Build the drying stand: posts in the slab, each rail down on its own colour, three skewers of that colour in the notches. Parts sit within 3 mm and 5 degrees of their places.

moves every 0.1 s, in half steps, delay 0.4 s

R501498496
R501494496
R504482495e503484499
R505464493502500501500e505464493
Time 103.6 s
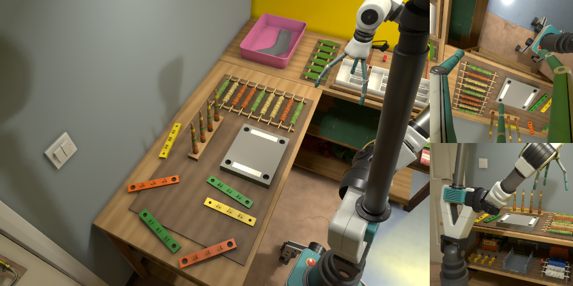C552 R618695474500600500444500417175t500404700i583548700m417548700e693651434

R505446491e505444491
R505434491e503434493
R501434496e500430496
R499438497499500502500e501432498
R499440497e501434498
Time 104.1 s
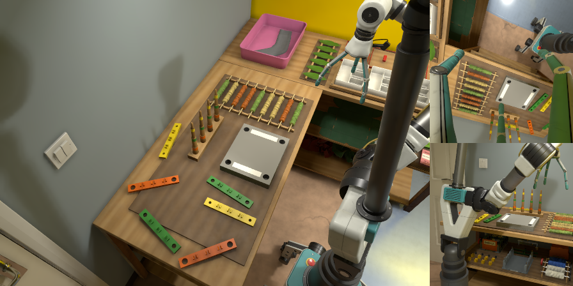C552 R618693474500600500444500417175t500404700i583548700m417548700e694648433

R501446498e502438501
R501448498e501440503
R499446497e499438502
R499446497e499438502
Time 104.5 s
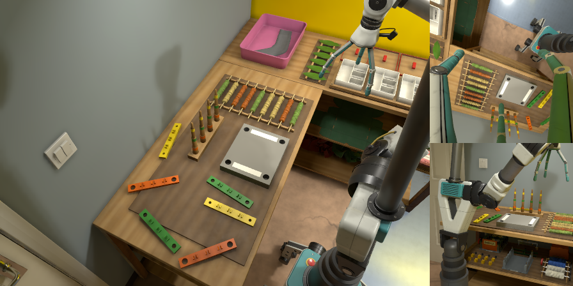C552 R618682474500600500444500417175t500404700i583548700m417548700e694637431

R497444497e497436503
R496446499501500498500e497436503
R496448499e496436505
R496456499e498440506
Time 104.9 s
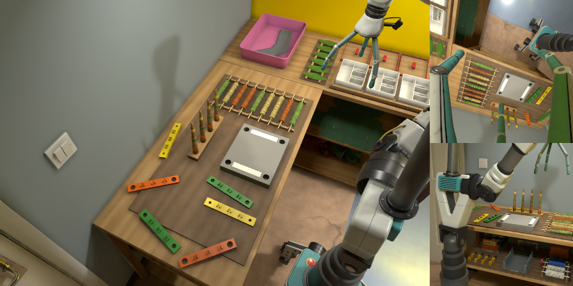C552 R618674474499600500444499417175t500404700i583548700m417548700e694626430

R496470499e500454504
hold
hold
hold
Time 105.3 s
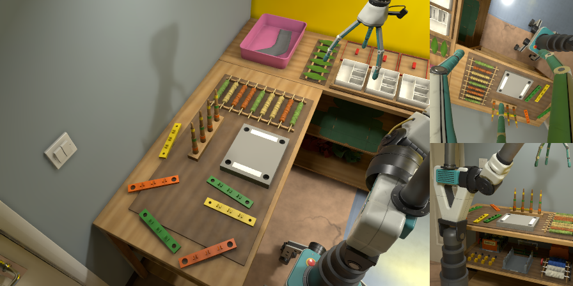C552 R618665474500600500444500417175t500404700i583548700m417548700e693614430

hold
hold
hold
R503498497
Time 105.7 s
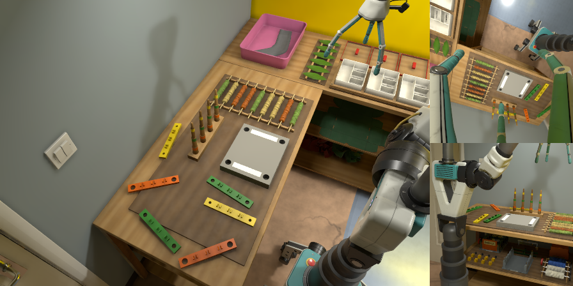C552 R617661474500600500444500417175t500404700i583548700m417548700e693608430

R505500498499498502500
R513506500497494503500
R518512504495492507500
R525518507495488509500
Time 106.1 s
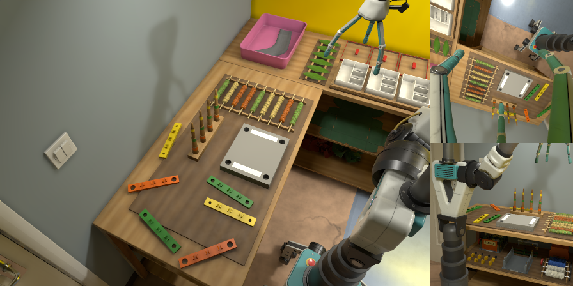C552 R617661474500600500444500417175t500404700i583548700m417548700e693608429

R528524510493484512500
R532532512491478514500
R530542511490474515500
R527550512489470517500
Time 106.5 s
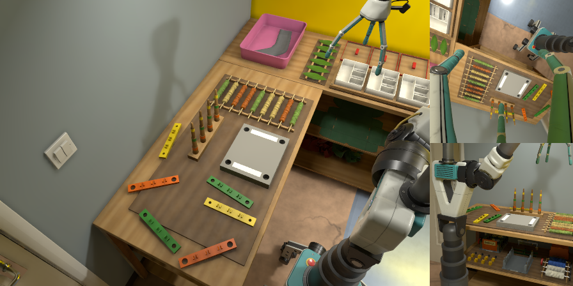C552 R619663475498600498446497416175t500404700i583548700m417548700e695610431

R522558510489464519500
R512566509490458522500e537608556
R498572506489452524500e528618564
R484576503491446524500e517626570
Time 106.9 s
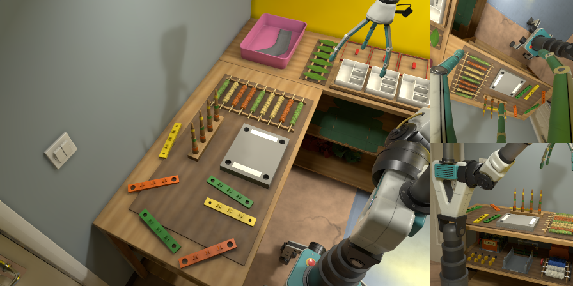C552 R624669477490599492458489410175t500404700i583548700m417548700e703620435

R467576496493440525500e499628577
R450574490497434526500e483628581
R436570483498428527500e464624585
R421564477502422529500e447616585
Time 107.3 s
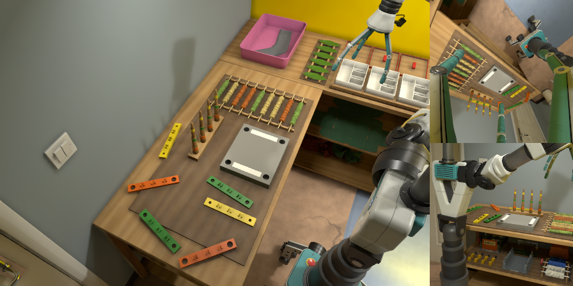C552 R625680478480596482482478404175t500404700i583548700m417548700e709636443

R407558474507420528500e431600583
R397550472509418527500e416584582
R390544470512418526500e406566576
R385536470514418525500e397552570
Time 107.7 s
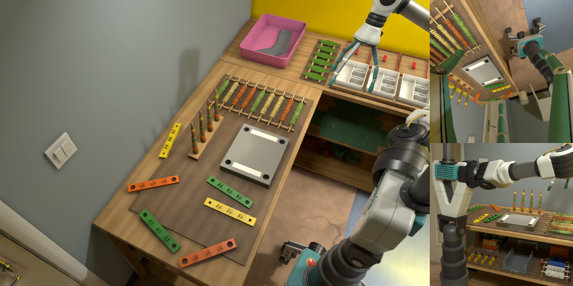C552 R616692477475592471523476406175t500404700i583548700m417548700e708657456

R386530468519418524500
R387524466521420523500
R390516463522420521500e383516550
R394510463525422518500e398474539
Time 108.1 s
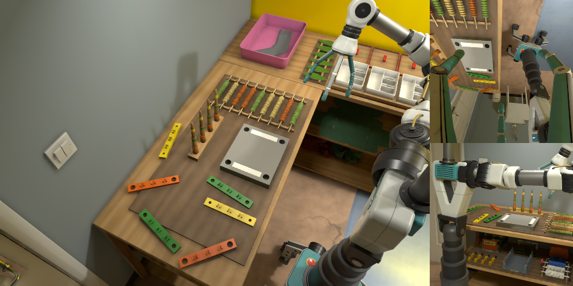C552 R600701472476590463567488426175t500404700i583548700m417548700e695673470

R403502464527424514500e406442529
R409496464530424511500e408430523
R417492465533428508500
R428492471532436506500
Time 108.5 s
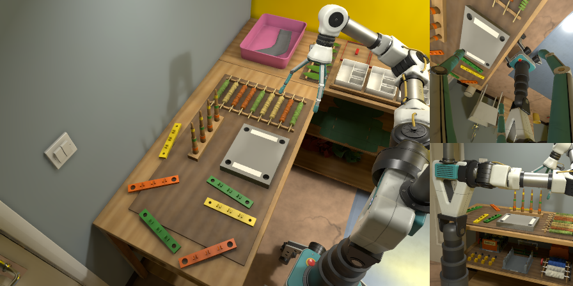C552 R581706467482591463593504464175t500404700i583548700m417548700e675680480

R439488475531442503500e429438501
R448486480529448502500e437432496
R457484484528454500500e450424490
R464486487524460498500e455440490
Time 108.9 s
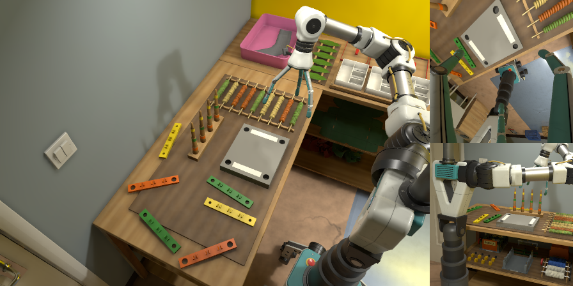C552 R567706463491596473599512507175t500404700i583548700m417548700e658670485

R471486491522466498500e461452490
R476486495518470498500e469462491
R482488496516478497500e478468492
R489490496511484498500e486474493
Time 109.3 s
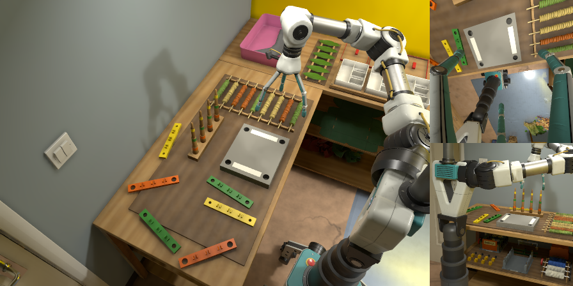C552 R558704461496599487592508538175t500404700i583548700m417548700e646660485

R493494497507490498500
hold
R499498497502498501500
hold
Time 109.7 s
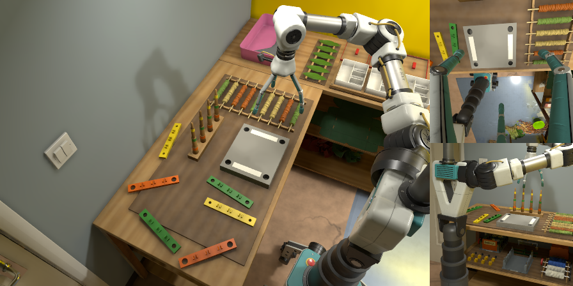C552 R555702461499600497585502553175t500404700i583548700m417548700e640652483

hold
hold
hold
hold
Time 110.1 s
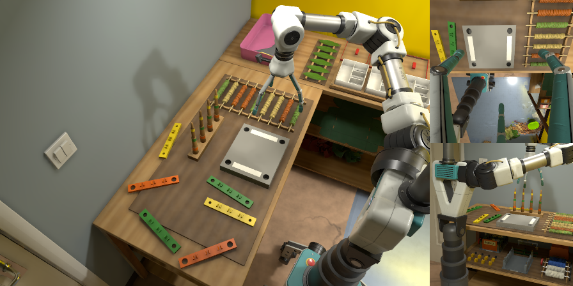C552 R554702461500600499583501556175t500404700i583548700m417548700e638650482

R502496494
R503496493
hold
hold
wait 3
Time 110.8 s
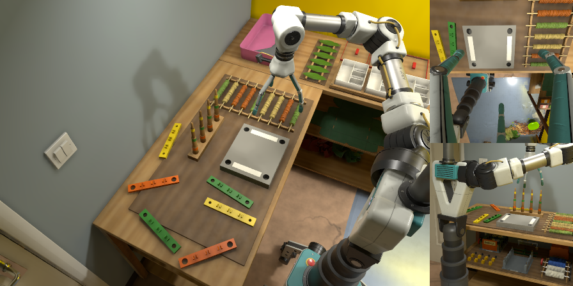C552 R554702461499600500583501556175t500404700i583548700m417548700e638650482

B501501500
B502501500
B503502500
B504502500
B504503500
B505503500
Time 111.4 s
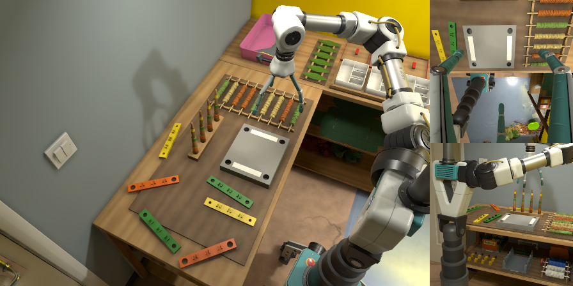C552 R554702461499600500583501556175t500404700i583548700m417548700e638650482

B506504500
B507504500
R499498497 B507505500
B507505500
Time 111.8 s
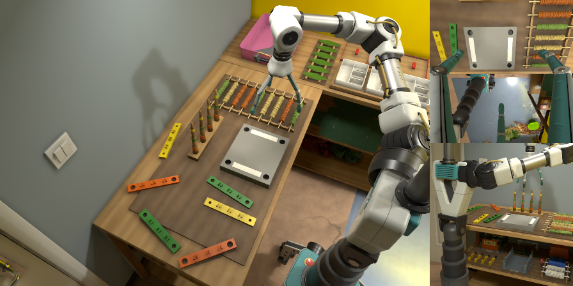C552 R552702461499600500583501556175t500404700i583548700m417548700e636649482

B508505500
B508505500
B509505500
B509506500
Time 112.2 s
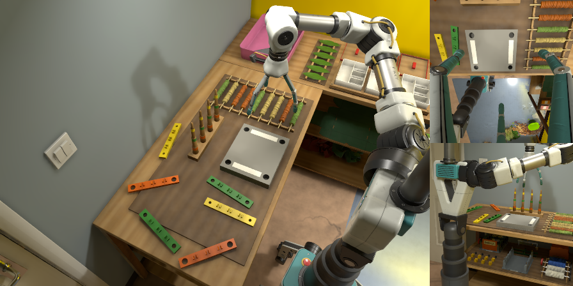C552 R548702461499600500583501556175t500404700i583548700m417548700e633649482

B509506500
B509506500
B509506500
B509506500
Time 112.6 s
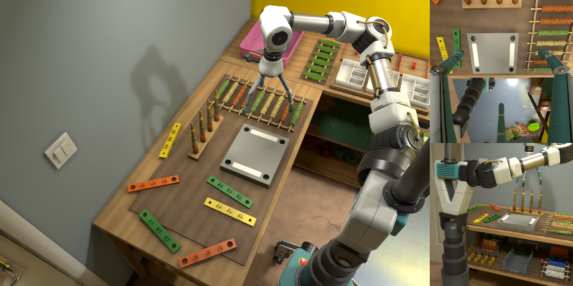C552 R544702461499600500583501556175t500404700i583548700m417548700e629649482

B509506500
B509506500
B509505500
B508505500
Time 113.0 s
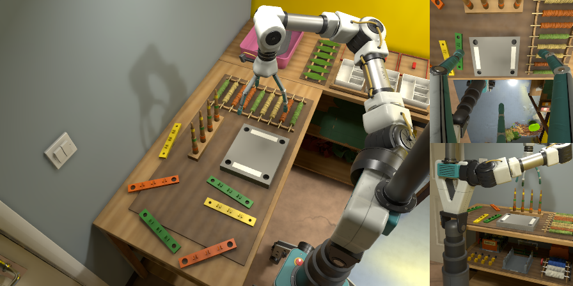C552 R540702461499600500583501556175t500404700i583548700m417548700e624649482

B508505500
B508505500
B507504500
B506504500
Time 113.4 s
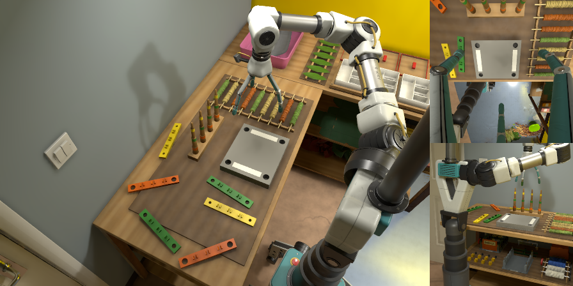C552 R535702461499600500583501556175t500404700i583548700m417548700e620649483

B505504500
B505503500
B504503500
B504502500
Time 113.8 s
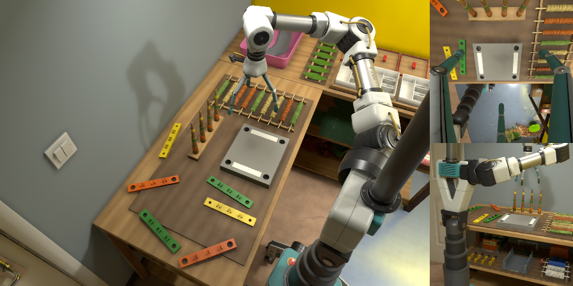C552 R531702461499600500583501556175t500404700i583548700m417548700e616650483

hold
B502501500
hold
hold
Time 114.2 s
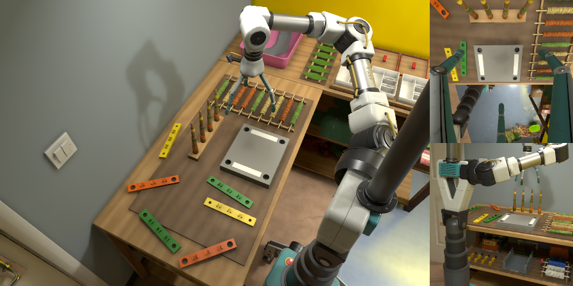C552 R529702461499600500583501556175t500404700i583548700m417548700e614650483

hold
hold
hold
hold
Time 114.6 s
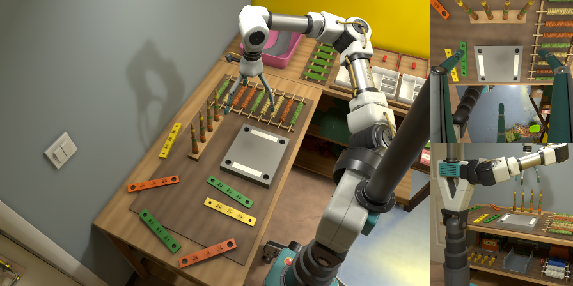C552 R528702462499600500583501556175t500404700i583548700m417548700e613650483

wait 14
R499496497
R487484495t500506500i495497500m505497500
R471470491t500512500i490494500m510494500
R443470487500498500500t500512500i490494500m510494500
R421478483t500511500i491495500m509495500
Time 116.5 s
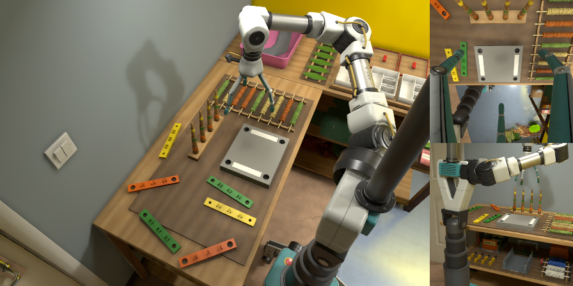C552 R528702461499600500583501556175t500404700i583548700m417548700e613650483

R403492481500496500500t500511500i490495500m510495500
R396502481t500511500i491495500m509495500
R394510480502496501500t500511500i491495500m509494500
R396514481502496501500t500511500i491494500m509494500
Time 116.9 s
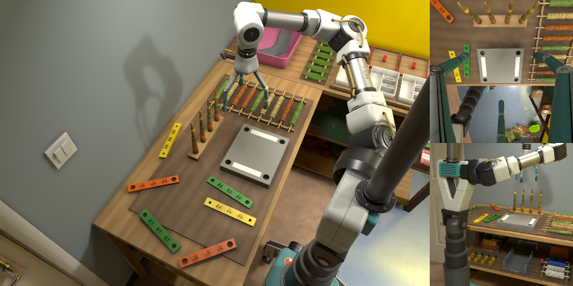C552 R523698461499600499583501556153t500417700i572541700m428542700e608647482

R396518481502496501500t500511500i491494500m510494500e409496468
R398522481502496501500t500511500i490494500m510495500
R400530482502496501500t500511500i490495500m510495500
R402538483t500511500i490495500m510494500
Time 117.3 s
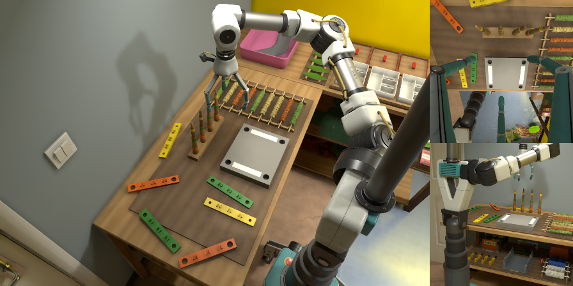C552 R505699458500600499582500558125t500432700i560535700m440534700e592645479

R410550484501496503500t500512500i490494500m510494500
R422560486t500512500i490494500m510494500
R445562488t500512500i490494500m510494500
R467558492t500512500i489494500m511494500
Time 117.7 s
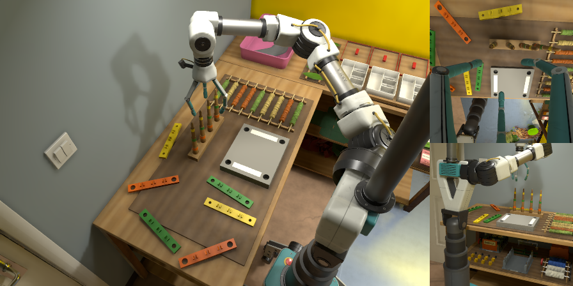C552 R488703455500600500580500560095t500447700i547527700m453527700e577645473

R484538496t500513500i489494500m511494500
R497520497500500500500t500506500i489494500m510494500
R500504496t500505500i495497500m505497500
Rt500503499i498499499m502499499
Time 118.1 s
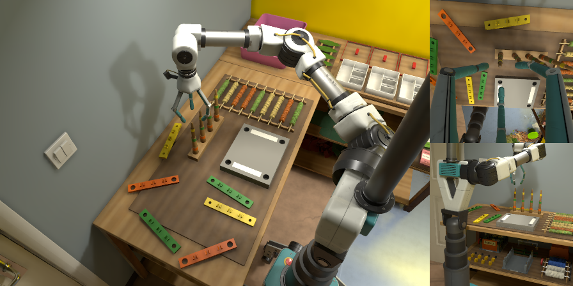C552 R476713454500600500579500561064t500463700i535520700m466520700e565649468

Rt500508498i494496498m507496498
Rt500501500i498499500m501499500
R501508498t500498501i500500501
R501528496i502501501
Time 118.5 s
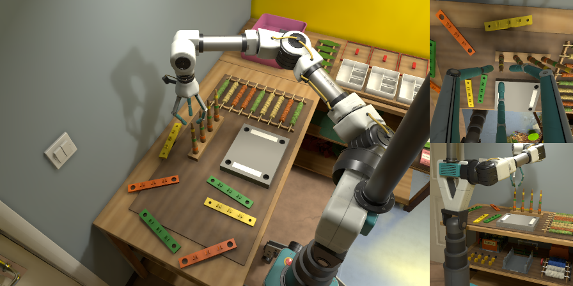C552 R475717454500600500579500561041t500474700i524514700m477514700e563652468

R501558498
R501586498
R501604498
R501612496
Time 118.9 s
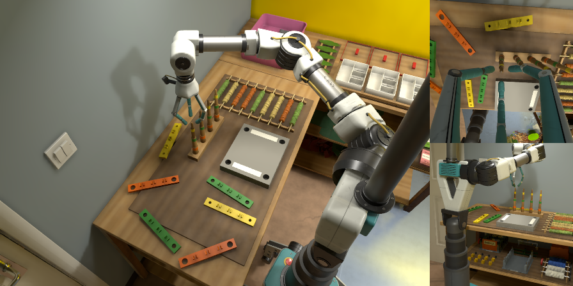C552 R475717453500600500579500561037t500475700i521512700m478512699e563652468

R501604496e497544507
R501584496e496538505
R501556496
R500528496
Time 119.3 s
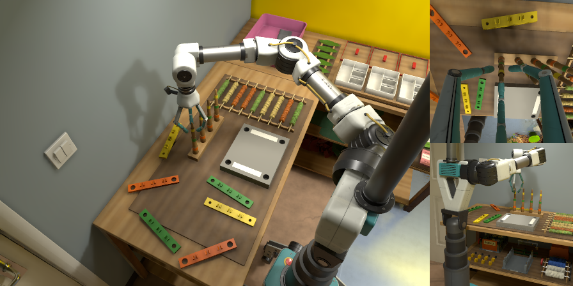C552 R475732454500600500579500561037t500475700i522513700m478512700e563658469

hold
hold
R501498498
hold
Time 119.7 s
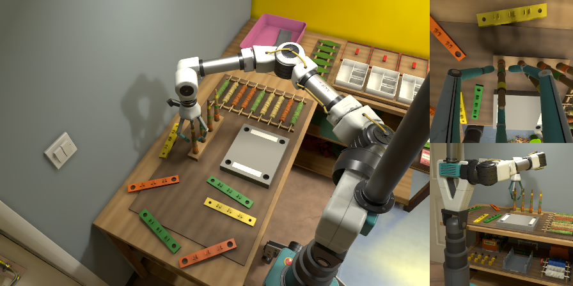C552 R475745453500600500579500561037t500475700i522513700m478512700e562664471

hold
hold
Rt500506500i495497500m505497500
Rt500511500i490494500m510495500
Rt500504499i495497499m505498499
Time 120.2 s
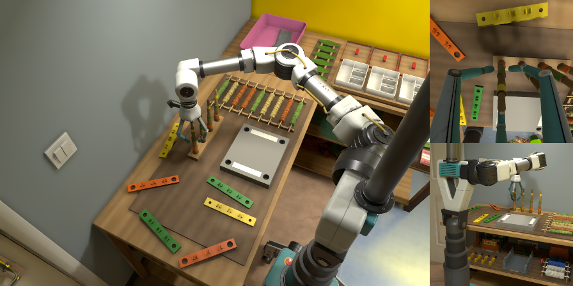C552 R474746454500600500579500561037t500475700i522513700m478512700e562665471

Rt500508497i489494496m511494496
Rt500503500i498499500m503498500
Rt500504499i495497499m504497499
R501498496500498500500t500509497i489494496m510494496
Rt500513495i484490493m516490493
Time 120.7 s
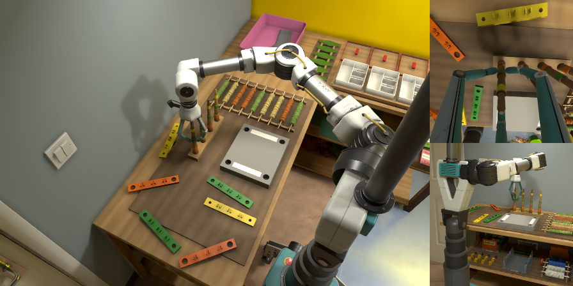C552 R474746454500600500579500561020t500483699i514508699m485509699e562665471

R501486496t500512496i485491494
R501464496
R507438494
R516414491
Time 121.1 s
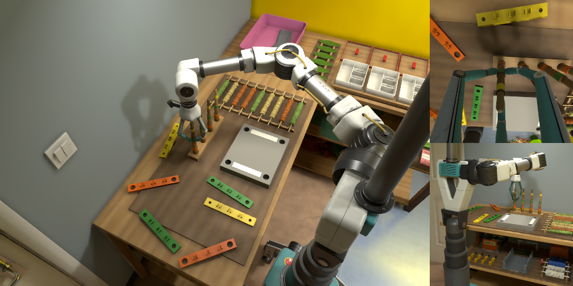C552 R474746454500600500579500561016t500485698i512507699m488508698e562665471

R539410480
R570418466
R604442451
R629468441e590474538
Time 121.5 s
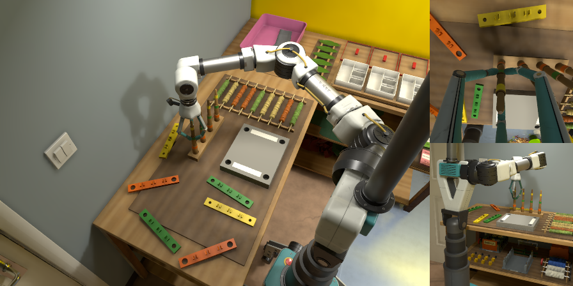C552 R475742453500600500579500561014t500486698i511507698m488507698e563663471

R634492437
R629512439
R604530449
R570540466
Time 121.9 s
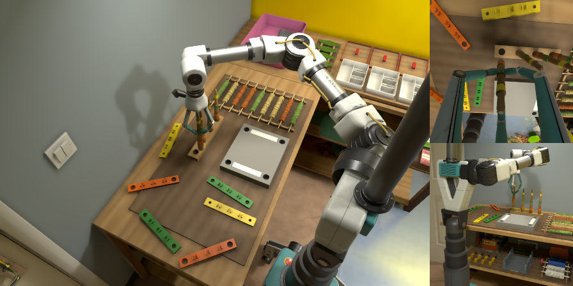C552 R484729449500600500579500561014t500486698i511507698m488507698e571656474

R537538480
hold
hold
hold
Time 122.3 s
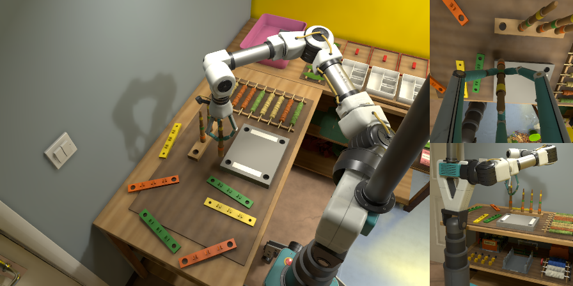C552 R505730440499600500579501562014t500486698i511507698m488507698e585655480

hold
hold
R503506497500502500500
R505516498
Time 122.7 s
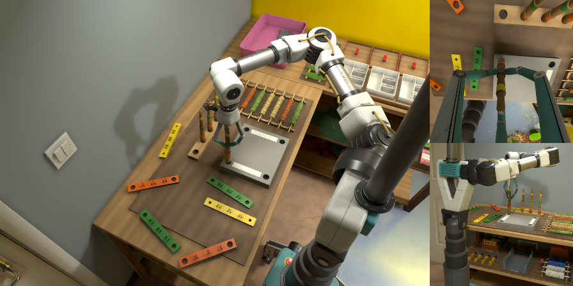C552 R510735438500600500579500562014t500486698i511507698m488507698e588657481

R504522500
R503526499
R501528498
R501532496
R501532496
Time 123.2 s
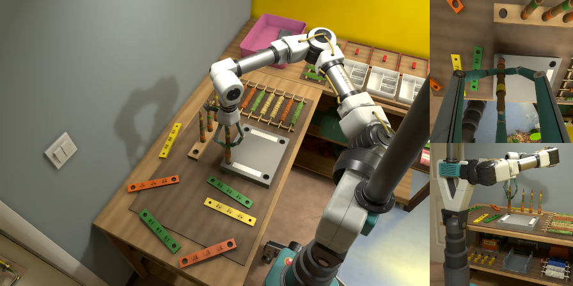C552 R510736438500600500579500561014t500486698i511507698m488507698e588658481

R501530498
R499520497
hold
hold
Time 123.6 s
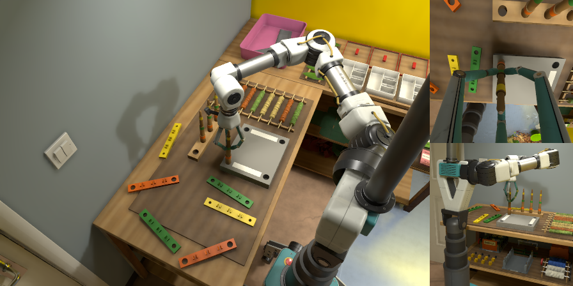C552 R510741438500600500579500561014t500486698i511507698m488507698e588660482

hold
hold
hold
Rt500505498i492496497m508495497
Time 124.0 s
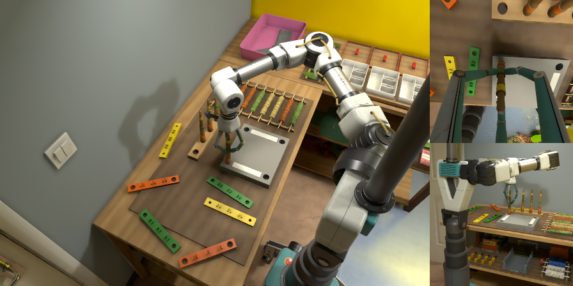C552 R510745438500600500579500561014t500486698i511507698m488507698e587662482

Rt500501500i500500501m500500501
Rt500499500i501500500m499500500
Rt500499500i501501500m499501500
Rt500498500i502501499m498501499
Rt500497500i502501500
Rt500492500i507504500m494503500
Rt500493501i507504501m494503501
Ri506503501m495503501
Rt500498501m497501501
R501486498
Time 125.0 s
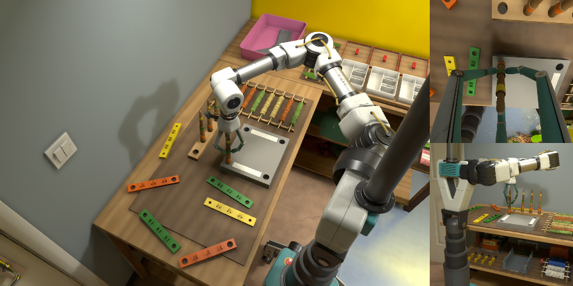C552 R510745438500600500579500561022t500482698i514509698m485509698e587662482

R501464498
R501428498e508464495
R501390496
R499364497
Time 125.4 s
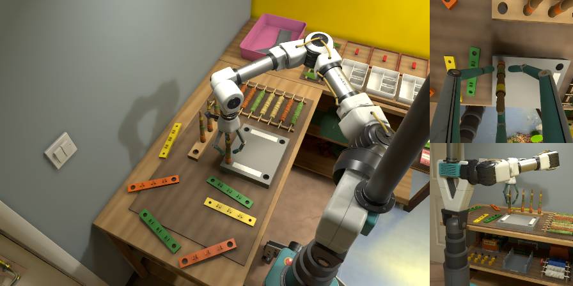C552 R510745438500600500579500561036t500475700i521512699m479512699e587662482

R496352500
R487368512
R472396528
R453434553e480478486
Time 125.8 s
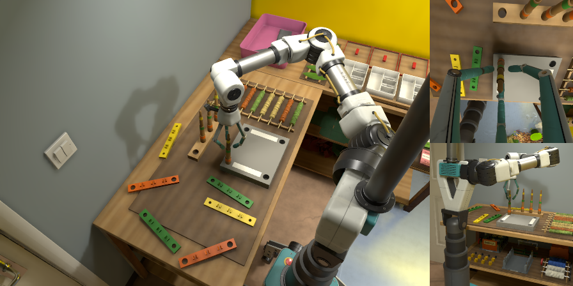C552 R510733438500600500579500561037t500475700i521512699m478512700e588657481

R428464578e465490485
R410484599
R399492610
R403502607
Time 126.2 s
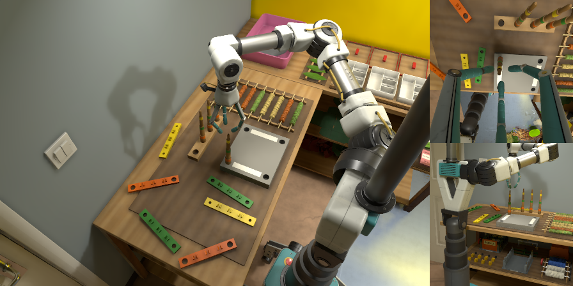C552 R508712441500600500579501561037t500475700i521512699m478512700e588649479

R417514591
R439528567
R464542540
R482540519
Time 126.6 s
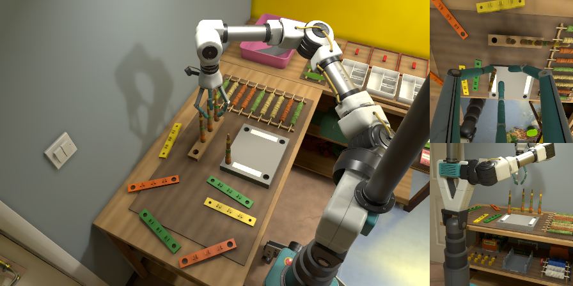C552 R493709457500600499579500561037t500475700i521512699m478512700e581648476

R493526506
hold
hold
hold
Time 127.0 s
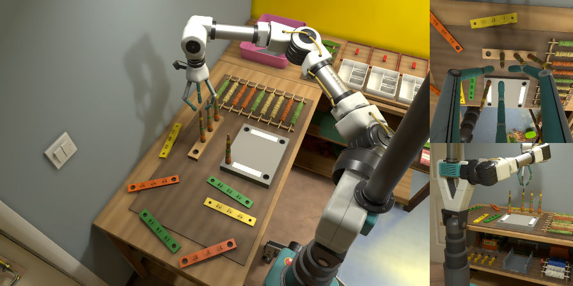C552 R483714469501600499579500561037t500475700i521512699m478512700e572651473

R501518496502500501500
R500542496
R500574496
R499598497e498544510
R501610498e500548511
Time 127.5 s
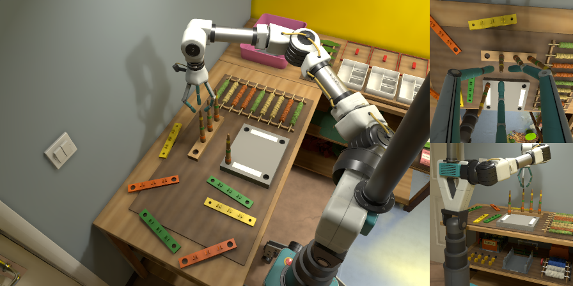C552 R482717469500600500579500561037t500475700i521512699m478512700e572653473

R501612496e501548509
R501594496
R501570496
R501542496
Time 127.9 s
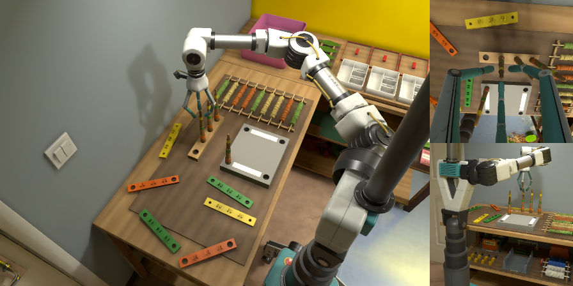C552 R482727469500600500579500561037t500475700i521512699m478512700e572657475

hold
hold
hold
hold
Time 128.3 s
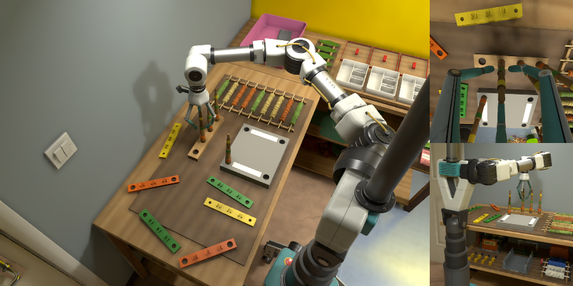C552 R482744469500600500579500561037t500475700i521512699m478512700e571664476

Rt500506500i495497500m505497500
Rt500511500i491495500m510495500
Rt500504499i495497499m505497499
Rt500501500i499500500m501500500
Rt500501500i500501500m501500500
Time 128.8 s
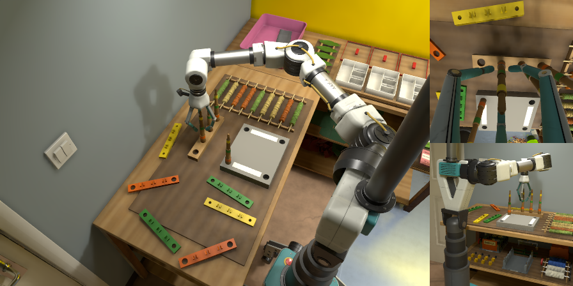C552 R482746469500600500579500561037t500475700i521512699m478512700e571665476

Rt500507499i493496498m507496498
Rt500501500i499499500m501499500
Rt500501500i499499500m502499500
Rt500507498i493496497m508495497
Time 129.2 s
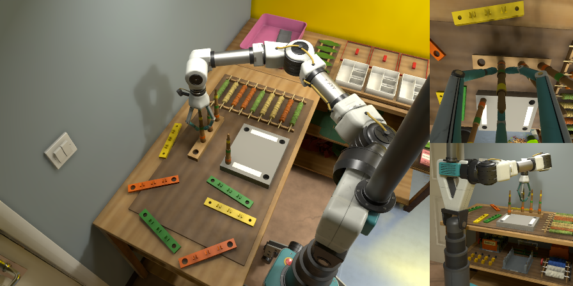C552 R482746469500600500579500561022t500482699i515509699m485509699e571665476

Rt500512496i486491494m515491494
R501486498t500513495i484490493m516491493
R501464498t500512496i485491494
R505430498t500511496
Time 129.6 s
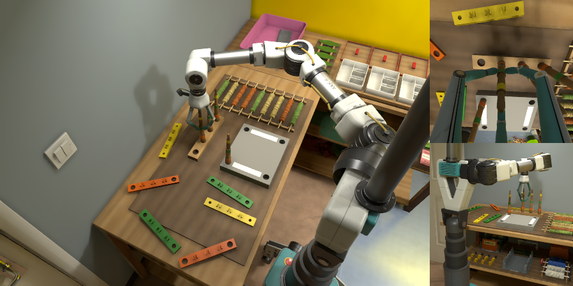C552 R482746469500600500579500561018t500484699i514508699m487508699e571665476

R515396495
R536384494
R562390493
R597416491
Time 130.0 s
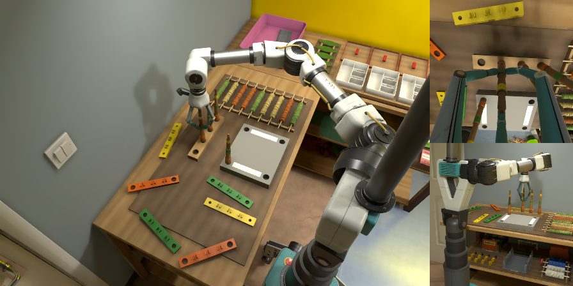C552 R482745469500600500579500561015t500487698i512507698m489507698e571665476

R629448491
R654474489e637496538
R664490489e649508534
R667498487e653512525
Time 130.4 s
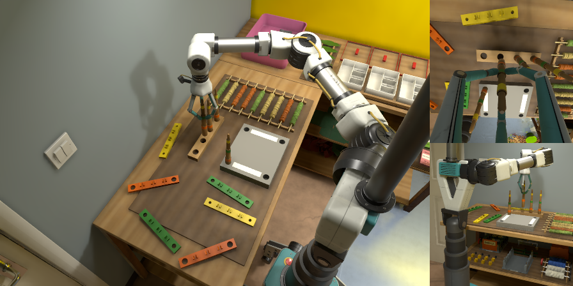C552 R487728469499600500579500561015t500487698i512507698m489507698e577657477

R668502486
R668502486
R668502486
R667504487
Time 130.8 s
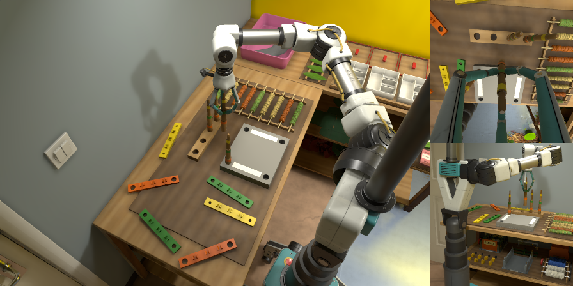C552 R509721468499600501579500561015t500487698i512507698m489507698e598655483

R667510487
R652524488
R626544489
R591558491
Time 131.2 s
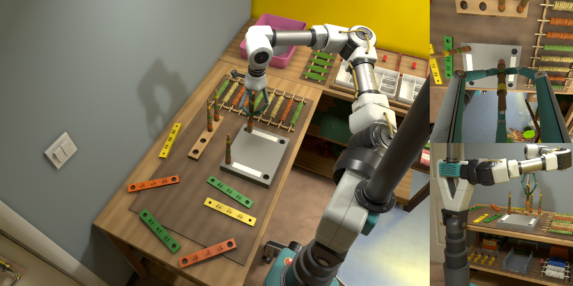C552 R537722466499600501579501561015t500487698i512507698m489507698e624660485

R554564492
R526550495
R510530495i484492494m514490494
hold
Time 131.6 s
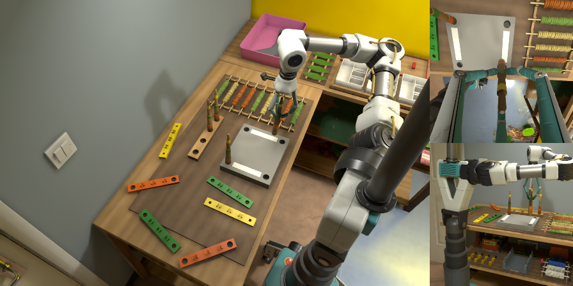C552 R563726465499600501579501561015t500487698i512507698m489507698e649670481

hold
hold
Ri486490495m516491494
hold
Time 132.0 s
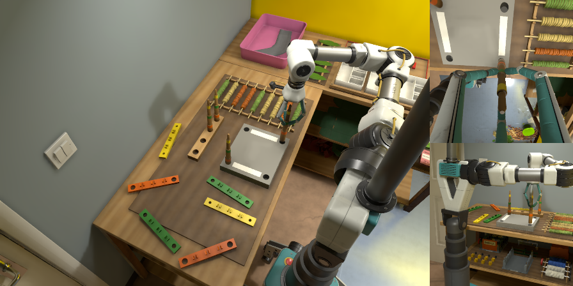C552 R570735464500600500579500561015t500487698i512508698m489507698e657675478

hold
R500504496
R500514496i486490494m516492494
R500520496
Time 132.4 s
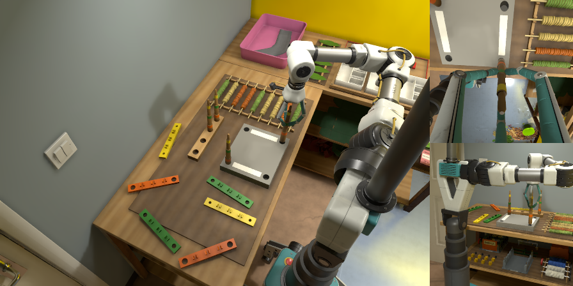C552 R570735464500600500579500561015t500487698i511508698m488506698e657675477

R501524496
R501528496
R501530496502498501500
R501530498
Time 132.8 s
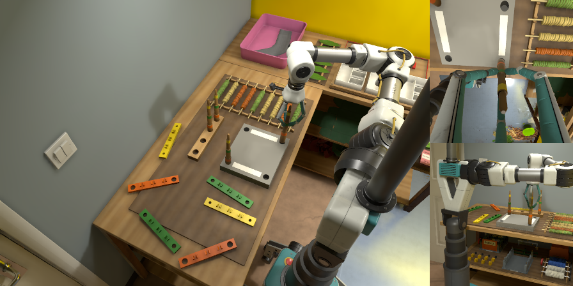C552 R570736464500600500579500561015t500486698i512508699m488506699e657675477

R501528498
R499518497500500500500i486489494m516493494
hold
hold
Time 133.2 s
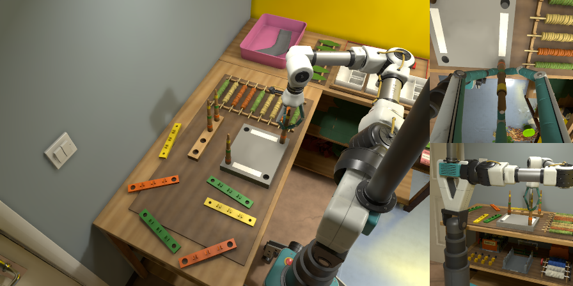C552 R570741464500600500579500561015t500486698i512508699m488507699e658676477

hold
R501498496t500508498i489493496m512494496
Rt500503499i496498499m504498499
Rt500499500i500501500m499500500
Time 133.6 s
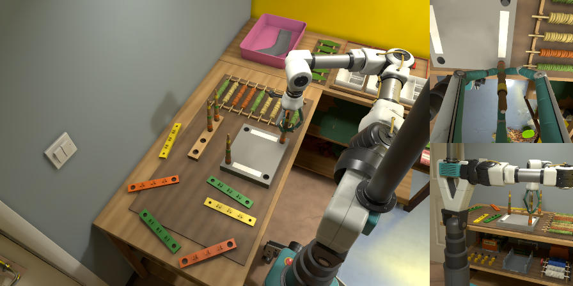C552 R570745464500600501579500561015t500486698i512507699m489507699e658676477

Rt500499500i501501500m499500500
Rt500498500i501501500m499501500
Rt500498500i502501500m498501500
Rt500494500i505502500m495503500
Rt500492500i507504500m493504500
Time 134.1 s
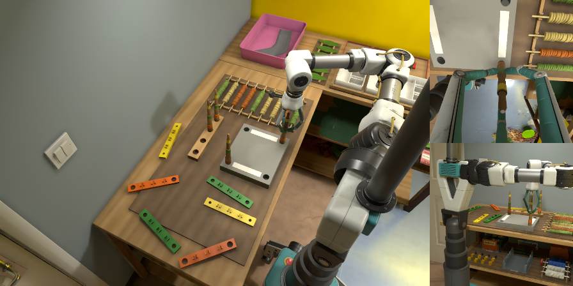C552 R570745464500600501579500561017t500485699i513508699m488508699e658676477

Rm494503500
hold
R501494498t500499500m498500500
R501476498t500499501
R501450498
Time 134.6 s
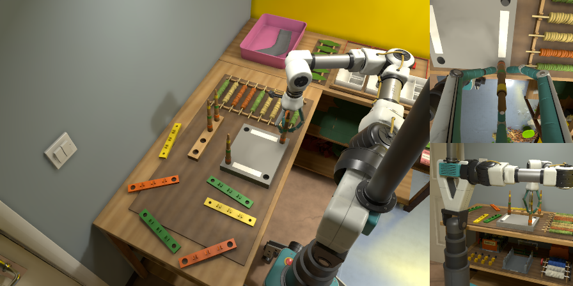C552 R570745464500600501579500561030t500478699i519511699m482511699e658676477

R500412496500504500500
R500380496500508500500
R497358497500512500500e478468507
R491356501500514500500e469458508
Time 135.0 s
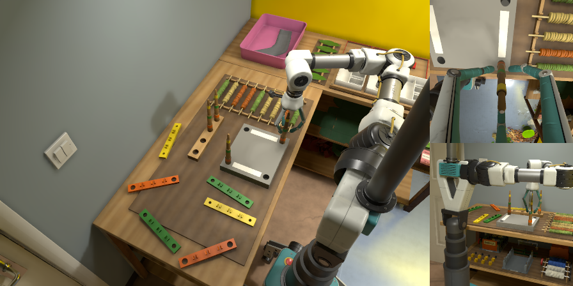C552 R570744464500600501579500561037t500475699i522512699m478512699e658676477

R476380508500514500500
R454412519501512498500
R423448535501514498500
R396472549500516500500
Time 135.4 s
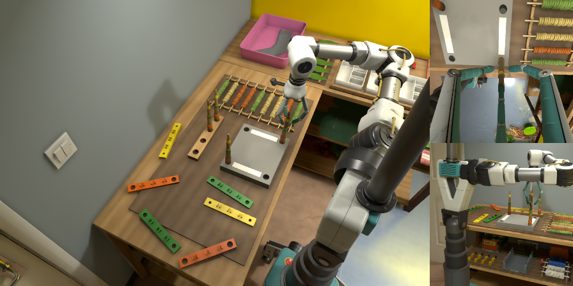C552 R570727464499600501581500559037t500475700i522513699m478512699e656673478

R373490560500518500500
R362496566500520500500e382458518
R355498570502522501500e374460513
R352496571501522503500e372464506
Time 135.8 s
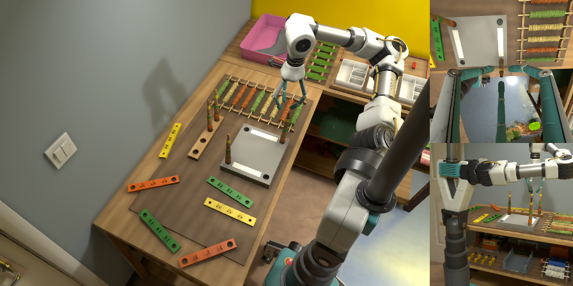C552 R564711468500600501585500552037t500475700i522513699m478512699e647665481

R352496571501522503500e366470499
R354496572501520503500
R354496572503520503500
R362498568503518503500
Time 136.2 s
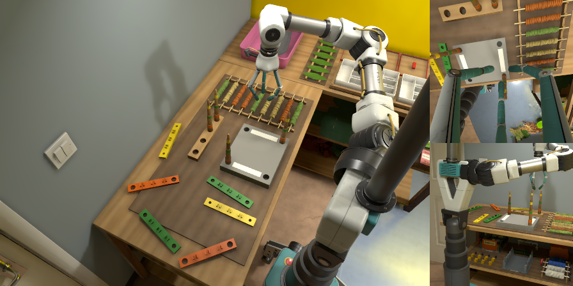C552 R542710478501600500591499542037t500475700i522513699m478512699e627658484

R380508558504514501500
R404522545504510501500
R438534530
R464542516
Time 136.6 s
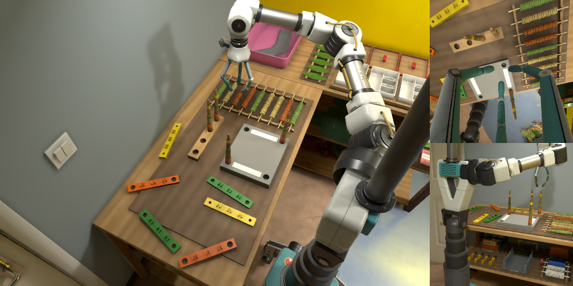C552 R517709491501600499595500531037t500475700i522513699m478512699e604653483

R486532508
hold
hold
hold
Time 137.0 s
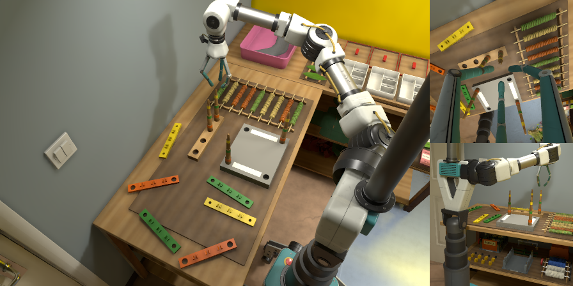C552 R499712499501600500597500524037t500475700i522513699m478512699e586654479

hold
R501520496
R502542494500502500500
R502576494
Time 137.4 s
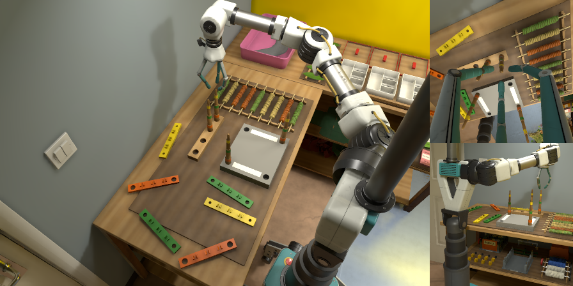C552 R497717501500600500597500524037t500475700i522513699m478512699e584655480

R500596496e505540508
R500610496
R500610496
R501594496499500502500
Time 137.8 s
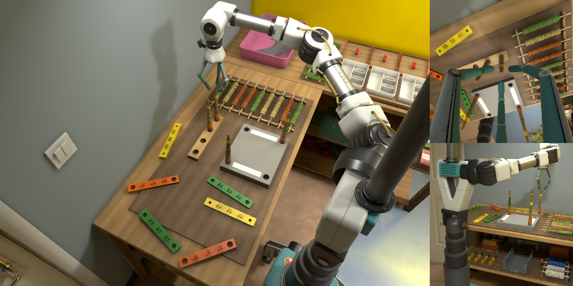C552 R497719501500600501597500524037t500475700i522513699m478512699e585657480

R501572496
R501542496
hold
hold
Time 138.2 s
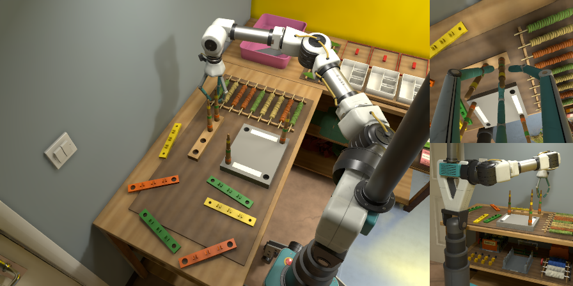C552 R497737501500600500597500523037t500475700i522513699m478512699e585663482

hold
hold
Rt500506500i496498501m504498501
Rt500512500i491495501m509495501
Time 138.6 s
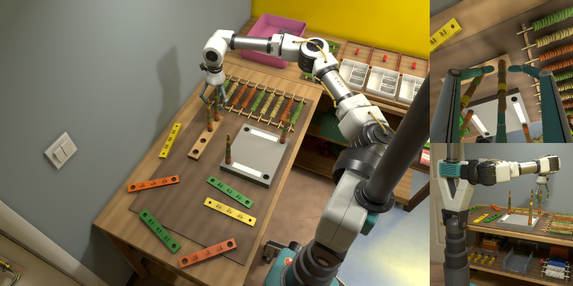C552 R497746501499600500597501523037t500475700i522513699m478512699e586668482

Rt500503499i496498499m504498499
Rt500508497i489494496m511494496
Rt500503500i497498500m503498500
Rt500505499i495497499m505497499
Rt500508497i490494496m511494496
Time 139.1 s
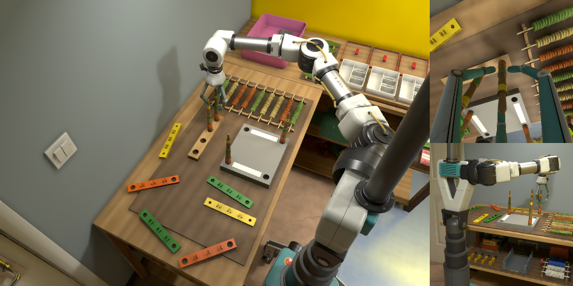C552 R497746501499600500597501523027t500481700i518510700m482510700e586668482

Rt500512496i484490493m516490493
R501486498i485491494
R501466496m515491494
R507444494
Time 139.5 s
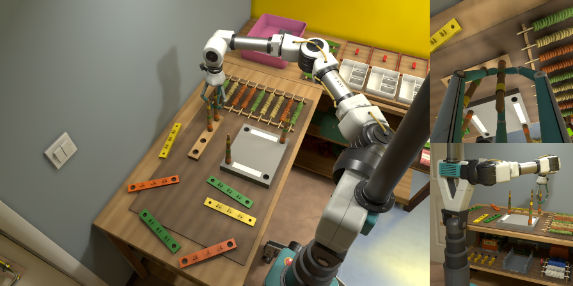C552 R497746501499600500597501523017t500485699i513508699m487508699e586668482

R518430487
R543430476
R573436459
R604448443e604480518
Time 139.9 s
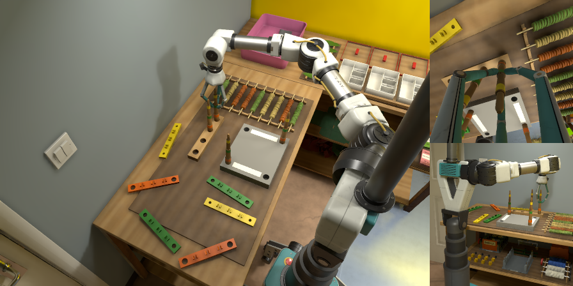C552 R497745501499600500597501523015t500486698i511507698m488507698e586667482

R624462431e624486516
R629480429
R621500432
R597518445
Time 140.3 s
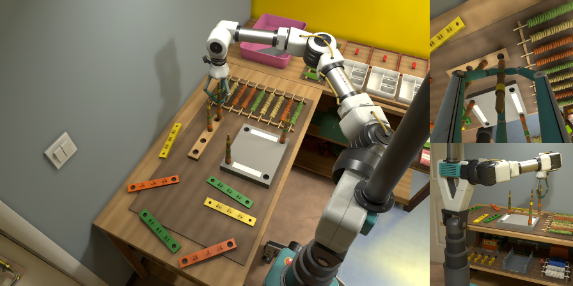C552 R503734498499600500597501523015t500486698i511507698m488507698e593663483

R566530461
R534530477
R515520488
hold
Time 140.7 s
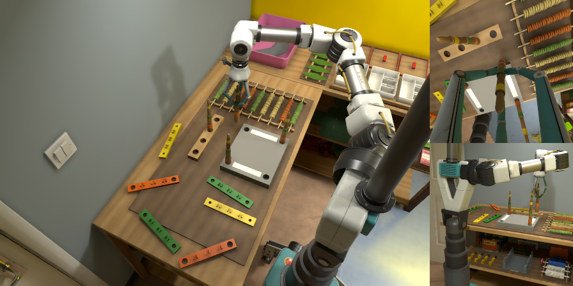C552 R523730487498600501597501523015t500486698i511507698m488507698e613661486

hold
hold
hold
R501506498499498502500
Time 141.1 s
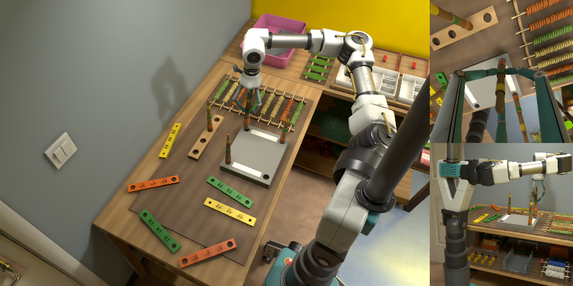C552 R531735482499600500597501523015t500486698i511507698m488507698e621664486

R502512501
R504520501
R504522500499500502500
R503528497i485493494
R501532496
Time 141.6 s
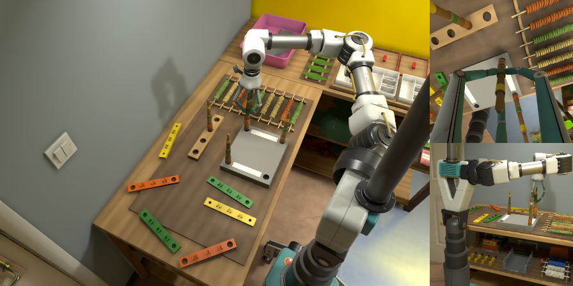C552 R532735482499600500597501523015t500486698i511507698m488507698e621665486

R500532496
R499528497
R499518497
hold
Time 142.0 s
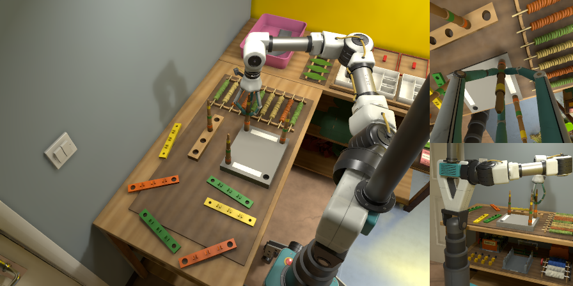C552 R532739483498600499597502524015t500486698i511507698m488507698e623666486

R501500496
hold
hold
hold
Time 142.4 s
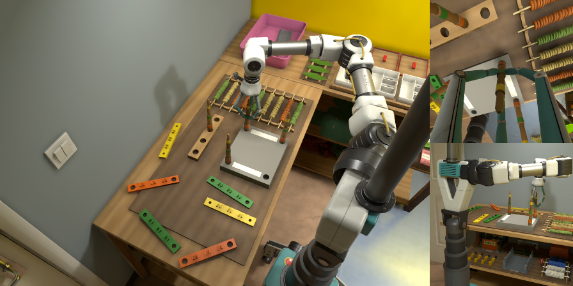C552 R532745483498600499597502524015t500486698i511508698m488507698e622668487

Rt500505498i493496497m508495497
Rt500501500i500500501m500500501
Rt500499500i501500500m499500500
Rt500498500i501501500m499501500
Ri501501499m499501499
Rt500498500i502501500m498501500
Rt500493500i507504500m493503500
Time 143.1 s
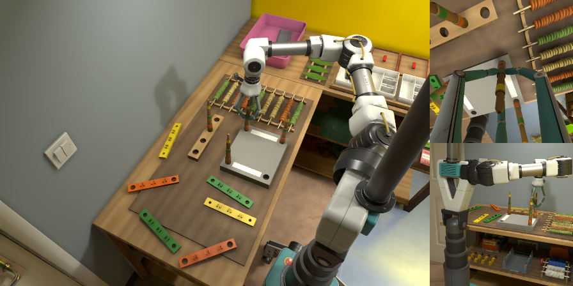C552 R532745483498600499597502524017t500485699i512508699m487508699e623668487

Rt500492501i507503501m493503501
Ri506502501m495503501
Ri503501501
R501486498t500499500m499501500
R501462498
R501428498e501476496
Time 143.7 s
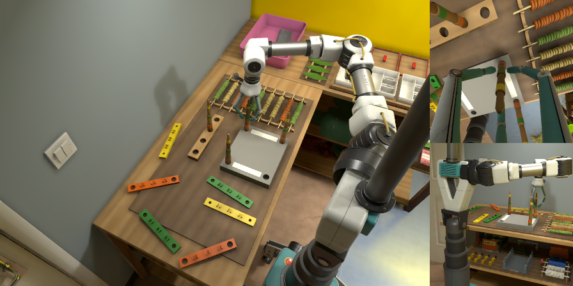C552 R532745483498600499597502524032t500478699i519512699m480511699e623668486

R501390496e498464495
R498366495501500498500e489454494
R493352495e481452493
R480366497e462450492
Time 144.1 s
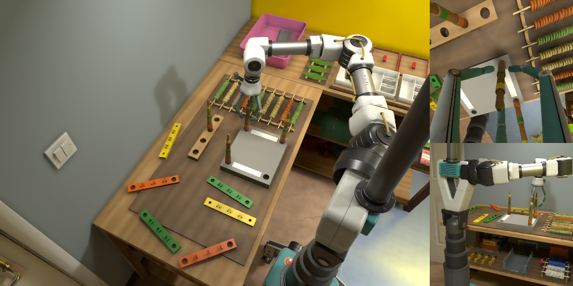C552 R532743483498600499597502524037t500475699i521513700m478513700e623668486

R458396497
R427434501501500498500
R390464502
R364484505501500498500
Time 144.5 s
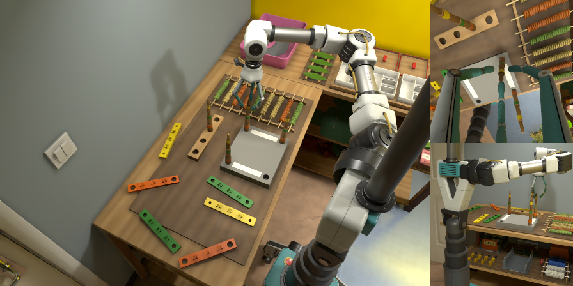C552 R532724483498600500597502524037t500475699i521513700m478513699e622661486

R347492505
R354502503
R374512500
R408526500
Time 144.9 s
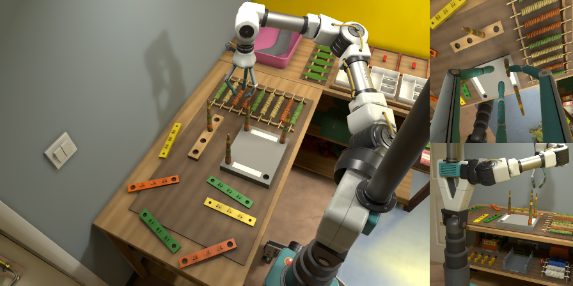C552 R521710483499600499597501524037t500475699i521513700m478513699e610654484

R444540501504500501500e444512484
R472540500
hold
hold
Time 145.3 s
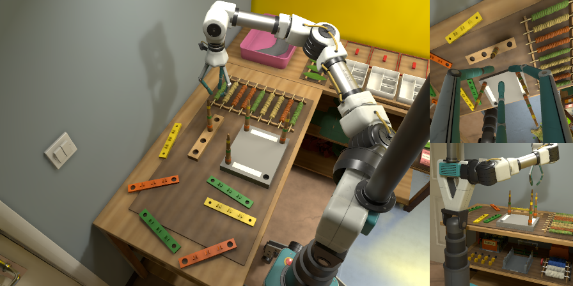C552 R497710484500600499597500524037t500475699i521513700m478513699e586652479

R501500496
hold
hold
R501518496
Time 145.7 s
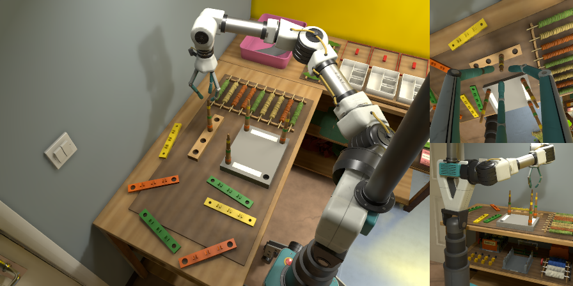C552 R490716485500600500597500524037t500475699i521513700m478513699e579654477

R501542496
R503576497
R501598498498500499500
R501610498
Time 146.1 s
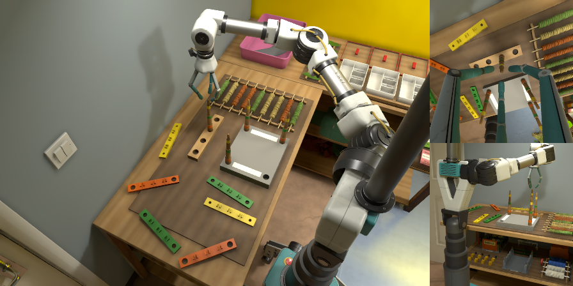C552 R490717485499600500597500524037t500475699i521513700m478513699e579654477

R501610496
R501594496
R501572496
R501542496
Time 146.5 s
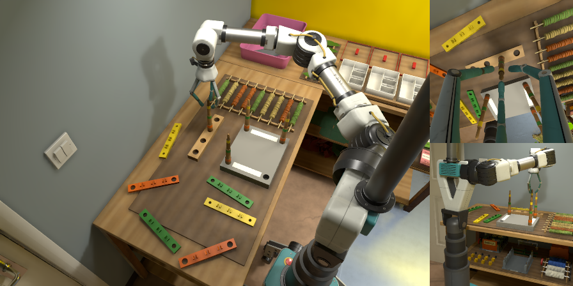C552 R490729485500600500597500524037t500475699i521513700m478513699e580658479

hold
hold
hold
hold
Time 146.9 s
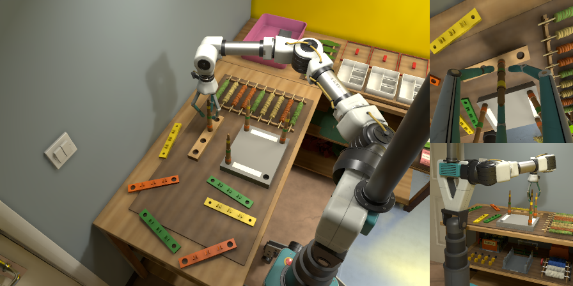C552 R490745485500600499597500524037t500475699i521513700m478513699e580666480

Rt500505500i495497500m505497500
Rt500511500i491494500m510494500
Rt500503500i495497499m504498499
Rt500507498i489494497m510494497
Rt500503500i498499500m503499500
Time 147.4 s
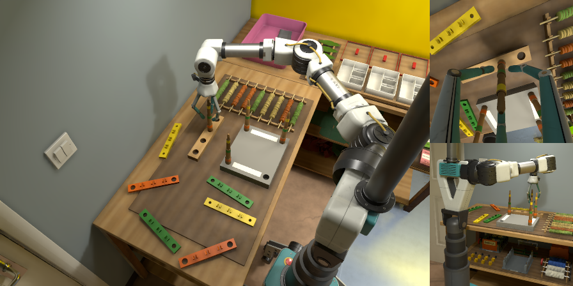C552 R490746485500600500597500524037t500475699i521512700m478513699e580667480

Rt500504499i496498499m504498499
Rt500508497i490494496m510494496
Rt500512495i484490493m516490493
R501486498t500511496i485491494m515490494
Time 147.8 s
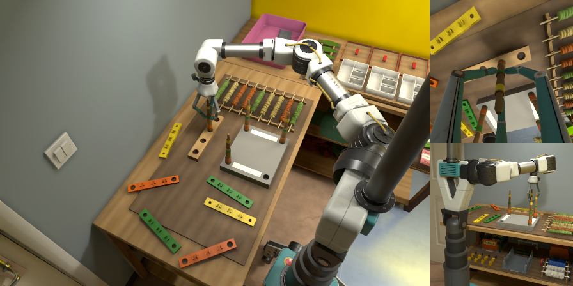C552 R490746485500600500597500524017t500484699i512507698m487507698e580667480

R501464498
R503436493
R513412483
R529404462e526454503
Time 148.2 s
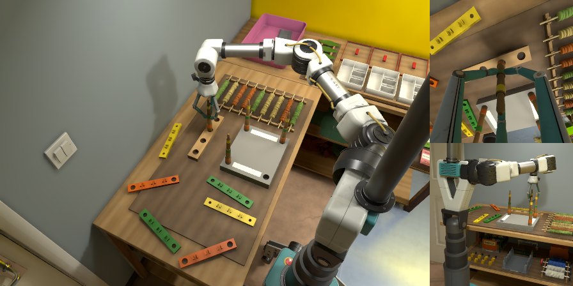C552 R490746485500600500597500524015t500486698i511506698m488507698e580667480

R555414437
R578436412
R595460394
R603476383
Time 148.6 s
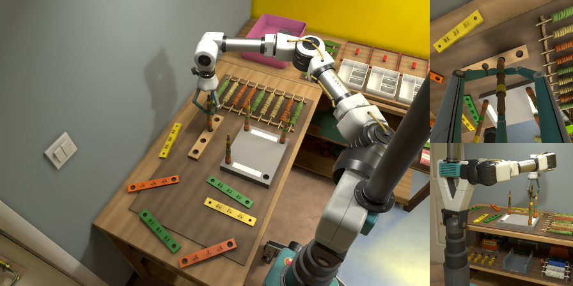C552 R491736484500600500597500524014t500486698i511506698m488507698e580664480

R607484378e574488513
R609488374
R609488374
R609490374
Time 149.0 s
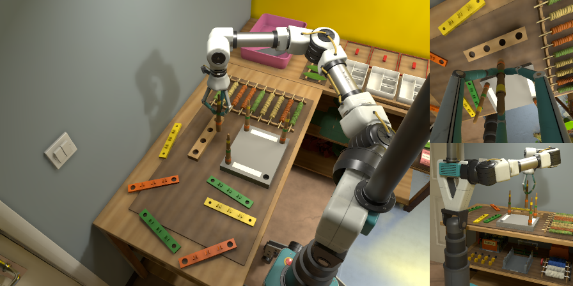C552 R503726470499600500597501524014t500486698i511506698m488507698e591658482

R609490374
R609494374e538492501
R608498376e530492500
R598514387e521494501
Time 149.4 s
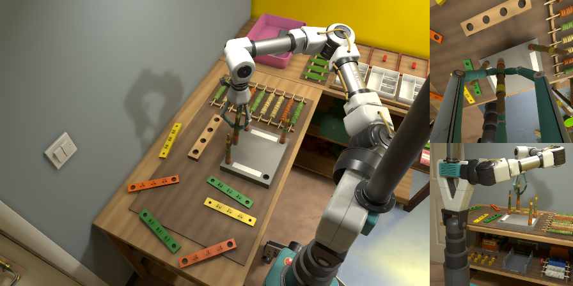C552 R521725450499600500597501524014t500486698i511506698m488507698e603656484

R580536406
R557554434
R534560459
R517548478t500510497i485493494
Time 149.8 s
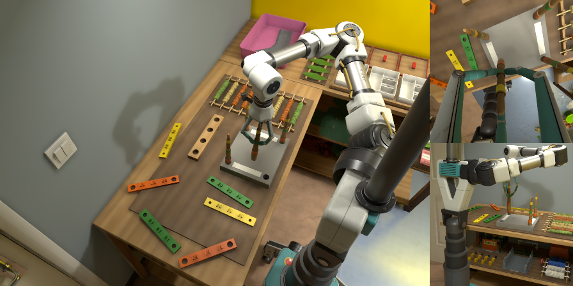C552 R539724430499600500597501524014t500486698i511506698m488507698e609654484

hold
R502510494
hold
hold
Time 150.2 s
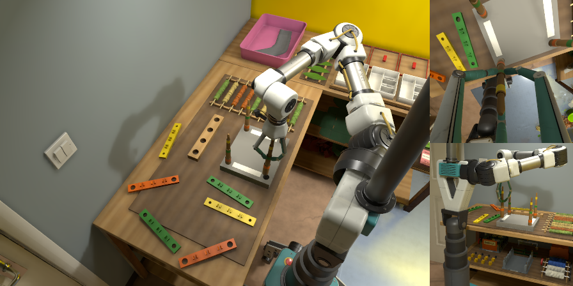C552 R548732420499600500597500524014t500486698i511506698m488507698e608655484

hold
R500506500499500497500
R501514503
R501522503
R500524500
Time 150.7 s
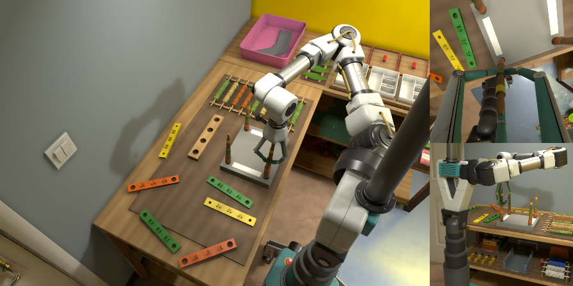C552 R549735419500600500597500524014t500486698i511507698m488507698e608657485

R499528497
R500532496
R501534496e501514503
R501530496500500500500e503514503
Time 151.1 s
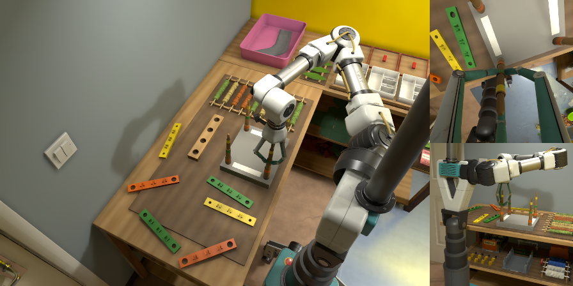C552 R549738420501600499597499524014t500486698i511507698m488507698e608658485

R501520496e504510501
Re507506503
Ri486491494m516491493
hold
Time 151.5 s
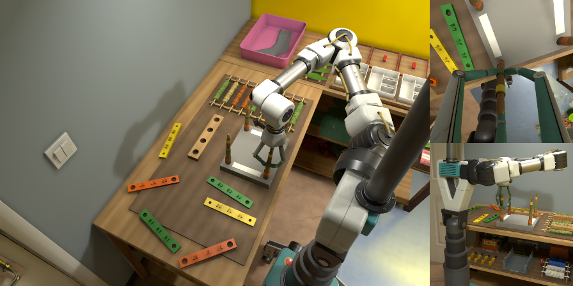C552 R549743420501600499597499524014t500486698i511507698m488507698e607661485

hold
Rt500505499i493496497m508495497
Rt500501500i499500500m500500501
Rt500499500i500501500m499500500
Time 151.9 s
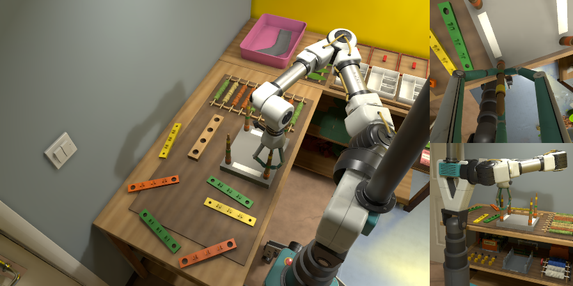C552 R549745419501600499597499524014t500485698i511506698m488507698e607661486

Rt500499500i501501500m499501500
Rt500498500i502501500m498501500
Rt500497500i502501500m498501500
Rt500491500i509505500m492504500
Rt500485501i514508501m487507501
Rt500482501i517510501m484509501
Ri513507501m488507501
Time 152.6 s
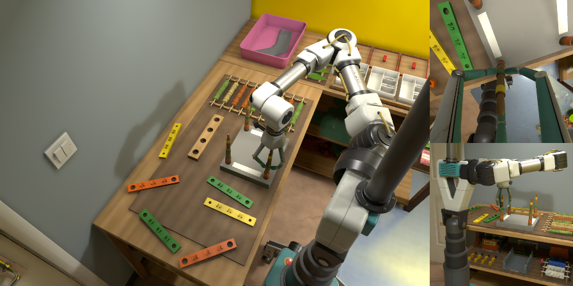C552 R549745420501600499597499524020t500483698i513508698m486509699e607661486

Rt500494500m493504500
hold
hold
hold
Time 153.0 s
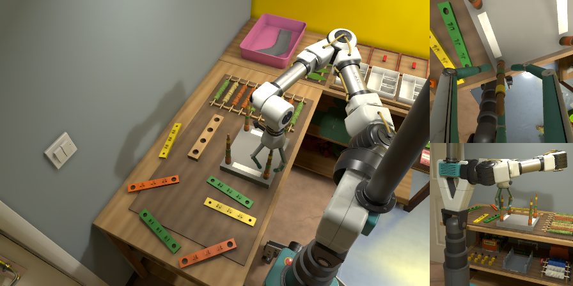C552 R549745420501600499597499524057t500464699i529517699m471517700e607661486

R499486497
R499464497
R499434497500494500500
R498406495500484500500
R487402489501476498500
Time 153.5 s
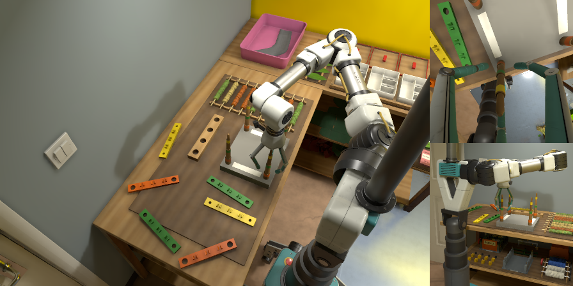C552 R549745420501600499597499524065t500461699i534520700m466520700e607661486

R472420479499472497500e471460487
R449458466499468497500
R424494451499460497500
R402524436501450498500
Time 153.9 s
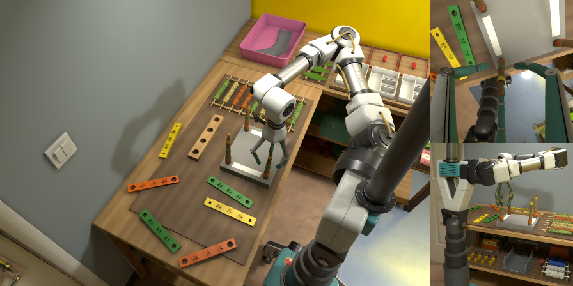C552 R548734419501600499596499528065t500461699i534520700m466520700e608658485

R388542422501440498500
R383548414501432498500e343514446
R387550409501428498500e347522435
R393550405500426500500e360524429
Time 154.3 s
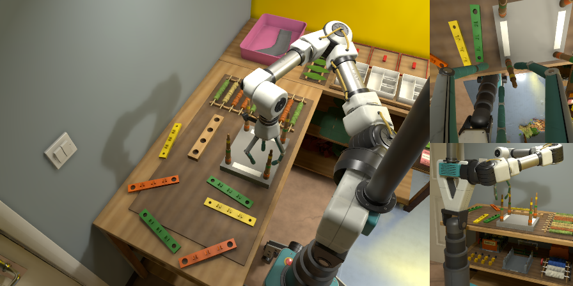C552 R540728414503600499588498547065t500461699i534520700m466520700e598652482

R400550401500426500500
R406550397500426500500
R415550391501426498500
R422550382501426498500
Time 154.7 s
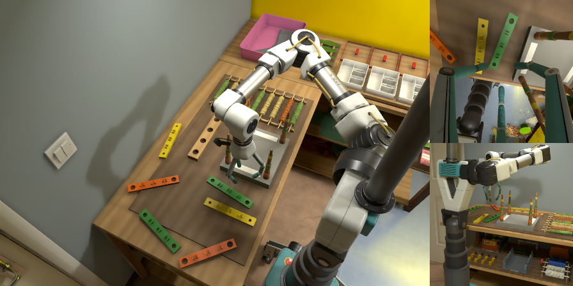C552 R521736401505600501564496577065t500461699i534520700m466520700e571654473

R431550370500426500500
R439552360502428501500e403536376
R446552352502434501500e411536367
R454556361502442501500e426536372
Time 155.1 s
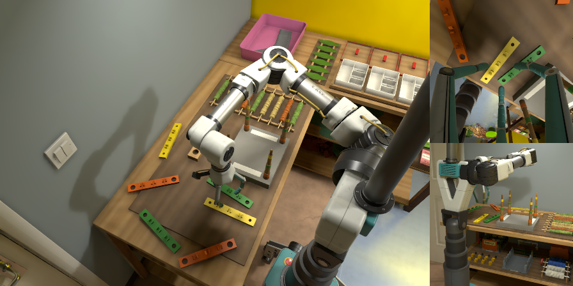C552 R505744384506600503527495596065t500461699i534520700m466520700e549659459

R464560378500452500500e442542387
R473562411499466502500
R484560445499478502500
R493548472499488502500
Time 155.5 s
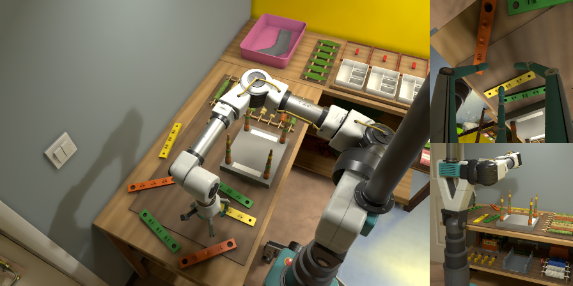C552 R494753362505600507486494599065t500461699i534520700m466520700e532665438

hold
R501512498
R502502501
hold
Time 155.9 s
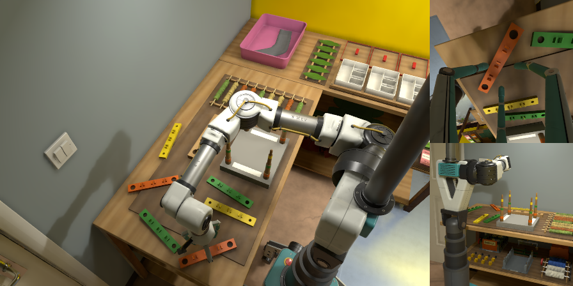C552 R490763348504600508468494594065t500461699i534520700m466520700e523672422

hold
hold
hold
R504498501
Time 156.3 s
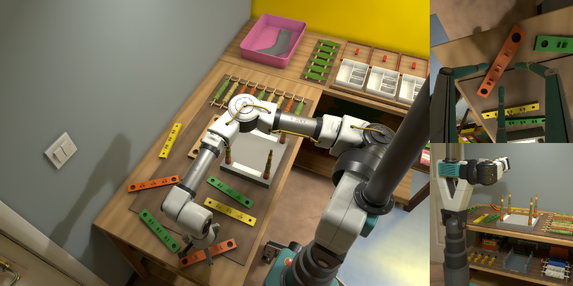C552 R489766347504600508466494594065t500461699i534520700m466520700e523674420

R503498503
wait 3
R503514497
R504530495
R504544495
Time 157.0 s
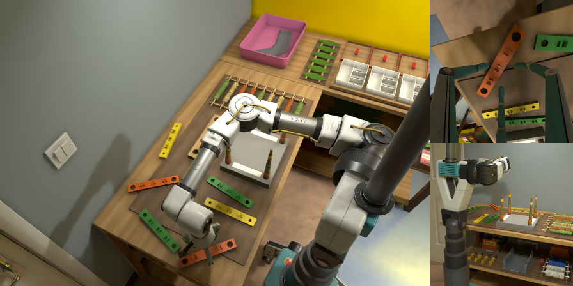C552 R490766347504600508466494594065t500461699i534520700m466520700e523674421

R503544497
R503530499
hold
hold
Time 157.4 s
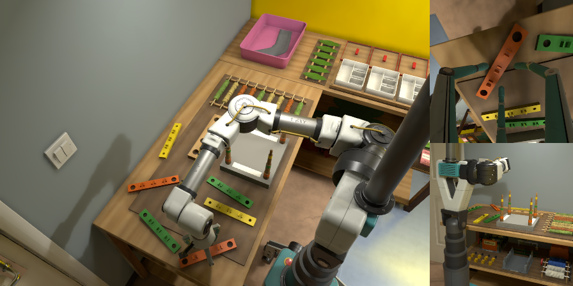C552 R490769347504600508466494594065t500461699i534520700m466520700e523675421

hold
hold
Rt500505500i495497500m505497500
Rt500511500i490494500m510494500
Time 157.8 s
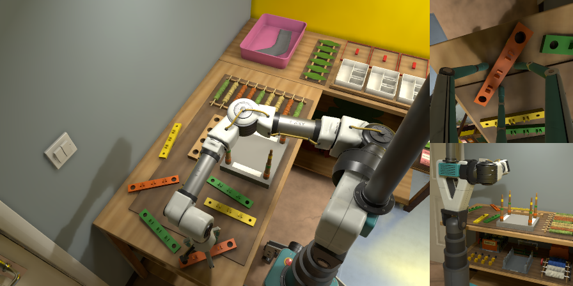C552 R490774347504600508466494594065t500461699i534520700m466520700e523678420

Rt500512500i489494500m511494500
Rt500512500i490494500m511494500
Rt500503499i496497499m504497499
Rt500506498i493494497m507494497
R500500500t500509497i491492496m509492496
Rt500510497i494493497m506493497
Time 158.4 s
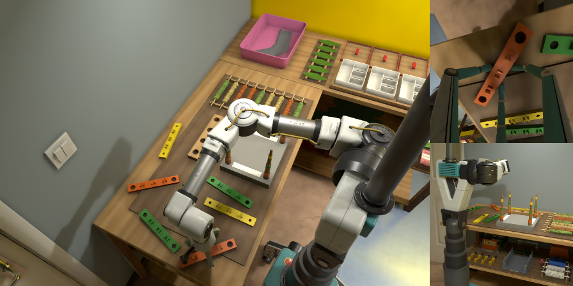C552 R490774347504600508466494594046t500470700i525515700m475515700e523678420

R502486501t500513497i494492498m506492498
R504464501t500512498i491493498m508493498
R508430514499506502500
R518400532499512502500
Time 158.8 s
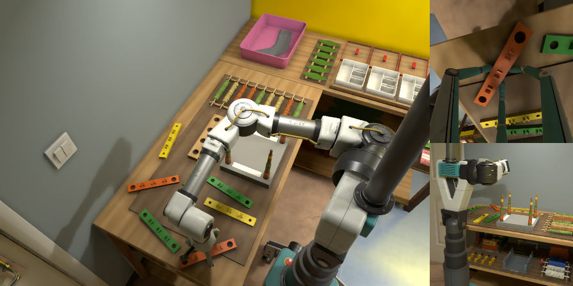C552 R490774347504600508466494594039t500471699i520514699m480514698e523678420

R530380558497520501500i496492498m505492498
R542378582497526501500
R552384602497532501500
R559396616497536501500i497491498
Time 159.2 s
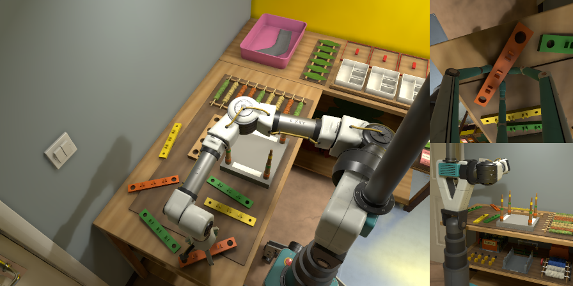C552 R490770347504600507467494594035t500471700i516514698m483513698e523676421

R564406626497538501500
R568414632497540501500i495493498m506493498e607454625
R568420634497542501500e619456617
R569422635497542501500
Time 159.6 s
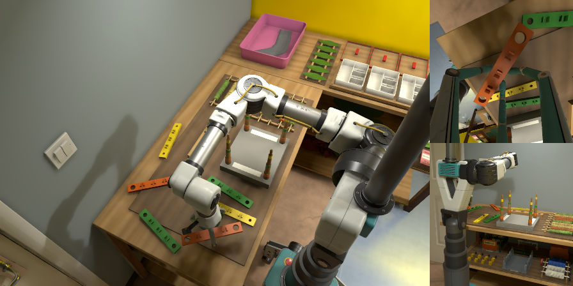C552 R496750359503600505480495598035t500471700i516513698m483513698e530665435

R568424634497542501500
R568424634499540502500
R568426634499538502500
R568428634499536502500e653488570
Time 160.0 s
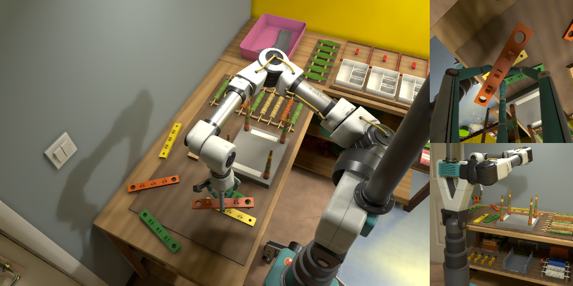C552 R506736380502600503502497600034t500471700i516513698m484513698e547656456

R567436630499532502500e651496558
R565446624500528500500e643502547
R555466604500520500500
R540492577
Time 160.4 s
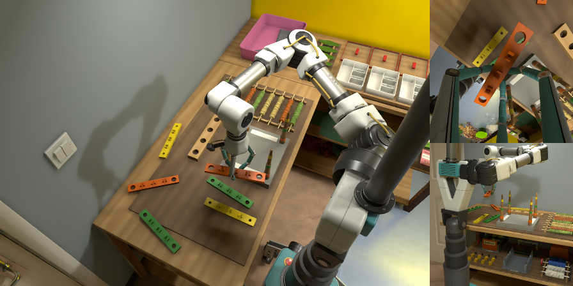C552 R517723403501600501525499597034t500471700i516513698m484513698e571652473

R524508545503506499500m504492498
hold
R503504503
Rm505493498
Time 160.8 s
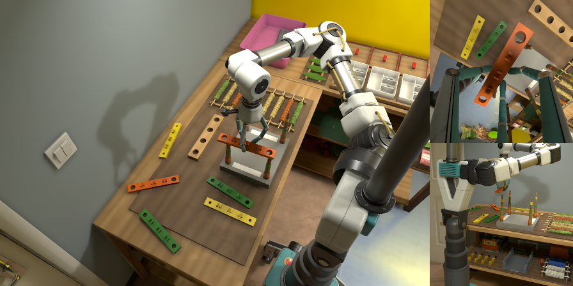C552 R528714425500600499541501591034t500471700i516513698m484513698e595652482

hold
hold
hold
hold
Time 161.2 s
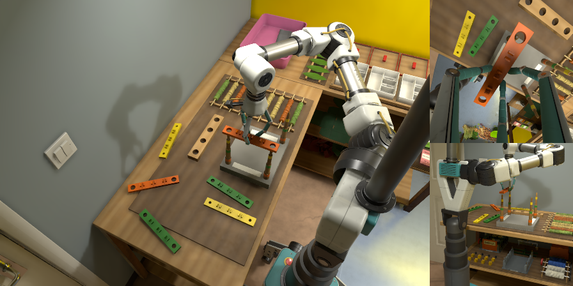C552 R531716431500600500544500590034t500471700i516513698m484513698e601654483

R498498495
hold
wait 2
R501498496
hold
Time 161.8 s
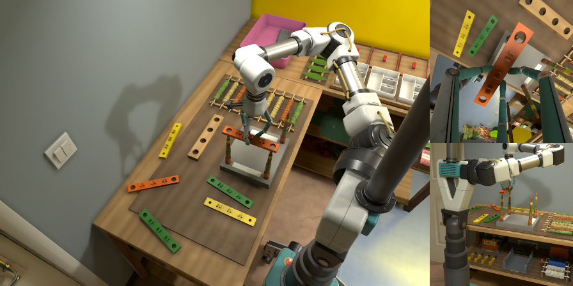C552 R530716431500600500544500590034t500471700i516513698m484513698e601654483

hold
R501506496495500502500
R501516496492500504500
R501526498
R501536498
R499550497
R500564496
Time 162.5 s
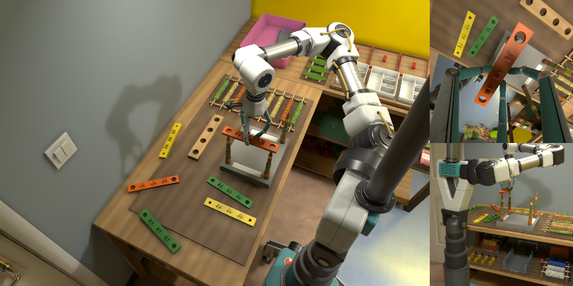C552 R530716430500600499544501590034t500471700i516513698m484513698e601654483

R501574496
R501580496e504532508
R501574498e504526506
R501562498
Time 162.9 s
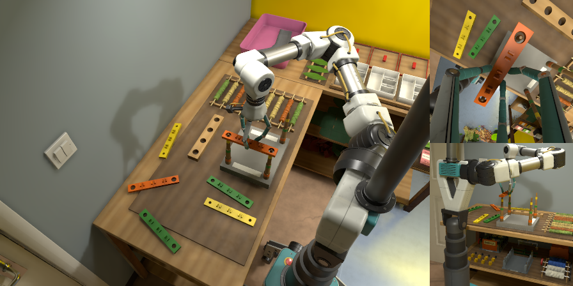C552 R530723430499600497544503590034t500471700i516513698m484513698e602658484

R501546496
R501530496
R500516496
hold
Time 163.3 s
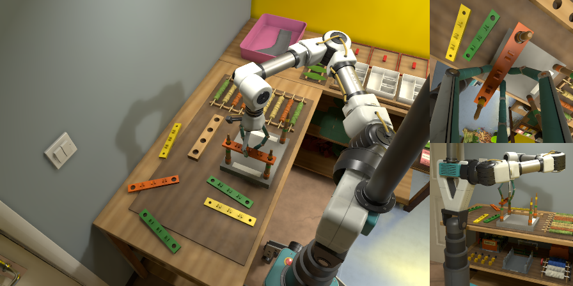C552 R530736430499600497544503590034t500471700i516513698m484513698e602663485

hold
hold
hold
R501518498
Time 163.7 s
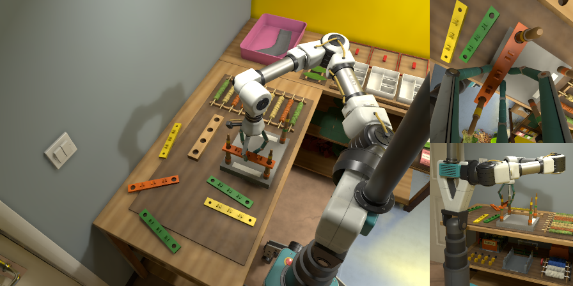C552 R530741430499600497544503590034t500471700i516513698m484513698e602666486

R501538498
R503558499
R501566498
R501558498501500503500
R500542496
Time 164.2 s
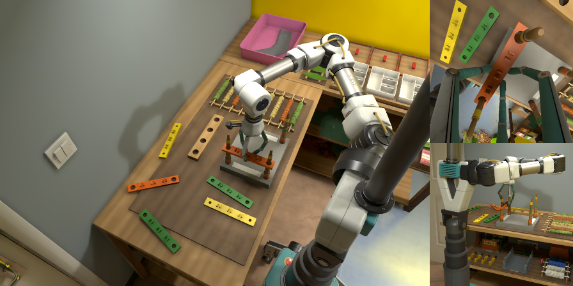C552 R530743430499600497544503590034t500471700i516513698m484513698e602666486

R501522496
hold
R501502498
hold
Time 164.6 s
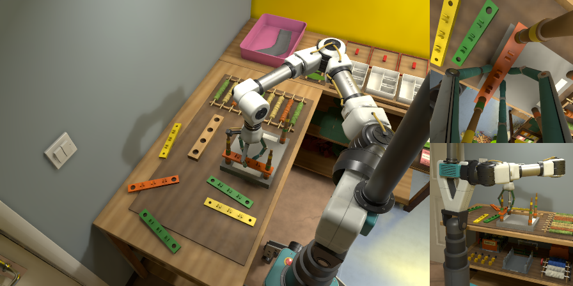C552 R530753430498600497544504590034t500471700i516513698m484513698e601671486

hold
hold
Rt500506499i497496499m502496499
Rt500499500i500500501m500500501
Ri501500500m499500500
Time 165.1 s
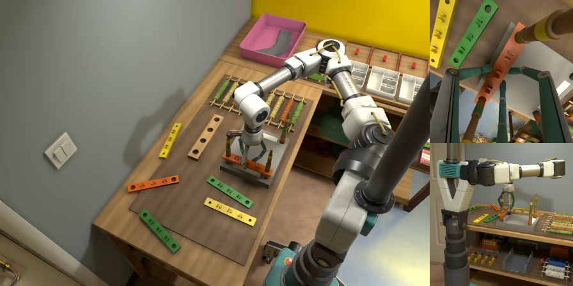C552 R530756430498600497544504590034t500471700i516513698m484513698e601672486

Rt500499500i502501500m498501500
Rt500499500i502501500
Rt500498500i503501500m497501500
Rt500492499i511504500m489504500
Rt500490500i514505501m486505501
Rt500494500i512504501m488504501
Rt500499500
hold
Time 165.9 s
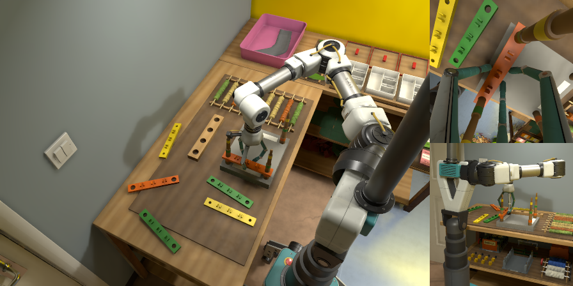C552 R530756430498600497544504590042t500467700i519515699m481515698e601672486

Rt500501500i501500500m499500500
R501486496i501500500m499500500
R501466496
R501434498500498500500
R499402497500494500500e510454495
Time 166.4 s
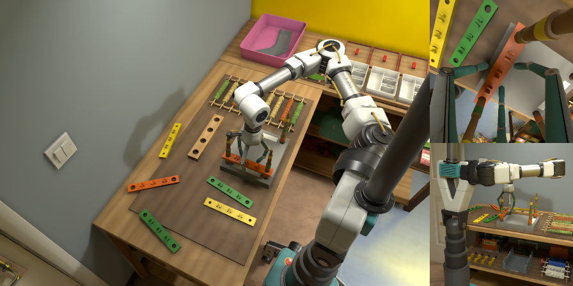C552 R530756430498600497544504590065t500460699i533520700m467520699e601672486

R499372497501490498500e508444495
R500354496501486498500e505438491
R491350495501484498500e497440490
R479354494501484498500
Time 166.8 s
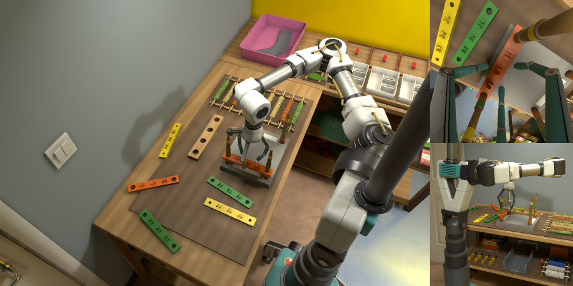C552 R530749430498600497543504590066t500460700i534520700m466520699e602671486

R460372492503484499500
R441406487503484499500
R416452484502484501500
R393496484500482500500
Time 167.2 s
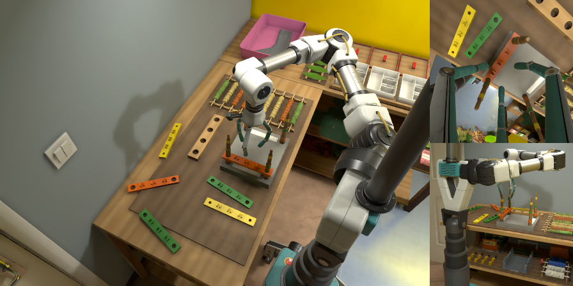C552 R529726430498600497536503593066t500460700i534520700m466520699e602661485

R375530481500480500500
R363548479502478501500e382518461
R356558479502476501500e383520454
R355560478504474501500
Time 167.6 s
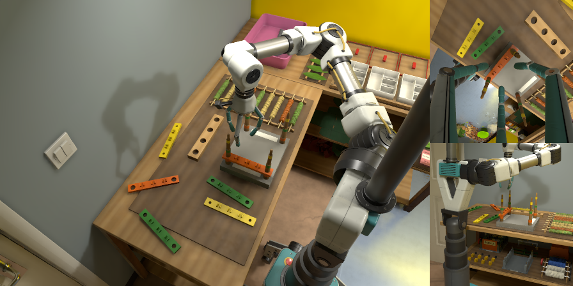C552 R519712429499600498528503596066t500460700i534520700m466520699e593653481

R355560478503474503500
R355560478501474503500
R355560478501476503500
R356560479501476503500
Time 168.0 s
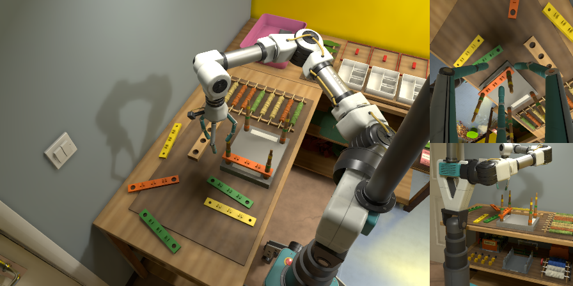C552 R496720426500600498515502599066t500460700i534520700m466520699e574655475

R356562479503478503500
R356560479503478503500
R363562479503480503500
R373566480503482503500
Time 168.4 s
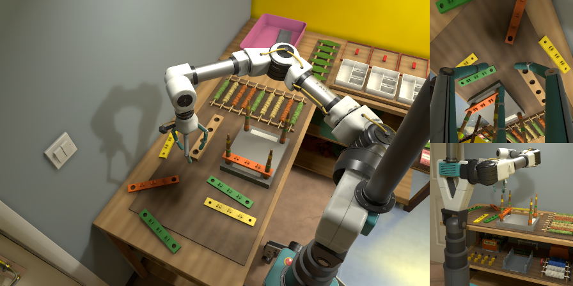C552 R472730423501600498500502600066t500460700i534520700m466520699e555660464

R399564486503486503500
R427556490503488503500
R458540493
hold
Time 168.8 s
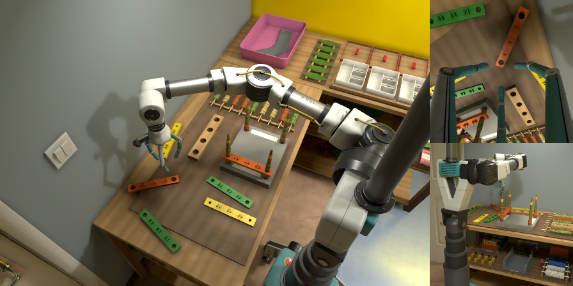C552 R448740420501600499488501599066t500460700i534520700m466520699e537667446

hold
hold
hold
R503498499
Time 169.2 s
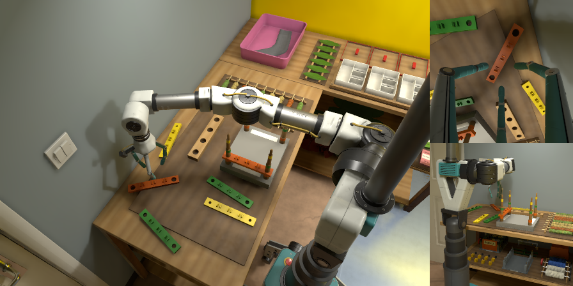C552 R436749418501600500482501598066t500460700i534520700m466520699e526674429

hold
R503496499
Re495506496
Re495510502
R503496499e495518509
Re494522511
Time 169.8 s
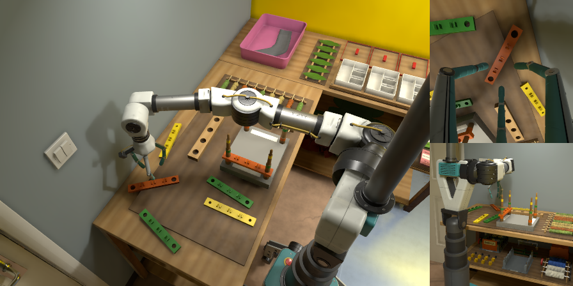C552 R436750418500600500482500598066t500460700i534520700m466520699e526675428

Re493524512
R503496497e493524512
R503498497e494522511
R503500497e493520506
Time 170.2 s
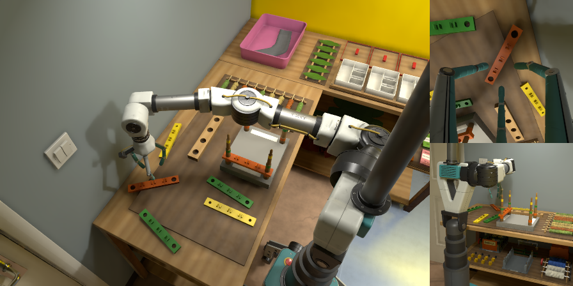C552 R436750418500600500482500598066t500460700i534520700m466520699e525676429

R503500497
R503500497
hold
hold
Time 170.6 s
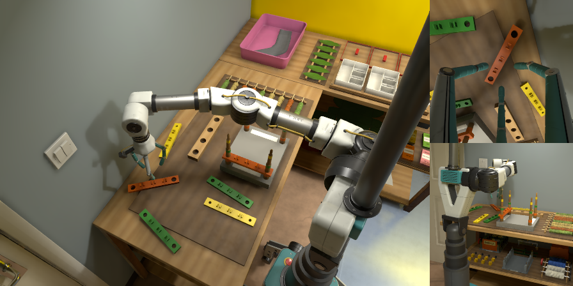C552 R436750418500600500482500598066t500460700i534520700m466520699e525679432

hold
R501482498
R499468497
R493466495
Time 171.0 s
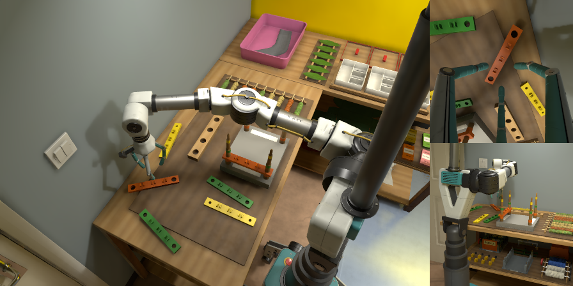C552 R436750418500600500482500598066t500460700i534520700m466520699e525680433

R488484493500498500500
R485522494500496500500
R485556494
R491584497500494500500
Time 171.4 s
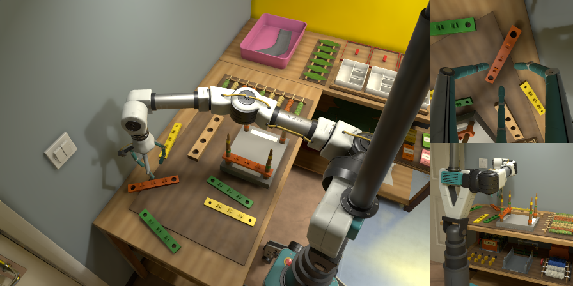C552 R435747418500600500482500598066t500460700i534520700m466520699e525679433

R494596498
R499586497500496500500
R501566498
R501538496
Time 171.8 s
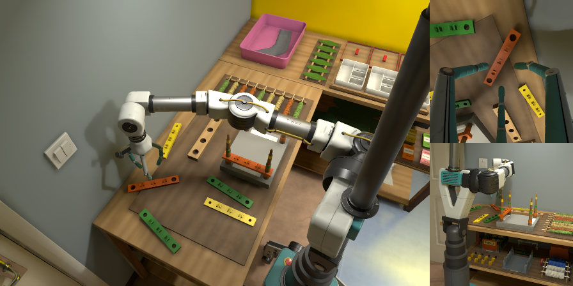C552 R433751418500600500480500598066t500460700i534520700m466520699e523681429

hold
hold
hold
hold
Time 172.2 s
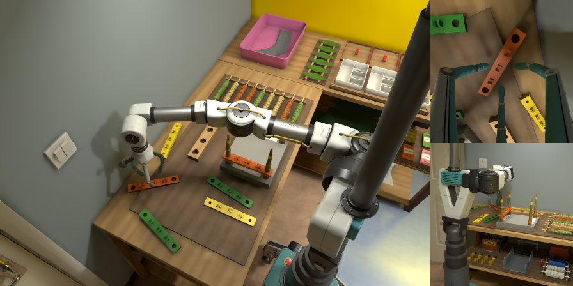C552 R432765418500600500478500598066t500460700i534520700m466520699e522688427

hold
hold
R506498500
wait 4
R503514497
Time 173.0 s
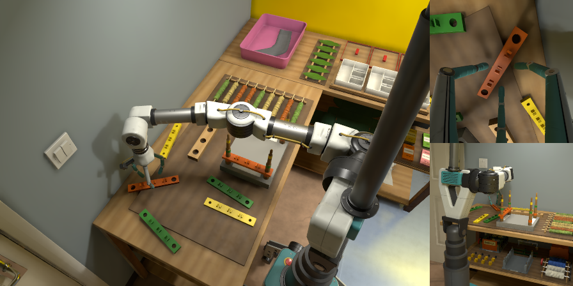C552 R432766418500600500478500598066t500460700i534520700m466520699e522690427

R501528496
R501542496502500501500
R501542496
R503528497
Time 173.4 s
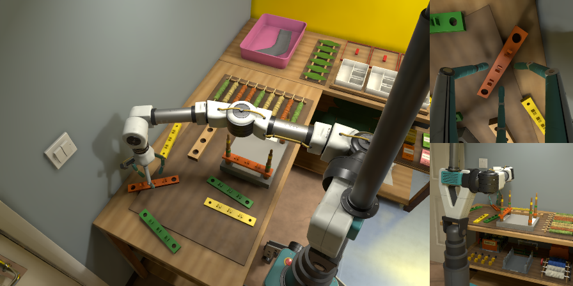C552 R432766418500600500478500598066t500460700i534520700m466520699e522690428

hold
hold
R505500498
hold
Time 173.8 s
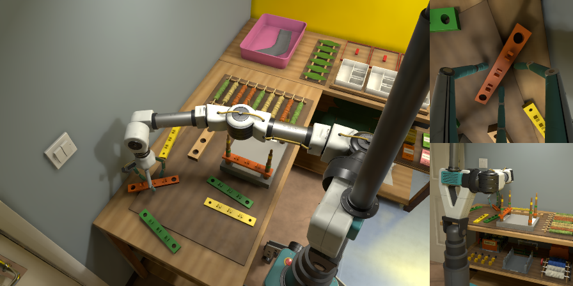C552 R432773418500600500478500598066t500460700i534520700m466520699e522693427

hold
hold
Rt500506500i495497500m504497500
Rt500511500i490494500m509494500
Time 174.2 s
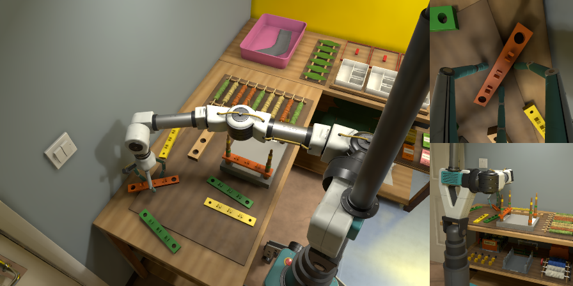C552 R432774418500600500478500598066t500460700i534520700m466520699e522694428

Rt500512500i490494500m510494500
Rt500512500i490494500m510494500
Rt500503499i497498499m502499499
R503500499t500506498i491494497m504496498
Rt500509497i487491496m508493497
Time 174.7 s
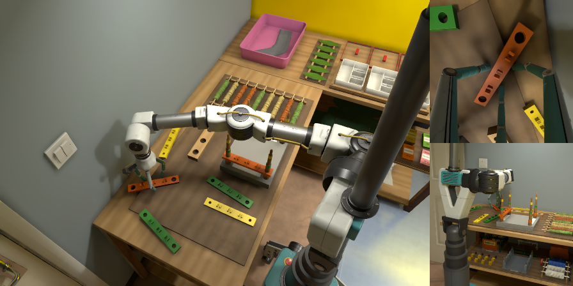C552 R432774418500600500478500598050t500468700i527516700m472516699e522694428

hold
R507488498t500511497i487491496m508493498
R510466502m505493498
R522438515500502500500t500510498i494492498m505492498
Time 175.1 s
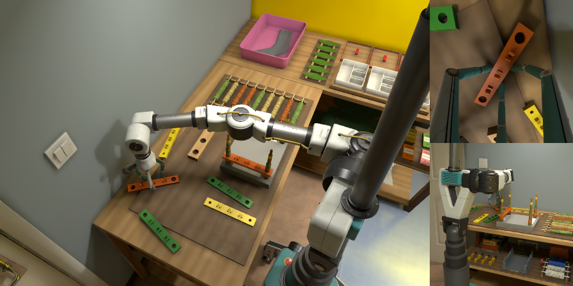C552 R432774418500600500478500598043t500471699i524515699m477515699e522694428

R541414532500506500500
R568404553500512500500i498491499m503491499
R589406571498514499500
R605414586498518499500
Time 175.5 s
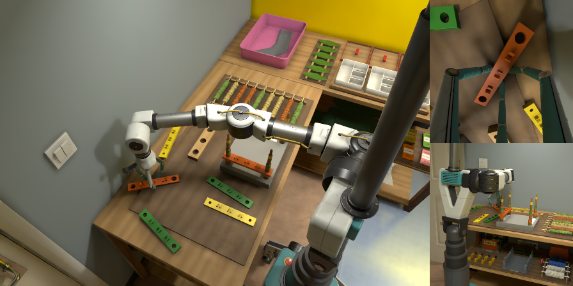C552 R433771418500600500478500598037t500472699i518514698m481514698e522693429

R613424593498520499500i498491498m502492498
R616430594498522499500
R620436591501522498500
R623438588501524498500t500512497i499491499m500492499
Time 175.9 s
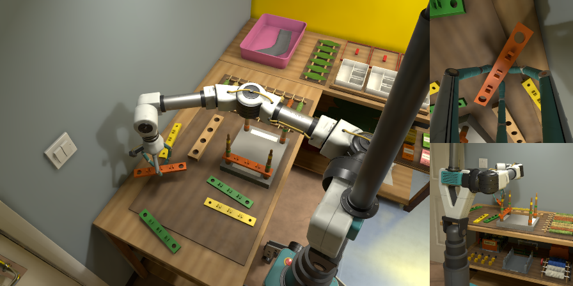C552 R443757427499600500484500599037t500471699i519513699m481513699e530684444

R626440585501526498500e617466580
R628440580499526497500
R633438573499526497500
R636438565499526497500
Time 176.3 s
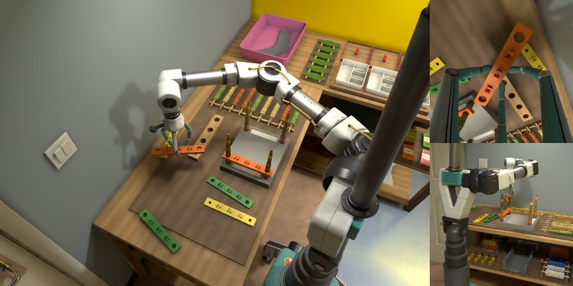C552 R462745443499600500496500600037t500470699i519512698m481513698e548677464

R640438560499526497500
R642438553501526498500
R645440547501526498500
R645440539501524498500
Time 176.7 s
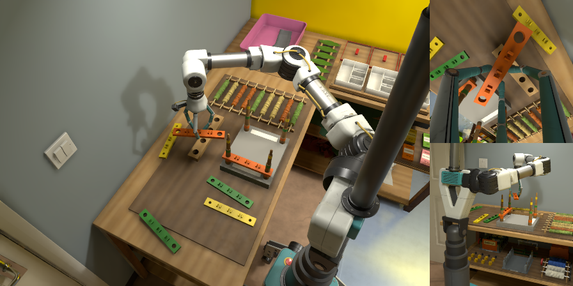C552 R484736457499600500511500599038t500470699i519512699m480512698e568671477

R648440534499522497500
R649442530499522497500e637502510
R652446527499520497500e633508503
R648454525501518498500e634514496
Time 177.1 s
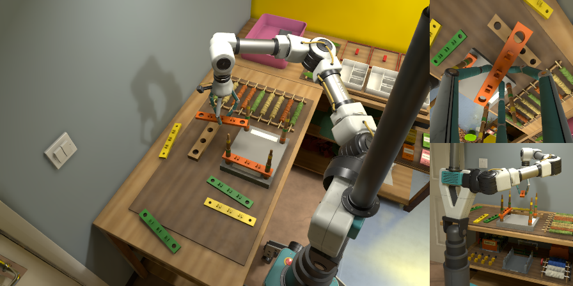C552 R507726466499600500526500597038t500470699i519512699m480512698e591669485

R641466523501514498500
R617482518501510498500
R585502512499508497500
R549514505499504497500
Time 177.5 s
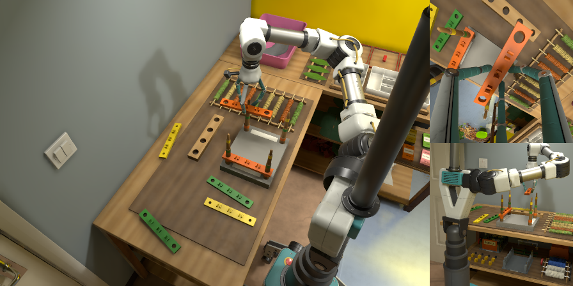C552 R532717472499600500538500593038t500470699i519512699m480512698e614669487

R523512502
hold
hold
hold
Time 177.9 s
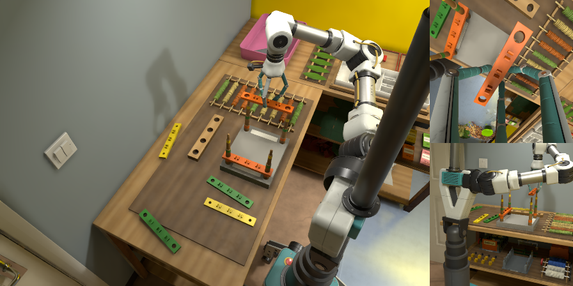C552 R551715475499600500543500590038t500470699i519512699m480512698e632673485

hold
hold
hold
R498498495
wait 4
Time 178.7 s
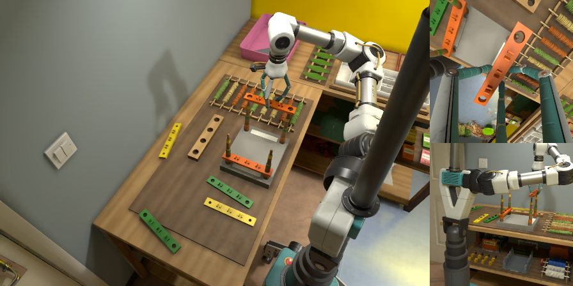C552 R553716476500600500544500590038t500470699i519512699m480512698e635675485

R499506497499500502500
R499516497499502504500
R501528496
R501536496
R501550496
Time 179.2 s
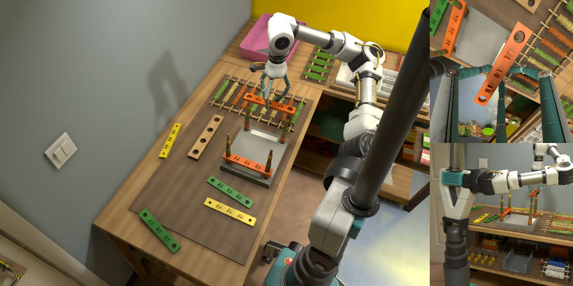C552 R552716476500600500544500590038t500470699i519512699m480512698e635675485

R500562496
R499574497
R501576496
R501568496
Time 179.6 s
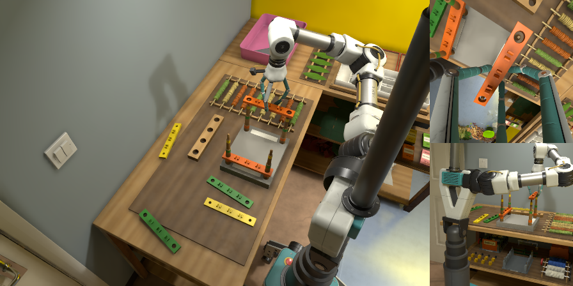C552 R552721476499600499544502590038t500470699i519512699m480512698e636677485

R501556496
R499540497
R501528498
hold
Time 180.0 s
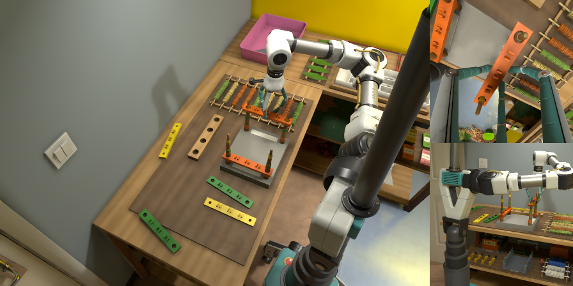C552 R552733476499600499544502590038t500470699i519512699m480512698e639681485

R501506496
hold
hold
hold
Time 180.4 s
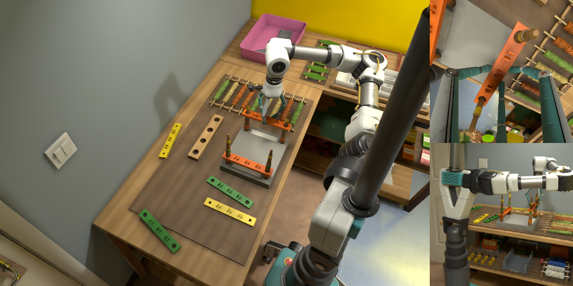C552 R552741476499600499544502590038t500470699i519512699m480512698e640683485

R501518496498500499500e502498501
R501538496
R501558496
R501566496
R501558496
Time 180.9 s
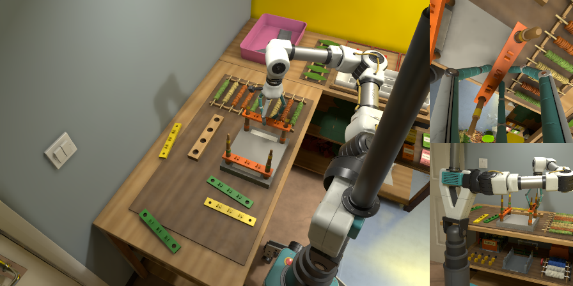C552 R552741476499600499544502590038t500470699i519512699m480512698e640683485

R500542496
R501522496
hold
hold
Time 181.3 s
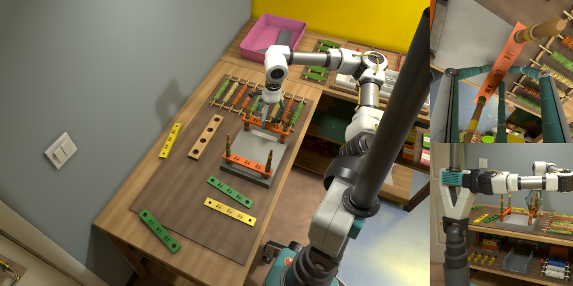C552 R552749475499600498544502590038t500470699i519512699m480512698e641684485

R501498498
R501498498501500498500
hold
hold
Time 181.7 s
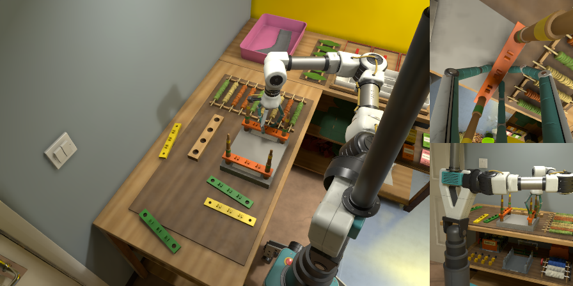C552 R552755475499600498544502590038t500470699i519512699m480512698e641686485

hold
Rt500507499i500496500m500496500
Rt500500501i499500500m500500501
Rt500499500i501500500m499500500
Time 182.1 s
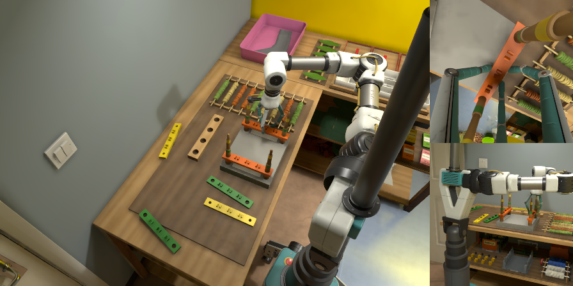C552 R552755475499600498544502590038t500470699i519512699m480512698e641686485

Rt500499500i502501500m498501500
Rt500498499i503501500m497501499
Rt500498500i503501500m497501500
Rt500493499i510505500m491504500
Rt500495500i510505500m491504501
Rt500498500
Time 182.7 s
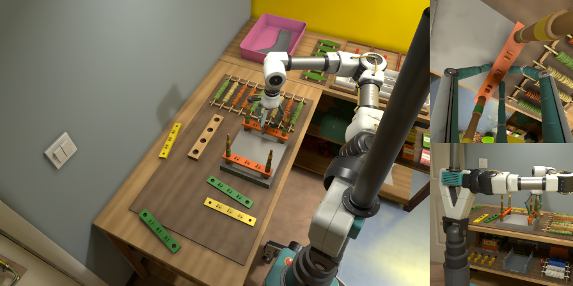C552 R552755475500600498544502590041t500468700i520513699m480513699e641686485

hold
R501486498m498501500
R501466498
R508448507499508502500
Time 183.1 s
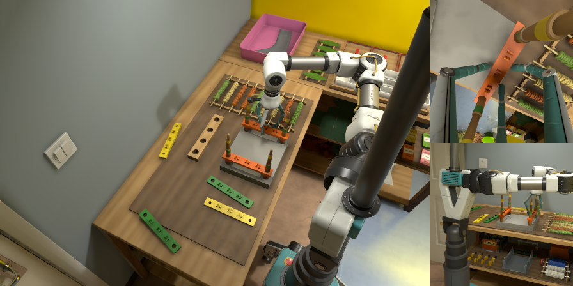C552 R552755475500600498544502590058t500462699i529518699m471517699e641686485

R519440522499524502500
R536446541497542503500
R549462557495556502500
R554480561494564504500
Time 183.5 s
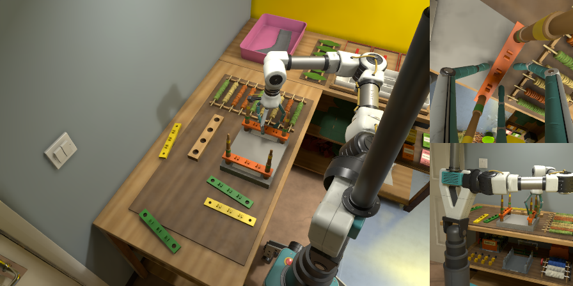C552 R552754476500600498544502590061t500462700i532519699m468519699e641685485

R555494563494568504500
R554502561496570505500
R551508557498570506500
R550512555498572506500
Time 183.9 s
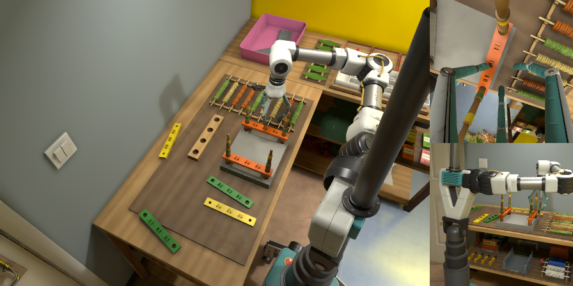C552 R557745481498600497560504580062t500462700i532519699m468519699e647686483

R549514552498570506500
R547516552500570506500
R547520552500570506500
R547526552502572507500
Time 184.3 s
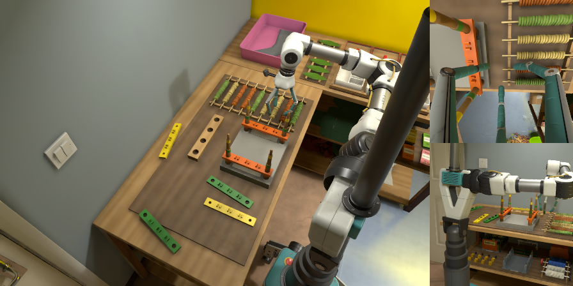C552 R565745492493600495586508550062t500462700i532519699m468519699e656689478

R549532552502572507500
R549542552502568507500
R546554549502564507500
R537560539502552505500
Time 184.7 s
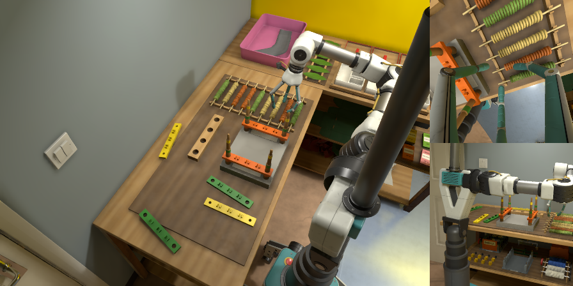C552 R573748501488599498599512512062t500462700i532519699m468519699e665692474

R524560526503536503500
R513546511502520501500
hold
R503508499
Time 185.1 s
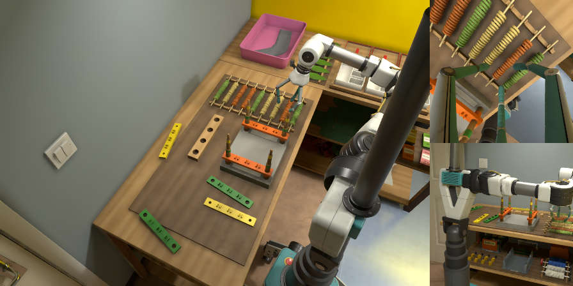C552 R580755511484599504595516472062t500462700i532519699m468519699e671694469

R501500498
hold
hold
R499512497t500505500i497497500m504498500
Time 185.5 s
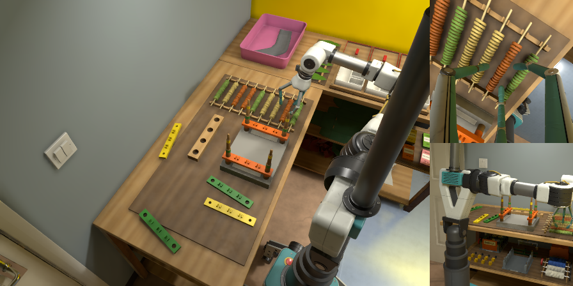C552 R584764515484599507589517457062t500462700i532519699m468519699e674694467

R501528498502500501500
R501540498t500505500i496498500m504498500
R501540498t500501500i499500500m501499500
R501526498t500505499i494497499m506496499
Rt500502500i499499500m501499500
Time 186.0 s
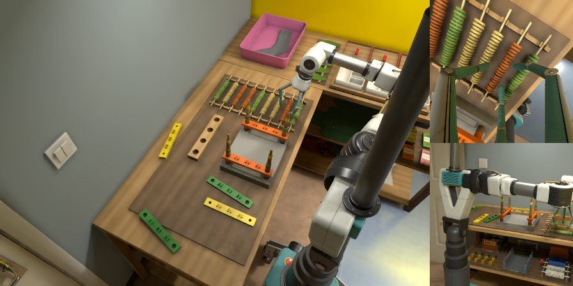C552 R584764515484598507589517457060t500464700i531518699m468518699e674694467

R501502496t500503500i497498500m503498500
Rt500499501i501501501m499501501
Rt500499500
hold
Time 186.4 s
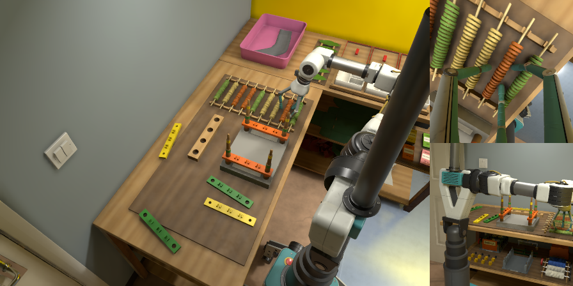C552 R584771515484598508589518457050t500469699i527516699m473516699e674694467

Rt500502501i498498500m503498500
Rt500502501
Ri497498500m503498500
Rt500503500i497499500m503498500
Rt500503500i497499500
Rt500504500
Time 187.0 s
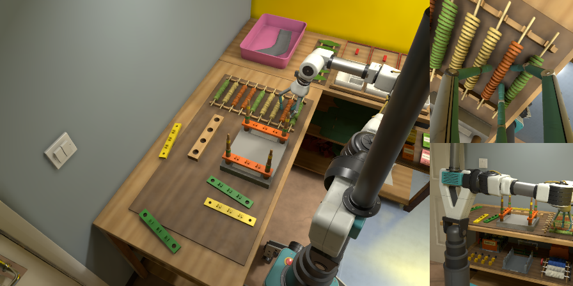C552 R584772515484598508589518457046t500470700i526515699m474515700e674694467

Rt500504500
Rt500504500
Rt500504499m501499499
Rt500505499i500499500
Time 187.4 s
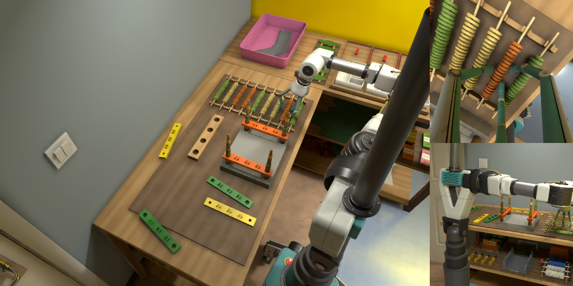C552 R584772515484598508589518457038t500474700i522513699m478513700e674694467

Rt500505499i500497500m502498499
Rt500505499i500496500m502497500
Rt500505499i499496500m501496500
hold
R501494498
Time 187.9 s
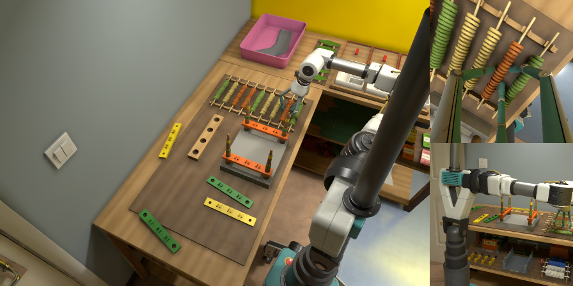C552 R584772515484598508589518457035t500478700i521513700m479513699e674694467

R500476496
R496452494
R482422480
R464400465
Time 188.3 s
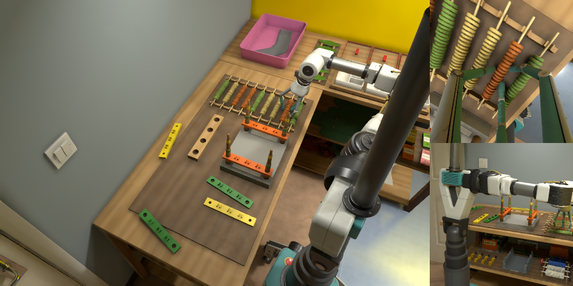C552 R584772515484598508589518457035t500478700i521513700m479513700e674694467

R438394443
R418398427
R405408411
R401416404
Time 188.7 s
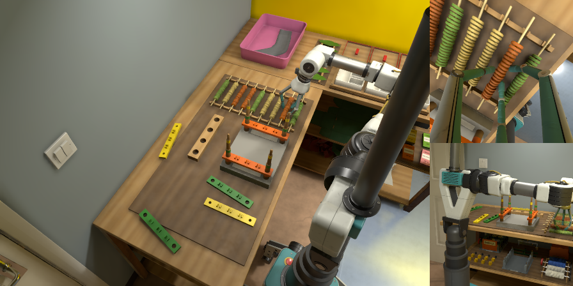C552 R583766514484598508589518457035t500478700i521513700m479513700e674694467

R407422395
R417424386
R432424374
R449424368
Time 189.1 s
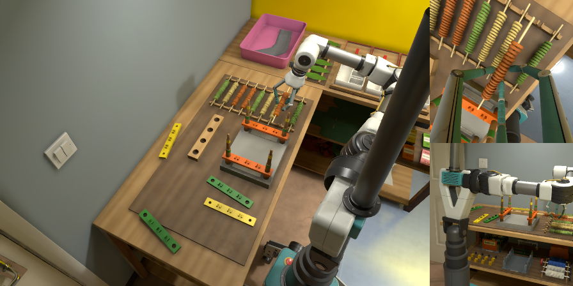C552 R571749504484598508589518457035t500478700i521513700m479513700e667691472

R467426360
R482432359
R491454362
R498482373
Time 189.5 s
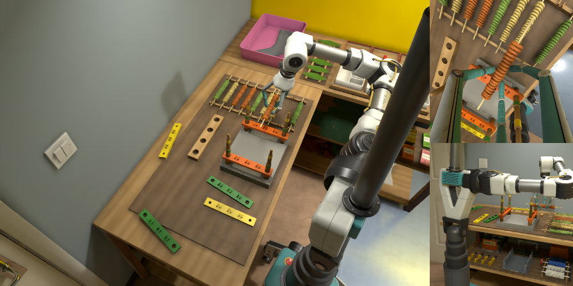C552 R556737486484598509589518457035t500478700i521513700m479513700e654688480

R500526391
R500564413
R502596437
R502608460
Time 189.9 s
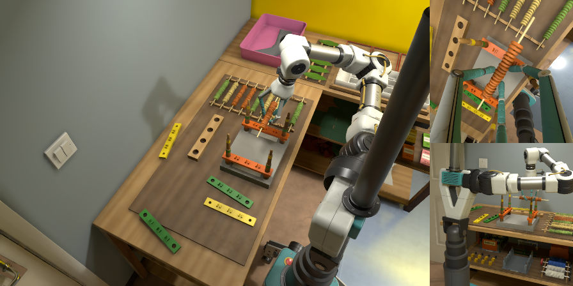C552 R552726464484598509589518457035t500478700i521513700m479513700e643684484

R502598477
R502576488e526498495
R501544492
R500518496
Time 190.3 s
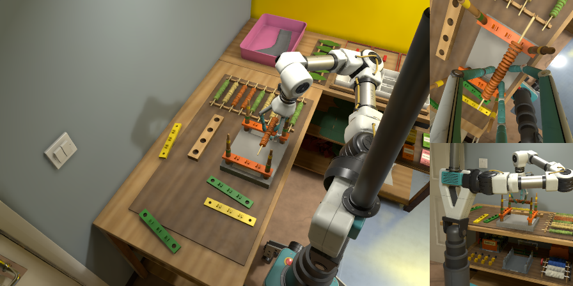C552 R552734448484598509589518457035t500478700i521513700m479513700e637684486

hold
hold
hold
hold
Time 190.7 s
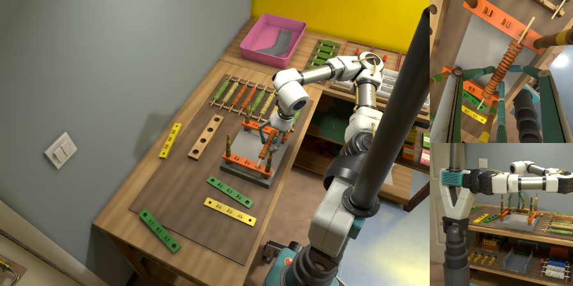C552 R552748446484598508589518457035t500478700i521513700m479513700e638685486

R501504496498500499500
R501512496
R501518496
R501518498
R499518497
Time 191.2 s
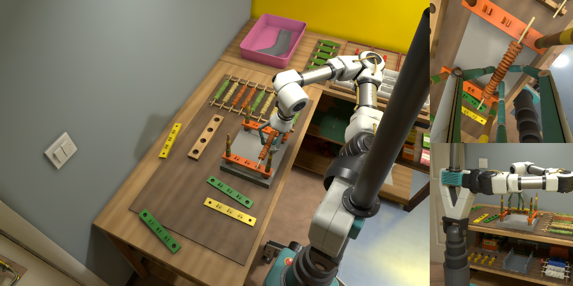C552 R552749445484598508589518457035t500478700i521513700m479513700e639685485

R499516497
hold
R501504496
hold
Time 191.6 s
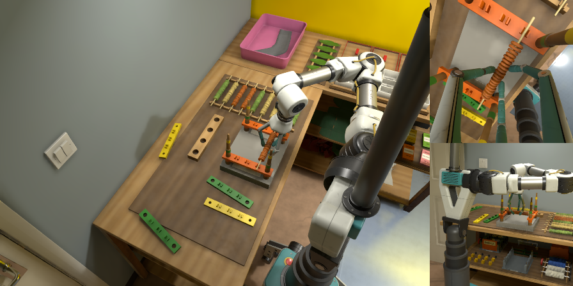C552 R552752445485599507589517457035t500478700i521513700m479513700e639686485

hold
hold
Rt500503500i500500499m500499500
Rt500501500i500500499m500499500
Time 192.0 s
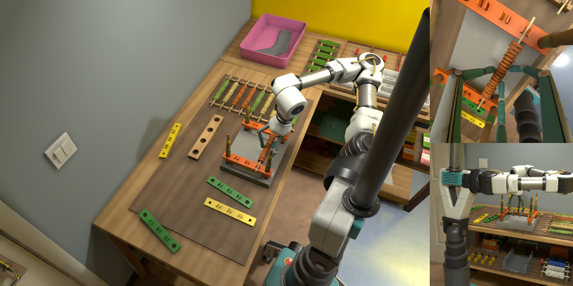C552 R552754445484599507589517457035t500478700i521513700m479513700e639686485

Rt500499500i501500500m499500500
Rm499500500
Rt500498500i502501501m498501500
R499494497t500498500i503501501m497501500
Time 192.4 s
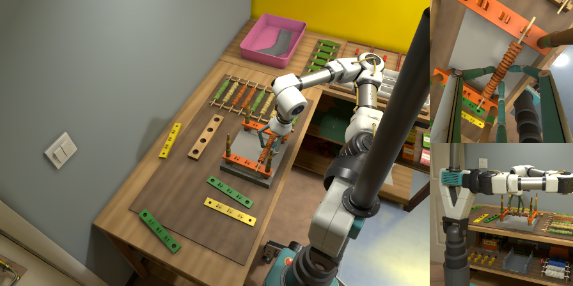C552 R552754445484599507589517457035t500478701i521513700m479513700e639686485

R499476497t500493499i505502500m495503500
R501452498t500493499
R500416500t500496499i502501499m498501499
R499386508m500499500
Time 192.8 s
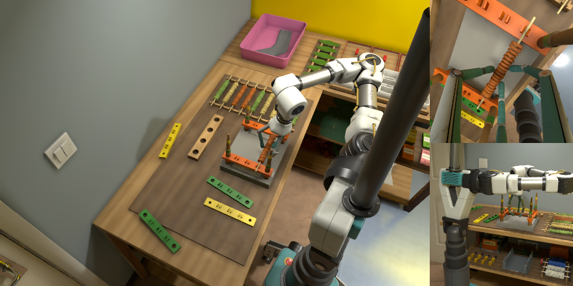C552 R552754445484599507589517457039t500476701i523514700m477514700e639686485

R497364525
R495358543
R491374569
R486402595e513484494
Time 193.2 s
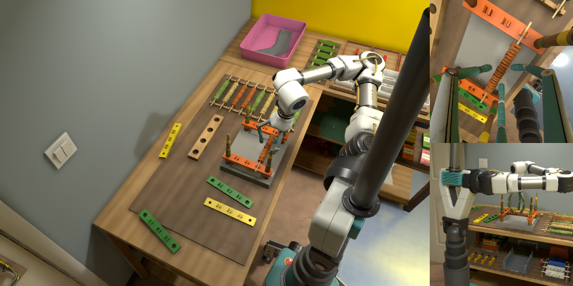C552 R552745446484599507589517457049t500469700i527516700m473516699e639685485

R483442622
R480476640
R479508648
R480530652
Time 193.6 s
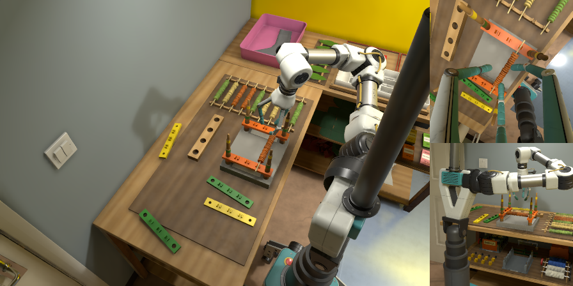C552 R551724454484599507589517457049t500469700i527516699m473515700e638680485

R480542652
R480546651
R478550650
R479554648
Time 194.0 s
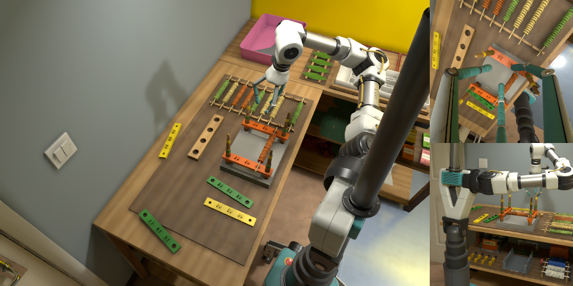C552 R547720477485599506589516457049t500469700i527516699m473515700e640680485

R479562644e476506508
R481572638
R481588625
R484604611
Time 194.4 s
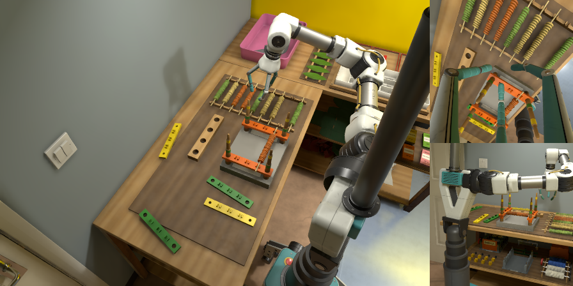C552 R543728503485599506589516457049t500469700i527516699m473515700e639683485

R488616585
R490618560
R494600532
R497576514
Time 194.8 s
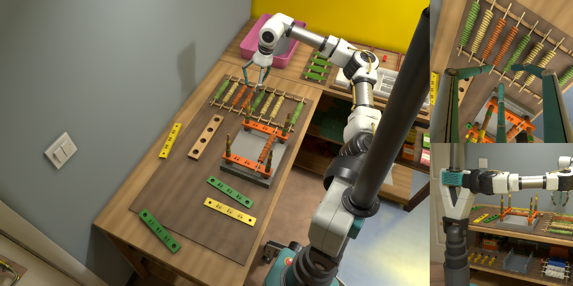C552 R540741526485599506589516457049t500469700i527516699m473515700e634684487

R499544502
hold
hold
hold
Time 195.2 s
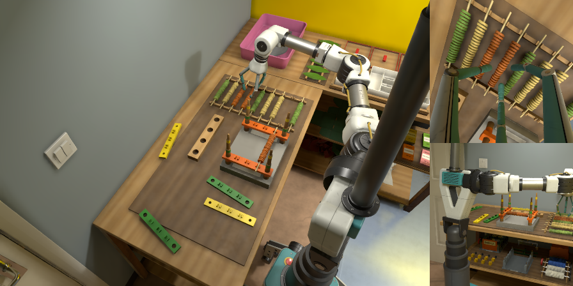C552 R539760536485599506589516457049t500469700i527516699m473515700e629689488

hold
R501512498502500501500
R501528498
R501540498
R501540498
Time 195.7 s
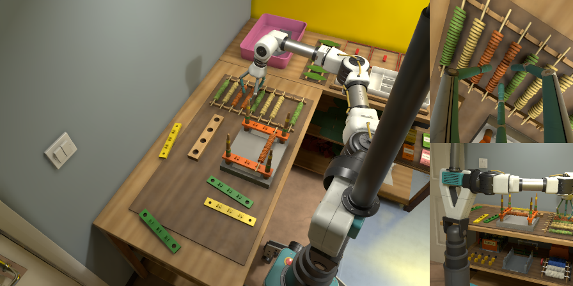C552 R539764536484599507589517457049t500469700i527516699m473515700e629691488

R501528498
hold
hold
hold
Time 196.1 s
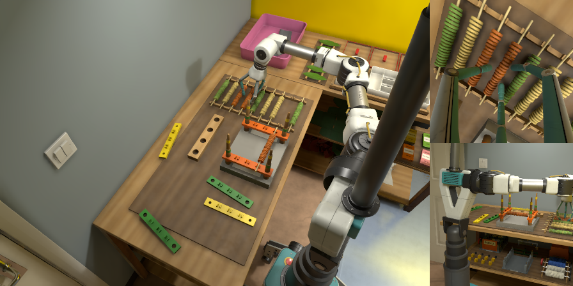C552 R539769537484598508589517457049t500469700i527516699m473515700e629692488

hold
Rt500502501i497498500m504498500
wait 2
Rt500503500i497498500m503499500
Rt500504500
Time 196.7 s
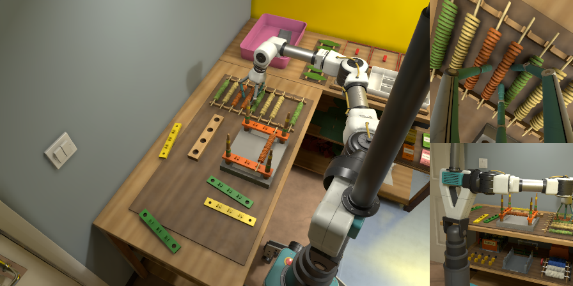C552 R539772537484598508589518457049t500469700i527516699m473515700e629693488

Rt500504500i498499500
Rt500504500
Rt500504500
Rt500504499
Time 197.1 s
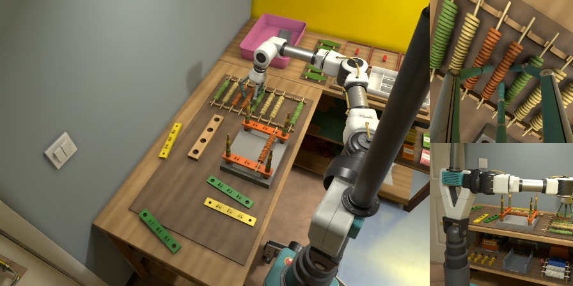C552 R539772537484598508589518457041t500472701i523513699m477513700e629693488

Rt500505499i499499500
Rt500505499i498498500m500498499
Rt500505499i498497500m499497499
Rt500505499i499496500
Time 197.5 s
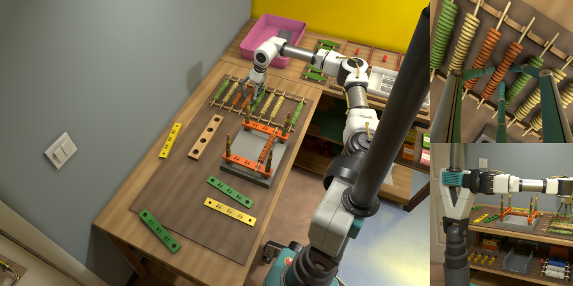C552 R539772537484598508589518457036t500477701i522513700m479513700e629693488

hold
R501484496i499496499m501496500
R501464496m502496500
R500430496
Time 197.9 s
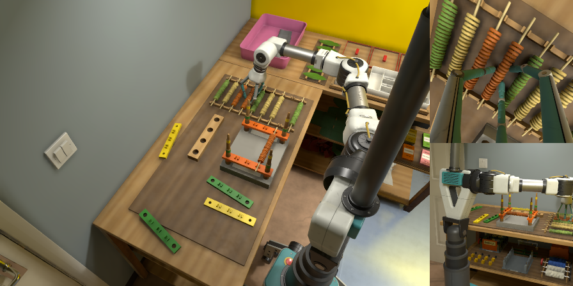C552 R539772537484598508589518457035t500479700i521513700m478513699e629693488

R500398494e498470499
R500368487
R503350480
R503342469
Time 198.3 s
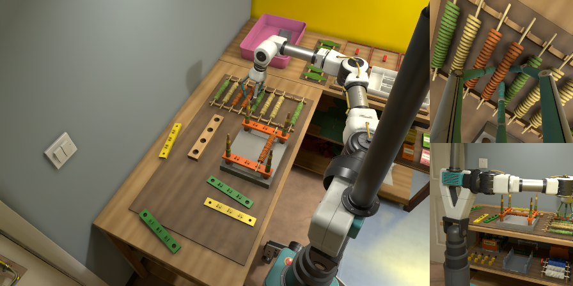C552 R539769537484598508589518457035t500478700i521513700m479513700e629693488

R503344456
R502350437
R503360418500500500500
R505378395
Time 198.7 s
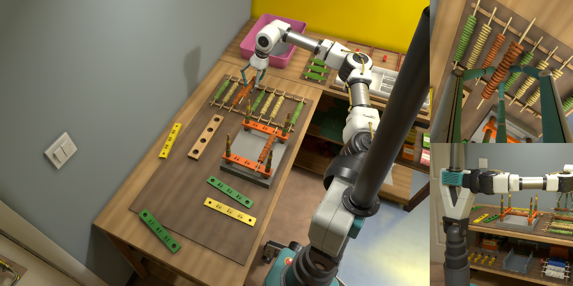C552 R539748535484598508589518457035t500478700i521513700m479513700e630687488

R506400376e512474492
R506426357e517480494
R506452346e517484494
R506470340
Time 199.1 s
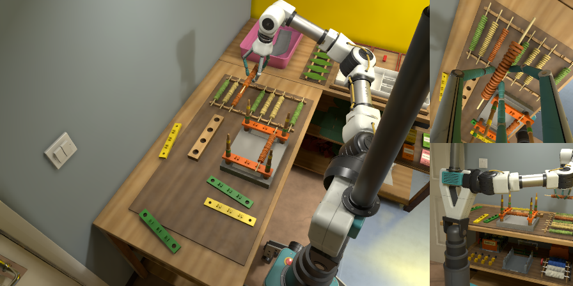C552 R539724525484598508589518457035t500478700i521513700m479513700e630681487

R506484336
R506494336
R506508336
R505530342
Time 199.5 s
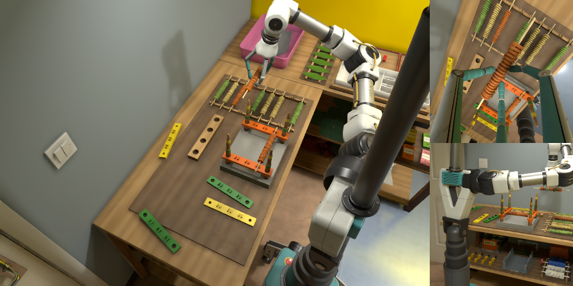C552 R540712502483598509589519457035t500478700i521513700m479513700e632677486

R506558353
R504588374
R504614397e498526506
R503630424e503530503
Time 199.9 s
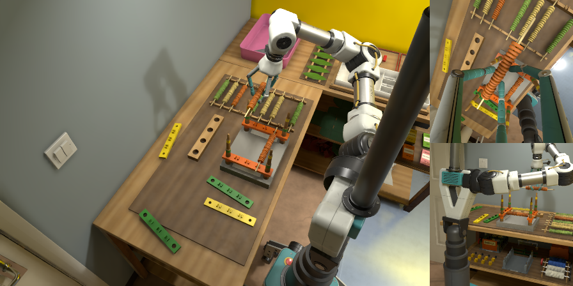C552 R541712476484598509589519457035t500478700i521513700m479513700e632676486

R502634448e510532502
R501618468e512536502
R503592482e515530501
R501560492
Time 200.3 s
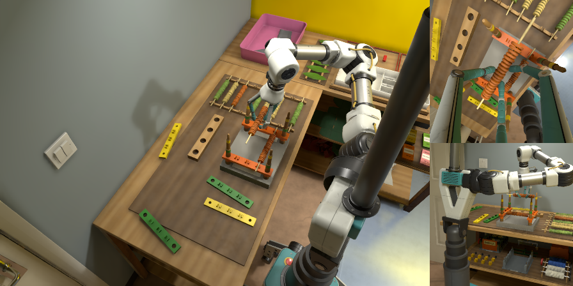C552 R541727456484598509589518457035t500478700i521513700m479513700e630677487

R500530496
hold
hold
hold
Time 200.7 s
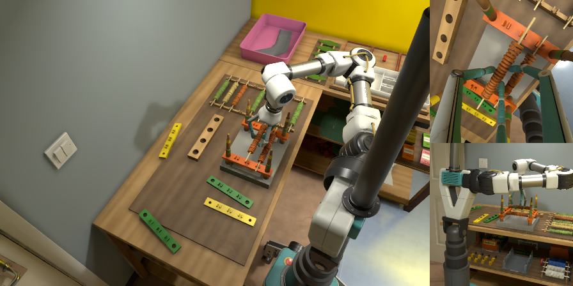C552 R541746450484598508589518457035t500478700i521513700m479513700e630682487

R501506498
R503514499500498500500
R503520499
R501520498
R501520496
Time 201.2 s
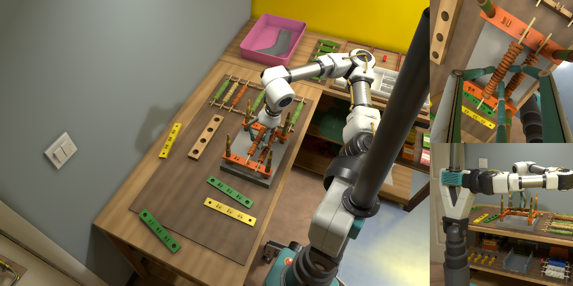C552 R541749450484598508589518457035t500478700i521513700m479513700e630684487

R500518496
hold
hold
hold
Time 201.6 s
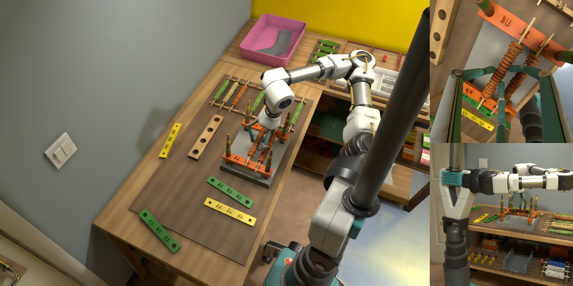C552 R542752451484598507589518458035t500478700i521513700m479513700e631685487

hold
Rt500502500i499498500m500500499
Rt500501500i500500501m500500501
Rt500499500i501501500m499500500
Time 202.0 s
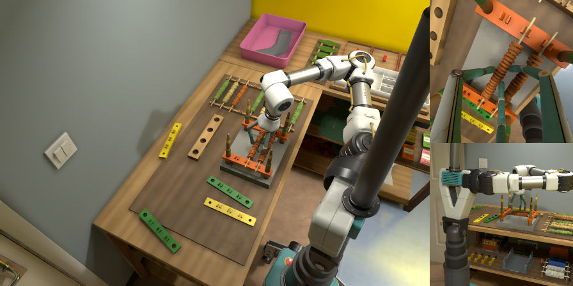C552 R541754451484598507589518458035t500478700i521513700m479513700e631685487

Rt500498499i502501499m498500500
Rt500498500i503501500m498501500
R501496498t500497500i503501500m497502500
R501476498t500492500i506503500m495503500
R501448498t500494499i503501499
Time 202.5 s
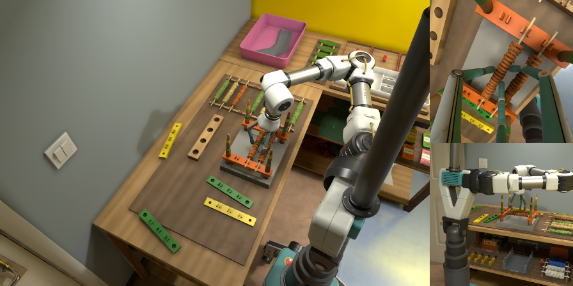C552 R541754451484598507589518458036t500477701i521514700m478513700e631685487

R501408503i501500500m499500500
R504378512
R507362533
R514362554
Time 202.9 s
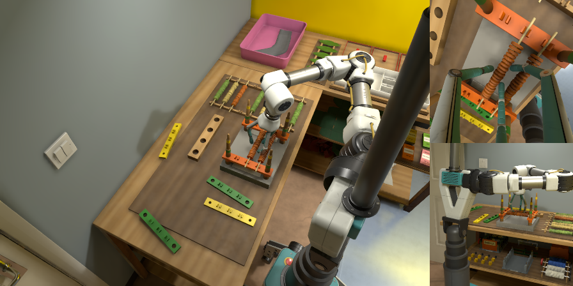C552 R542754451484598507589518458045t500472701i526515700m475515700e631685487

R521388587e539484487
R526420614e552498485
R530460637e558510483
R529492652
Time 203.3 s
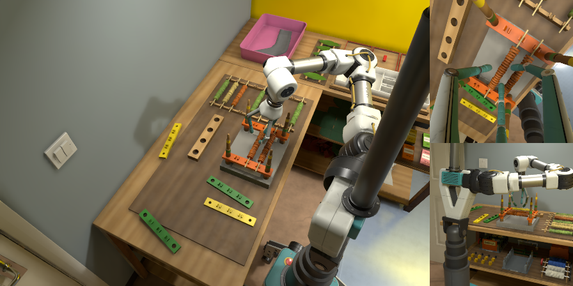C552 R542736453484598507589518458049t500469700i527516700m474515700e631681487

R519512661t500501500
R506520662
R487522662
R470524660503502499500
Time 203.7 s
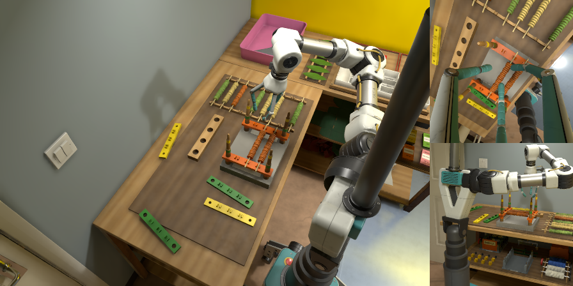C552 R546721470484598507589518458049t500469700i527515700m474515700e638680485

R453524655
R438526650e420488519
R431540641
R428560629
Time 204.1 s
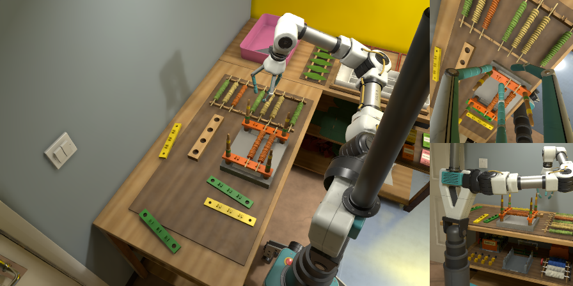C552 R547724497484598506589517458048t500470700i527515700m474515700e642683484

R436592609
R446618587
R463634559
R476634536
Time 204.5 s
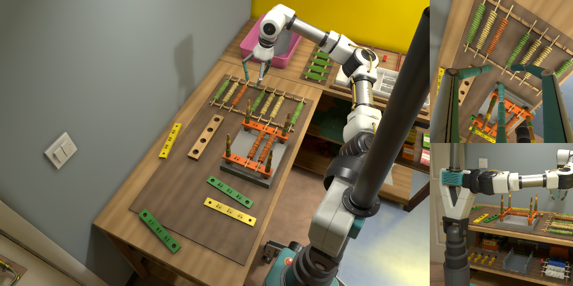C552 R539729523485599506589516457048t500470700i527515700m474515700e630681487

R487614517
R492584505
R496548499
hold
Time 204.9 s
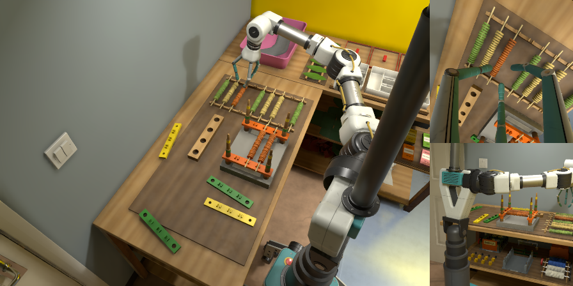C552 R529746539485599506589516457048t500470700i527515700m474515700e617685489

hold
hold
hold
R499514497
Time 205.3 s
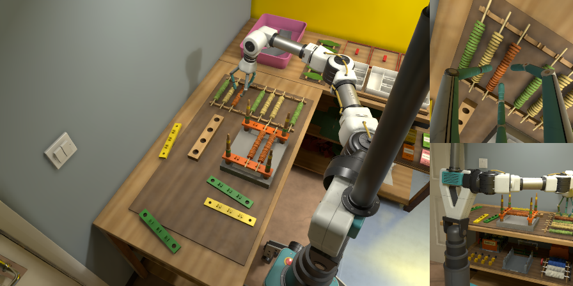C552 R528763542485599507589517457048t500470700i527515700m474515700e615691489

R500528496
R500542496
R501540496
R501528496
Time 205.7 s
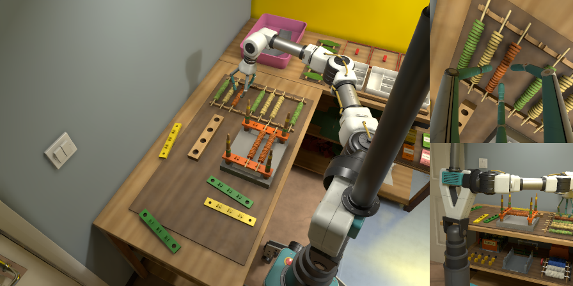C552 R528764542484598507589517457048t500470700i527515700m474515700e616691489

hold
hold
hold
hold
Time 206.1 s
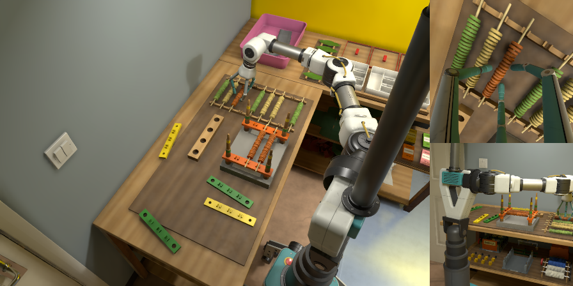C552 R527771542484599507589517457048t500470700i527515700m474515700e616693489

R501498498t500502501i497498500m504498500
hold
Rt500502501i497498500m504498500
Rt500504500i497498500
hold
Rt500504500
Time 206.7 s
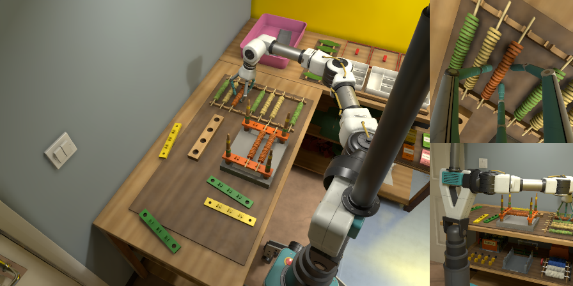C552 R528772542484598507589517457046t500470700i526515700m475515700e616694489

Rt500504500
Rt500504500
Rt500505499i499499500
Rt500505498m501499499
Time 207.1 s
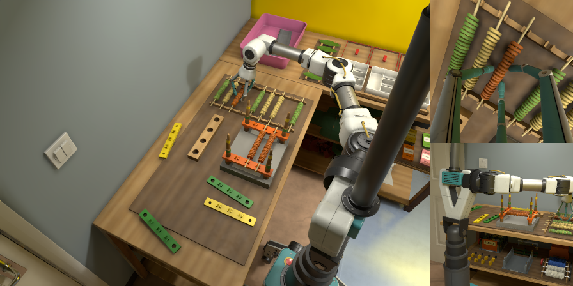C552 R527772542484598507589517457038t500475701i522513700m478513700e616694489

Rt500505499i498498499m500498499
Rt500505499i498497499m500497499
Ri498496499m500496499
Ri498495499m501496499
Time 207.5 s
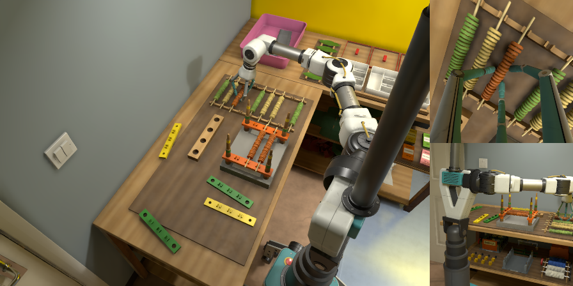C552 R527772542484598507589517457036t500478701i522513700m479514700e616694489

R500484496t500505499m502496500
R500462496
R501428492e503474499
R502394484e503462499
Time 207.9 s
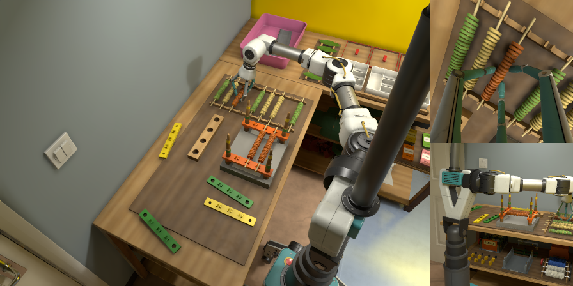C552 R527772542484598507589517457035t500479700i521513699m478513699e616694489

R502366471e510454497
R503352452e512452496
R504352431
R505358412
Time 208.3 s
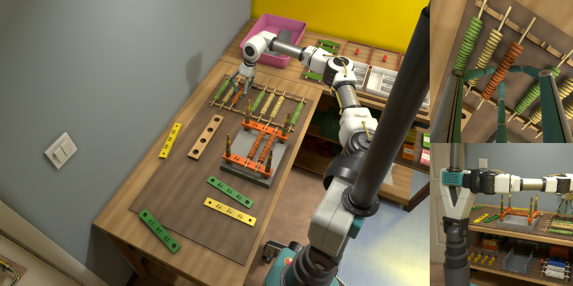C552 R527765542484598508589517457034t500479701i521513699m479513700e616692489

R506370393
R507386379
R507398366
R508410358
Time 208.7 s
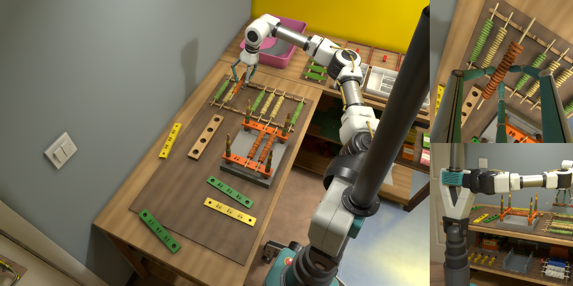C552 R528742534484598508589518457034t500479701i521513699m479513700e619684489

R508418352
R507422349e502472494
R508428347
R507432345
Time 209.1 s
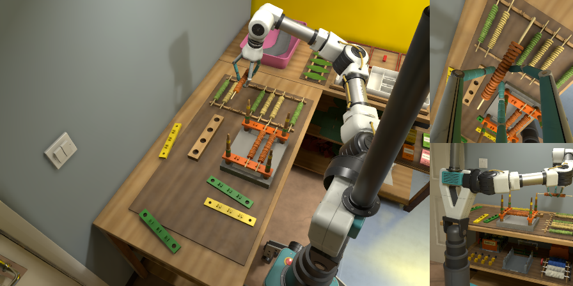C552 R529723515484598508589518457034t500479701i521513699m479513700e623679488

R508452347
R508480353
R506524368
R506568387e499514504
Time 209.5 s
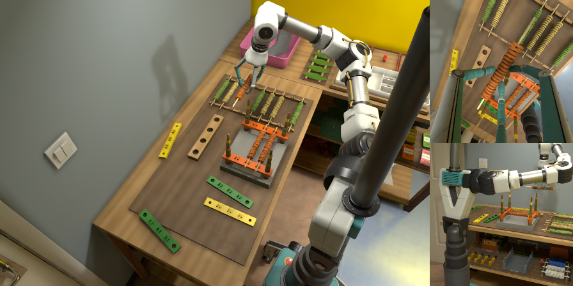C552 R530711490484598508589518457034t500479701i521513699m479513700e624674487

R504610410e506530507
R503638435e512540507
R502648456
R502646473
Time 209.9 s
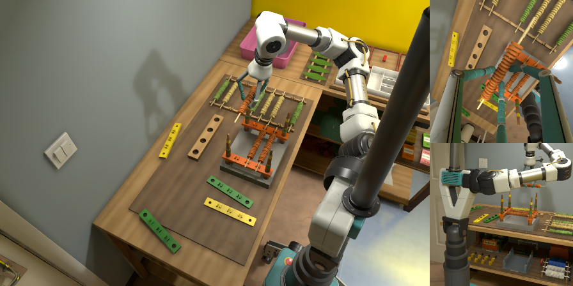C552 R531709467484598509589518457034t500479701i521513699m479513700e620671487

R502626484
R502598490
R501564496499500502500
hold
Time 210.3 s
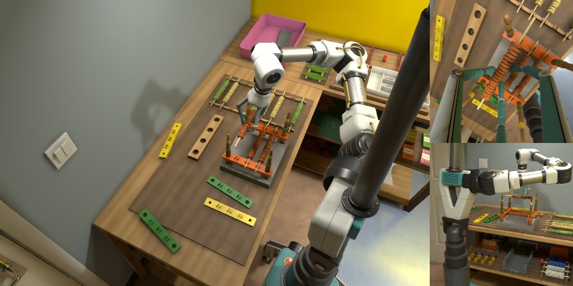C552 R531732456485598508589517457034t500479701i521513699m479513700e620676488

R501512498
hold
R500498496
hold
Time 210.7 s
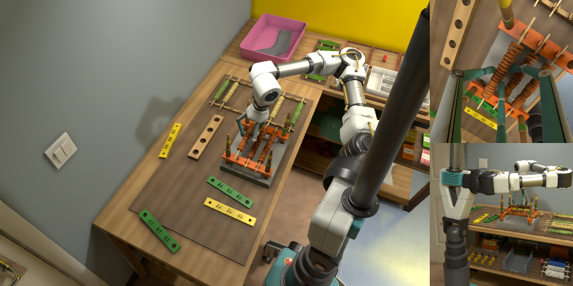C552 R531748455484598507589517457034t500479701i521513699m479513700e622683489

hold
R501504498
R500512500
R500518500
R501520498
R501520498
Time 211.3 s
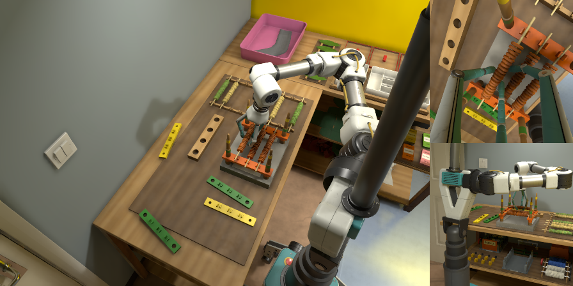C552 R531749455484598507589518457034t500479701i521513699m479513700e622684489

R501518498
R501512498
hold
hold
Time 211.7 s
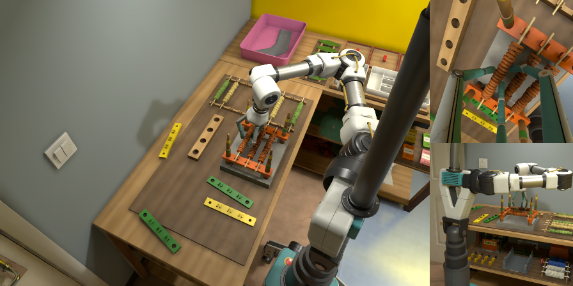C552 R531751456484598507589518457034t500479701i521513699m479513700e622685489

hold
Rt500504499i498497499m500500499
Rt500501500i499499500m500499500
Rt500499500i501500500m499500500
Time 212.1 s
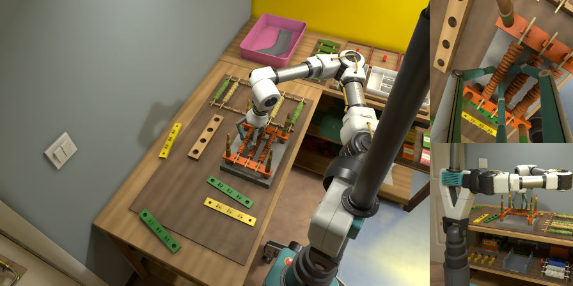C552 R531754456484598507589518457034t500479701i521513699m479513700e623686489

Rt500499500i502500500m499500500
Rt500498500i502501500m498501500
R501494496t500498500i503501500m497501500
R501476496t500494499i505503500m495502500
R500448496501498498500t500493499i505503500m496502500e500482500
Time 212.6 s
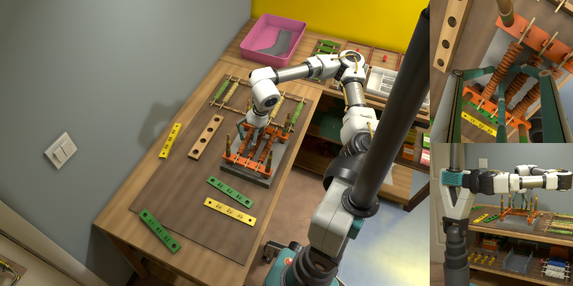C552 R531754456484598507589518457036t500477701i522513700m478513700e623686489

R498410495501490498500i502501500m499501500e493470497
R495378490501476498500i499499500e491458497
R491356478500462496500e472450496
R485350460498450493500t500501500e455446496
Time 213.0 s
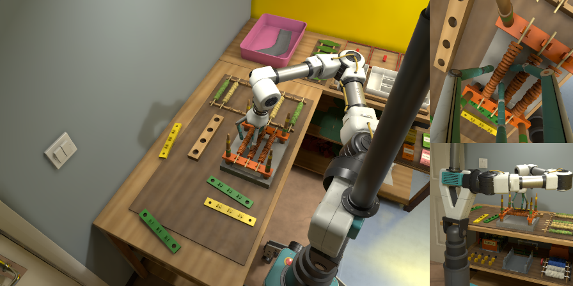C552 R531753456484598507589518457046t500472700i526516700m474515700e623685489

R475368435498444493500e430448493
R464398414498440493500e415450492
R458444390501436492500
R451484375501432492500
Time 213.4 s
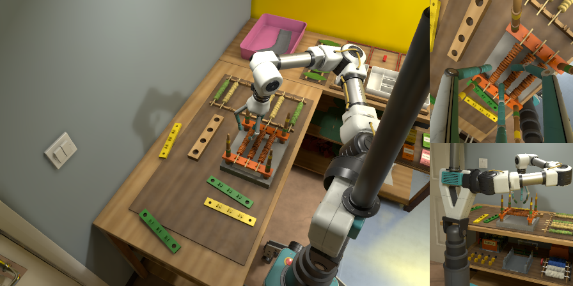C552 R530733454485599505594516470049t500469700i526515700m474516700e620679488

R448524370502430490500
R447556372502428490500
R453588384503426491500e379526474
R459612399503426493500e394542475
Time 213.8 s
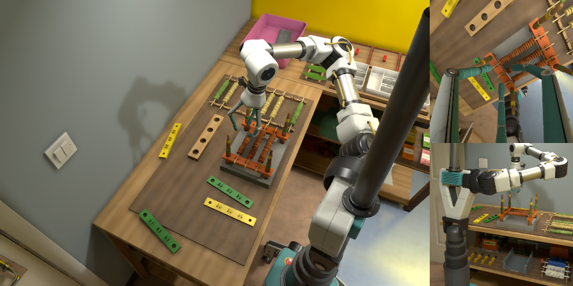C552 R525718439488599500599512504048t500470700i526515700m474516700e607670487

R471632419505430493500e411558480
R476646438504434495500e429572484
R484648456503444497500e445578486
R490640471503454497500e464574493
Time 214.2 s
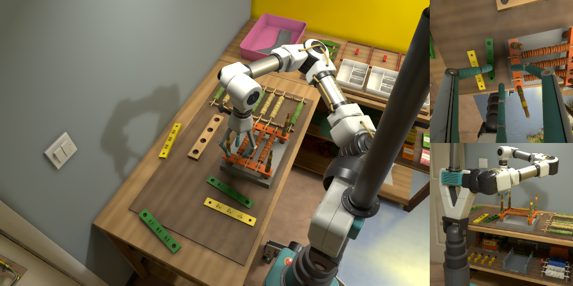C552 R516728419495600498589505545048t500470700i526515700m474516700e584670483

R496614483503468499500e482560497
R499586491e492544499
R500548496500492500500
R501522496
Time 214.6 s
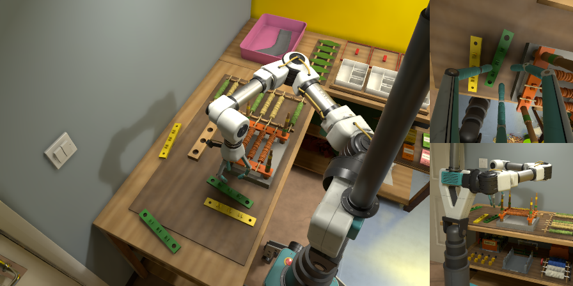C552 R513752410499600500567501574048t500470700i526515700m474516700e570679479

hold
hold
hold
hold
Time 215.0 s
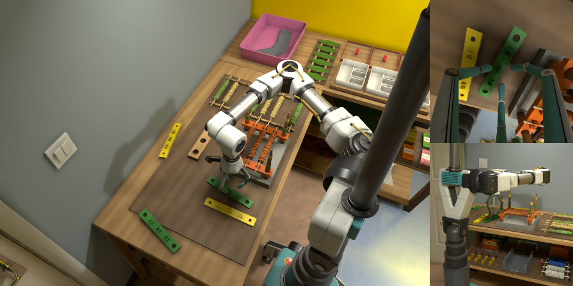C552 R512765408500600500559500581048t500470700i526515700m474516700e566688478

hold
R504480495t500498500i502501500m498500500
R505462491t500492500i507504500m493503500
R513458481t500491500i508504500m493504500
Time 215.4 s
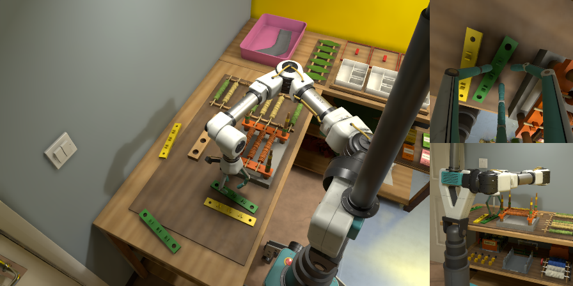C552 R512766408500600500559500581048t500470700i526515700m474516700e566688478

R521472472
R525508467
R524540469
R517558478
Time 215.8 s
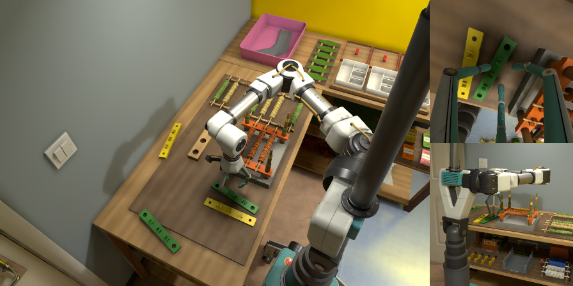C552 R513763408500600500559500581058t500464700i530518700m469517700e567687478

R509558486m499500500
R503550493
R501542496
R501528498
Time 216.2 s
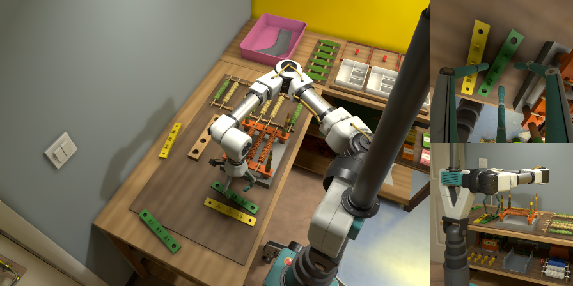C552 R516764403500600500559500581065t500460700i534519700m467519700e565687477

hold
hold
hold
Rt500506500i495497500m505497500
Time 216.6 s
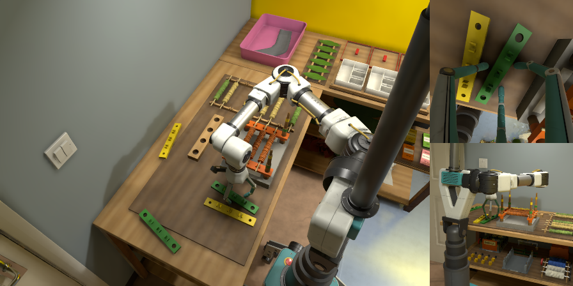C552 R517773402500600500559500581066t500460700i534519700m466519700e564692477

Rt500512500i490495500m510495500
Rt500513500i489494500m511494500
Rt500513500i489494500m511494500
Rt500502499i499499499m502499499
Rt500506497i496496498m504497498
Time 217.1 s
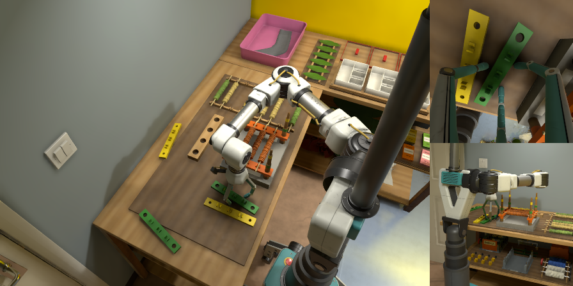C552 R517774402500600500559500581065t500462700i534519699m466519700e564693477

Rt500511496i492493497m508494497
Ri491492497
R501488498m508493498
R501468496m505493499
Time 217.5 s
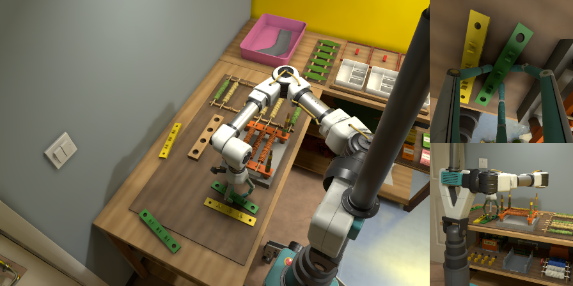C552 R517773402500600500559500581045t500471700i524515700m475515700e564693477

R501438498500498500500t500510498i495492498m504492498e506462502
R502406501500496500500i496491498m503492498
R505378504500492500500
R509360510500490500500
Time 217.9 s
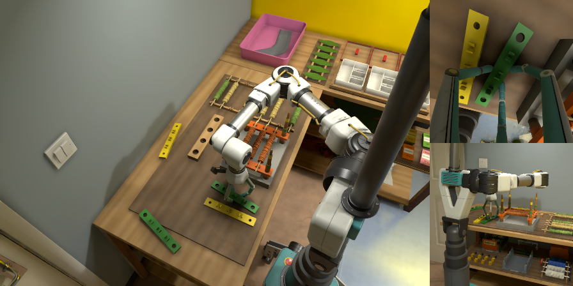C552 R517774402500600500559500581040t500472699i521514698m478515698e564693477

R512352519500490500500i496491499m502493499
R516350527500488500500
R520354539500488500500
R527360553501488498500e563440515
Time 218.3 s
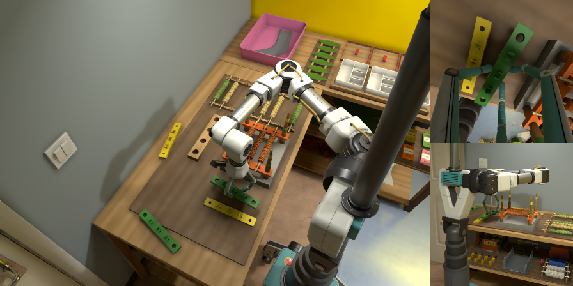C552 R517761403500600500557500582040t500472699i521514698m478514698e565685477

R536372569501488498500i497491498m501492499
R543388584503488499500
R546412590503490499500e600466522
R543436586500492500500e598474517
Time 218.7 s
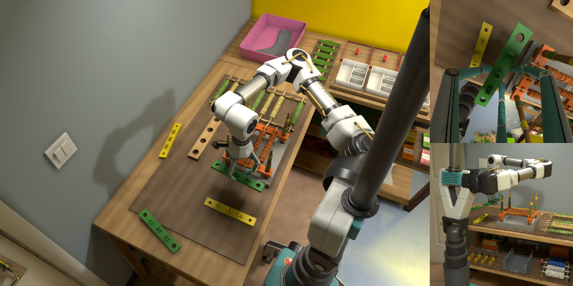C552 R519737407499600500552501586040t500471699i521513699m478514698e571674479

R532466568
R522494544500498500500
R512512524
R505512508
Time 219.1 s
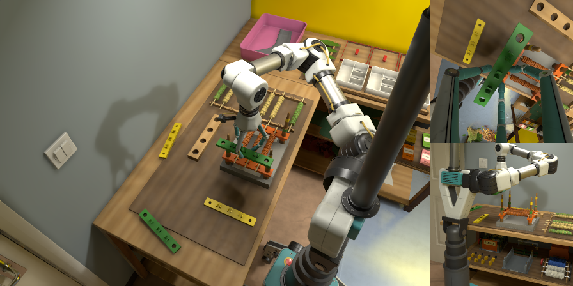C552 R526717420500600500546500589040t500471699i521513699m478513698e585667482

hold
hold
hold
R500508496500498500500
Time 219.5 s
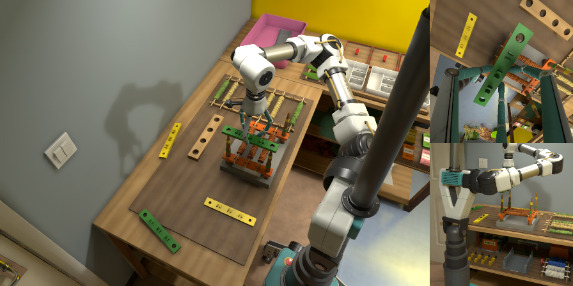C552 R530714430500600499544501590040t500471699i521513699m478513698e596666485

R498516495
R500524496
R499526497500498500500
R499534497
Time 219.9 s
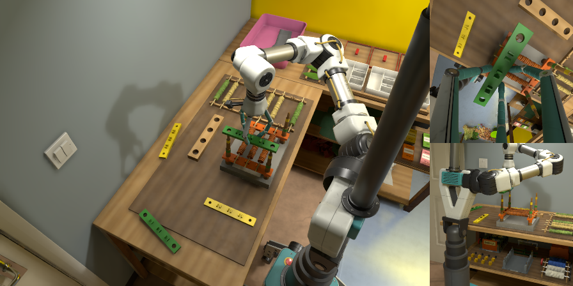C552 R530715431500600500544500590040t500471699i521513699m478513698e596666485

R501540496
R501540496
R501530496
R501518496
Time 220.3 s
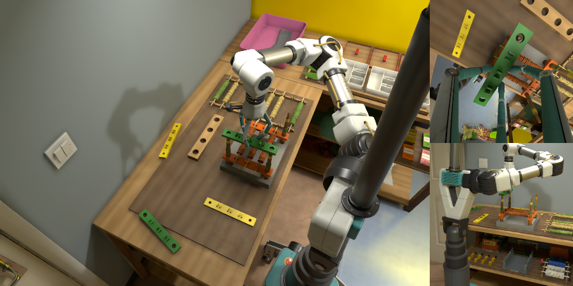C552 R530719430500600500543500590040t500471699i521513699m478513698e596668485

hold
hold
hold
R499498497
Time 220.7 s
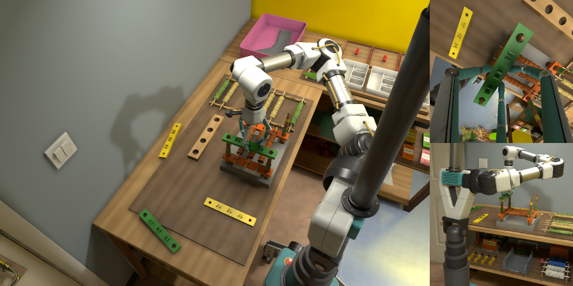C552 R530726430500600500543500590040t500471699i521513699m478513698e596671486

hold
R499508497
R499526497501500503500
R501548498e513518505
R501562498
R501562496
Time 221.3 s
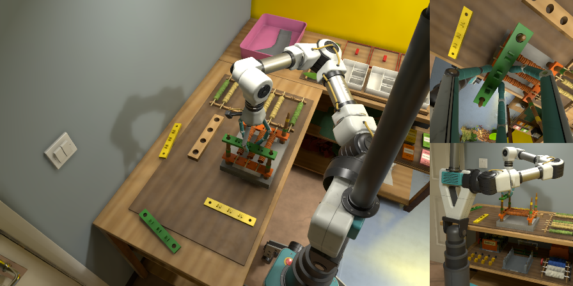C552 R530727430500600500543500590040t500471699i521513699m478513698e597672486

R500550496
R501532498
R501514498
hold
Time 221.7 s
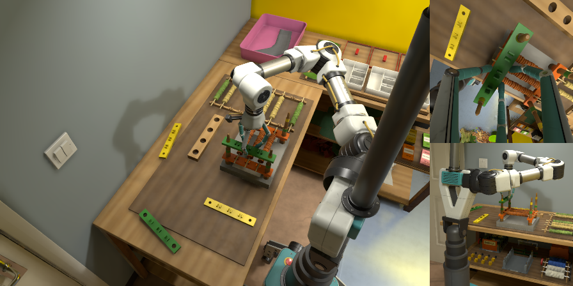C552 R530733431499600500543500590040t500471699i521513699m478513698e597674487

R501500496t500512497i499491498m501493499
hold
hold
Rt500506499i499496500m500496500
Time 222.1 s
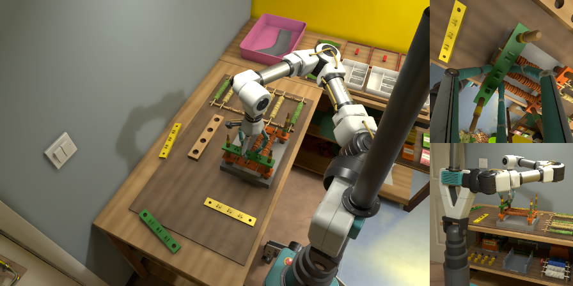C552 R530740431499600500543501590040t500471699i521513699m478513698e598677487

Rt500501500i499500500m499500500
Rt500499500i501500500
Rt500499500i502500500m498501500
Rt500498500i503501500m498501500
Rt500498500i503501500m497501500
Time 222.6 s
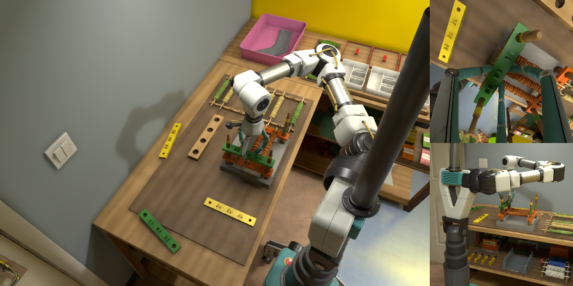C552 R530740430499600500543501590041t500471699i521513698m478513698e598677487

Rt500492500i510505501m492504501
Ri510505501m492504501
Rm493504501
Ri503501500m497502500
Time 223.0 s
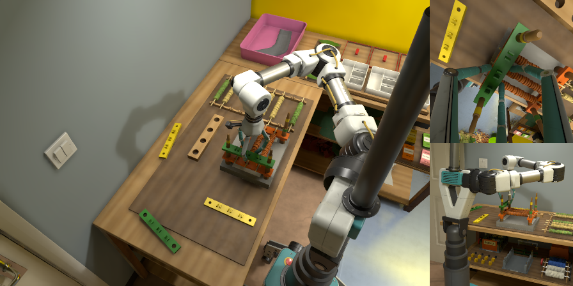C552 R530740430499600500543501590046t500468699i523515699m475515699e598677487

hold
hold
R500486496
R500464496500502500500
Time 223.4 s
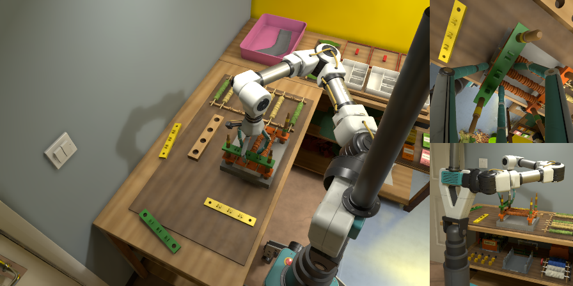C552 R530740430499600500543501590065t500461699i533520700m467519700e598677487

R492438486
R481420470502504501500
R462424441503506499500e430448476
R440446409503508499500
R422478383503510499500
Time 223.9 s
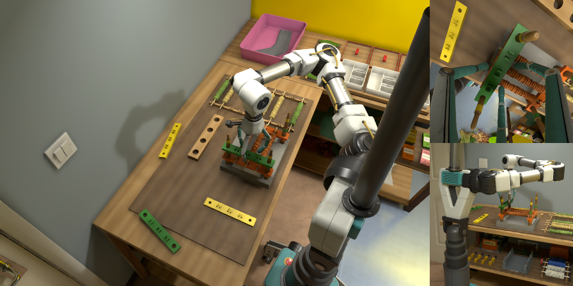C552 R530737430499600500543501590065t500461699i534520700m466520699e598677487

R412508369504510500500
R405530364504512500500
R400544367504514500500e350494410
R393550375504516500500e360498401
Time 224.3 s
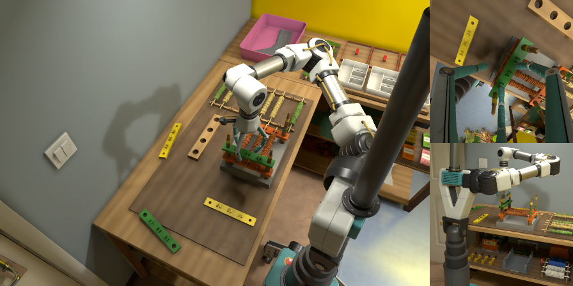C552 R523726421499600501546500589065t500461699i534520700m466520699e587669484

R383552384504516500500
R374554396506516500500
R367554406506516500500
R361554416506514502500
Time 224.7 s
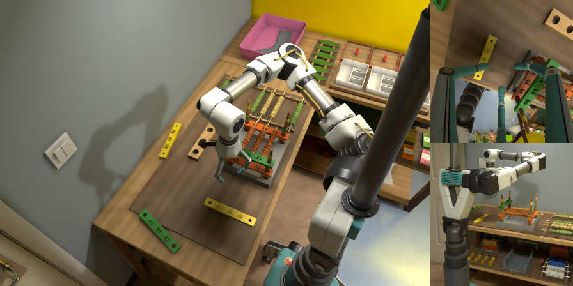C552 R507731399501600504552497585065t500461699i534520700m466520699e561665471

R356552429504514501500
R352554439504514501500
R349562446504514501500
R361572450504512501500
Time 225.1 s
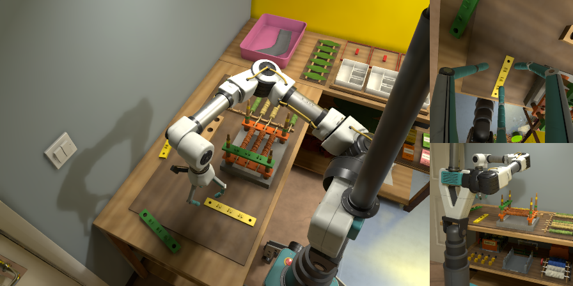C552 R486740383503600507560493580065t500461699i534520700m466520699e539666452

R377584457504510501500
R407586470
R440578482
R470556493501502503500
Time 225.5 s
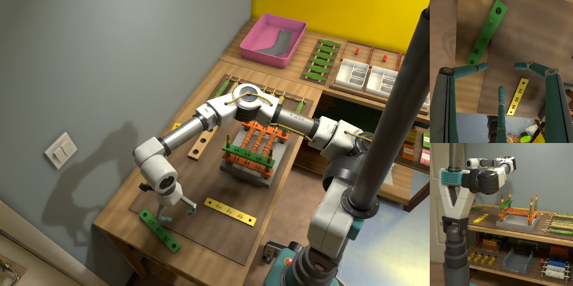C552 R462750372504599509566490574065t500461699i534520700m466520699e525673430

R490532498
hold
hold
hold
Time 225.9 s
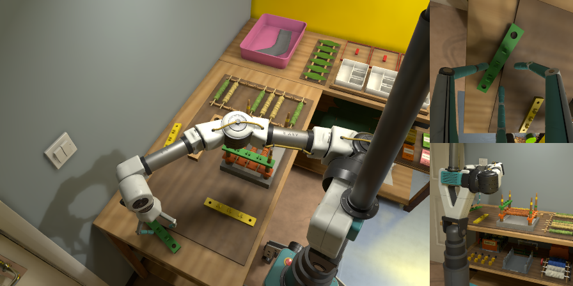C552 R447764367505599510569489572065t500461699i534520700m466520699e517683411

hold
hold
hold
R505498504
hold
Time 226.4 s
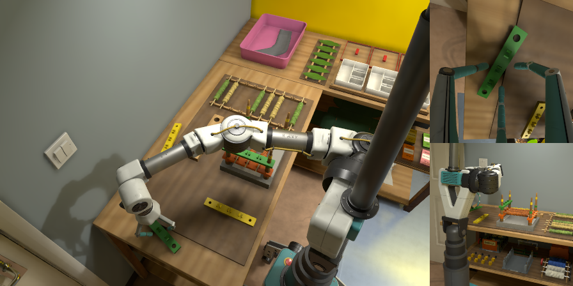C552 R446767367505599511569489571065t500461699i534520700m466520699e517686409

hold
hold
hold
R504512501
R504528501
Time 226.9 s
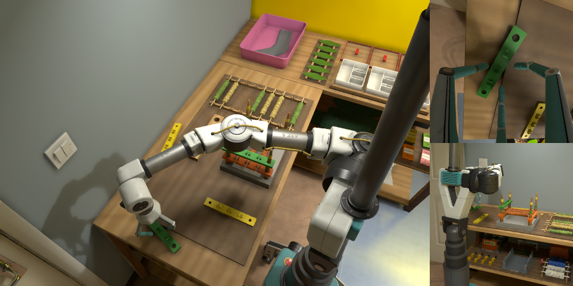C552 R446767368505599511569489571065t500461699i534520700m466520699e517686410

R502540501
R502540501
R503528499
hold
hold
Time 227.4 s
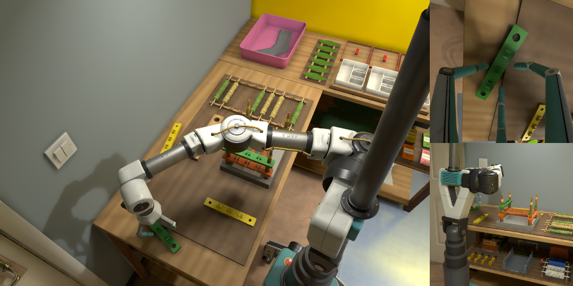C552 R446770368505599511569489571065t500461699i534520700m466520699e517687410

hold
hold
Rt500506500i495497500m505497500
Rt500511500i490494500m509494500
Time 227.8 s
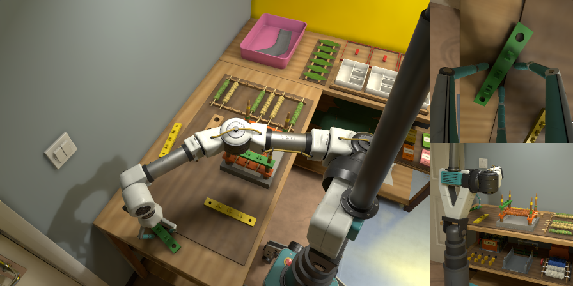C552 R446774368505599511569489571065t500461699i534520700m466520699e517690410

Rt500512500i490494500m510494500
Rt500512500i489494500m510494500
Rt500502499i497498499m502499499
Rt500505498i492495497m505495498
Rt500508497i490493496m508493497
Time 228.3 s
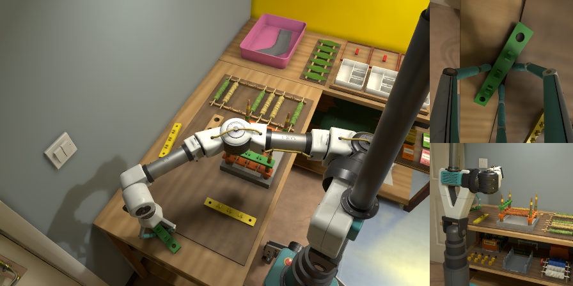C552 R446774368505599511569489571050t500469700i527516700m473516700e517690410

Ri493494497m507493497
R502484501t500512497i495493498m508492497
R502462501i496492499m505492498
R507428505499498502500t500511498
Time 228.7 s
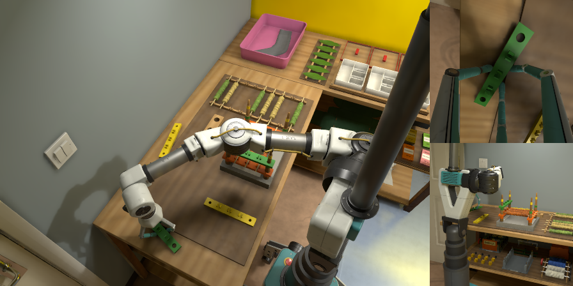C552 R446774368505599511569489571042t500471699i522514699m477515699e517690410

R515392512499496502500i497491499m504491499
R528366528497496501500
R546354543497494501500
R564360562497494501500i492494497m508494497
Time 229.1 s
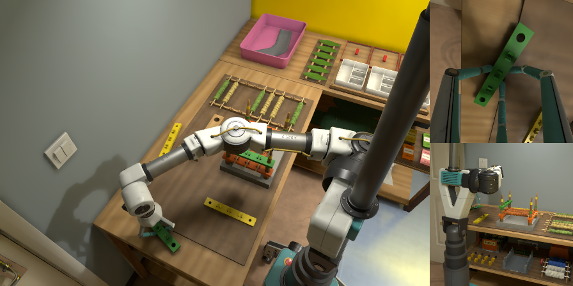C552 R446771368504599511569489571038t500472699i520514698m480514698e517689410

R581374579498492499500
R596394593498492499500
R605414603496492499500
R613430610496492499500e590460632
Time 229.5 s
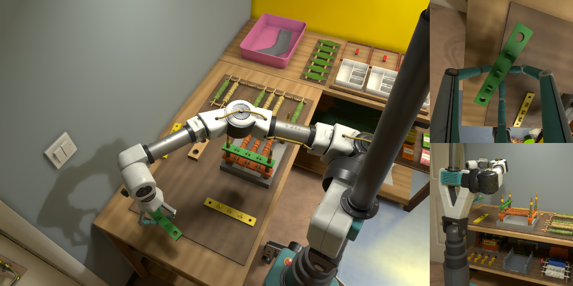C552 R450750372503599510567491573038t500471700i520513698m480513699e519678417

R615440615496490499500
R617448616496490499500
R619450617496490499500
R619452615498490499500
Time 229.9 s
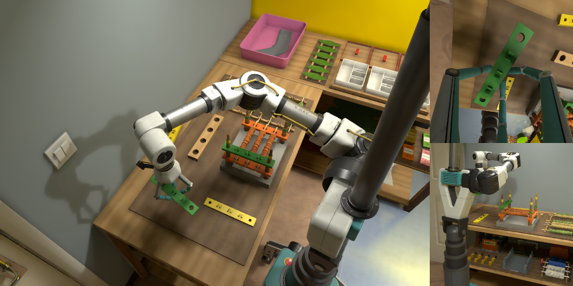C552 R465733387502600508564493576035t500471699i517514697m483514698e530667438

R618452614498490499500
R615452615498490499500
R615452615496490499500e639506579
R616452613496490499500e643506568
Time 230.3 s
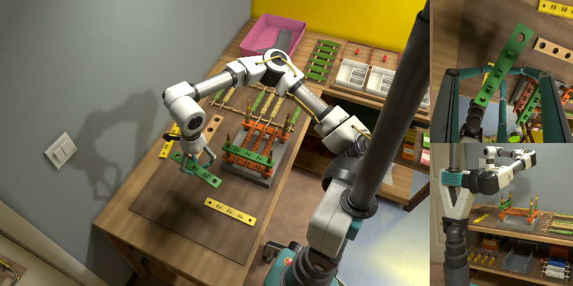C552 R485725407501600506559495580035t500471699i517514697m483514698e548662459

R616452612496488499500e649494553
R616452612499490497500e655490543
R614450613498490499500
R614452613498492499500e649506523
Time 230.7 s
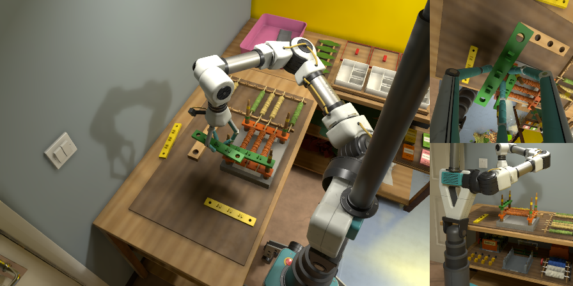C552 R504717427500600504555497584035t500471699i517514697m483514698e570662475

R616456613498492499500e644510513
R616466613499492497500i496493498m504493498e638522509
R616480613499492497500e631536504
R607506604499494497500
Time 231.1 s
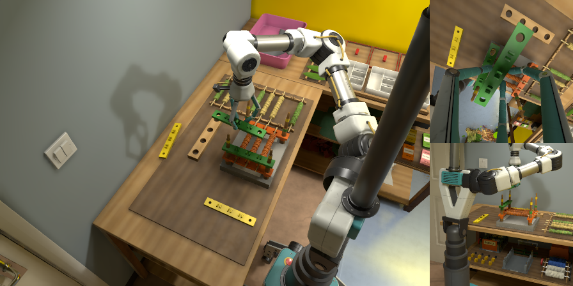C552 R523709446499600502550498587035t500471699i517514697m483514698e596661483

R589536587498494499500
R563554560
R536562535
R516550514
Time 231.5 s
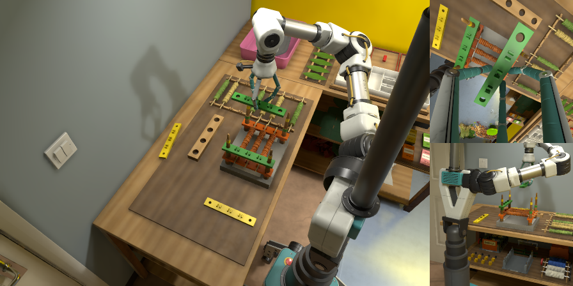C552 R542704465499600501546500589035t500471699i517513697m483514698e619664485

hold
hold
hold
hold
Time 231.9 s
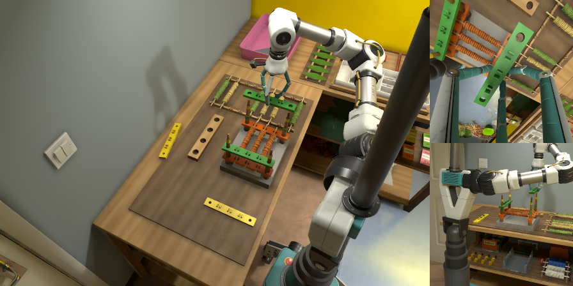C552 R552713476499600500544501590035t500471699i517513697m483514698e634673485

hold
hold
R500498496
R498498493
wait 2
Ri496492499m504492499
hold
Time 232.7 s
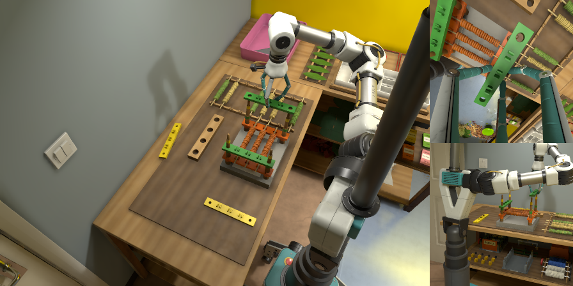C552 R552716476500600500544500590035t500471699i517513697m483514698e635675485

hold
R500502496497500501500
R500506496495500502500
R500512496494500504500
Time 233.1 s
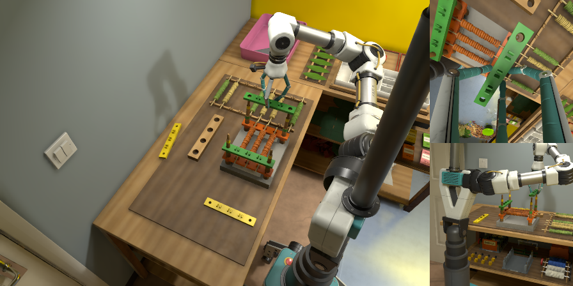C552 R552716476500600500544500590035t500471699i517513697m483514698e635675485

R501516496
R501522496
R501524496
R500530496
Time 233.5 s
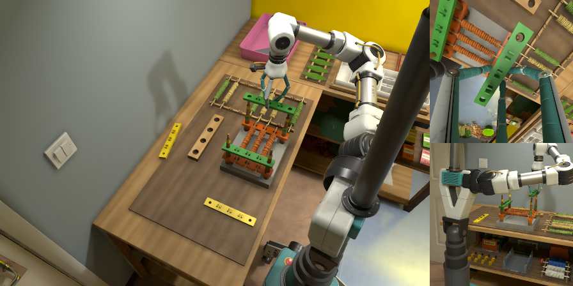C552 R552716475499600499544501590035t500471699i517513698m483513698e635675485

R499534497
R501532498
R501526496
R501514496
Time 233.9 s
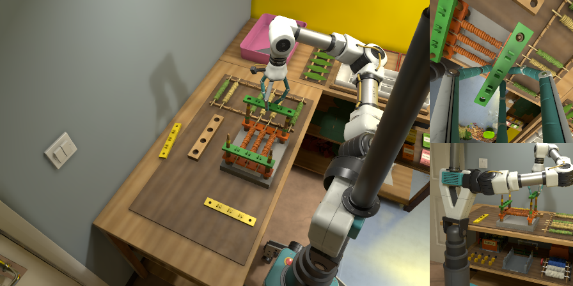C552 R552720475498600497544504590035t500471699i517513698m483513698e637677485

hold
hold
hold
R501518496
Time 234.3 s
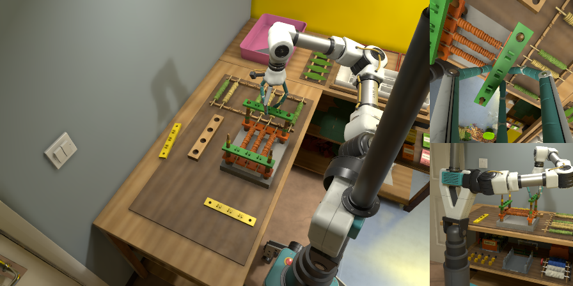C552 R552726475498600497544504590035t500471699i517513698m483513698e638679485

R501538496498500499500
R501558496
R499564497
R499556497e511514500
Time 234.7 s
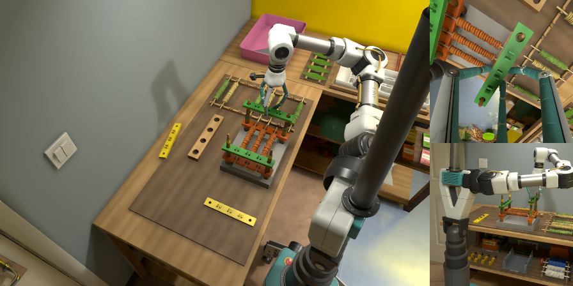C552 R552727475498600497544504590035t500471699i517513698m483513698e639679485

R501542498e509508499
R501522496e508502501
hold
hold
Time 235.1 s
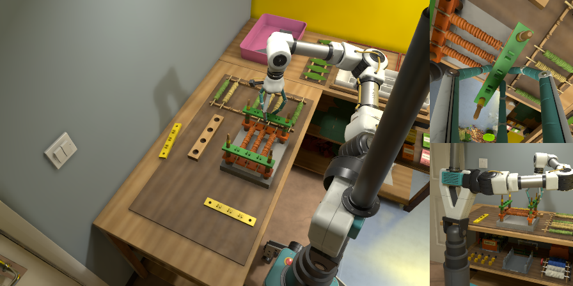C552 R552736475498600496544504590035t500471699i517513698m483513698e640682485

hold
hold
Rt500506499i498496499m502496499
Rt500501500i500500501m500500501
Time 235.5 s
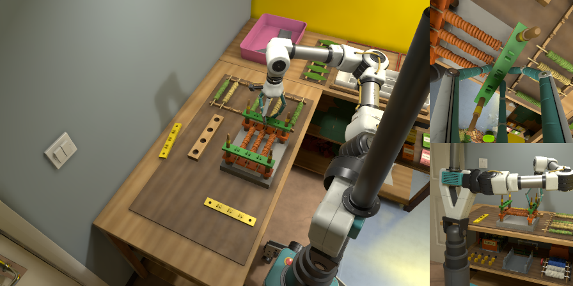C552 R552740475498600496544504590035t500471699i517513698m483513698e641682484

Rt500499500i501500500m499500500
Rt500499500i502501500m498501500
Rt500498500
Rt500498500i503501500m497501500
Rt500492499i510504500m489504500
Rt500493500i511504501m488504501
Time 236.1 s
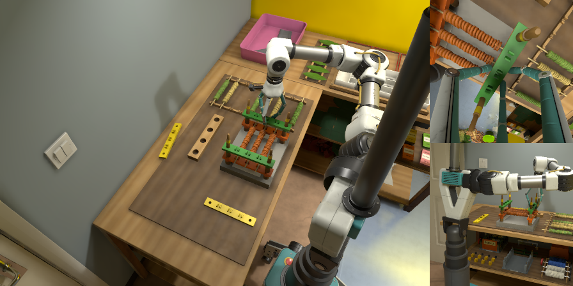C552 R552740475498600496544504590038t500470700i518514699m483514699e641682484

Rt500497500i509503501
Rm496501500
R501486498i502500500m498500500
R503466499500502500500
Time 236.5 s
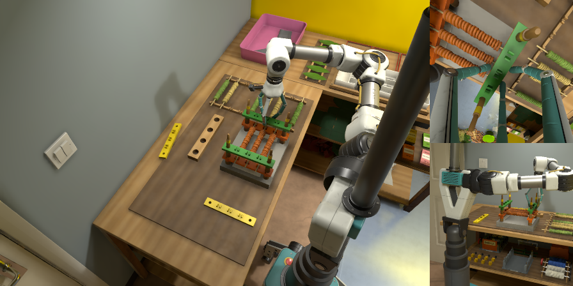C552 R552740475498600496544504590047t500465700i523516698m478516699e641682484

R511448506500508500500i501500500
R524440515500520500500
R543452529499534502500
R561478544497548503500
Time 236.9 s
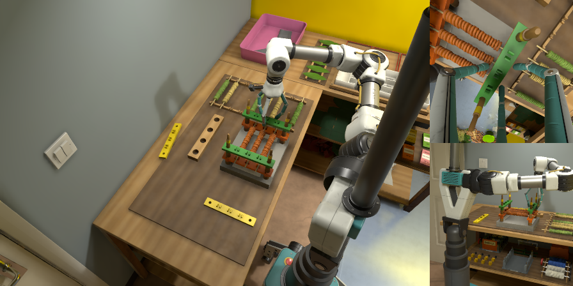C552 R552740475498600496544504590061t500462700i531519699m468519699e641682484

R572504552497560503500
R577524556497566503500
R576534554496570505500
R571538550496572505500
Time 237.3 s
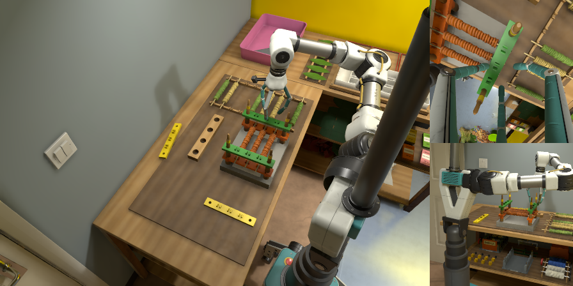C552 R555732478497600496552505586062t500462700i532519699m468519699e643682484

R569538549496574505500
R567536549498574506500
R565536548500574506500e564534453
R568538547500574506500e560536454
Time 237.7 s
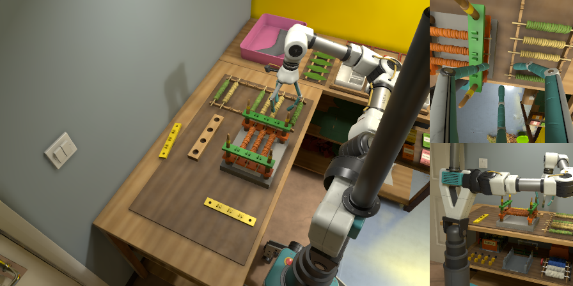C552 R567734487493600495578508562062t500462700i532519699m468519699e656687479

R568542547500574506500
R567548549500574504500
R566562546502570505500
R560578539502566505500
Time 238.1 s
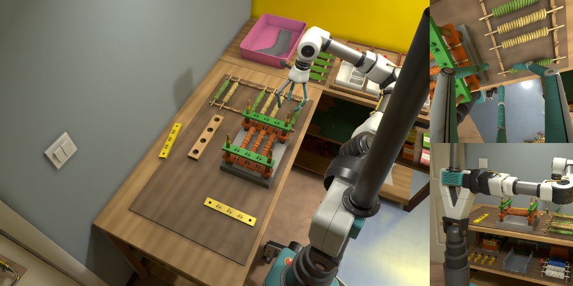C552 R578741496488599497596512524062t500462700i532519699m468519699e668693471

R546582530502554505500
R530574517501538503500
R514554507
R506530502502508501500
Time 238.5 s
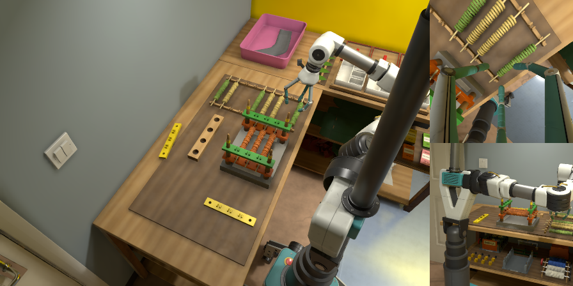C552 R588749504485599502597515482062t500462700i532519699m468519699e677698464

hold
hold
hold
R501514496t500503500i498498500m502498500
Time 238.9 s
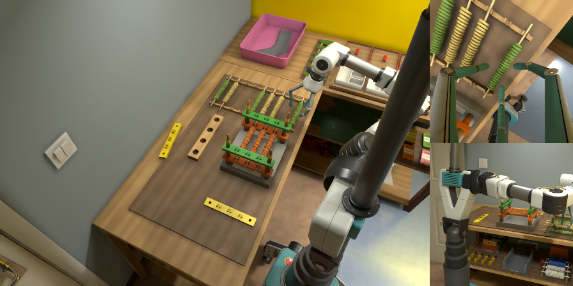C552 R595762509484598507589517458062t500462700i532519699m468519699e682699458

R501530496500502500500t500505500i496497500m504497500
R501542496t500505500
R501540498t500501500i499500500m501500500
R501528498t500506499i493496499m507496499
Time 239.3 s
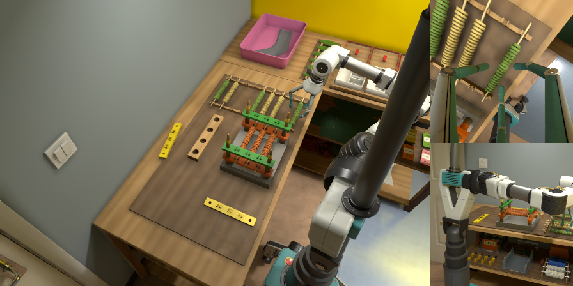C552 R595764509484598508589518458062t500462700i532519699m468519699e683699458

Rt500502500i498499500m502499500
Rt500504499i496498499m504498499
Rt500499501i502501501m498501501
Rt500499500
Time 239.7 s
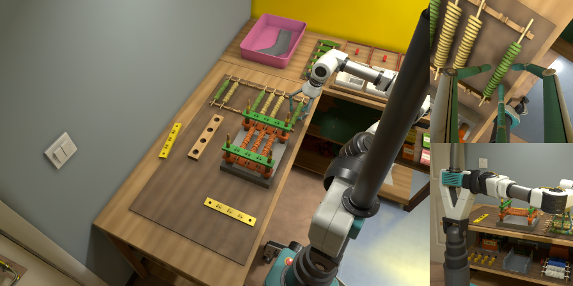C552 R595770509484598508588518457053t500467700i529516699m471516699e683699457

hold
Rt500502501i497498500m503498500
Rt500502501
Ri497498500m503498500
Rt500503500i497498500m503498500
Rt500503500i498499500
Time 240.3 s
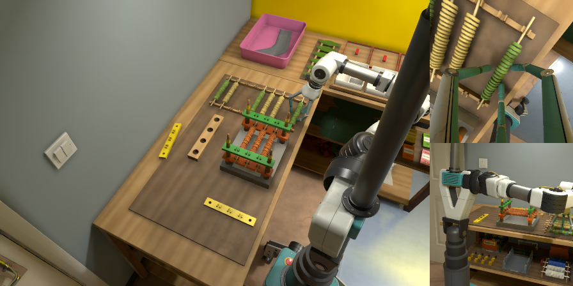C552 R595772509484598508588518457048t500470699i526515700m474515700e683699457

Rt500503500
Rt500503500
Rt500503500m502499499
Rt500504500
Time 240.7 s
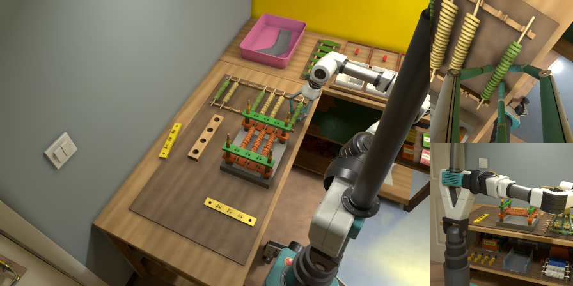C552 R595772509484598508588518457039t500473700i522513700m478513700e683699457

hold
Rt500505499
Rt500505499i499498500m501498500
Rt500505499i498498499m501497500
Rt500505499i498497499m500496500
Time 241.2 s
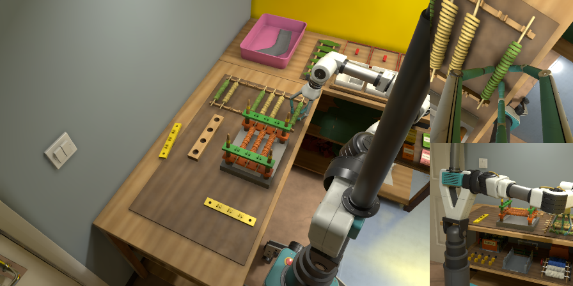C552 R595772509484598508588518457036t500477701i522513700m479513699e683699457

R501494496t500505499i499496499
R501476496
R500452496
R496416494
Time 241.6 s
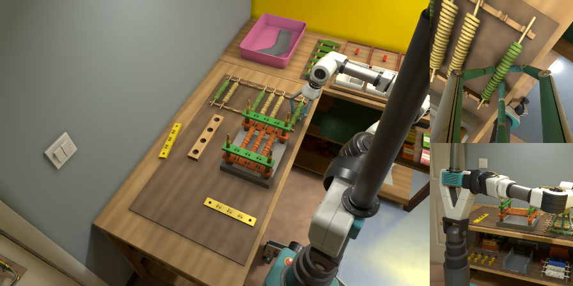C552 R595772509484598508588518457035t500478700i521513700m479513700e683699457

R489386489e486496516
R477364483e472496528
R463354473
R440362461
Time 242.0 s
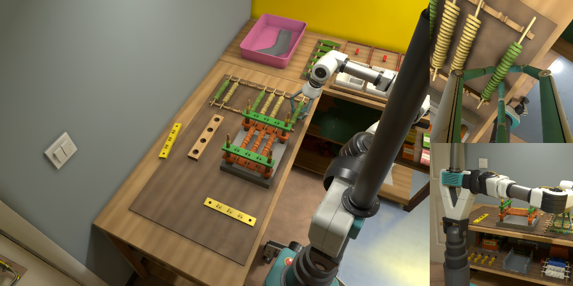C552 R595769509484598508588518457035t500478701i521513699m479513700e683699457

R420378447
R397404432
R385428419
R384444404
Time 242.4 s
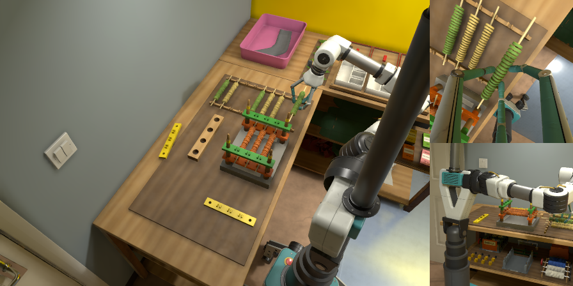C552 R592749508484598508588518457035t500478701i521513699m479513700e680698461

R391452391
R407454378
R422456366
R440458356
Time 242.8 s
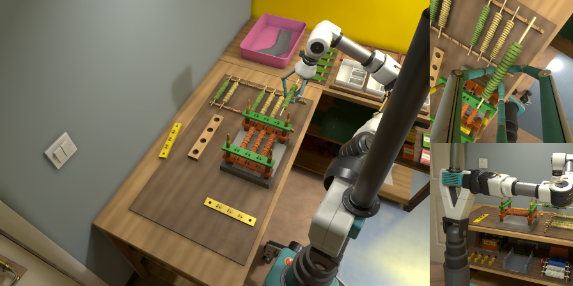C552 R577732498484598508588518457035t500478701i521513699m479513700e668692471

R455462351e426462526
R469480354e437464521
R478504364
R485538390
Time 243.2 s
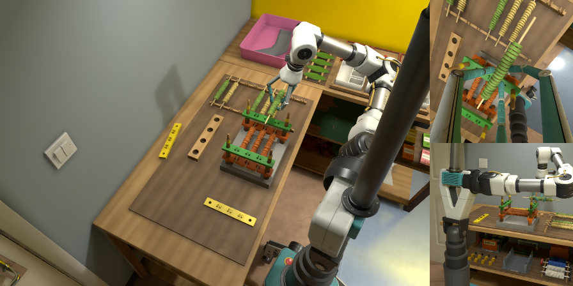C552 R560724479484598508588518457035t500478701i521513699m479513700e653686480

R489564421
R495570451
R497562473
R499540487
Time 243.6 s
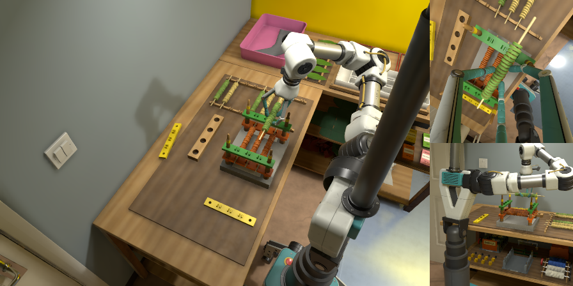C552 R553720456484598509588518457035t500478701i521513699m479513700e640680484

hold
hold
hold
hold
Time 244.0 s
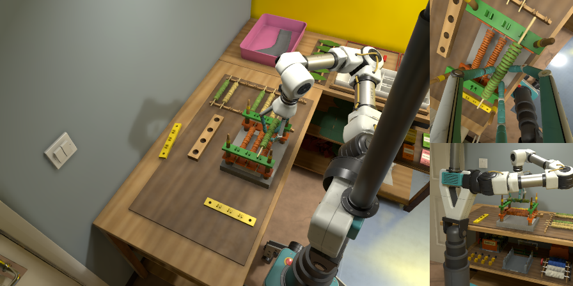C552 R552731446484598508588518457035t500478701i521513699m479513700e635680486

R503504499500498500500
R502512501
R502518501498496499500
R501520498
R501518498
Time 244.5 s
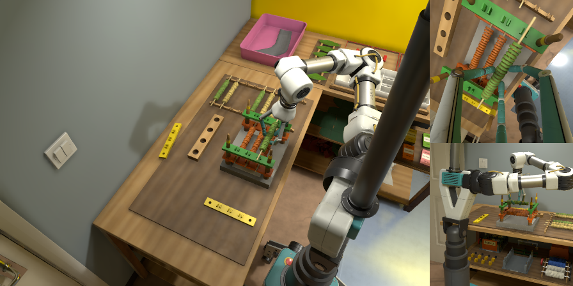C552 R552734445484598508588518457035t500478701i521513699m479513700e636681486

R501516498
R501512498
hold
hold
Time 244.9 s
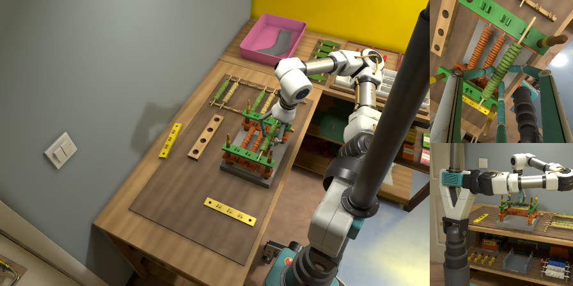C552 R552736446484599507589517458035t500478701i521513699m479513700e637683486

R500498496
hold
hold
Rt500502500i500498500m501500500
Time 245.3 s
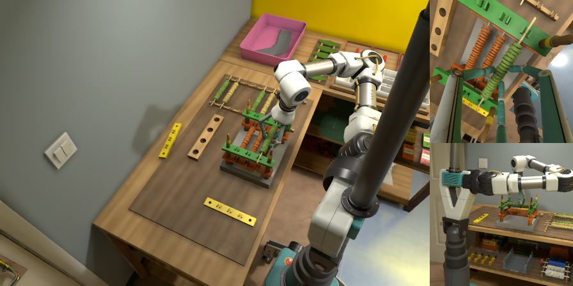C552 R552739446484599507589517458035t500478701i521513699m478512700e638684486

Rt500499500i500500501m500499500
Ri501501500m499500500
Rt500499500i502501500m498501500
Rt500498500m497501500
R501494496t500497500i503501500m497501500
R501474496t500492499i506503500m495503500
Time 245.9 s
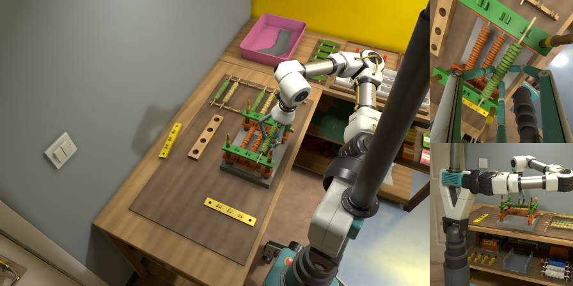C552 R552739446484599507589517458036t500477701i521513700m479513700e638684486

R500450500t500494499i504502500m497502500
R500426513t500497499i501500500m499501500
R498416533e511482493
R499428570e529490490
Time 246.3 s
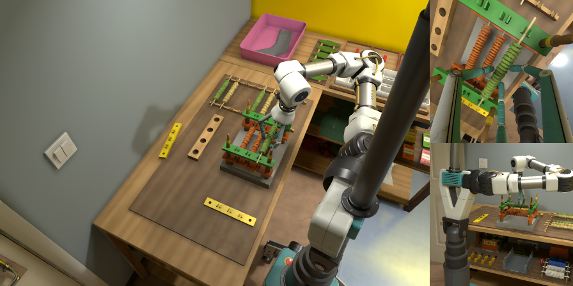C552 R552739446484599507589517458041t500474701i523514700m476514700e638684486

R500450604
R499484634502502501500
R497510651
R498532655
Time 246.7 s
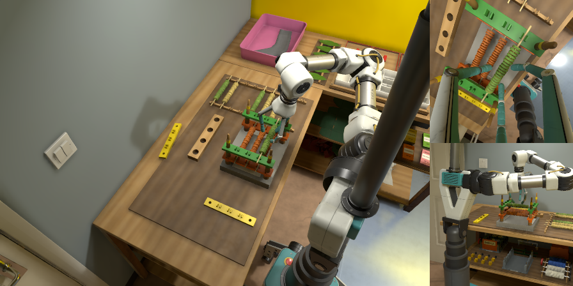C552 R552729448484599507589517458049t500469700i527516700m473516700e637681485

R497542657
R500550656
R498552655
R498558655
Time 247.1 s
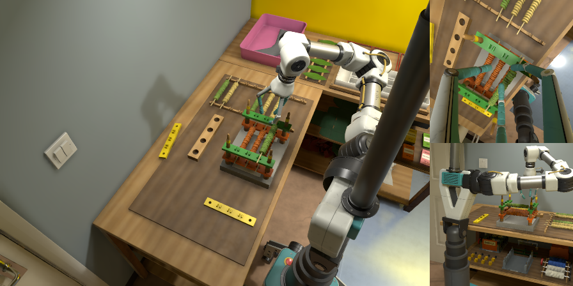C552 R551724468484599506589517458049t500469700i527515700m473516700e644683484

R497564651
R498574644
R497586633
R497600612e472512511
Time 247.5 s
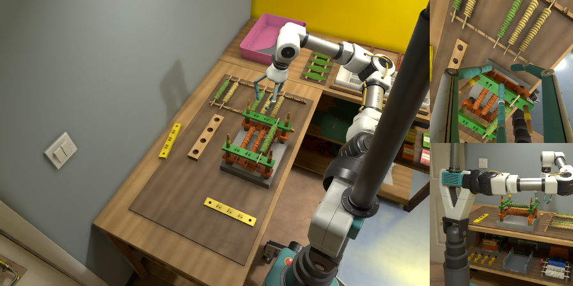C552 R551732494484599506589517458049t500469700i527515700m473516700e647686483

R498608587e478510509
R499594553e483512506
R500574528
R501544509
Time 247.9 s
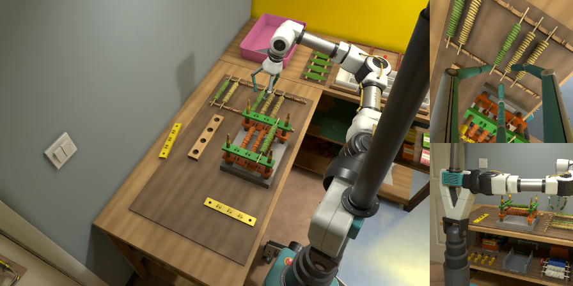C552 R550744519484599506589517458049t500469700i527515700m473516700e644689484

R500520500502502501500
hold
hold
hold
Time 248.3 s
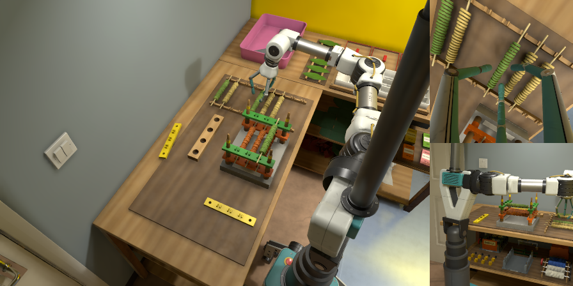C552 R550761531484599507589517458049t500469700i527515700m473516700e641690485

R500512496
R501528496
R501542496
R501542496
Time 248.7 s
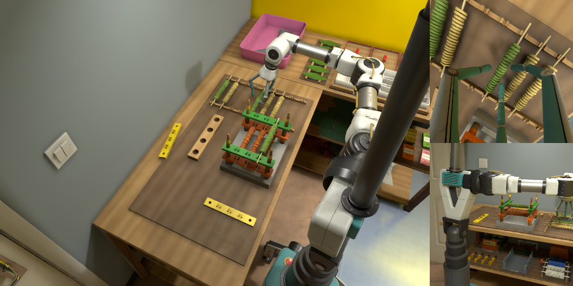C552 R550764531484598507589517457049t500469700i527515700m473516700e641691485

R500528496
hold
hold
R501498498
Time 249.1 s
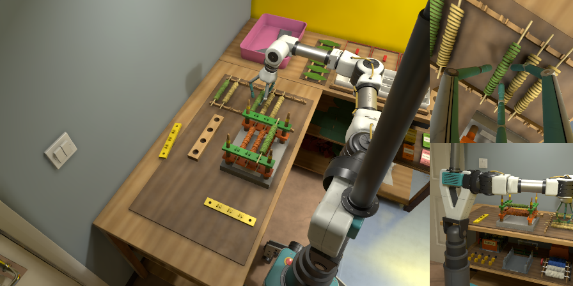C552 R550768531484598507589517457049t500469700i527515700m473516700e641692485

hold
hold
Rt500502501i497498500m504498500
hold
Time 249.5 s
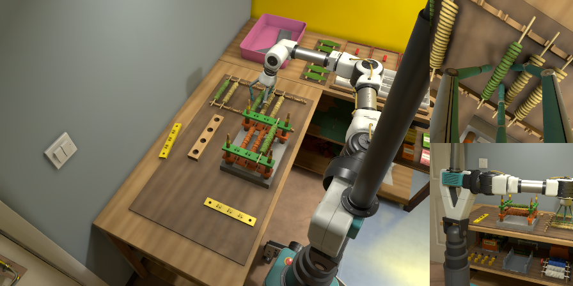C552 R550772531484598507589518457049t500469700i527515700m473516700e641693485

Rt500502501i497498500m504498500
Rt500503500i497498500m503498500
Rt500504500
Rt500504500
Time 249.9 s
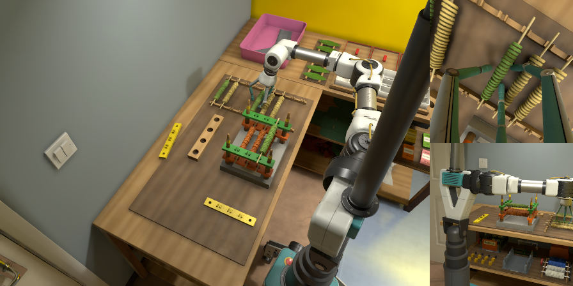C552 R550772531484598507589517457045t500470700i525514700m475514700e641693485

Rt500504500
Rt500504499i499499499
Rt500505499i498499499
Rt500505499m500499499
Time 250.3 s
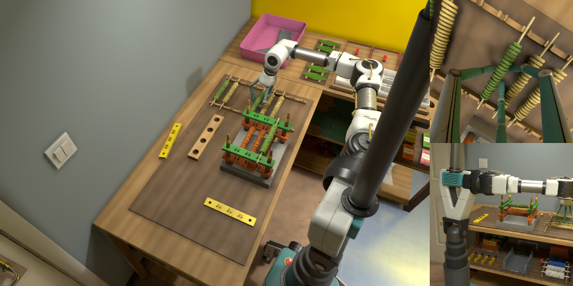C552 R550772531484598507589517457038t500474701i522513700m479513700e641693485

Rt500505499
Rt500505499i498497500
Ri499496500m500497500
Rm501496500
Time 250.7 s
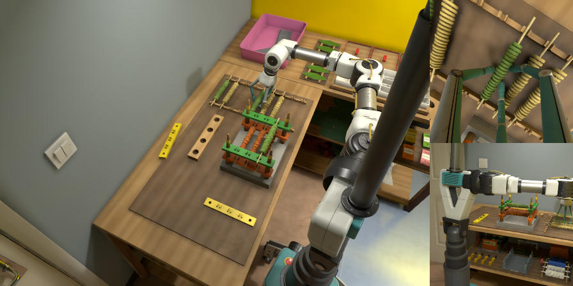C552 R550772531484598507589517457035t500478700i521513699m479513700e641693485

R501484496t500505499m502496500
R501460496
R503424493
R503388486
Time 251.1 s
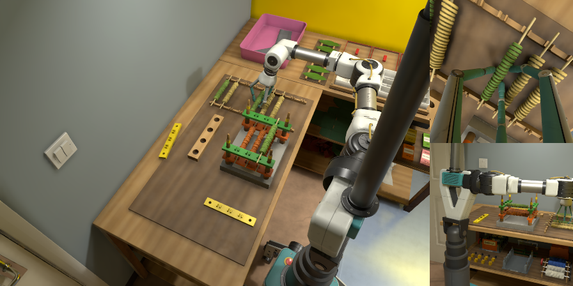C552 R550772531484598507589517457035t500479700i521513700m478513700e641693485

R507362470
R514348452
R524356424
R533378395
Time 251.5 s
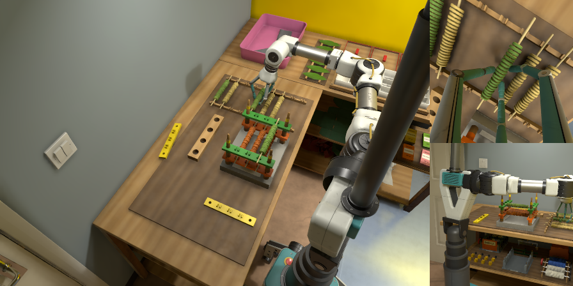C552 R550765531484598507589518457035t500478700i521513700m479513700e642692485

R538408369
R539436350
R528454338
R514464330
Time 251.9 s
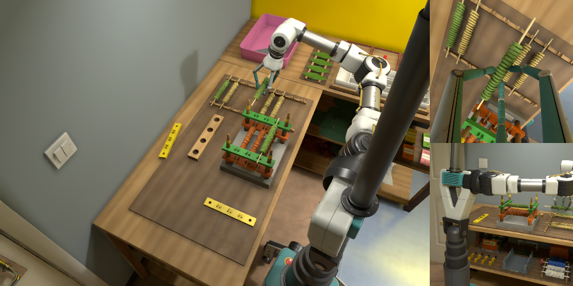C552 R552741523484598508589518457035t500478700i521513700m479513700e645688484

R491466330
R468468332
R448472336
R431478342
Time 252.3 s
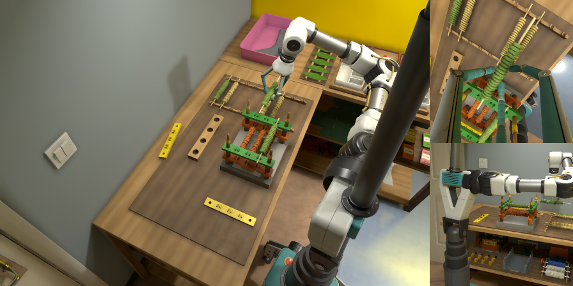C552 R558730499484598509588518457035t500478700i521513700m479513700e653688480

R428494356
R435516376
R452538405
R471550440e471478504
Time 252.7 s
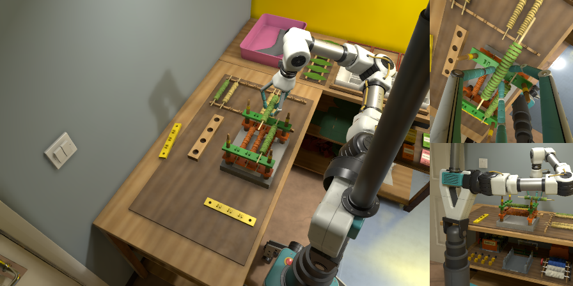C552 R553726472484598508588518457035t500478700i521513700m479513700e648686482

R485544467
R495526485
hold
hold
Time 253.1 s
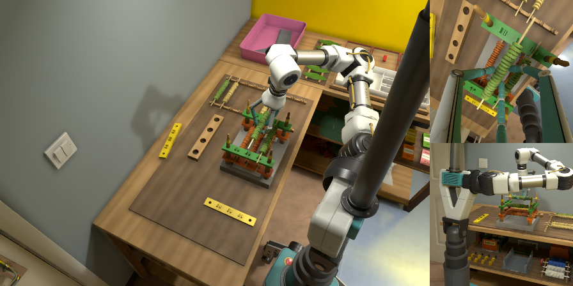C552 R542729452485598508589517457035t500478700i521513700m479513700e629682487

R501498498
hold
R501498498
R503504499
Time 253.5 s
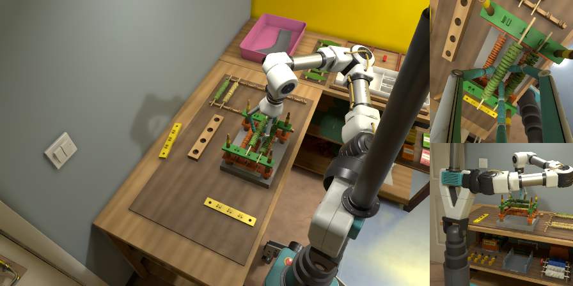C552 R541734450484598508589517457035t500478700i521513700m479513700e628680487

R502512501500498500500
R502518501
R502520501
R501520498
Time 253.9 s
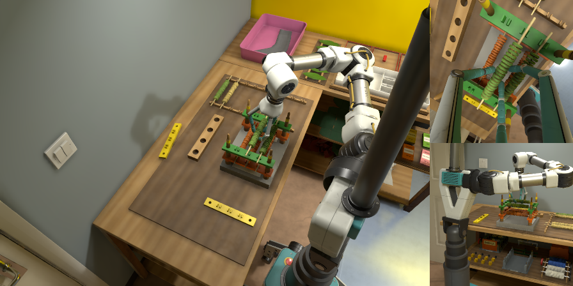C552 R541734450484598507589517457035t500478700i521513700m479513700e628680487

R501518496
R500512496502500501500
hold
hold
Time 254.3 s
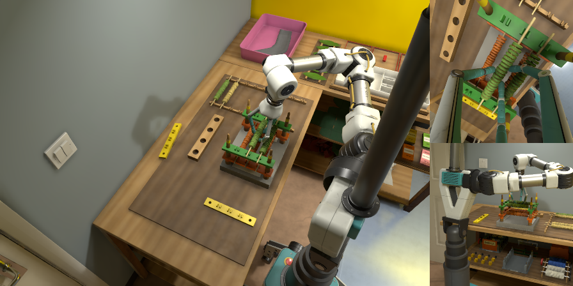C552 R542737451484598507589517458035t500478700i521513700m479513700e629681487

hold
Rt500503500i500499500m500500499
Rt500501500i500499500m500499500
R501498496t500499500i501500500m499500500
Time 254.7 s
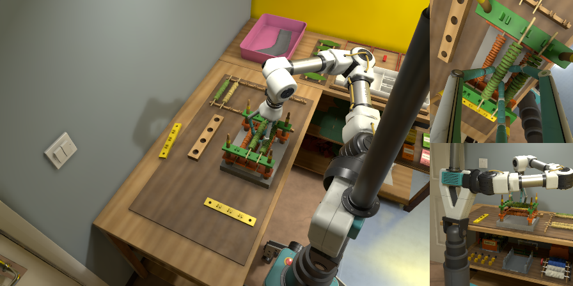C552 R541739451484598508589518458035t500478700i521513700m479513700e629682487

Ri501500500
Rt500498500i502501500m498501500
R501494498t500498500i503501500m497501500
R501476498t500493499i505503500m495503500
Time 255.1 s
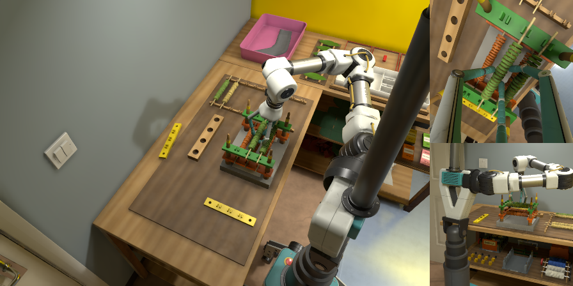C552 R541739451484598508589518458036t500478701i521513700m478513700e629682487

R501450498t500493499m496502500
R497412503i502500499m499501499
R493384514t500499500
R486372537e485460494
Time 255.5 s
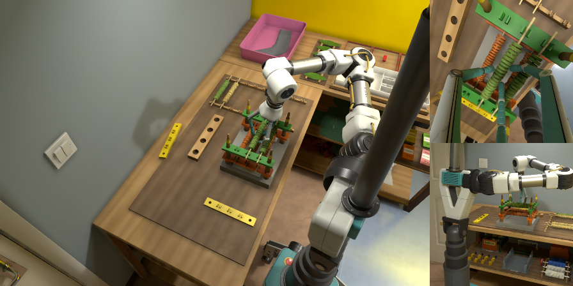C552 R542739451484598508589518458041t500475701i524514700m476514700e629682487

R477378562
R465406594
R456438618
R451476638
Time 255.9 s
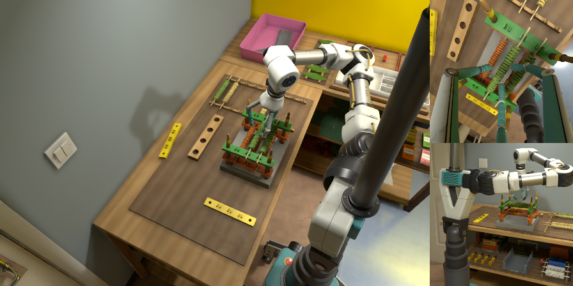C552 R541725452484598508589518458049t500469700i527515699m474516699e628679487

R448504645
R447524649
R447534649
R447540649e466508506
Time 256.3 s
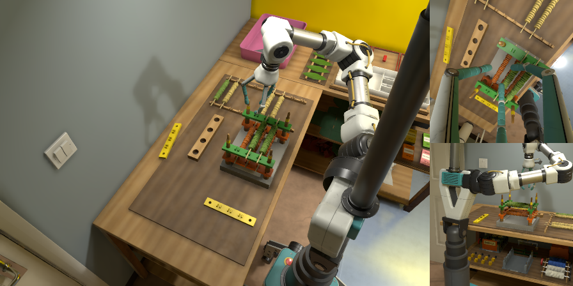C552 R535710468484598507589517458049t500469700i527515699m474516699e625674487

R447542649i499500500e454504504
R447540649e441502504
R447542649504502501500e431504502
R448548645
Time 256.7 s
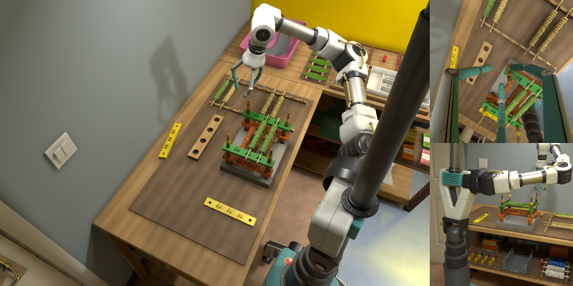C552 R526714493484599506589517458049t500469700i527515699m474516699e621676488

R449556643
R452570636
R453586626
R460608607
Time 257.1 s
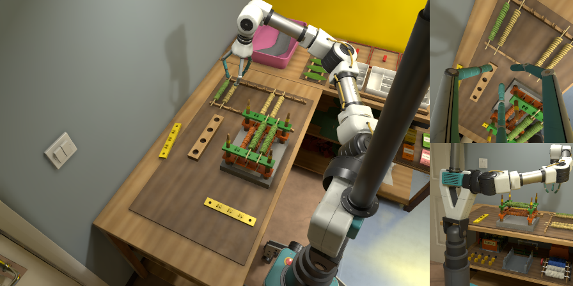C552 R517721518485599506589517458048t500469700i526515699m474516699e612676488

R467624590
R476634564
R485632541
R492610521
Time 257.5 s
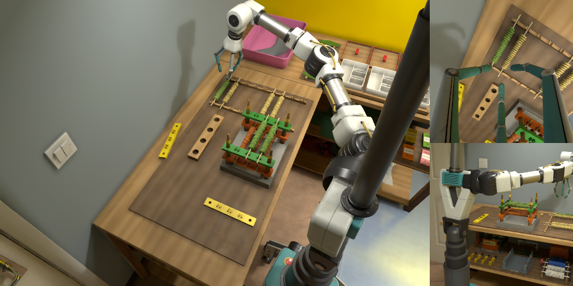C552 R509733541484599506589517457048t500469700i526515699m474516699e596678487

R497582507
R500546500
R501520496
R501504496
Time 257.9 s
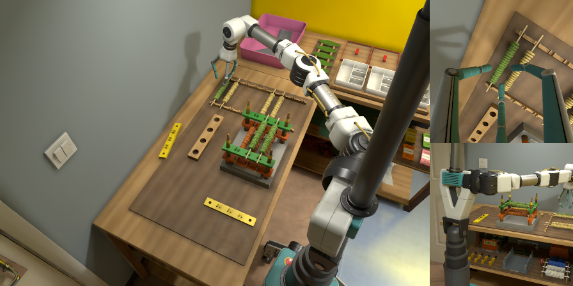C552 R505755552485599507589517457048t500469700i526515699m474516699e583687485

hold
hold
R502512494
R505528493
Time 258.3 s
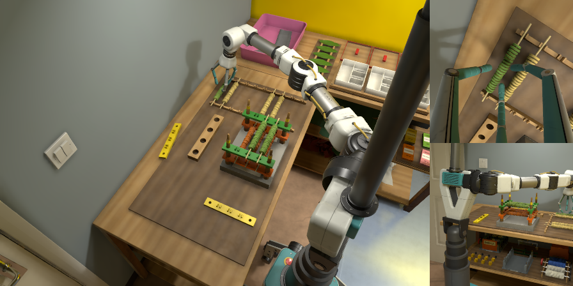C552 R505763553484598508589518457048t500469700i526515699m474516699e582692485

R505542493
R504542495
R502528494
hold
R502502494500500500500
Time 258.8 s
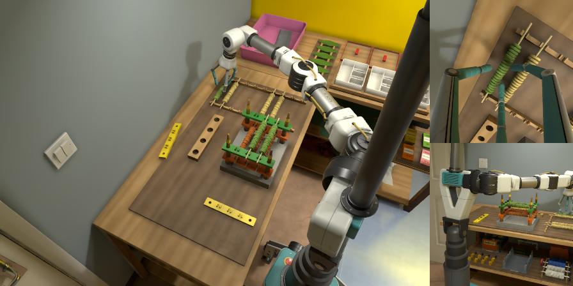C552 R505765553484598508589518457048t500469700i526515699m474516699e582693485

hold
hold
hold
Rt500502501i498499501m502498501
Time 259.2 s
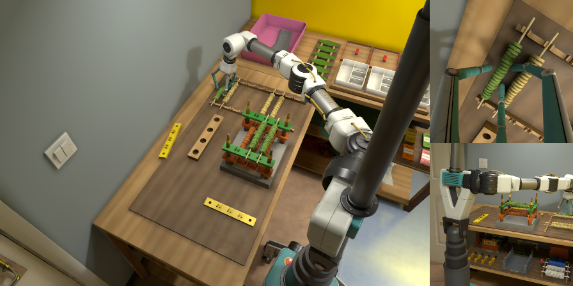C552 R505771553484598508589518457048t500469700i526515699m474516699e583696485

hold
Rt500503500i497498500m502498500
Rt500504500i496498500m503498500
Rt500504500m503498500
Rt500504500i498499500
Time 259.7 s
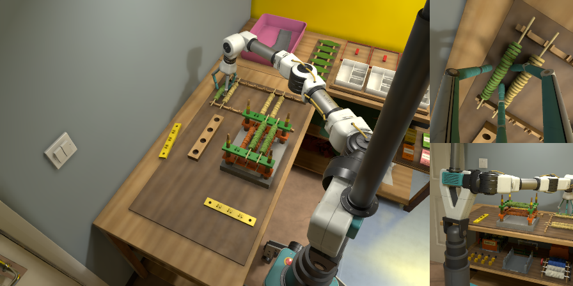C552 R505772553484598508589518457046t500470701i525515700m475515700e582696485

Rt500504500
Rt500504500
Rt500505499
Rt500505499i500499499m501499499
Rt500505499i501498499
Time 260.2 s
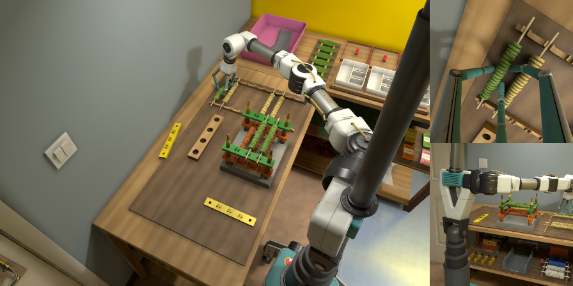C552 R505772553484598508589518457037t500475701i521513700m478512700e582696485

Rt500505499m501498499
Rt500505499i500497500m501497500
Ri499496500m501496500
Rt500505499
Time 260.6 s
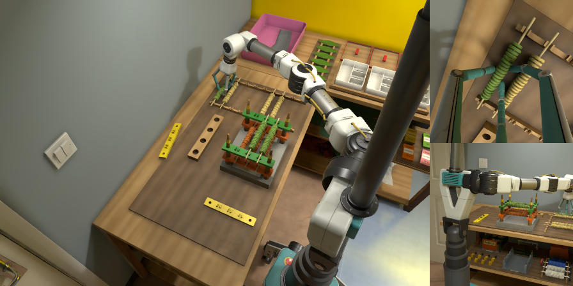C552 R505772553484598508589518457035t500478701i521513700m478513700e582696485

hold
R503496493
hold
hold
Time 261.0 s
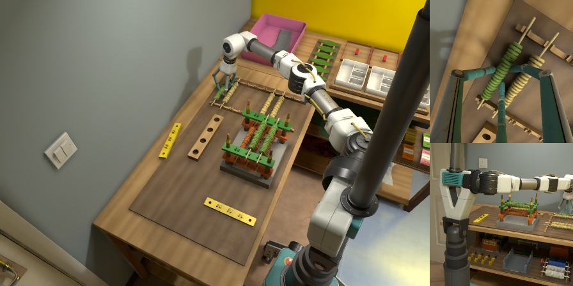C552 R505772553484598508589518457035t500479701i522513700m479513700e582696485

hold
R504472495
R503444493
R507406481
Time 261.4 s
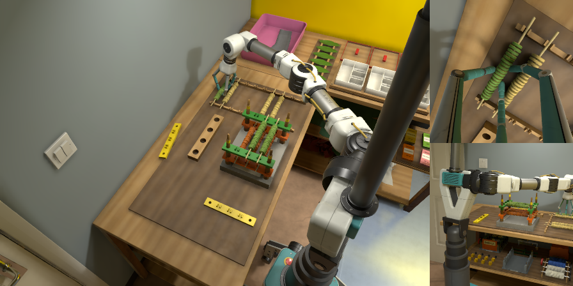C552 R505772553484598508589518457035t500478701i521513700m479513700e583696485

R509378465
R518364440
R522362417
R532374392
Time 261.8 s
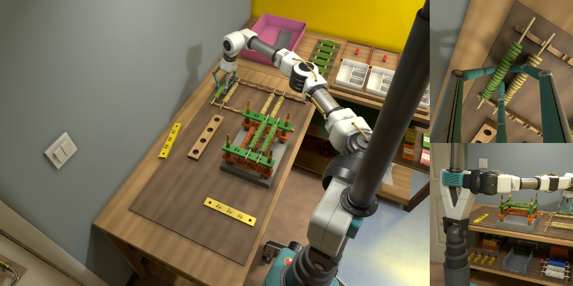C552 R505767552484598508589517457035t500478701i521513700m479513700e584695485

R534388374
R539404361
R540416353e570474502
R541424349e562476500
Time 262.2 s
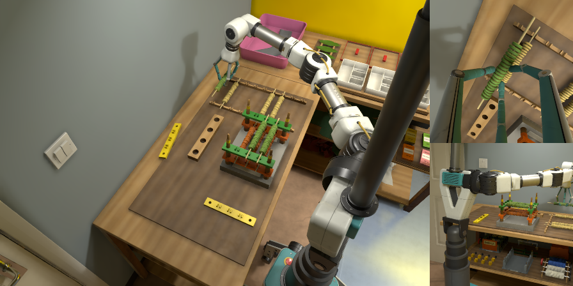C552 R508746543484598508589518457035t500478701i521513700m479513700e593686488

R540428346
R541432344
R541432344
R541434343
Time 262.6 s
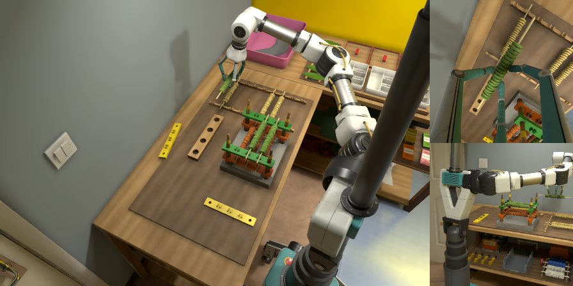C552 R514730521484598509589519457035t500478701i521513700m479513700e607680489

R541436343
R541450343
R541470343e506482496
R538508358
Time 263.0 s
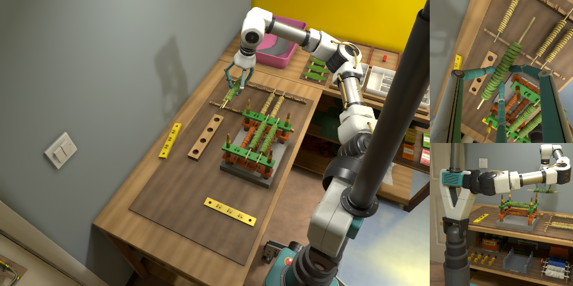C552 R520719496484598509589519457035t500478701i521513700m479513700e616677488

R533544378
R523582408
R516604435
R510602463
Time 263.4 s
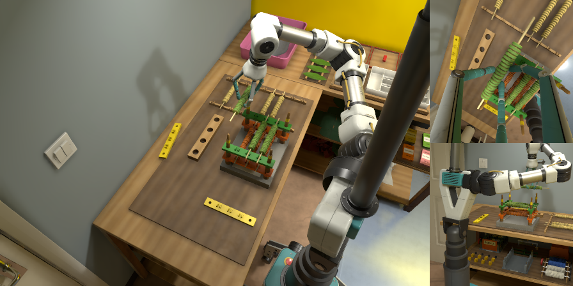C552 R527711471484598509588519457035t500478701i521513700m479513700e618674488

R505580481
R503548491
hold
hold
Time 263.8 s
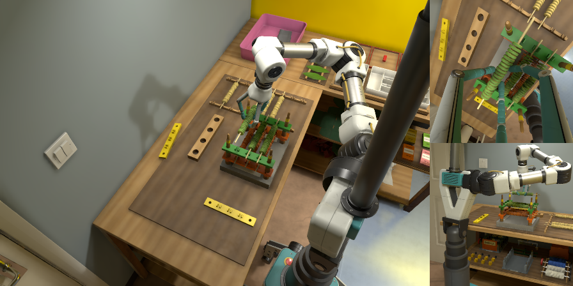C552 R531725456484598508589518457035t500478701i521513700m479513700e619676488

hold
hold
hold
hold
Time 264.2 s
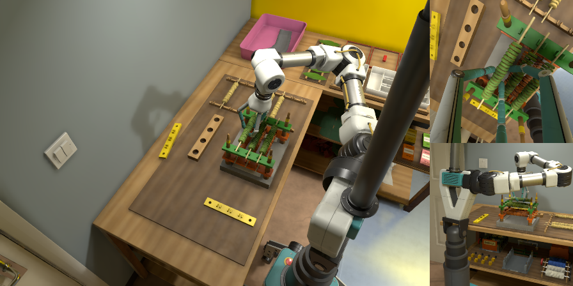C552 R532733455484598508589518457035t500478701i521513700m479513700e620680488

R498498499
hold
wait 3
R499506497
R499514497
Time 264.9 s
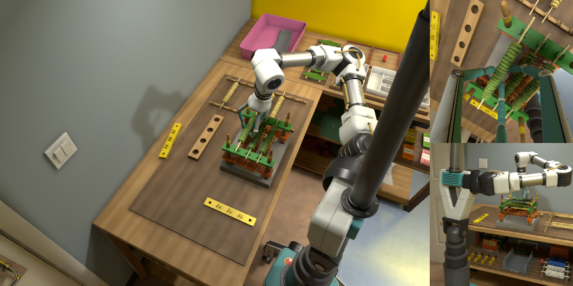C552 R531733455484598508589518457035t500478701i521513700m479513700e620680488

R499520497
R501520498e511504500
R501520496
R501518496
hold
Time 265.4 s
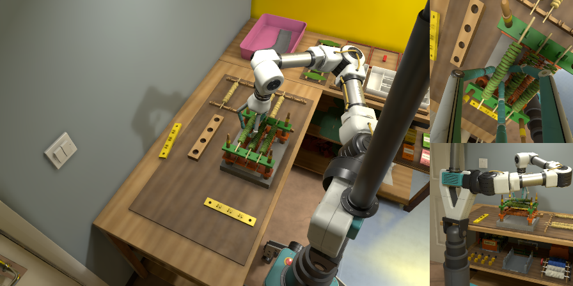C552 R531735455484598508589518457035t500478701i521513700m479513700e620680488

hold
R499500497
hold
hold
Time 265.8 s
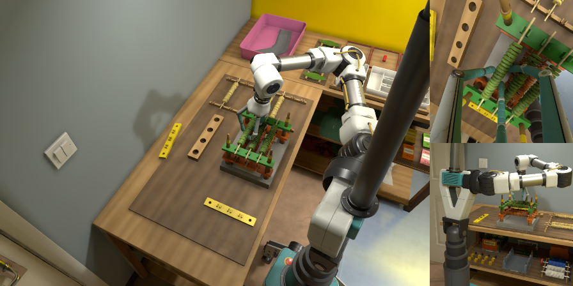C552 R531739455484598508589517457035t500478701i521513700m479513700e621681488

hold
Rt500504499i500499500m500499500
Rt500501500i500499500m500499500
Rt500499500i501500500m499500500
Rt500498500i501500500m499500500
Rt500498500i502501500m498501500
R501494496t500498500i503501500m497501500
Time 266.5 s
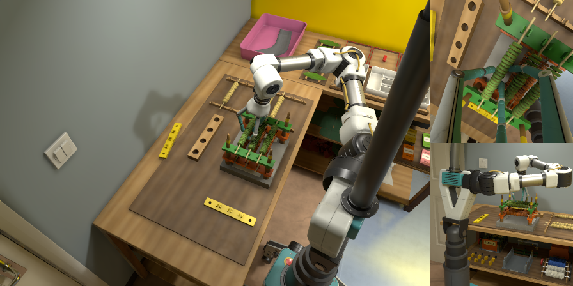C552 R531739455484598508589518457035t500478701i521513700m479513700e621681489

R501476496t500494500i505503500m495503500
R500452496500498500500t500493499i505502500m495502500
R498422489501490498500i502501500m498501500
R495402474499480497500t500499499i499499500m501499500
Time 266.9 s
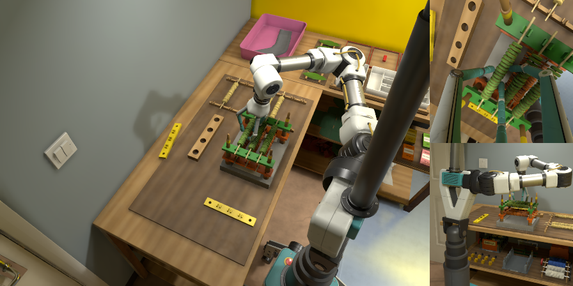C552 R531739455484598508589518457039t500476701i523514700m477514700e621681489

R487404450499468497500
R480422427500460496500e442462495
R472456398500450494500e420466496
R466486380500440494500e406474489
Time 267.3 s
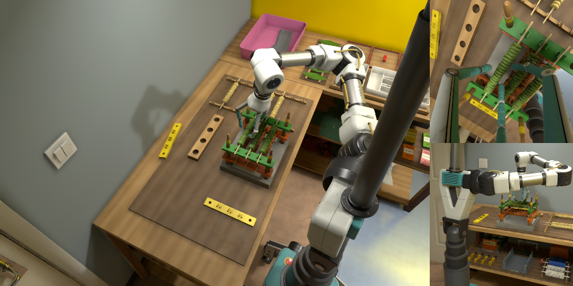C552 R531731455484599507590517460050t500469700i528516700m472516700e620679488

R463514371498434493500e397490490
R464532373499430491500e392498486
R466542380501430492500
R467548383501428492500
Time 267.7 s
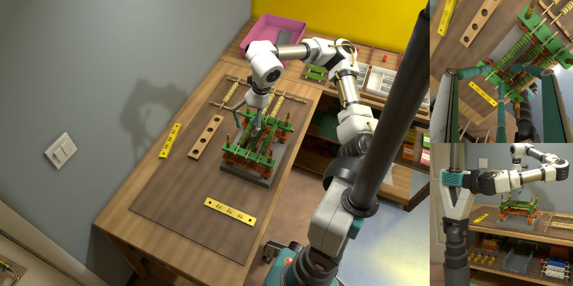C552 R527720442486599503597515482048t500469700i526515700m474515700e610673488

R470552386500430494500
R469558388500430494500
R470566393502430494500
R469576395504430495500e391528453
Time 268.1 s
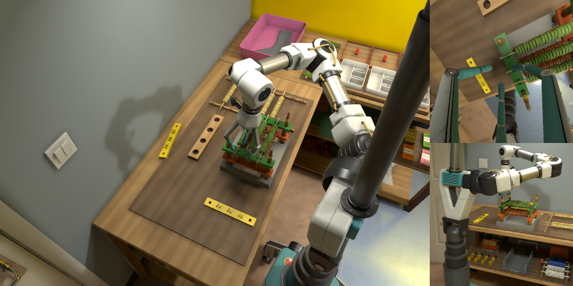C552 R522725422490600499597510521048t500469700i526515700m474515700e592671485

R472594398504430495500
R475608405506432496500
R480618422505440498500
R485618443503450497500
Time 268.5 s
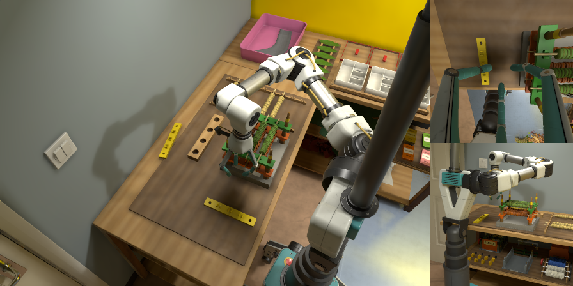C552 R517735404496600497581505558048t500469700i526515700m474515700e572674479

R492600465503466499500
R498576482500480500500
R501544492
R501520496
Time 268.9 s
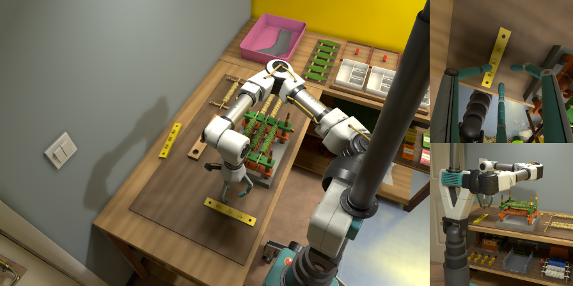C552 R512753390499600499554501584048t500469700i526515700m474515700e554681470

hold
hold
hold
R499514497502500501500t500498500i502501500m498501500
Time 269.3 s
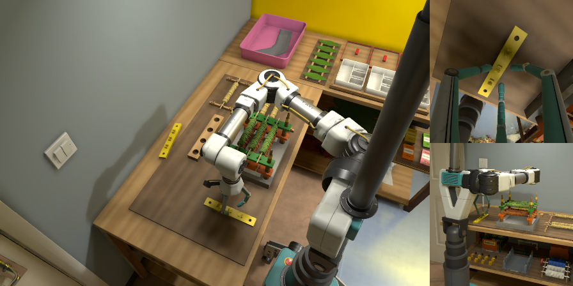C552 R512765386500600499543501590048t500469700i526515700m474515700e549689467

R498530499t500493500i507504500m493504500
R499544497t500492500i508504500m492505500
R499544497
R501530498
R501516498
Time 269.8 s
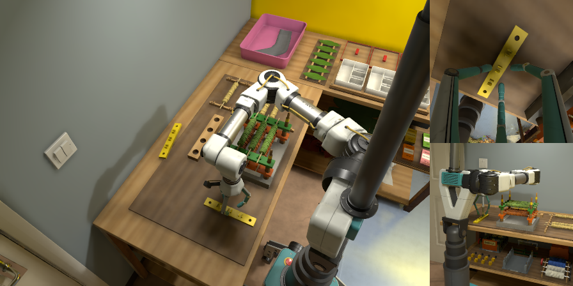C552 R512766387500600499543501590049t500469700i526515700m474515700e550690467

hold
hold
Rt500503500i497499500m503498500
Rt500509500i492496500m508495500
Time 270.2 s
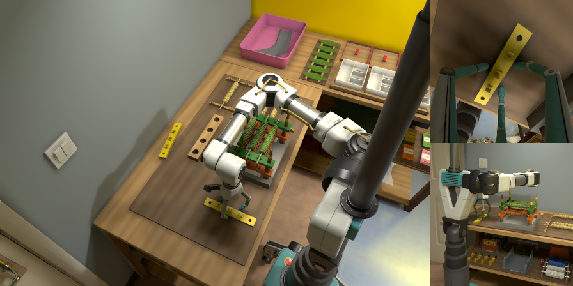C552 R512773387500600500543500590065t500461700i534519700m466520700e549694467

Rt500512500i489494500m511494500
Rt500513500i489494500m511494500
Rt500500499i490494500m511494500
Rt500502499i497498499m502498499
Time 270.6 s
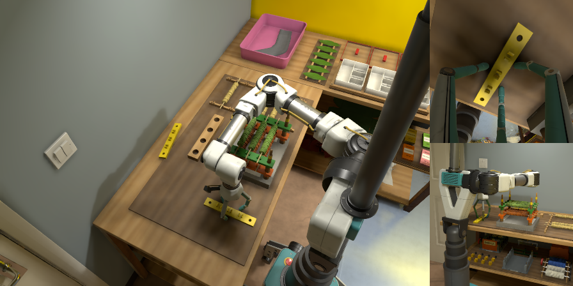C552 R512774387500600500543500590065t500462700i534519700m466520700e549694467

Rt500507498i492495497m506496498
Rt500514497i489493496m509494497
R501496496i489492497m510493497
R501478498t500512497i494491498m509492497
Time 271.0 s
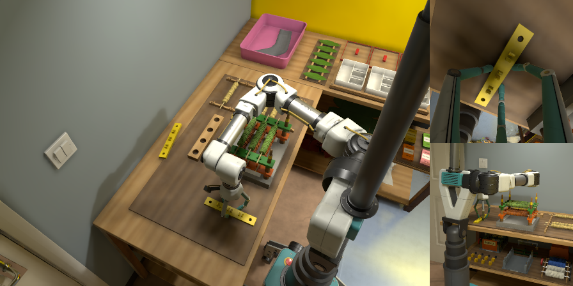C552 R512773387500600500543500590048t500472700i527516701m473516700e549694467

R501452498t500511498i496490498m505491498
R503412503
R507382511i492493498m507493498e519432511
R512360524
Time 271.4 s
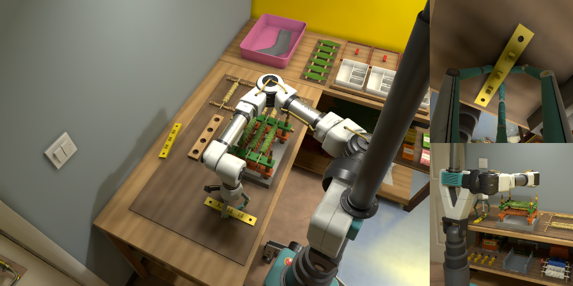C552 R512774387500600500543500590040t500473699i521515699m478515699e549694467

R518352537
R527352555
R534358570
R540370587
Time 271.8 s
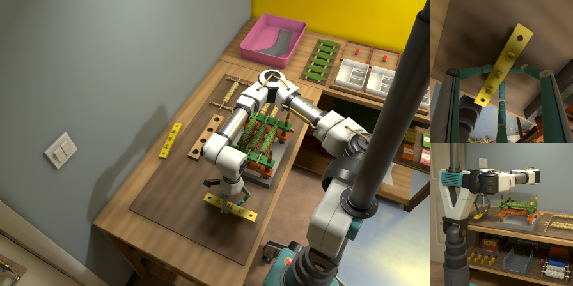C552 R512762388499600500543500590039t500472700i521514699m479514698e550688468

R546384600
R550396612503500499500
R552406618
R552424613t500511497i496492498
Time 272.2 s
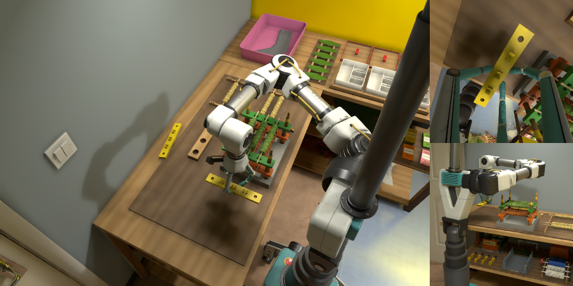C552 R515738396499600500543501590037t500473700i518515698m481515698e560675473

R547442603
R535474577e606458514
R524498551e581462507
R512508526e553468501
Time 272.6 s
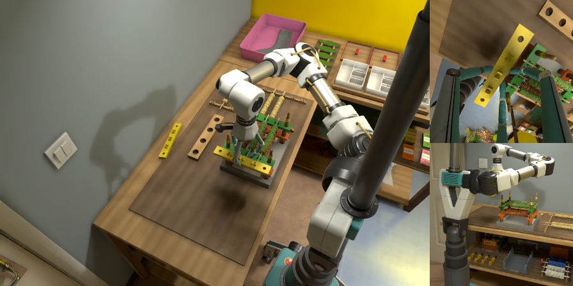C552 R523720414499600500543501590037t500473700i518515698m481515698e578670481

hold
hold
hold
hold
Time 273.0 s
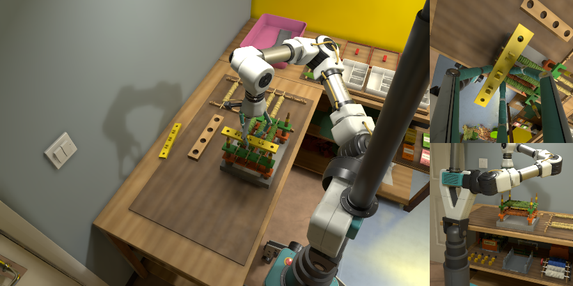C552 R530714429499600500543500590037t500473699i518515698m481515698e594666484

R498504493
R499512491497500501500
R498520493
R500524496
R500530496
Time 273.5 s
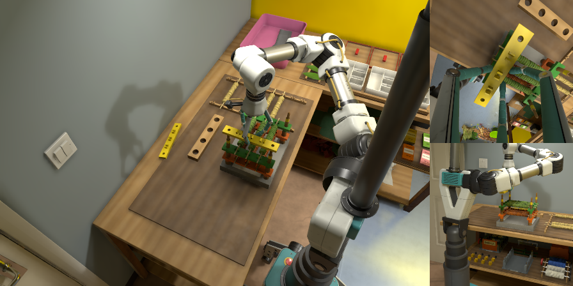C552 R530715431500600501543500590037t500473699i518515698m481515698e597665484

R500534496i496491498m504492498
R501536496
R501530498
R501520498
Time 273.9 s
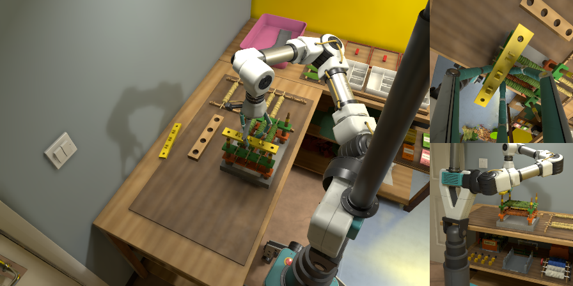C552 R530718430499600499543501590037t500473699i518515698m481515698e597667485

hold
hold
hold
Rt500509498i497493498m503494498
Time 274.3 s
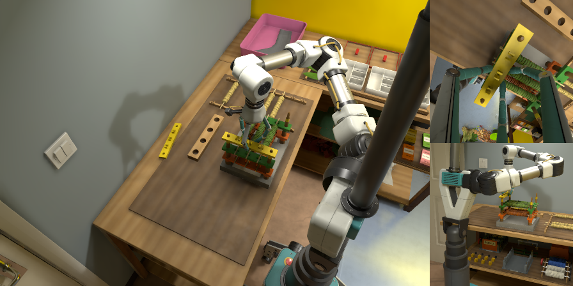C552 R530724430499600499543501590037t500472699i518514698m481515698e597669486

Rt500503500i499498500m501498500
Rt500499500i501500500m499500500
Rt500499500i501501500m499501500
Rt500498500i502501500m498501500
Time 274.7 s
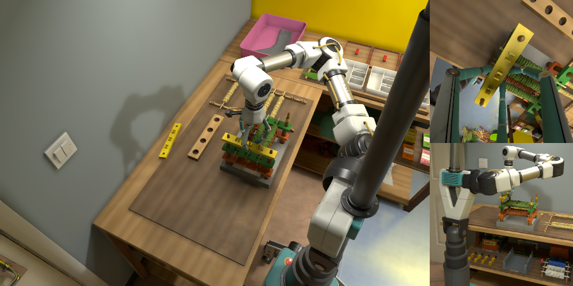C552 R530725430499600499543501590037t500472699i518514698m481514698e597670486

Rt500498500i503501500m497501500
R501498496t500495499i507503500m494502500
Rt500493500i510503501m491503501
Rt500495500i509502501m492502501
Rm494501501
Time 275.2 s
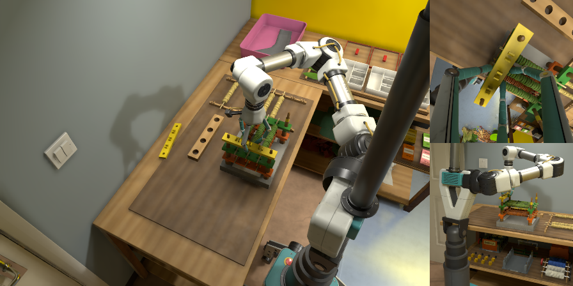C552 R530725430499600499543501590041t500470700i519516698m480516698e597670486

R500494496i503500500
R499474497
R494450500500502500500
R478428509497508501500
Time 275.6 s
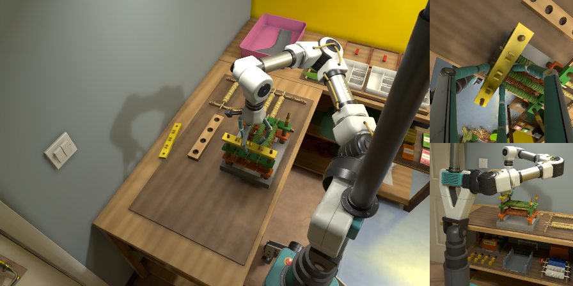C552 R530725430499600499543501590058t500463699i529519699m471518699e597670486

R456420522495518502500e492472493
R421436541492528505500e480478490
R393460558489538507500
R372490570486546510500
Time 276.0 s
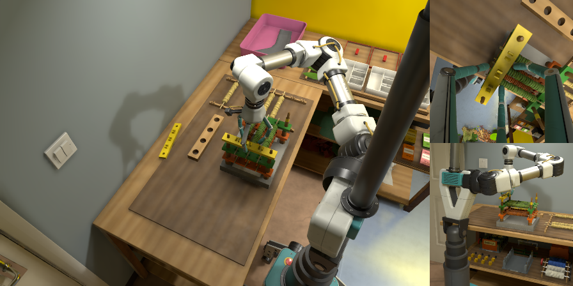C552 R529722430499600499544501590061t500463699i532519699m468519699e597669486

R361514576485552512500
R358530577486558514500
R361540576487564517500e459526495
R361544576489566519500e462524494
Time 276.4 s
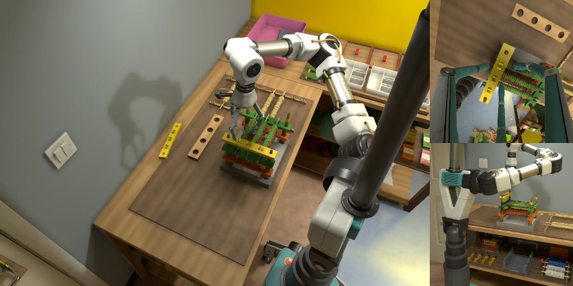C552 R518712436497600495555506583061t500463699i532519699m468519699e593665484

R361548574490568522500
R362552572491568524500
R363558569493568525500
R371572565495566526500
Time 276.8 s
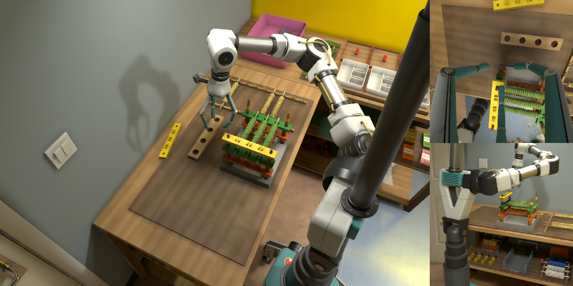C552 R495715448488599488578517561061t500463699i532519699m468519699e585668483

R380588560497564525500
R396610551500560523500
R413628540501556522500
R436638528501548520500
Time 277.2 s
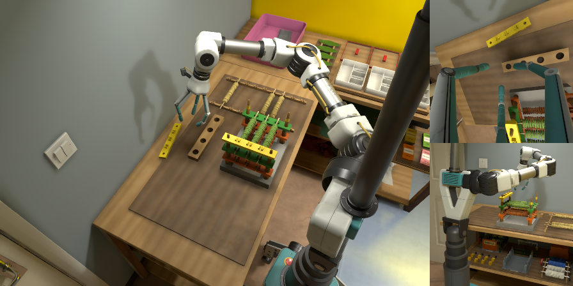C552 R471724461473596490592529526061t500463699i532519699m468519699e577673481

R458638516503538516500
R476616506502526511500e486546497
R490586498502516507500
R497548497
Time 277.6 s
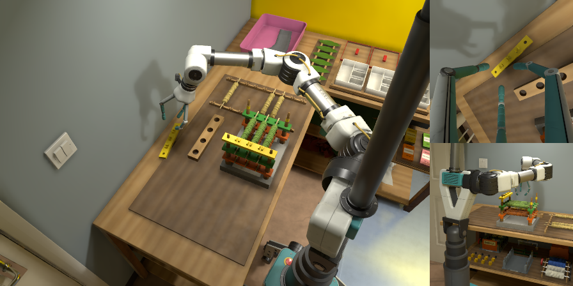C552 R451740471460591500591540493061t500463699i532519699m468519699e570680479

R500522496
hold
hold
hold
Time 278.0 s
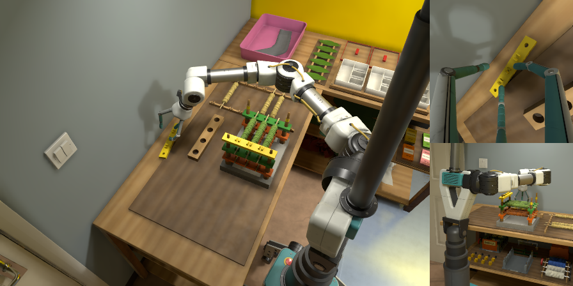C552 R445760474454588509585547477061t500463699i532519699m468519699e567688479

Rt500503500i498499500m502499500
Rt500508500i493496500m507496500
Rt500512500i490494500m510494500
Rt500512500i490494500m510494500
Rt500502500i497498500m502498500
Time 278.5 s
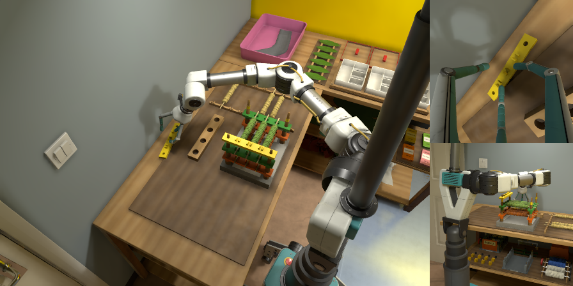C552 R445763474453588510585547476061t500463699i532519699m468519699e567689479

Rt500506498i492495498m508495498
Rt500503500i497498500m503498500
Rt500504499i496498499m504498499
Rt500499501i501501501m499501501
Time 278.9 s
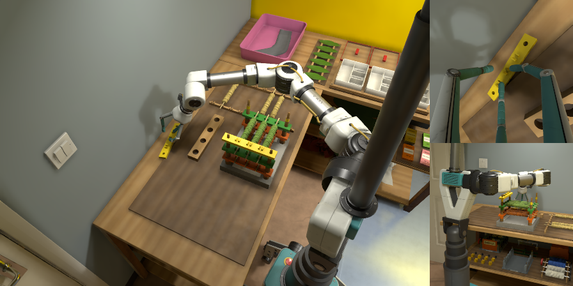C552 R445763474454588510585547476038t500475700i523513699m478513699e567689479

Rt500501500i497499500m503499500
R501500498t500506499i492495498m508495498
R497512501t500501500i499499500m501499500
R492528504502500501500t500498501i504502501m496502501
R489538502t500496501
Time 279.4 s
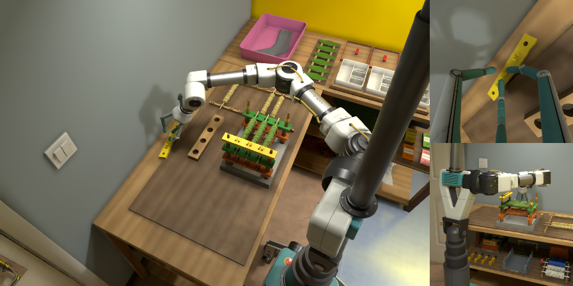C552 R445763474454588510585547476027t500480699i517510699m483510699e567689479

R487540500
R492526499
hold
R501504498
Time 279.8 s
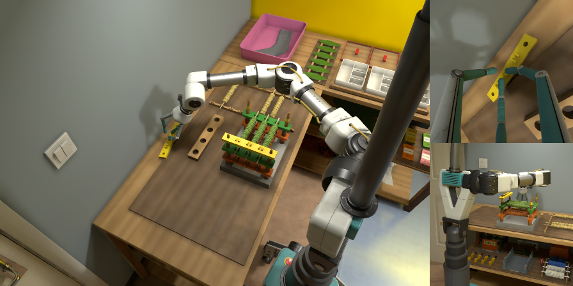C552 R445765475453588510585547476023t500481699i515509699m485509699e567690479

hold
hold
Rt500504500i496499500m504499500
hold
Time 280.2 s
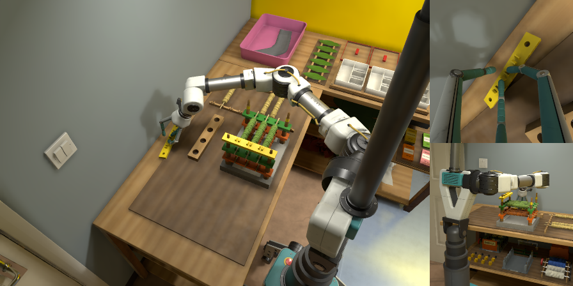C552 R443771475453588510585548476028t500479699i518510699m482510699e565693478

Rt500504500i497499500m504499500
Rt500504500i497498500m499502500
Rt500504500
Rt500501500i499500500m501500500
Rt500503498i495498498m507497498
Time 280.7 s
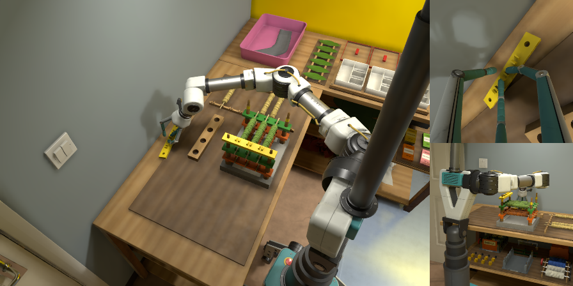C552 R443771475453588510585548476022t500482699i515508699m484508699e565693478

Rt500507497i490495496m513494497
Rt500509497i486493495m516492495
Ri486494495
Rt500503499
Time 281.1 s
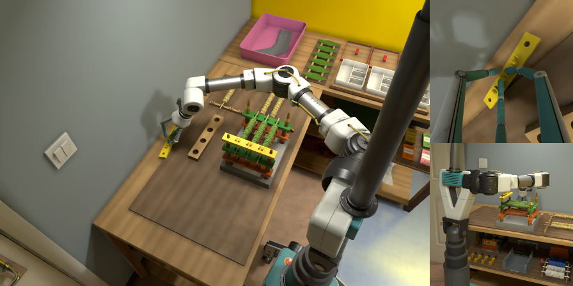C552 R443771475453588510585548476018t500487699i513507699m484508699e565693478

hold
R501484496
R501464496
R514436497500496500500
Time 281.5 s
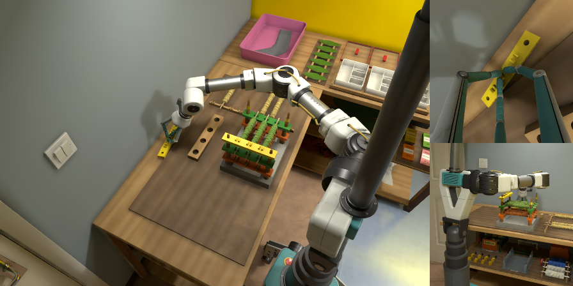C552 R443771475453588510585548476008t500495696i513503698m487503698e565693478

R535410498500488500500
R563394498501478503500
R592388498501468503500
R616396498501460503500
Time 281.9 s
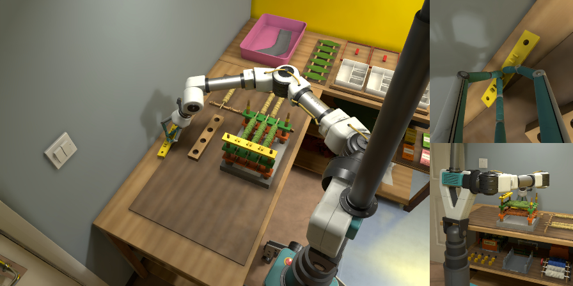C552 R443769475453588510585548476008t500496695i513503698m487502698e565693478

R629404499500454504500
R637412500500448504500
R640418501500444504500e638500524
R641422499500440504500
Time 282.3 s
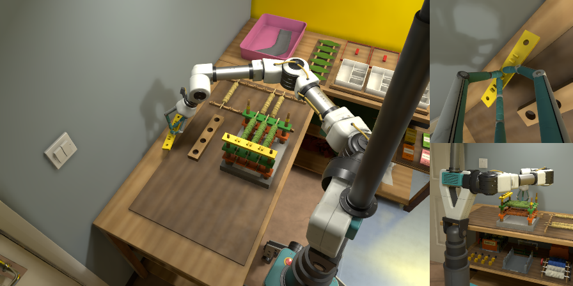C552 R451754475452587506586549485008t500496695i513502698m487502698e575687482

R641424499500438506500
R640424501498438506500
R640426501498436506500
R640426501498436506500
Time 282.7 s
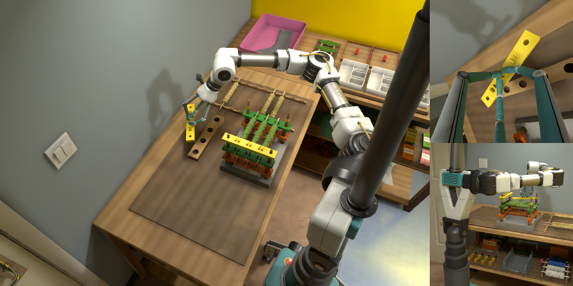C552 R473739475449586493585551510008t500496695i513502698m487502698e598685489

R639426498496438505500
R639426498497440503500
R639426498497444503500
R639432498497446503500
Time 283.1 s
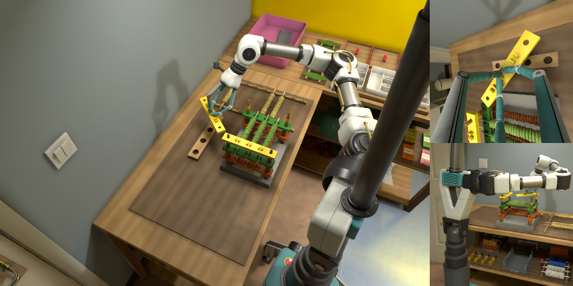C552 R496727474452584476575554538008t500496695i513502698m487502698e618686489

R641438499495452502500e559496486
R635456499496458500500e559496484
R618478497497468501500
R591504497498478499500
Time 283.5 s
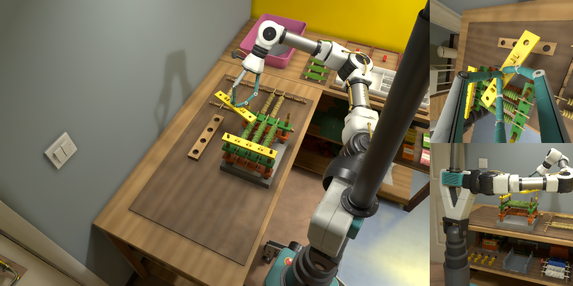C552 R520715473460582459556557560008t500496695i513502698m487502698e631687487

R557524496498486499500
R531530497
hold
hold
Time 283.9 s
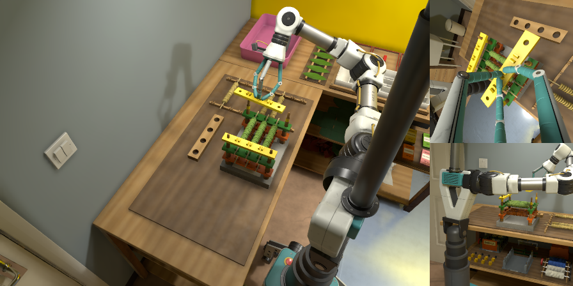C552 R543707473470581449539559571008t500496695i513502698m487502698e642686485

hold
hold
R501506498503496499500
R502514501504494500500
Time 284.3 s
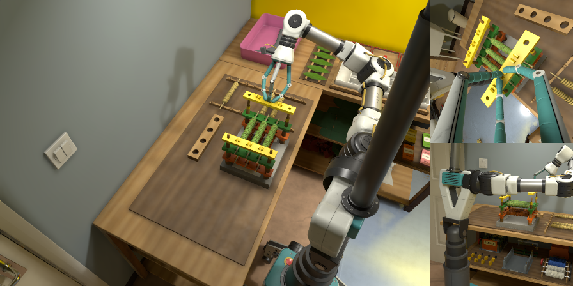C552 R551711473473580447535559572008t500496695i513502698m487502698e647688483

R500520500
R500524500503496499500
R501532498
R501540498
R501540496
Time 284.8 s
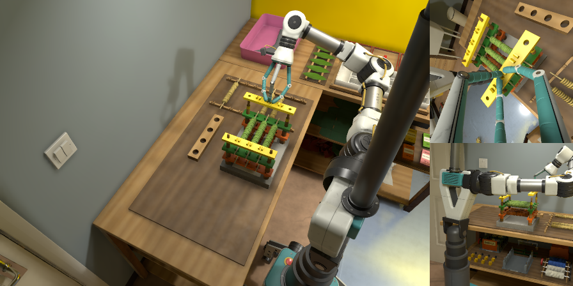C552 R551712473475581447534559574008t500496695i513502698m487502698e647688483

R501534496
hold
hold
hold
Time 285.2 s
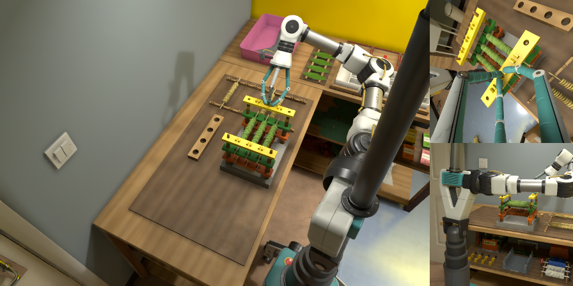C552 R551718473476582448533558575008t500496695i513502698m487502698e648689483

hold
hold
Rt500496501i491500497m509500497
Rt500489503i499505500m501505500
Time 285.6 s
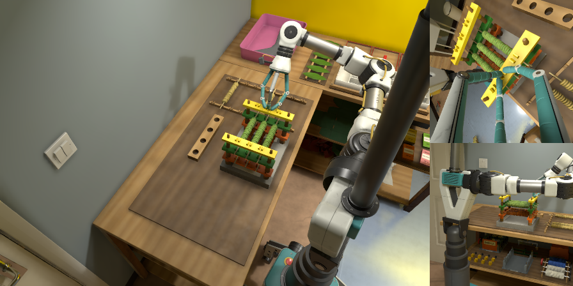C552 R551722473476582447533558575008t500496695i513502698m487502698e649690482

Rt500484503i504508501m496508501
R501500498t500488503i505508502m495508502
R501502498i505507502m495508502
R501500498i505507502m495508502
R502486501i505508502m495508502
R505472508500502500500i506508502m495509502
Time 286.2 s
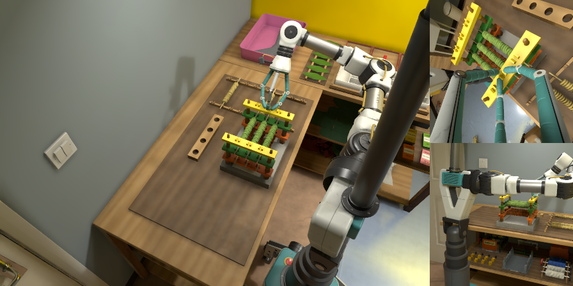C552 R551722473476582448533558575017t500485698i514505698m486505698e649690482

R517476530503514499500i505507502m495507502
R531490550508528496500i501500501m499501501
R541514568511546493500i498497500m502496500
R546532577514558490500i497496499
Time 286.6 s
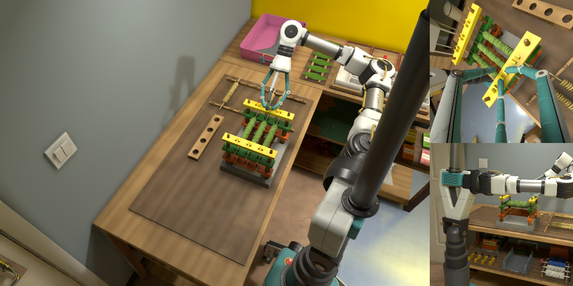C552 R551721474476582448533558575026t500479700i516509699m484509699e649690482

R544542576515568488500m502497499
R542546571514572486500
R538544563514574484500
R533544559513574483500
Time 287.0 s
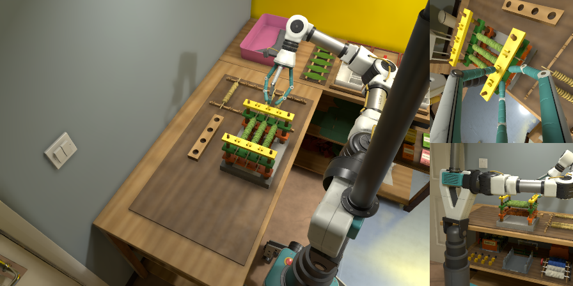C552 R555720481471584453543555571033t500479700i520513701m480514700e653690480

R530546558511574483500
R528550555507574481500
R528554555505574481500
R525558552503574480500
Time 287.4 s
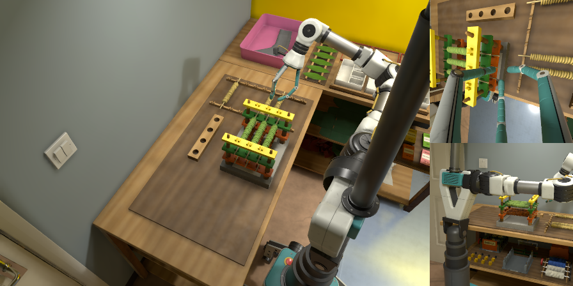C552 R561728495463589473572546552029t500479700i518511700m482511700e663691474

R524566551501574479500
R522574549499572478500
R519588546497570480500
R517596540496564482500
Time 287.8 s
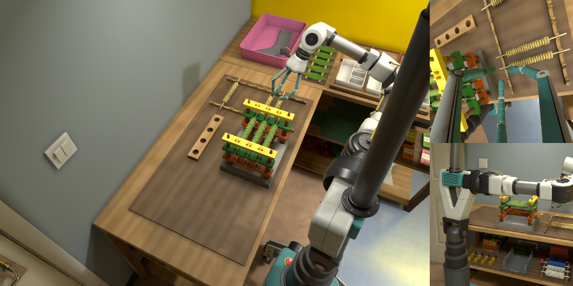C552 R566737506466594493592535518029t500479700i518511700m482511700e668691471

R512590526496548488500
R508572514498530493500
R505544504
R500520500501506498500
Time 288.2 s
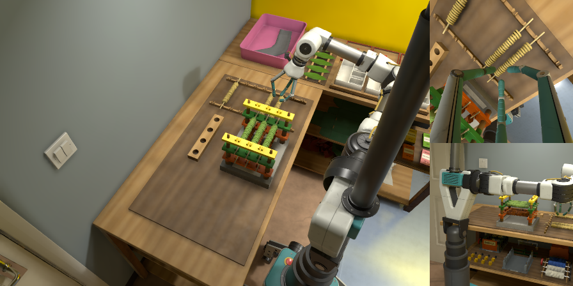C552 R570749516477597505595524479029t500479700i518511700m482511700e666691472

hold
hold
hold
R501496496
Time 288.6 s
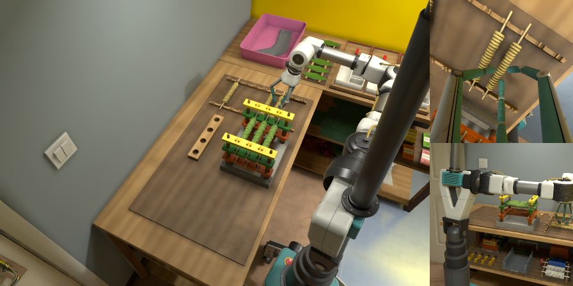C552 R573763520484598507589518458029t500479700i518511700m482511700e664691474

hold
R501500496t500498500i502501500m498501500
R501514498502500501500t500492500i507503500m493504500
R501528498t500491500i508504500m492504500
R501540498m494503500
R501540498
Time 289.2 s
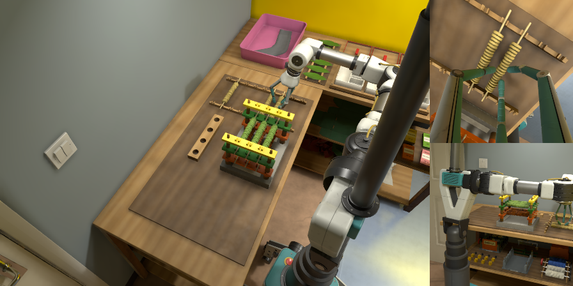C552 R573764520485599507589517457029t500479700i518511700m482511700e664691474

R501530496
hold
hold
hold
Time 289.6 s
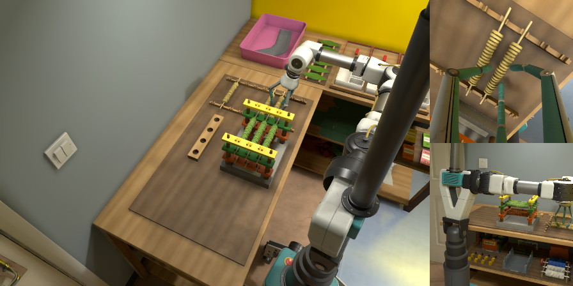C552 R573767520484598508589518457047t500470700i526515700m474515700e664692474

hold
Rt500502501i497498500m503498500
hold
Rt500503500i497498500m503498500
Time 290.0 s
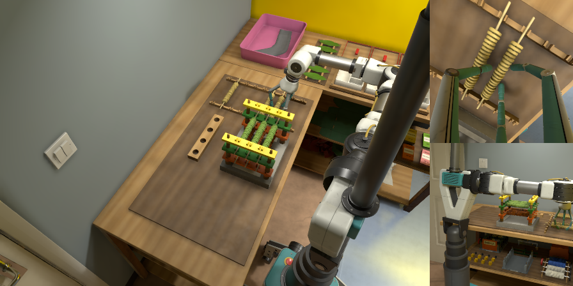C552 R573771520484598508589518457048t500470700i527515700m474515700e664692474

Rt500504500i497498500m503499500
Rt500504500m502499500
Rt500504500
Rt500504500i499500500
Rt500505499
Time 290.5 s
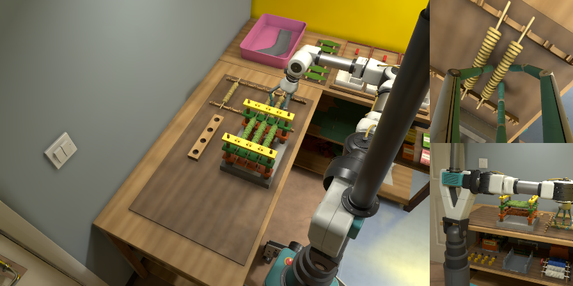C552 R573772520484598508589518457041t500472700i523513700m477513700e664692474

Rt500505499
Rt500505499i499498499m501498500
Rt500505499
Rt500505499i500497499m502496499
Ri499496500
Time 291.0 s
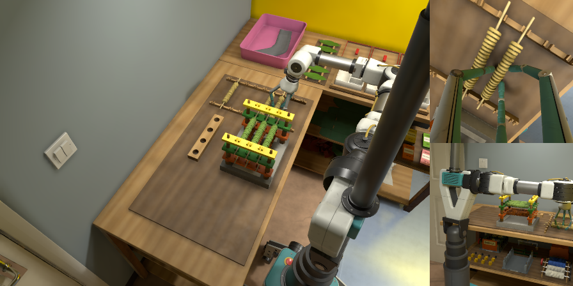C552 R573772520484598508589518457036t500477701i521513700m478513700e664692474

Rt500505499m502496499
R501484498
R501462498
R500428496
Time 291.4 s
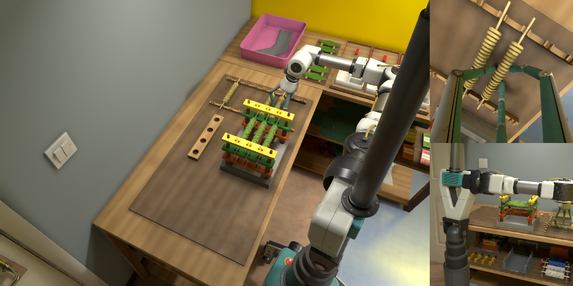C552 R573772520484598508589518457035t500478700i521513699m479513700e664692474

R498390493
R499362487
R495344479
R493338467
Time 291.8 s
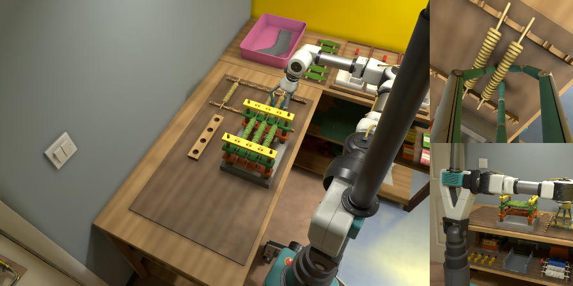C552 R573770520484598508589518457035t500478701i521513700m479513700e664692474

R490336453
R485344437
R479352418
R474370398
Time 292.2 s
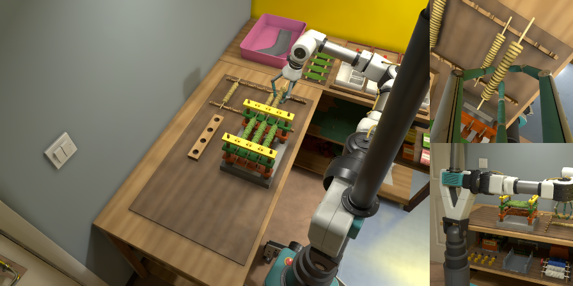C552 R572750519484598508589518457035t500478701i521513700m479513700e664690474

R469390377
R464414361
R460438349
R459456342
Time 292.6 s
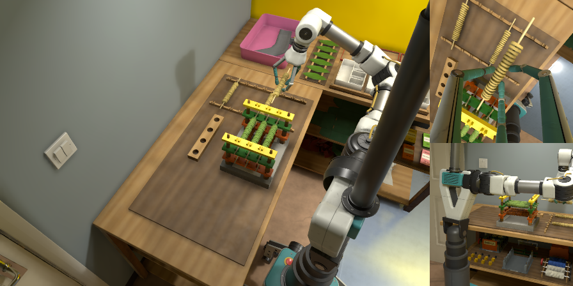C552 R570724510484598508589518457035t500478701i522513700m479513700e659689477

R458468337
R456482336
R458498337e427464520
R461524353e437476515
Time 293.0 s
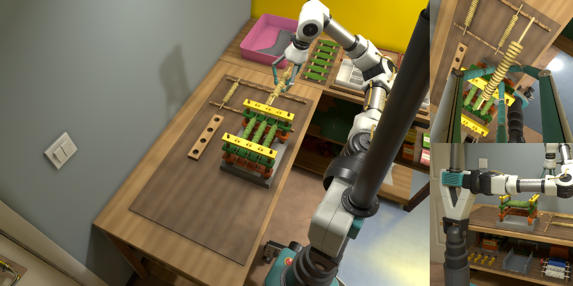C552 R564709489484598509589518457035t500478701i522513700m479513700e649687482

R469550377e456486509
R480566411e476506506
R488568446e499520504
R495552473
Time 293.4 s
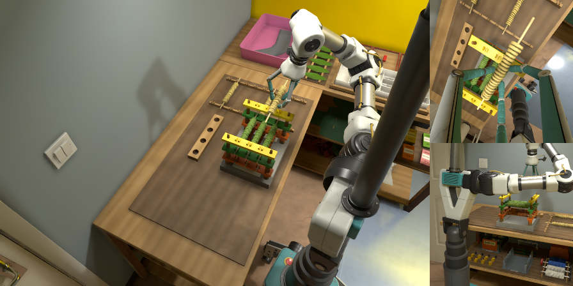C552 R557705463484598509589518458035t500478701i521513700m479513700e635683486

hold
R500512496
hold
hold
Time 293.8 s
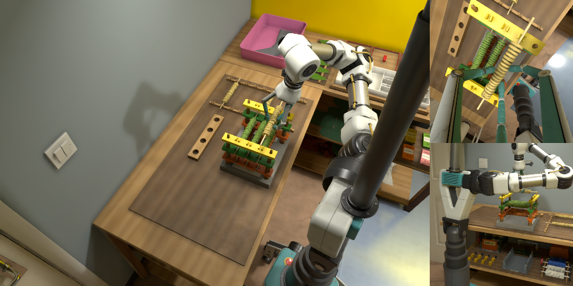C552 R552715446484598509589518458035t500478701i521513700m479513700e628681488

hold
R499504497
R499510497497500501500
R499518497
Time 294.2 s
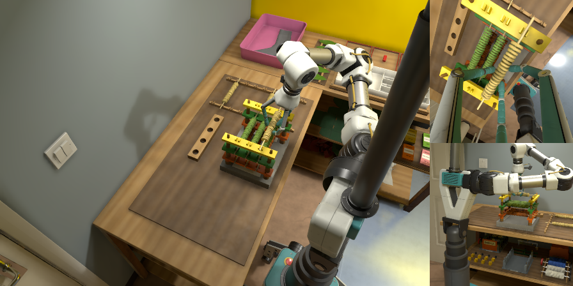C552 R552719445484598508589518457035t500478701i521513700m479513700e628683488

R501520498
R499520497
R499518497
hold
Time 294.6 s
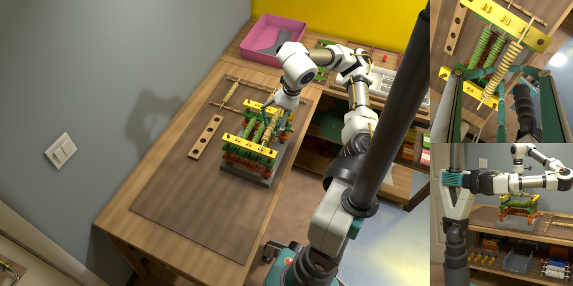C552 R552720445484598507589518457035t500478701i521513700m479513700e629683488

R501504496
hold
hold
hold
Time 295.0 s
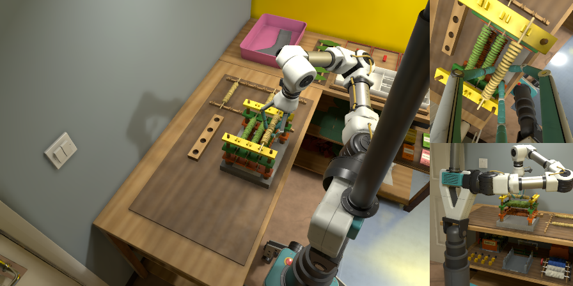C552 R552724445484598507589518457035t500478701i521513700m479513700e631685487

Rt500502500i500499500m500499500
Rt500499500i500500501m500499500
Ri501500500m499500500
Rt500499500i502501500m498501500
Rt500498500m497501500
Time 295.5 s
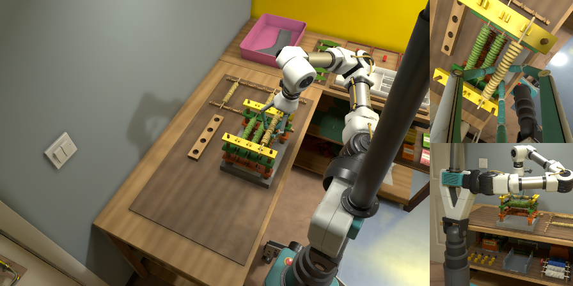C552 R552724445484598507589518457035t500478701i521513700m479513700e631685487

R500494496t500497500i503502500m497502500
R501478496t500492499i505503499m495503500
R500456500t500494499i503501499m497502500
R503440516t500497499m499500500
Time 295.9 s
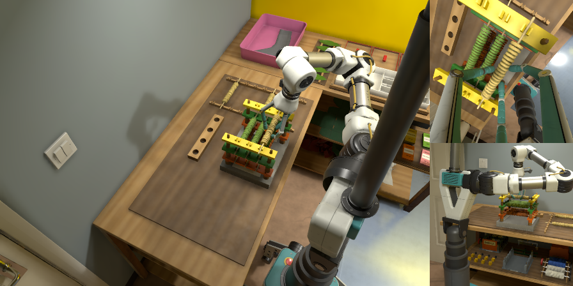C552 R552724445484598507589518457038t500476701i523514700m477514700e631685487

R506436536
R510448572
R514464606
R516486634
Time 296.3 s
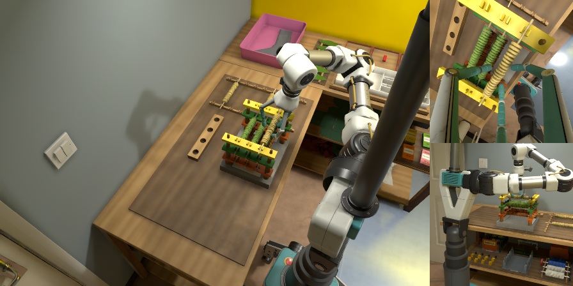C552 R552720446484598507589518457050t500469700i527516699m473516700e630684487

R520502648
R520516653503502499500
R520524653
R519532650
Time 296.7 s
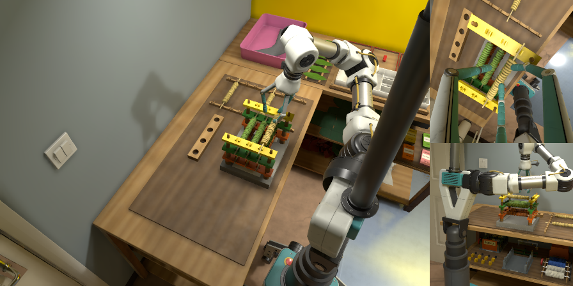C552 R553712458484598506589517457049t500469700i527515699m473516700e634683487

R520538648
R519550644i499500500
R517566637
R516586623
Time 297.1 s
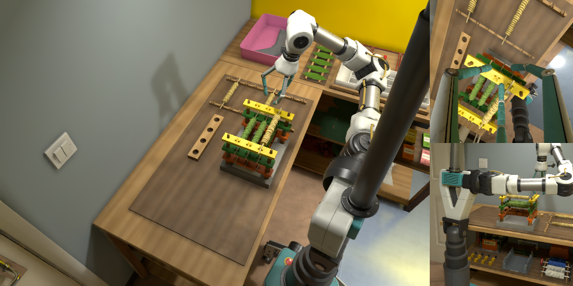C552 R556715484484599506589517457049t500469700i527515699m473515700e644687484

R513604607
R511624585
R510634566504500501500
R507636543
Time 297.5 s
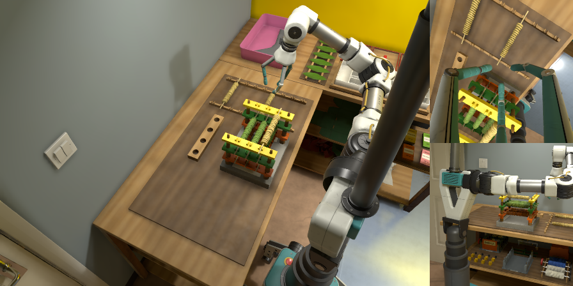C552 R559724508484599506588517457049t500469700i526515699m473515700e649689482

R505626526
R502604511
R500576504502500501500
R500542500
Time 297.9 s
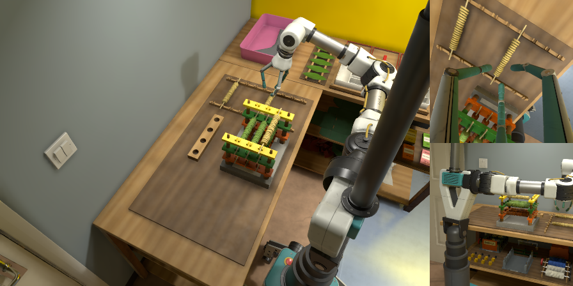C552 R561745523484599507589517457049t500469700i526515699m473515700e651692481

hold
R501504496
hold
hold
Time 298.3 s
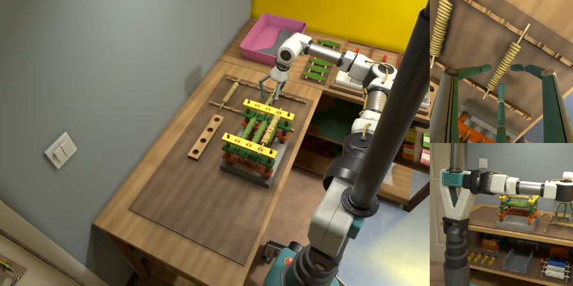C552 R561762526484598507589517457049t500469700i526515699m473515700e653694480

hold
R499512497
R499528497
R499540497
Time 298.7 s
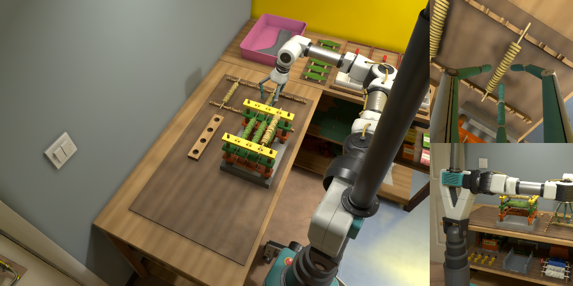C552 R561764526484598508589518457049t500469700i526515699m473515700e653694480

R501540498
R501528498
R501514496
hold
hold
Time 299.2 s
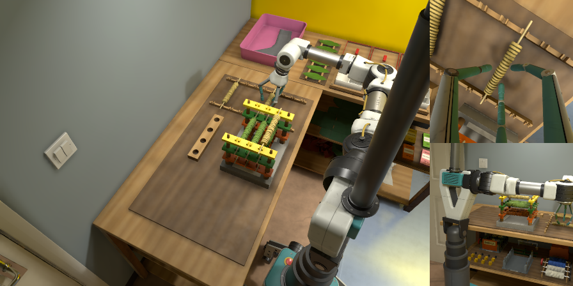C552 R561768526484598508589517457049t500469700i526515699m473515700e653695480

hold
Rt500502501i498498500m503498500
hold
Rt500502501i497498501m503498500
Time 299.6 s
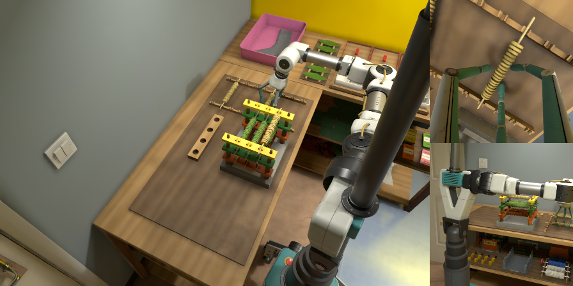C552 R561771526484598508589518457049t500469700i526515699m473515700e653695480

Rt500504500i497499500m503498500
Ri497499500
Rt500504500
Rt500504500i499499500
Rt500504500
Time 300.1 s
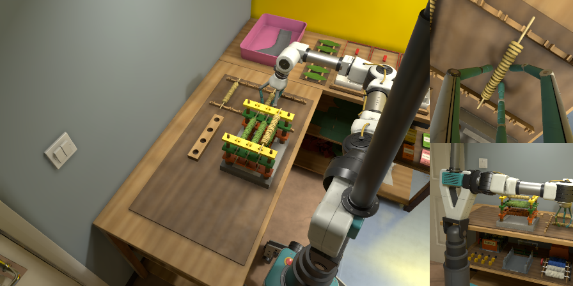C552 R561771526484598508589518457042t500471701i524513700m477513700e653695480

Rt500505499
Rt500505499m502499500
Rt500505499i499498500m502498499
Rt500505499i499497499m502497499
Rt500505499m501496499
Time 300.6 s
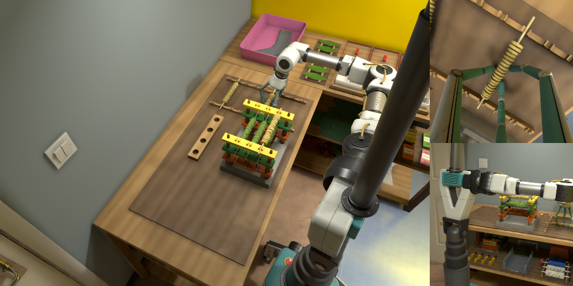C552 R561771526484598508589518457036t500476701i522513700m478513700e653695480

Ri499496499
R501486498i498496499m501496499
R501464498
R500432496
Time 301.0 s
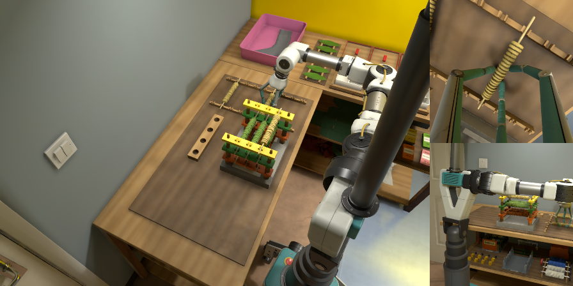C552 R561771526484598508589518457035t500478701i522513700m479513700e653695480

R498396493
R498370489
R496350482
R494344470
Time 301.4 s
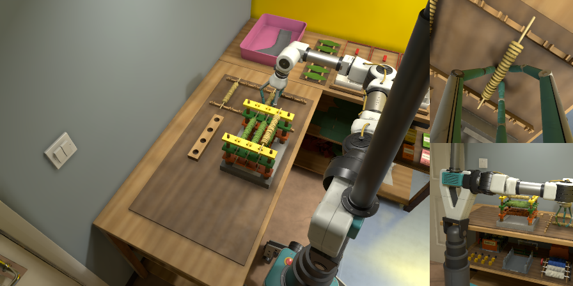C552 R561770526484598508589518457035t500478701i521513699m479513699e653695480

R490342458
R486350441
R482358423
R477374402e462476516
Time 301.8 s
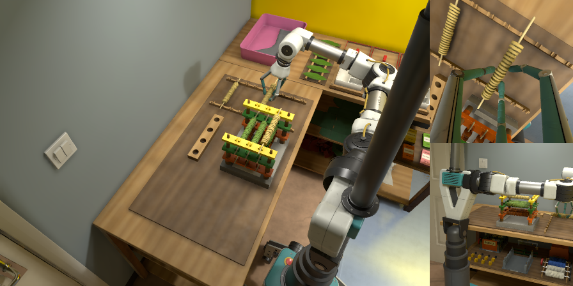C552 R561751525484598508588518457035t500478701i521513699m479513699e652693480

R473394383e458478514
R467420366
R465444354
R461464347
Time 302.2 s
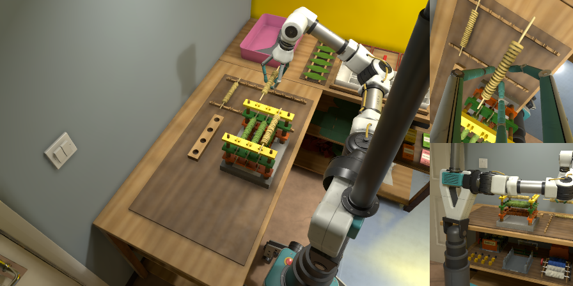C552 R559726517484598508588518457035t500478701i521513699m479513699e647691483

R460476342e450484513
R461488340e446478512
R461496340e445466510
R464510350e442470508
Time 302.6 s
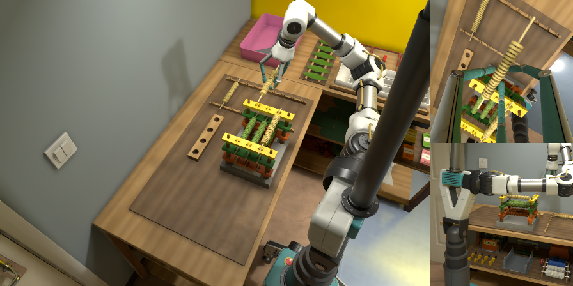C552 R553712496484598508588518457035t500478701i521513699m479513699e640687485

R467528366e444482507
R475542395e457496505
R485548431
R493540461
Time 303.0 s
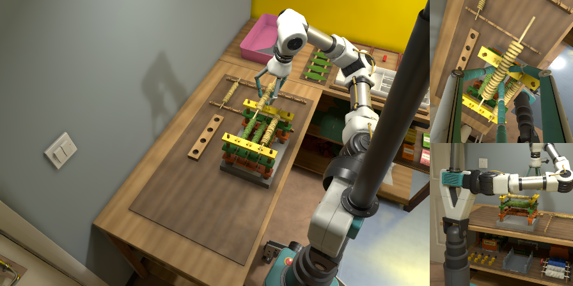C552 R547709471484598509588518457035t500478701i521513699m479513699e630684487

R498526482
hold
hold
R501498498
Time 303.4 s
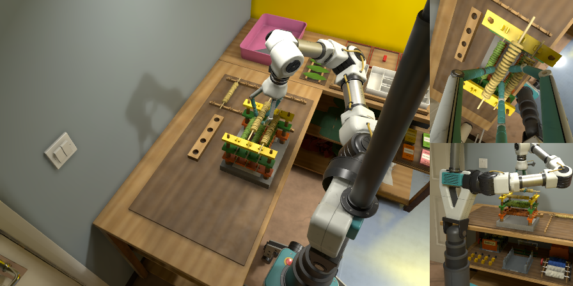C552 R542715452484598509589518457035t500478701i521513699m479513699e621681488

hold
R501498498
R501504498
R501512498
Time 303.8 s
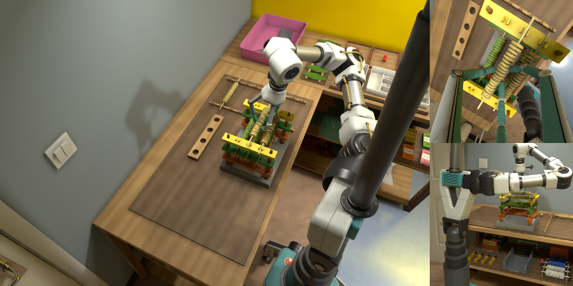C552 R542719450484598508589518457035t500478701i521513699m479513699e621682489

R501518498
R499520497
R499520497
R499518497
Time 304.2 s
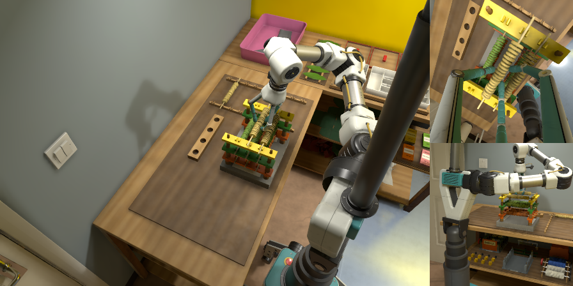C552 R542719450484598508589518457035t500478701i521513699m479513699e621682489

R501512496
hold
hold
hold
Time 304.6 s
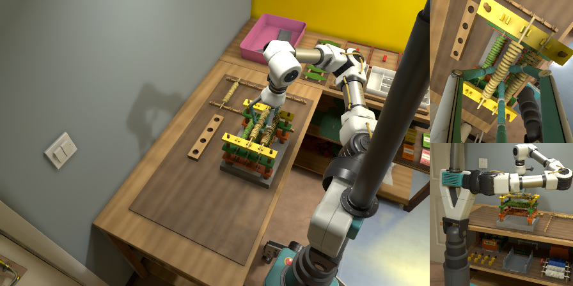C552 R541722451484598508589518457035t500478701i521513699m479513699e622684489

R499498497t500504499i500499500m500499500
Rt500501500i500499500m500499500
Rt500499500i501500500m499500500
Rt500498500i501500500m499500500
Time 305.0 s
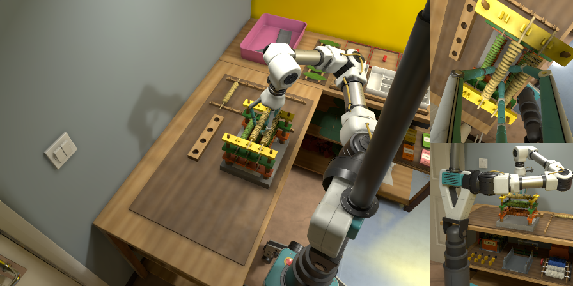C552 R542724450484598508589518457035t500478701i521513699m479513699e623684489

Rt500498500i502501500m498501500
R501494496t500498500i503501500m497501500
R501474496t500494500i505503500m495503500
R500450500t500493499m496502500
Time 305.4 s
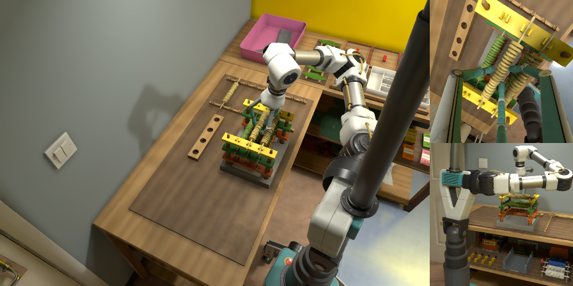C552 R541724451484598508589518457037t500477701i522513699m478513699e623684489

R495424513t500496499i502501500m499501500e490474498
R491412535i500499500m501499500e500458496
R482420572m501499500e508466495
R474440605e514478497
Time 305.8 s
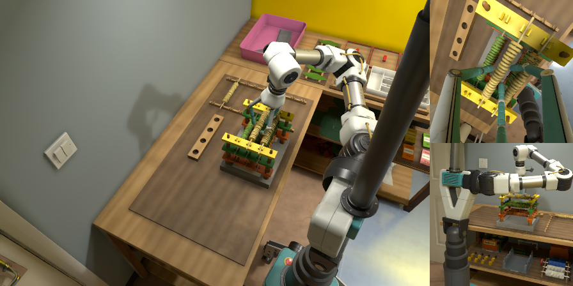C552 R542722451484598508589518457047t500471701i526515699m474515700e623684489

R465470634e513502499
R461494650
R459514656
R460526658502500501500
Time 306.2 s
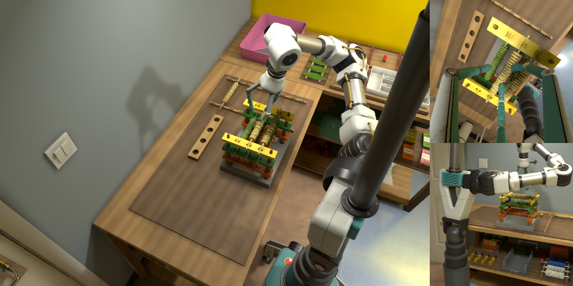C552 R539709458484598507589518457048t500469700i527515699m474515700e621678488

R460532658
R461536656
R459538656
R459540656
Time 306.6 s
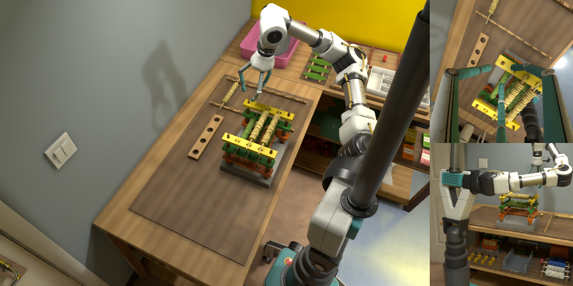C552 R533708483484599507589517457048t500469700i527515699m474515700e622679488

R461550652
R461564645
R464586632
R468606616
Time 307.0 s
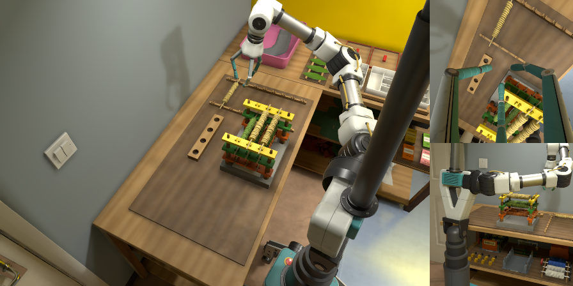C552 R526714509485599506589516457048t500469700i527515699m474515700e618681489

R475626595
R481640574
R486646550
R491640531
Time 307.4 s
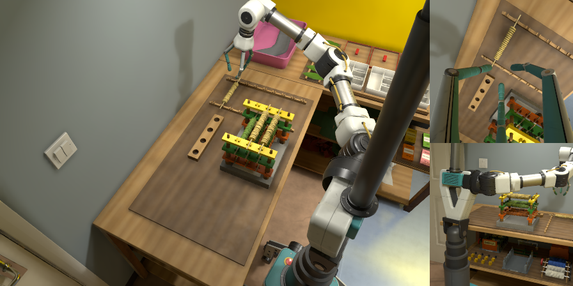C552 R520726533485599506589516457048t500469700i527515699m474515700e608683489

R494616515
R499584504
R500548500
hold
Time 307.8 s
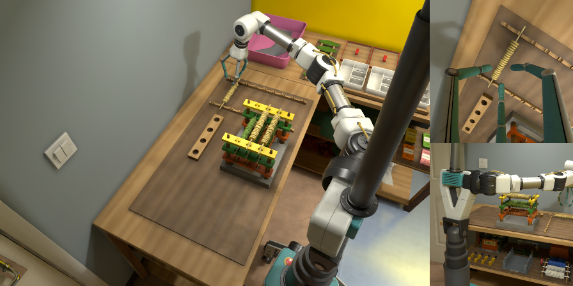C552 R517749546485599507589517457048t500469700i527515699m474515700e601690489

hold
hold
hold
hold
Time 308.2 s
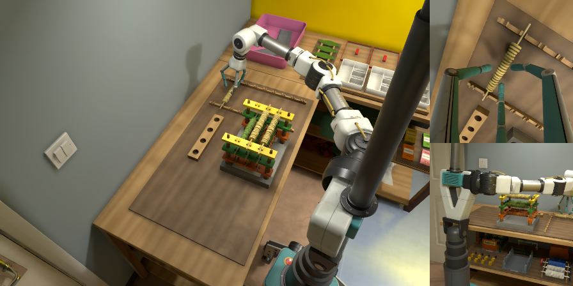C552 R516763548484598507589517457048t500469700i527515699m474515700e600697489

hold
R502496494
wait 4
R501514496
R501530496
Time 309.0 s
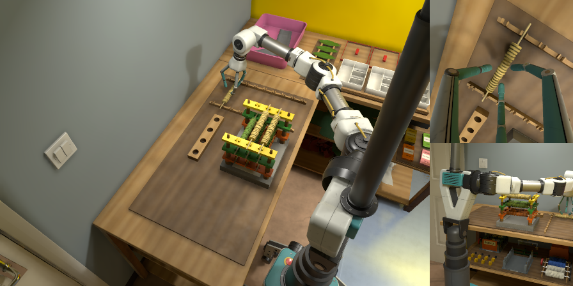C552 R516763548484598507589518457048t500469700i527515699m474515700e601697489

R501542496
R501544498
R501530498
R501514496
hold
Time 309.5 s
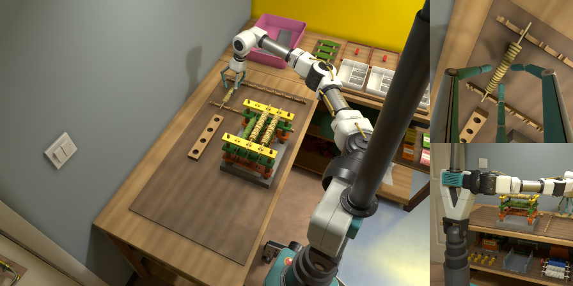C552 R516765547484598507589518457048t500469700i527515699m474515700e601698489

hold
hold
Rt500502500i497499500m503498500
hold
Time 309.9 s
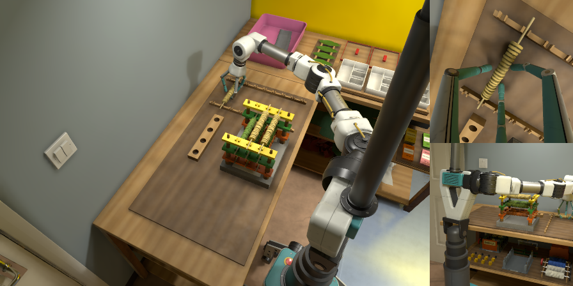C552 R516772548484598507589517457048t500469700i527515699m474515700e601701489

Ri497499500m503498500
Rt500502500i497498500m503499500
Rm502499500
Rt500502500i498499500
Rt500502500
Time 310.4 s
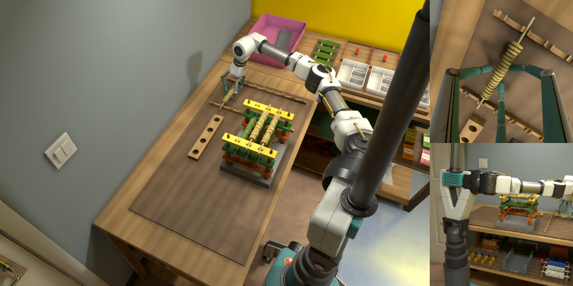C552 R516772548484598507589518457043t500471700i524514699m477513700e601701489

Rt500502500
Rt500502500
Rt500502500
Rt500502500
Rt500502500
Rt500502501
hold
R501484496t500503500i500499500
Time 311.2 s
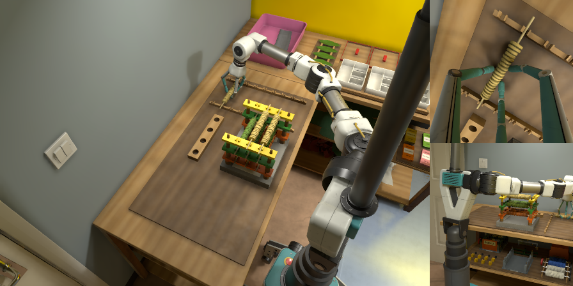C552 R516772548484598507589518457037t500475700i521513699m479513699e601701489

R501462496t500505499m501499500
R500428494t500505499i500498500m501498500
R503392486t500505499i499497500m501497500
R503362474t500505498m501496499
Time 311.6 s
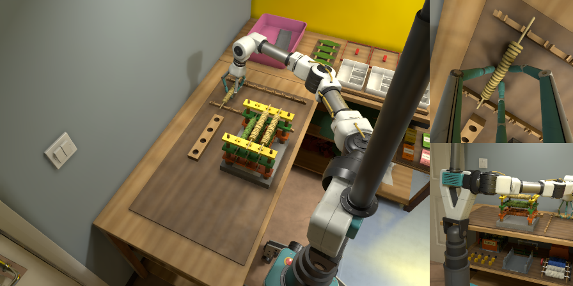C552 R516772547484598507589518457036t500476701i521513699m479513700e601701489

R507346458t500505499
R512346438i499496500
R515354418t500505499i499496499
R518370396
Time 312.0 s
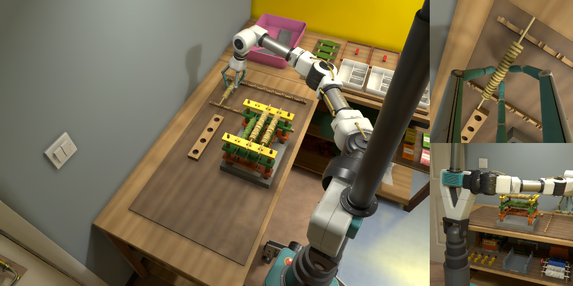C552 R516760547484598508589518457035t500478701i521513700m479513700e601697489

R521388375
R523410357
R527430346e546484498
R528446340
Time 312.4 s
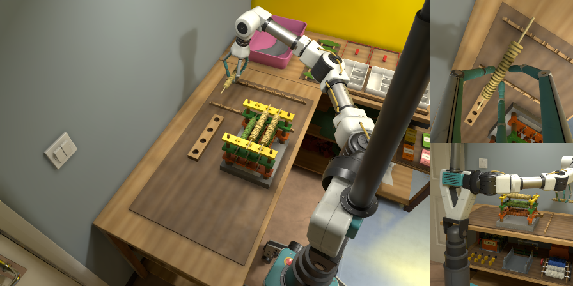C552 R518735537484598508589518457035t500478701i521512700m479513699e605688489

R529454336
R527458335
R527460335
R526464333
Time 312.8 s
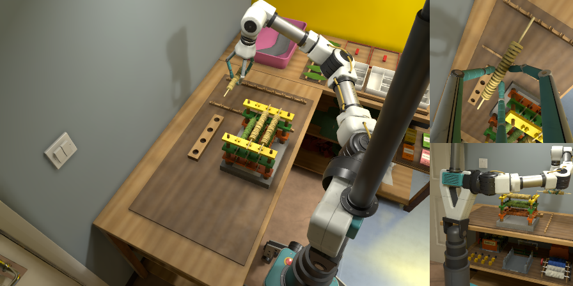C552 R522721514484598508588518457035t500478701i521512700m479513699e613684489

R527470331e496480499
R526486339e497470497
R525506353
R519526385
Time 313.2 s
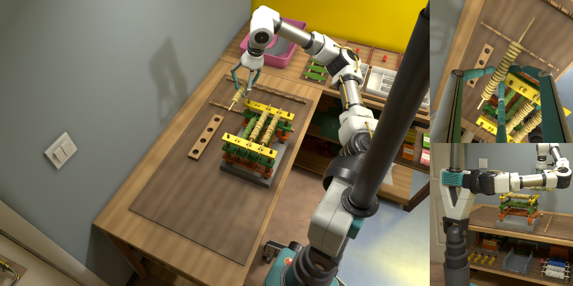C552 R526714488484598509588519457035t500478701i521512700m479513699e617682489

R512542423
R505540457
hold
hold
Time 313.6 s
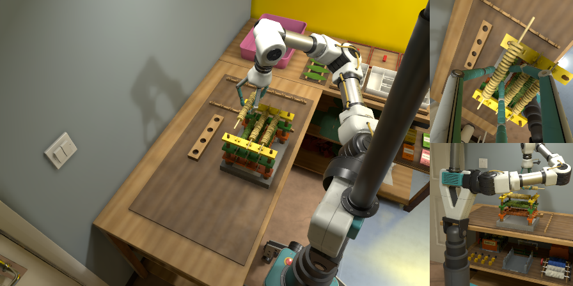C552 R531712462484598509588519457035t500478701i521512700m479513699e616678488

R501500496
hold
hold
hold
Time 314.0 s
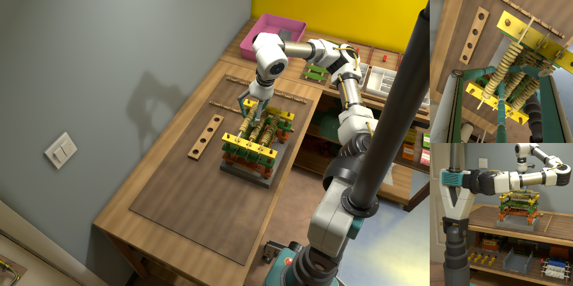C552 R532718455484598508589518457035t500478701i521512700m479513699e615679489

hold
R499498497
hold
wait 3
R499506497
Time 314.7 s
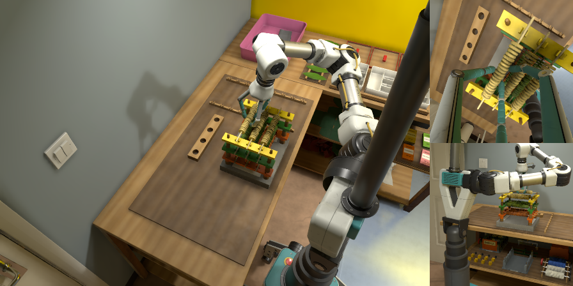C552 R532718455484598507589518457035t500478701i521512700m479513699e616679489

R499514497
R499520497
R501520498
R501518496
R501518496
hold
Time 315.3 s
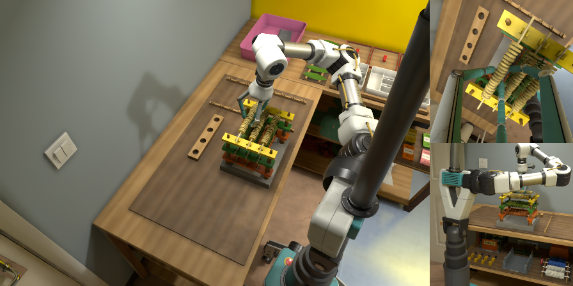C552 R531720455484598507589518457035t500478701i521512700m479513699e616680489

R499506497
hold
hold
hold
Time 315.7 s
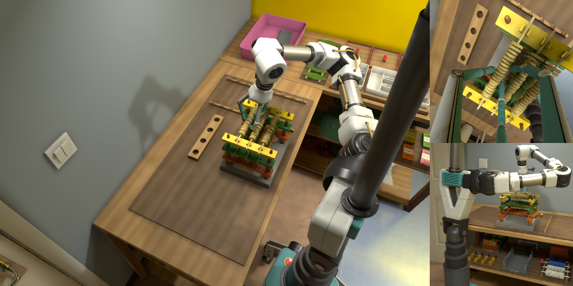C552 R531723455484598507589518457035t500478701i521512700m479513699e617681489

Rt500504499i499497499m500499500
Rt500501500i500499500m500499500
Rt500499500i501500500m499500500
Rt500499500i501501500m499500500
Rt500498500i502501500m498501500
R501494496t500498500i503501500m497501500
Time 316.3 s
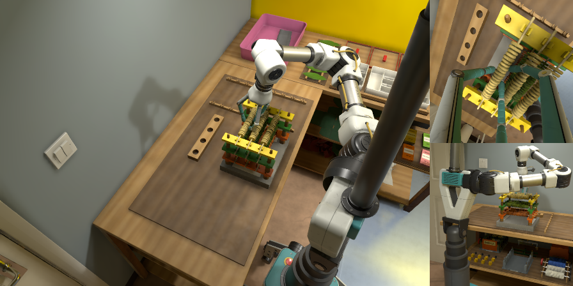C552 R531724455484598507589518457035t500478701i521512699m479513699e617682489

R501476496t500494499i505503500m495503500
R501452496t500493499m495502500
R501418496t500495499i502501500m498501500
R506388496t500499500
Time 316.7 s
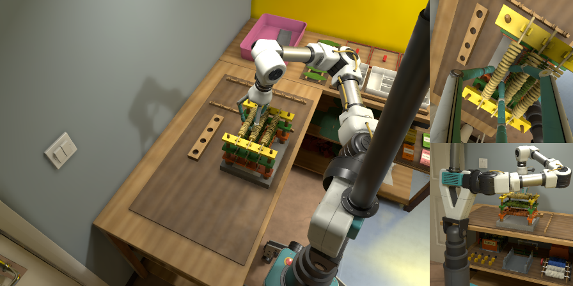C552 R531724456484598507589518457038t500476701i522513699m478513699e617682489

R515364495t500501500e504414482
R526356493e525390473
R547368490e548394469
R562392487e554432475
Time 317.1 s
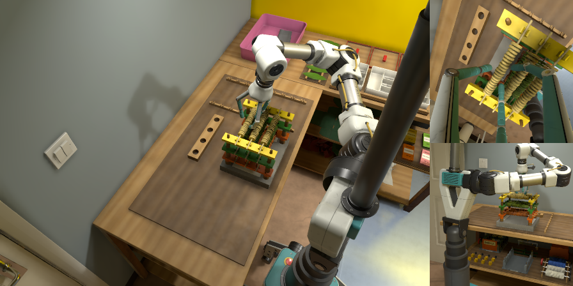C552 R531718456484598507589518457050t500469700i527516699m473516700e615680489

R571434486e555472484
R570470490
R553502490
R535522492
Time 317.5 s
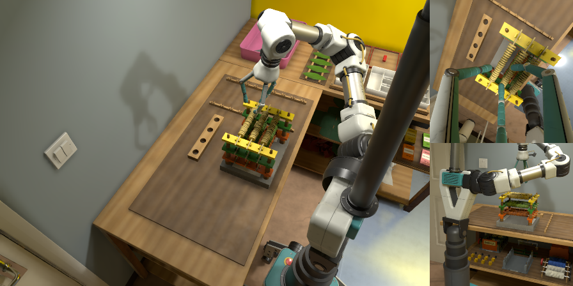C552 R535696455484598508589518457049t500469700i527516699m473516700e617664485

R515524493501500498500
hold
R501504496
hold
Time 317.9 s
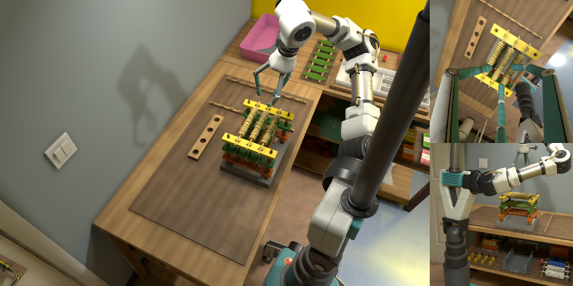C552 R546688453484598507589518457049t500469700i527516699m473516700e626661483

hold
hold
hold
hold
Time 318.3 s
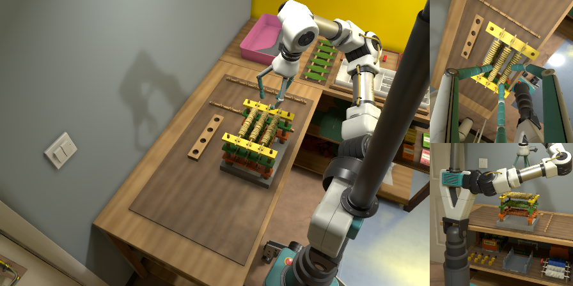C552 R548692453484598508589517457049t500469700i527516699m473516700e627663484

hold
hold
hold
hold
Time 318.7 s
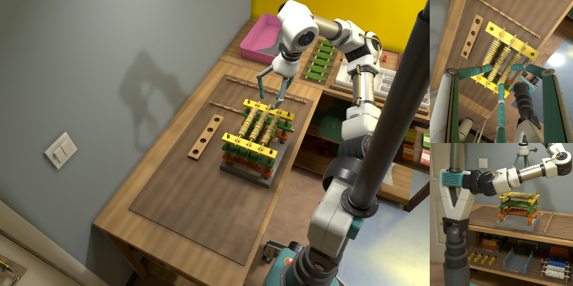C552 R548692453484598508589517457049t500469700i527516699m473516700e627663484

hold
hold
hold
hold
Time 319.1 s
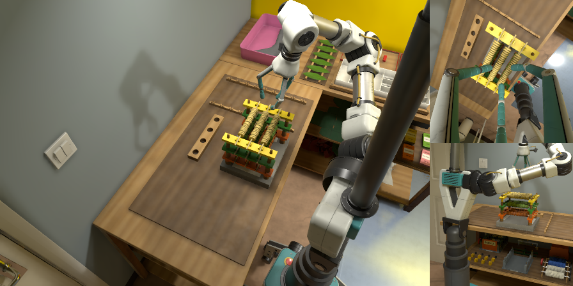C552 R548692453484598508589517457049t500469700i527516699m473516700e627663484

done
